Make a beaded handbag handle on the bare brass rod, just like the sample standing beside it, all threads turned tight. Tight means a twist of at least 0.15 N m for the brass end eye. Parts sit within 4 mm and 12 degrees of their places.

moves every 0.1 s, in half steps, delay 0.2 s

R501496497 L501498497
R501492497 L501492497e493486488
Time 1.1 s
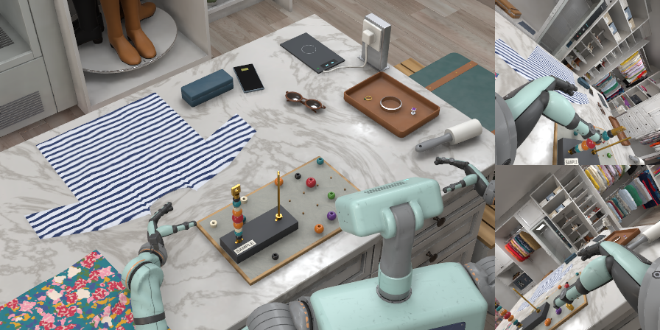C543 R613836598400502499499493600080t513490603i518589604m503590605e694824514 L450825557576501565564482426080t513510603i518411604m503411605e449871459

R500480496e499474503 L500478496e482456469
R500464496e500454504 L500464496e477430460
R501452495503500501500e500442504 L501454495503500501500e478418462
R501446495e499436503 L501446495e476412468
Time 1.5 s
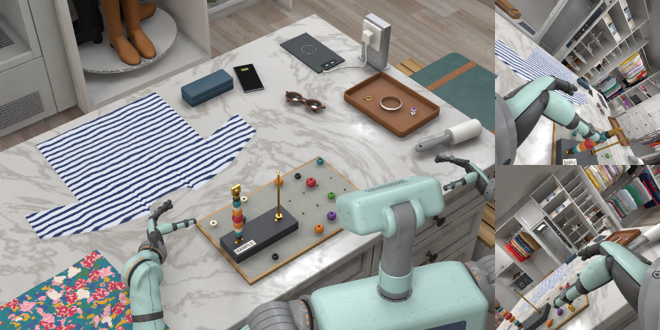C543 R613832598400501499499493600080t513490603i518589604m503590605e694818514 L450820557576501565564482426080t513510603i518411604m503411605e446862454

R501448497e499440503 L501450497500500500500e480420474
R500456500e499450503 L499456498e488432484
R500460500e499456503 L498460501e492440486
R502460499e498456501 L500460500e493440488
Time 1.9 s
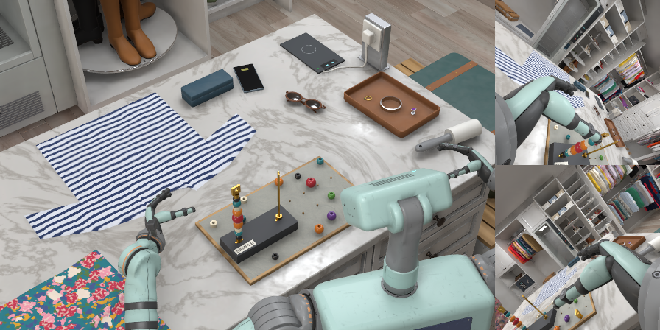C543 R613821597400501499499491600080t513490603i518589604m503590605e694806515 L450810557576501565564483425080t513510603i518411604m503411605e442844448

R501458497e498452501 L501458497e492438486
R501460497499500498500e498454501 L501460497e493440488
R499460498e498458501 L501460497e494442490
R499460498e499458503 L499460498e494440490
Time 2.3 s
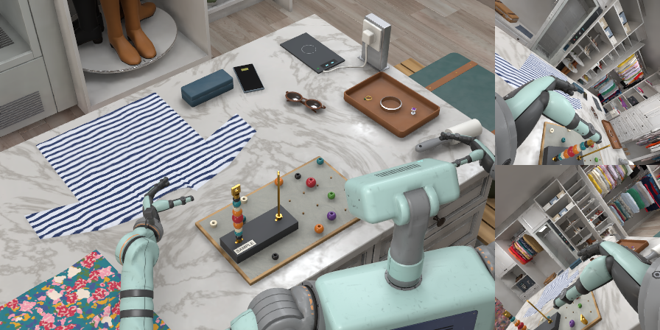C543 R613813598400501499499492600080t513490603i518589604m503590605e694796515 L450801557576501565564483425080t513510603i518411604m503411605e440831446

R500462500e499456503 L500462500e494438490
R502468499e498460504 L500468500e496442489
R502480499e499470503 L499480498e497454490
Re499486503 L502494499497500499500
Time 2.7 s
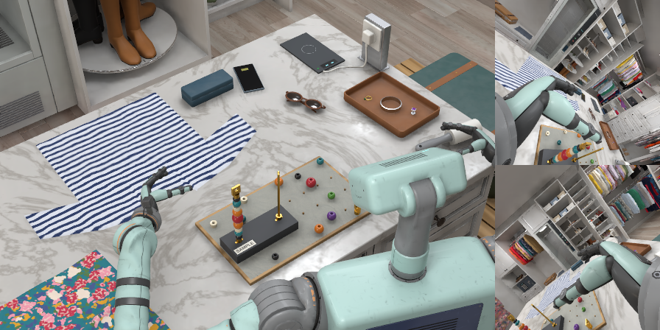C543 R613805598400502499499492600080t513490603i518589604m503590605e693786516 L449793557576501565564483425080t513510603i518411604m503411605e439818443

L502498499
L500496500500500500500
hold
hold
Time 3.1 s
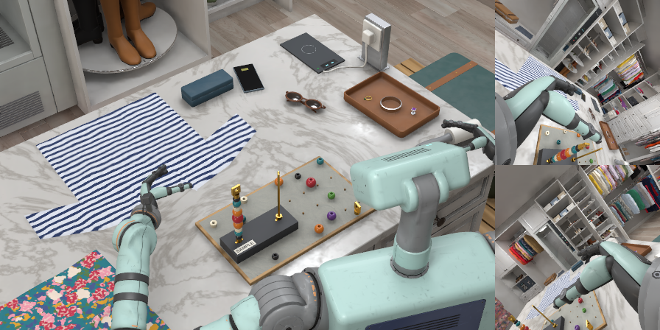C543 R613805598400502499499492600080t513490603i518589604m503590605e693785516 L449793557576501565564482426080t513510603i518411604m503411605e438815443

B500499503
B500494514
B500486531
R504498500498500501500 L506494499 B500479547
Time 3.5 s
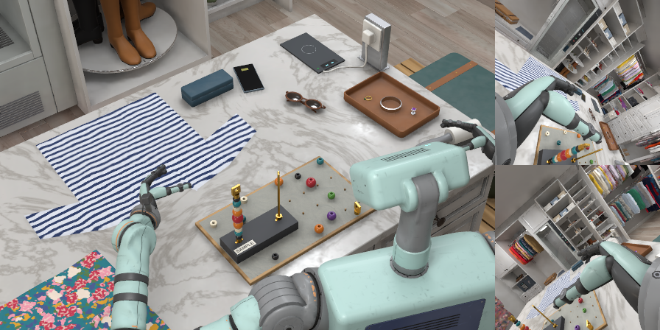C543 R611804599400502497497492600080t513490603i518589604m503590605e693785519 L448793556575501566565482427080t513510603i518411604m503411605e440815441

B501474558
B501472562
R505498501 B501473559
B500478549
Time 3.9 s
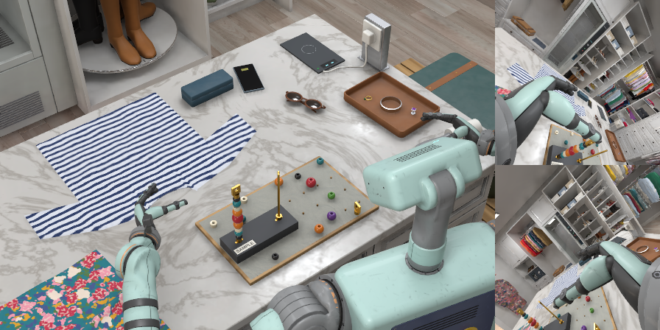C543 R601804608402502481481493598080t513490603i518589604m503590605e694785542 L447793538563501578577482438080t513510603i518411604m503411605e456814424

B500485535
B500493517
B501495511
B503491522
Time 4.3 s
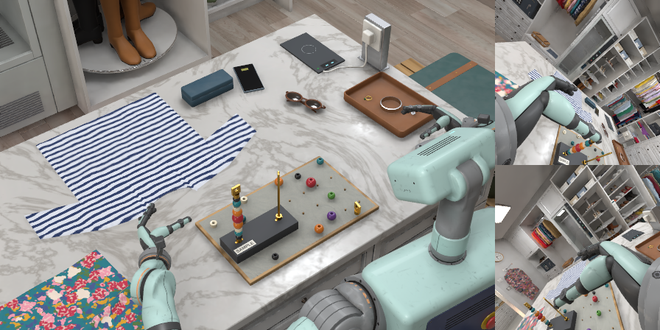C543 R593805613405501470470493595080t513490603i518589604m503590605e692785558 L448793528554501584583482447080t513510603i518411604m503411605e469815414

B505483540
B506477553
B507474560
B508474560
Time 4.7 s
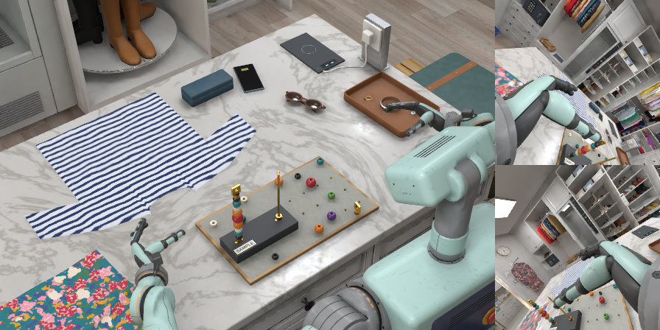C543 R581804617408502460460493591080t513490603i518589604m503590605e687784574 L446793516544501590588482456080t513510603i518411604m503411605e482814407

B507476554
B505481543
B503489526
B502495512
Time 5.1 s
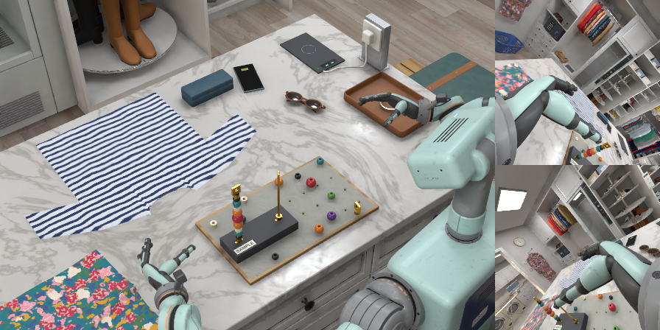C543 R567805626416501446446493584080t513490603i518589604m503590605e677784598 L451793504529502596594482471080t513510603i518411604m503411605e502815400

B503493515
B507485530
B510476547
B513471557
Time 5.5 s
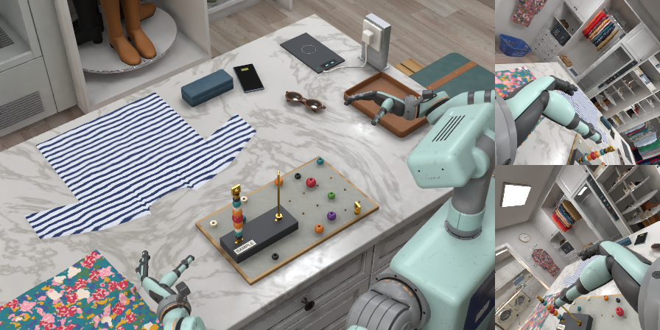C543 R559804625420502440440492580080t513490603i518589604m503590605e672784608 L450793496523500597596482477080t513510603i518411604m503411605e509815398

B514468561
B514469559
B511474550
B508482536
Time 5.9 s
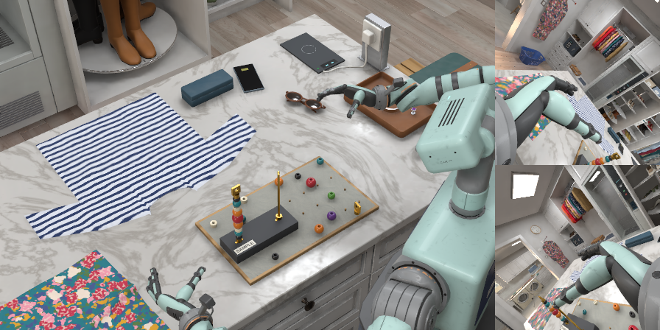C543 R542805634432501427427493568080t513490603i518589604m503590605e655784634 L457792488506502600598482495080t513510603i518411604m503411605e531815399

B504492519
hold
hold
hold
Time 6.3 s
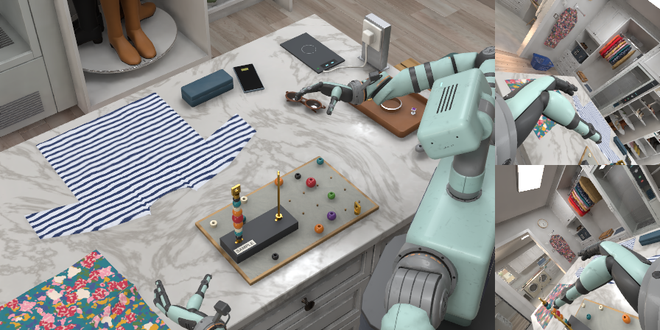C543 R532805634437502422422493563080t513490603i518589604m503590605e646784643 L459793482498501600598482502080t513510603i518411604m503411605e540815400

hold
hold
hold
hold
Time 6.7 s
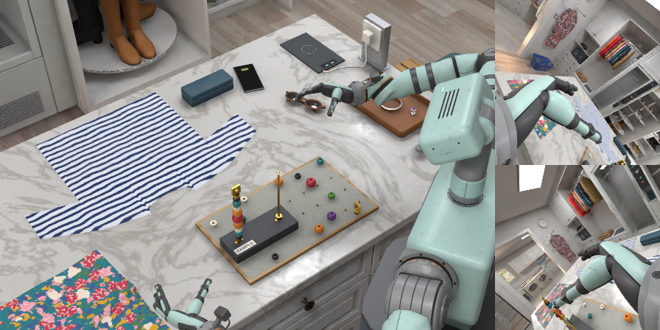C543 R533804633437502423423493563080t513490603i518589604m503590605e647784642 L459793481499501600598482502080t513510603i518411604m503411605e540815399

hold
hold
hold
Rm500498500
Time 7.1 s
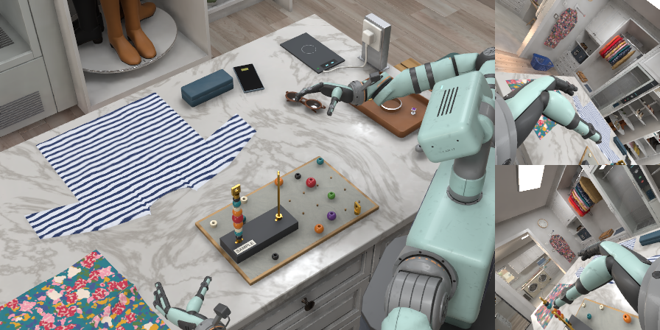C543 R533804633437502423423493563080t513490603i518589604m503590605e647784642 L459793482499501600598482502080t513510603i518411604m503411605e540815399

Ri498500500m500483498
Ri496500500m500460486
Ri495500500m501452466
Rm502465461
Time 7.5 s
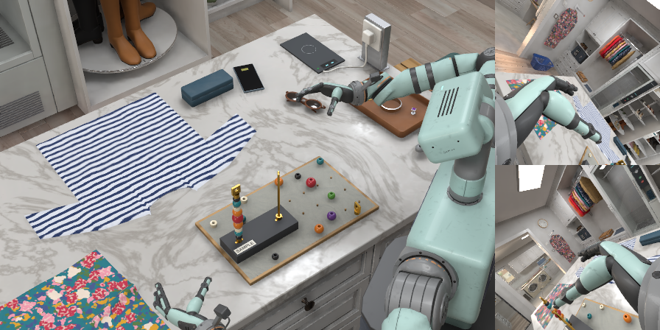C543 R533804633437502423423493563078t513490603i516589604m503572603e647784642 L459793482499501600598482502080t513510603i518411604m503411605e540815399

Rm502485470
hold
hold
R498508489502500499500t500501500i500499500
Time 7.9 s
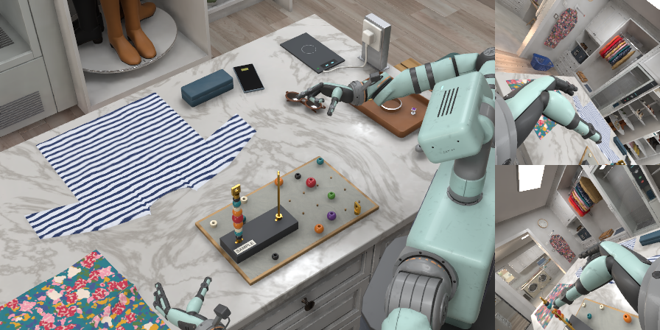C543 R533804633437502423423493563060t513489603i513587604m505537564e647784642 L459793482499501600598482501080t513510603i518411604m503411605e540815399

R495522475504502495500t500506501i500493501
R489536458509506492500t500512501i500488501
R485550444513506487500t500515501i500490500
R482560434518508483500t500513500
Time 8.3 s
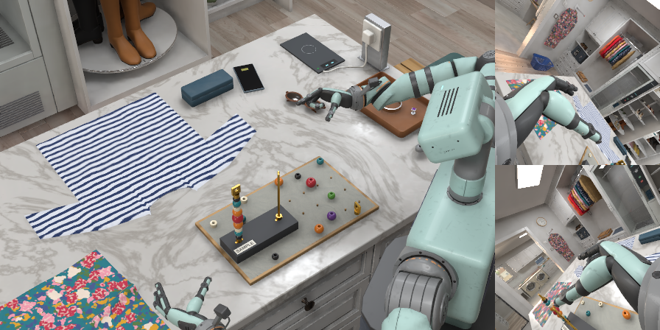C543 R531810628435506424424493564050t513495604i513579607m506537563e647790642 L459793482499501600598482502080t513510603i518411604m503411605e540815399

R481564428522510478500t500512500i500494499
R481564428522512475500t500512500i500491500
R482562430524512474500t500505500i500490500e477614460
R482558434524512474500t500503500i500496500
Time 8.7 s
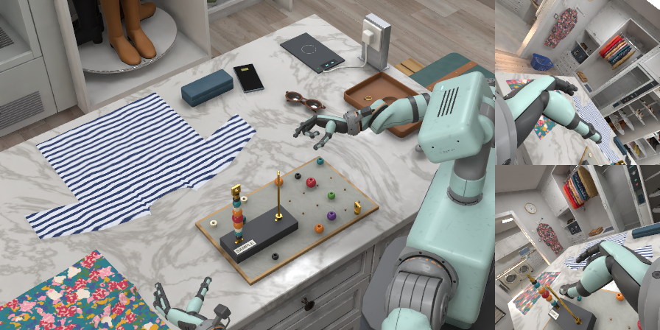C543 R527825613433527431428495569030t513511605i513570606m506537563e646814637 L459793482499501600598482502080t513510603i518411604m503411605e540815399

R481556437523512472500t500502500i500497500
R480558435522512471500t500503500
R480560435522512471500t500502500i500495499
R480560435520512472500t500505499i500492498m500500497
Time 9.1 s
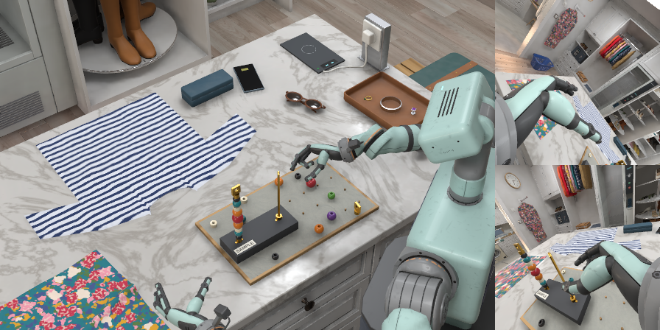C543 R522839599435551444433497574023t513514605i513564606m506537563e635834628 L459793482499501600598482502080t513510603i518411604m503411605e540815399

R481562432520512472500t500501500i500500499m499500500
R480566431519512470500i500503500
R479566429516512472500i500504501m500500501e429550426
R481560432515510477500e440538431
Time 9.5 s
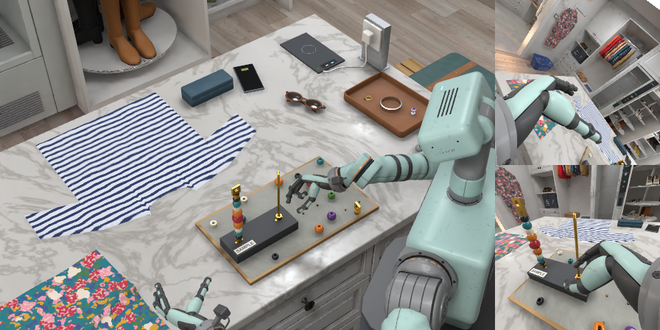C543 R517854584443571459440499580019t513517604i513561605m505537562e620848614 L459793482499501600598482502080t513510603i518411604m503411605e540815399

R484554442512508481500
R490538459506504487500
R495524475503502494500
R498512489
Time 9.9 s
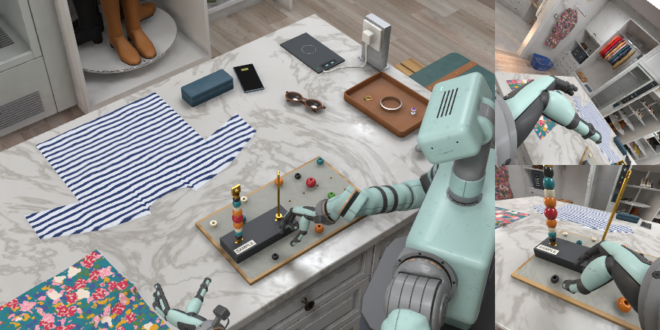C543 R513866572452582468445500583021t513516605i513563605m505537562e610854601 L459793481499501600598482502080t513510603i518411604m503411605e540815399

hold
R503498501
hold
hold
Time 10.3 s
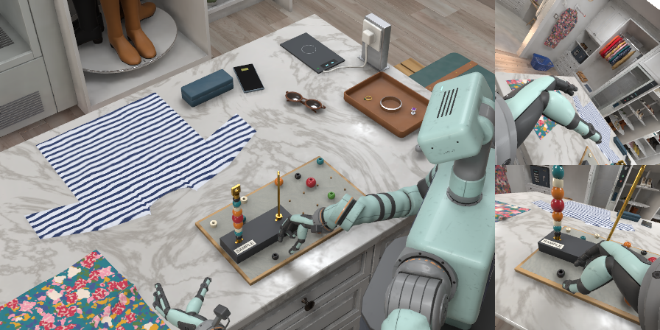C543 R513868570453583469445500584021t513516605i513563605m505537562e609855599 L459793481499501600598482501080t513510603i518411604m503411605e540815399

hold
hold
R504496502
hold
R504496502
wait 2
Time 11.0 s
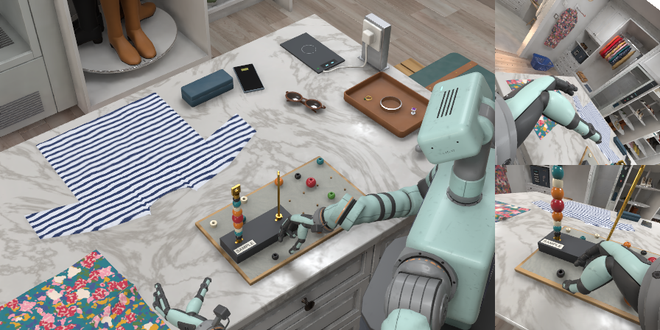C543 R513868570453582469445500584021t513516605i513563605m505537562e609855599 L459793481499501600598482501080t513510603i518411604m503411605e540815399

R486504496t500501500
R470512492t500505499i500496499
R470522492t500501500i500499500
R478530494t500504500i500496500e482494501
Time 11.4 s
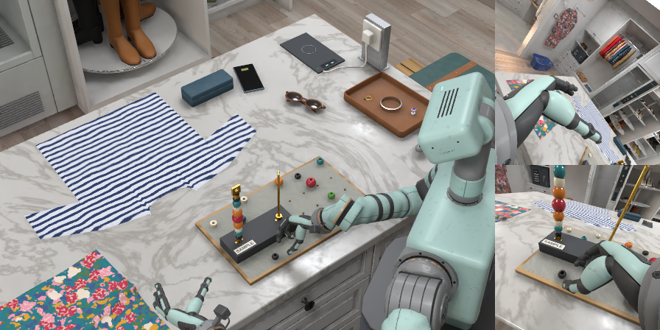C543 R510869569453582469445500584020t513517604i513562605m505537562e606855598 L459793481499501600598482502080t513510603i518411604m503411605e540815399

R489526497500500500500t500499500i500501500e489496504
R498516501t500499500
R503508501i500501500
hold
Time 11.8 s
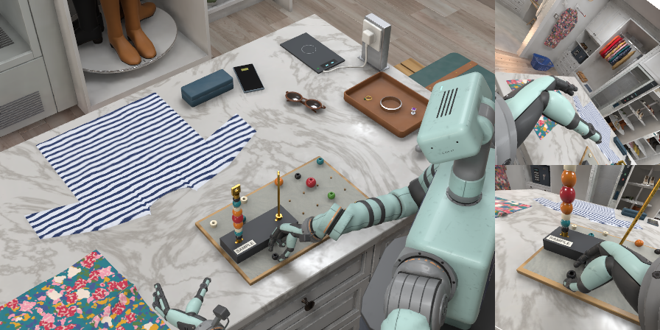C543 R506875569453583469445500584017t513519604i513561605m505537562e604854598 L459793481499501600598482501080t513510603i518411604m503411605e540815399

hold
R503498501
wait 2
Rt500503500i500498500
Rt500505500i500496500
Ri500496500
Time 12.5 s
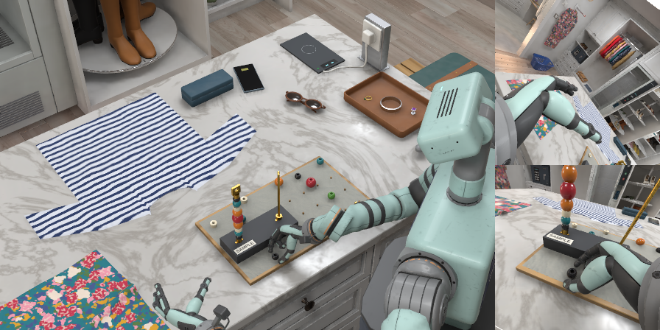C543 R506876569453583469445500584018t513518604i513561605m505537562e604854598 L459793481499501600598482501080t513510603i518411604m503411605e540815399

Rt500504500i500496500
Rt500504500i500496500
Rt500504500i500496500
Ri500496500
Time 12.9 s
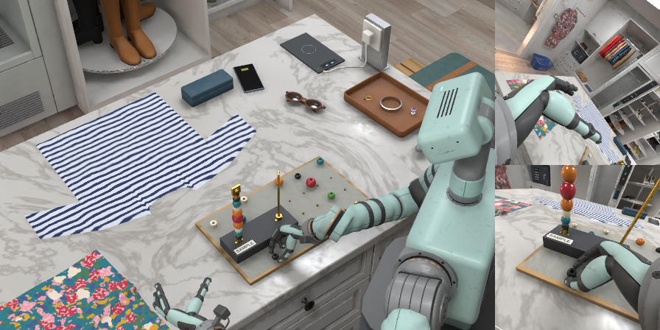C543 R506876569453583469445500584010t513523604i513556605m505537562e604854598 L459793481499501600598482501080t513510603i518411604m503411605e540815399

Rt500504500i500496500
Rt500501499i500498499
Rt500505498i501495498m500500498
R503494501m500500497
R503484501t500506499i500495499
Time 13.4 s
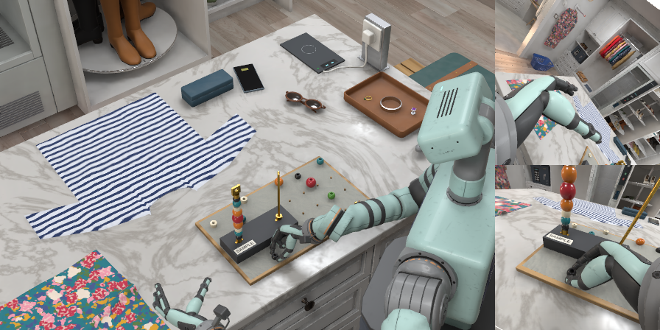C543 R506876569453583469445500584007t513525604i513553605m505537562e604854598 L459793481499501600598482501080t513510603i518411604m503411605e540815399

R503468501i500495499m500500497
R503446501500498500500
R503426501m500500497e481496495
R503410501500494500500e471494494
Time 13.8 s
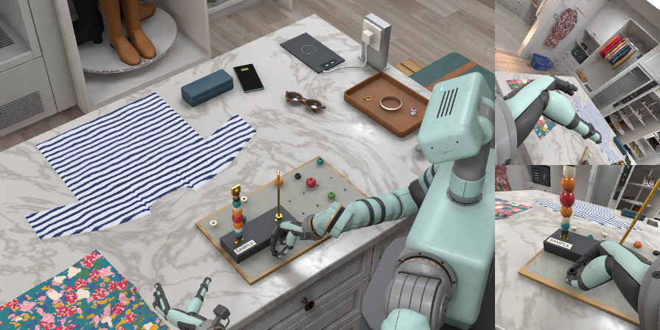C543 R506869569453583469445500583006t513526604i513553605m505537558e603855597 L459793481499501600598482501080t513510603i518411604m503411605e540815399

R501400502500490500500e463492489
R501396502500490500500e457492486
R501396502500488500500e448482498
R501398506500486500500e442470516
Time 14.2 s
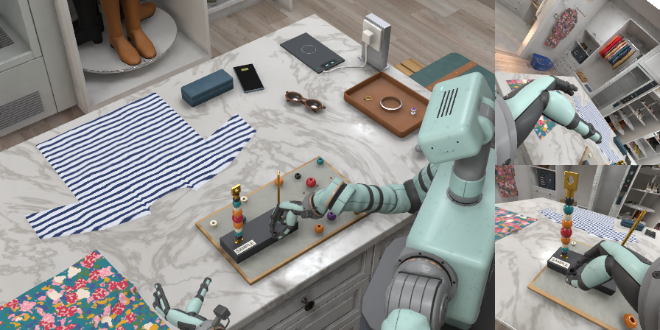C543 R506848569455583466440500580006t513526604i513553605m506537556e595853595 L459793481499501600598482501080t513510603i518411604m503411605e540815399

R505398516500486500500e442460532
R511410538500486500500e458462539
R515426561500486500500e480470542
R518452582501488502500
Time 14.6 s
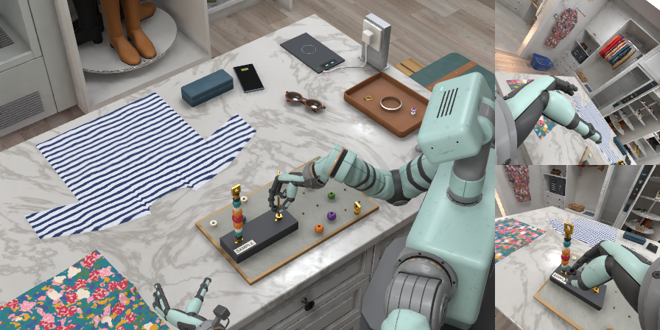C543 R507828573459583462432500573006t513526604i513553605m506537556e584845601 L459793481499501600598482501080t513510603i518411604m503411605e540815399

R520478593500490500500
R521492590500490500500
R519498579500492500500
R515500556
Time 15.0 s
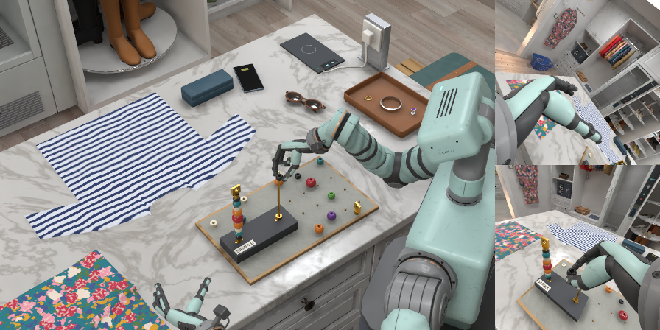C543 R511821591463583458426500567006t513526604i513553605m506537556e590842612 L459793482499501600598482501080t513510603i518411604m503411605e540815399

R509500534
R506498518501500502500
R504498507
R503498501500500500500
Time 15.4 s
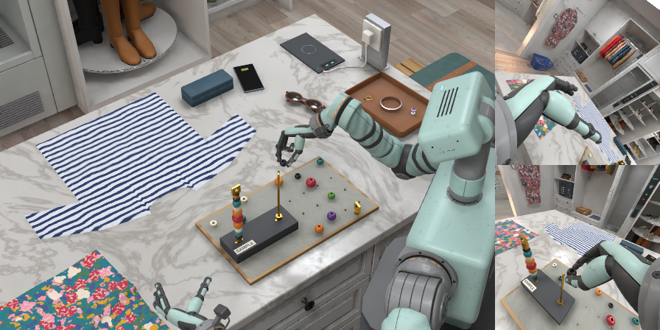C543 R513822600463583458424500565006t513526604i513553605m506537556e595841616 L459793481499501600598482501080t513510603i518411604m503411605e540815399

R503498501
hold
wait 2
R496498493
R489498486498498501500
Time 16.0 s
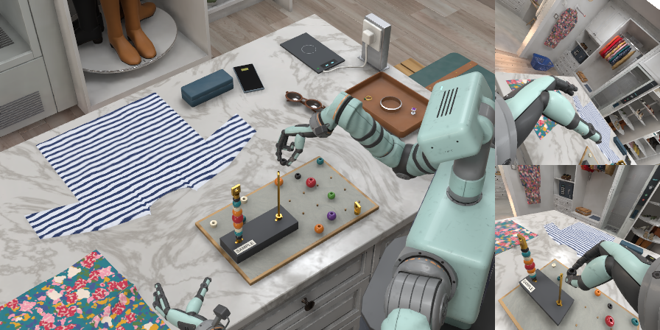C543 R513822600463583458424500565006t513526604i513553605m506537556e595841616 L459793481499501600598482501080t513510603i518411604m503411605e540815399

R489498486
R493500488
R495504491
R500506496
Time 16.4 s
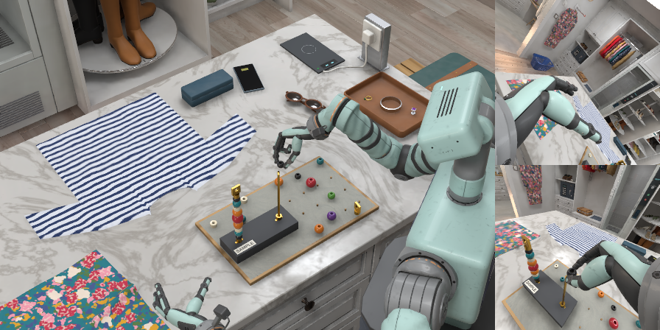C543 R510822598464582457424500565006t513526604i513553605m506537556e593841615 L459793481499501600598482502080t513510603i518411604m503411605e540815399

R503510501
R504512502
R503516501e508514486
R503520501
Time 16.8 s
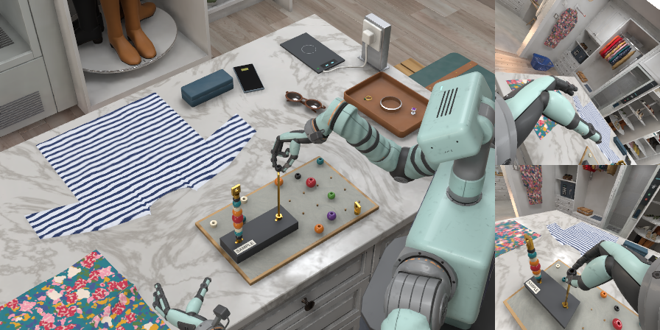C543 R509824597464582457424500565006t513526604i513553605m506537556e594843614 L459793481499501600598482501080t513510603i518411604m503411605e540815399

R503532501
R503548501
R503568501
R503584501
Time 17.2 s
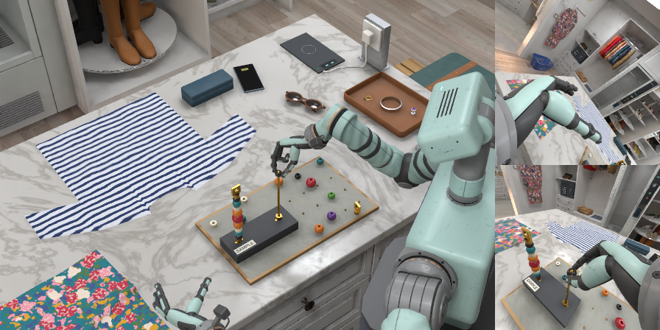C543 R509831597464582457424500565006t513526604i513553605m506537556e598847610 L459793481499501600598482501080t513510603i518411604m503411605e540815399

R503594501
R503596501
R503586501
R504570502
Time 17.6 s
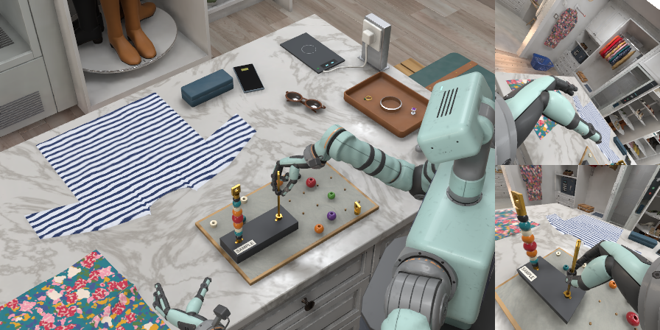C543 R509850596464582457424500565006t513526604i513553605m506537556e609853604 L459793481499501600598482501080t513510603i518411604m503411605e540815399

R503548501
R503528501
R503512501
hold
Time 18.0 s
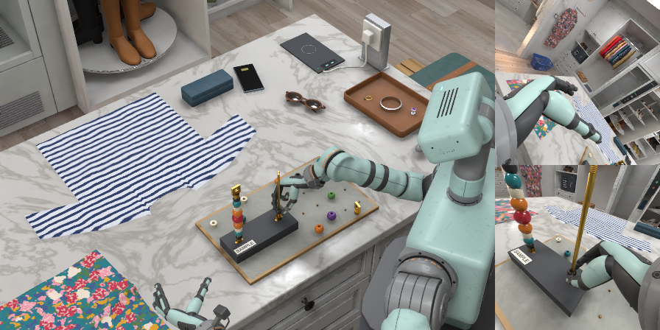C543 R509864596464582457424500565006t513526604i513553605m506537556e613855601 L459793481499501600598482501080t513510603i518411604m503411605e540815399

hold
R513494513t500504499i500496499m500500499
R525492527t500501500i500499500
R539490547500504500500t500499500i500501500m500500501
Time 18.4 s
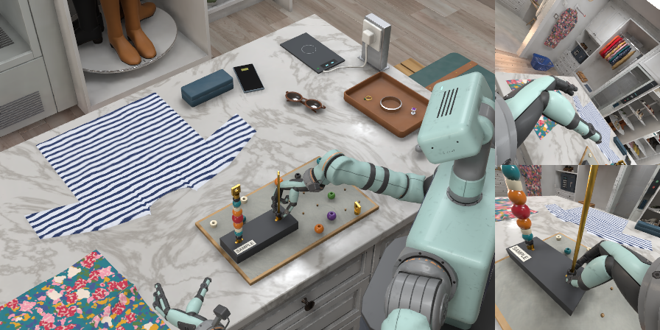C543 R510865597463582457424500565006t513526604i513553605m506537556e614854602 L459793481499501600598482501080t513510603i518411604m503411605e540815399

R551490563500508500500t500493501i500507501
R558496575500516500500t500489500i500511500m500501503
R559502584500524500500i500509500m500501503
R560504586500530500500
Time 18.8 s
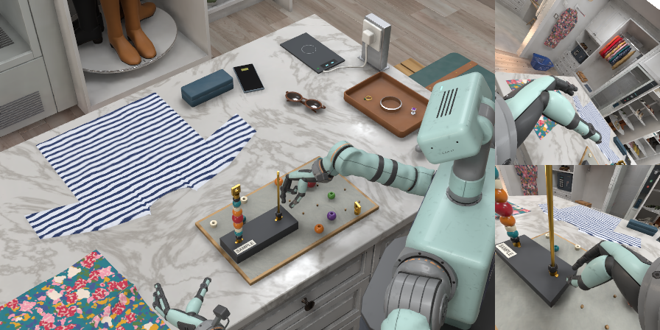C543 R518864608462583459427500568009t513524604i513555605m506537557e624852606 L459793481499501600598482501080t513510603i518411604m503411605e540815399

R560504586500534500500t500497500m500499504
R558506582500536500500
R558506582502538499500
R559506584502536499500
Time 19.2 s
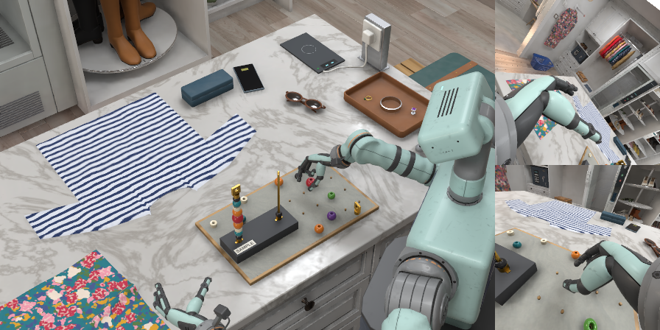C543 R531865627453582468444501583021t513517604i513562605m506537561e635852605 L459793481499501600598482501080t513510603i518411604m503411605e540815399

R556506583500534500500
R551506579500530500500
R546506570502524499500
R534504550502514499500
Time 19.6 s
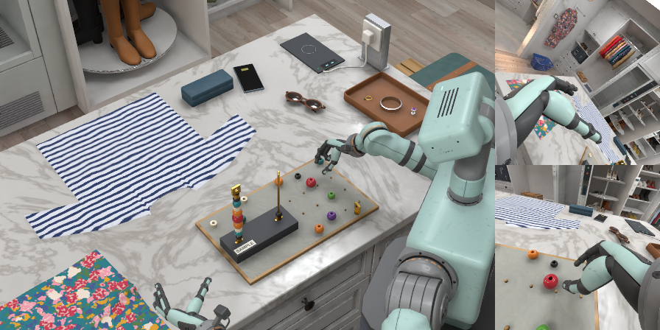C543 R543867645446582481468501595021t513516604i513563605m506537562e641851604 L459793481499501600598482501080t513510603i518411604m503411605e540815399

R523500531501508502500
R512498516
hold
hold
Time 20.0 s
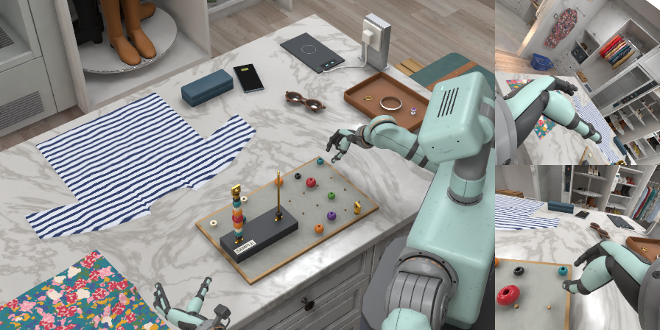C543 R549868655444582487477500597021t513516604i513563605m506537562e643850604 L459793482499501600598482501080t513510603i518411604m503411605e540815399

R500498500
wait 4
R502498499
hold
hold
R482502501
R464510502501500497500
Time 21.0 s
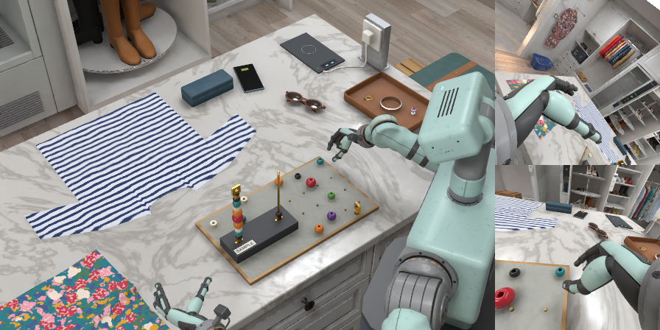C543 R549868656444582487477500597021t513516604i513563605m506537562e643850604 L459793481499501600598482501080t513510603i518411604m503411605e540815399

R464522502
R473530502
R485526502
R497518502
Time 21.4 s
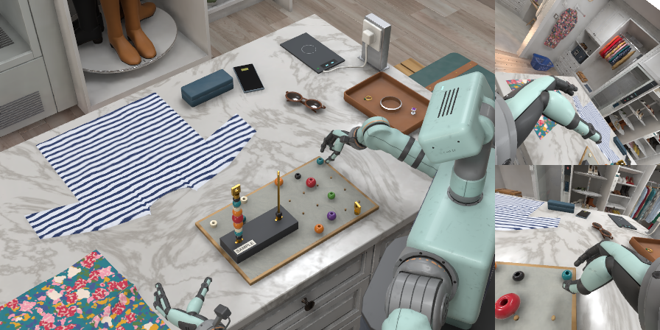C543 R543872656446583487477500597021t513516604i513563605m506537562e636852604 L459793482499501600598482502080t513510603i518411604m503411605e540815399

hold
hold
R502498499
hold
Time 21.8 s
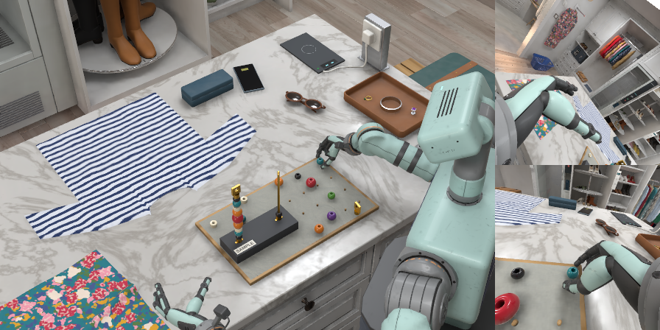C543 R541876656446583487477500597021t513516604i513563605m506537562e635852604 L459793482499501600598482501080t513510603i518411604m503411605e540815399

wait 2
Rt500506500i500496500
hold
Ri500496500
Rt500504500i500496500
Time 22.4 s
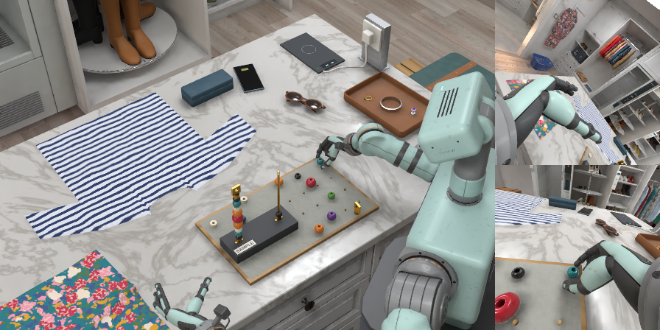C543 R541876656446583487477500597018t513518604i513561605m506537562e635852604 L459793482499501600598482501080t513510603i518411604m503411605e540815399

Rt500504500i500496500
Rt500504500i500496500
Rt500504500i500496500
Rt500501500i500499500
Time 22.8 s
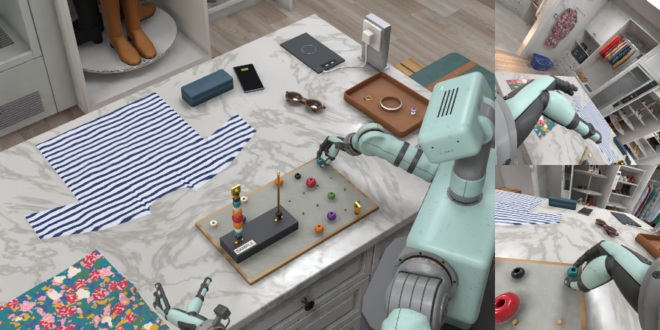C543 R541876656446583487477500597011t513523604i513557605m506537562e635852604 L459793482499501600598482501080t513510603i518411604m503411605e540815399

Rt500505499i500495499m500500499
Ri501494498m500500497
R502490499t500507498i501492498
R501476497m500500497
R496456489i501494499m500500497
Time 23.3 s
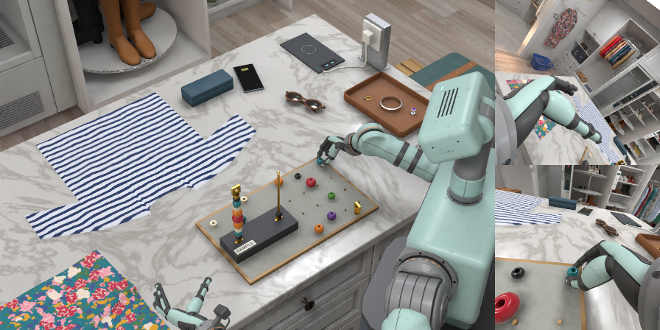C543 R541875656446583487477500597009t513524605i513555605m506537560e635852604 L459793482499501600598482501080t513510603i518411604m503411605e540815399

R486438473500496500500
R477428458498490501500m500500497
R470426441498482501500
R465428433500478500500
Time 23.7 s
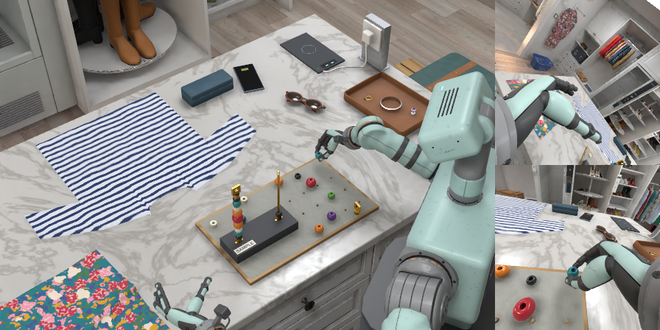C543 R538863650446583485474500597008t512525604i513555605m506537557e633852605 L459793482499501600598482502080t513510603i518411604m503411605e540815399

R463432429500474500500e469490525
R462434427500470500500
R462434427498468501500
R462434427497468499500
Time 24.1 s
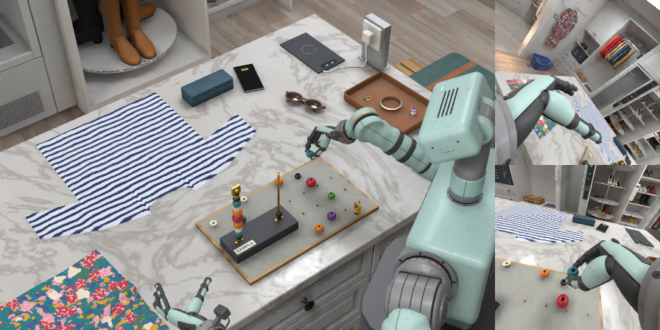C543 R530848634450583476456499590008t512525604i513555605m506537555e626850610 L459793481499501600598482501080t513510603i518411604m503411605e540815399

R462432427499468498500
R461432426500470500500
R461434426498472501500
R462438427498474501500t502506499
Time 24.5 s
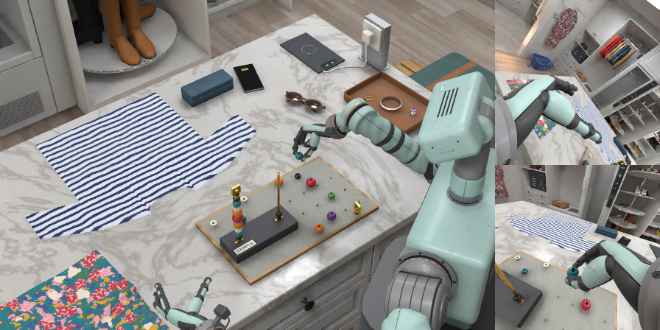C543 R521834618457583465437500577008t512525604i513555605m506537555e613846616 L459793482499501600598482502080t513510603i518411604m503411605e540815399

R467446431498478501500
R474458444498484501500
R482472462e460488496
R491484480498496501500
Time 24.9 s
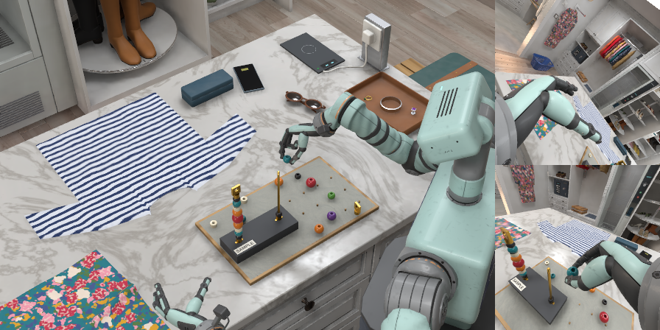C543 R514824603463583458425500566008t513525605i513555605m506537555e599840620 L459793481499501600598482502080t513510603i518411604m503411605e540815399

R498492489
hold
hold
hold
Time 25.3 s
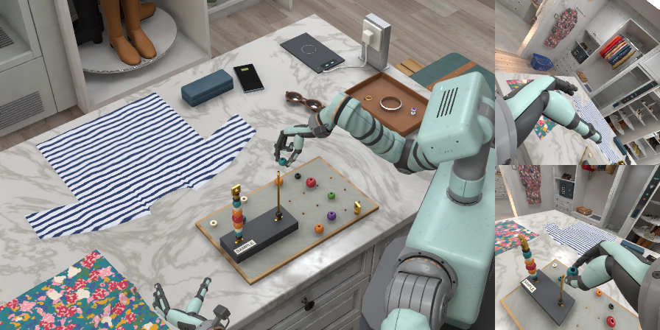C543 R512822600464583457424500565008t513525605i513555605m506537555e596839619 L459793481499501600598482501080t513510603i518411604m503411605e540815399

hold
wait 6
R499496494501498502500
R492496486
R491498484
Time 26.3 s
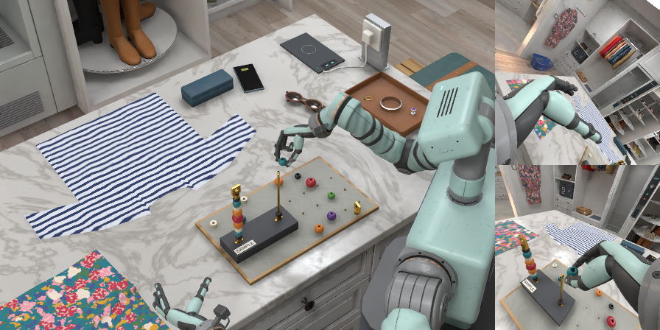C543 R512822599463583457424500565008t513525605i513555605m506537555e595839619 L459793481499501600598482501080t513510603i518411604m503411605e540815399

R493500488
R498504492
R501506497
R503510501
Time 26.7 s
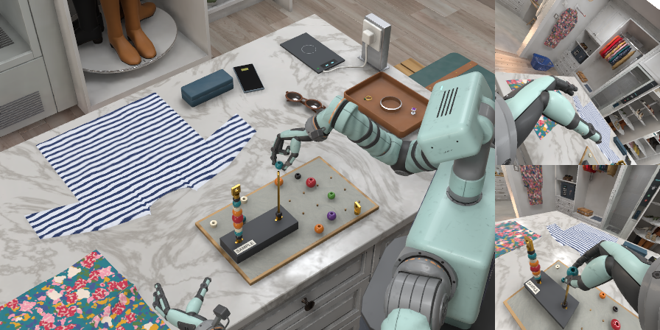C543 R510822596464583457424500564008t513525605i513555605m506537555e594839618 L459793481499501600598482501080t513510603i518411604m503411605e540815399

R503512501
R503516501
R503520501
R503530501
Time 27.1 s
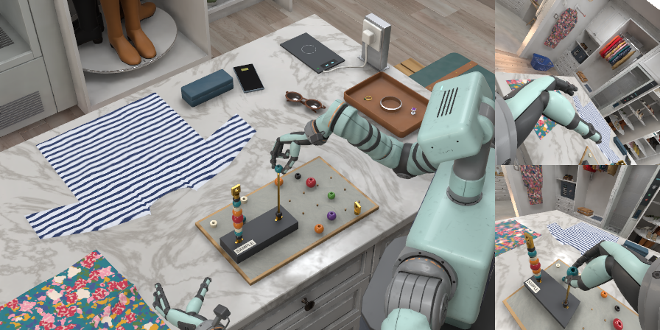C543 R509826596463582457424500565008t513525605i513555605m506537555e595841616 L459793481499501600598482501080t513510603i518411604m503411605e540815399

R503542501
R503562501
R504578502
R504586502
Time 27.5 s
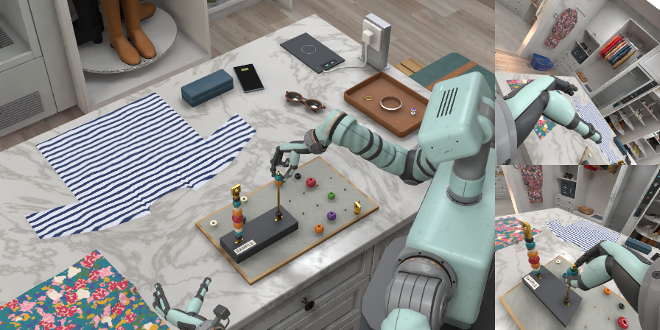C543 R509836596463582457424500564008t513525605i513555605m506537555e601846613 L459793481499501600598482501080t513510603i518411604m503411605e540815399

R503586501
R503576501
R503562501
R503542501
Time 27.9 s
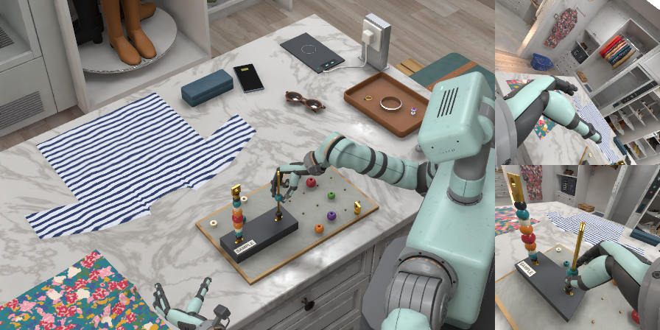C543 R509855596464583457423500564008t513525605i513555605m506537555e610851607 L459793481499501600598482501080t513510603i518411604m503411605e540815399

R503524501
R503510501
hold
Rt499506498
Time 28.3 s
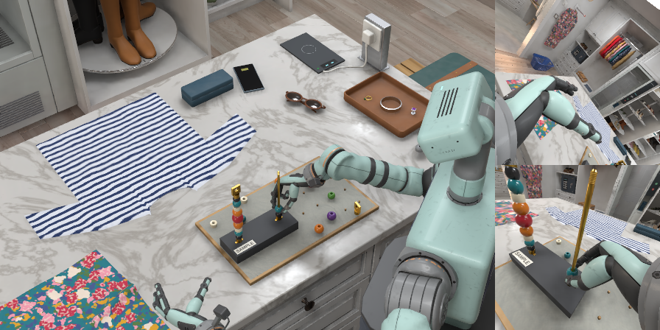C543 R509862596463583457424500564008t513525605i513555605m506537555e613852605 L459793481499501600598482501080t513510603i518411604m503411605e540815399

hold
hold
hold
R513494513t501503499i500497499
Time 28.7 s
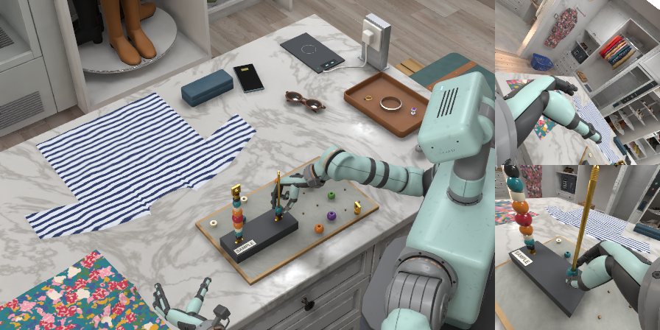C543 R509862596463583457424500564008t512525604i513555605m506537555e613852605 L459793481499501600598482501080t513510603i518411604m503411605e540815399

R522492529t501500500i500499500
R515496554500502500500t500499500i500501500
R499502570498504501500t500495500i500505500m500500502
R467512573497508502500t500491500i500509500m500500504
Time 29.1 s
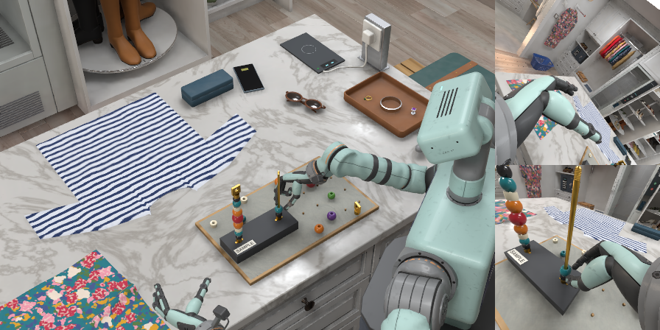C543 R512861602463583457424500565007t513525604i513554605m506537555e616851609 L459793481499501600598482501080t513510603i518411604m503411605e540815399

R439522566498512504500m500500505
R430524558498512504500m500500505
R436522549498510504500
R454514536499508503500i499500500
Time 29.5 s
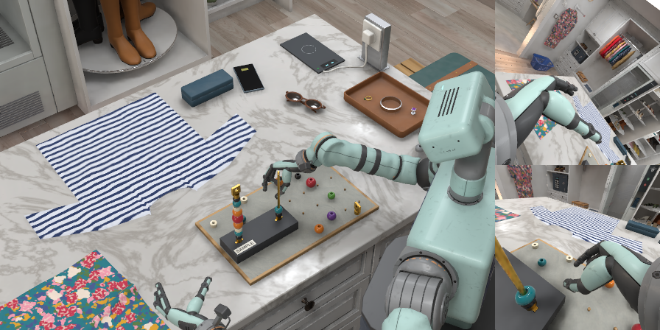C543 R501866617459581458429500570020t513517604i513562605m506537560e607848612 L459793482499501600598482502080t513510603i518411604m503411605e540815399

R474508522
R488502512
R498498504
R503498501500502500500
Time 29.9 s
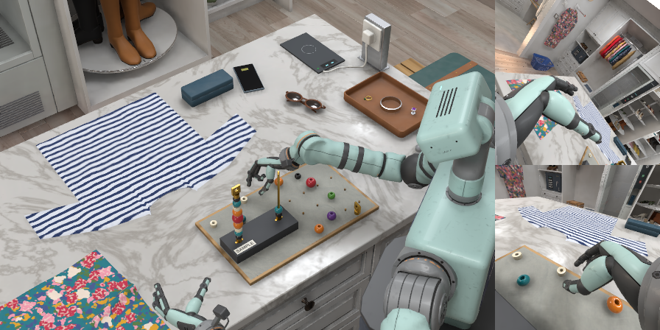C543 R493868623457580459431500572020t513516604i512563605m506537562e601846613 L459793481499501600598482502080t513510603i518411604m503411605e540815399

hold
hold
hold
hold
R484502493t500502500i500497500
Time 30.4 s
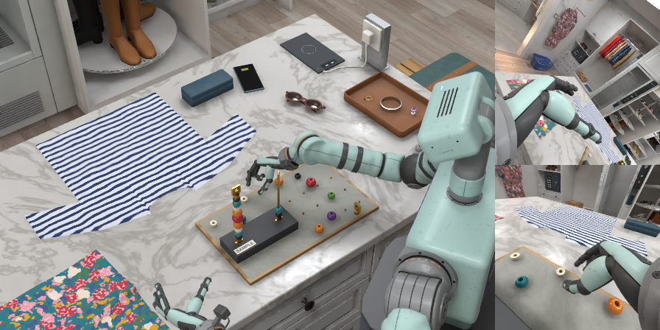C543 R493868623456580459432500573020t513516604i512563605m506537562e601846612 L459793481499501600598482501080t513510603i518411604m503411605e540815399

R469510486t500505500i501494499m500500498
R469522486499500503500t500501500i500498500m499500501
R477530488i500501500
R490526494
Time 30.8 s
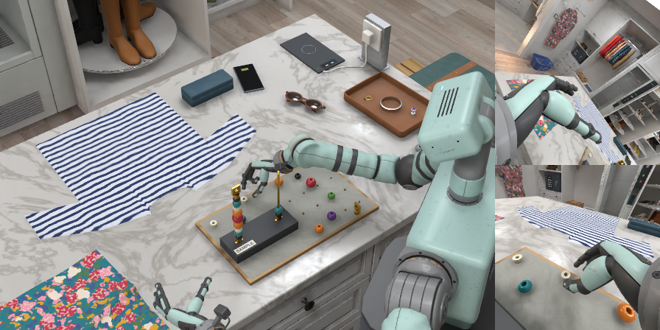C543 R488871621456580458431500573015t513519604i513559605m506537561e596846610 L459793481499501600598482502080t513510603i518411604m503411605e540815399

R499516498i500502500
R503508501
hold
hold
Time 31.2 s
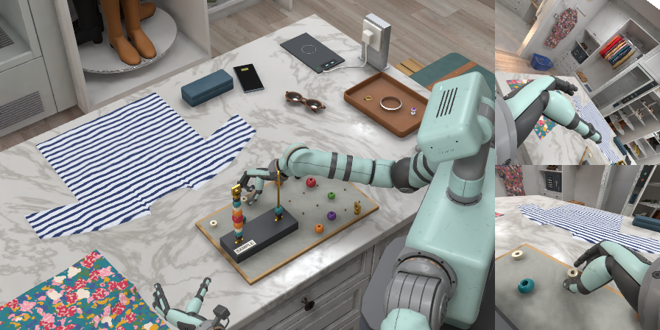C543 R486876620456579458431500573018t513518604i513561605m505537563e595846609 L459793481499501600598482501080t513510603i518411604m503411605e540815399

hold
Rt500504500i500496500
hold
Ri500496500
Rt500503500i500496500
Rt500503500i500496500
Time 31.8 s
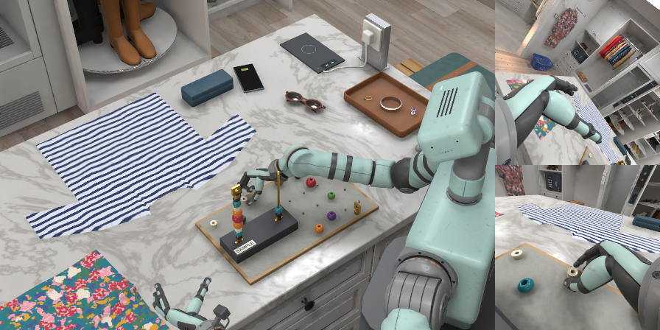C543 R486876620456579459432500573014t513521604i513558605m505537563e595846609 L459793481499501600598482501080t513510603i518411604m503411605e540815399

Ri500496500
Rt500503500i500496500
Ri500495500
Rt500501500i500497500
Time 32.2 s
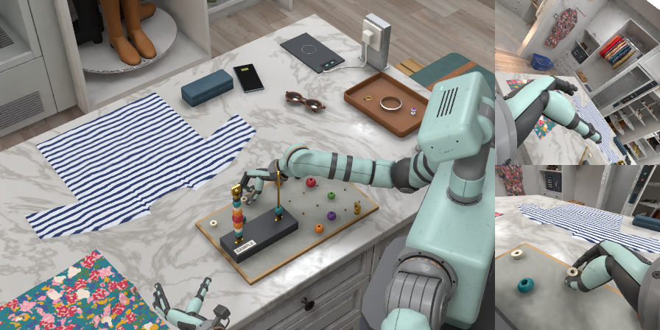C543 R486876620456579459432500573009t513524604i513555605m505537563e595846609 L459793481499501600598482501080t513510603i518411604m503411605e540815399

Rt500502500i500497499m500500499
Rt500505499i501495498m500500497
hold
R503490501t500507499i500494499
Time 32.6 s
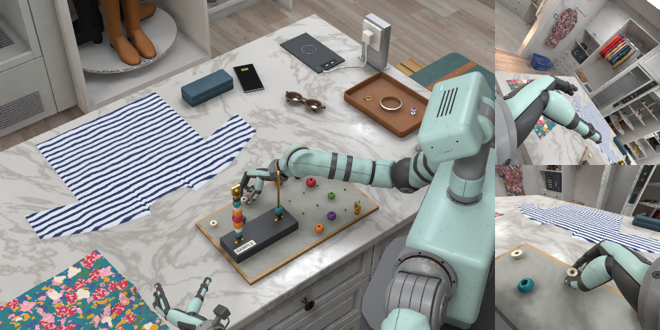C543 R486876620455579459432500573008t513524604i513553605m505537562e595846609 L459793481499501600598482501080t513510603i518411604m503411605e540815399

R505476501i500495499m500500497
R513456502
R525438504500498500500i501494498
R540424504500494500500m500500497
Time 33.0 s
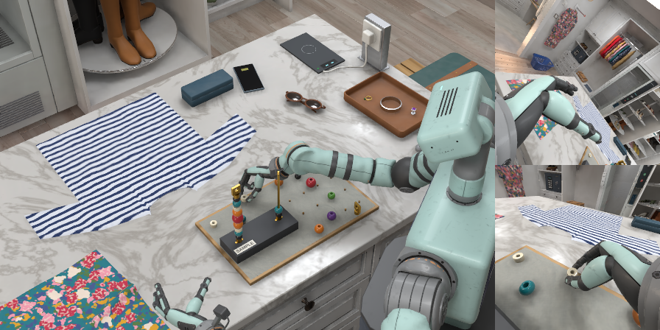C543 R487871620455579459432500573007t513525605i513553605m505537558e595846610 L459793481499501600598482501080t513510603i518411604m503411605e540815399

R555416507500490500500
R564416506500488500500
R567416503500488500500
R565416492499490498500
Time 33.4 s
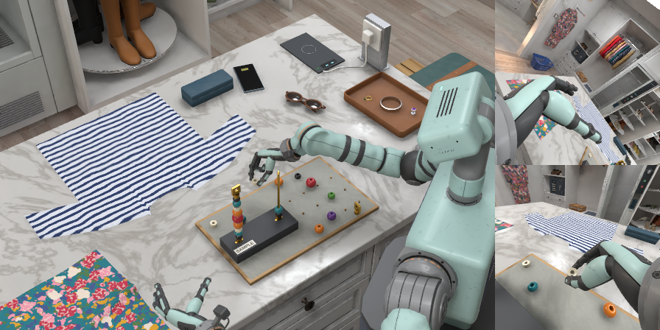C543 R497854621458580457427499569007t513524605i513552605m505537555e603844616 L459793481499501600598482501080t513510603i518411604m503411605e540815399

R561414481497492499500
R551414465
R542416450
R531424442
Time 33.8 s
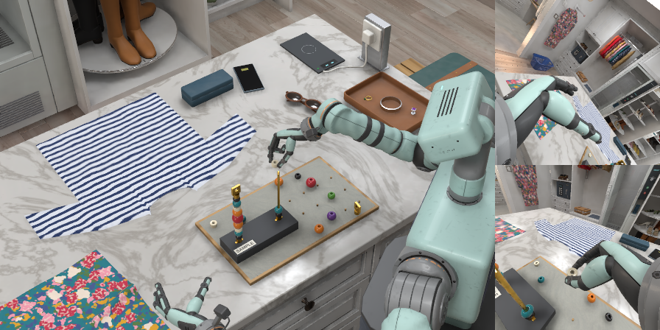C543 R510836617460579454424499565007t513524605i513552605m505537555e610839624 L459793482499501600598482501080t513510603i518411604m503411605e540815399

R519438438e473480514
R507456445
R497476460
R495488475
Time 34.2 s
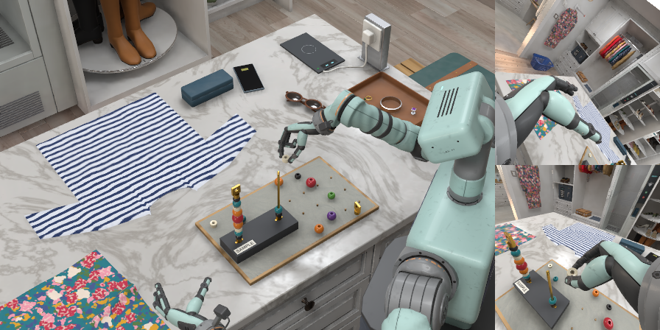C543 R514823604460580454424500565007t513524605i513552605m505537555e605835627 L459793481499501600598482501080t513510603i518411604m503411605e540815399

R498494489
R501496497
R502498499
hold
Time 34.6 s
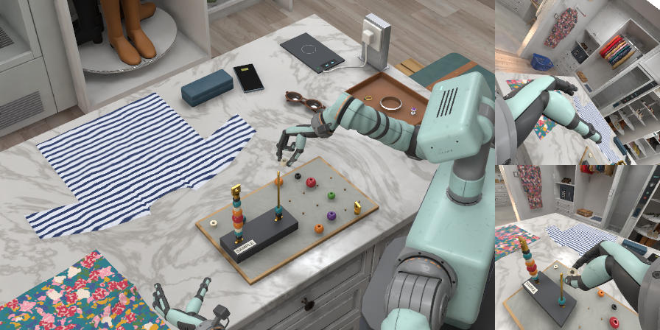C543 R513822601461579454424500565007t513524605i513552605m505537555e603834627 L459793481499501600598482501080t513510603i518411604m503411605e540815399

hold
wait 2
R496496493
R488496484502500499500
R487498482
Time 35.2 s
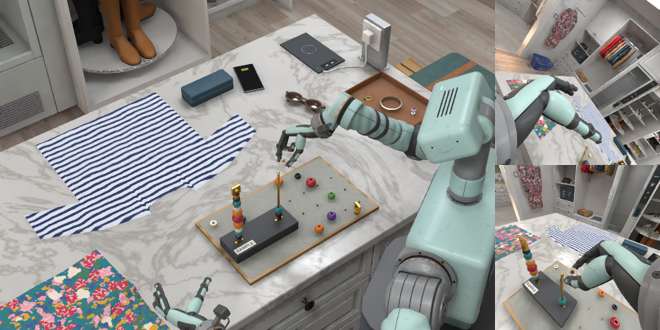C543 R512822600461579454424500565007t513524605i513552605m505537555e602834627 L459793481499501600598482501080t513510603i518411604m503411605e540815399

R491498484
R495502491
R498506497
R502508499
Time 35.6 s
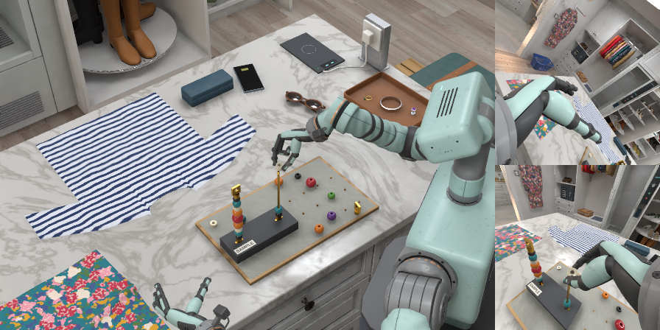C543 R509823597461580454424500565007t513524605i513552605m505537555e598834625 L459793481499501600598482501080t513510603i518411604m503411605e540815399

R503512501
R504516502
R503520501
R503534501
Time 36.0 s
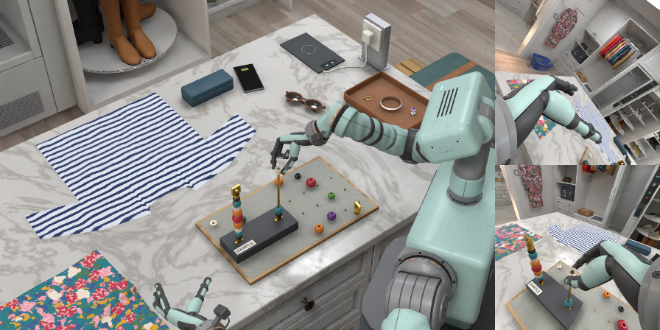C543 R509826596461580454424500565007t513524605i513552605m505537555e600836624 L459793481499501600598482501080t513510603i518411604m503411605e540815399

R503552501
R503574501t501507498i501495499
R503592501e544542460
R503590501e540538462
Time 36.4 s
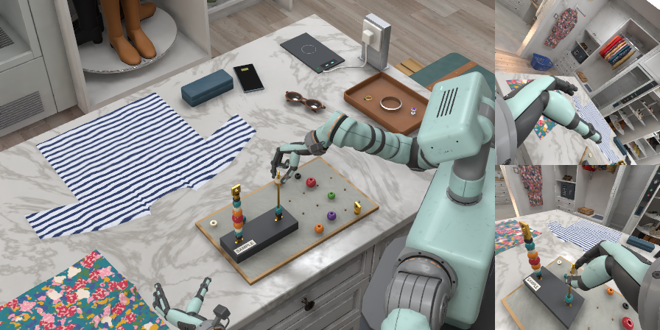C543 R509838596461580454424500565007t513525605i513552605m505537555e605842620 L459793481499501600598482501080t513510603i518411604m503411605e540815399

R503578501
R503556501
R503534501
R503516501
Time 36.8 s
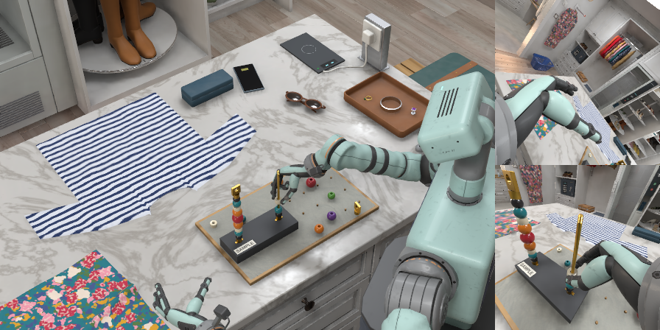C543 R509855596461580454424500565007t513525604i513553606m505537555e613848614 L459793481499501600598482501080t513510603i518411604m503411605e540815399

hold
hold
hold
hold
hold
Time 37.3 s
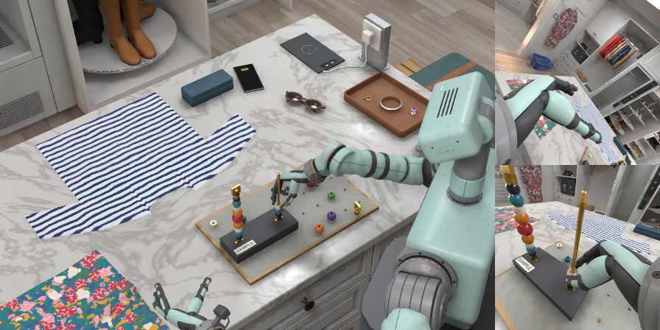C543 R509858596461580454424500565007t513525604i513553606m505537555e613848613 L459793481499501600598482501080t513510603i518411604m503411605e540815399

hold
hold
R513492513t500503499i500497499
R526490524t501500500i500499500
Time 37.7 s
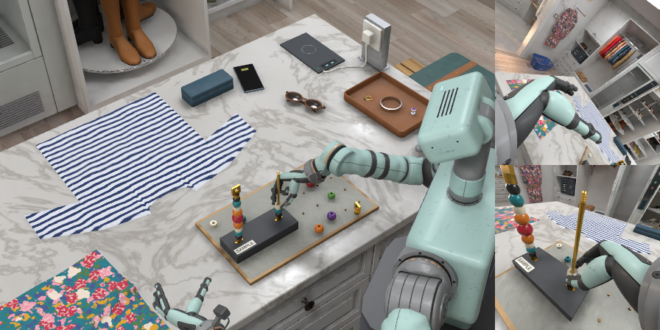C543 R509857596461580454424500565007t513525604i513553606m505537555e613848613 L459793481499501600598482501080t513510603i518411604m503411605e540815399

R550496529500498500500t500499500i500501500
R572506527502494499500t500496500i500505500m500500501
R585522506505488497500t500491500i500510500m500500502
R589534482507484496500t499489500i499511500
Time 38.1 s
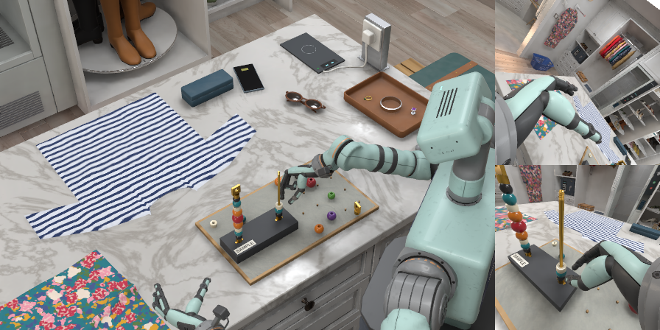C543 R519857602462580454423500563008t513525604i513554605m505537555e624846617 L459793481499501600598482501080t513510603i518411604m503411605e540815399

R583536472506484494500m500500502
R573532473506486494500m500500505
R553524480i500501500
R535516489502496499500m500500504
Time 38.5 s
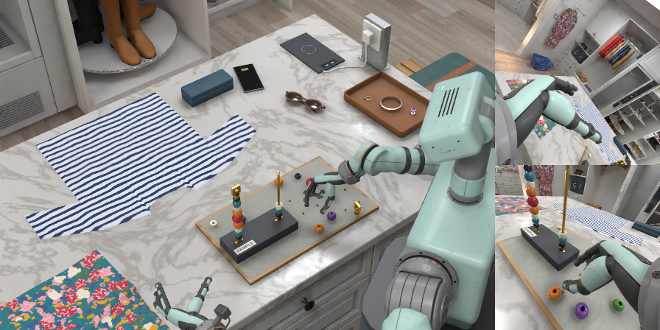C543 R537865597470584455416499554023t513515604i512564605m505537558e642843615 L459793481499501600598482501080t513510603i518411604m503411605e540815399

R519506496
R506500499
hold
hold
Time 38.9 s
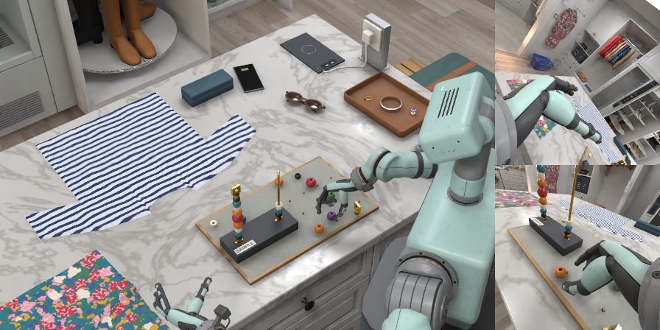C543 R542868595471585455415499553024t512514604i513565605m505536562e647842614 L459793481499501600598482501080t513510603i518411604m503411605e540815399

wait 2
R487504489
R474510480499498498500
R473522479501498497500
R479530484
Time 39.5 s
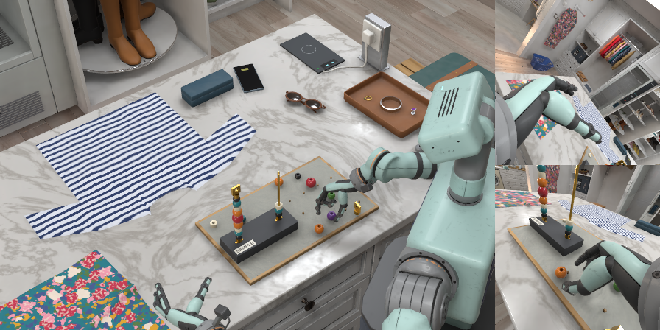C543 R539869594472584455415500553024t512514604i513565605m505536562e643845613 L459793481499501600598482502080t513510603i518411604m503411605e540815399

R490526492
R499518498
R503508501
hold
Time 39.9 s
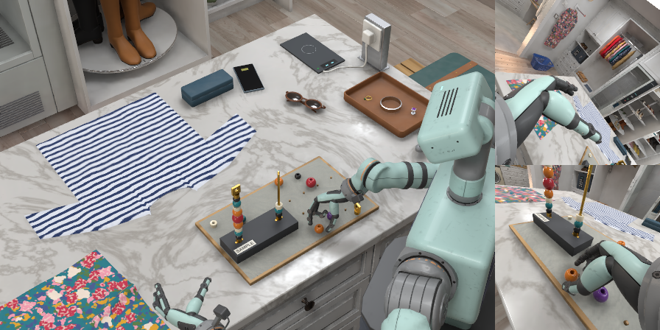C543 R536875591473585455415500552024t512514604i513565605m505536562e641848610 L459793481499501600598482501080t513510603i518411604m503411605e540815399

hold
hold
Rt500505500i500495500
hold
Ri500494500
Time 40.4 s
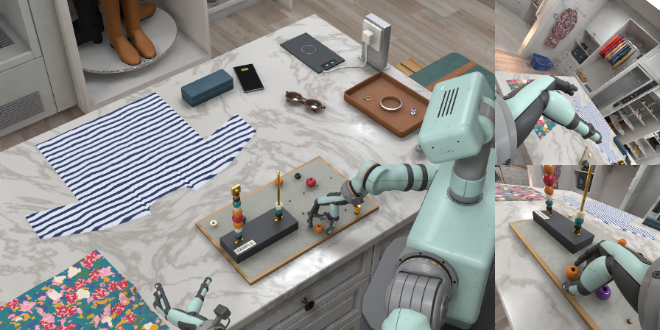C543 R536875591473585455415500552023t512514604i513564606m505536562e641848610 L459793481499501600598482501080t513510603i518411604m503411605e540815399

Rt500504500i500494500
Rt500504500i500494500
Ri500494500
Rt500504500i500494500
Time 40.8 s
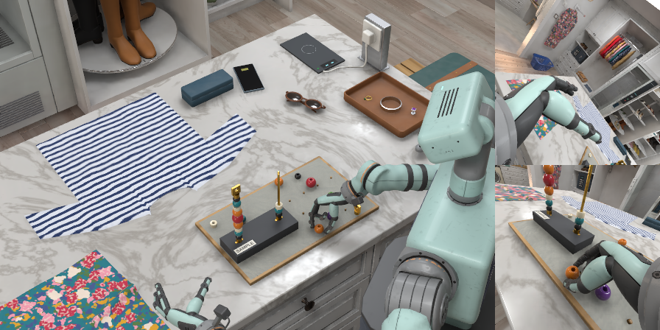C543 R536875591473585455415500552014t513520604i513557606m505536562e641848610 L459793481499501600598482501080t513510603i518411604m503411605e540815399

Rt500502500i500496499
Rt501506499i501493498m500500498
Ri501494498m500500497
R501490502t501509498i501492498
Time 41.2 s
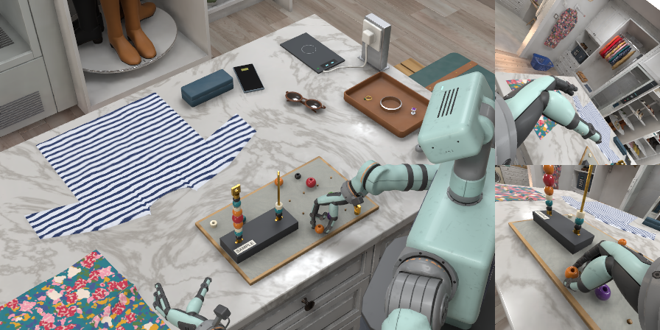C543 R536875591473585455415500552013t513520605i513554606m505537562e641848610 L459793481499501600598482501080t513510603i518411604m503411605e540815399

R501476502m500500497
R495456503m500500497
R489432504500502500500
R482414508500504500500
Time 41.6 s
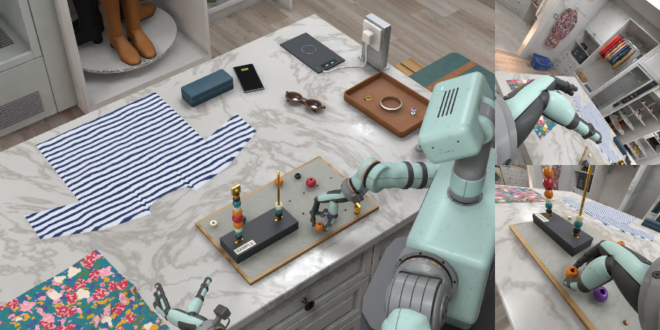C543 R535870591473585455415500552012t513521604i513554606m505537558e639847611 L459793481499501600598482501080t513510603i518411604m503411605e540815399

R475404513500506500500t500507499m500500498
R469400514500508500500
R464400514500510500500
R463400515500510500500
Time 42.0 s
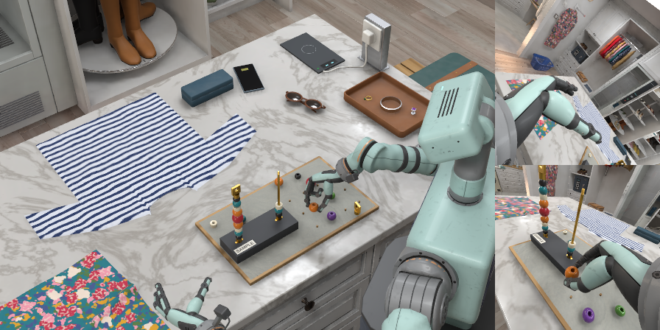C543 R530851594471585456417500556012t513520605i513554606m505537556e627844619 L459793481499501600598482502080t513510603i518411604m503411605e540815399

R461400516500510500500
R459410517500508500500
R456422519498508501500
R460442519499506503500
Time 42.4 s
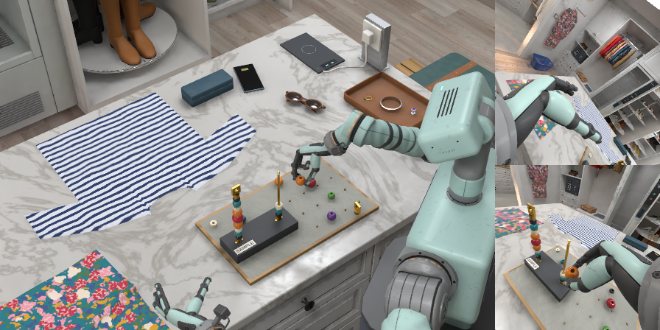C543 R520830597468585459421501562012t512520605i513554606m505537555e609834628 L459793482499501600598482502080t513510603i518411604m503411605e540815399

R471464515e463482503
R483480507
R493490504
hold
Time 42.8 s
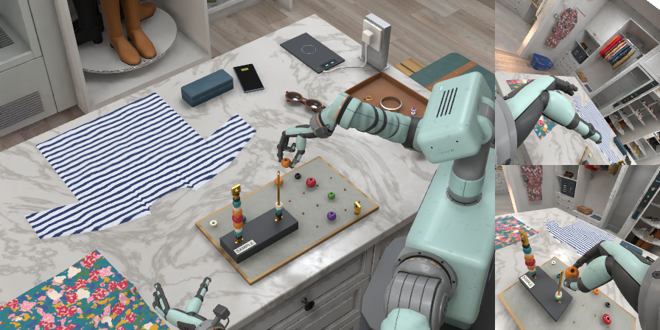C543 R513822600466585459423500564012t512520605i513554606m505537555e600829630 L459793481499501600598482502080t513510603i518411604m503411605e540815399

R503498501500502500500
hold
hold
hold
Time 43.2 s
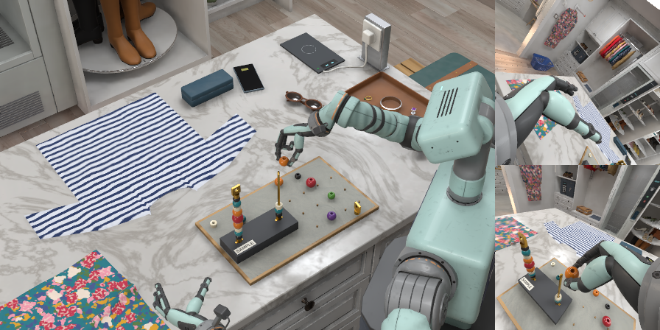C543 R512821600466585460424500565012t512520605i513554606m505537555e599828630 L459793481499501600598482501080t513510603i518411604m503411605e540815399

R503498501
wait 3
R496498493
R489498486
R486498485
R488498488
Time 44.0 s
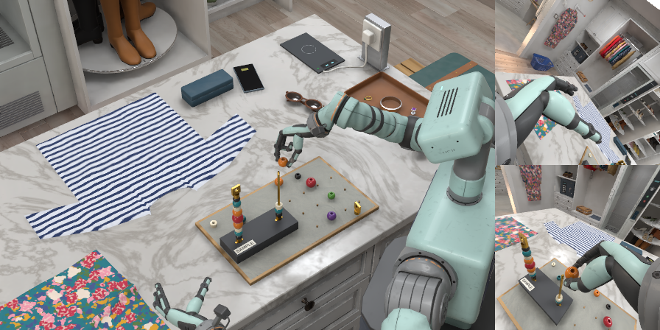C543 R511821599466585459424500564012t512520605i513554606m505537555e597829630 L459793482499501600598482502080t513510603i518411604m503411605e540815399

R495502491
R500506496
R503510501
R504512502
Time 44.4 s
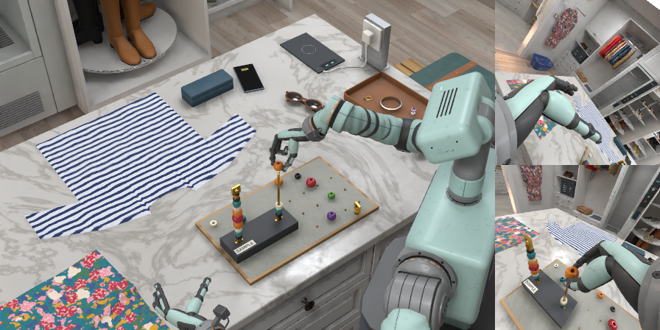C543 R509822597466585459424500565012t512520605i513554606m505537555e595829629 L459793481499501600598482501080t513510603i518411604m503411605e540815399

R503516501
R503520501
R503532501
R503548501
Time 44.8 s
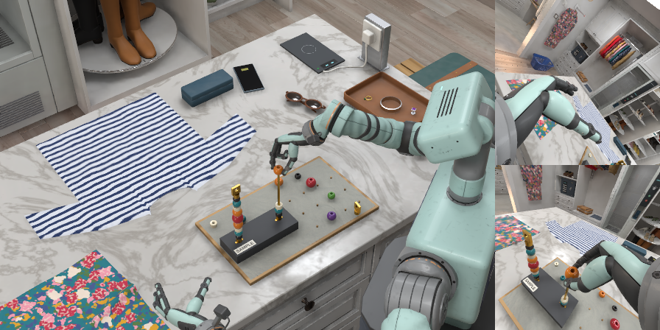C543 R509827597466585459424500565012t512520605i513554606m505537555e597832627 L459793481499501600598482501080t513510603i518411604m503411605e540815399

R503568501
R503582501
R503580501
R504570500
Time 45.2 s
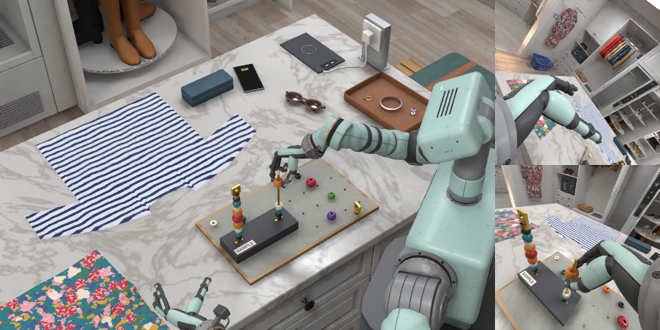C543 R509841597466585459424500565012t512520605i513554606m505537555e604839623 L459793481499501600598482501080t513510603i518411604m503411605e540815399

R503550501
R503530501
R503512501
hold
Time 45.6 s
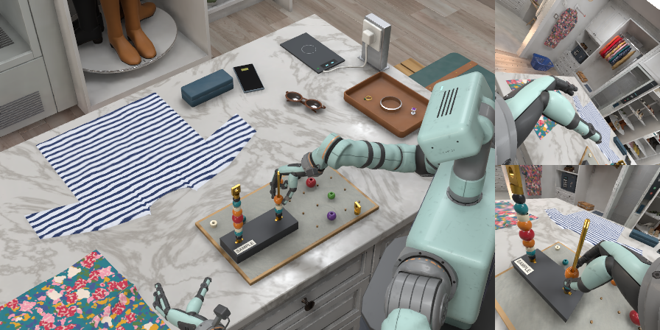C543 R509853597466585459424500564012t512520605i513554606m505537555e609843619 L459793481499501600598482501080t513510603i518411604m503411605e540815399

hold
hold
R513494513t500504499i500497499
R526492529t501500500i500499500
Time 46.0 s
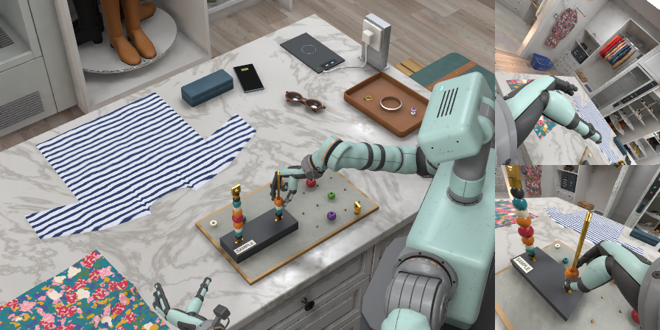C543 R509854597466585459424500565012t512520605i513554606m505537555e609843619 L459793481499501600598482501080t513510603i518411604m503411605e540815399

R543496549501504502500t500499500i500501500
R559502565499510503500t500497500i500504500m500500501
R567516574498518501500t500492500i500510500m500500504
R568532576498524501500t500490500i500512500
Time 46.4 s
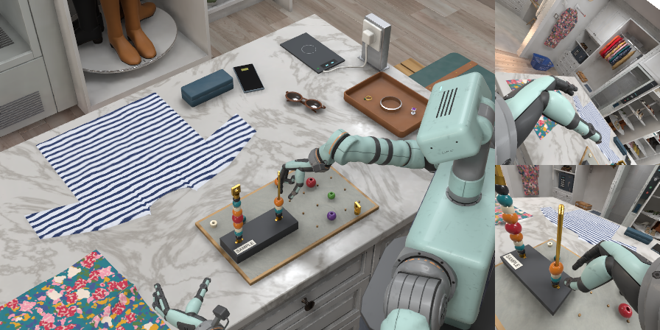C543 R517854607464585461426500567013t513520605i513555606m505537555e620841623 L459793481499501600598482501080t513510603i518411604m503411605e540815399

R566538577498530501500t500494500m500500504
R565538575498532501500m500500504
R561536571499528503500
R554532564501524502500
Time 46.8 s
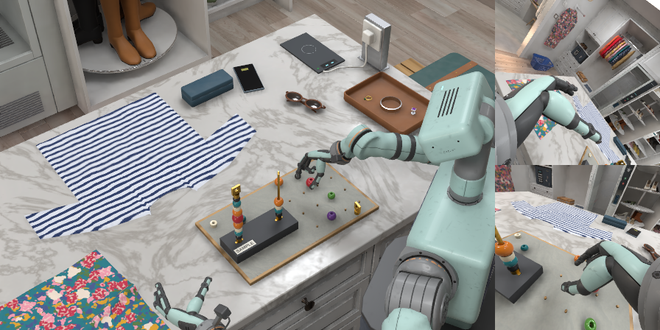C543 R531861624456583468441500581026t513512605i513566606m505536560e637841620 L459793482499501600598482501080t513510603i518411604m503411605e540815399

R541524546500516500500
R526514529500508500500
R514506515
R505500504500502500500
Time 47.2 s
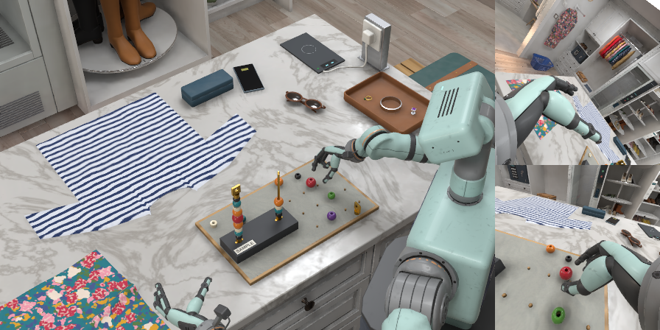C543 R540867634451583473452500588027t513512605i513566606m505536562e646840617 L459793482499501600598482501080t513510603i518411604m503411605e540815399

R501498502
hold
hold
R502498499
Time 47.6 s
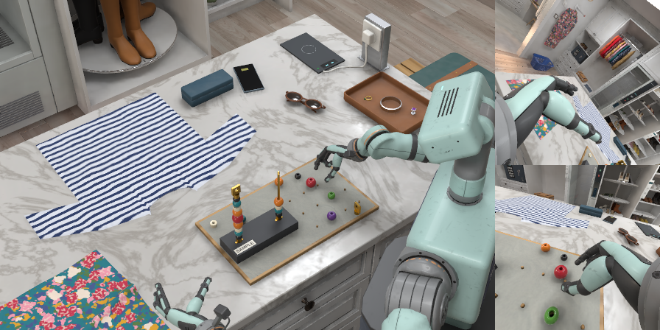C543 R540868635451583474453500588027t513512605i513566606m505536562e647840617 L459793482499501600598482501080t513510603i518411604m503411605e540815399

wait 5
R500498500
hold
hold
R485502497
R468508493
R466518494502500499500
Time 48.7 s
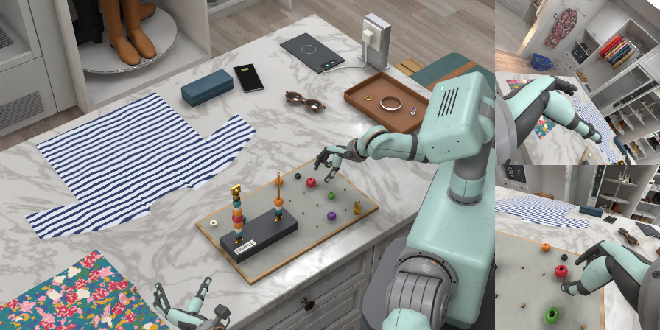C543 R539868635451583473453500588027t513512605i513566606m505536562e645841617 L459793481499501600598482502080t513510603i518411604m503411605e540815399

R475528496
R487526498
R497516499
R503506501
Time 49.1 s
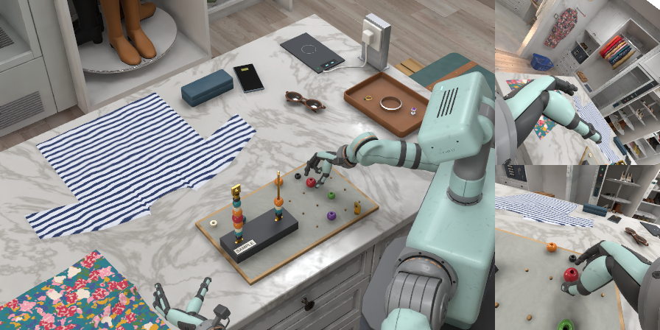C543 R533874634451583474453500588027t513512605i513566606m505536562e639844615 L459793482499501600598482502080t513510603i518411604m503411605e540815399

hold
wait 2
R503498501t500504500i500497500
Rt500507500i500495500
Ri500495500
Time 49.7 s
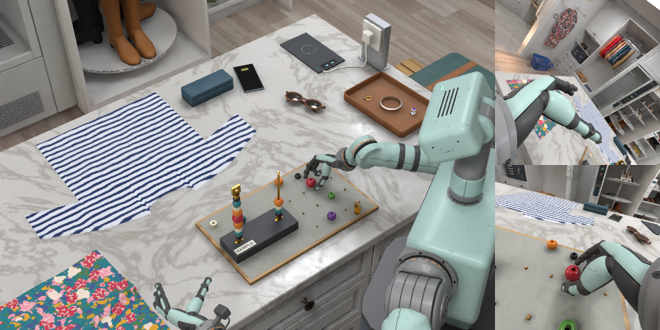C543 R533875634451583474453500588026t513513605i513566606m505536562e639845615 L459793482499501600598482501080t513510603i518411604m503411605e540815399

R503498501t500505500i500494500
Rt500505500i500494500
Ri500494500
Rt500500499i500498500
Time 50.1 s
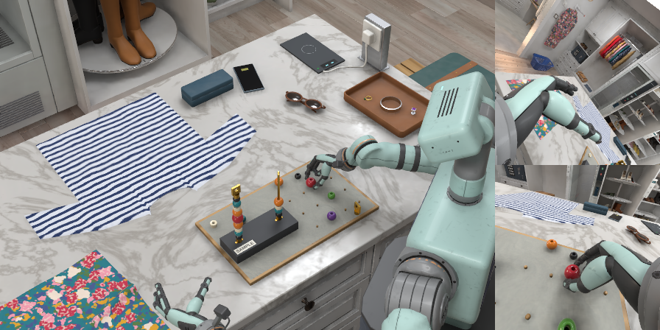C543 R533875634451583474453500588016t513519605i513560606m505536562e640845615 L459793481499501600598482501080t513510603i518411604m503411605e540815399

Rt500504499i500495499m500500499
Rt500506498i501493498m500500497
Rt501508499i501493498
Rm500500497
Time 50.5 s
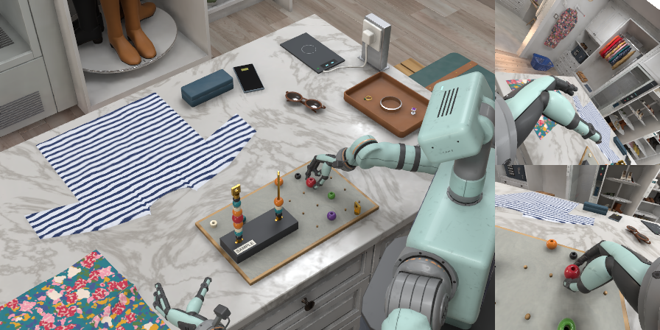C543 R533875634451583474453500588015t513520604i513558606m505537561e640845615 L459793482499501600598482501080t513510603i518411604m503411605e540815399

R502494499m500500497
R502484499
R500468496t500506499m500500497
R493448488500498500500
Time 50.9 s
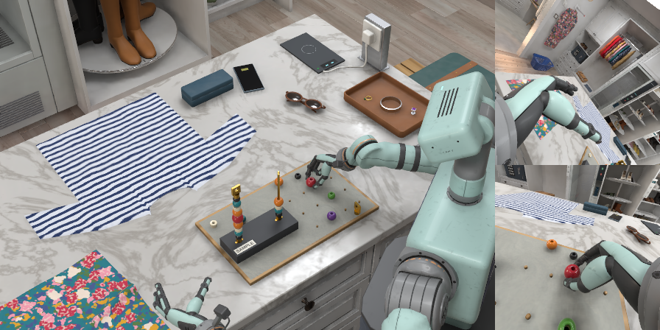C543 R533874634451583474453500588014t513520605i513558605m505537557e640844615 L459793482499501600598482501080t513510603i518411604m503411605e540815399

R488432479500496500500
R482420469500490500500
R477414460500486500500
R471414455500482500500
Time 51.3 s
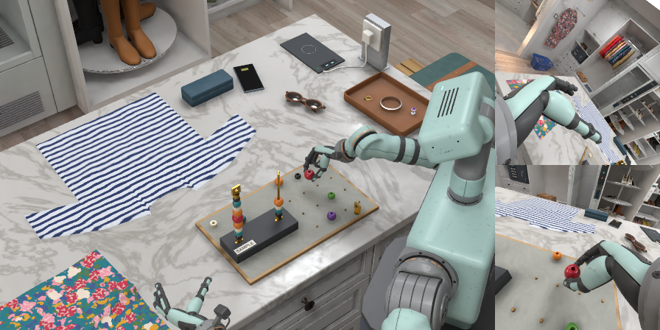C543 R530860629452584472449500586014t513520605i513558605m505537556e636843619 L459793482499501600598482502080t513510603i518411604m503411605e540815399

R469416451498480501500
R471416450498478501500
R470416448500476500500
R468418447500478500500
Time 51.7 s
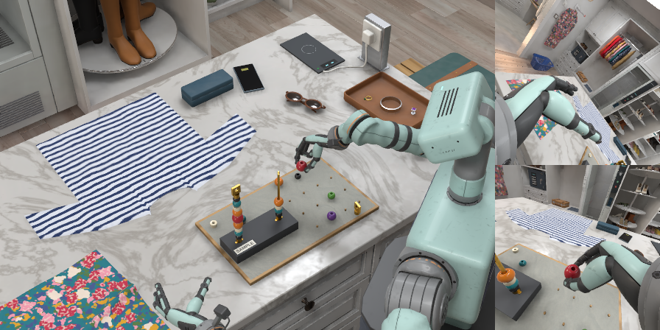C543 R524842618457583466438500578014t513520605i513558605m505537555e625838626 L459793482499501600598482502080t513510603i518411604m503411605e540815399

R468422447498480501500
R470432448498484501500
R472444452500488500500
R478462462500492500500
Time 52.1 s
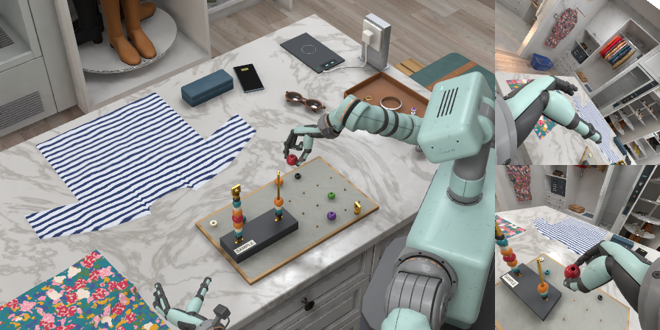C543 R516826607462583460427500568014t513520605i513558605m505537555e609830632 L459793482499501600598482502080t513510603i518411604m503411605e540815399

R487478475498494501500
R495488487
hold
R503496501
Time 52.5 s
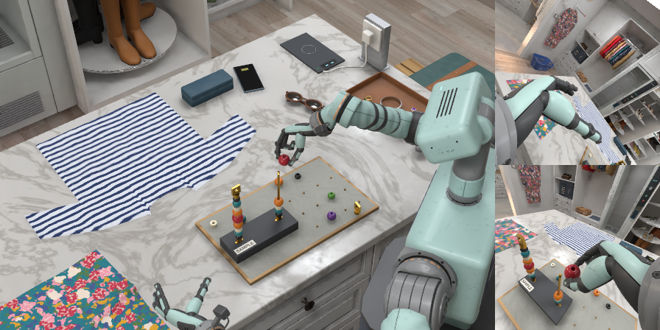C543 R512821600464583458424500565014t513520605i513558605m505537555e601826633 L459793481499501600598482501080t513510603i518411604m503411605e540815399

hold
hold
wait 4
R504498500
Rt501507499m500501499
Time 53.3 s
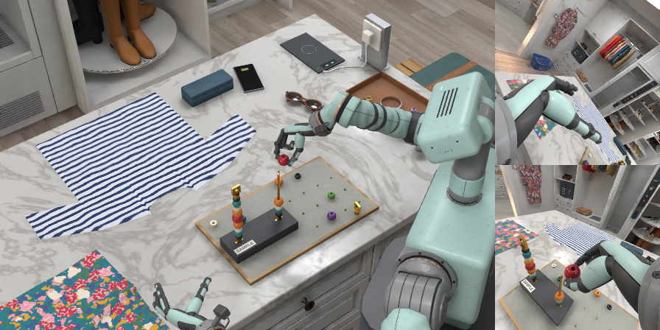C543 R512821600464583458424500565014t513520605i513558605m505537555e601826633 L459793481499501600598482501080t513510603i518411604m503411605e540815399

hold
hold
R496496493
R491498484
R490500483
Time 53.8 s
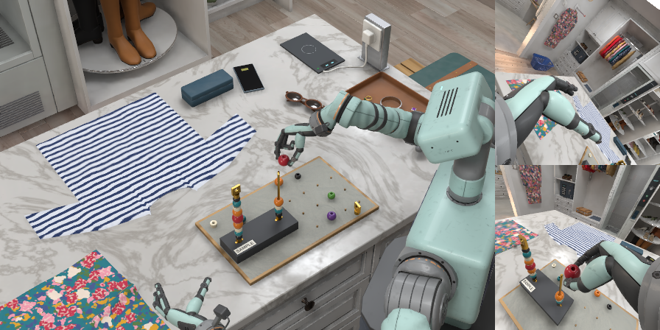C543 R512821600464583458424500565015t513520605i513558605m505538555e600826632 L459793481499501600598482501080t513510603i518411604m503411605e540815399

R492502486
R495504491
R498506497
R502510499
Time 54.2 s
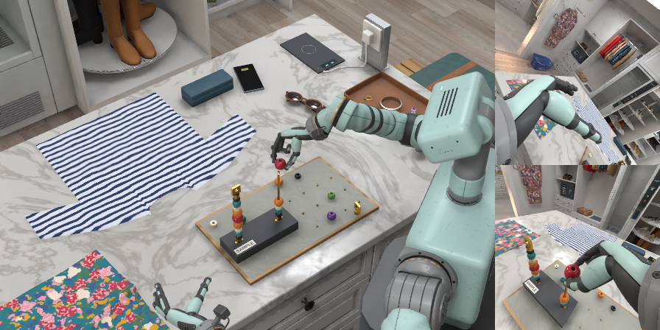C543 R510821597464583458424500565015t513520605i513558605m505538555e598827631 L459793481499501600598482501080t513510603i518411604m503411605e540815399

R504512500
R503516501
R503520501
R503528501
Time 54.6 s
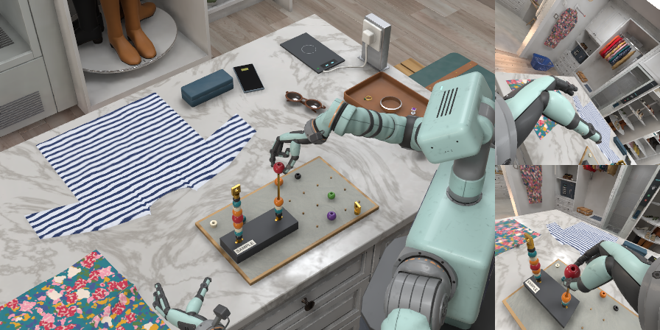C543 R510824596464583458424500565015t513520605i513558605m505538555e599829630 L459793481499501600598482501080t513510603i518411604m503411605e540815399

R503540501
R503556501
R503566501
R503564501
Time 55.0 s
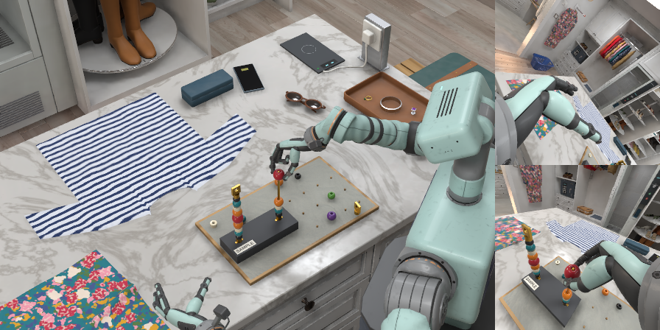C543 R509833596464583458424500565015t513520605i513558605m505538555e603834627 L459793481499501600598482501080t513510603i518411604m503411605e540815399

R503554501
R504538502
R503522501
R503510501
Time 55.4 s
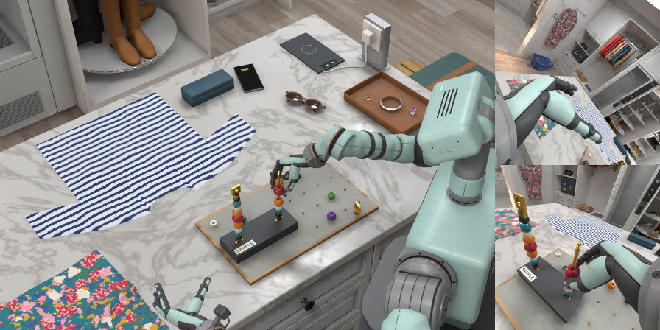C543 R509846596464583458424500565015t513520605i513558605m505538555e608840623 L459793481499501600598482501080t513510603i518411604m503411605e540815399

hold
hold
R512494512t501505499i500495499
R523492528t500502500i500498500
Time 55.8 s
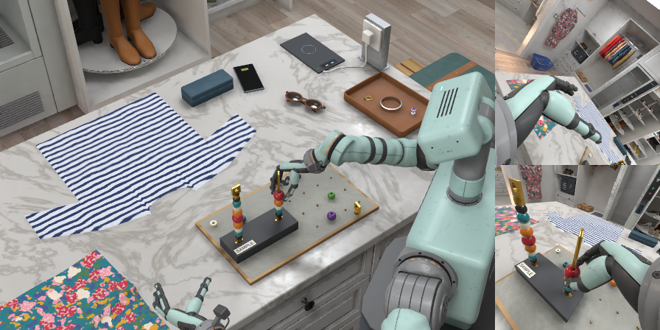C543 R509848596464583458424500565015t513520605i513558605m505538555e609840623 L459793481499501600598482501080t513510603i518411604m503411605e540815399

R534496550500502500500t500499500i500501500
R538506568500506500500t499498500e553490515
R527526581498514501500t499492500i500508500m500499503
R516544586498520501500t499492500i500507500m500500505
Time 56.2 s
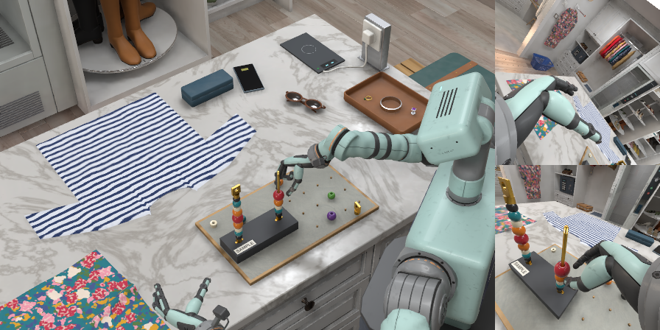C543 R514848604464583458425500566014t513521605i513557605m505538555e617838626 L459793481499501600598482501080t513510603i518411604m503411605e540815399

R509552585499524503500i500506500m500500505
R506554585499524503500t500497500m500500505
R506550578499522503500
R506542569499518503500
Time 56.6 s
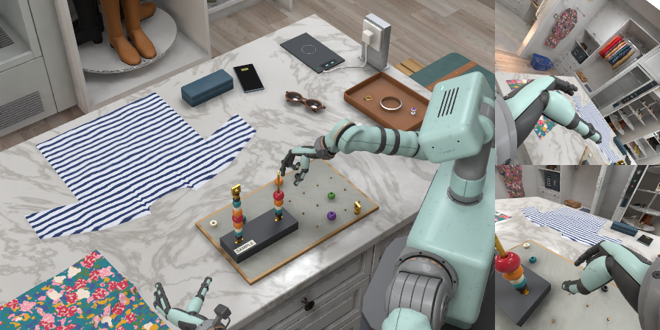C543 R517858623457582463435500576025t512513605i513565605m505537559e625839624 L459793482499501600598482501080t513510603i518411604m503411605e540815399

R504530551500512500500m500500501
R505518532500508500500
R503508517
hold
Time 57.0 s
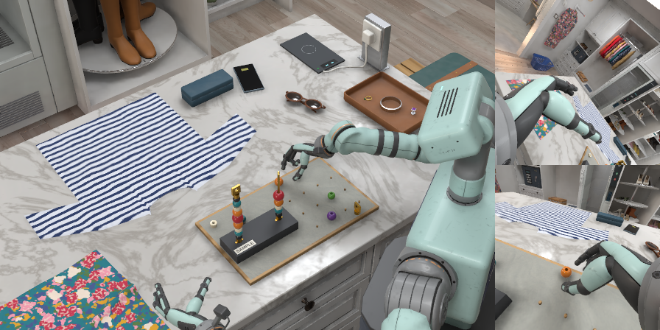C543 R518867636452582467444500583026t513513605i513565605m505537562e626840623 L459793482499501600598482502080t513510603i518411604m503411605e540815399

hold
hold
hold
hold
R485502495t500502500i500499500
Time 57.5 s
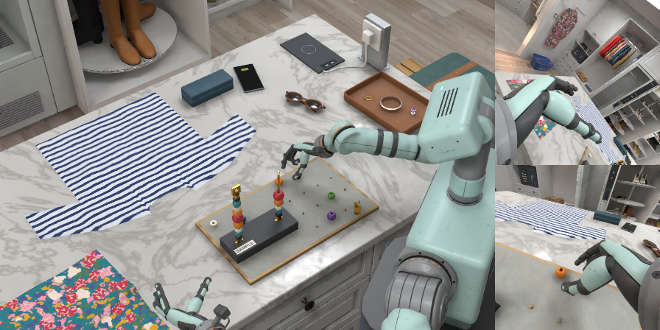C543 R518868638452581468445500583026t513513605i513565605m505537562e625840623 L459793482499501600598482501080t513510603i518411604m503411605e540815399

R469510491t500501500
R466520490
R474530492
R488526495
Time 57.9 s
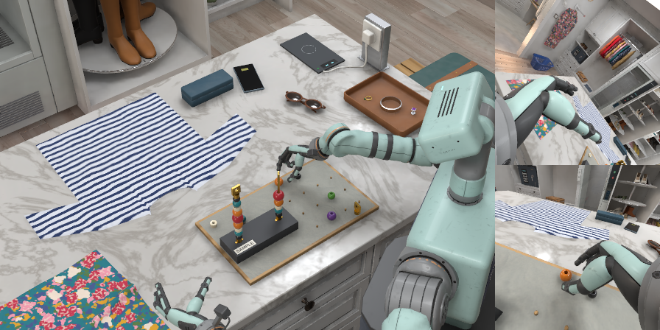C543 R512871636452581468445500583024t513514605i513565605m505537562e620842622 L459793482499501600598482502080t513510603i518411604m503411605e540815399

R499516498
R503508501
hold
hold
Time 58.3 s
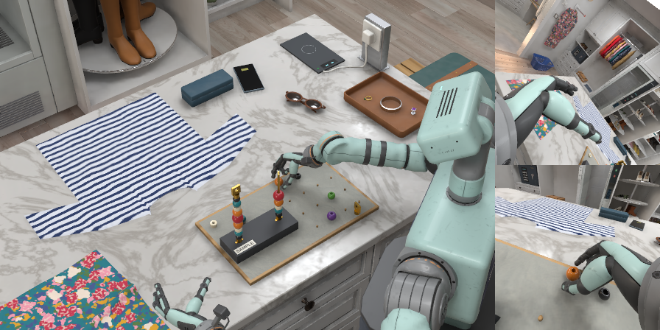C543 R510875636452581468445500583024t513514605i513565605m505537562e618844620 L459793481499501600598482501080t513510603i518411604m503411605e540815399

hold
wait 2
Rt500505500i500495500
hold
Rt500505500i500495500
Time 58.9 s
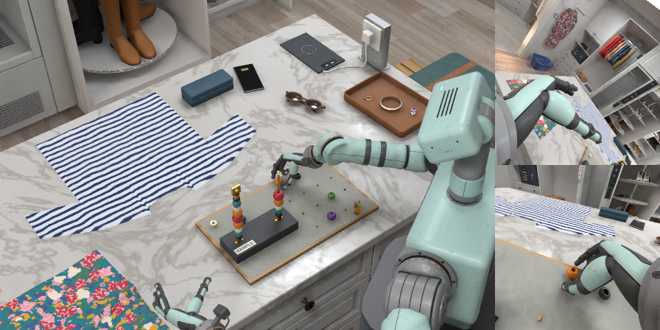C543 R510875636452581468445500583023t513514605i513564605m505537562e618844620 L459793482499501600598482501080t513510603i518411604m503411605e540815399

Rt500505500i500495500
Rt500505500i500496500
Rt500505500i500495500
Rt500505500i500495500
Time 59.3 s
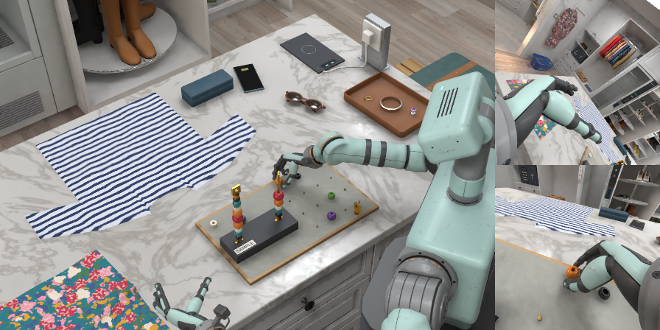C543 R510875636452581468445500583014t513520605i513558605m505537562e618844620 L459793482499501600598482501080t513510603i518411604m503411605e540815399

Rt500503499i500497499
Rt500506498i501494498m500500498
Rm500500497
R502490499t501508498i501493498
R503478498i500493499m500500497
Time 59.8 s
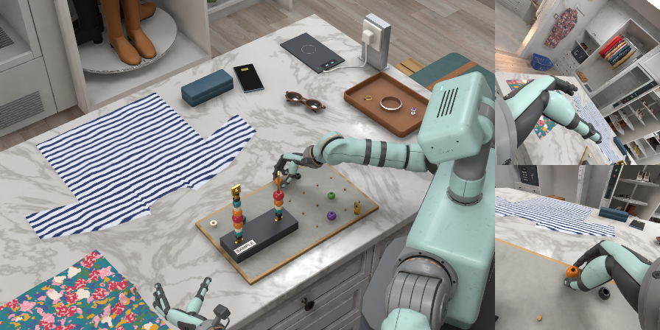C543 R510875636452581468445500583012t513522605i513556605m505537561e618844620 L459793482499501600598482501080t513510603i518411604m503411605e540815399

R503460494m500500497
R504440484
R504424475501496502500
R504416463500490500500i501493498m500500498
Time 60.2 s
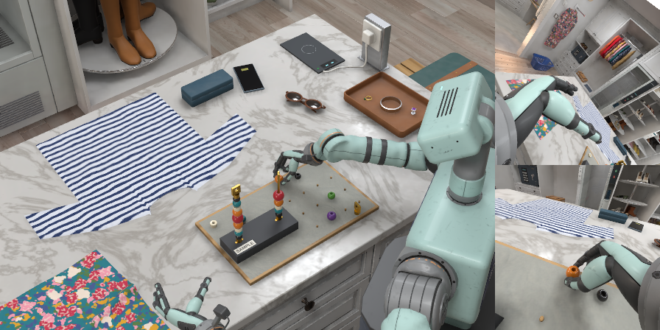C543 R510869635452581468445500584012t513522604i512556605m505537557e618843621 L459793482499501600598482501080t513510603i518411604m503411605e540815399

R505414453500486500500
R504414449500484500500
R504414449500484500500
R505414446500482500500
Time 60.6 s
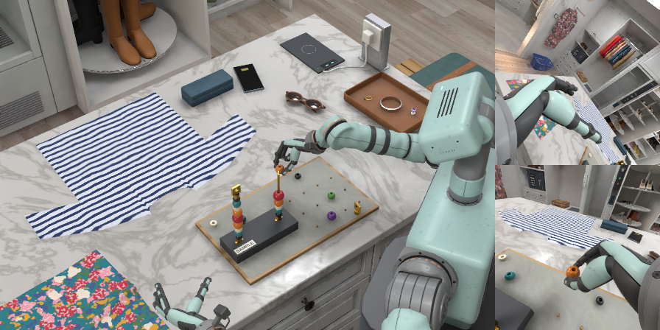C543 R511852626454582465439500579012t513522604i512556605m506537555e617839625 L459793482499501600598482501080t513510603i518411604m503411605e540815399

R504414444498482501500
R506418443498484501500
R506426443500486500500
R506438443499488498500
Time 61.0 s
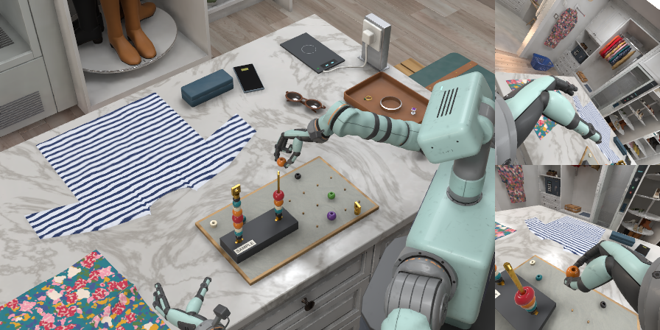C543 R512834614458581460430499571012t513522604i512556605m506537555e611832630 L459793482499501600598482501080t513510603i518411604m503411605e540815399

R507454452499490498500t499507499
R506472466
R504484479498498501500
R503492489498498501500
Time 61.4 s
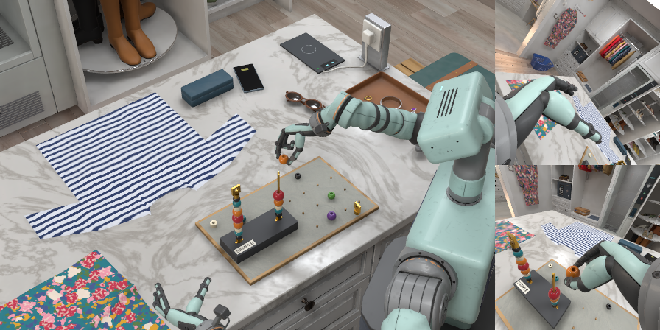C543 R513822602462582457424500565012t513522605i512556605m506537555e604827633 L459793481499501600598482501080t513510603i518411604m503411605e540815399

hold
R503496501
hold
hold
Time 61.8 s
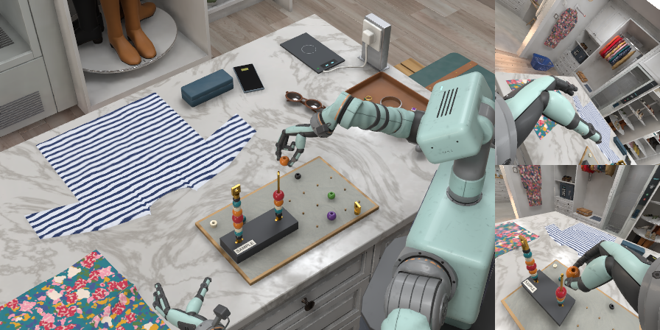C543 R513821600462582456424500565012t512522605i512556605m506537555e603826633 L459793481499501600598482501080t513510603i518411604m503411605e540815399

R503498501
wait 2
R495498491t501508498
R485498483
R485498483
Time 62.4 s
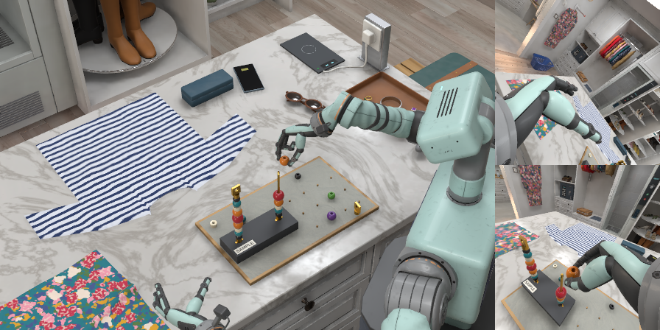C543 R512821599463582456424500565012t512522605i512556605m506537555e602826633 L459793482499501600598482502080t513510603i518411604m503411605e540815399

R487502487
R493504492
R500506496
R502510499
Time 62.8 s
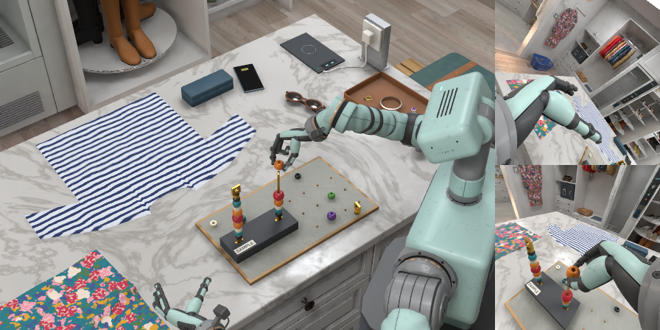C543 R509822596463582456424500565011t512522605i512556605m506537555e599827631 L459793481499501600598482502080t513510603i518411604m503411605e540815399

R503512501
R503514501
R503520501
R503532501
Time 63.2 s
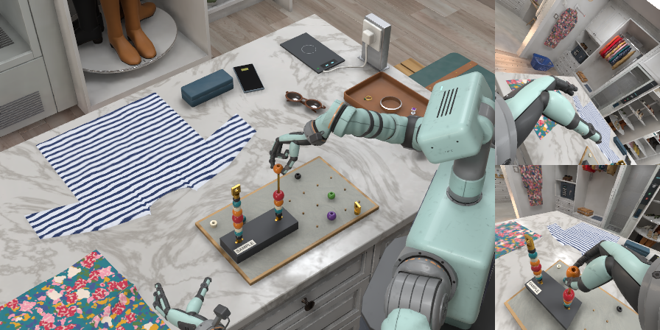C543 R509825596462582456424500565011t512522605i512556605m506537555e600829630 L459793481499501600598482501080t513510603i518411604m503411605e540815399

R503544501
R503554501
R503558501
R503544501
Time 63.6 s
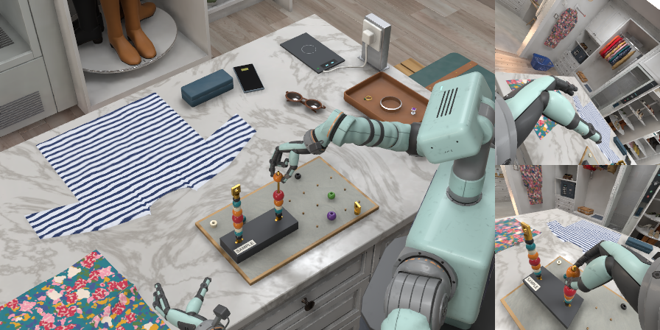C543 R509835596463582456424500565011t512522605i512556605m506537555e604834627 L459793481499501600598482501080t513510603i518411604m503411605e540815399

R503528501
R503512501
hold
Rt502507499
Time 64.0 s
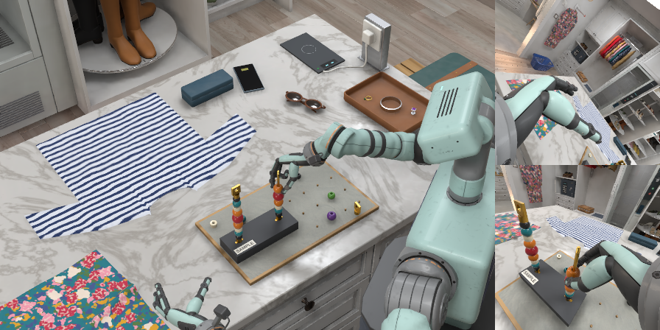C543 R509843596463582456424500565011t512522605i512556605m506537555e607838625 L459793481499501600598482501080t513510603i518411604m503411605e540815399

hold
hold
hold
R512494512t500504499i500497499
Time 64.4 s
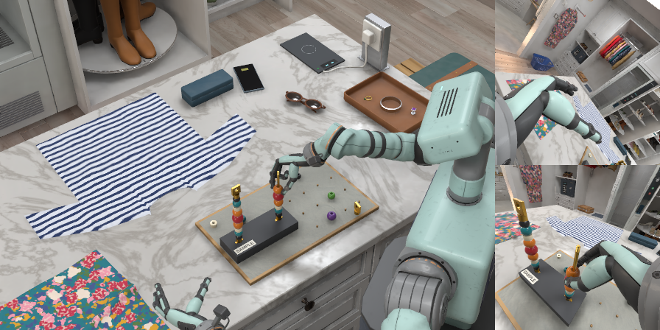C543 R509842596463582456424500565012t513522605i512556605m506537555e607838625 L459793481499501600598482501080t513510603i518411604m503411605e540815399

R521494527t499500500i500499500
R519498547499498503500t500499500i500501500
R507506568498494501500t499498500i500502500
R477520572500486500500t500494500i500507500m500500502
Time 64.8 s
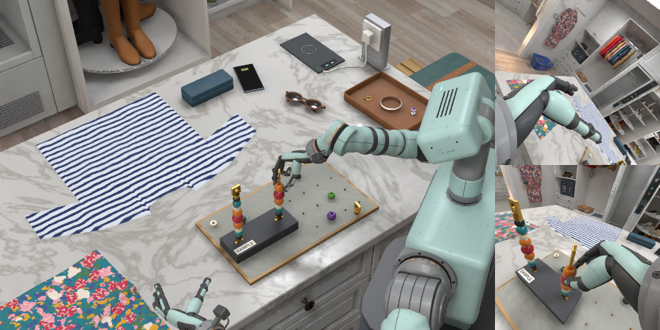C543 R511842602462581456423500564012t513522605i512556605m506537555e612836627 L459793481499501600598482501080t513510603i518411604m503411605e540815399

R445534565499480503500t500493500i500507500m500500504
R425542554499478503500m500500505
R419544541498474501500m500500505e427492490
R415546518498472501500
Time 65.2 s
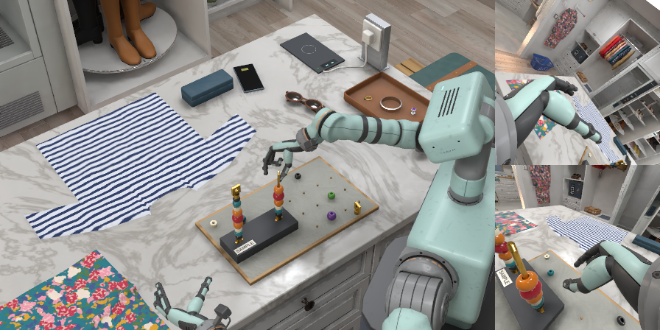C543 R501849616468581450415500553021t513516605i512563605m506537559e607832630 L459793482499501600598482502080t513510603i518411604m503411605e540815399

R415546494499472503500
R418544472499472503500
R423542457499474503500m500500501
R431536450499480503500
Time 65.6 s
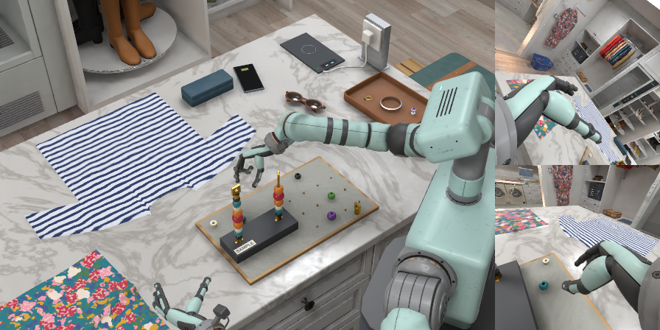C543 R483860616479579442406500534023t513515605i512564605m506537562e587830624 L459793482499501600598482502080t513510603i518411604m503411605e540815399

R443532450500484500500
R461522461500488500500
R476512475
R490504487
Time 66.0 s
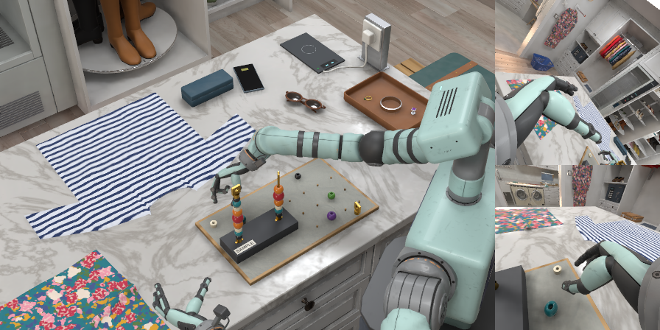C543 R470867606487578439402500521023t513515605i512564605m506537562e570826613 L459793481499501600598482502080t513510603i518411604m503411605e540815399

hold
hold
hold
R502498499
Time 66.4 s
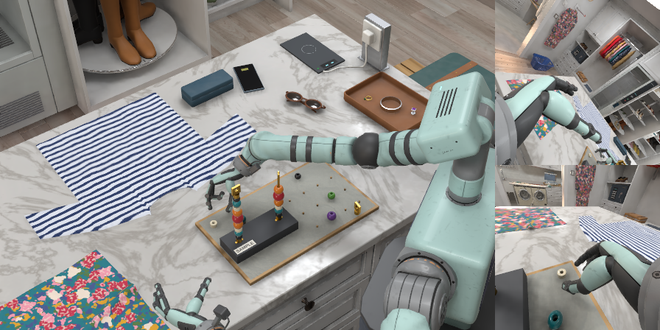C543 R469868605487579440402499521023t513515605i512564605m506537562e568826611 L459793481499501600598482501080t513510603i518411604m503411605e540815399

R500498500500498500500
hold
hold
R495500484t500502500i500498500
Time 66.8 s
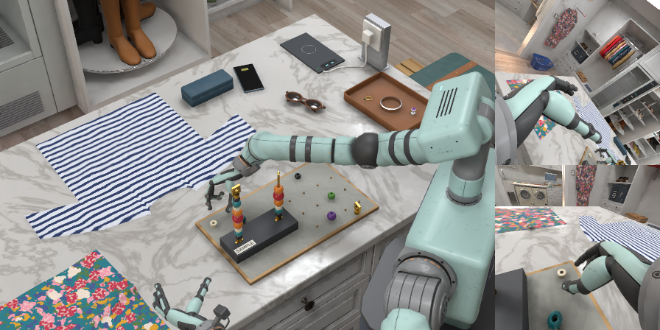C543 R468868604487579439402500520023t513515605i512564605m506537562e568825611 L459793481499501600598482501080t513510603i518411604m503411605e540815399

R487508470500502500500t500505499i500496500m500500499
R485520471t500502500i500498500m499500500
R490530478
R496526489
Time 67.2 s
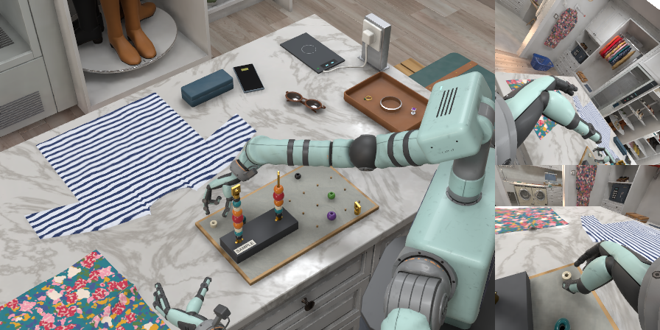C543 R466871600487578439402500521019t513518604i513561605m505537562e565825607 L459793481499501600598482502080t513510603i518411604m503411605e540815399

R501516497
R503508501
hold
hold
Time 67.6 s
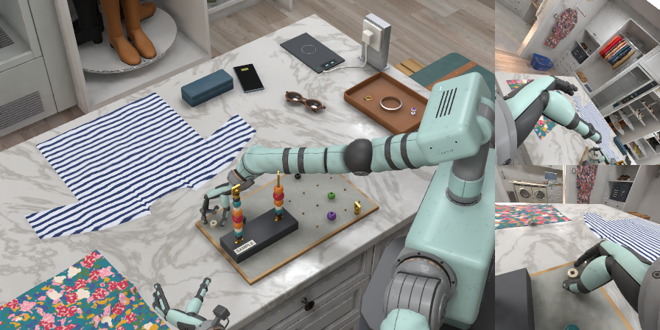C543 R465876598487578439402500521020t513517605i513561605m505537562e562824604 L459793481499501600598482501080t513510603i518411604m503411605e540815399

hold
Rt500503500i500497500m501500500
Rt500506500i500495500
hold
Rt500506500i500495500
Rt500505500i500495500
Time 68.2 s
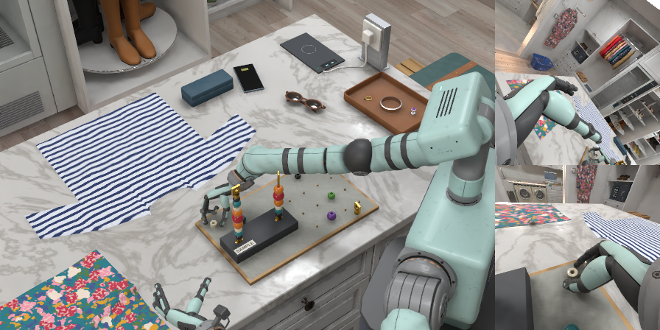C543 R465876598487579440402500521015t513520605i513558605m505537562e562824604 L459793481499501600598482501080t513510603i518411604m503411605e540815399

Rt500505500i500495500
Rt500505500i501495500
Rt500503499i501497499
Rt500507498i501494498m500500498
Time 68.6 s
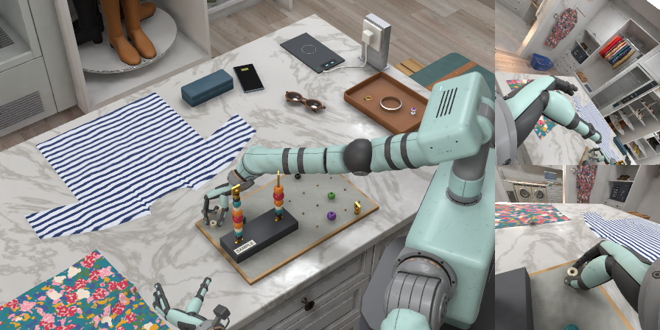C543 R465876598487579440402500521008t513524605i513554606m506537562e562824604 L459793481499501600598482501080t513510603i518411604m503411605e540815399

Rm500500497
R504494500t500509498i500492498
R504482500t500508498m500500497
R503464501m500500497
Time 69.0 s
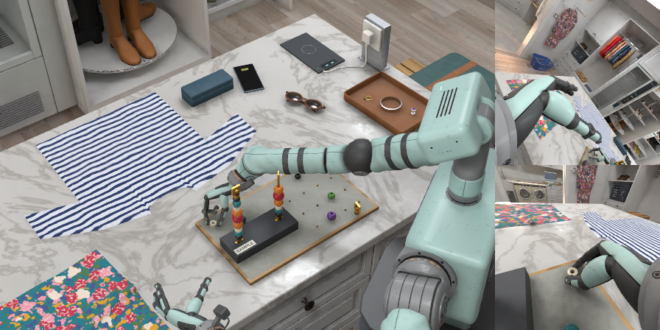C543 R465876598487579440402500521007t513525605i513553605m506537560e562824604 L459793481499501600598482501080t513510603i518411604m503411605e540815399

R503440501500502500500
R504420500500504500500
R506404499500508500500m500500498
R504396500500512500500
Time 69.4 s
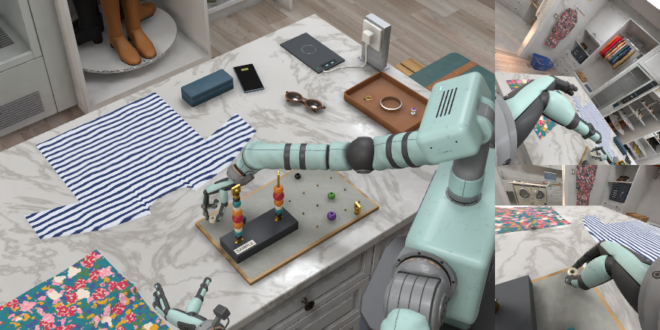C543 R464867598486579440402500522007t513526605i513553605m506537557e566825609 L459793481499501600598482501080t513510603i518411604m503411605e540815399

R504392500498516501500
R507390500498518501500
R514392501498520501500
R526398501497520499500
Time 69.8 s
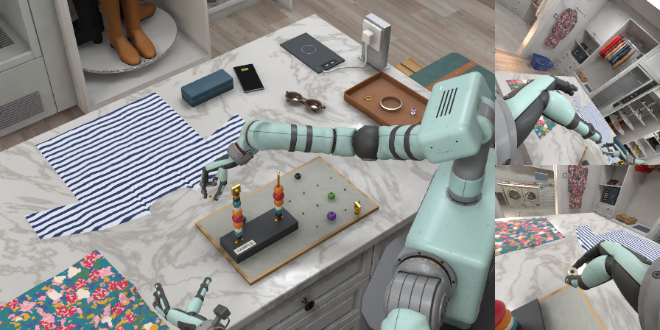C543 R465844598480579442405499532007t513526605i513553605m506537556e569820618 L459793481499501600598482501080t513510603i518411604m503411605e540815399

R552414502499520498500
R578434503500520500500
R596462506498520501500
R608484506497520499500
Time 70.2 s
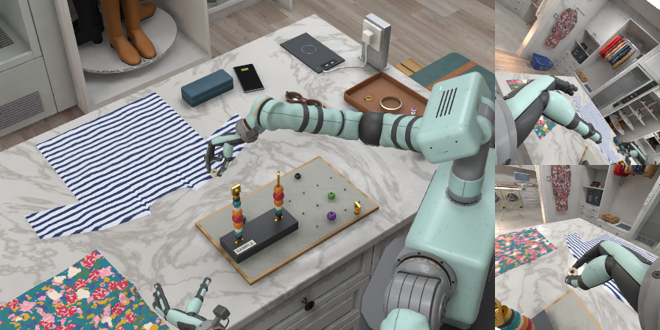C543 R473824598471579446411499546007t513526605i513553605m506537555e577817626 L459793481499501600598482501080t513510603i518411604m503411605e540815399

R610498505497518499500
R608502506499516498500
R601502506499512498500
R588502504499510498500
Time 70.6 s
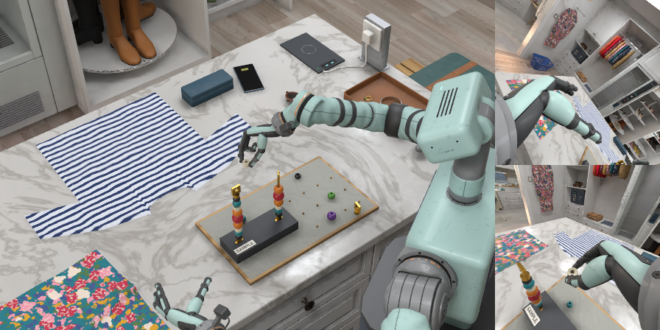C543 R495821600462579451420499559007t513526605i513553605m506537555e595820635 L459793481499501600598482501080t513510603i518411604m503411605e540815399

R564502502499506498500
R540502502499502498500
R522500501
R510498501499500498500
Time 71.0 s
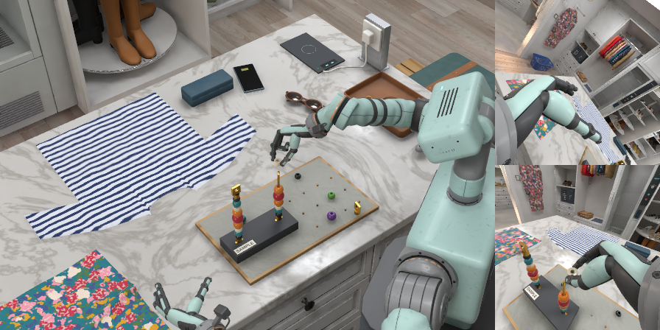C543 R511822600459579454424499565007t513526605i513553605m506537555e607820638 L459793481499501600598482501080t513510603i518411604m503411605e540815399

R505498501
hold
hold
hold
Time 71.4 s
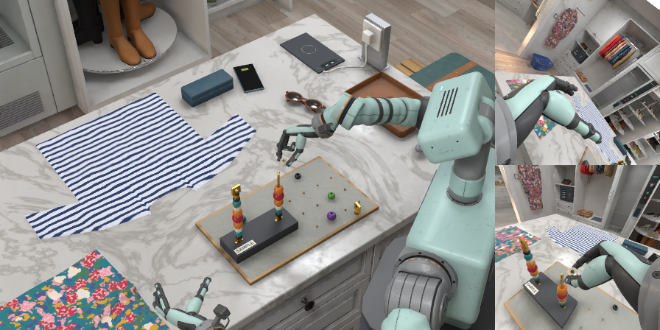C543 R513822601460579453424500565007t513526605i513553605m506537555e608819638 L459793482499501600598482501080t513510603i518411604m503411605e540815399

hold
R495498491
R487498482
R487498482
R489500486
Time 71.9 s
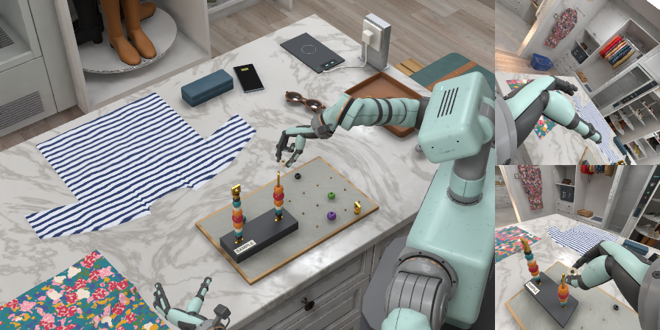C543 R511822599460579453424500565007t513526605i513553605m506537555e606820638 L459793482499501600598482502080t513510603i518411604m503411605e540815399

R494502490
R500506496
R502510499
R503512501
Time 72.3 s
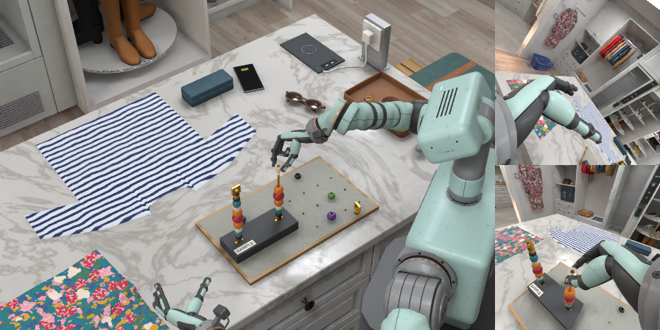C543 R509823596460579453424500565007t513526605i513553605m506537555e603821637 L459793481499501600598482501080t513510603i518411604m503411605e540815399

R503514501
R503518501
R503526501
R503532501
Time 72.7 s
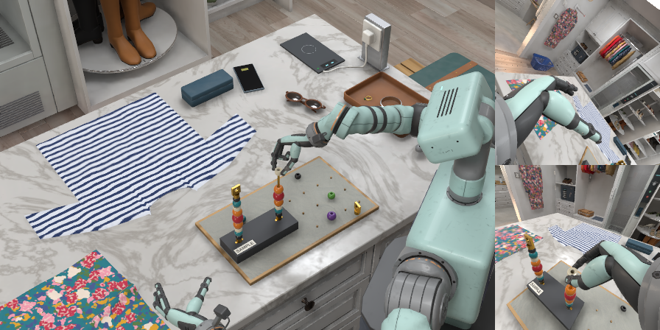C543 R509827596460579453424500565007t513526605i513553605m506537555e605823635 L459793481499501600598482501080t513510603i518411604m503411605e540815399

R503536501
R503536501
R503526501
R503516501
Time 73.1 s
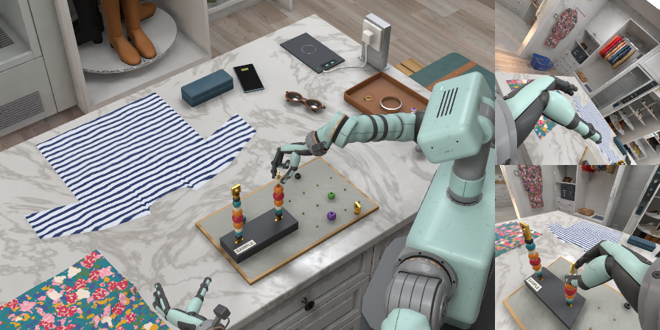C543 R509835596460579453424500565007t513526605i513553605m506537555e607828633 L459793481499501600598482501080t513510603i518411604m503411605e540815399

hold
hold
hold
R513494511t501504499i501496499
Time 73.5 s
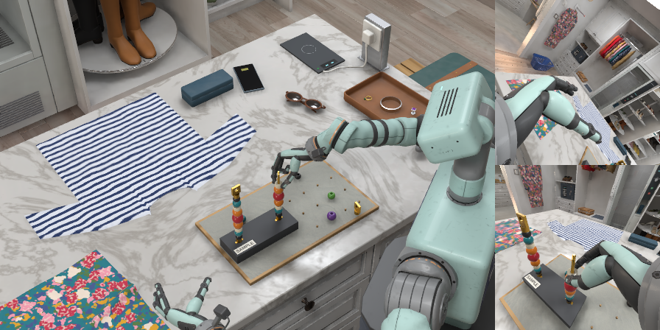C543 R509838596460579453424500565007t513526605i513553605m506537555e608829632 L459793481499501600598482501080t513510603i518411604m503411605e540815399

R521494525t501500500i500499500
R522502545500498500500t500499500i500501500
R514514559498492501500t499497500i499503500
R491532556498480501500t499492500i500508500m500500502
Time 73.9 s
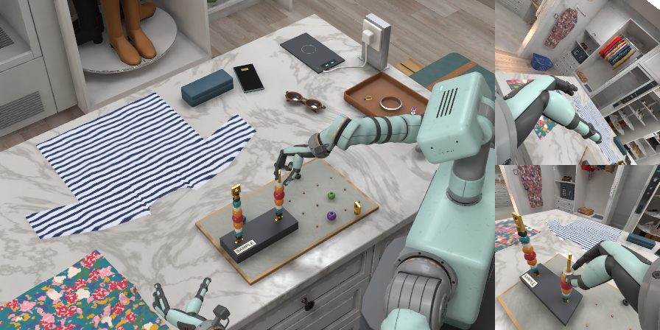C543 R512838602460579453423500564006t514526605i513553605m506537555e614827635 L459793481499501600598482501080t513510603i518411604m503411605e540815399

R468546549498470501500t500491500i500509500m500501503e492496502
R458548534497468502500t500493500m499500504
R455548522497468502500m499500505
R455544510498466504500
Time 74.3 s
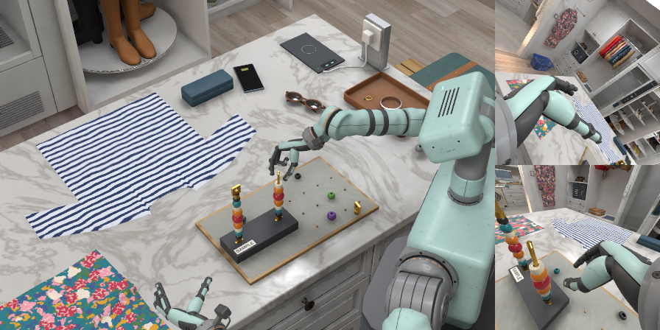C543 R507847612470577444412501548019t513518605i513561605m506537558e613825636 L459793482499501600598482502080t513510603i518411604m503411605e540815399

R457544502498466504500m500500502
R459544497498466501500m500500501
R455544491498468501500
R454544485498470501500m500500501
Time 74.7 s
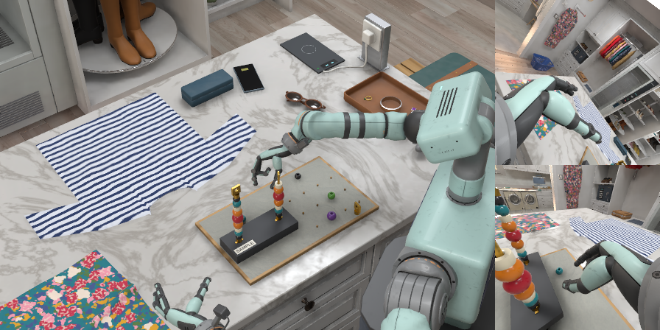C543 R497858613485575436403501524021t513516605i513563605m505537561e600827632 L459793482499501600598482502080t513510603i518411604m503411605e540815399

R458542483498476501500
R469532486500484500500
R481520491501490502500
R491508496
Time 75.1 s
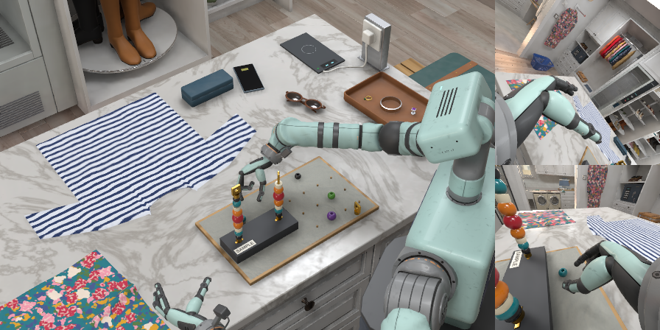C543 R488867609497574432400501506021t513516605i513563605m505537562e584828624 L458793482499501600598482502080t513510603i518411604m503411605e540815399

R500502500
R504498502502500499500
hold
hold
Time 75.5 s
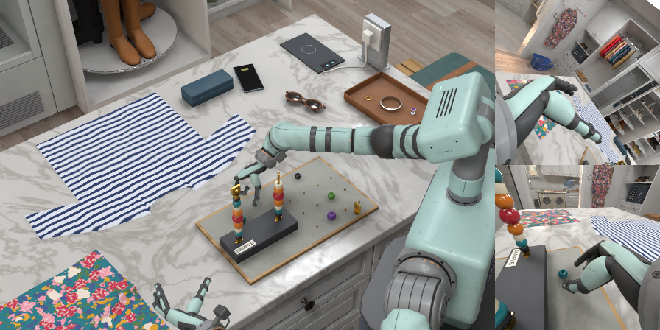C543 R487868609498574433400500503021t513516605i513563605m505537562e582828622 L459793481499501600598482501080t513510603i518411604m503411605e540815399

hold
R495502484
R489510469
R491520468
R493528476
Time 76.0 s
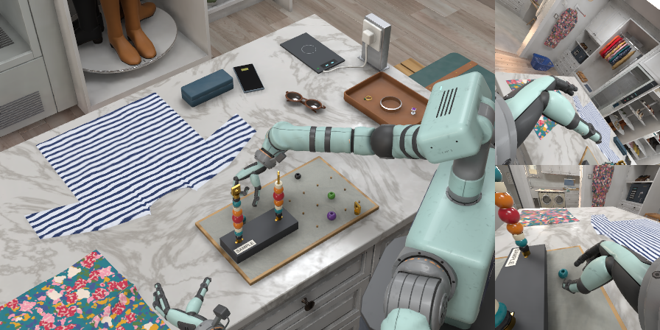C543 R486869606498574433400500503021t513516605i513563605m505537562e580829620 L459793482499501600598482502080t513510603i518411604m503411605e540815399

R496526486
R501516497
R503508501
hold
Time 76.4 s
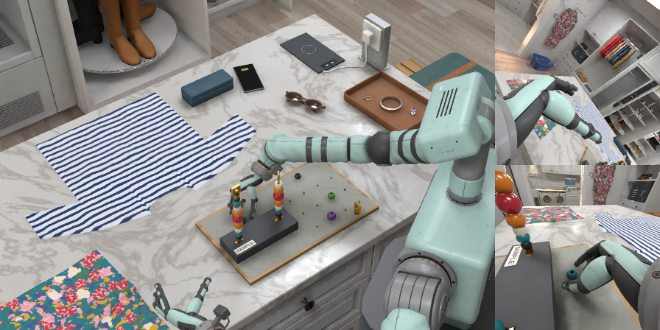C543 R484875602498574433400500503021t513516605i513563605m505537562e578830617 L459793481499501600598482501080t513510603i518411604m503411605e540815399

hold
hold
Rt500506500i500495500
hold
Rt500506500i500495500
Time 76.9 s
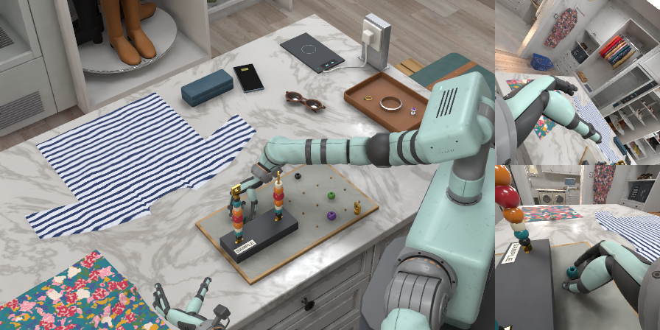C543 R484876602498574433400500503021t513516605i513563605m505537562e578831617 L459793481499501600598482501080t513510603i518411604m503411605e540815399

Rt500506500i500494500
Rt500505500i500494500
Rt500505500i500494500
Rt500502499i500497499
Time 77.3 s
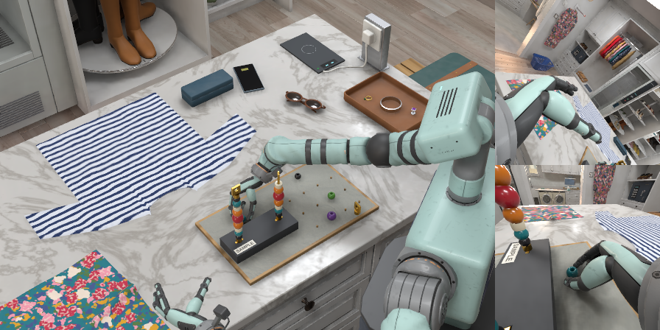C543 R484876602498574433400500503011t513523605i513557606m505537562e578831617 L459793481499501600598482501080t513510603i518411604m503411605e540815399

Rt500507498i501494498m500500498
R503490501i501494498m500500497
R503474501t500508498i501493498
R503450501t501508498m500500497
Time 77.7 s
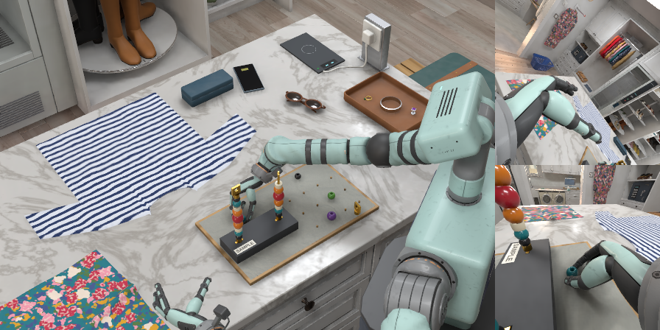C543 R484876602498574433400500503009t513524605i513555605m505537561e578830617 L459793481499501600598482501080t513510603i518411604m503411605e540815399

R504426500499504503500m500500497
R505408501498508501500
R505396501500512500500
R504390500500516500500m500500498
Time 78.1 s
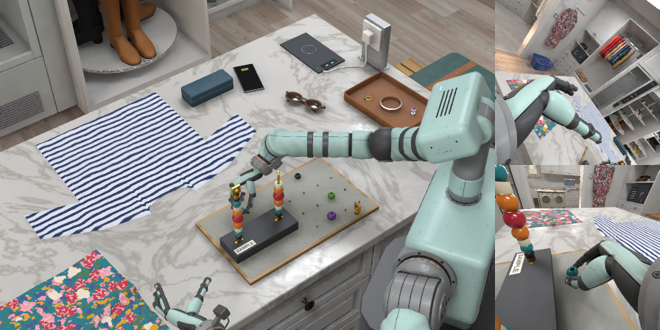C543 R484864602496574433400500506008t513525605i513555605m505537558e582827623 L459793481499501600598482501080t513510603i518411604m503411605e540815399

R504390500498518501500
R510390501498518501500
R523392500497518499500
R546404499497520499500
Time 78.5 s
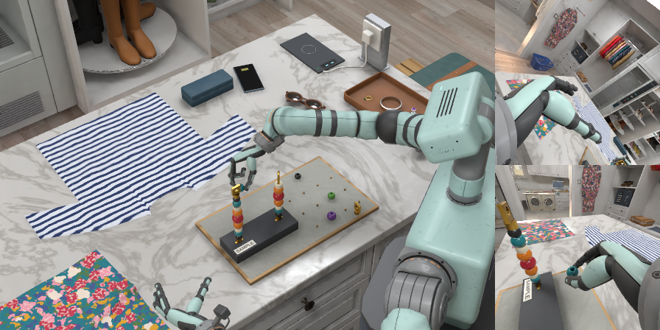C543 R484840602488575435402499518008t513525605i513555605m505537556e586818632 L459793481499501600598482501080t513510603i518411604m503411605e540815399

R574430500498520501500
R593458501498516501500
R596480501497512499500
R581496499499508498500
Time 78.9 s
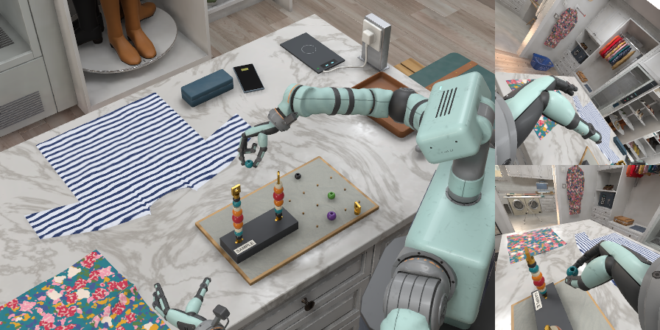C543 R496823602477574437405499533008t513525605i513555605m505537556e600809641 L459793481499501600598482501080t513510603i518411604m503411605e540815399

R556502500499504498500
R531502501499502498500
R513500502e511506498
Re503506498
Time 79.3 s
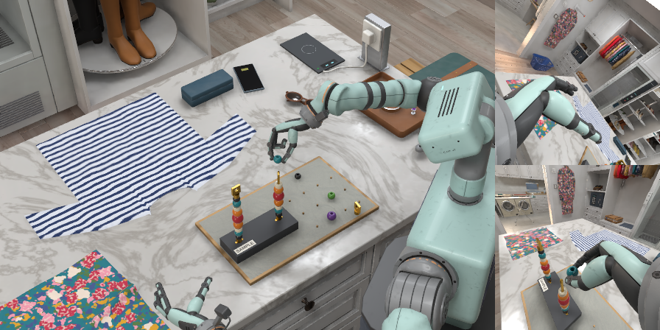C543 R511822602474574438408500538008t513525605i513555605m505537556e612807644 L459793482499501600598482501080t513510603i518411604m503411605e540815399

R504496500
R504496500
hold
hold
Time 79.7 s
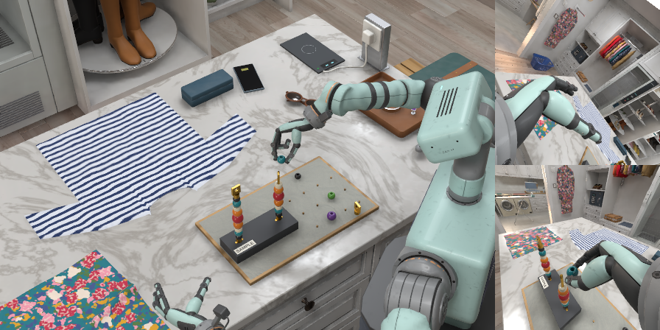C543 R511822602474574438408500538008t513525605i513555605m505537556e613808644 L459793482499501600598482501080t513510603i518411604m503411605e540815399

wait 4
R502496499
hold
hold
R497498488
R493498476
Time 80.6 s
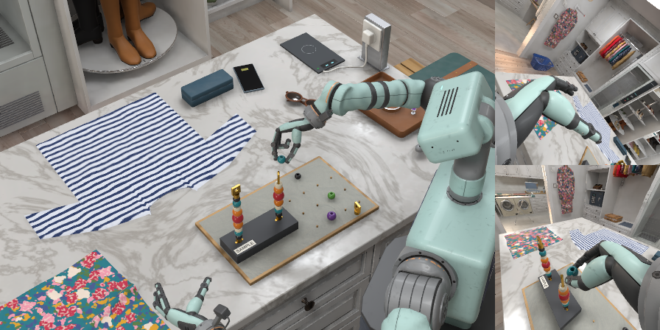C543 R511822602474574438408500538008t513525605i513555605m505537556e613808644 L459793482499501600598482501080t513510603i518411604m503411605e540815399

R492500475
R492504479
R496506486
R500508493
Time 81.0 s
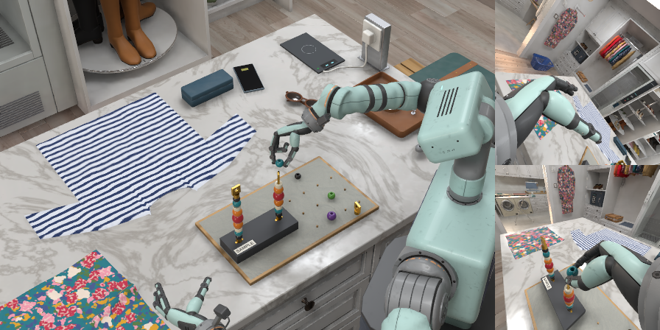C543 R509822598474574438408500538008t513525605i513555605m505537556e609809643 L459793482499501600598482502080t513510603i518411604m503411605e540815399

R503510498
R503512501
R503516501
R503520501
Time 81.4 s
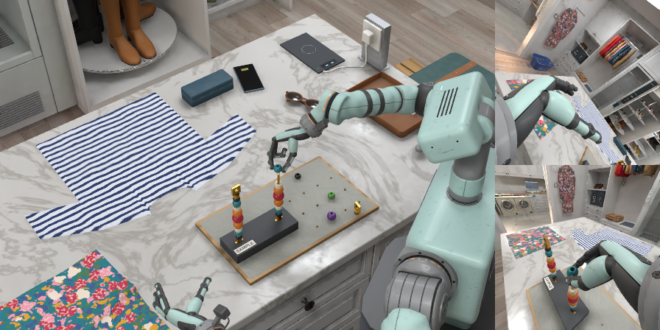C543 R509825596474574438408500538008t513525605i513555605m505537556e609811642 L459793482499501600598482501080t513510603i518411604m503411605e540815399

R503528501
R502534499
R503532501
R503522501
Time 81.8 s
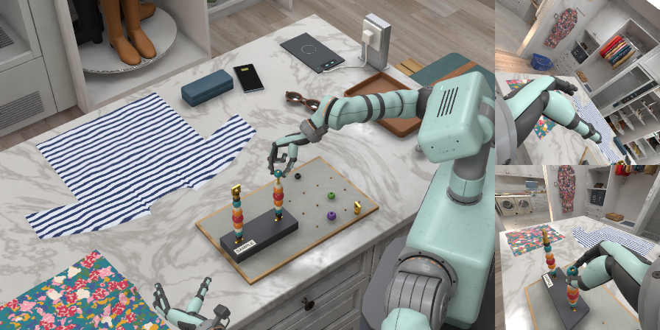C543 R509831596474574438408500538008t513525605i513555605m505537556e610815641 L459793482499501600598482501080t513510603i518411604m503411605e540815399

R502510499
R502502499
R503498501
hold
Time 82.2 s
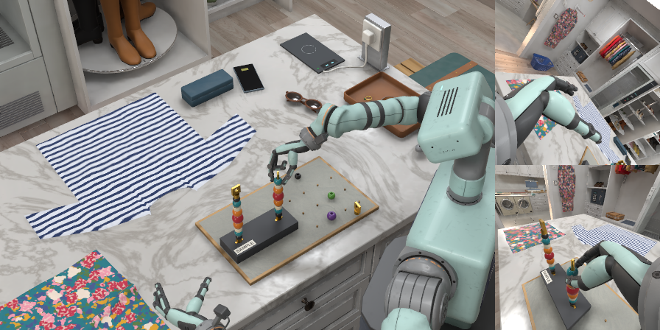C543 R509835596474574438408500538008t513525605i513555605m505537556e610817640 L459793482499501600598482501080t513510603i518411604m503411605e540815399

hold
R509494516t501505499i500495499
R516494535t500502500i500498500
R527502558501504502500t500499500i500501500
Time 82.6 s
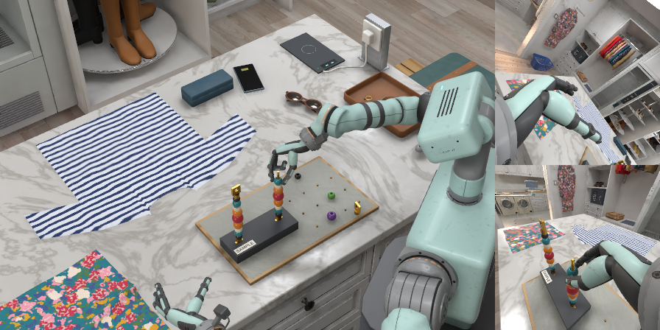C543 R509835598474574438408500538008t513525605i513555605m505537556e611816640 L459793481499501600598482501080t513510603i518411604m503411605e540815399

R537516574503510501500i500502500
R541538578503518498500t500492500i500507500m500500502
R540556579505526497500t500491500i500507500e558516492
R538566575507532496500i500506500
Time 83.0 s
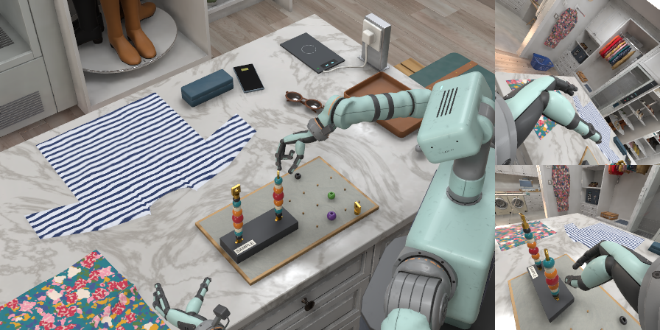C543 R516839612470575441411500545010t513524605i513557605m505537556e623813642 L459793482499501600598482501080t513510603i518411604m503411605e540815399

R538568573507534496500m500500505
R538568573506534494500
R538568573506534494500m500500504
R535564567507530496500
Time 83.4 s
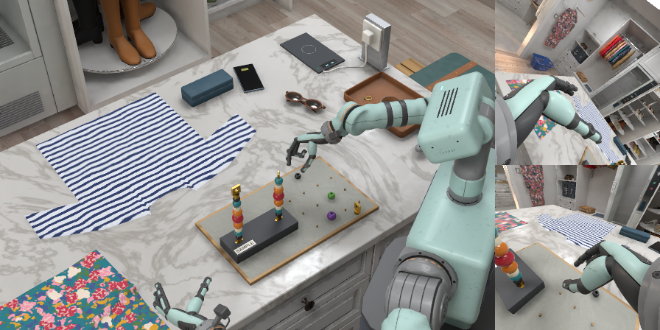C543 R524854629460579453424500565020t513516605i513563605m505536560e633818638 L459793482499501600598482501080t513510603i518411604m503411605e540815399

R531556561507524496500m500500501
R522540545502516496500
R515526529501510497500
R508512514502504499500
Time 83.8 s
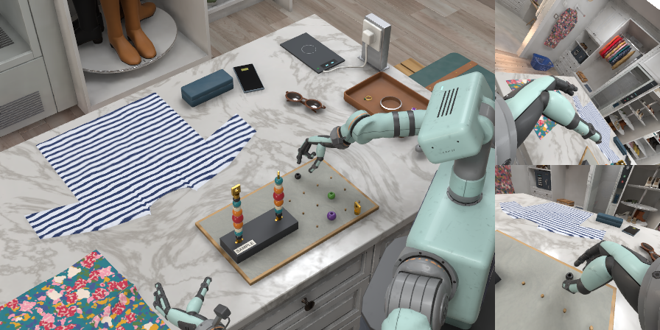C543 R530867643455581463437500577021t513516605i513563605m505536562e638823635 L459793482499501600598482501080t513510603i518411604m503411605e540815399

R503502505
hold
hold
hold
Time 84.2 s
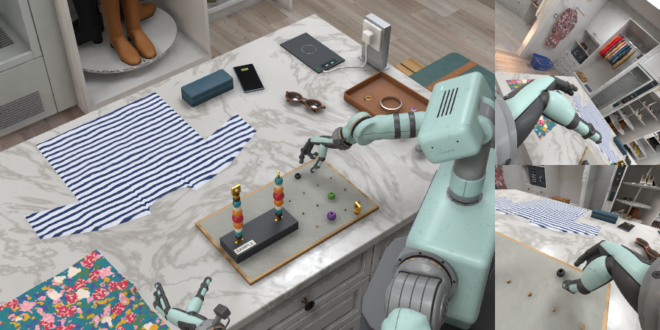C543 R531869645455582465438500579021t513516605i513563605m505536562e638824634 L459793482499501600598482501080t513510603i518411604m503411605e540815399

R484500493t500503500i500497500
R470508488t500507499i500494499m500500498
R471520489t500502500i500498500m500500501
R479526492t500499500i500501500m500500501
R490524494m500500501
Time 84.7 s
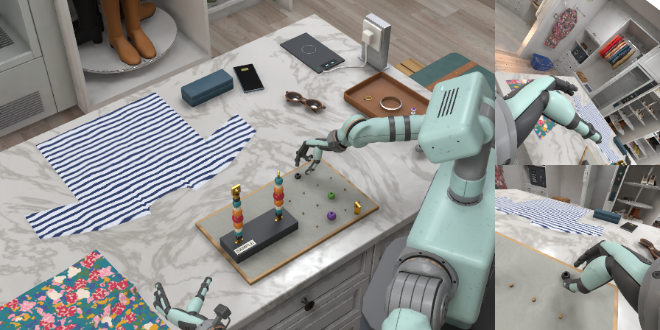C543 R526872643455582464438500579015t513520604i513559605m505536561e634828633 L459793482499501600598482502080t513510603i518411604m503411605e540815399

R497516499i500501500
R502506499
hold
hold
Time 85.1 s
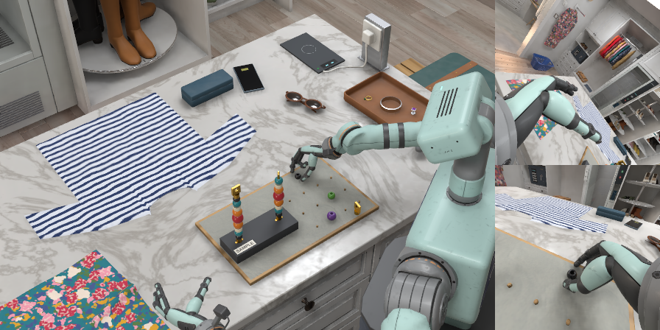C543 R524876642455582464438500579018t513518604i513561605m505536562e631830631 L459793482499501600598482502080t513510603i518411604m503411605e540815399

hold
Rt500505500i500495500
hold
R503498501t500505500
Rt500504500i500495500
Rt500504500i500495500
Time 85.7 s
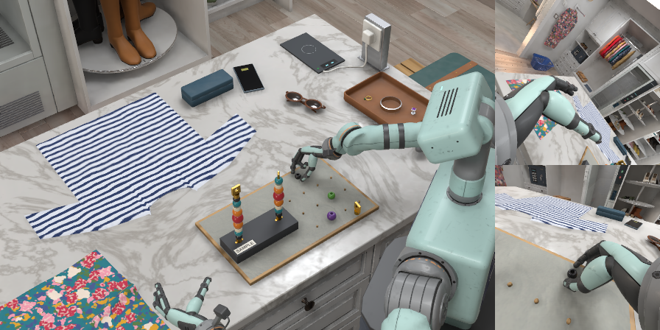C543 R524876642455582465438500579013t513521604i513557605m505536562e632830631 L459793482499501600598482501080t513510603i518411604m503411605e540815399

Rt500504500i500495500
Rt499504500i500495500
Rt499502499i500497499
Rt500506498i501494498m500500498
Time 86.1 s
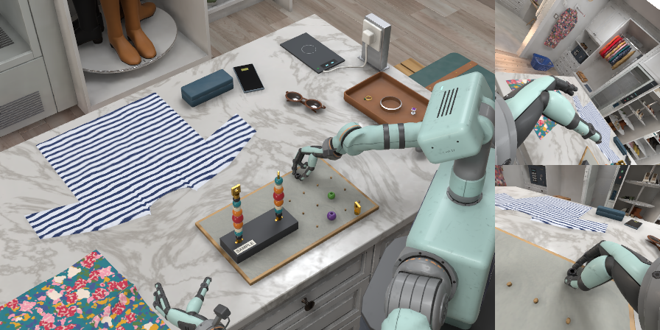C543 R524876642455582465438500579008t513524605i513553606m505536562e632830631 L459793482499501600598482501080t513510603i518411604m503411605e540815399

Rm500500497
R502490499t501507498i501493498
R501476497m500500497
R498456489m500500497
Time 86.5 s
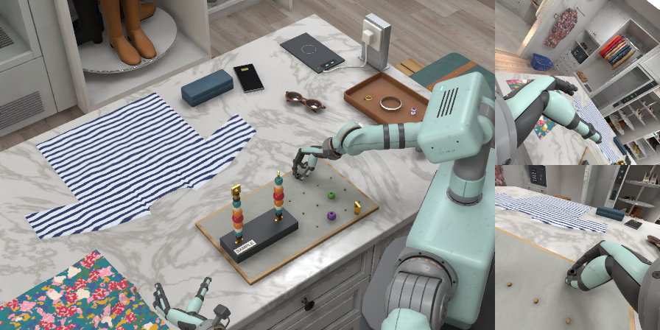C543 R524876642455582465438500579007t513525604i513552605m505537560e632830631 L459793482499501600598482501080t513510603i518411604m503411605e540815399

R497436479500498500500
R493422465500496500500
R488416452500494500500m500500498
R484414442500492500500
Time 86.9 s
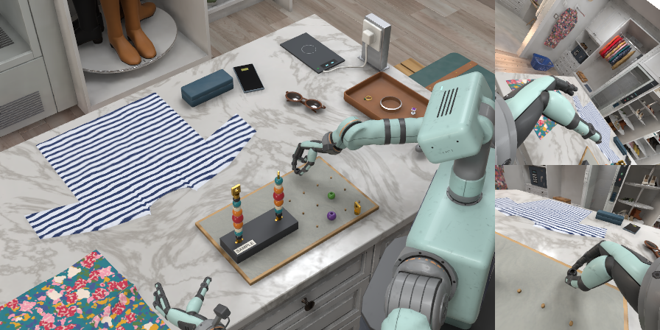C543 R523865639455582464438500578006t513525604i513552605m505537557e632827634 L459793482499501600598482501080t513510603i518411604m503411605e540815399

R484416437500490500500
R483418436500488500500
R483418436500488500500
R484418433498488501500
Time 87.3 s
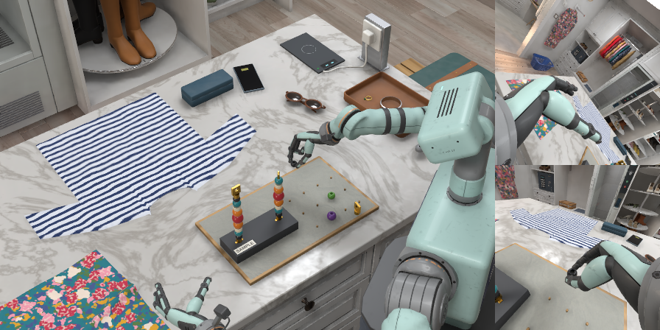C543 R520847626458582462433499574006t513525604i513552605m506537556e626822638 L459793482499501600598482502080t513510603i518411604m503411605e540815399

R483420431498488501500
R484428433500488500500
R486438436500490500500
R487452447
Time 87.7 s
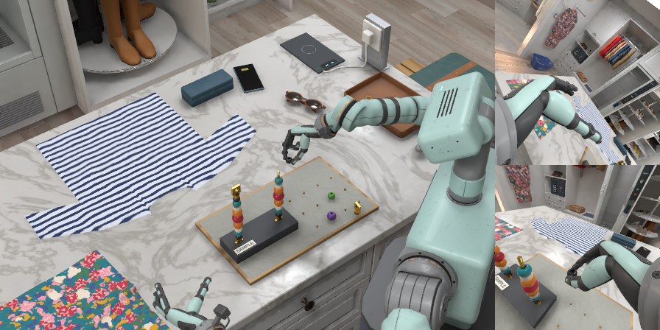C543 R515831612461582459427499568006t513525604i513552605m506537556e615816641 L459793482499501600598482502080t513510603i518411604m503411605e540815399

R492470463
R497484476498498501500
R500490488
hold
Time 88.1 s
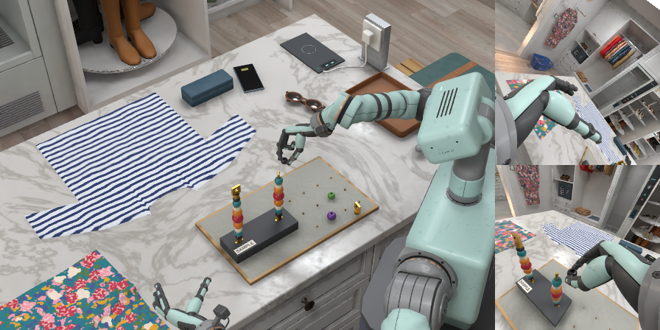C543 R513822601462582458425499566006t513525604i513552605m506537556e606814641 L459793481499501600598482502080t513510603i518411604m503411605e540815399

hold
hold
hold
hold
hold
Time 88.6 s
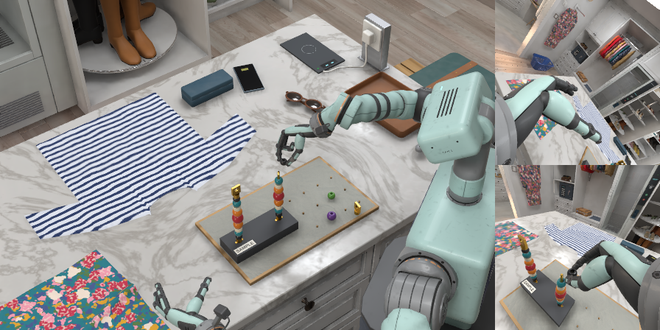C543 R512822600462582457424500565006t513525604i513552605m506537556e606814641 L459793482499501600598482501080t513510603i518411604m503411605e540815399

R495498491500498500500
R488498484
R488498484
R492502486
R495504491
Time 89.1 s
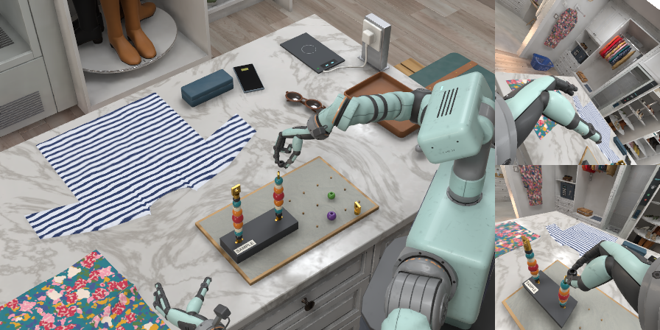C543 R510822598463582456424500565006t513525604i513552605m506537556e603814640 L459793482499501600598482502080t513510603i518411604m503411605e540815399

R498506497500500500500
R502508499
R503512501
R504516502
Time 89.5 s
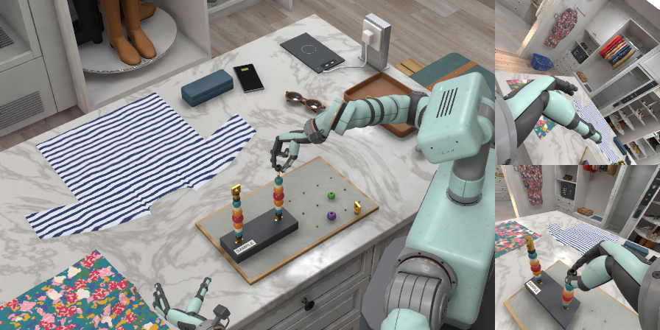C543 R509824596463582456424500565006t513525604i513552605m506537556e601816639 L459793481499501600598482501080t513510603i518411604m503411605e540815399

R503520501
R503522501
R504520500
R504512500
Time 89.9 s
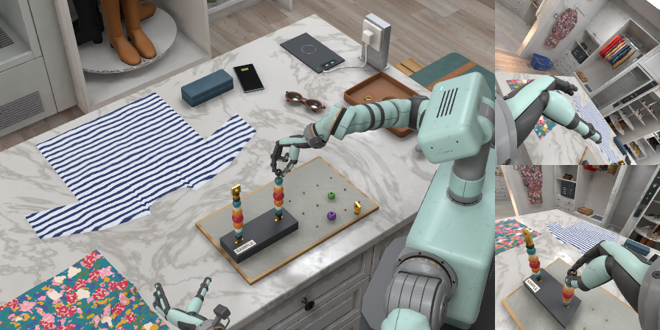C543 R509829597463582456424500565006t513525604i513552605m506537556e603819638 L459793481499501600598482501080t513510603i518411604m503411605e540815399

hold
hold
R512494512t500505499i501495499
R525492527t500502500i500498500
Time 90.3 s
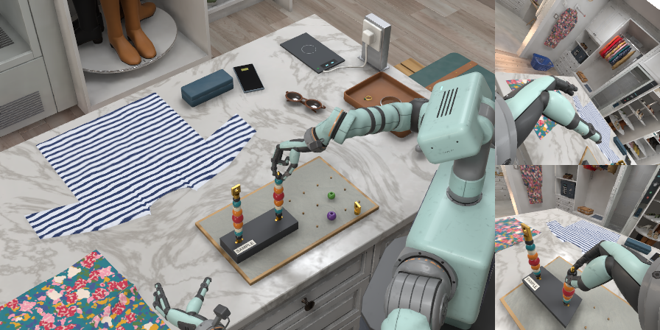C543 R509830596463582457424500565006t513525604i513552605m506537556e604820637 L459793481499501600598482501080t513510603i518411604m503411605e540815399

R542496543498502501500t500499500i500501500
R557504557498504501500t500497500i500503500
R569522562496508505500t500491500i500510500m500499503
R573538561494512506500t500489500i500512500
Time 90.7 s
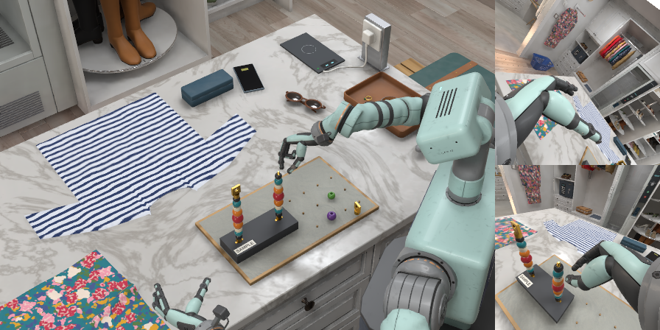C543 R517830605462582457425500566006t513525604i513552605m506537556e616817641 L459793481499501600598482501080t513510603i518411604m503411605e540815399

R575548556492514507500m500499503
R576552550492516507500m500501504e612512466
R580554537493518509500m500501504e611520453
R585556522492520510500e609524440
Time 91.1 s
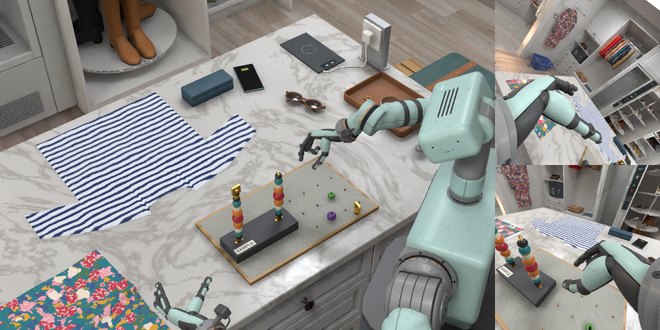C543 R533840618454577456432500573022t513515604i513564605m506536559e641817637 L459793482499501600598482501080t513510603i518411604m503411605e540815399

R587558502492520510500
R587558486493518511500
R587556470494518510500
R582552458493516509500
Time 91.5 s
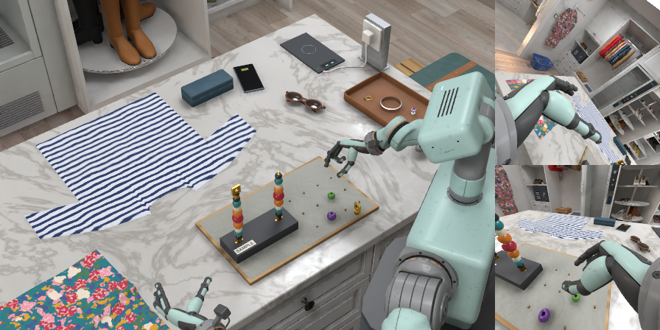C543 R551853619442570459443500582023t513514604i513564605m506536562e664824621 L459793482499501600598482501080t513510603i518411604m503411605e540815399

R572546457494512506500
R561540462496510505500
R544530472498508504500
R528518481
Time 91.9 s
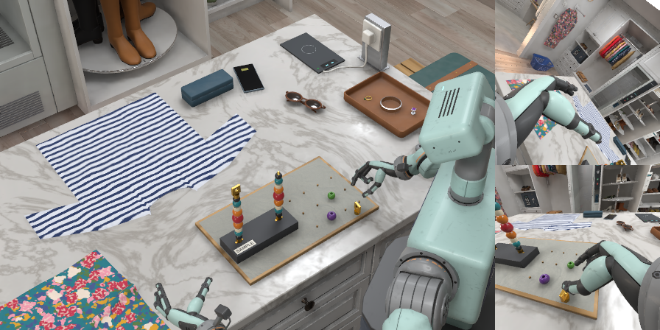C543 R567863610434565463451500587023t513514604i513564605m506537562e680827596 L459793481499501600598482501080t513510603i518411604m503411605e540815399

R514510492
hold
R500500500498500501500
R500498500
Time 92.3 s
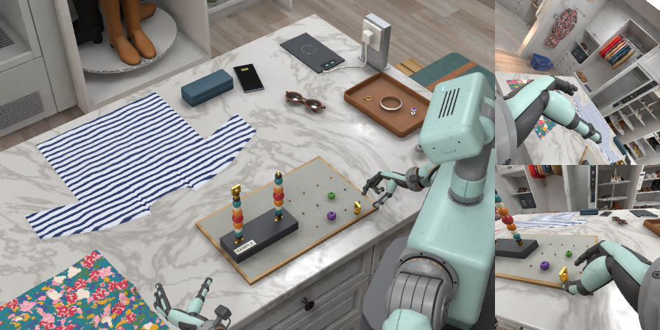C543 R571866608433565464453500588023t513514604i513564605m506537562e683827590 L459793481499501600598482501080t513510603i518411604m503411605e540815399

hold
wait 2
R499498503
R498498504
hold
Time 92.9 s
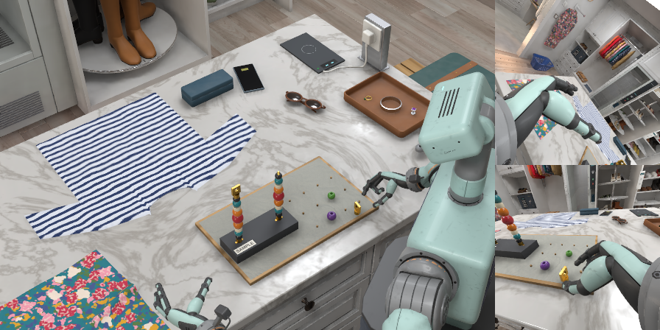C543 R571866608432564464453500588023t513514604i513564605m506537562e683827590 L459793481499501600598482501080t513510603i518411604m503411605e540815399

hold
hold
R482504497
R465512495
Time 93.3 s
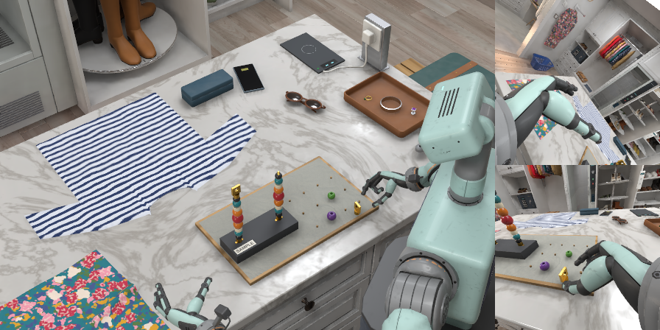C543 R571866608432564464453500588023t513514604i513564605m506537562e683827591 L459793481499501600598482501080t513510603i518411604m503411605e540815399

R465522495
R473530497
R486526499
R496518500
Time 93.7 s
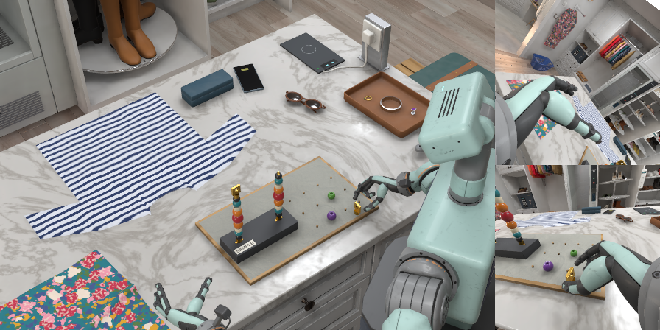C543 R564871607432564464453500588023t513514604i513564605m506537562e677835590 L459793481499501600598482502080t513510603i518411604m503411605e540815399

R500508500
hold
R501498502
hold
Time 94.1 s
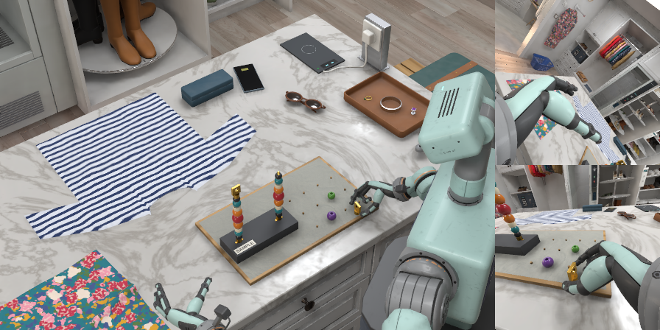C543 R563874607432564464453500588023t513514604i513564605m506537562e676836589 L459793481499501600598482501080t513510603i518411604m503411605e540815399

hold
Rt500505500i500495500
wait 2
Rt500504500i500496500
Ri500496500
Rt500503500i500496500
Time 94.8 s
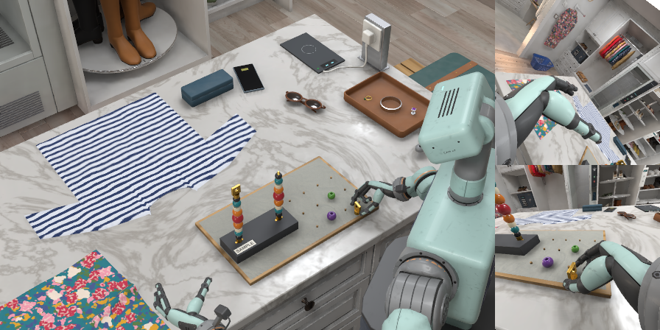C543 R563874607432564464453500588016t513519604i513559605m506537562e676836589 L459793481499501600598482501080t513510603i518411604m503411605e540815399

Rt500503500i500495500
Rt500503500i500495500
Rt500501500i500498500
Rt500505499i501495498m500500499
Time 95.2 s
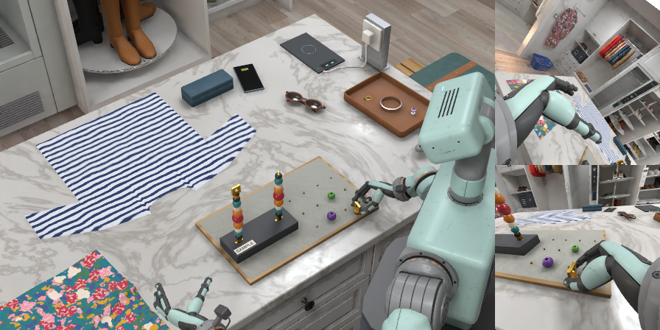C543 R563874607432564464453500588012t513521604i513556606m506537562e676836589 L459793481499501600598482501080t513510603i518411604m503411605e540815399

Rt500508498i501493497m500500497
hold
R500490500t500509498i500492498m500500497
R498476501m500500497
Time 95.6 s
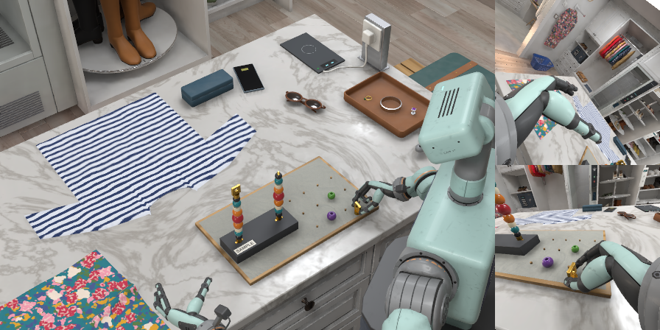C543 R563874607432564464453500588011t513522604i513554605m506537560e676836589 L459793481499501600598482501080t513510603i518411604m503411605e540815399

R487456501500496500500
R470436501500490500500i501492498m500500497e482490560
R454426501500482500500e465480595
R441426502500472500500e448466624
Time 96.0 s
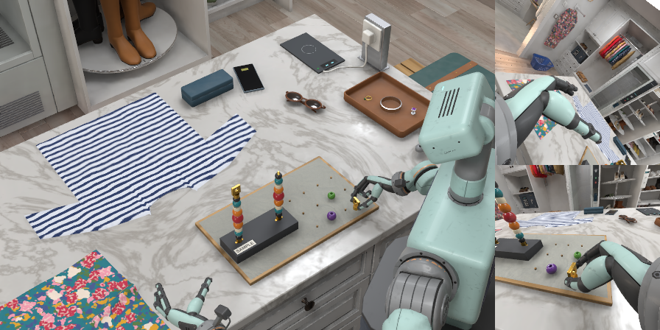C543 R560865606434564462450500586011t513522604i513554605m506537557e674835596 L459793481499501600598482501080t513510603i518411604m503411605e540815399

R437432503500464500500t501508498m500500498e434448632
R437440503500462500500
R440446501500462500500
R444448500498462501500m500501498
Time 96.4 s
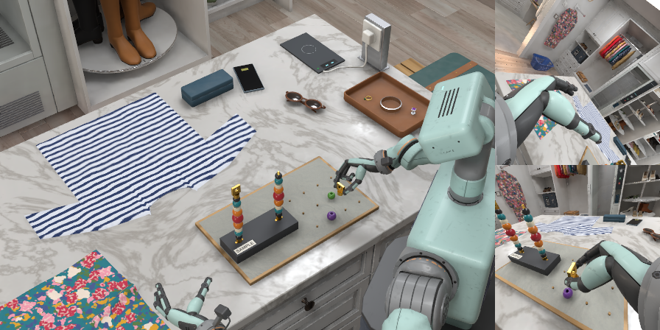C543 R547851606445565447430500572011t513522604i513554605m506537555e661825622 L459793482499501600598482502080t513510603i518411604m503411605e540815399

R447448501498462501500
R447450501500462500500
R445450502500462500500e422426548
R445450505500464500500e424464529
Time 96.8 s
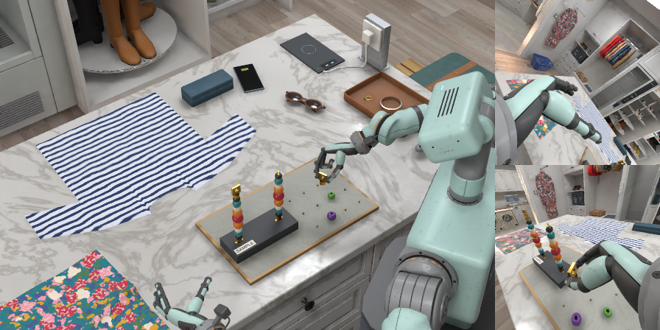C543 R535840605463565433413501549011t513522604i513554605m506538553e643805641 L459793482499501600598482502080t513510603i518411604m503411605e540815399

R443446501498464501500e423502515
R439444499498462501500
R435446496498464501500
R432446496499468503500
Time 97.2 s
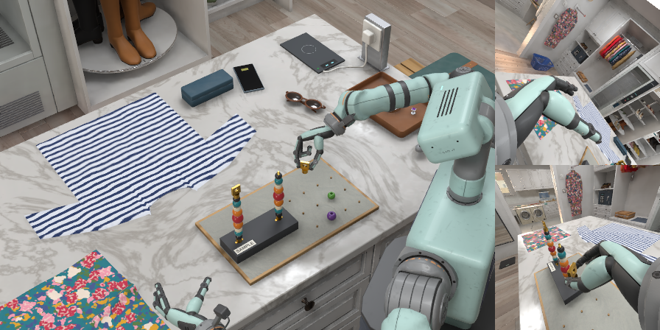C543 R523829606483565426402501522011t513522604i513554605m506538553e625803645 L459793482499501600598482502080t513510603i518411604m503411605e540815399

R440456493501476502500
R459470494500486500500
R477482497500492500500
R493492500
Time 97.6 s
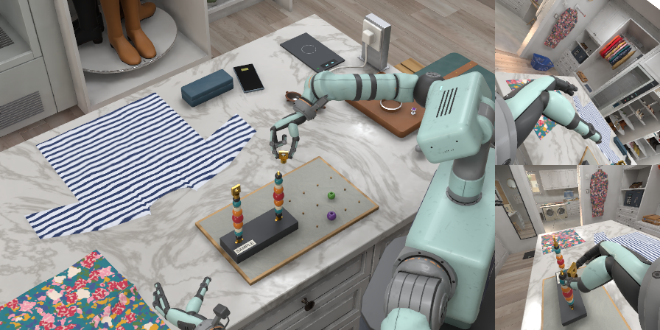C543 R510820605498564423400500503011t513522604i513554605m506538553e607804644 L458793482499501600598482502080t513510603i518411604m503411605e540815399

hold
R503496501
hold
hold
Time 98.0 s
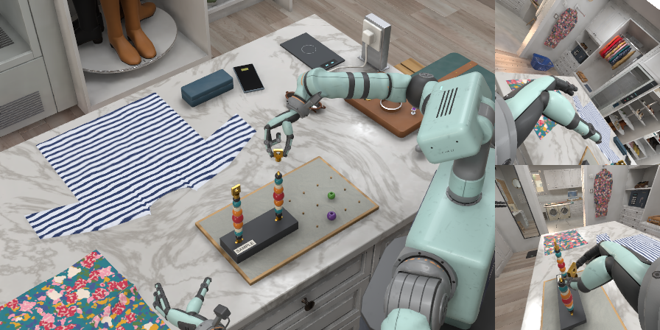C543 R509820605499564424400500502011t513522604i513554605m506538553e605804644 L459793482499501600598482501080t513510603i518411604m503411605e540815399

hold
R503498501
hold
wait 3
R503496498
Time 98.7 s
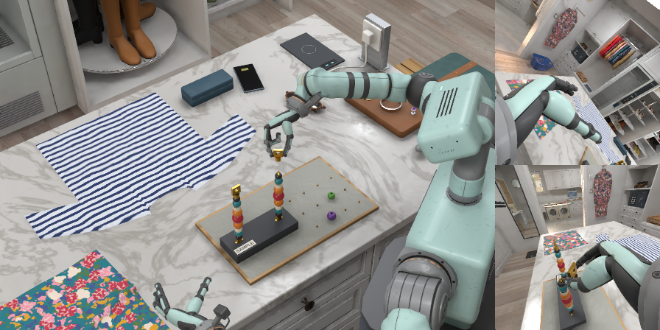C543 R509820605499564424400500502011t513522604i513554605m506538553e605804644 L459793482499501600598482501080t513510603i518411604m503411605e540815399

R505496497
hold
hold
R503498501
R503498498
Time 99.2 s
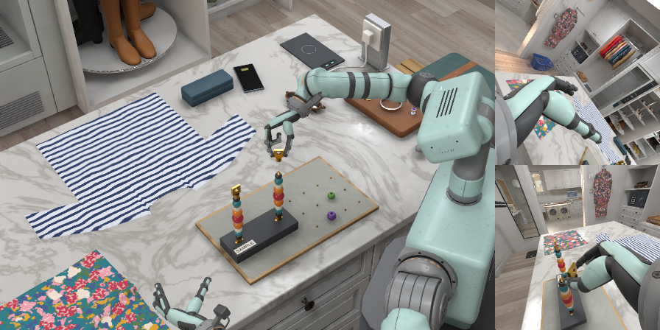C543 R509820605499564424400500502011t513522604i513554605m506538553e605804644 L459793482499501600598482501080t513510603i518411604m503411605e540815399

R503496482
R502496468
R501496467
R503498470
R503502482
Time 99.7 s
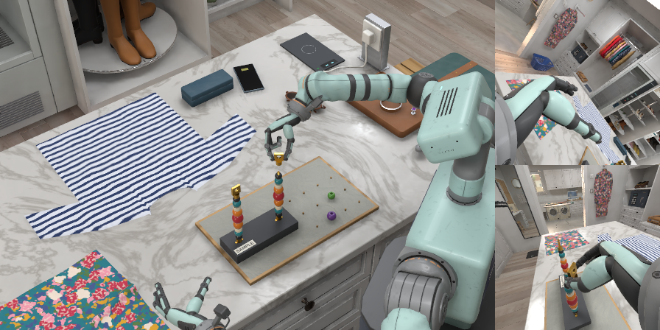C543 R509820599499565424400500502011t513522604i513554605m506538553e605804644 L459793482499501600598482501080t513510603i518411604m503411605e540815399

R502506492
R502506496
R502506499
R503506501
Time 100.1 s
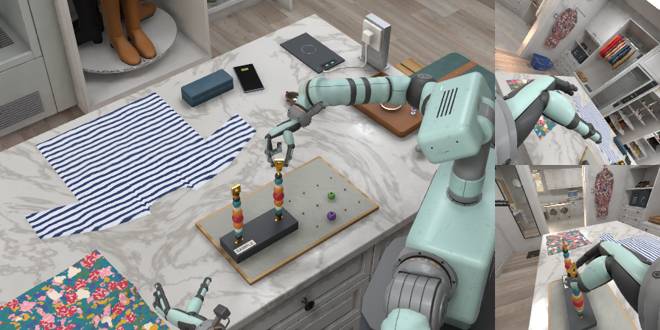C543 R509821596499564424400500502011t513522604i513554605m506538553e604805644 L459793482499501600598482501080t513510603i518411604m503411605e540815399

R503506501
R503504501
R503502501
R502502499
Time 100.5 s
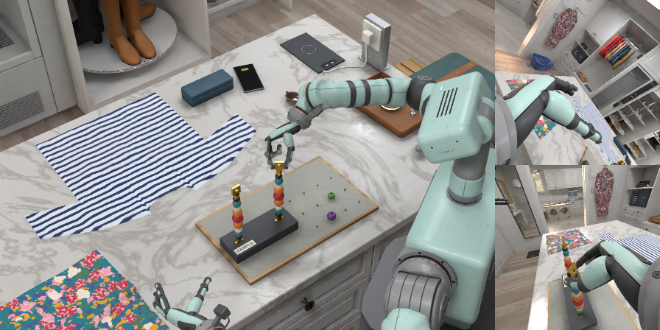C543 R509823596499564424400500502011t513522604i513554605m506538553e604806643 L459793482499501600598482501080t513510603i518411604m503411605e540815399

hold
hold
hold
R505498501500508500500
R505498501500516500500
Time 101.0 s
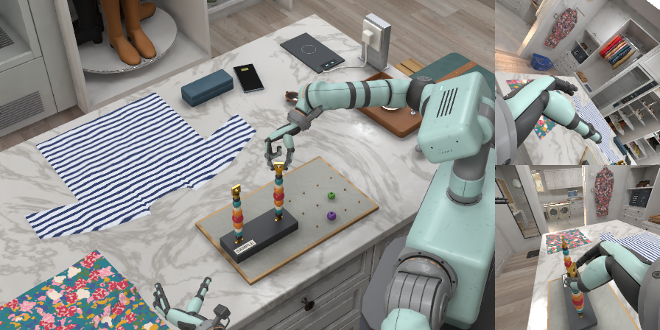C543 R509823596499564424400500502011t513522604i513554605m506538553e604807643 L459793482499501600598482501080t513510603i518411604m503411605e540815399

R506498499500526500500
R507498500500534500500
R507498500500536500500
R508498498500536500500
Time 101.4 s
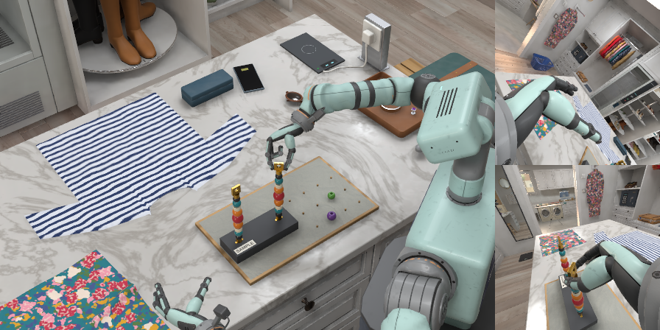C543 R509824597487565425401500517011t513522604i513554605m506538553e610803645 L459793482499501600598482501080t513510603i518411604m503411605e540815399

R507498496500536500500
R505498497500536500500
R504498500500536500500
R506498499498538501500
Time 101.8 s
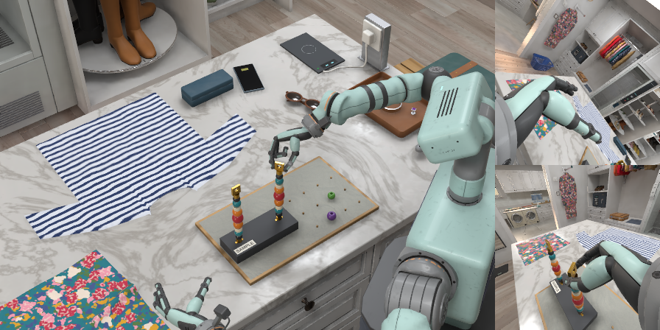C543 R509824596468565431410500543011t513522604i513554605m506538553e613802646 L459793482499501600598482501080t513510603i518411604m503411605e540815399

R505498497498538501500
R503498498500534500500
R503498501500522500500
hold
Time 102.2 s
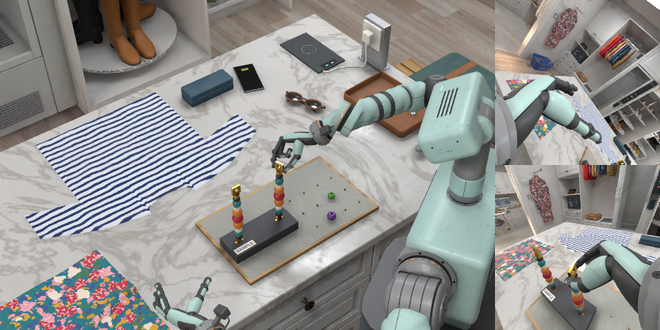C543 R510824596450564442425500566011t513522604i513554605m506538553e612809643 L459793482499501600598482501080t513510603i518411604m503411605e540815399

hold
hold
Rt501504499i501496499
Rt499500500i500499500
R504496500t500499500i500501500
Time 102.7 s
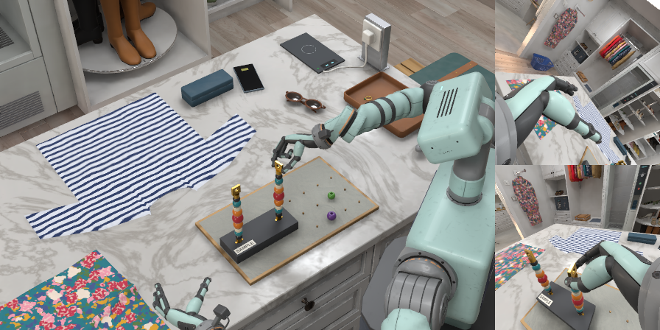C543 R509824596446564446429500571012t513521604i513555605m506538553e611810643 L459793482499501600598482501080t513510603i518411604m503411605e540815399

Rt500498500i500502500
Rt500498500i500502500
Rt500497500i500503500
Rt500497500i500505500m500500501
Rm500499505
hold
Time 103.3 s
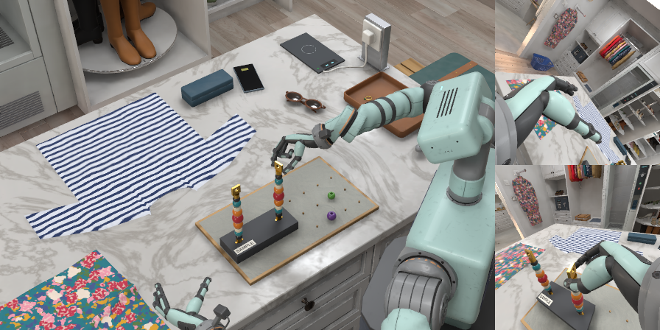C543 R510823596446564446429501571017t512518604i513559605m506538553e612810643 L459793482499501600598482501080t513510603i518411604m503411605e540815399

Rt500499500m500500505
Ri500501500m499500505
R503496501m499500505
R501492502503496498500
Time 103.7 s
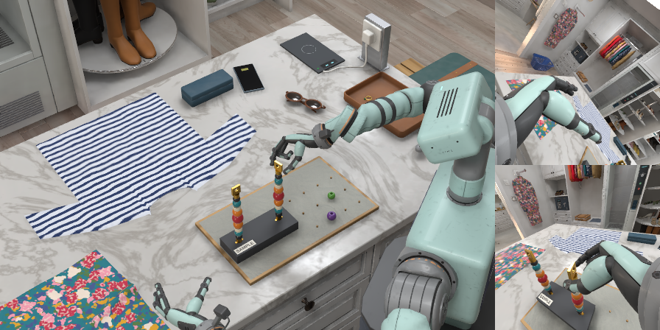C543 R510823596446564446429500571019t512517604i513562605m506537559e612810643 L459793482499501600598482501080t513510603i518411604m503411605e540815399

R501490502508490493500
R500490500516476488500
R497488499528460481500
R495488499540448477500
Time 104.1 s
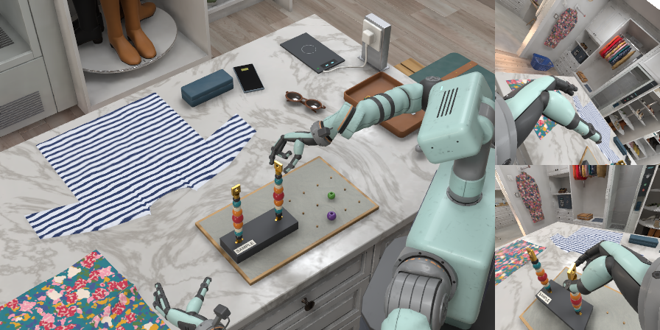C543 R509822597455570445423500564020t512517604i513562605m505537562e610805644 L459793482499501600598482502080t513510603i518411604m503411605e540815399

R494490497550438475500
R494490494557432478500
R498490492559430486500
R501494490561430497500
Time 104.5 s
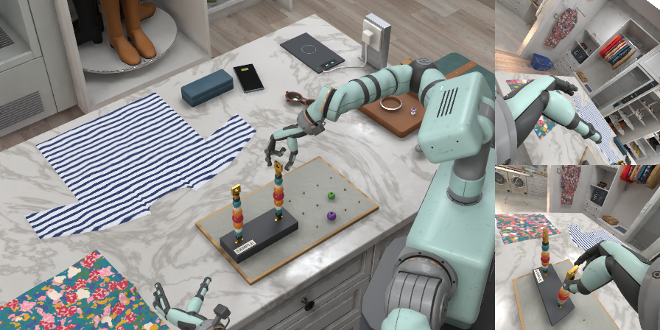C543 R509822596490592463403499524020t512517604i513563605m505537562e599791645 L459793482499501600598482502080t513510603i518411604m503411605e540815399

R504496491562430503500
R505496492560430511500
R507498491558430519500
R508500493556430528500
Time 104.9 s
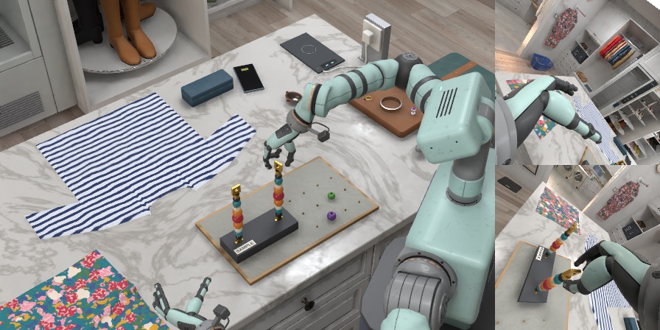C543 R509821596497600506405499470020t512517604i513563605m505537562e592788643 L459793481499501600598482501080t513510603i518411604m503411605e540815399

R510500494551430535500
R510500497536446530500
R505498501518474515500
hold
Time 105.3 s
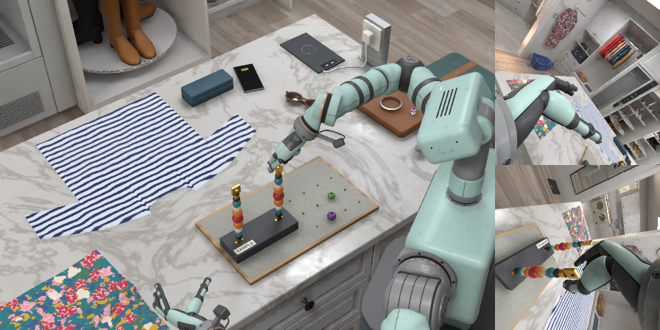C543 R509821595466588533430499429020t512517604i513563605m505537562e595792644 L459793481499501600598482501080t513510603i518411604m503411605e540815399

hold
hold
Rt500504500i500495500
R504498500
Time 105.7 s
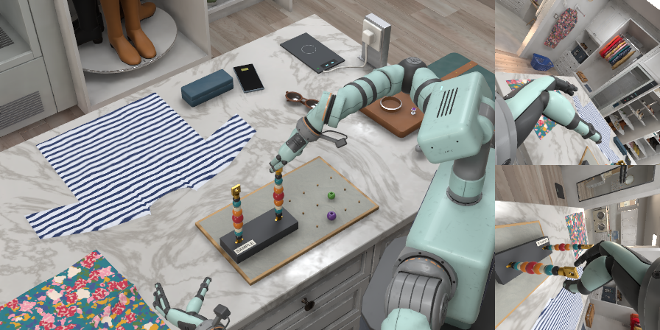C543 R509821595463587534432500427020t512517604i513563605m505537562e596792644 L459793481499501600598482501080t513510603i518411604m503411605e540815399

Rt500504500i500495500
Rt500504500i500495500
Ri500495500
Rt500503500i500495500
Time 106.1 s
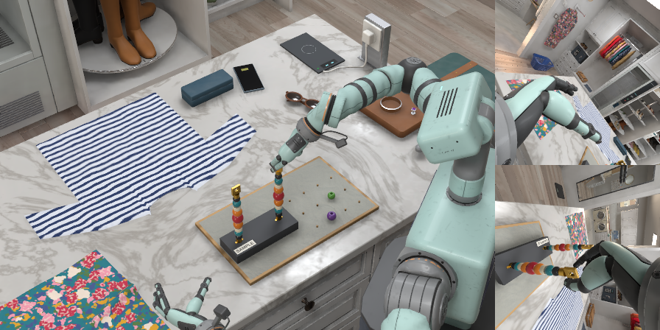C543 R509822595463587534432500427013t512521604i513557605m505537562e596792644 L459793481499501600598482501080t513510603i518411604m503411605e540815399

Rt500503500i500495500
Rt500503500i500495500
Rt500503500i500495500
Rt500504500i501494500
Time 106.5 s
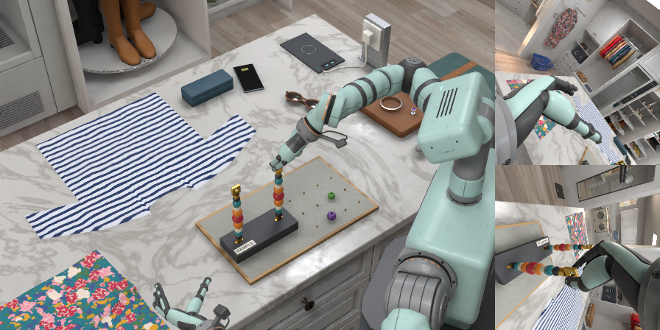C543 R509822595463587534432500427007t513525604i513552606m505537562e596792644 L459793481499501600598482501080t513510603i518411604m503411605e540815399

Rt500504500i501494500
Rt500504500i501494499
Rt500504500i500495499
Rt500504500
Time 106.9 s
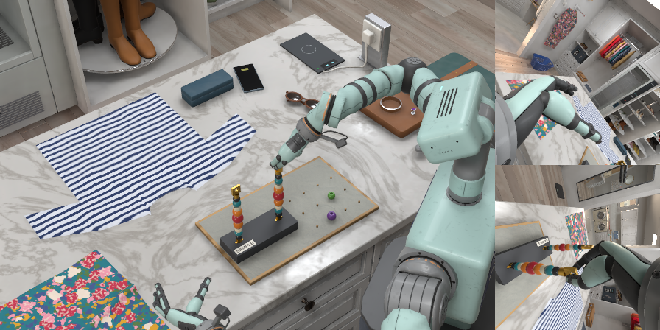C543 R509822595463587534432500427000t513529604i514545606m505537562e596792644 L459793481499501600598482501080t513510603i518411604m503411605e540815399

Rt500504500
Rt500503499i500497499
Rt501511496i502488495m500500498
Rt502517493i504482491m501500497
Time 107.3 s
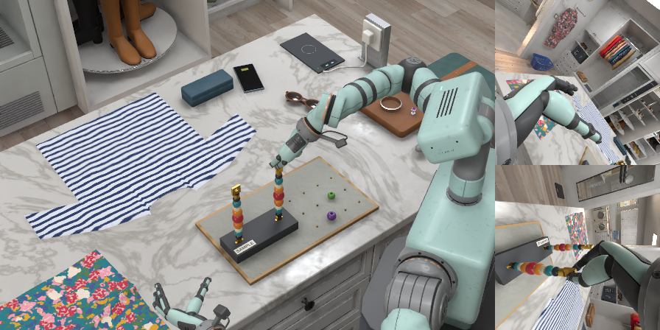C543 R509822595463587534432500427000t513531605i514544605m505537562e596792644 L459793481499501600598482501080t513510603i518411604m503411605e540815399

R503498501500502500500t502518492i504482490
R503496501500506500500i503483491m500500497
R502496499500514500500t500510496i502491496m500500497
R502498499500526500500
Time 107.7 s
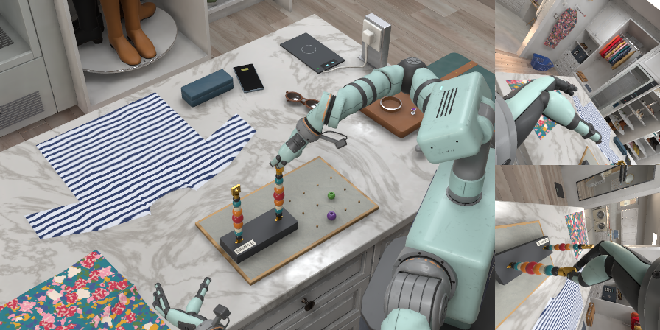C543 R509822595464587535430500428000t514533604i515540604m506537559e595792644 L459793482499501600598482501080t513510603i518411604m503411605e540815399

R501498497500550500500m500500497e461504486
R499500498499580498500t499513495i500488495
R496502500499600498500t500516493i500486493m500500498
R494500501500604500500t501519492i501484492m500500498
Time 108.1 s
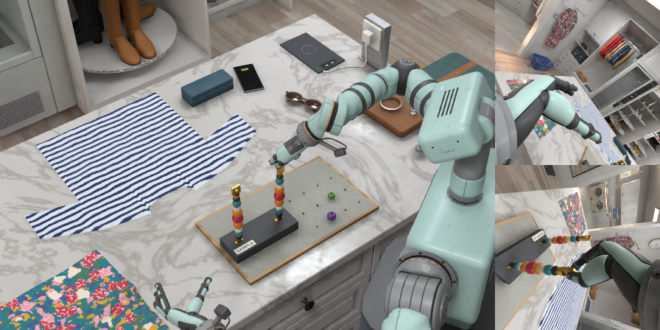C543 R509821595480587545409500459000t514532604i517540604m505537556e587791641 L459793481499501600598482502080t513510603i518411604m503411605e540815399

R494500501503606501500t502521490i503482490m500500498
R497500502502606499500t502523489i504480489m500501498
R498498504502604499500t502524488i504479488
R500498507502606499500e435380410
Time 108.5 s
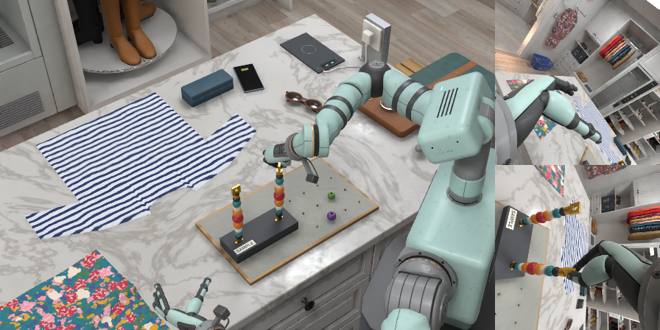C543 R509822595518587545407501536000t514533604i515539604m505537553e566779628 L459793481499501600598482502080t513510603i518411604m503411605e540815399

R502498508502606499500e446382397
R502498508502606499500e457406391
R501496509500582500500e471442415
R500496504501540502500e487482461
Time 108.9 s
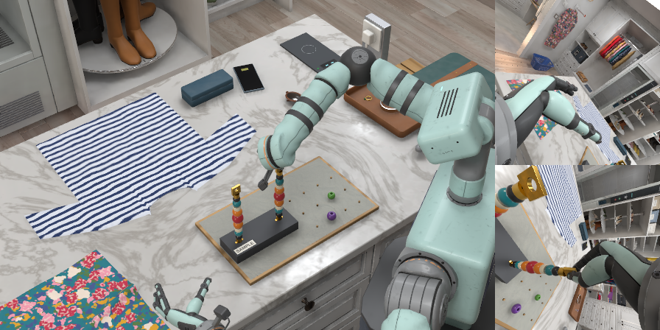C543 R509822596546586520460500592000t514533604i515539604m505538553e554756607 L459793481499501600598482502080t513510603i518411604m503411605e540814399

hold
hold
hold
hold
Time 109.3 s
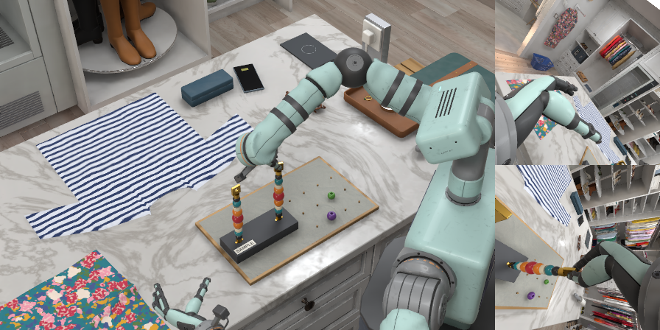C543 R509822596548587512477500597000t514533604i515539604m505538553e553753603 L459793482499501600598482501080t513510603i518411604m503411605e540814399

hold
hold
hold
hold
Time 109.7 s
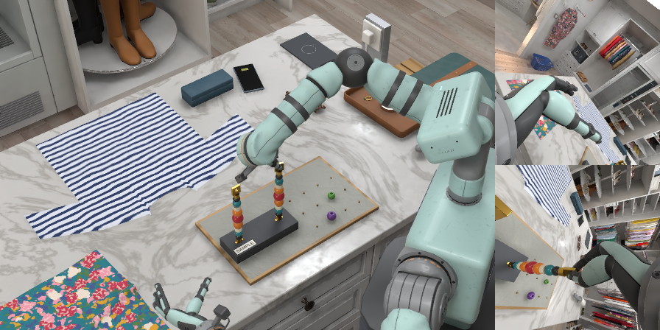C543 R509822596548587512477500597000t514533604i515540604m505538553e553753603 L459793481499501600598482501080t513510603i518411604m503411605e540814399

R505496501498496501500t501515494i502487493
R504496500498492501500t500503499i500498499
R503496501500482500500t500499500i500501500
R504498500500470500500t500498500i500501500
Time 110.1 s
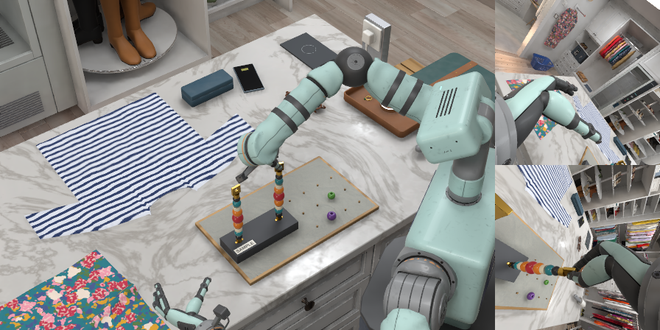C543 R509822596548587513474500597000t514533604i515540604m505538553e553753604 L459793481499501600598482501080t513510603i518411604m503411605e540814399

R505498497500454500500t500498500i500502500
R505498497500442500500t500498500i500502500
R505498497500434500500t499492500i499511500m500499503
R506498499500430500500t498485500i498519500m500500505e530544563
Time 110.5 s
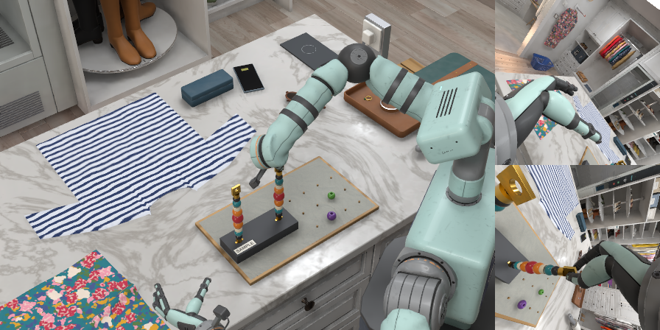C543 R509822596541587528444500583000t515530604i515543605m505538553e556755610 L459793481499501600598482501080t513510603i518411604m503411605e540814399

R506498499500428500500t498482500i498523499
R506498499498430501500t499491500i499513500m500500502
R506498499498422501500t500498500i500503500m500499504
R507498500500414500500i500498501m500499504
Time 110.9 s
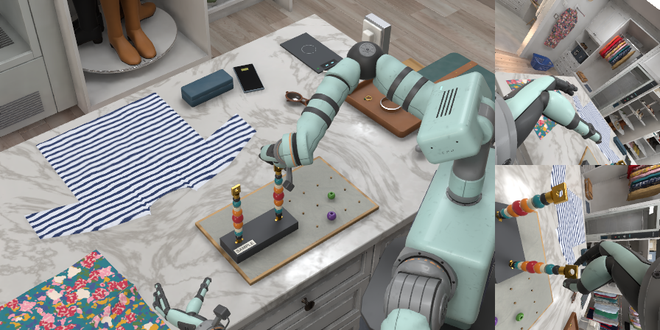C543 R509822595521587545409500542024t513514604i513564604m505538557e565765625 L459793481499501600598482501080t513510603i518411604m503411605e540815399

R510498501500410500500m500499504
R510498501500408500500
R508500502500408500500
R506500503500414500500
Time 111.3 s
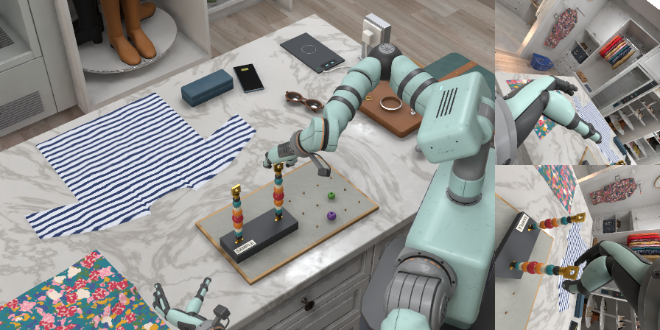C543 R509822595489587548403500476021t513516604i513563605m505536562e582776639 L459793481499501600598482501080t513510603i518411604m503411605e540815399

R504498502498446501500
hold
R502498499498498501500
R502498499
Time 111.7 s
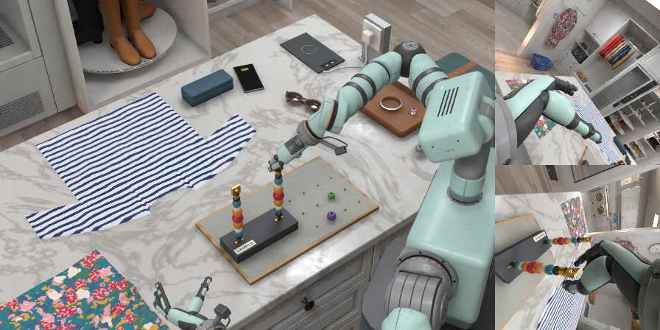C543 R509822596470587540421500439021t513516604i513562605m505536562e593779644 L459793482499501600598482501080t513510603i518411604m503411605e540815399

hold
R503498501499494498500t500502500i500497500e503490501
R506500503499462498500t500504500i500495500e526490508
R509500504500428500500i500495500
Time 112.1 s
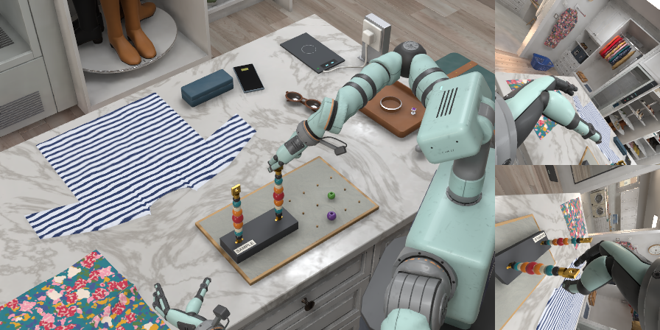C543 R509822595469587539422500438020t513516604i513562605m505536562e593778644 L459793481499501600598482501080t513510603i518411604m503411605e540815399

R509498507500414500500t500504500i500495500e527510507
R503494510500412500500t500503500i500495500e509534504
R502498508498408501500t500503500i500495500
R503498505498400501500t499503500i500494500
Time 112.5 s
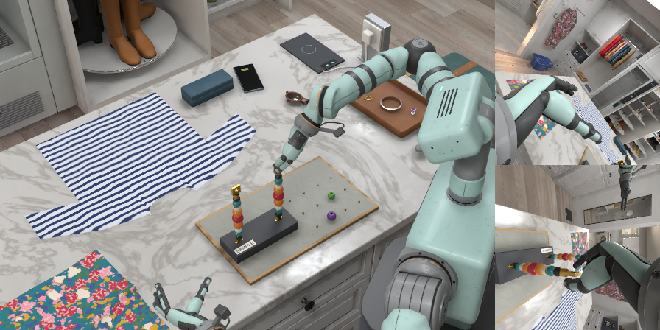C543 R510822596453587516469501405013t513520604i513556606m505536562e599780646 L459793482499501600598482501080t513510603i518411604m503411605e540814399

R501494502497408502500t499504500i500494500
R502496499498450501500t500504500i501494500
R503498498501494502500t500504500i501494500
R506498499501520502500t500504500i501494500
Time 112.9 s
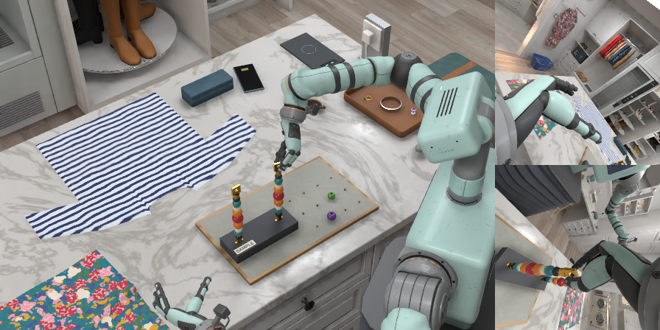C543 R509822596452587485527499404006t513524604i513549606m505536562e591788643 L458793482499501600598482502080t513510603i518411604m503411605e540815399

R506496499500540500500t500504500i501494499
R503498498502568499500t500504500
R500500496502590499500t500504500
R500498493500594500500t501505498i501494498
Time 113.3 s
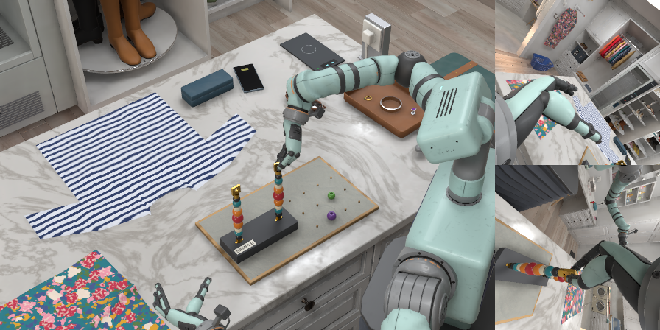C543 R509822596450587502496500400000t513528604i514543605m505536562e597785645 L459793481499501600598482501080t513510603i518411604m503411605e540815399

R500498493498592501500t503516494i503484493m500500498
R499498494498592501500t504525489i504476487m500500497
R495498496500596500500t504525488i505477486
R495496499501598502500t503522490i505478487m500500497
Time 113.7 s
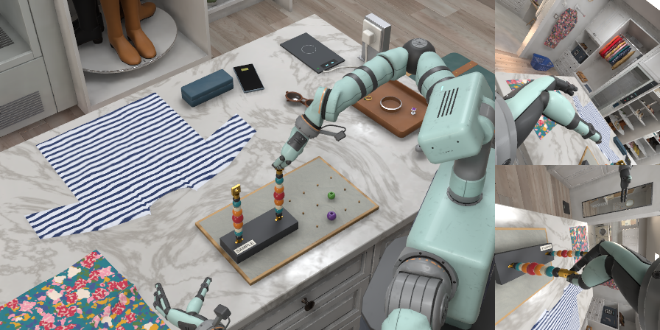C543 R509822595464587533433501426000t513532603i515539604m505536560e596777645 L459793481499501600598482501080t513510603i518411604m503411605e540815399

R494496501501600502500t502521490m500500497
R496496500500602500500t501521490
R498496501502602499500m500500497
R498496501503600498500e408432419
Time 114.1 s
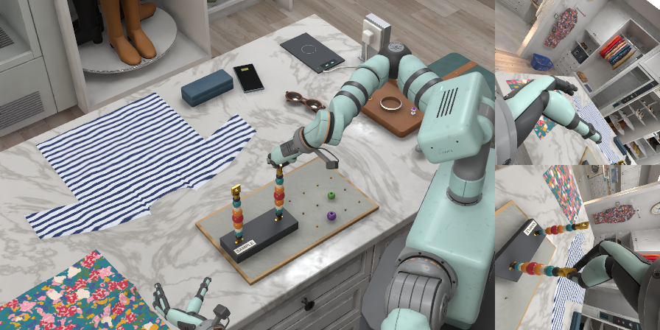C543 R509822596496588548400500492000t514533603i515539604m505536557e578775637 L459793482499501600598482502080t513510603i518411604m503411605e540815399

R498496504503600498500
R499496505502602499500m500501498
R500496507502602499500
R502496508501602497500
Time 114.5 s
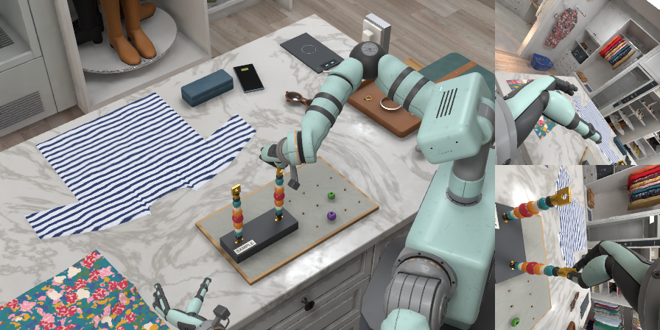C543 R509822596531587538422500563000t514532603i515539604m505536555e561760619 L459793481499501600598482502080t513510603i518411604m503411605e540815399

R501496506501596497500
R502494503500562500500
R503494501
R504496500500504500500
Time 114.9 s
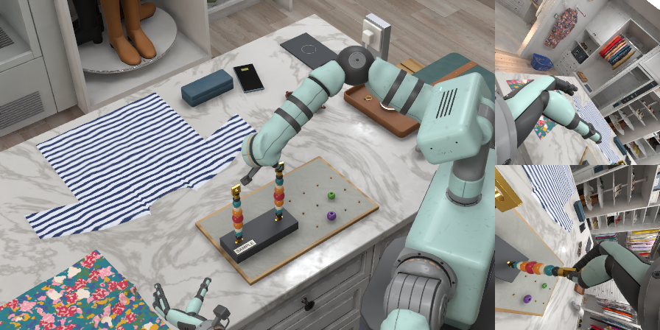C543 R509822596548587512476500597000t514532603i515539604m505537554e553753603 L458793481499501600598482502080t513510603i518411604m503411605e540814399

R504496500500500500500t499519491i504480488m500501499
R504496500t498511496i502487494
Rt498506498i501493497
R503496501500496500500t499502499i500497499
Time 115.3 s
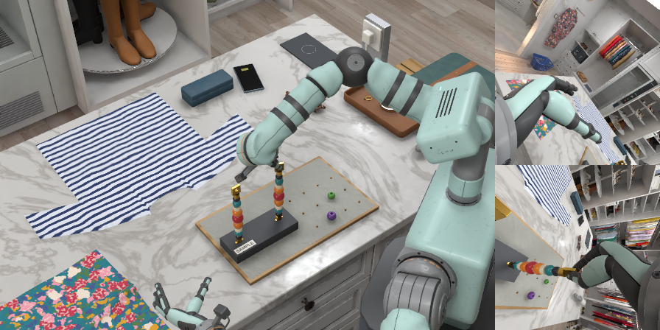C543 R509822596548587511477500597000t514532603i515539604m505538553e553752602 L459793481499501600598482501080t513510603i518411604m503411605e540815399

R503498501500492500500t501501500i499500500m500499501
R503496501500482500500t501500500i500501500e506508518
R504496500498472501500t501499499i500501499
R504498500500456500500t500499499i500502499
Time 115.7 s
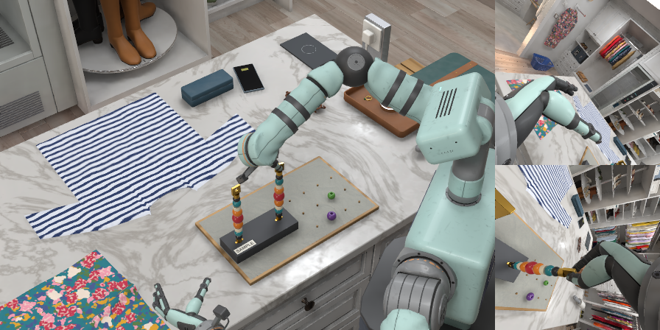C543 R509822596548587515470500595000t514530604i514541605m505537553e553753604 L459793481499501600598482501080t513510603i518411604m503411605e540814399

R505498497500442500500t499496500i499506500m500500501
R505498497500434500500t499488500i499517500m500498503e526528556
R505498497500430500500t498482501i498524500m500499506
R506498499500430500500t499488501i499517501
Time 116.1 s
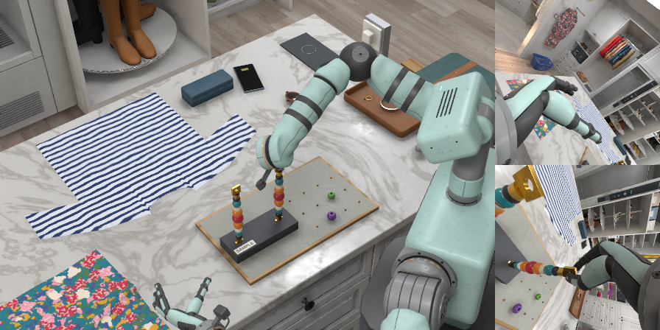C543 R509822596538587533434500576004t514526604i514547604m505537555e558756613 L459793481499501600598482501080t513510603i518411604m503411605e540814399

R506498499498430501500t499496501i499507501m500501505
R508498498498424501500t500502500i500500501e553562571
R509498499500416500500m500500503
R510498501500410500500
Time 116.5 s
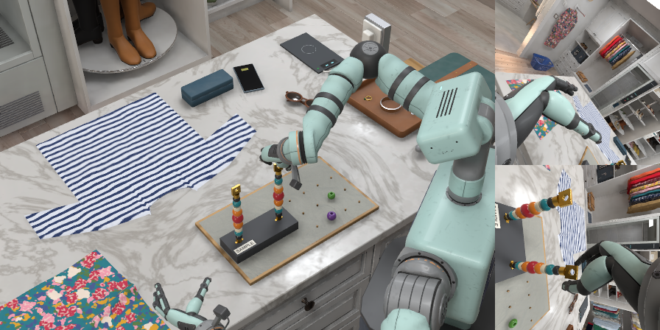C543 R509822595515587547404500529022t513515605i512563605m505537561e567767628 L459793481499501600598482501080t513510603i518411604m503411605e540814399

R508498502500410500500
R508500502500410500500
R508500502498414501500
R505498501499444503500
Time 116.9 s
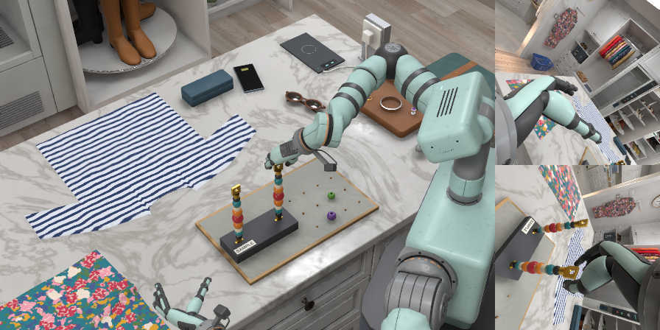C543 R509822595482587547407501463020t513517604i513562605m505536562e585777641 L459793482499501600598482501080t513510603i518411604m503411605e540815399

R501498502498478501500
hold
hold
hold
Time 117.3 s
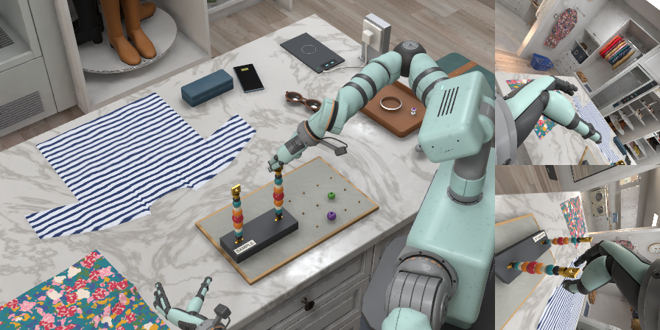C543 R509822595470587540420500440020t513517604i513562605m505536562e592778644 L459793482499501600598482501080t513510603i518411604m503411605e540815399

hold
R508498502500462500500t500504500i500495500
R509498504500424500500
R508496509500412500500t500504500i500494500
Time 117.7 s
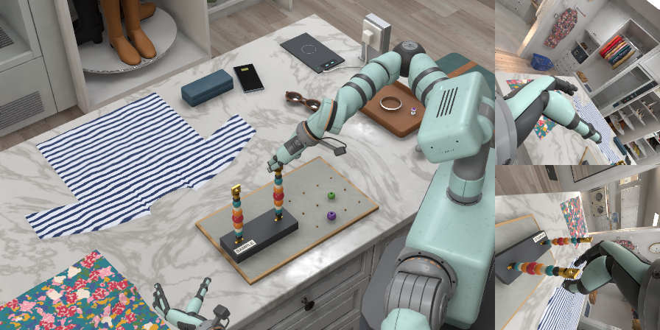C543 R509822595467587537427501432019t513517604i513562605m505536562e595778644 L459793481499501600598482501080t513510603i518411604m503411605e540815399

R503496510498412501500t500504500i500494500e512528505
R500496507498410501500i500494500e487552498
R501498506498400501500t499504500i500494500
R502494503497408502500t500504500i501494500
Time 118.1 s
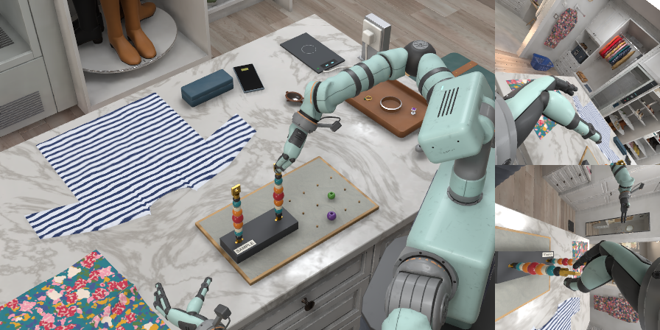C543 R509822596451587508485501401011t513522604i513554606m505536563e598783645 L459793482499501600598482502080t513510603i518411604m503411605e540815399

R502496499498450504500t500504500i501494500
R503498498501494502500t500504500i501494500
R506498499502520499500t500504500i501494500
R506496499502540499500t500504500i501494499
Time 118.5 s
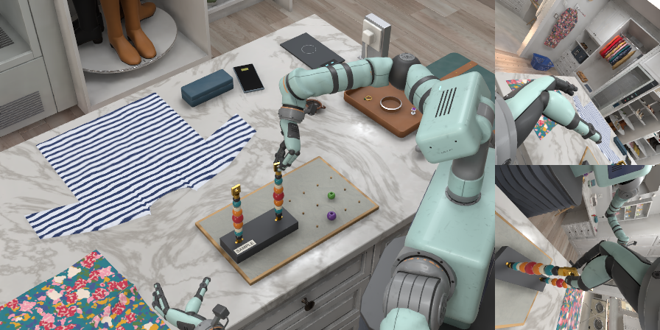C543 R509822595451586487524499403003t513526604i514548606m505536563e592788643 L458793482499501600598482501080t513510603i518411604m503411605e540815399

R503498498502570499500t500504500
R500500496502592499500t500504500
R500498493500594500500t501507498i501493498m500500499
R500498493498592501500t503517493i503483492m500500498
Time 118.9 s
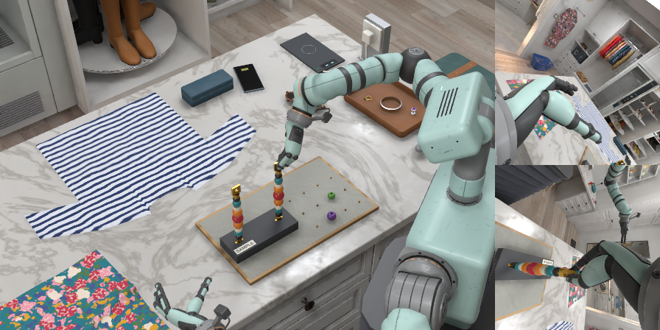C543 R509822596452587513476501403000t512528605i514544606m505536563e598782645 L459793482499501600598482501080t513510603i518411604m503411605e540815399

R499498494498592501500t505526488i505474486m500500497
R496498498499596503500t504525488i505475486m500500497
R494498501501600502500m500500497
R494496501501602502500m500500497
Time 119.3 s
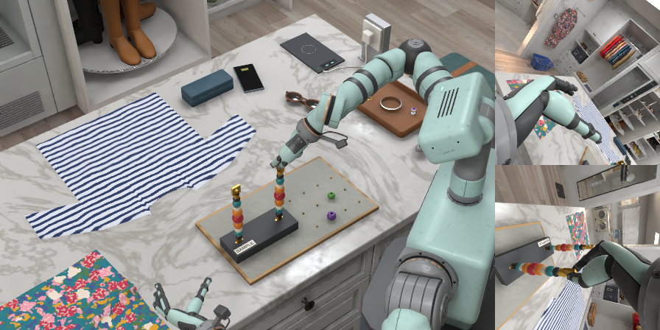C543 R509822595472587540419500441000t514533603i515539604m505536560e592777644 L459793481499501600598482502080t513510603i518411604m503411605e540815399

R496496500500604500500
R496496500502602499500m500500497
R497498502503602498500e405430414
R499496503503602498500
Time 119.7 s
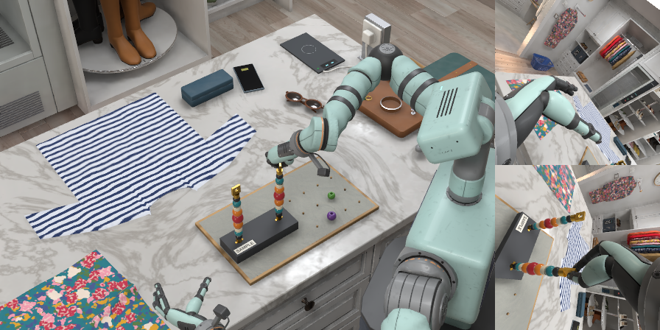C543 R509822596507588548401500514000t514533603i515539604m505536557e572772632 L459793482499501600598482502080t513510603i518411604m503411605e540815399

R501496506503602498500t501522489m500500498
R500496507501602497500
R501496506499602498500
R501496506500598500500
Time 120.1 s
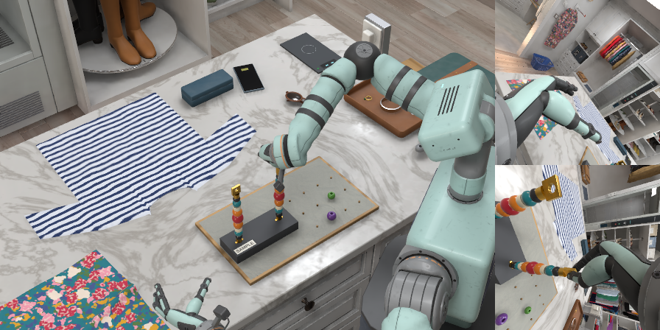C543 R509822596539587530438500579000t514533603i515539604m505536554e557757613 L459793481499501600598482502080t513510603i518411604m503411605e540814400

R502494503500562500500i505477486m500501499
R503494501500522500500
hold
Rt500516493i504483491m500501499
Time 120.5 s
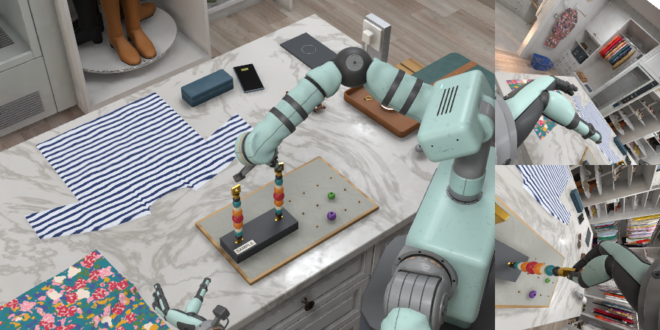C543 R509822596549587509482500598000t514533603i515539604m505537553e552752602 L458793481499501600598482502080t513510603i518411604m503411605e540814400

Rt498508497i502490496
hold
hold
Rt499510497i502491496
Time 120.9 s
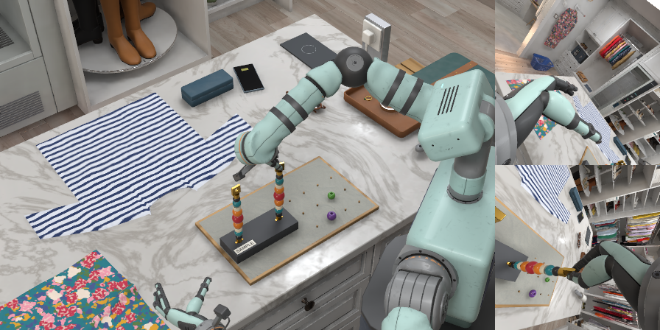C543 R509822596549587509481500598000t513531604i515539604m505538552e552752601 L459793481499501600598482501080t513510603i518411604m503411605e540814400

hold
hold
Rt500513495i501493497
Rt500510497i501496498
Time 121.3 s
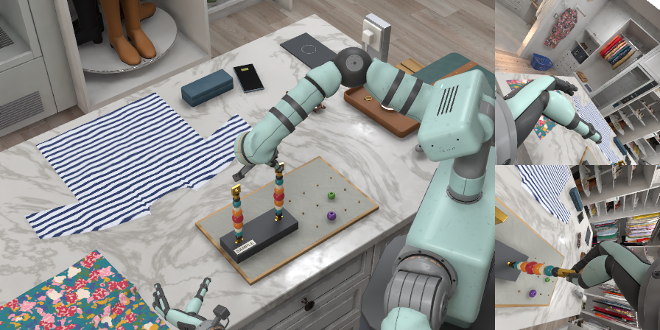C543 R509822596549587509481500598000t512529604i515538604m505538552e552752602 L459793481499501600598482501080t513510603i518411604m503411605e540814400

R503498501500496500500t500503499i500499499
R503498501500490500500t500499500i500501500
R504496500500480500500t500499500
R504496500500468500500t500499500i500503501
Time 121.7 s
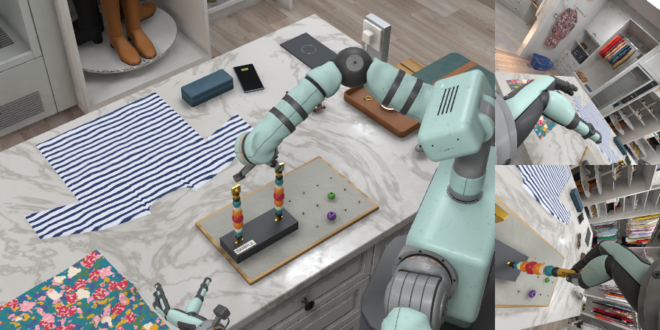C543 R509822596549587511478500598000t513528605i515538604m505538552e552752602 L459793481499501600598482501080t513510603i518411604m503411605e540814400

R503498498500454500500t500498499
R505496497500442500500t500495500i499510502m500499502e521518548
R507496496498432501500t499488500i497522501m500499506
R506498499498428501500t499482499i497530499m500499507
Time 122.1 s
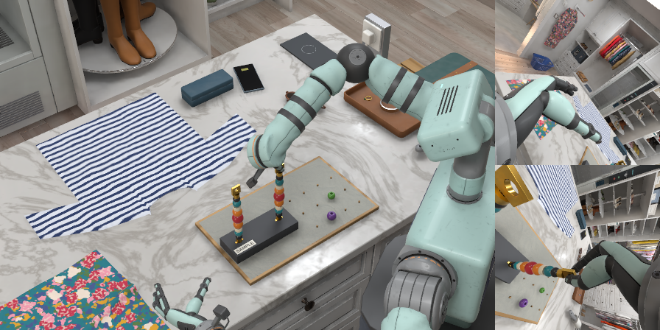C543 R509822596543586527447500585002t513525604i515540605m505538553e556754609 L459793481499501600598482501080t513510603i518411604m503411605e540814400

R506498499501430502500t500489500i498520498m500499506
R506498499500428500500t500497500i499508499m500500504
R508500498500418500500t500503500i500499500m500500503
R508500498498406501500t500505500i500497501
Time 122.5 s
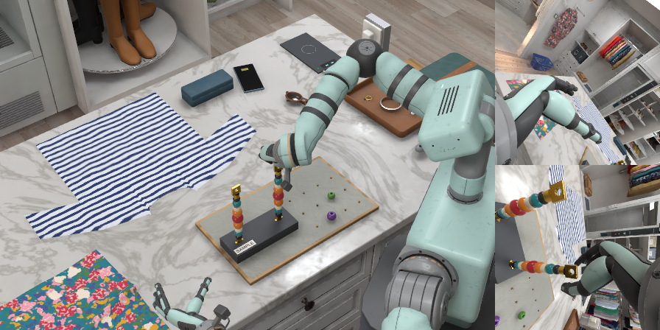C543 R509822596522587545410500544027t513511604i512565604m505536560e564762623 L459793481499501600598482501080t513510603i518411604m503411605e540814400

R510498501498402501500t500504500
R509498504501402502500
R509498504500400500500
R508498502500408500500
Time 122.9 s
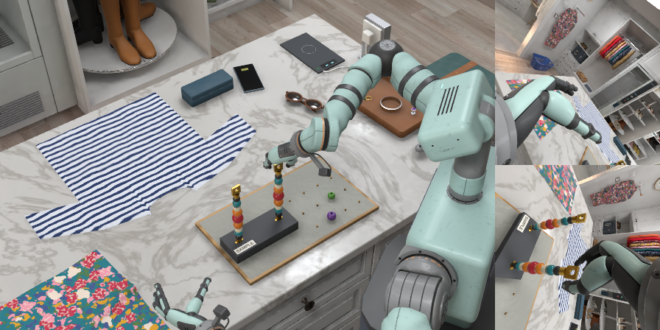C543 R509822595487587548403500474021t513516604i512562605m505537562e582773639 L459793482499501600598482501080t513510603i518411604m503411605e540814400

R504498502499446503500
R501498502498482501500
hold
hold
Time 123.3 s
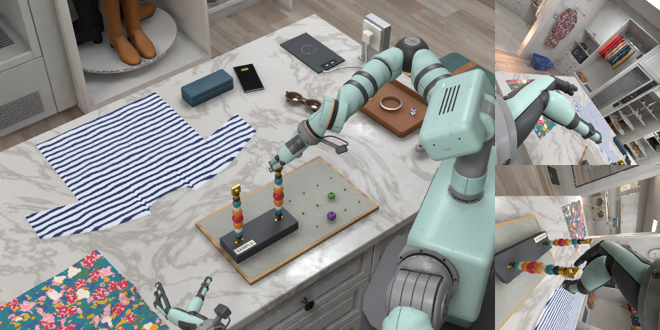C543 R509822596467586539424500436020t513516604i513562605m505537562e594775644 L459793482499501600598482501080t513510603i518411604m503411605e540814400

R505500501499466498500t500503500i500496500
R508500502499430498500t500504500i500494500
R507496508498418501500t500504500i500494500
R503496510498418501500t500504500i500494500e506530503
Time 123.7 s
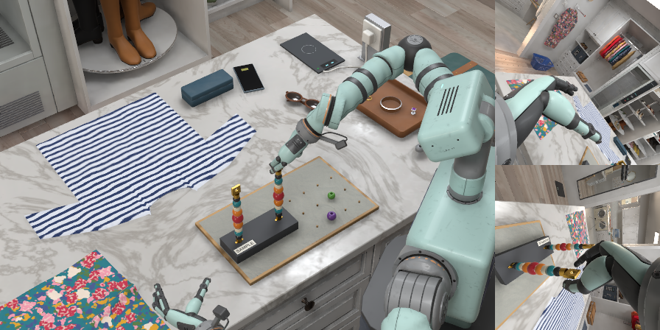C543 R509822595460587529442501418017t513518604i513560606m505537562e598774645 L459793481499501600598482501080t513510603i518411604m503411605e540814400

R501496506498414501500t500504500i500494500e488556500
R501498506498404501500t500504500i501494500
R502498503498402501500t500504500i501494500
R502492499498436501500t500504500i501494500
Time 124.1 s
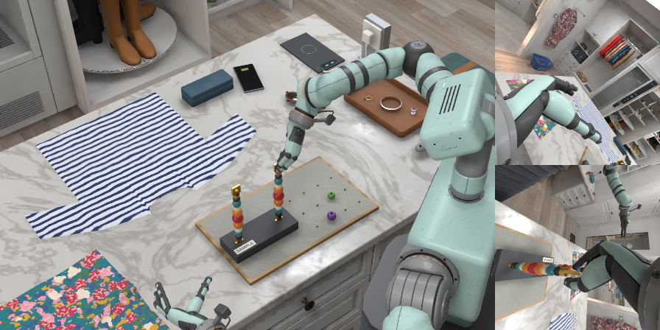C543 R510822596451587498505500400009t513522605i513553606m505537562e595783644 L459793482499501600598482502080t513510603i518411604m503411605e540814400

R502496499501482502500t500505500i501494500
R505498497501514502500t500505500i501494500
R508496498500534500500t500505500i501494499
R504498500502562499500t500505500i500496499
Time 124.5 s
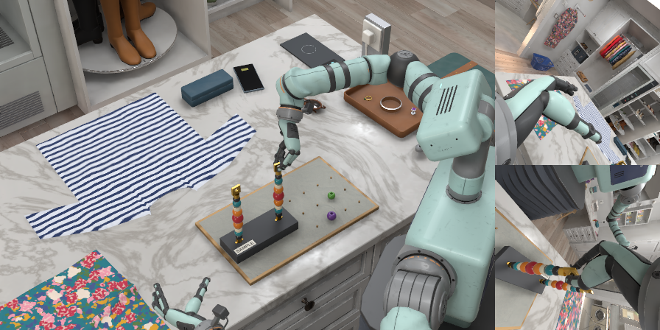C543 R509822595451586486527500404001t513527605i514546606m505537562e591785643 L458793481499501600598482501080t513510603i518411604m503411605e540814400

R501500497502588499500t500505500
R500498496500594500500t501509497i501491497
R500498493498588501500t503519492i503481491m500500498
R500498493498586501500t505526487i506472484m500500497
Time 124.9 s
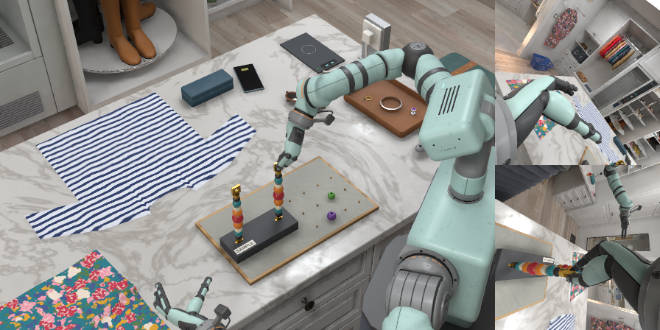C543 R509822596453587516470501405000t512530605i514544606m505537562e599777645 L459793482499501600598482501080t513510603i518411604m503411605e540814400

R498498497500588500500i505475485
R495498499500592500500t502524488m500500497
R495498499501598502500i505477487m500500497
R496496500501604502500t501523489
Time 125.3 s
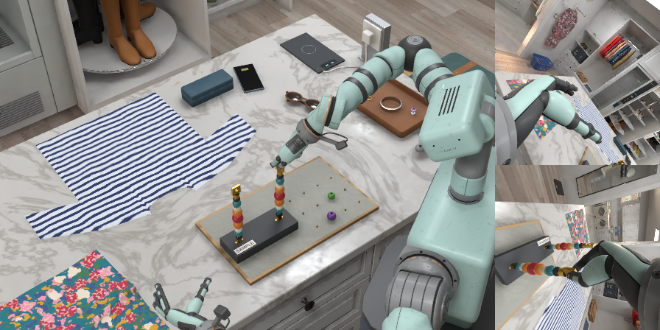C543 R509822595473587540418501443000t514533604i515540604m506537559e591775643 L459793481499501600598482501080t513510603i518411604m503411605e540814400

R496496500503606501500e394468439
R496496500504604500500i505476486m500500497
R497498502503602498500e409430412
R498496504502604499500
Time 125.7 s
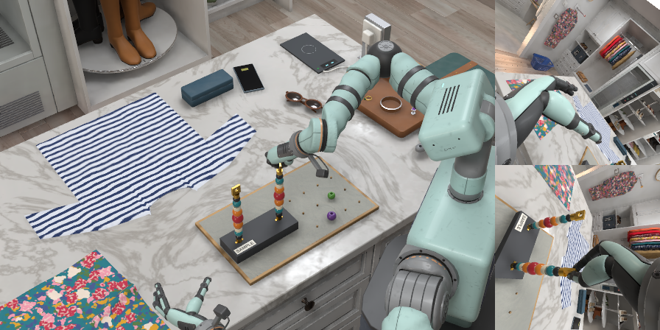C543 R509822596509587548402500517000t513533604i515540604m506537556e571769631 L459793481499501600598482502080t513510603i518411604m503411605e540814400

R500496507502604499500
R501496509503604498500i505477486m500501499
R501496509501604497500
R501496506500590500500
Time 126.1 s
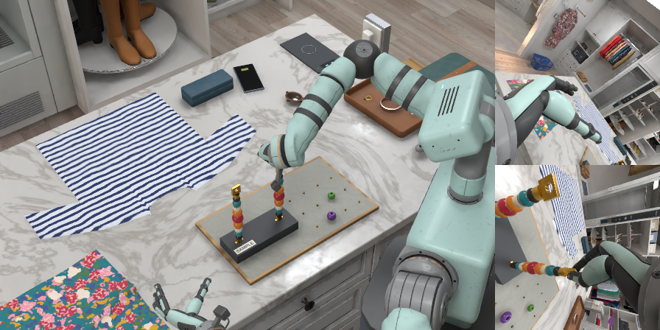C543 R509822596541587528442500582000t513533604i515540604m506537554e557755611 L459793481499501600598482502080t513510603i518411604m503411605e540814400

R502494503500550500500
R503494501500516500500
hold
Rt501519491i504481490m500500499
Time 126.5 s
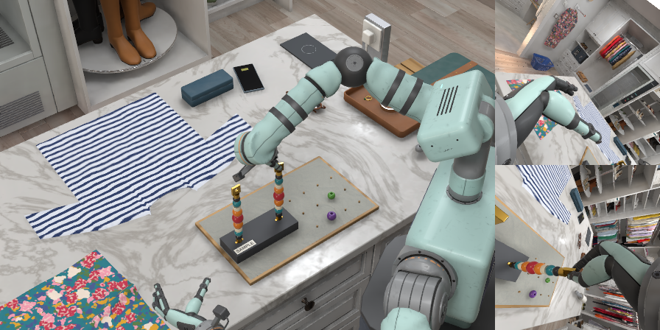C543 R509822596549587509482501598000t513533604i515540604m506538553e552752601 L458793481499501600598482502080t513510603i518411604m503411605e540814400

R504496500500498500500t500511496i502489495
R504496500500494500500t500503499i500497499m500501500
R503496501500488500500t500499500i500501500m500500501e502508511
R503498501500478500500t500499500i500501500
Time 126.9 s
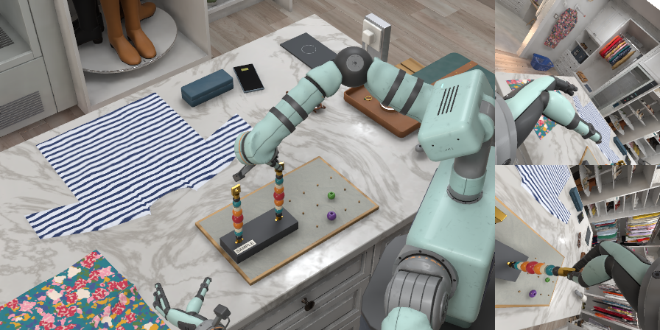C543 R509822596549587510480500598000t513532604i515540605m506538553e552751601 L459793481499501600598482501080t513510603i518411604m503411605e540814400

R503498501500468500500t500499500i500501500
R505496497500452500500t500499500i500503500
R505496497500440500500t499495500i498513501m500499502
R505498497498432501500t499488499i498522499m500499505e525530557
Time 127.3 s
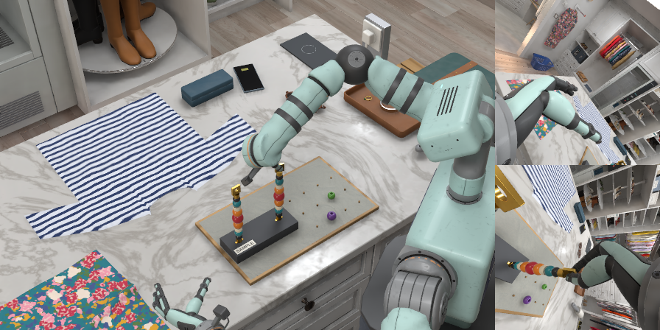C543 R509822596545587522456500590000t514528605i514541605m506538554e555753606 L459793481499501600598482501080t513510603i518411604m503411605e540814400

R508498498498428501500t498484499i498526498m500499506
R506498499500430500500t499490500i499514499
R506500499500428500500t500497500i500504500m500500504
R506500499500418500500i500497501
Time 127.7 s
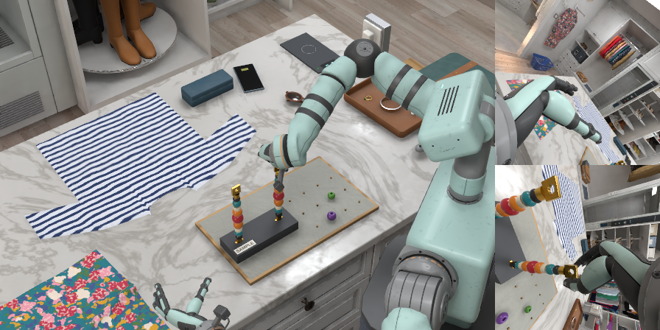C543 R509822596528587541417500555023t512515604i512565604m506536559e562759620 L459793481499501600598482501080t513510603i518411604m503411605e540814400

R509498499500410500500m500500502
R510498501498406501500
R510498501498406501500
R508498502501406502500
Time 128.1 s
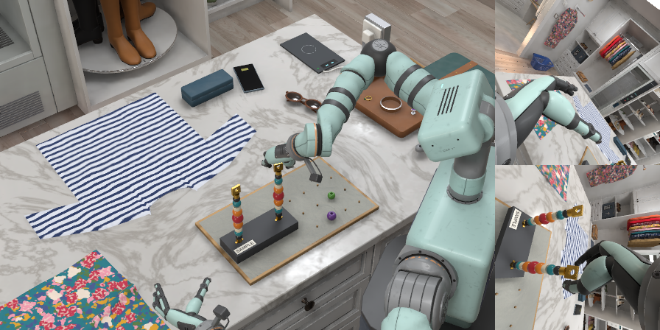C543 R509822595497587549400501492020t513516604i512562605m506536562e577771636 L459793481499501600598482501080t513510603i518411604m503411605e540814400

R506498503499416503500
R504496502498452501500
R501498502
R500498500498498501500
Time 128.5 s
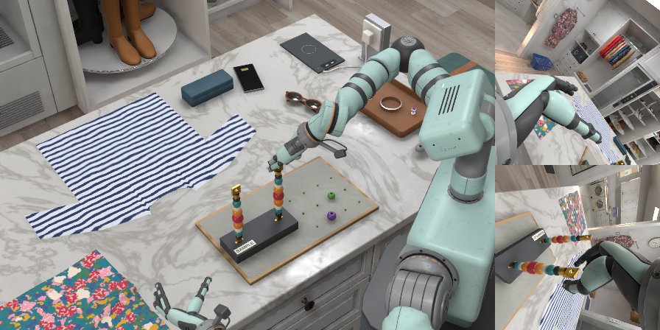C543 R509822595470586540420500440020t513516604i512562605m506536562e592774643 L459793482499501600598482501080t513510603i518411604m503411605e540814400

hold
hold
R507500500501464497500t500503500i500496500
R509502504501428497500t500504500i500495500
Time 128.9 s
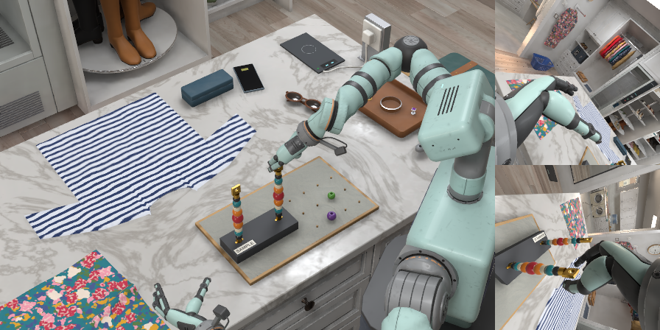C543 R509822595469586540420499440020t513516604i512562605m506536562e593774644 L459793481499501600598482501080t513510603i518411604m503411605e540814400

R507498508500416500500i500495500
R503496510498418501500t500504500i500495500e512526505
R501496506498416501500i500495500e491552501
R503498505498408501500t500503500i501495500
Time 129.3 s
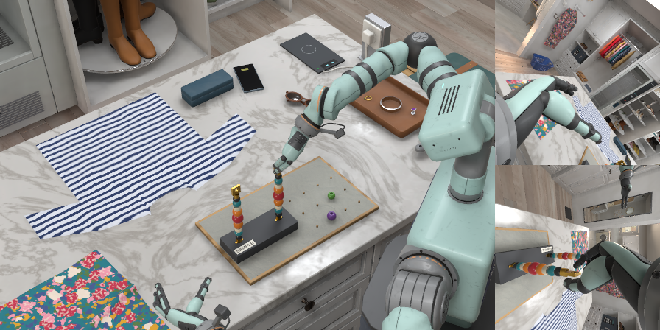C543 R509822596454587518466501406014t513520604i512557605m506536562e599775645 L459793482499501600598482501080t513510603i518411604m503411605e540814400

R502498503498402501500t500503500i501495500
R503494501498436501500t500504500i501495500
R502496499498482501500i500495500
R505498497500514500500t500504500i500495500
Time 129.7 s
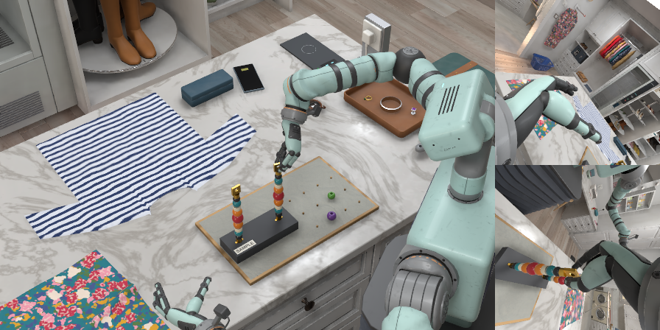C543 R509822596452586486526499403008t513523604i513551605m506536562e592784643 L458793482499501600598482502080t513510603i518411604m503411605e540814400

R505498497502534499500t499504500i500495500
R503498498502562499500t500504500i501495500
R501498497502586499500t500504500i501495499
R501498495500592500500t500504500
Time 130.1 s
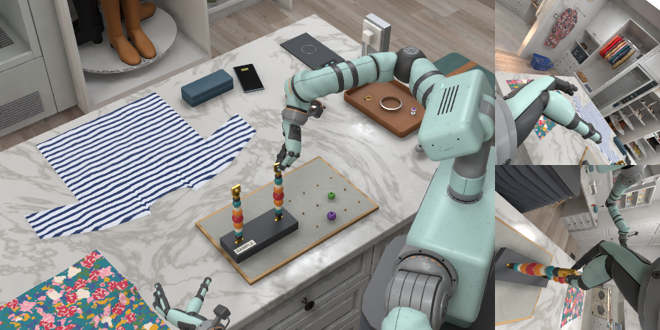C543 R509822596451587500500500400001t513528604i514546606m506536562e596782645 L459793481499501600598482501080t513510603i518411604m503411605e540814400

R500498493498586501500t501508498i501491497
R500498493500586500500t503518493i503482492m500500498
R498498497500590500500t504526487i505473485m500500497
R495496499499594503500i505476486
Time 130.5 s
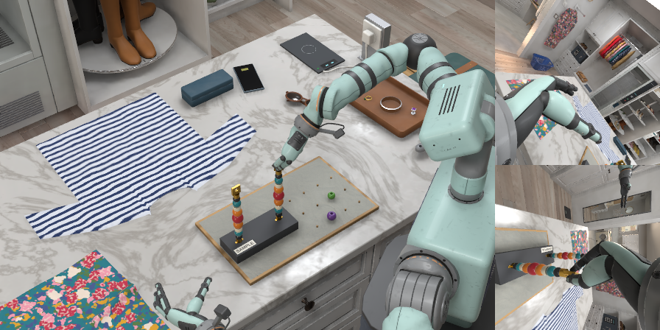C543 R510822595462587531438501421000t512530604i514543605m506536562e597773645 L459793481499501600598482501080t513510603i518411604m503411605e540814400

R496496500501598502500t503522490i505478487m500500497
R496496500501602502500t501521490m500500497
R496496500503604501500e396466434 Le502500499
R496496500503604498500m500500497
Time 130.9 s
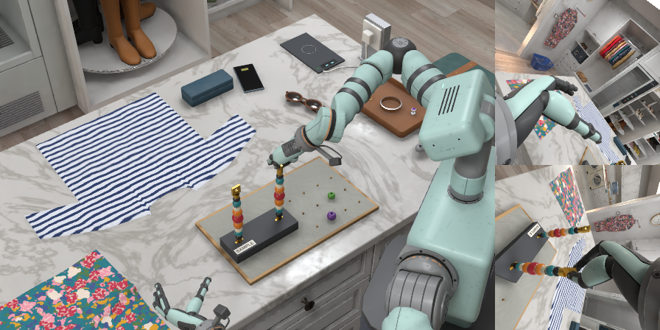C543 R509822596491588548402500482000t514533603i515539604m506537558e580772638 L459793482499501600598482502080t513510603i518411604m503411605e540814400

R497496502503602498500e413430412
R499496503502602499500
R501496506502602499500m500500498
R502496508501602497500
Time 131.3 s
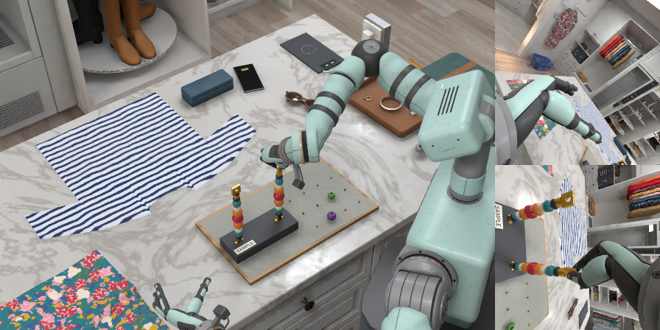C543 R509822596527587541417500556000t514533603i515539604m506537555e562759620 L459793481499501600598482502080t513510603i518411604m503411605e540814399

R502496508501604497500
R501496506500588500500
R501494502500546500500m500501499
hold
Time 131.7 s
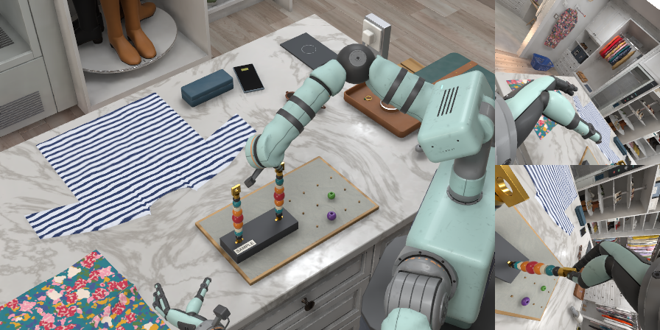C543 R509822596548587512476500597000t514533603i515539604m506537553e553752602 L459793481499501600598482502080t513510603i518411604m503411605e540814399

hold
R505496501498496501500t500519492i504481490
R504496500498490501500t500508497i502492496
R503496498500480500500t500499500i500501500e504510519
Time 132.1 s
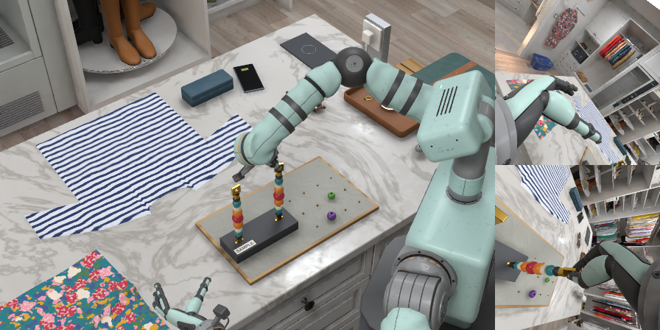C543 R509822596549587510480500598000t514532603i515539604m506538553e552751601 L459793482499501600598482501080t513510603i518411604m503411605e540814399

R503498498500470500500
R503498498500456500500t499499500i498502500
R504498500500442500500t499499500i499502500
R506498499500432500500t500496500i499505500m500500501
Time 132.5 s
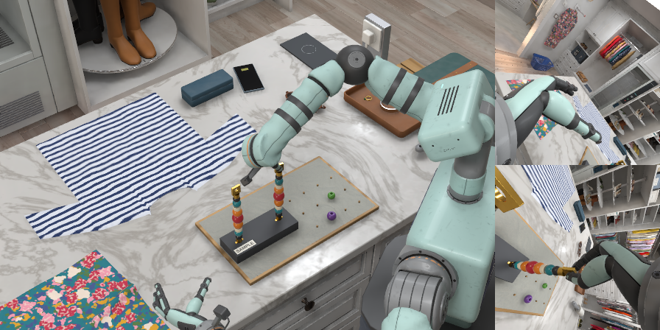C543 R509822596545587521459500591000t514530604i515541604m506538553e554753606 L459793481499501600598482501080t513510603i518411604m503411605e540814400

R507498496500428500500t499488500i498516500m500499504
R505498497498430501500t498481500i497523499m500500505e537540566
R506498499498430501500t498487501i498519500m500499506
R507498500500424500500t499495500i499508500
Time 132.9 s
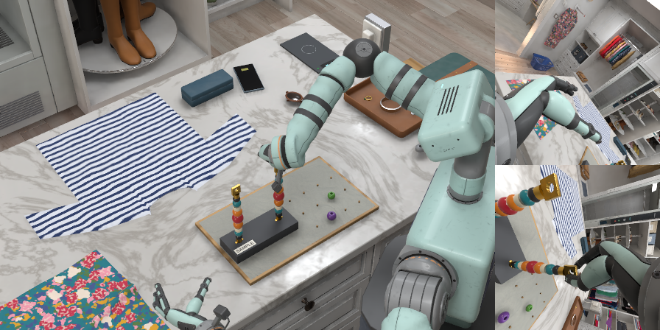C543 R509822595529587540418500558013t514520604i513554605m506537556e561758619 L459793481499501600598482501080t513510603i518411604m503411605e540814400

R507498500500416500500t500502500i500500501m500500504
R509498499500412500500t500503500m500500503
R510498501501410502500
R508498502499410503500
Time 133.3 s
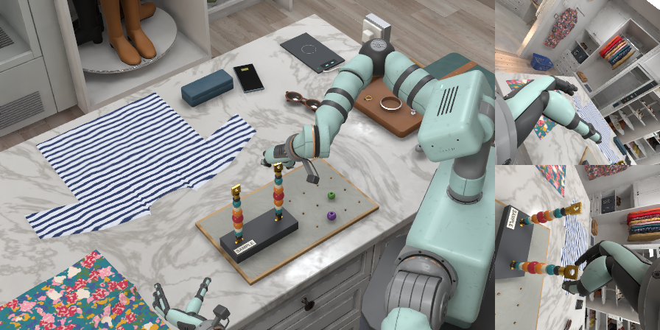C543 R509822595500587550400500499021t513516604i512562605m506537561e575769634 L459793481499501600598482501080t513510603i518411604m503411605e540814400

R508500502498416501500
R504498502500448500500
R501498502500482500500
hold
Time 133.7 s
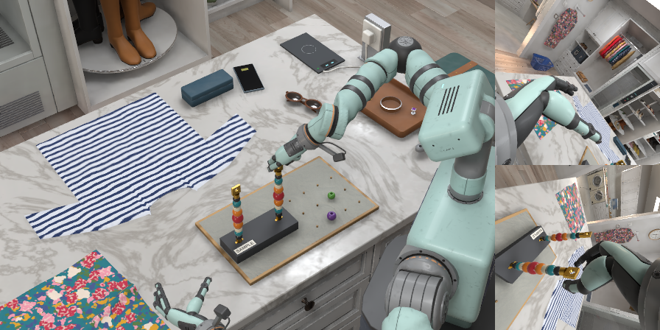C543 R509822595472586542416500446020t513517604i512562605m506536562e591774643 L459793482499501600598482501080t513510603i518411604m503411605e540814400

hold
R503498501
hold
hold
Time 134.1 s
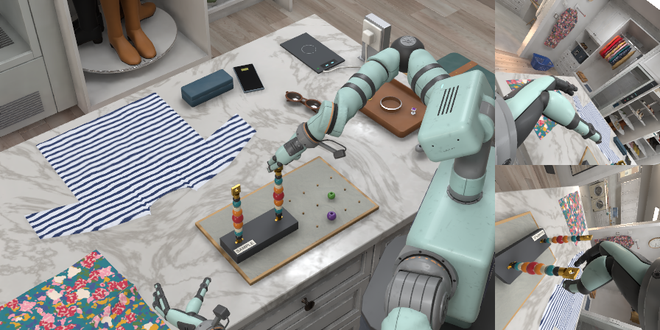C543 R509822595472586542417500445020t513517604i512562605m506536562e591774643 L459793481499501600598482501080t513510603i518411604m503411605e540814400

R504498502
R504498502
hold
hold
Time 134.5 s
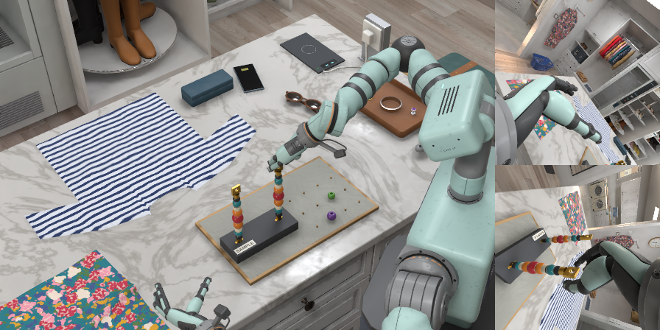C543 R509822596472587542416500445020t513517604i512562605m506536562e591774643 L459793482499501600598482501080t513510603i518411604m503411605e540814400

R505498501499462498500t500502500i500497500
R508500502499424498500t500504500i500495500
R509498507498414501500t500504500
R505496509499416503500t500504500i500495500e520512507
R502494508499418503500t500504500i500495500e502540503
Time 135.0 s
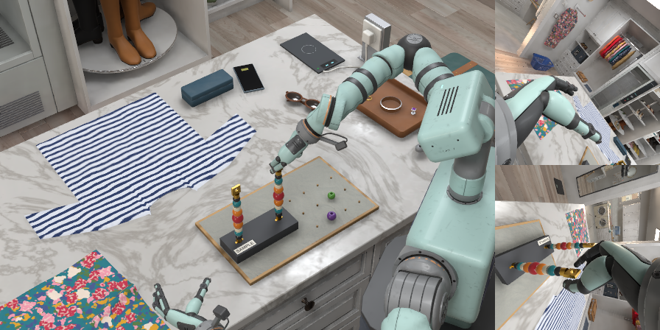C543 R510823595461587530441501419016t513519604i512559605m506536562e598773645 L459793481499501600598482501080t513510603i518411604m503411605e540814400

R501496506498410501500t500504500i500495500
R502498503498404501500t500504500i501495500
R503496501497436502500t500504500i501495500
R502496499498482501500t500504500i501495500
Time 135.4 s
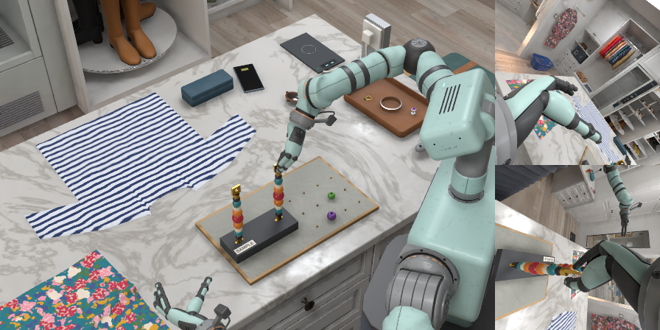C543 R510822596451587499503500400009t513523604i513553605m506536562e594782644 L459793482499501600598482502080t513510603i518411604m503411605e540814400

R503498498500514500500t500504500i500495500
R505496497503534501500t500504500i500495500
R505498497502562499500t500505500i501495500
R501498497502584499500t500505500i501495500
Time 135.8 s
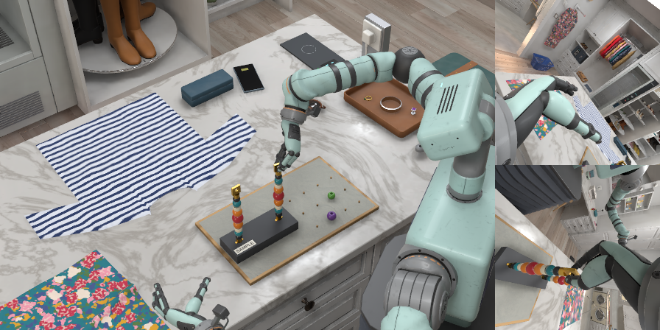C543 R509822596450587493513499401002t513527605i513548606m506536562e595782644 L459793481499501600598482501080t513510603i518411604m503411605e541814400

R500498496500588500500t501504499i501495499
R500498493498586501500t502514495i502486494m500500499
R499498494500586500500t503523489i504477487m500500497
R496498498500594500500t504526487i505476485
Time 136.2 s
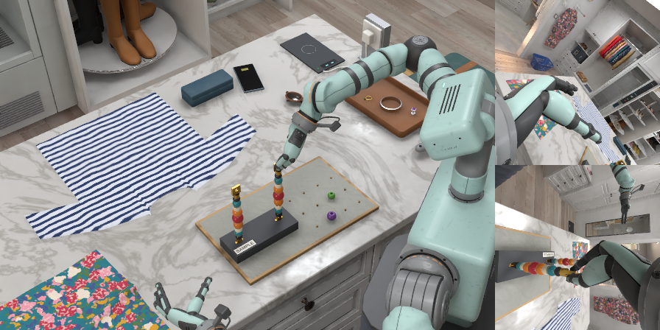C543 R510823596456587523454501411000t512529605i514545606m506536562e598773645 L459793481499501600598482501080t513510603i518411604m503411605e540814400

R495496499499600503500i504479487m500500497
R494496501501602502500t501522490i504479488m500500497e407490460
R494496501503602501500t500520490
R496496500503600501500m500500497
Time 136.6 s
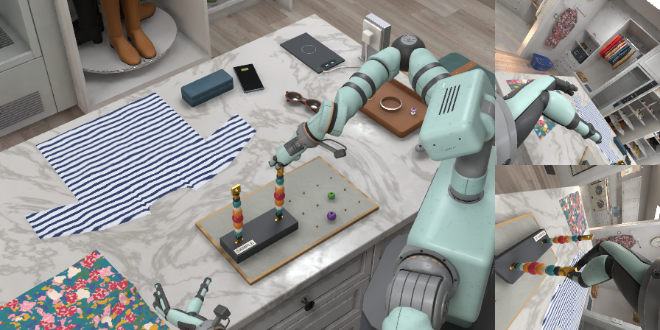C543 R509823596481587545408500462000t515535603i515540604m506537559e584772639 L459793482499501600598482502080t513510603i518411604m503411605e540814400

R498496501502600499500e407450420
R499496503501600497500e419426411
R500496504502600496500m500500498
R500496507503602498500
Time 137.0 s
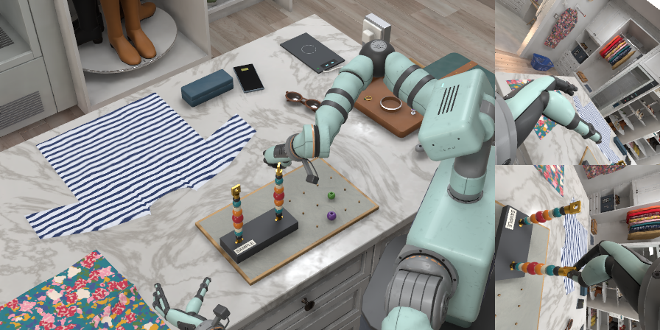C543 R509823596517587545406500535000t515534603i515540604m506537555e564762624 L459793481499501600598482502080t513510603i518411604m503411605e540814400

R500496507502602499500
R502496508499600498500m500501499
R503496505500576500500
R503496501500536500500
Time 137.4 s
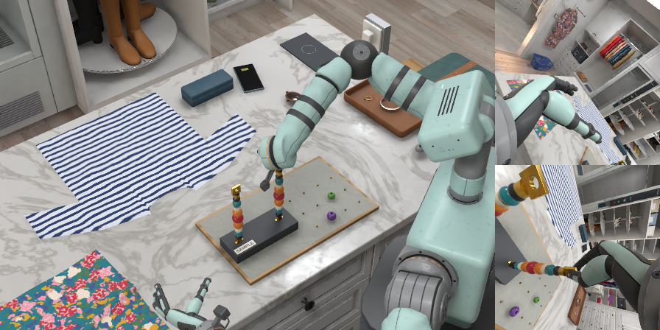C543 R509822596545587521457500590000t515534603i515540604m506537554e554752604 L459793481499501600598482502080t513510603i518411604m503411605e540814399

hold
hold
hold
R503496501500500500500
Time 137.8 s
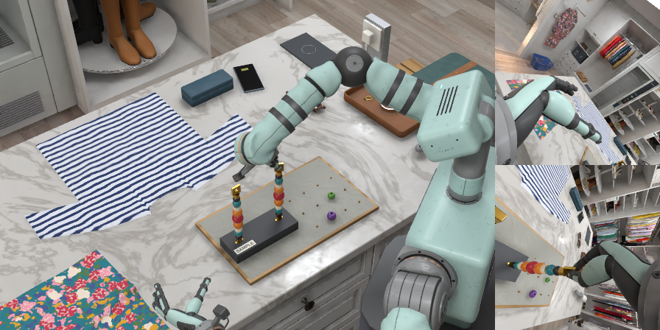C543 R509822596549587509481500598000t515534603i515540604m506538553e552751601 L459793482499501600598482502080t513510603i518411604m503411605e540814399

Rt499515493i503483491
R503496501500496500500t499505498i501494497e500508507
R504496500500490500500t500499500i500501500
R504496500498482501500t500499500i500502500
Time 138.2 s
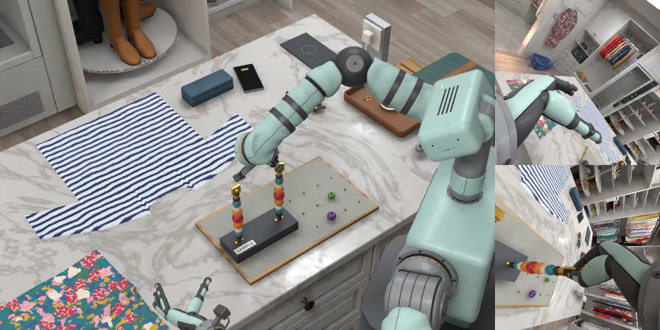C543 R509822596549587510481500598000t515534603i515540604m506538553e552752601 L459793481499501600598482501080t513510603i518411604m503411605e540814400

R504496500498470501500t500499500i500502500
R504496500500454500500t500498500i500502500
R503498498500442500500t499494500i499507500m500500501
R505498497500434500500t498486500i498516500m500499504e525524555
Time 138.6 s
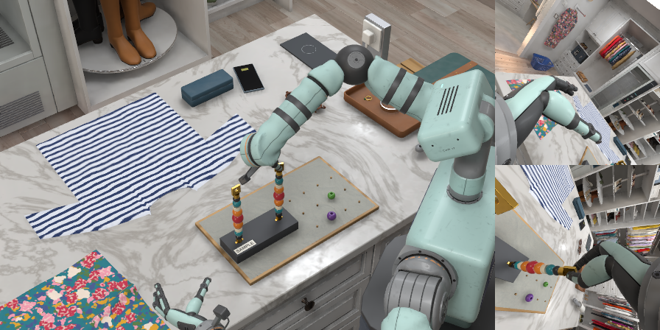C543 R509822596546587518463500593000t515532603i515543604m506538553e555752606 L459793481499501600598482501080t513510603i518411604m503411605e540814400

R507498496500430500500t497480501i498522500
R506498499500430500500t498486501i499515501m500499506
R506498499500430500500t499495501i500506501m500500505
R506498499498426501500t500501500m500500505
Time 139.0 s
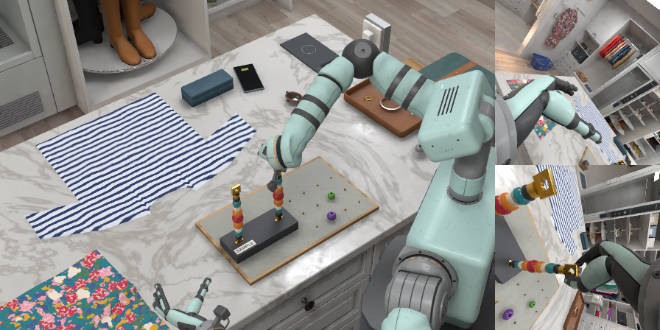C543 R509822596532587539422500563019t513517604i513561605m506537557e561758619 L459793481499501600598482501080t513510603i518411604m503411605e540814400

R508498498498420501500t500503500i500498500
R509498499500418500500
R508498502501418502500
R508498502498416501500
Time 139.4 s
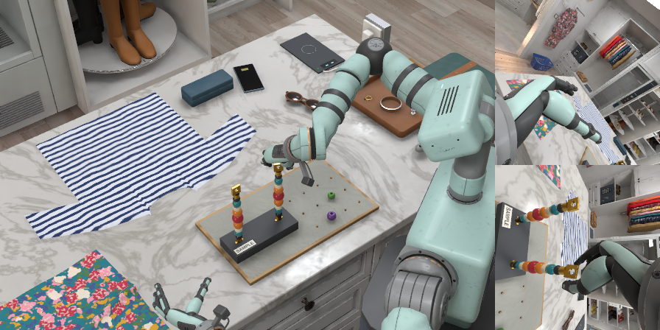C543 R509822595505587549400500510021t513516604i513563605m506536562e574768633 L459793481499501600598482501080t513510603i518411604m503411605e540814400

R508498502500422500500
R504498502501452502500
R501500502498482501500
hold
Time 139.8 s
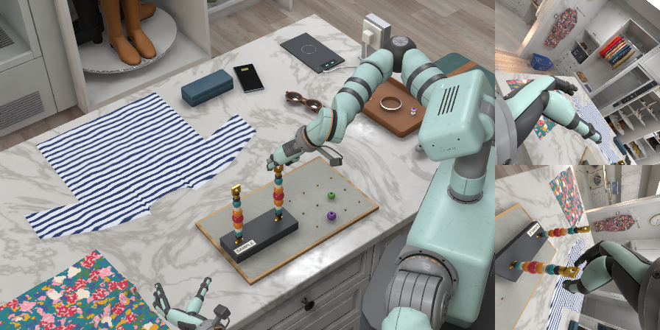C543 R509822596477586545411500454020t513517604i513562605m506536562e589773642 L459793482499501600598482501080t513510603i518411604m503411605e540814400

hold
hold
hold
R508500502499462498500t500504500i500495500
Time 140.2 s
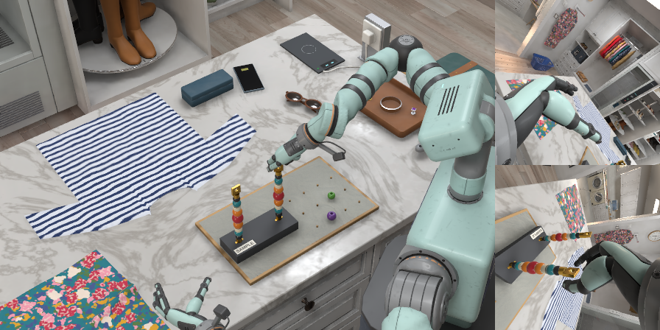C543 R509822595475587543413500451020t513517604i513562605m506536562e590773642 L459793481499501600598482501080t513510603i518411604m503411605e540814400

R511500503501422497500
R510498506500410500500t500504500
R505496509498416501500t500504500i500495500
R501494509498418501500t500504500i500495500e508526505
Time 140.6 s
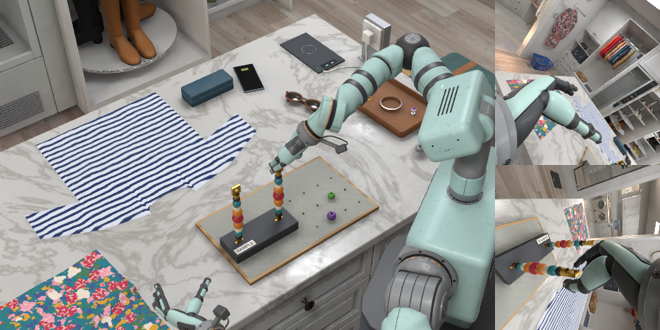C543 R510823595463587532437502423015t513519604i513558605m506536562e598771645 L459793481499501600598482501080t513510603i518411604m503411605e540814400

R500496507498410501500t500504500
R502496503497406502500t499504500i500495500
R503496498497440502500t500504500i501495500
R503496498499486503500t500504500i501495500
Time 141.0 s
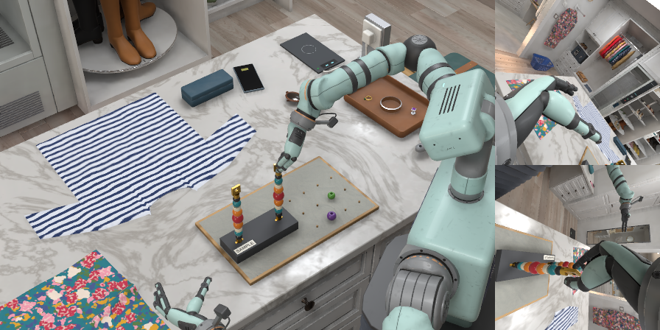C543 R510823596451587502497501400009t513523605i513553605m506536562e595780644 L459793482499501600598482501080t513510603i518411604m503411605e540814400

R505498497500516500500t500505500i501495500
R505496497500534500500t500505500i500495500
R503498498502554499500t500505500i500495500
R501498497502572499500t500505500i500495500e516438500 Le498502501
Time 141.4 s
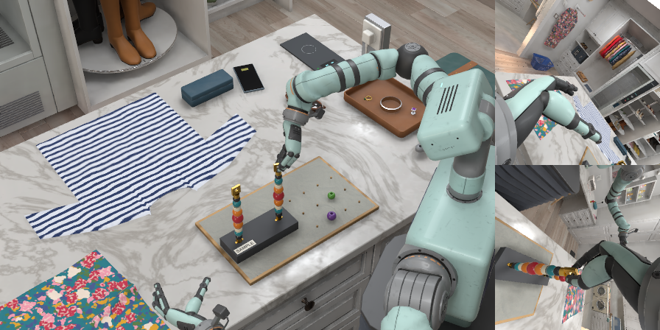C543 R509823596450587497505499400001t513528605i514548606m506536562e597779645 L459793482499501600598482501080t513510603i518411604m503411605e541814400

R500498496500578500500t500502499i500497499e506424494
R501498495498574501500t502512495i502487494m500500498
R500498496500572500500t504522490i504479489m500500497e478478490
R496498498500580500500t505528486i505477486
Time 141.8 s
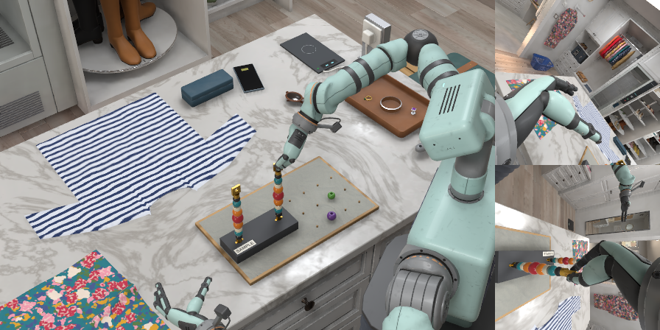C543 R510823596456587523454501411000t511529605i514544606m506536562e598767644 L459793481499501600598482501080t513510603i518411604m503411605e540814400

R496498500500594500500t503524488m500500497
R494498501501606502500i504479487m500500497
R494496501501612502500t500521490i504479488
R494496501503614501500m500500497e389462422
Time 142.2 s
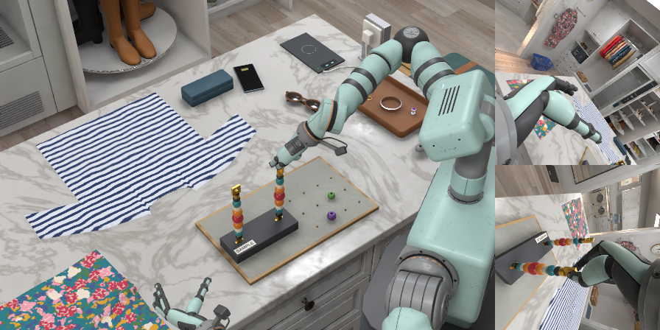C543 R509823596479587544410500457000t514535603i514541604m506536559e585766639 L459793482499501600598482502080t513510603i518411604m503411605e540814400

R495498503503612498500
R497496502503612498500
R500496504503612498500m500500498
R502496508501612497500
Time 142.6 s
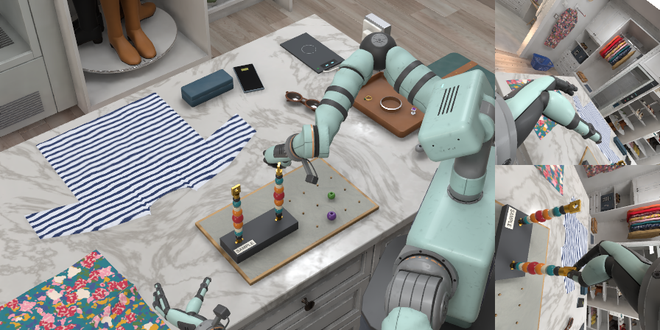C543 R509823596519587545408500538000t514534603i515540604m506537556e563757621 L459793481499501600598482502080t513510603i518411604m503411605e540814400

R502496508501612497500
R500496504500598500500m500501499
R500496500500556500500
hold
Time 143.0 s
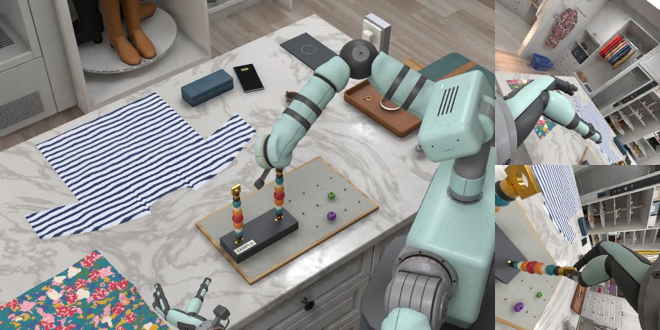C543 R509823597547587517466500594000t514534603i515540604m506537554e553750601 L459793481499501600598482502080t513510603i518411604m503411605e540814400

hold
Rt498517493i503483491m500500499
Rt497510496i502490495
Rt497508497i501492496
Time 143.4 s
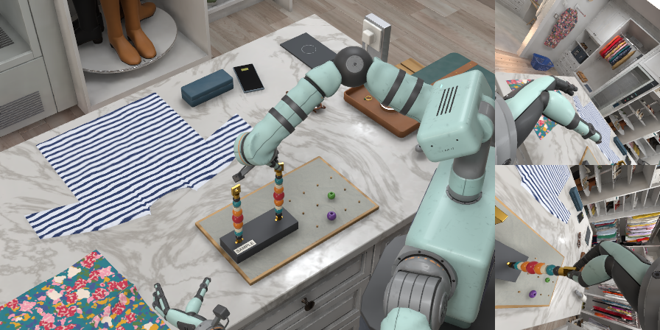C543 R509823596549587509481500598000t514534603i515540604m506538553e552750599 L459793481499501600598482501080t513510603i518411604m503411605e540814400

hold
R503496501i502491496
hold
hold
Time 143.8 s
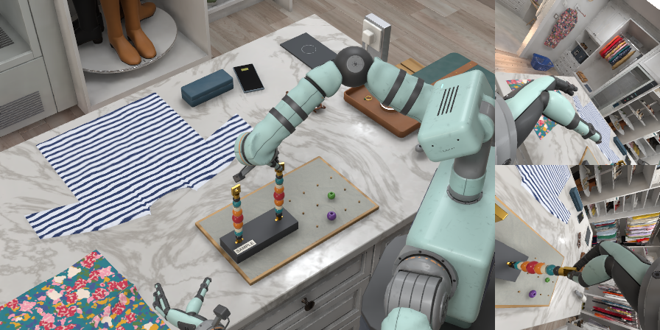C543 R509823596549587509481500598000t513534603i514541604m506537552e552750599 L459793481499501600598482501080t513510603i518411604m503411605e540814400

R504496500t497509497i501490496
Rt498507498i500493497
R503496501500496500500t500502499i500498499
R503496501500488500500t500500499i500501500
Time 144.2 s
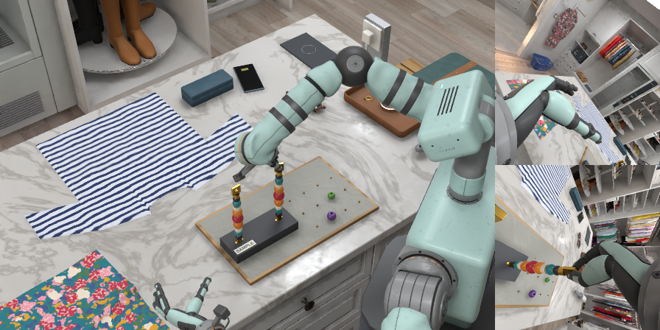C543 R509822596549587509481500598000t514533604i516541604m506537552e552750599 L459793481499501600598482501080t513510603i518411604m503411605e540814400

R503496498498478501500t500499500i500502500
R503496498498468501500t500498500i500502500
R504498500500452500500t500498500i500502500e514508536
R506498499501440502500t499492500i499509500m500499502
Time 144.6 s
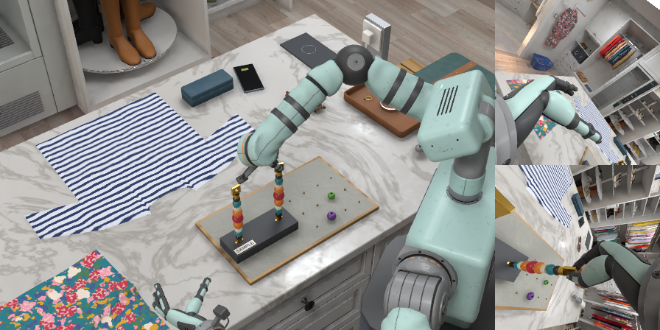C543 R509822596548587515469501595000t514532604i515543605m506537552e554749602 L459793481499501600598482501080t513510603i518411604m503411605e540814400

R505498497499432503500t499484500i499518500m500500505e527518558
R505498497500428500500t498483500i498520500m500500506
R506498499500430500500t499491500i498512500m499501506
R506498499500430500500i499503500m499500505e540544567
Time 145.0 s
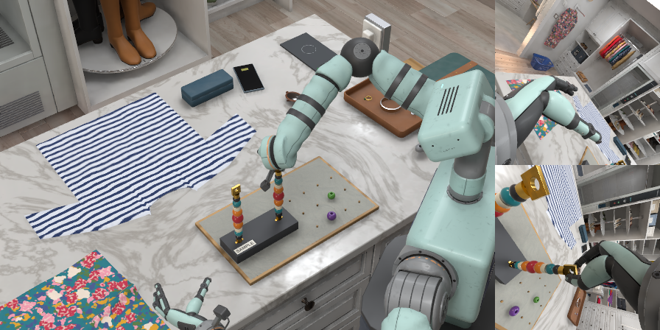C543 R509822596535587535429500571012t513522604i514555605m506537555e560753614 L459793481499501600598482501080t513510603i518411604m503411605e540814400

R506498499500422500500
R509498499498416501500m500499502
R510498501498412501500
R508498502500412500500m500500501
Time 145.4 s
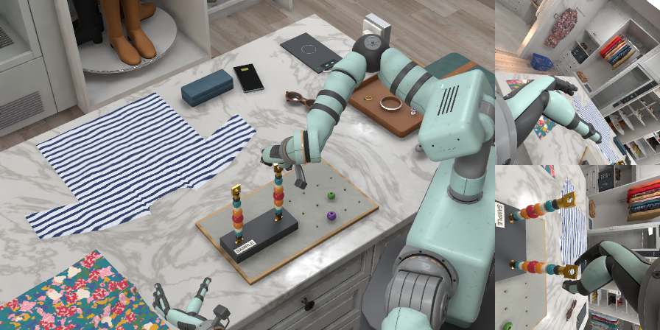C543 R509822595511587549402500521021t513516604i513562605m505537561e571763630 L459793481499501600598482501080t513510603i518411604m503411605e540814400

R508500502500412500500e585520550
R508500502498422501500
R505498501498454501500
hold
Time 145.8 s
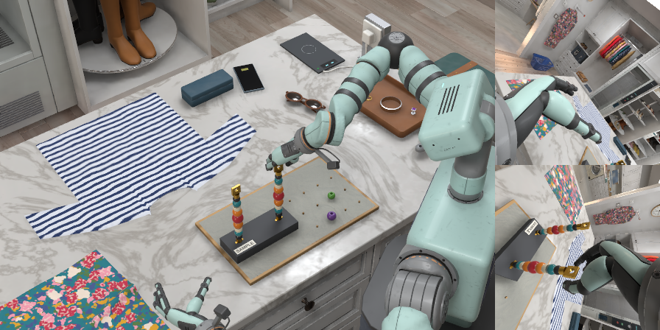C543 R509822595479587545410500457021t513516604i513562605m505537562e589768641 L459793482499501600598482501080t513510603i518411604m503411605e540814400

hold
hold
hold
R505498501500466500500i500501501
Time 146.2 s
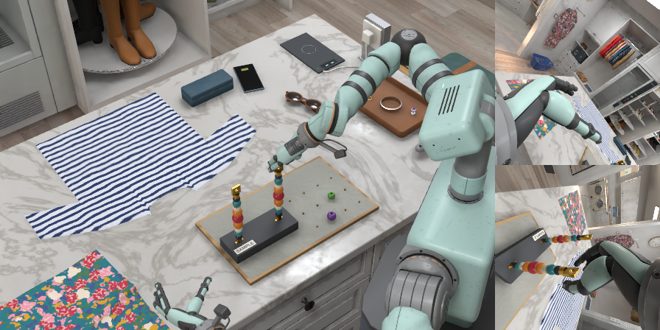C543 R509822595473587542416500446021t513516604i513562605m505537562e591768642 L459793481499501600598482501080t513510603i518411604m503411605e540814400

R508500502500430500500t500504501i500497501e540480509
R509498507500420500500
R505496509498426501500t500504501i500495500e522498506
R501496506498430501500t500505500i500494500e511542510
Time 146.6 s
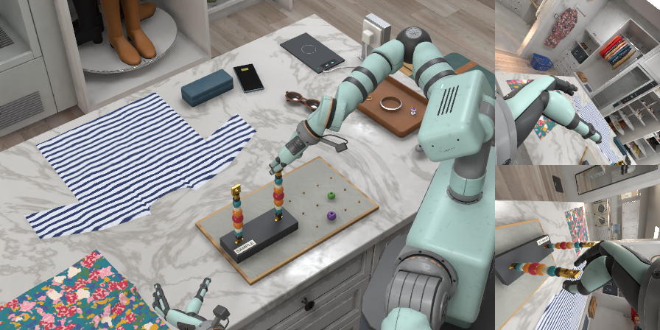C543 R510823595462587531438501421019t513517604i513562606m505537562e597765643 L459793481499501600598482501080t513510603i518411604m503411605e540814400

R501496506500426500500t500506500i500494500
R503498505500410500500t500506500i500494500
R504496502497414502500t500505500i500493500
R503496498497454502500t500506500i500493500
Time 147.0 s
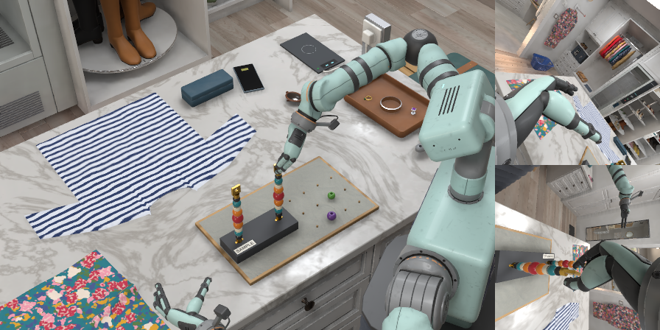C543 R509823596451587506490501401010t513523605i513555606m505537562e596775644 L459793482499501600598482502080t513510603i518411604m503411605e540814400

R503496498499496503500t500506500i501493500
R505498497500522500500t500506499i501493499
R505498497502542499500t500506499i501493499
R503498498502568499500t500506499
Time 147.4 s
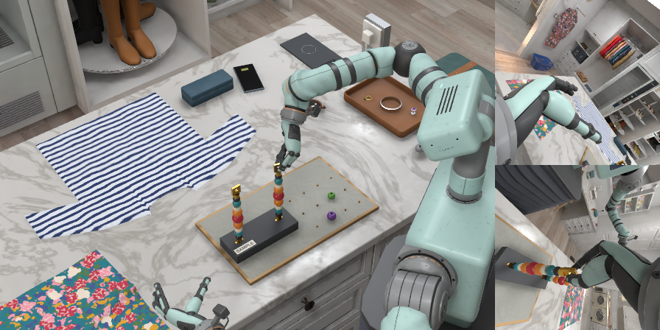C543 R509822596450586492515499401000t513529605i514547606m505537562e594778644 L458793482499501600598482501080t513510603i518411604m503411605e540814400

R501498497502582499500t500505498i500494498
R500498496500580500500t502511496i502489495m500500497
R500498493498574501500t503517493i503483492
R499498494498576501500t503522490i504479489e476484491
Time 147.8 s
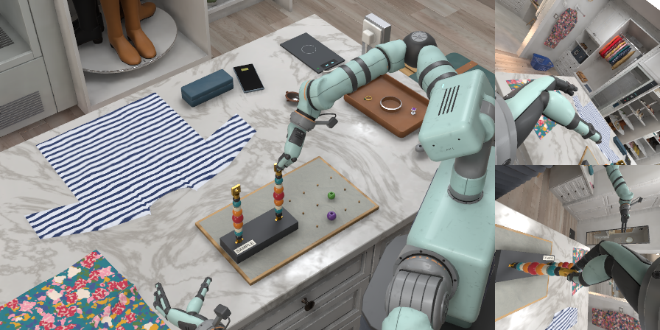C543 R510823596454587518465501406000t512532605i514544606m505537562e598767644 L459793482499501600598482501080t513510603i518411604m503411605e540814400

R496498498500586500500t503523489i504479488m500500497
R496498500501594502500t502523488i504478487
R496496500501600502500m500500497
R496496500501602502500e402474444
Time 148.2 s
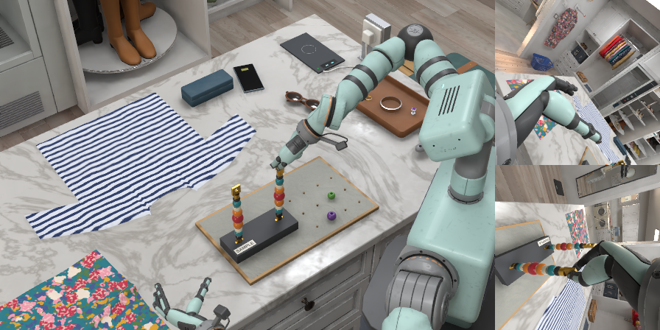C543 R509823595473587541418501443000t514534604i514541604m505537558e589766641 L459793481499501600598482501080t513510603i518411604m503411605e540814400

R496496500503602501500t501522489m500500498
R497496502502602499500
R497496502501602497500m500500498
R500496504502600496500
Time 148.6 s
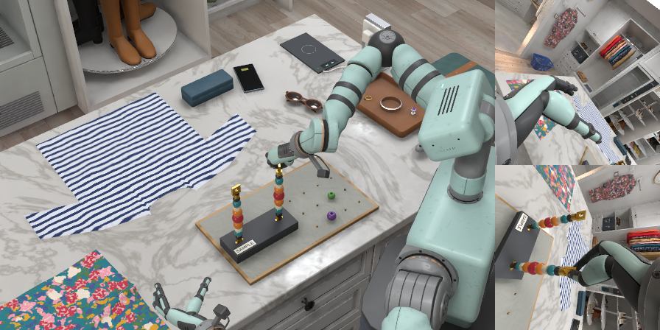C543 R509823596507587548401500515000t514535603i514541604m505537556e569759627 L459793481499501600598482502080t513510603i518411604m503411605e540814400

R501496506503600498500
R501496506502602499500m500501498
R501496506499602498500
R502494503499588498500
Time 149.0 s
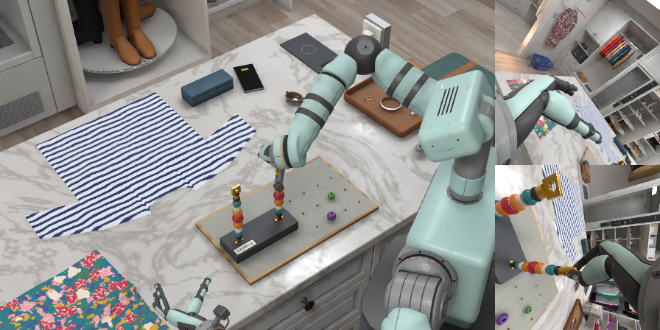C543 R509823596539587531439500579000t514535603i515541604m505537554e556751607 L459793481499501600598482502080t513510603i518411604m503411605e540814400

R503494501500550500500
hold
hold
Rt499514494i503485493
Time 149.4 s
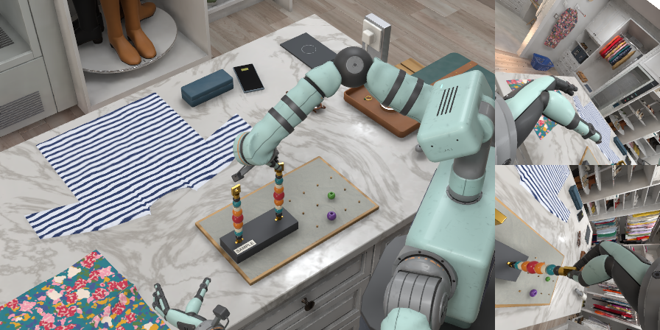C543 R509822596549587507486500599000t514535603i515541604m505538553e552749598 L458793481499501600598482502080t513510603i518411604m503411605e540814399

R503496501t498508497i502491496
hold
hold
Rt497511496i500490495
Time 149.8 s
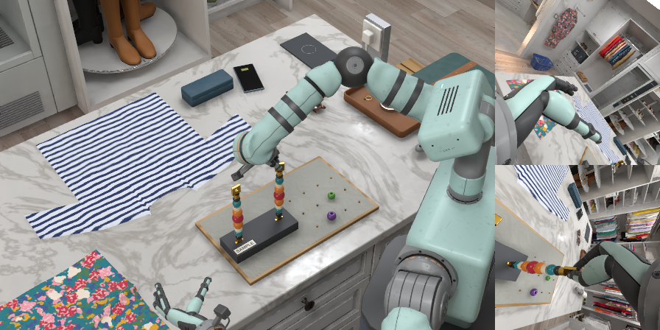C543 R509822596549587507485500599000t514534604i515541605m505538553e552749598 L459793481499501600598482501080t513510603i518411604m503411605e540814400

Rt497513495i499489495
Rt498511496i500490495
R504496500498496501500t501503499i501496499
R504496500498492501500t501499500i501500500
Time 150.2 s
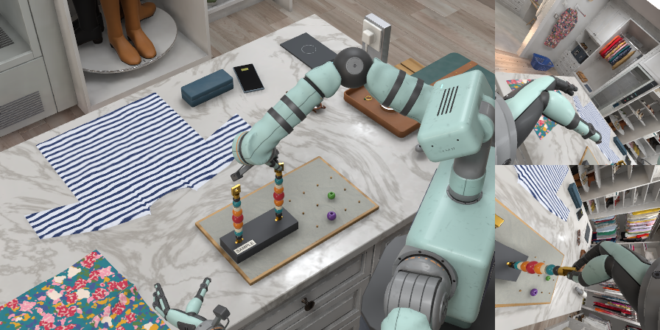C543 R509822596549587507485500599000t513534604i515541604m505538553e552750598 L459793481499501600598482501080t513510603i518411604m503411605e540814400

R504498500500482500500t500498500i500501500
R503498501500470500500t500498500i501502500e506506522
R504498500500454500500t500498500i501503500
R503498498500442500500t500494500i501508500m500500501
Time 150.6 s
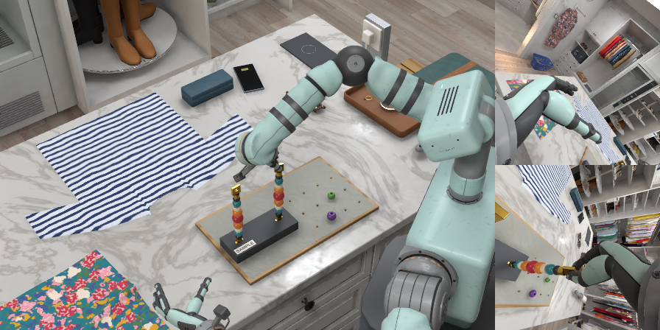C543 R509822596548587512475500597000t515531604i516542605m505538553e553749601 L459793481499501600598482501080t513510603i518411604m503411605e540814400

R505498497500434500500t498487500i499516500m500499505
R505498497498430501500t498483500i498522500m500500505e529522562
R505498497498430501500t499490500i497516500m500500505
R506498499501430502500t499496500i497506500m500500505
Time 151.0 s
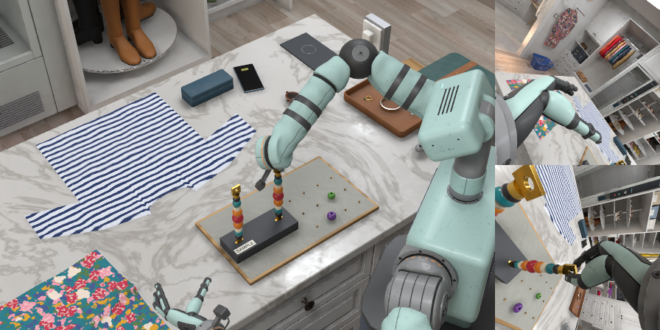C543 R509822596538587532435500576009t514523604i517553605m505537555e558752612 L459793481499501600598482501080t513510603i518411604m503411605e540814400

R509498499501424502500
R509498499500418500500i499498501m500499503
R507498500500414500500
R508498502498414501500i499499500m500500501
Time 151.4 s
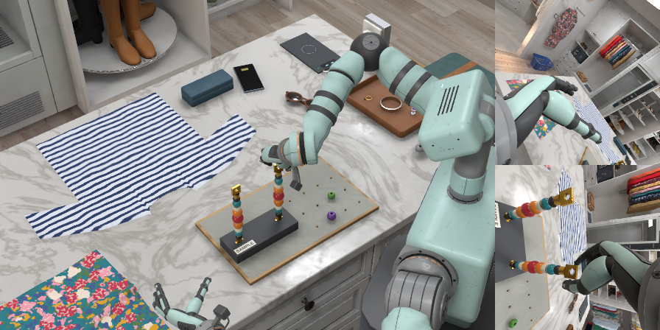C543 R509822595514587548404500529021t513516604i513563605m505537561e569759627 L459793481499501600598482501080t513510603i518411604m503411605e540814400

R508498502498414501500
R508498502500420500500
R505498501501450502500
R501498502498482501500
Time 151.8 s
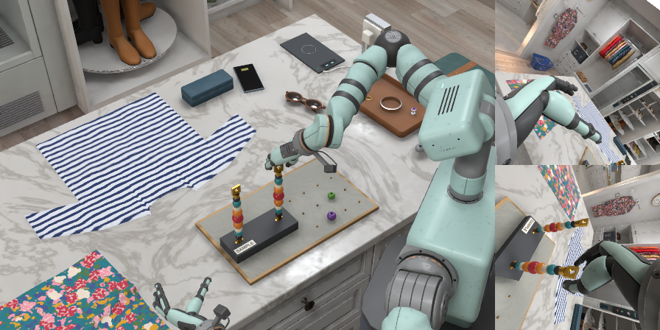C543 R509822595483587547406500465021t513516604i513562605m505537562e586767640 L459793482499501600598482501080t513510603i518411604m503411605e540814400

hold
hold
hold
hold
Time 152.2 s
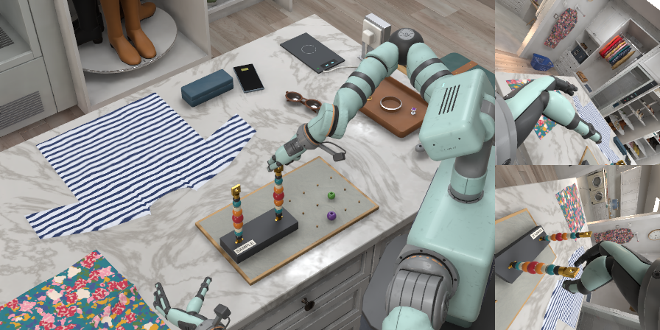C543 R509822595475587544413500451021t513516604i513562605m505537562e589767641 L459793481499501600598482501080t513510603i518411604m503411605e540814400

hold
R504500502
hold
hold
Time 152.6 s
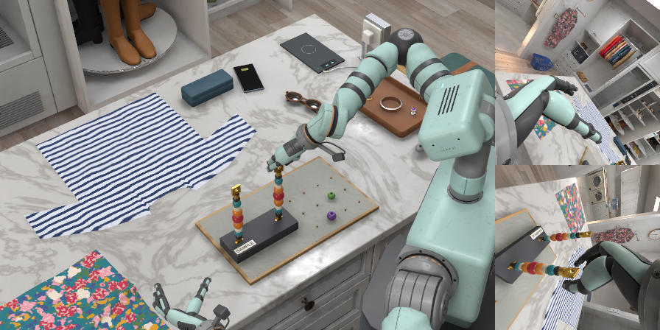C543 R509822595476587543412500452021t513516604i513562605m505537562e589767641 L459793481499501600598482501080t513510603i518411604m503411605e540814400

hold
R505498501500462500500t500505500i500496500
R510500501501424497500e550484514
R510498506500416500500t500505500i500496500e541470506
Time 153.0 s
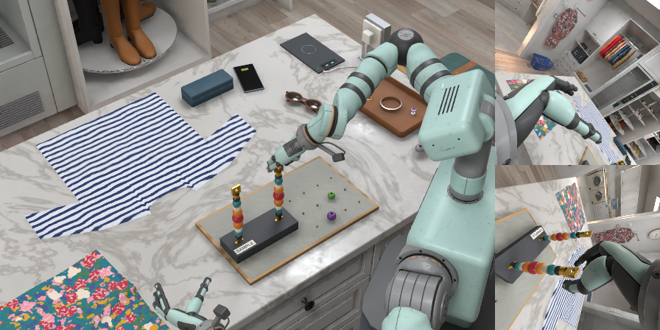C543 R509823595472587541418500442020t513517604i513562605m505537562e591767642 L458793481499501600598482501080t513510603i518411604m503411605e540814400

R507496508498426501500t500504500i500496500e529484506
R501494506499432503500t500504500i500496500e511524507
R501496506498426501500t500504500i500496500
R503498505500410500500t500504500i500496500
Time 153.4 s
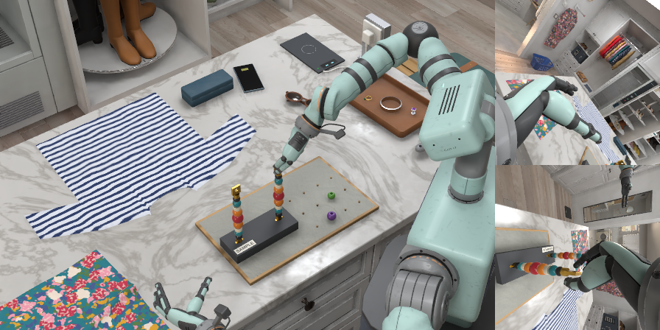C543 R510823596454587519463501407012t513523605i513557605m505537562e598766644 L459793482499501600598482501080t513510603i518411604m503411605e540814400

R504496502498418501500t500504500i500496500
R503496498497458502500t499504500i500495500
R502498496498500501500t499504500i500495500
R505498497500524500500t500505500i501495500
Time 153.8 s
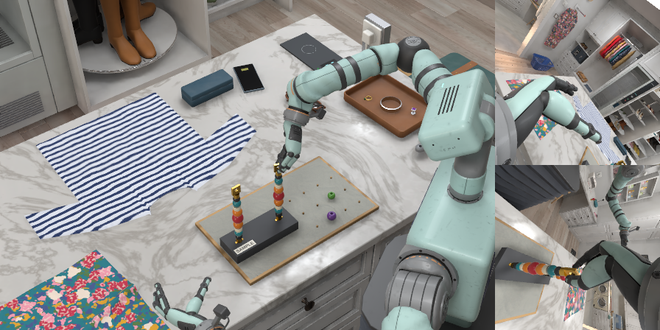C543 R509823596450587493513500401005t513527605i513552605m505537562e594776644 L458793482499501600598482502080t513510603i518411604m503411605e540814400

R505496497500542500500t500505500i500495500
R503498498502562499500t500505500i500495500
R501498497502574499500t500505500i500495500
R500496496500574500500t502511496i502489496
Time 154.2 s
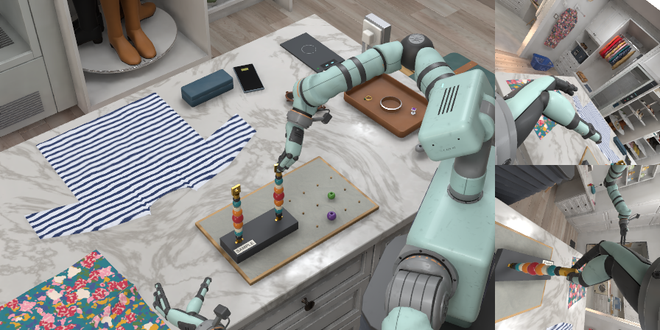C543 R510823596451587509482501402000t512531605i513548606m505537562e598771645 L459793481499501600598482501080t513510603i518411604m503411605e540814400

R500498493498570501500t505525488i505476487m500500497e489478493
R500498496498570501500t507536477i508466475e480518498
R497498499500584500500
R494498501501598502500t504532479i508469477m500500497
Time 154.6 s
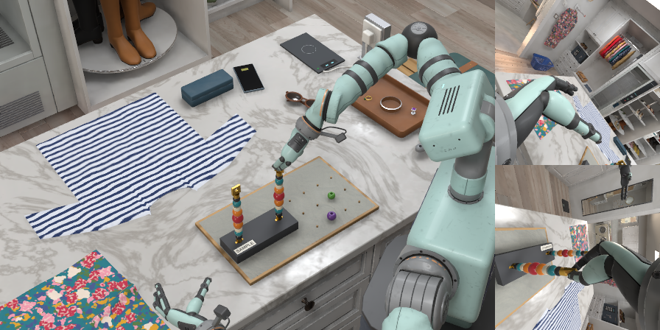C543 R510823595463587532434500425000t514536603i514543604m505537560e596766643 L459793481499501600598482501080t513510603i518411604m503411605e540814400

R494496501501602502500t502531480
R496496500503602501500t502530480m500500497
R496496500503598501500i507469477e404464431
R497496502502590499500m500500498
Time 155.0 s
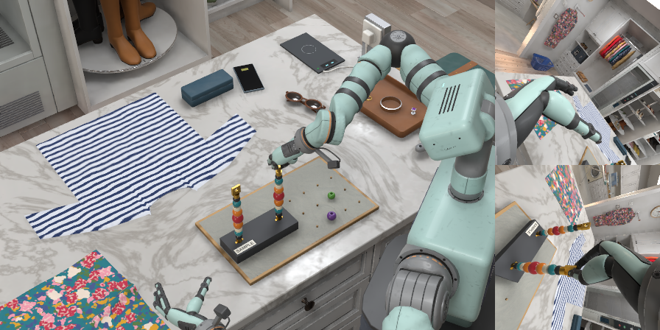C543 R509823596494587548401500489000t515538603i514543604m505537557e578766635 L459793482499501600598482502080t513510603i518411604m503411605e540814400

R499496503502580496500
R500496504502570496500m500500498
R502496503502560499500
R502496503500552500500
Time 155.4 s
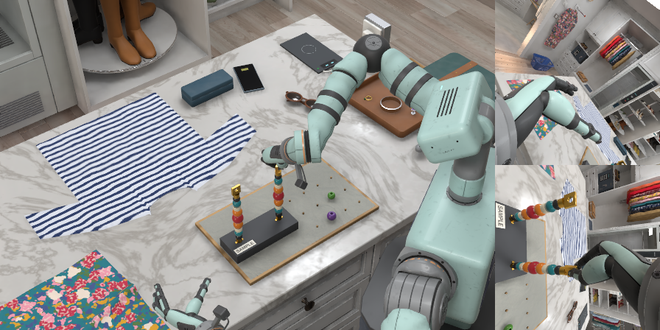C543 R509823596523587544412500547000t515538603i514543604m505537555e564757621 L459793481499501600598482502080t513510603i518411604m503411605e540814399

R502496503499546498500m500501498
R501496502499540498500
R501496502500534500500
R504496502499532498500
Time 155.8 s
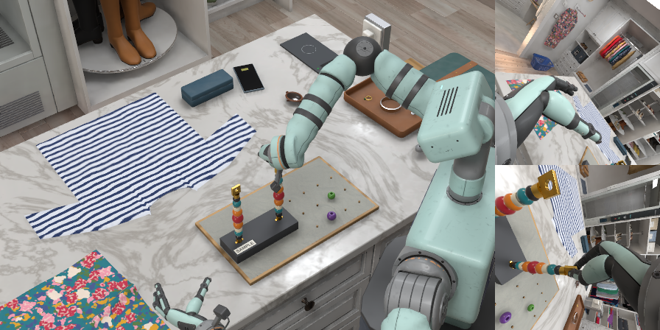C543 R509823596537587533433500575000t515537603i515543604m505538553e558753611 L459793481499501600598482502080t513510603i518411604m503411605e540814399

R504496502499528498500
R504496502499524498500
R504496502499514498500
hold
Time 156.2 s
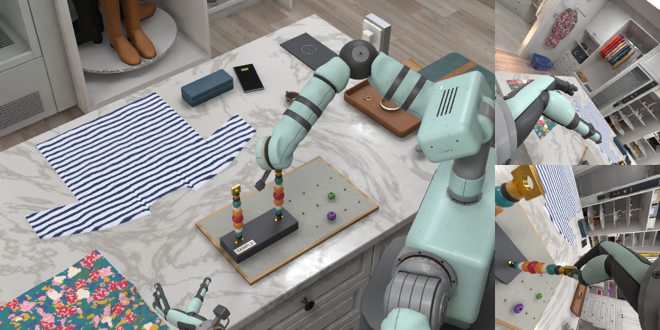C543 R509823596543587525450500587000t514537603i515543604m505538553e555751606 L459793481499501600598482502080t513510603i518411604m503411605e540814399

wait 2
R503496501t502531480i507468476
R503496501498510501500
R504496502498526501500
R504496502499538498500
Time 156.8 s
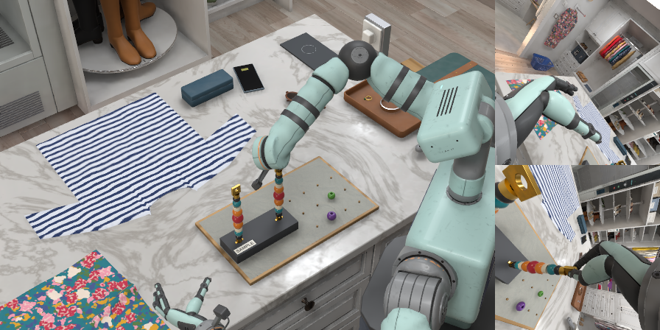C543 R509823596543587524452500588000t514537603i515543604m505538553e555750605 L459793481499501600598482501080t513510603i518411604m503411605e540814399

R502496503499538498500
R502496503499534498500
R504496502497534499500
R504496502498528501500
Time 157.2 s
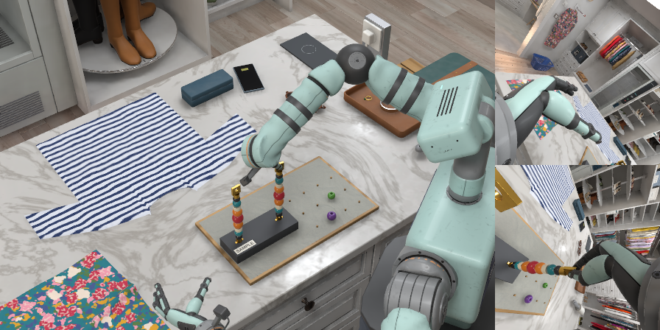C543 R509823596548587513475499597000t513536603i515543605m505538553e552750599 L459793481499501600598482502080t513510603i518411604m503411605e540814399

R504496502498518501500
hold
R504496500
hold
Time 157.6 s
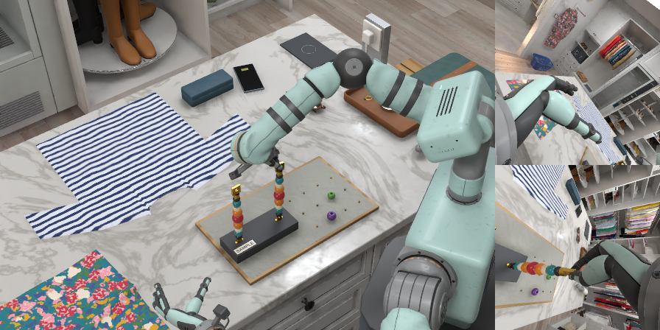C543 R509823596549587505491499600000t510534604i515543605m505538553e551750597 L459793481499501600598482501080t513510603i518411604m503411605e540814399

hold
Rt503521491i504480489
Rt500502499i500498499
Rt500499500i500501500
Rt500499500i500502500
R503496501499502498500t500498500i500502500
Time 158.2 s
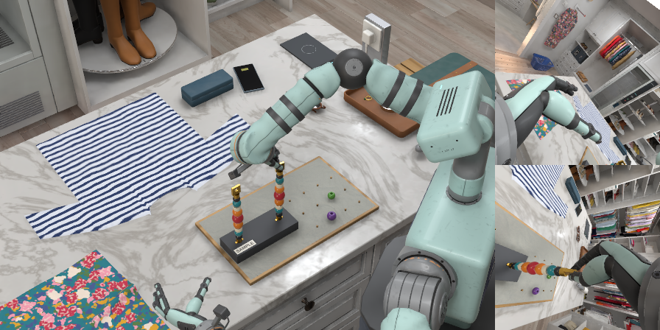C543 R509823596549587505491500600000t510533604i514544605m505538553e551750597 L459793481499501600598482501080t513510603i518411604m503411605e540814399

Rt500498500i500503500
R504498502t501491500i499510500m500500502
Rt502492500i499512500m500499506
Ri498508500m500499504
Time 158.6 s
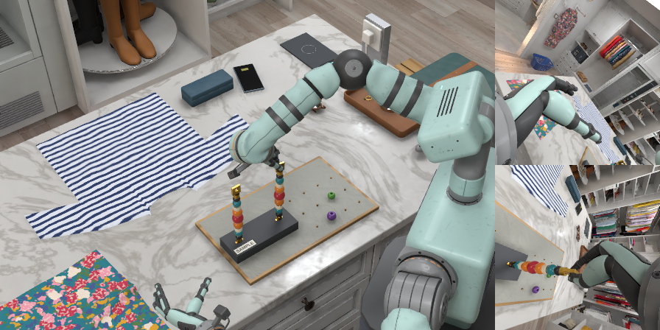C543 R509823596550587504492500600001t510530604i514548605m505538553e551750597 L459793481499501600598482501080t513510603i518411604m503411605e540814399

Rt502497500m500499506
Ri499500501m500501503
Rm500501503
Rm500500502
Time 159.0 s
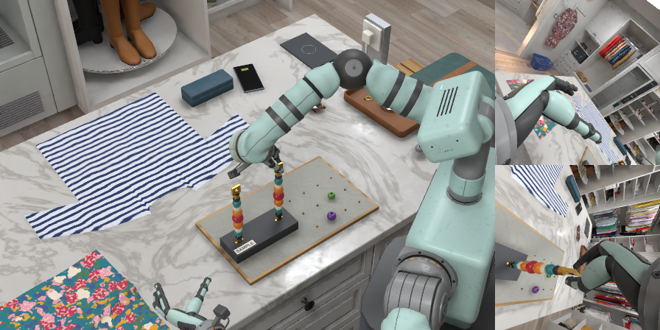C543 R509823596550587504492500600010t512524604i512556605m505537559e551750597 L459793481499501600598482501080t513510603i518411604m503411605e540814399

hold
hold
R504484500t500495501i500505500m500500501
R508468502t500489501i500510500m500500501
R525456511t500485500i500514499
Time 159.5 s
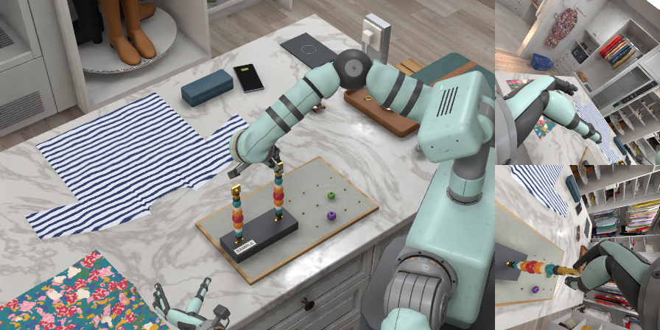C543 R509822596550587504492500600011t513523604i512557606m505537561e551749597 L459793481499501600598482501080t513510603i518411604m503411605e540814399

R545452517i500511500e533456529
R567460528e545456545
R584474536i500502500
R584488536t500499500
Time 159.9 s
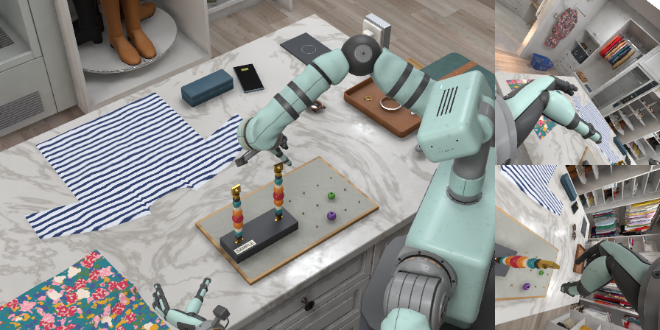C543 R518812600549587504492500600032t512509604i512570606m505537562e559740603 L459793481499501600598482501080t513510603i518411604m503411605e540814400

R571488530
R552490521
R533494513
R517496506
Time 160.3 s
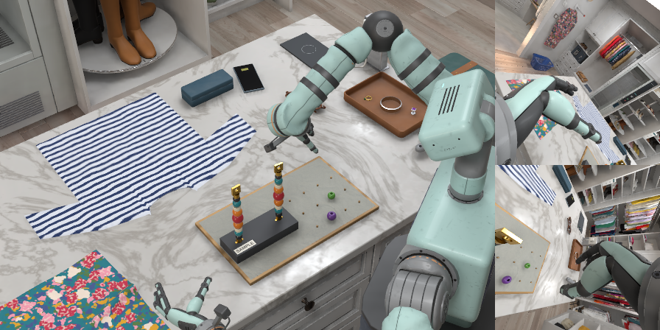C543 R533810606549587504492500600033t512508604i512570605m505537562e570734611 L459793482499501600598482501080t513510603i518411604m503411605e540814400

hold
R504498502
hold
hold
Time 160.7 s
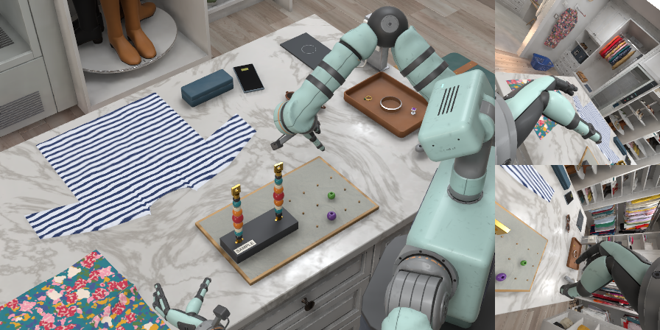C543 R534810607550587504492500600033t512508604i512570605m505537562e571733612 L459793481499501600598482501080t513510603i518411604m503411605e540814400

hold
hold
hold
hold
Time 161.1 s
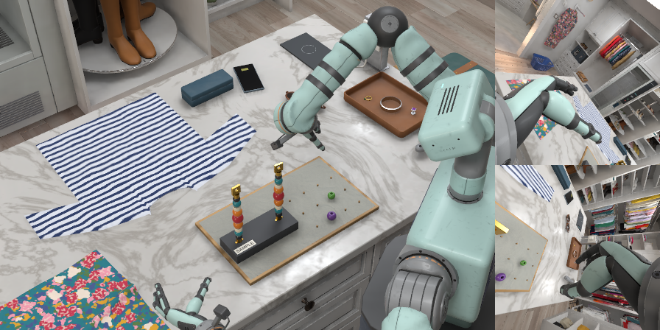C543 R535810607550587504492500600033t512508604i512570605m505537562e571733612 L459793481499501600598482501080t513510603i518411604m503411605e540814400

hold
hold
hold
hold
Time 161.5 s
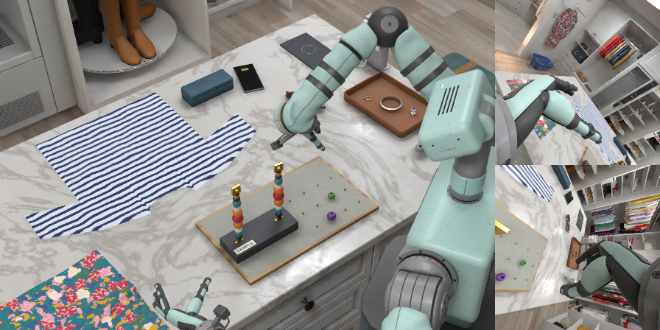C543 R534810607550587504492500600033t512508604i512570605m505537562e571733612 L459793481499501600598482501080t513510603i518411604m503411605e540814400

done
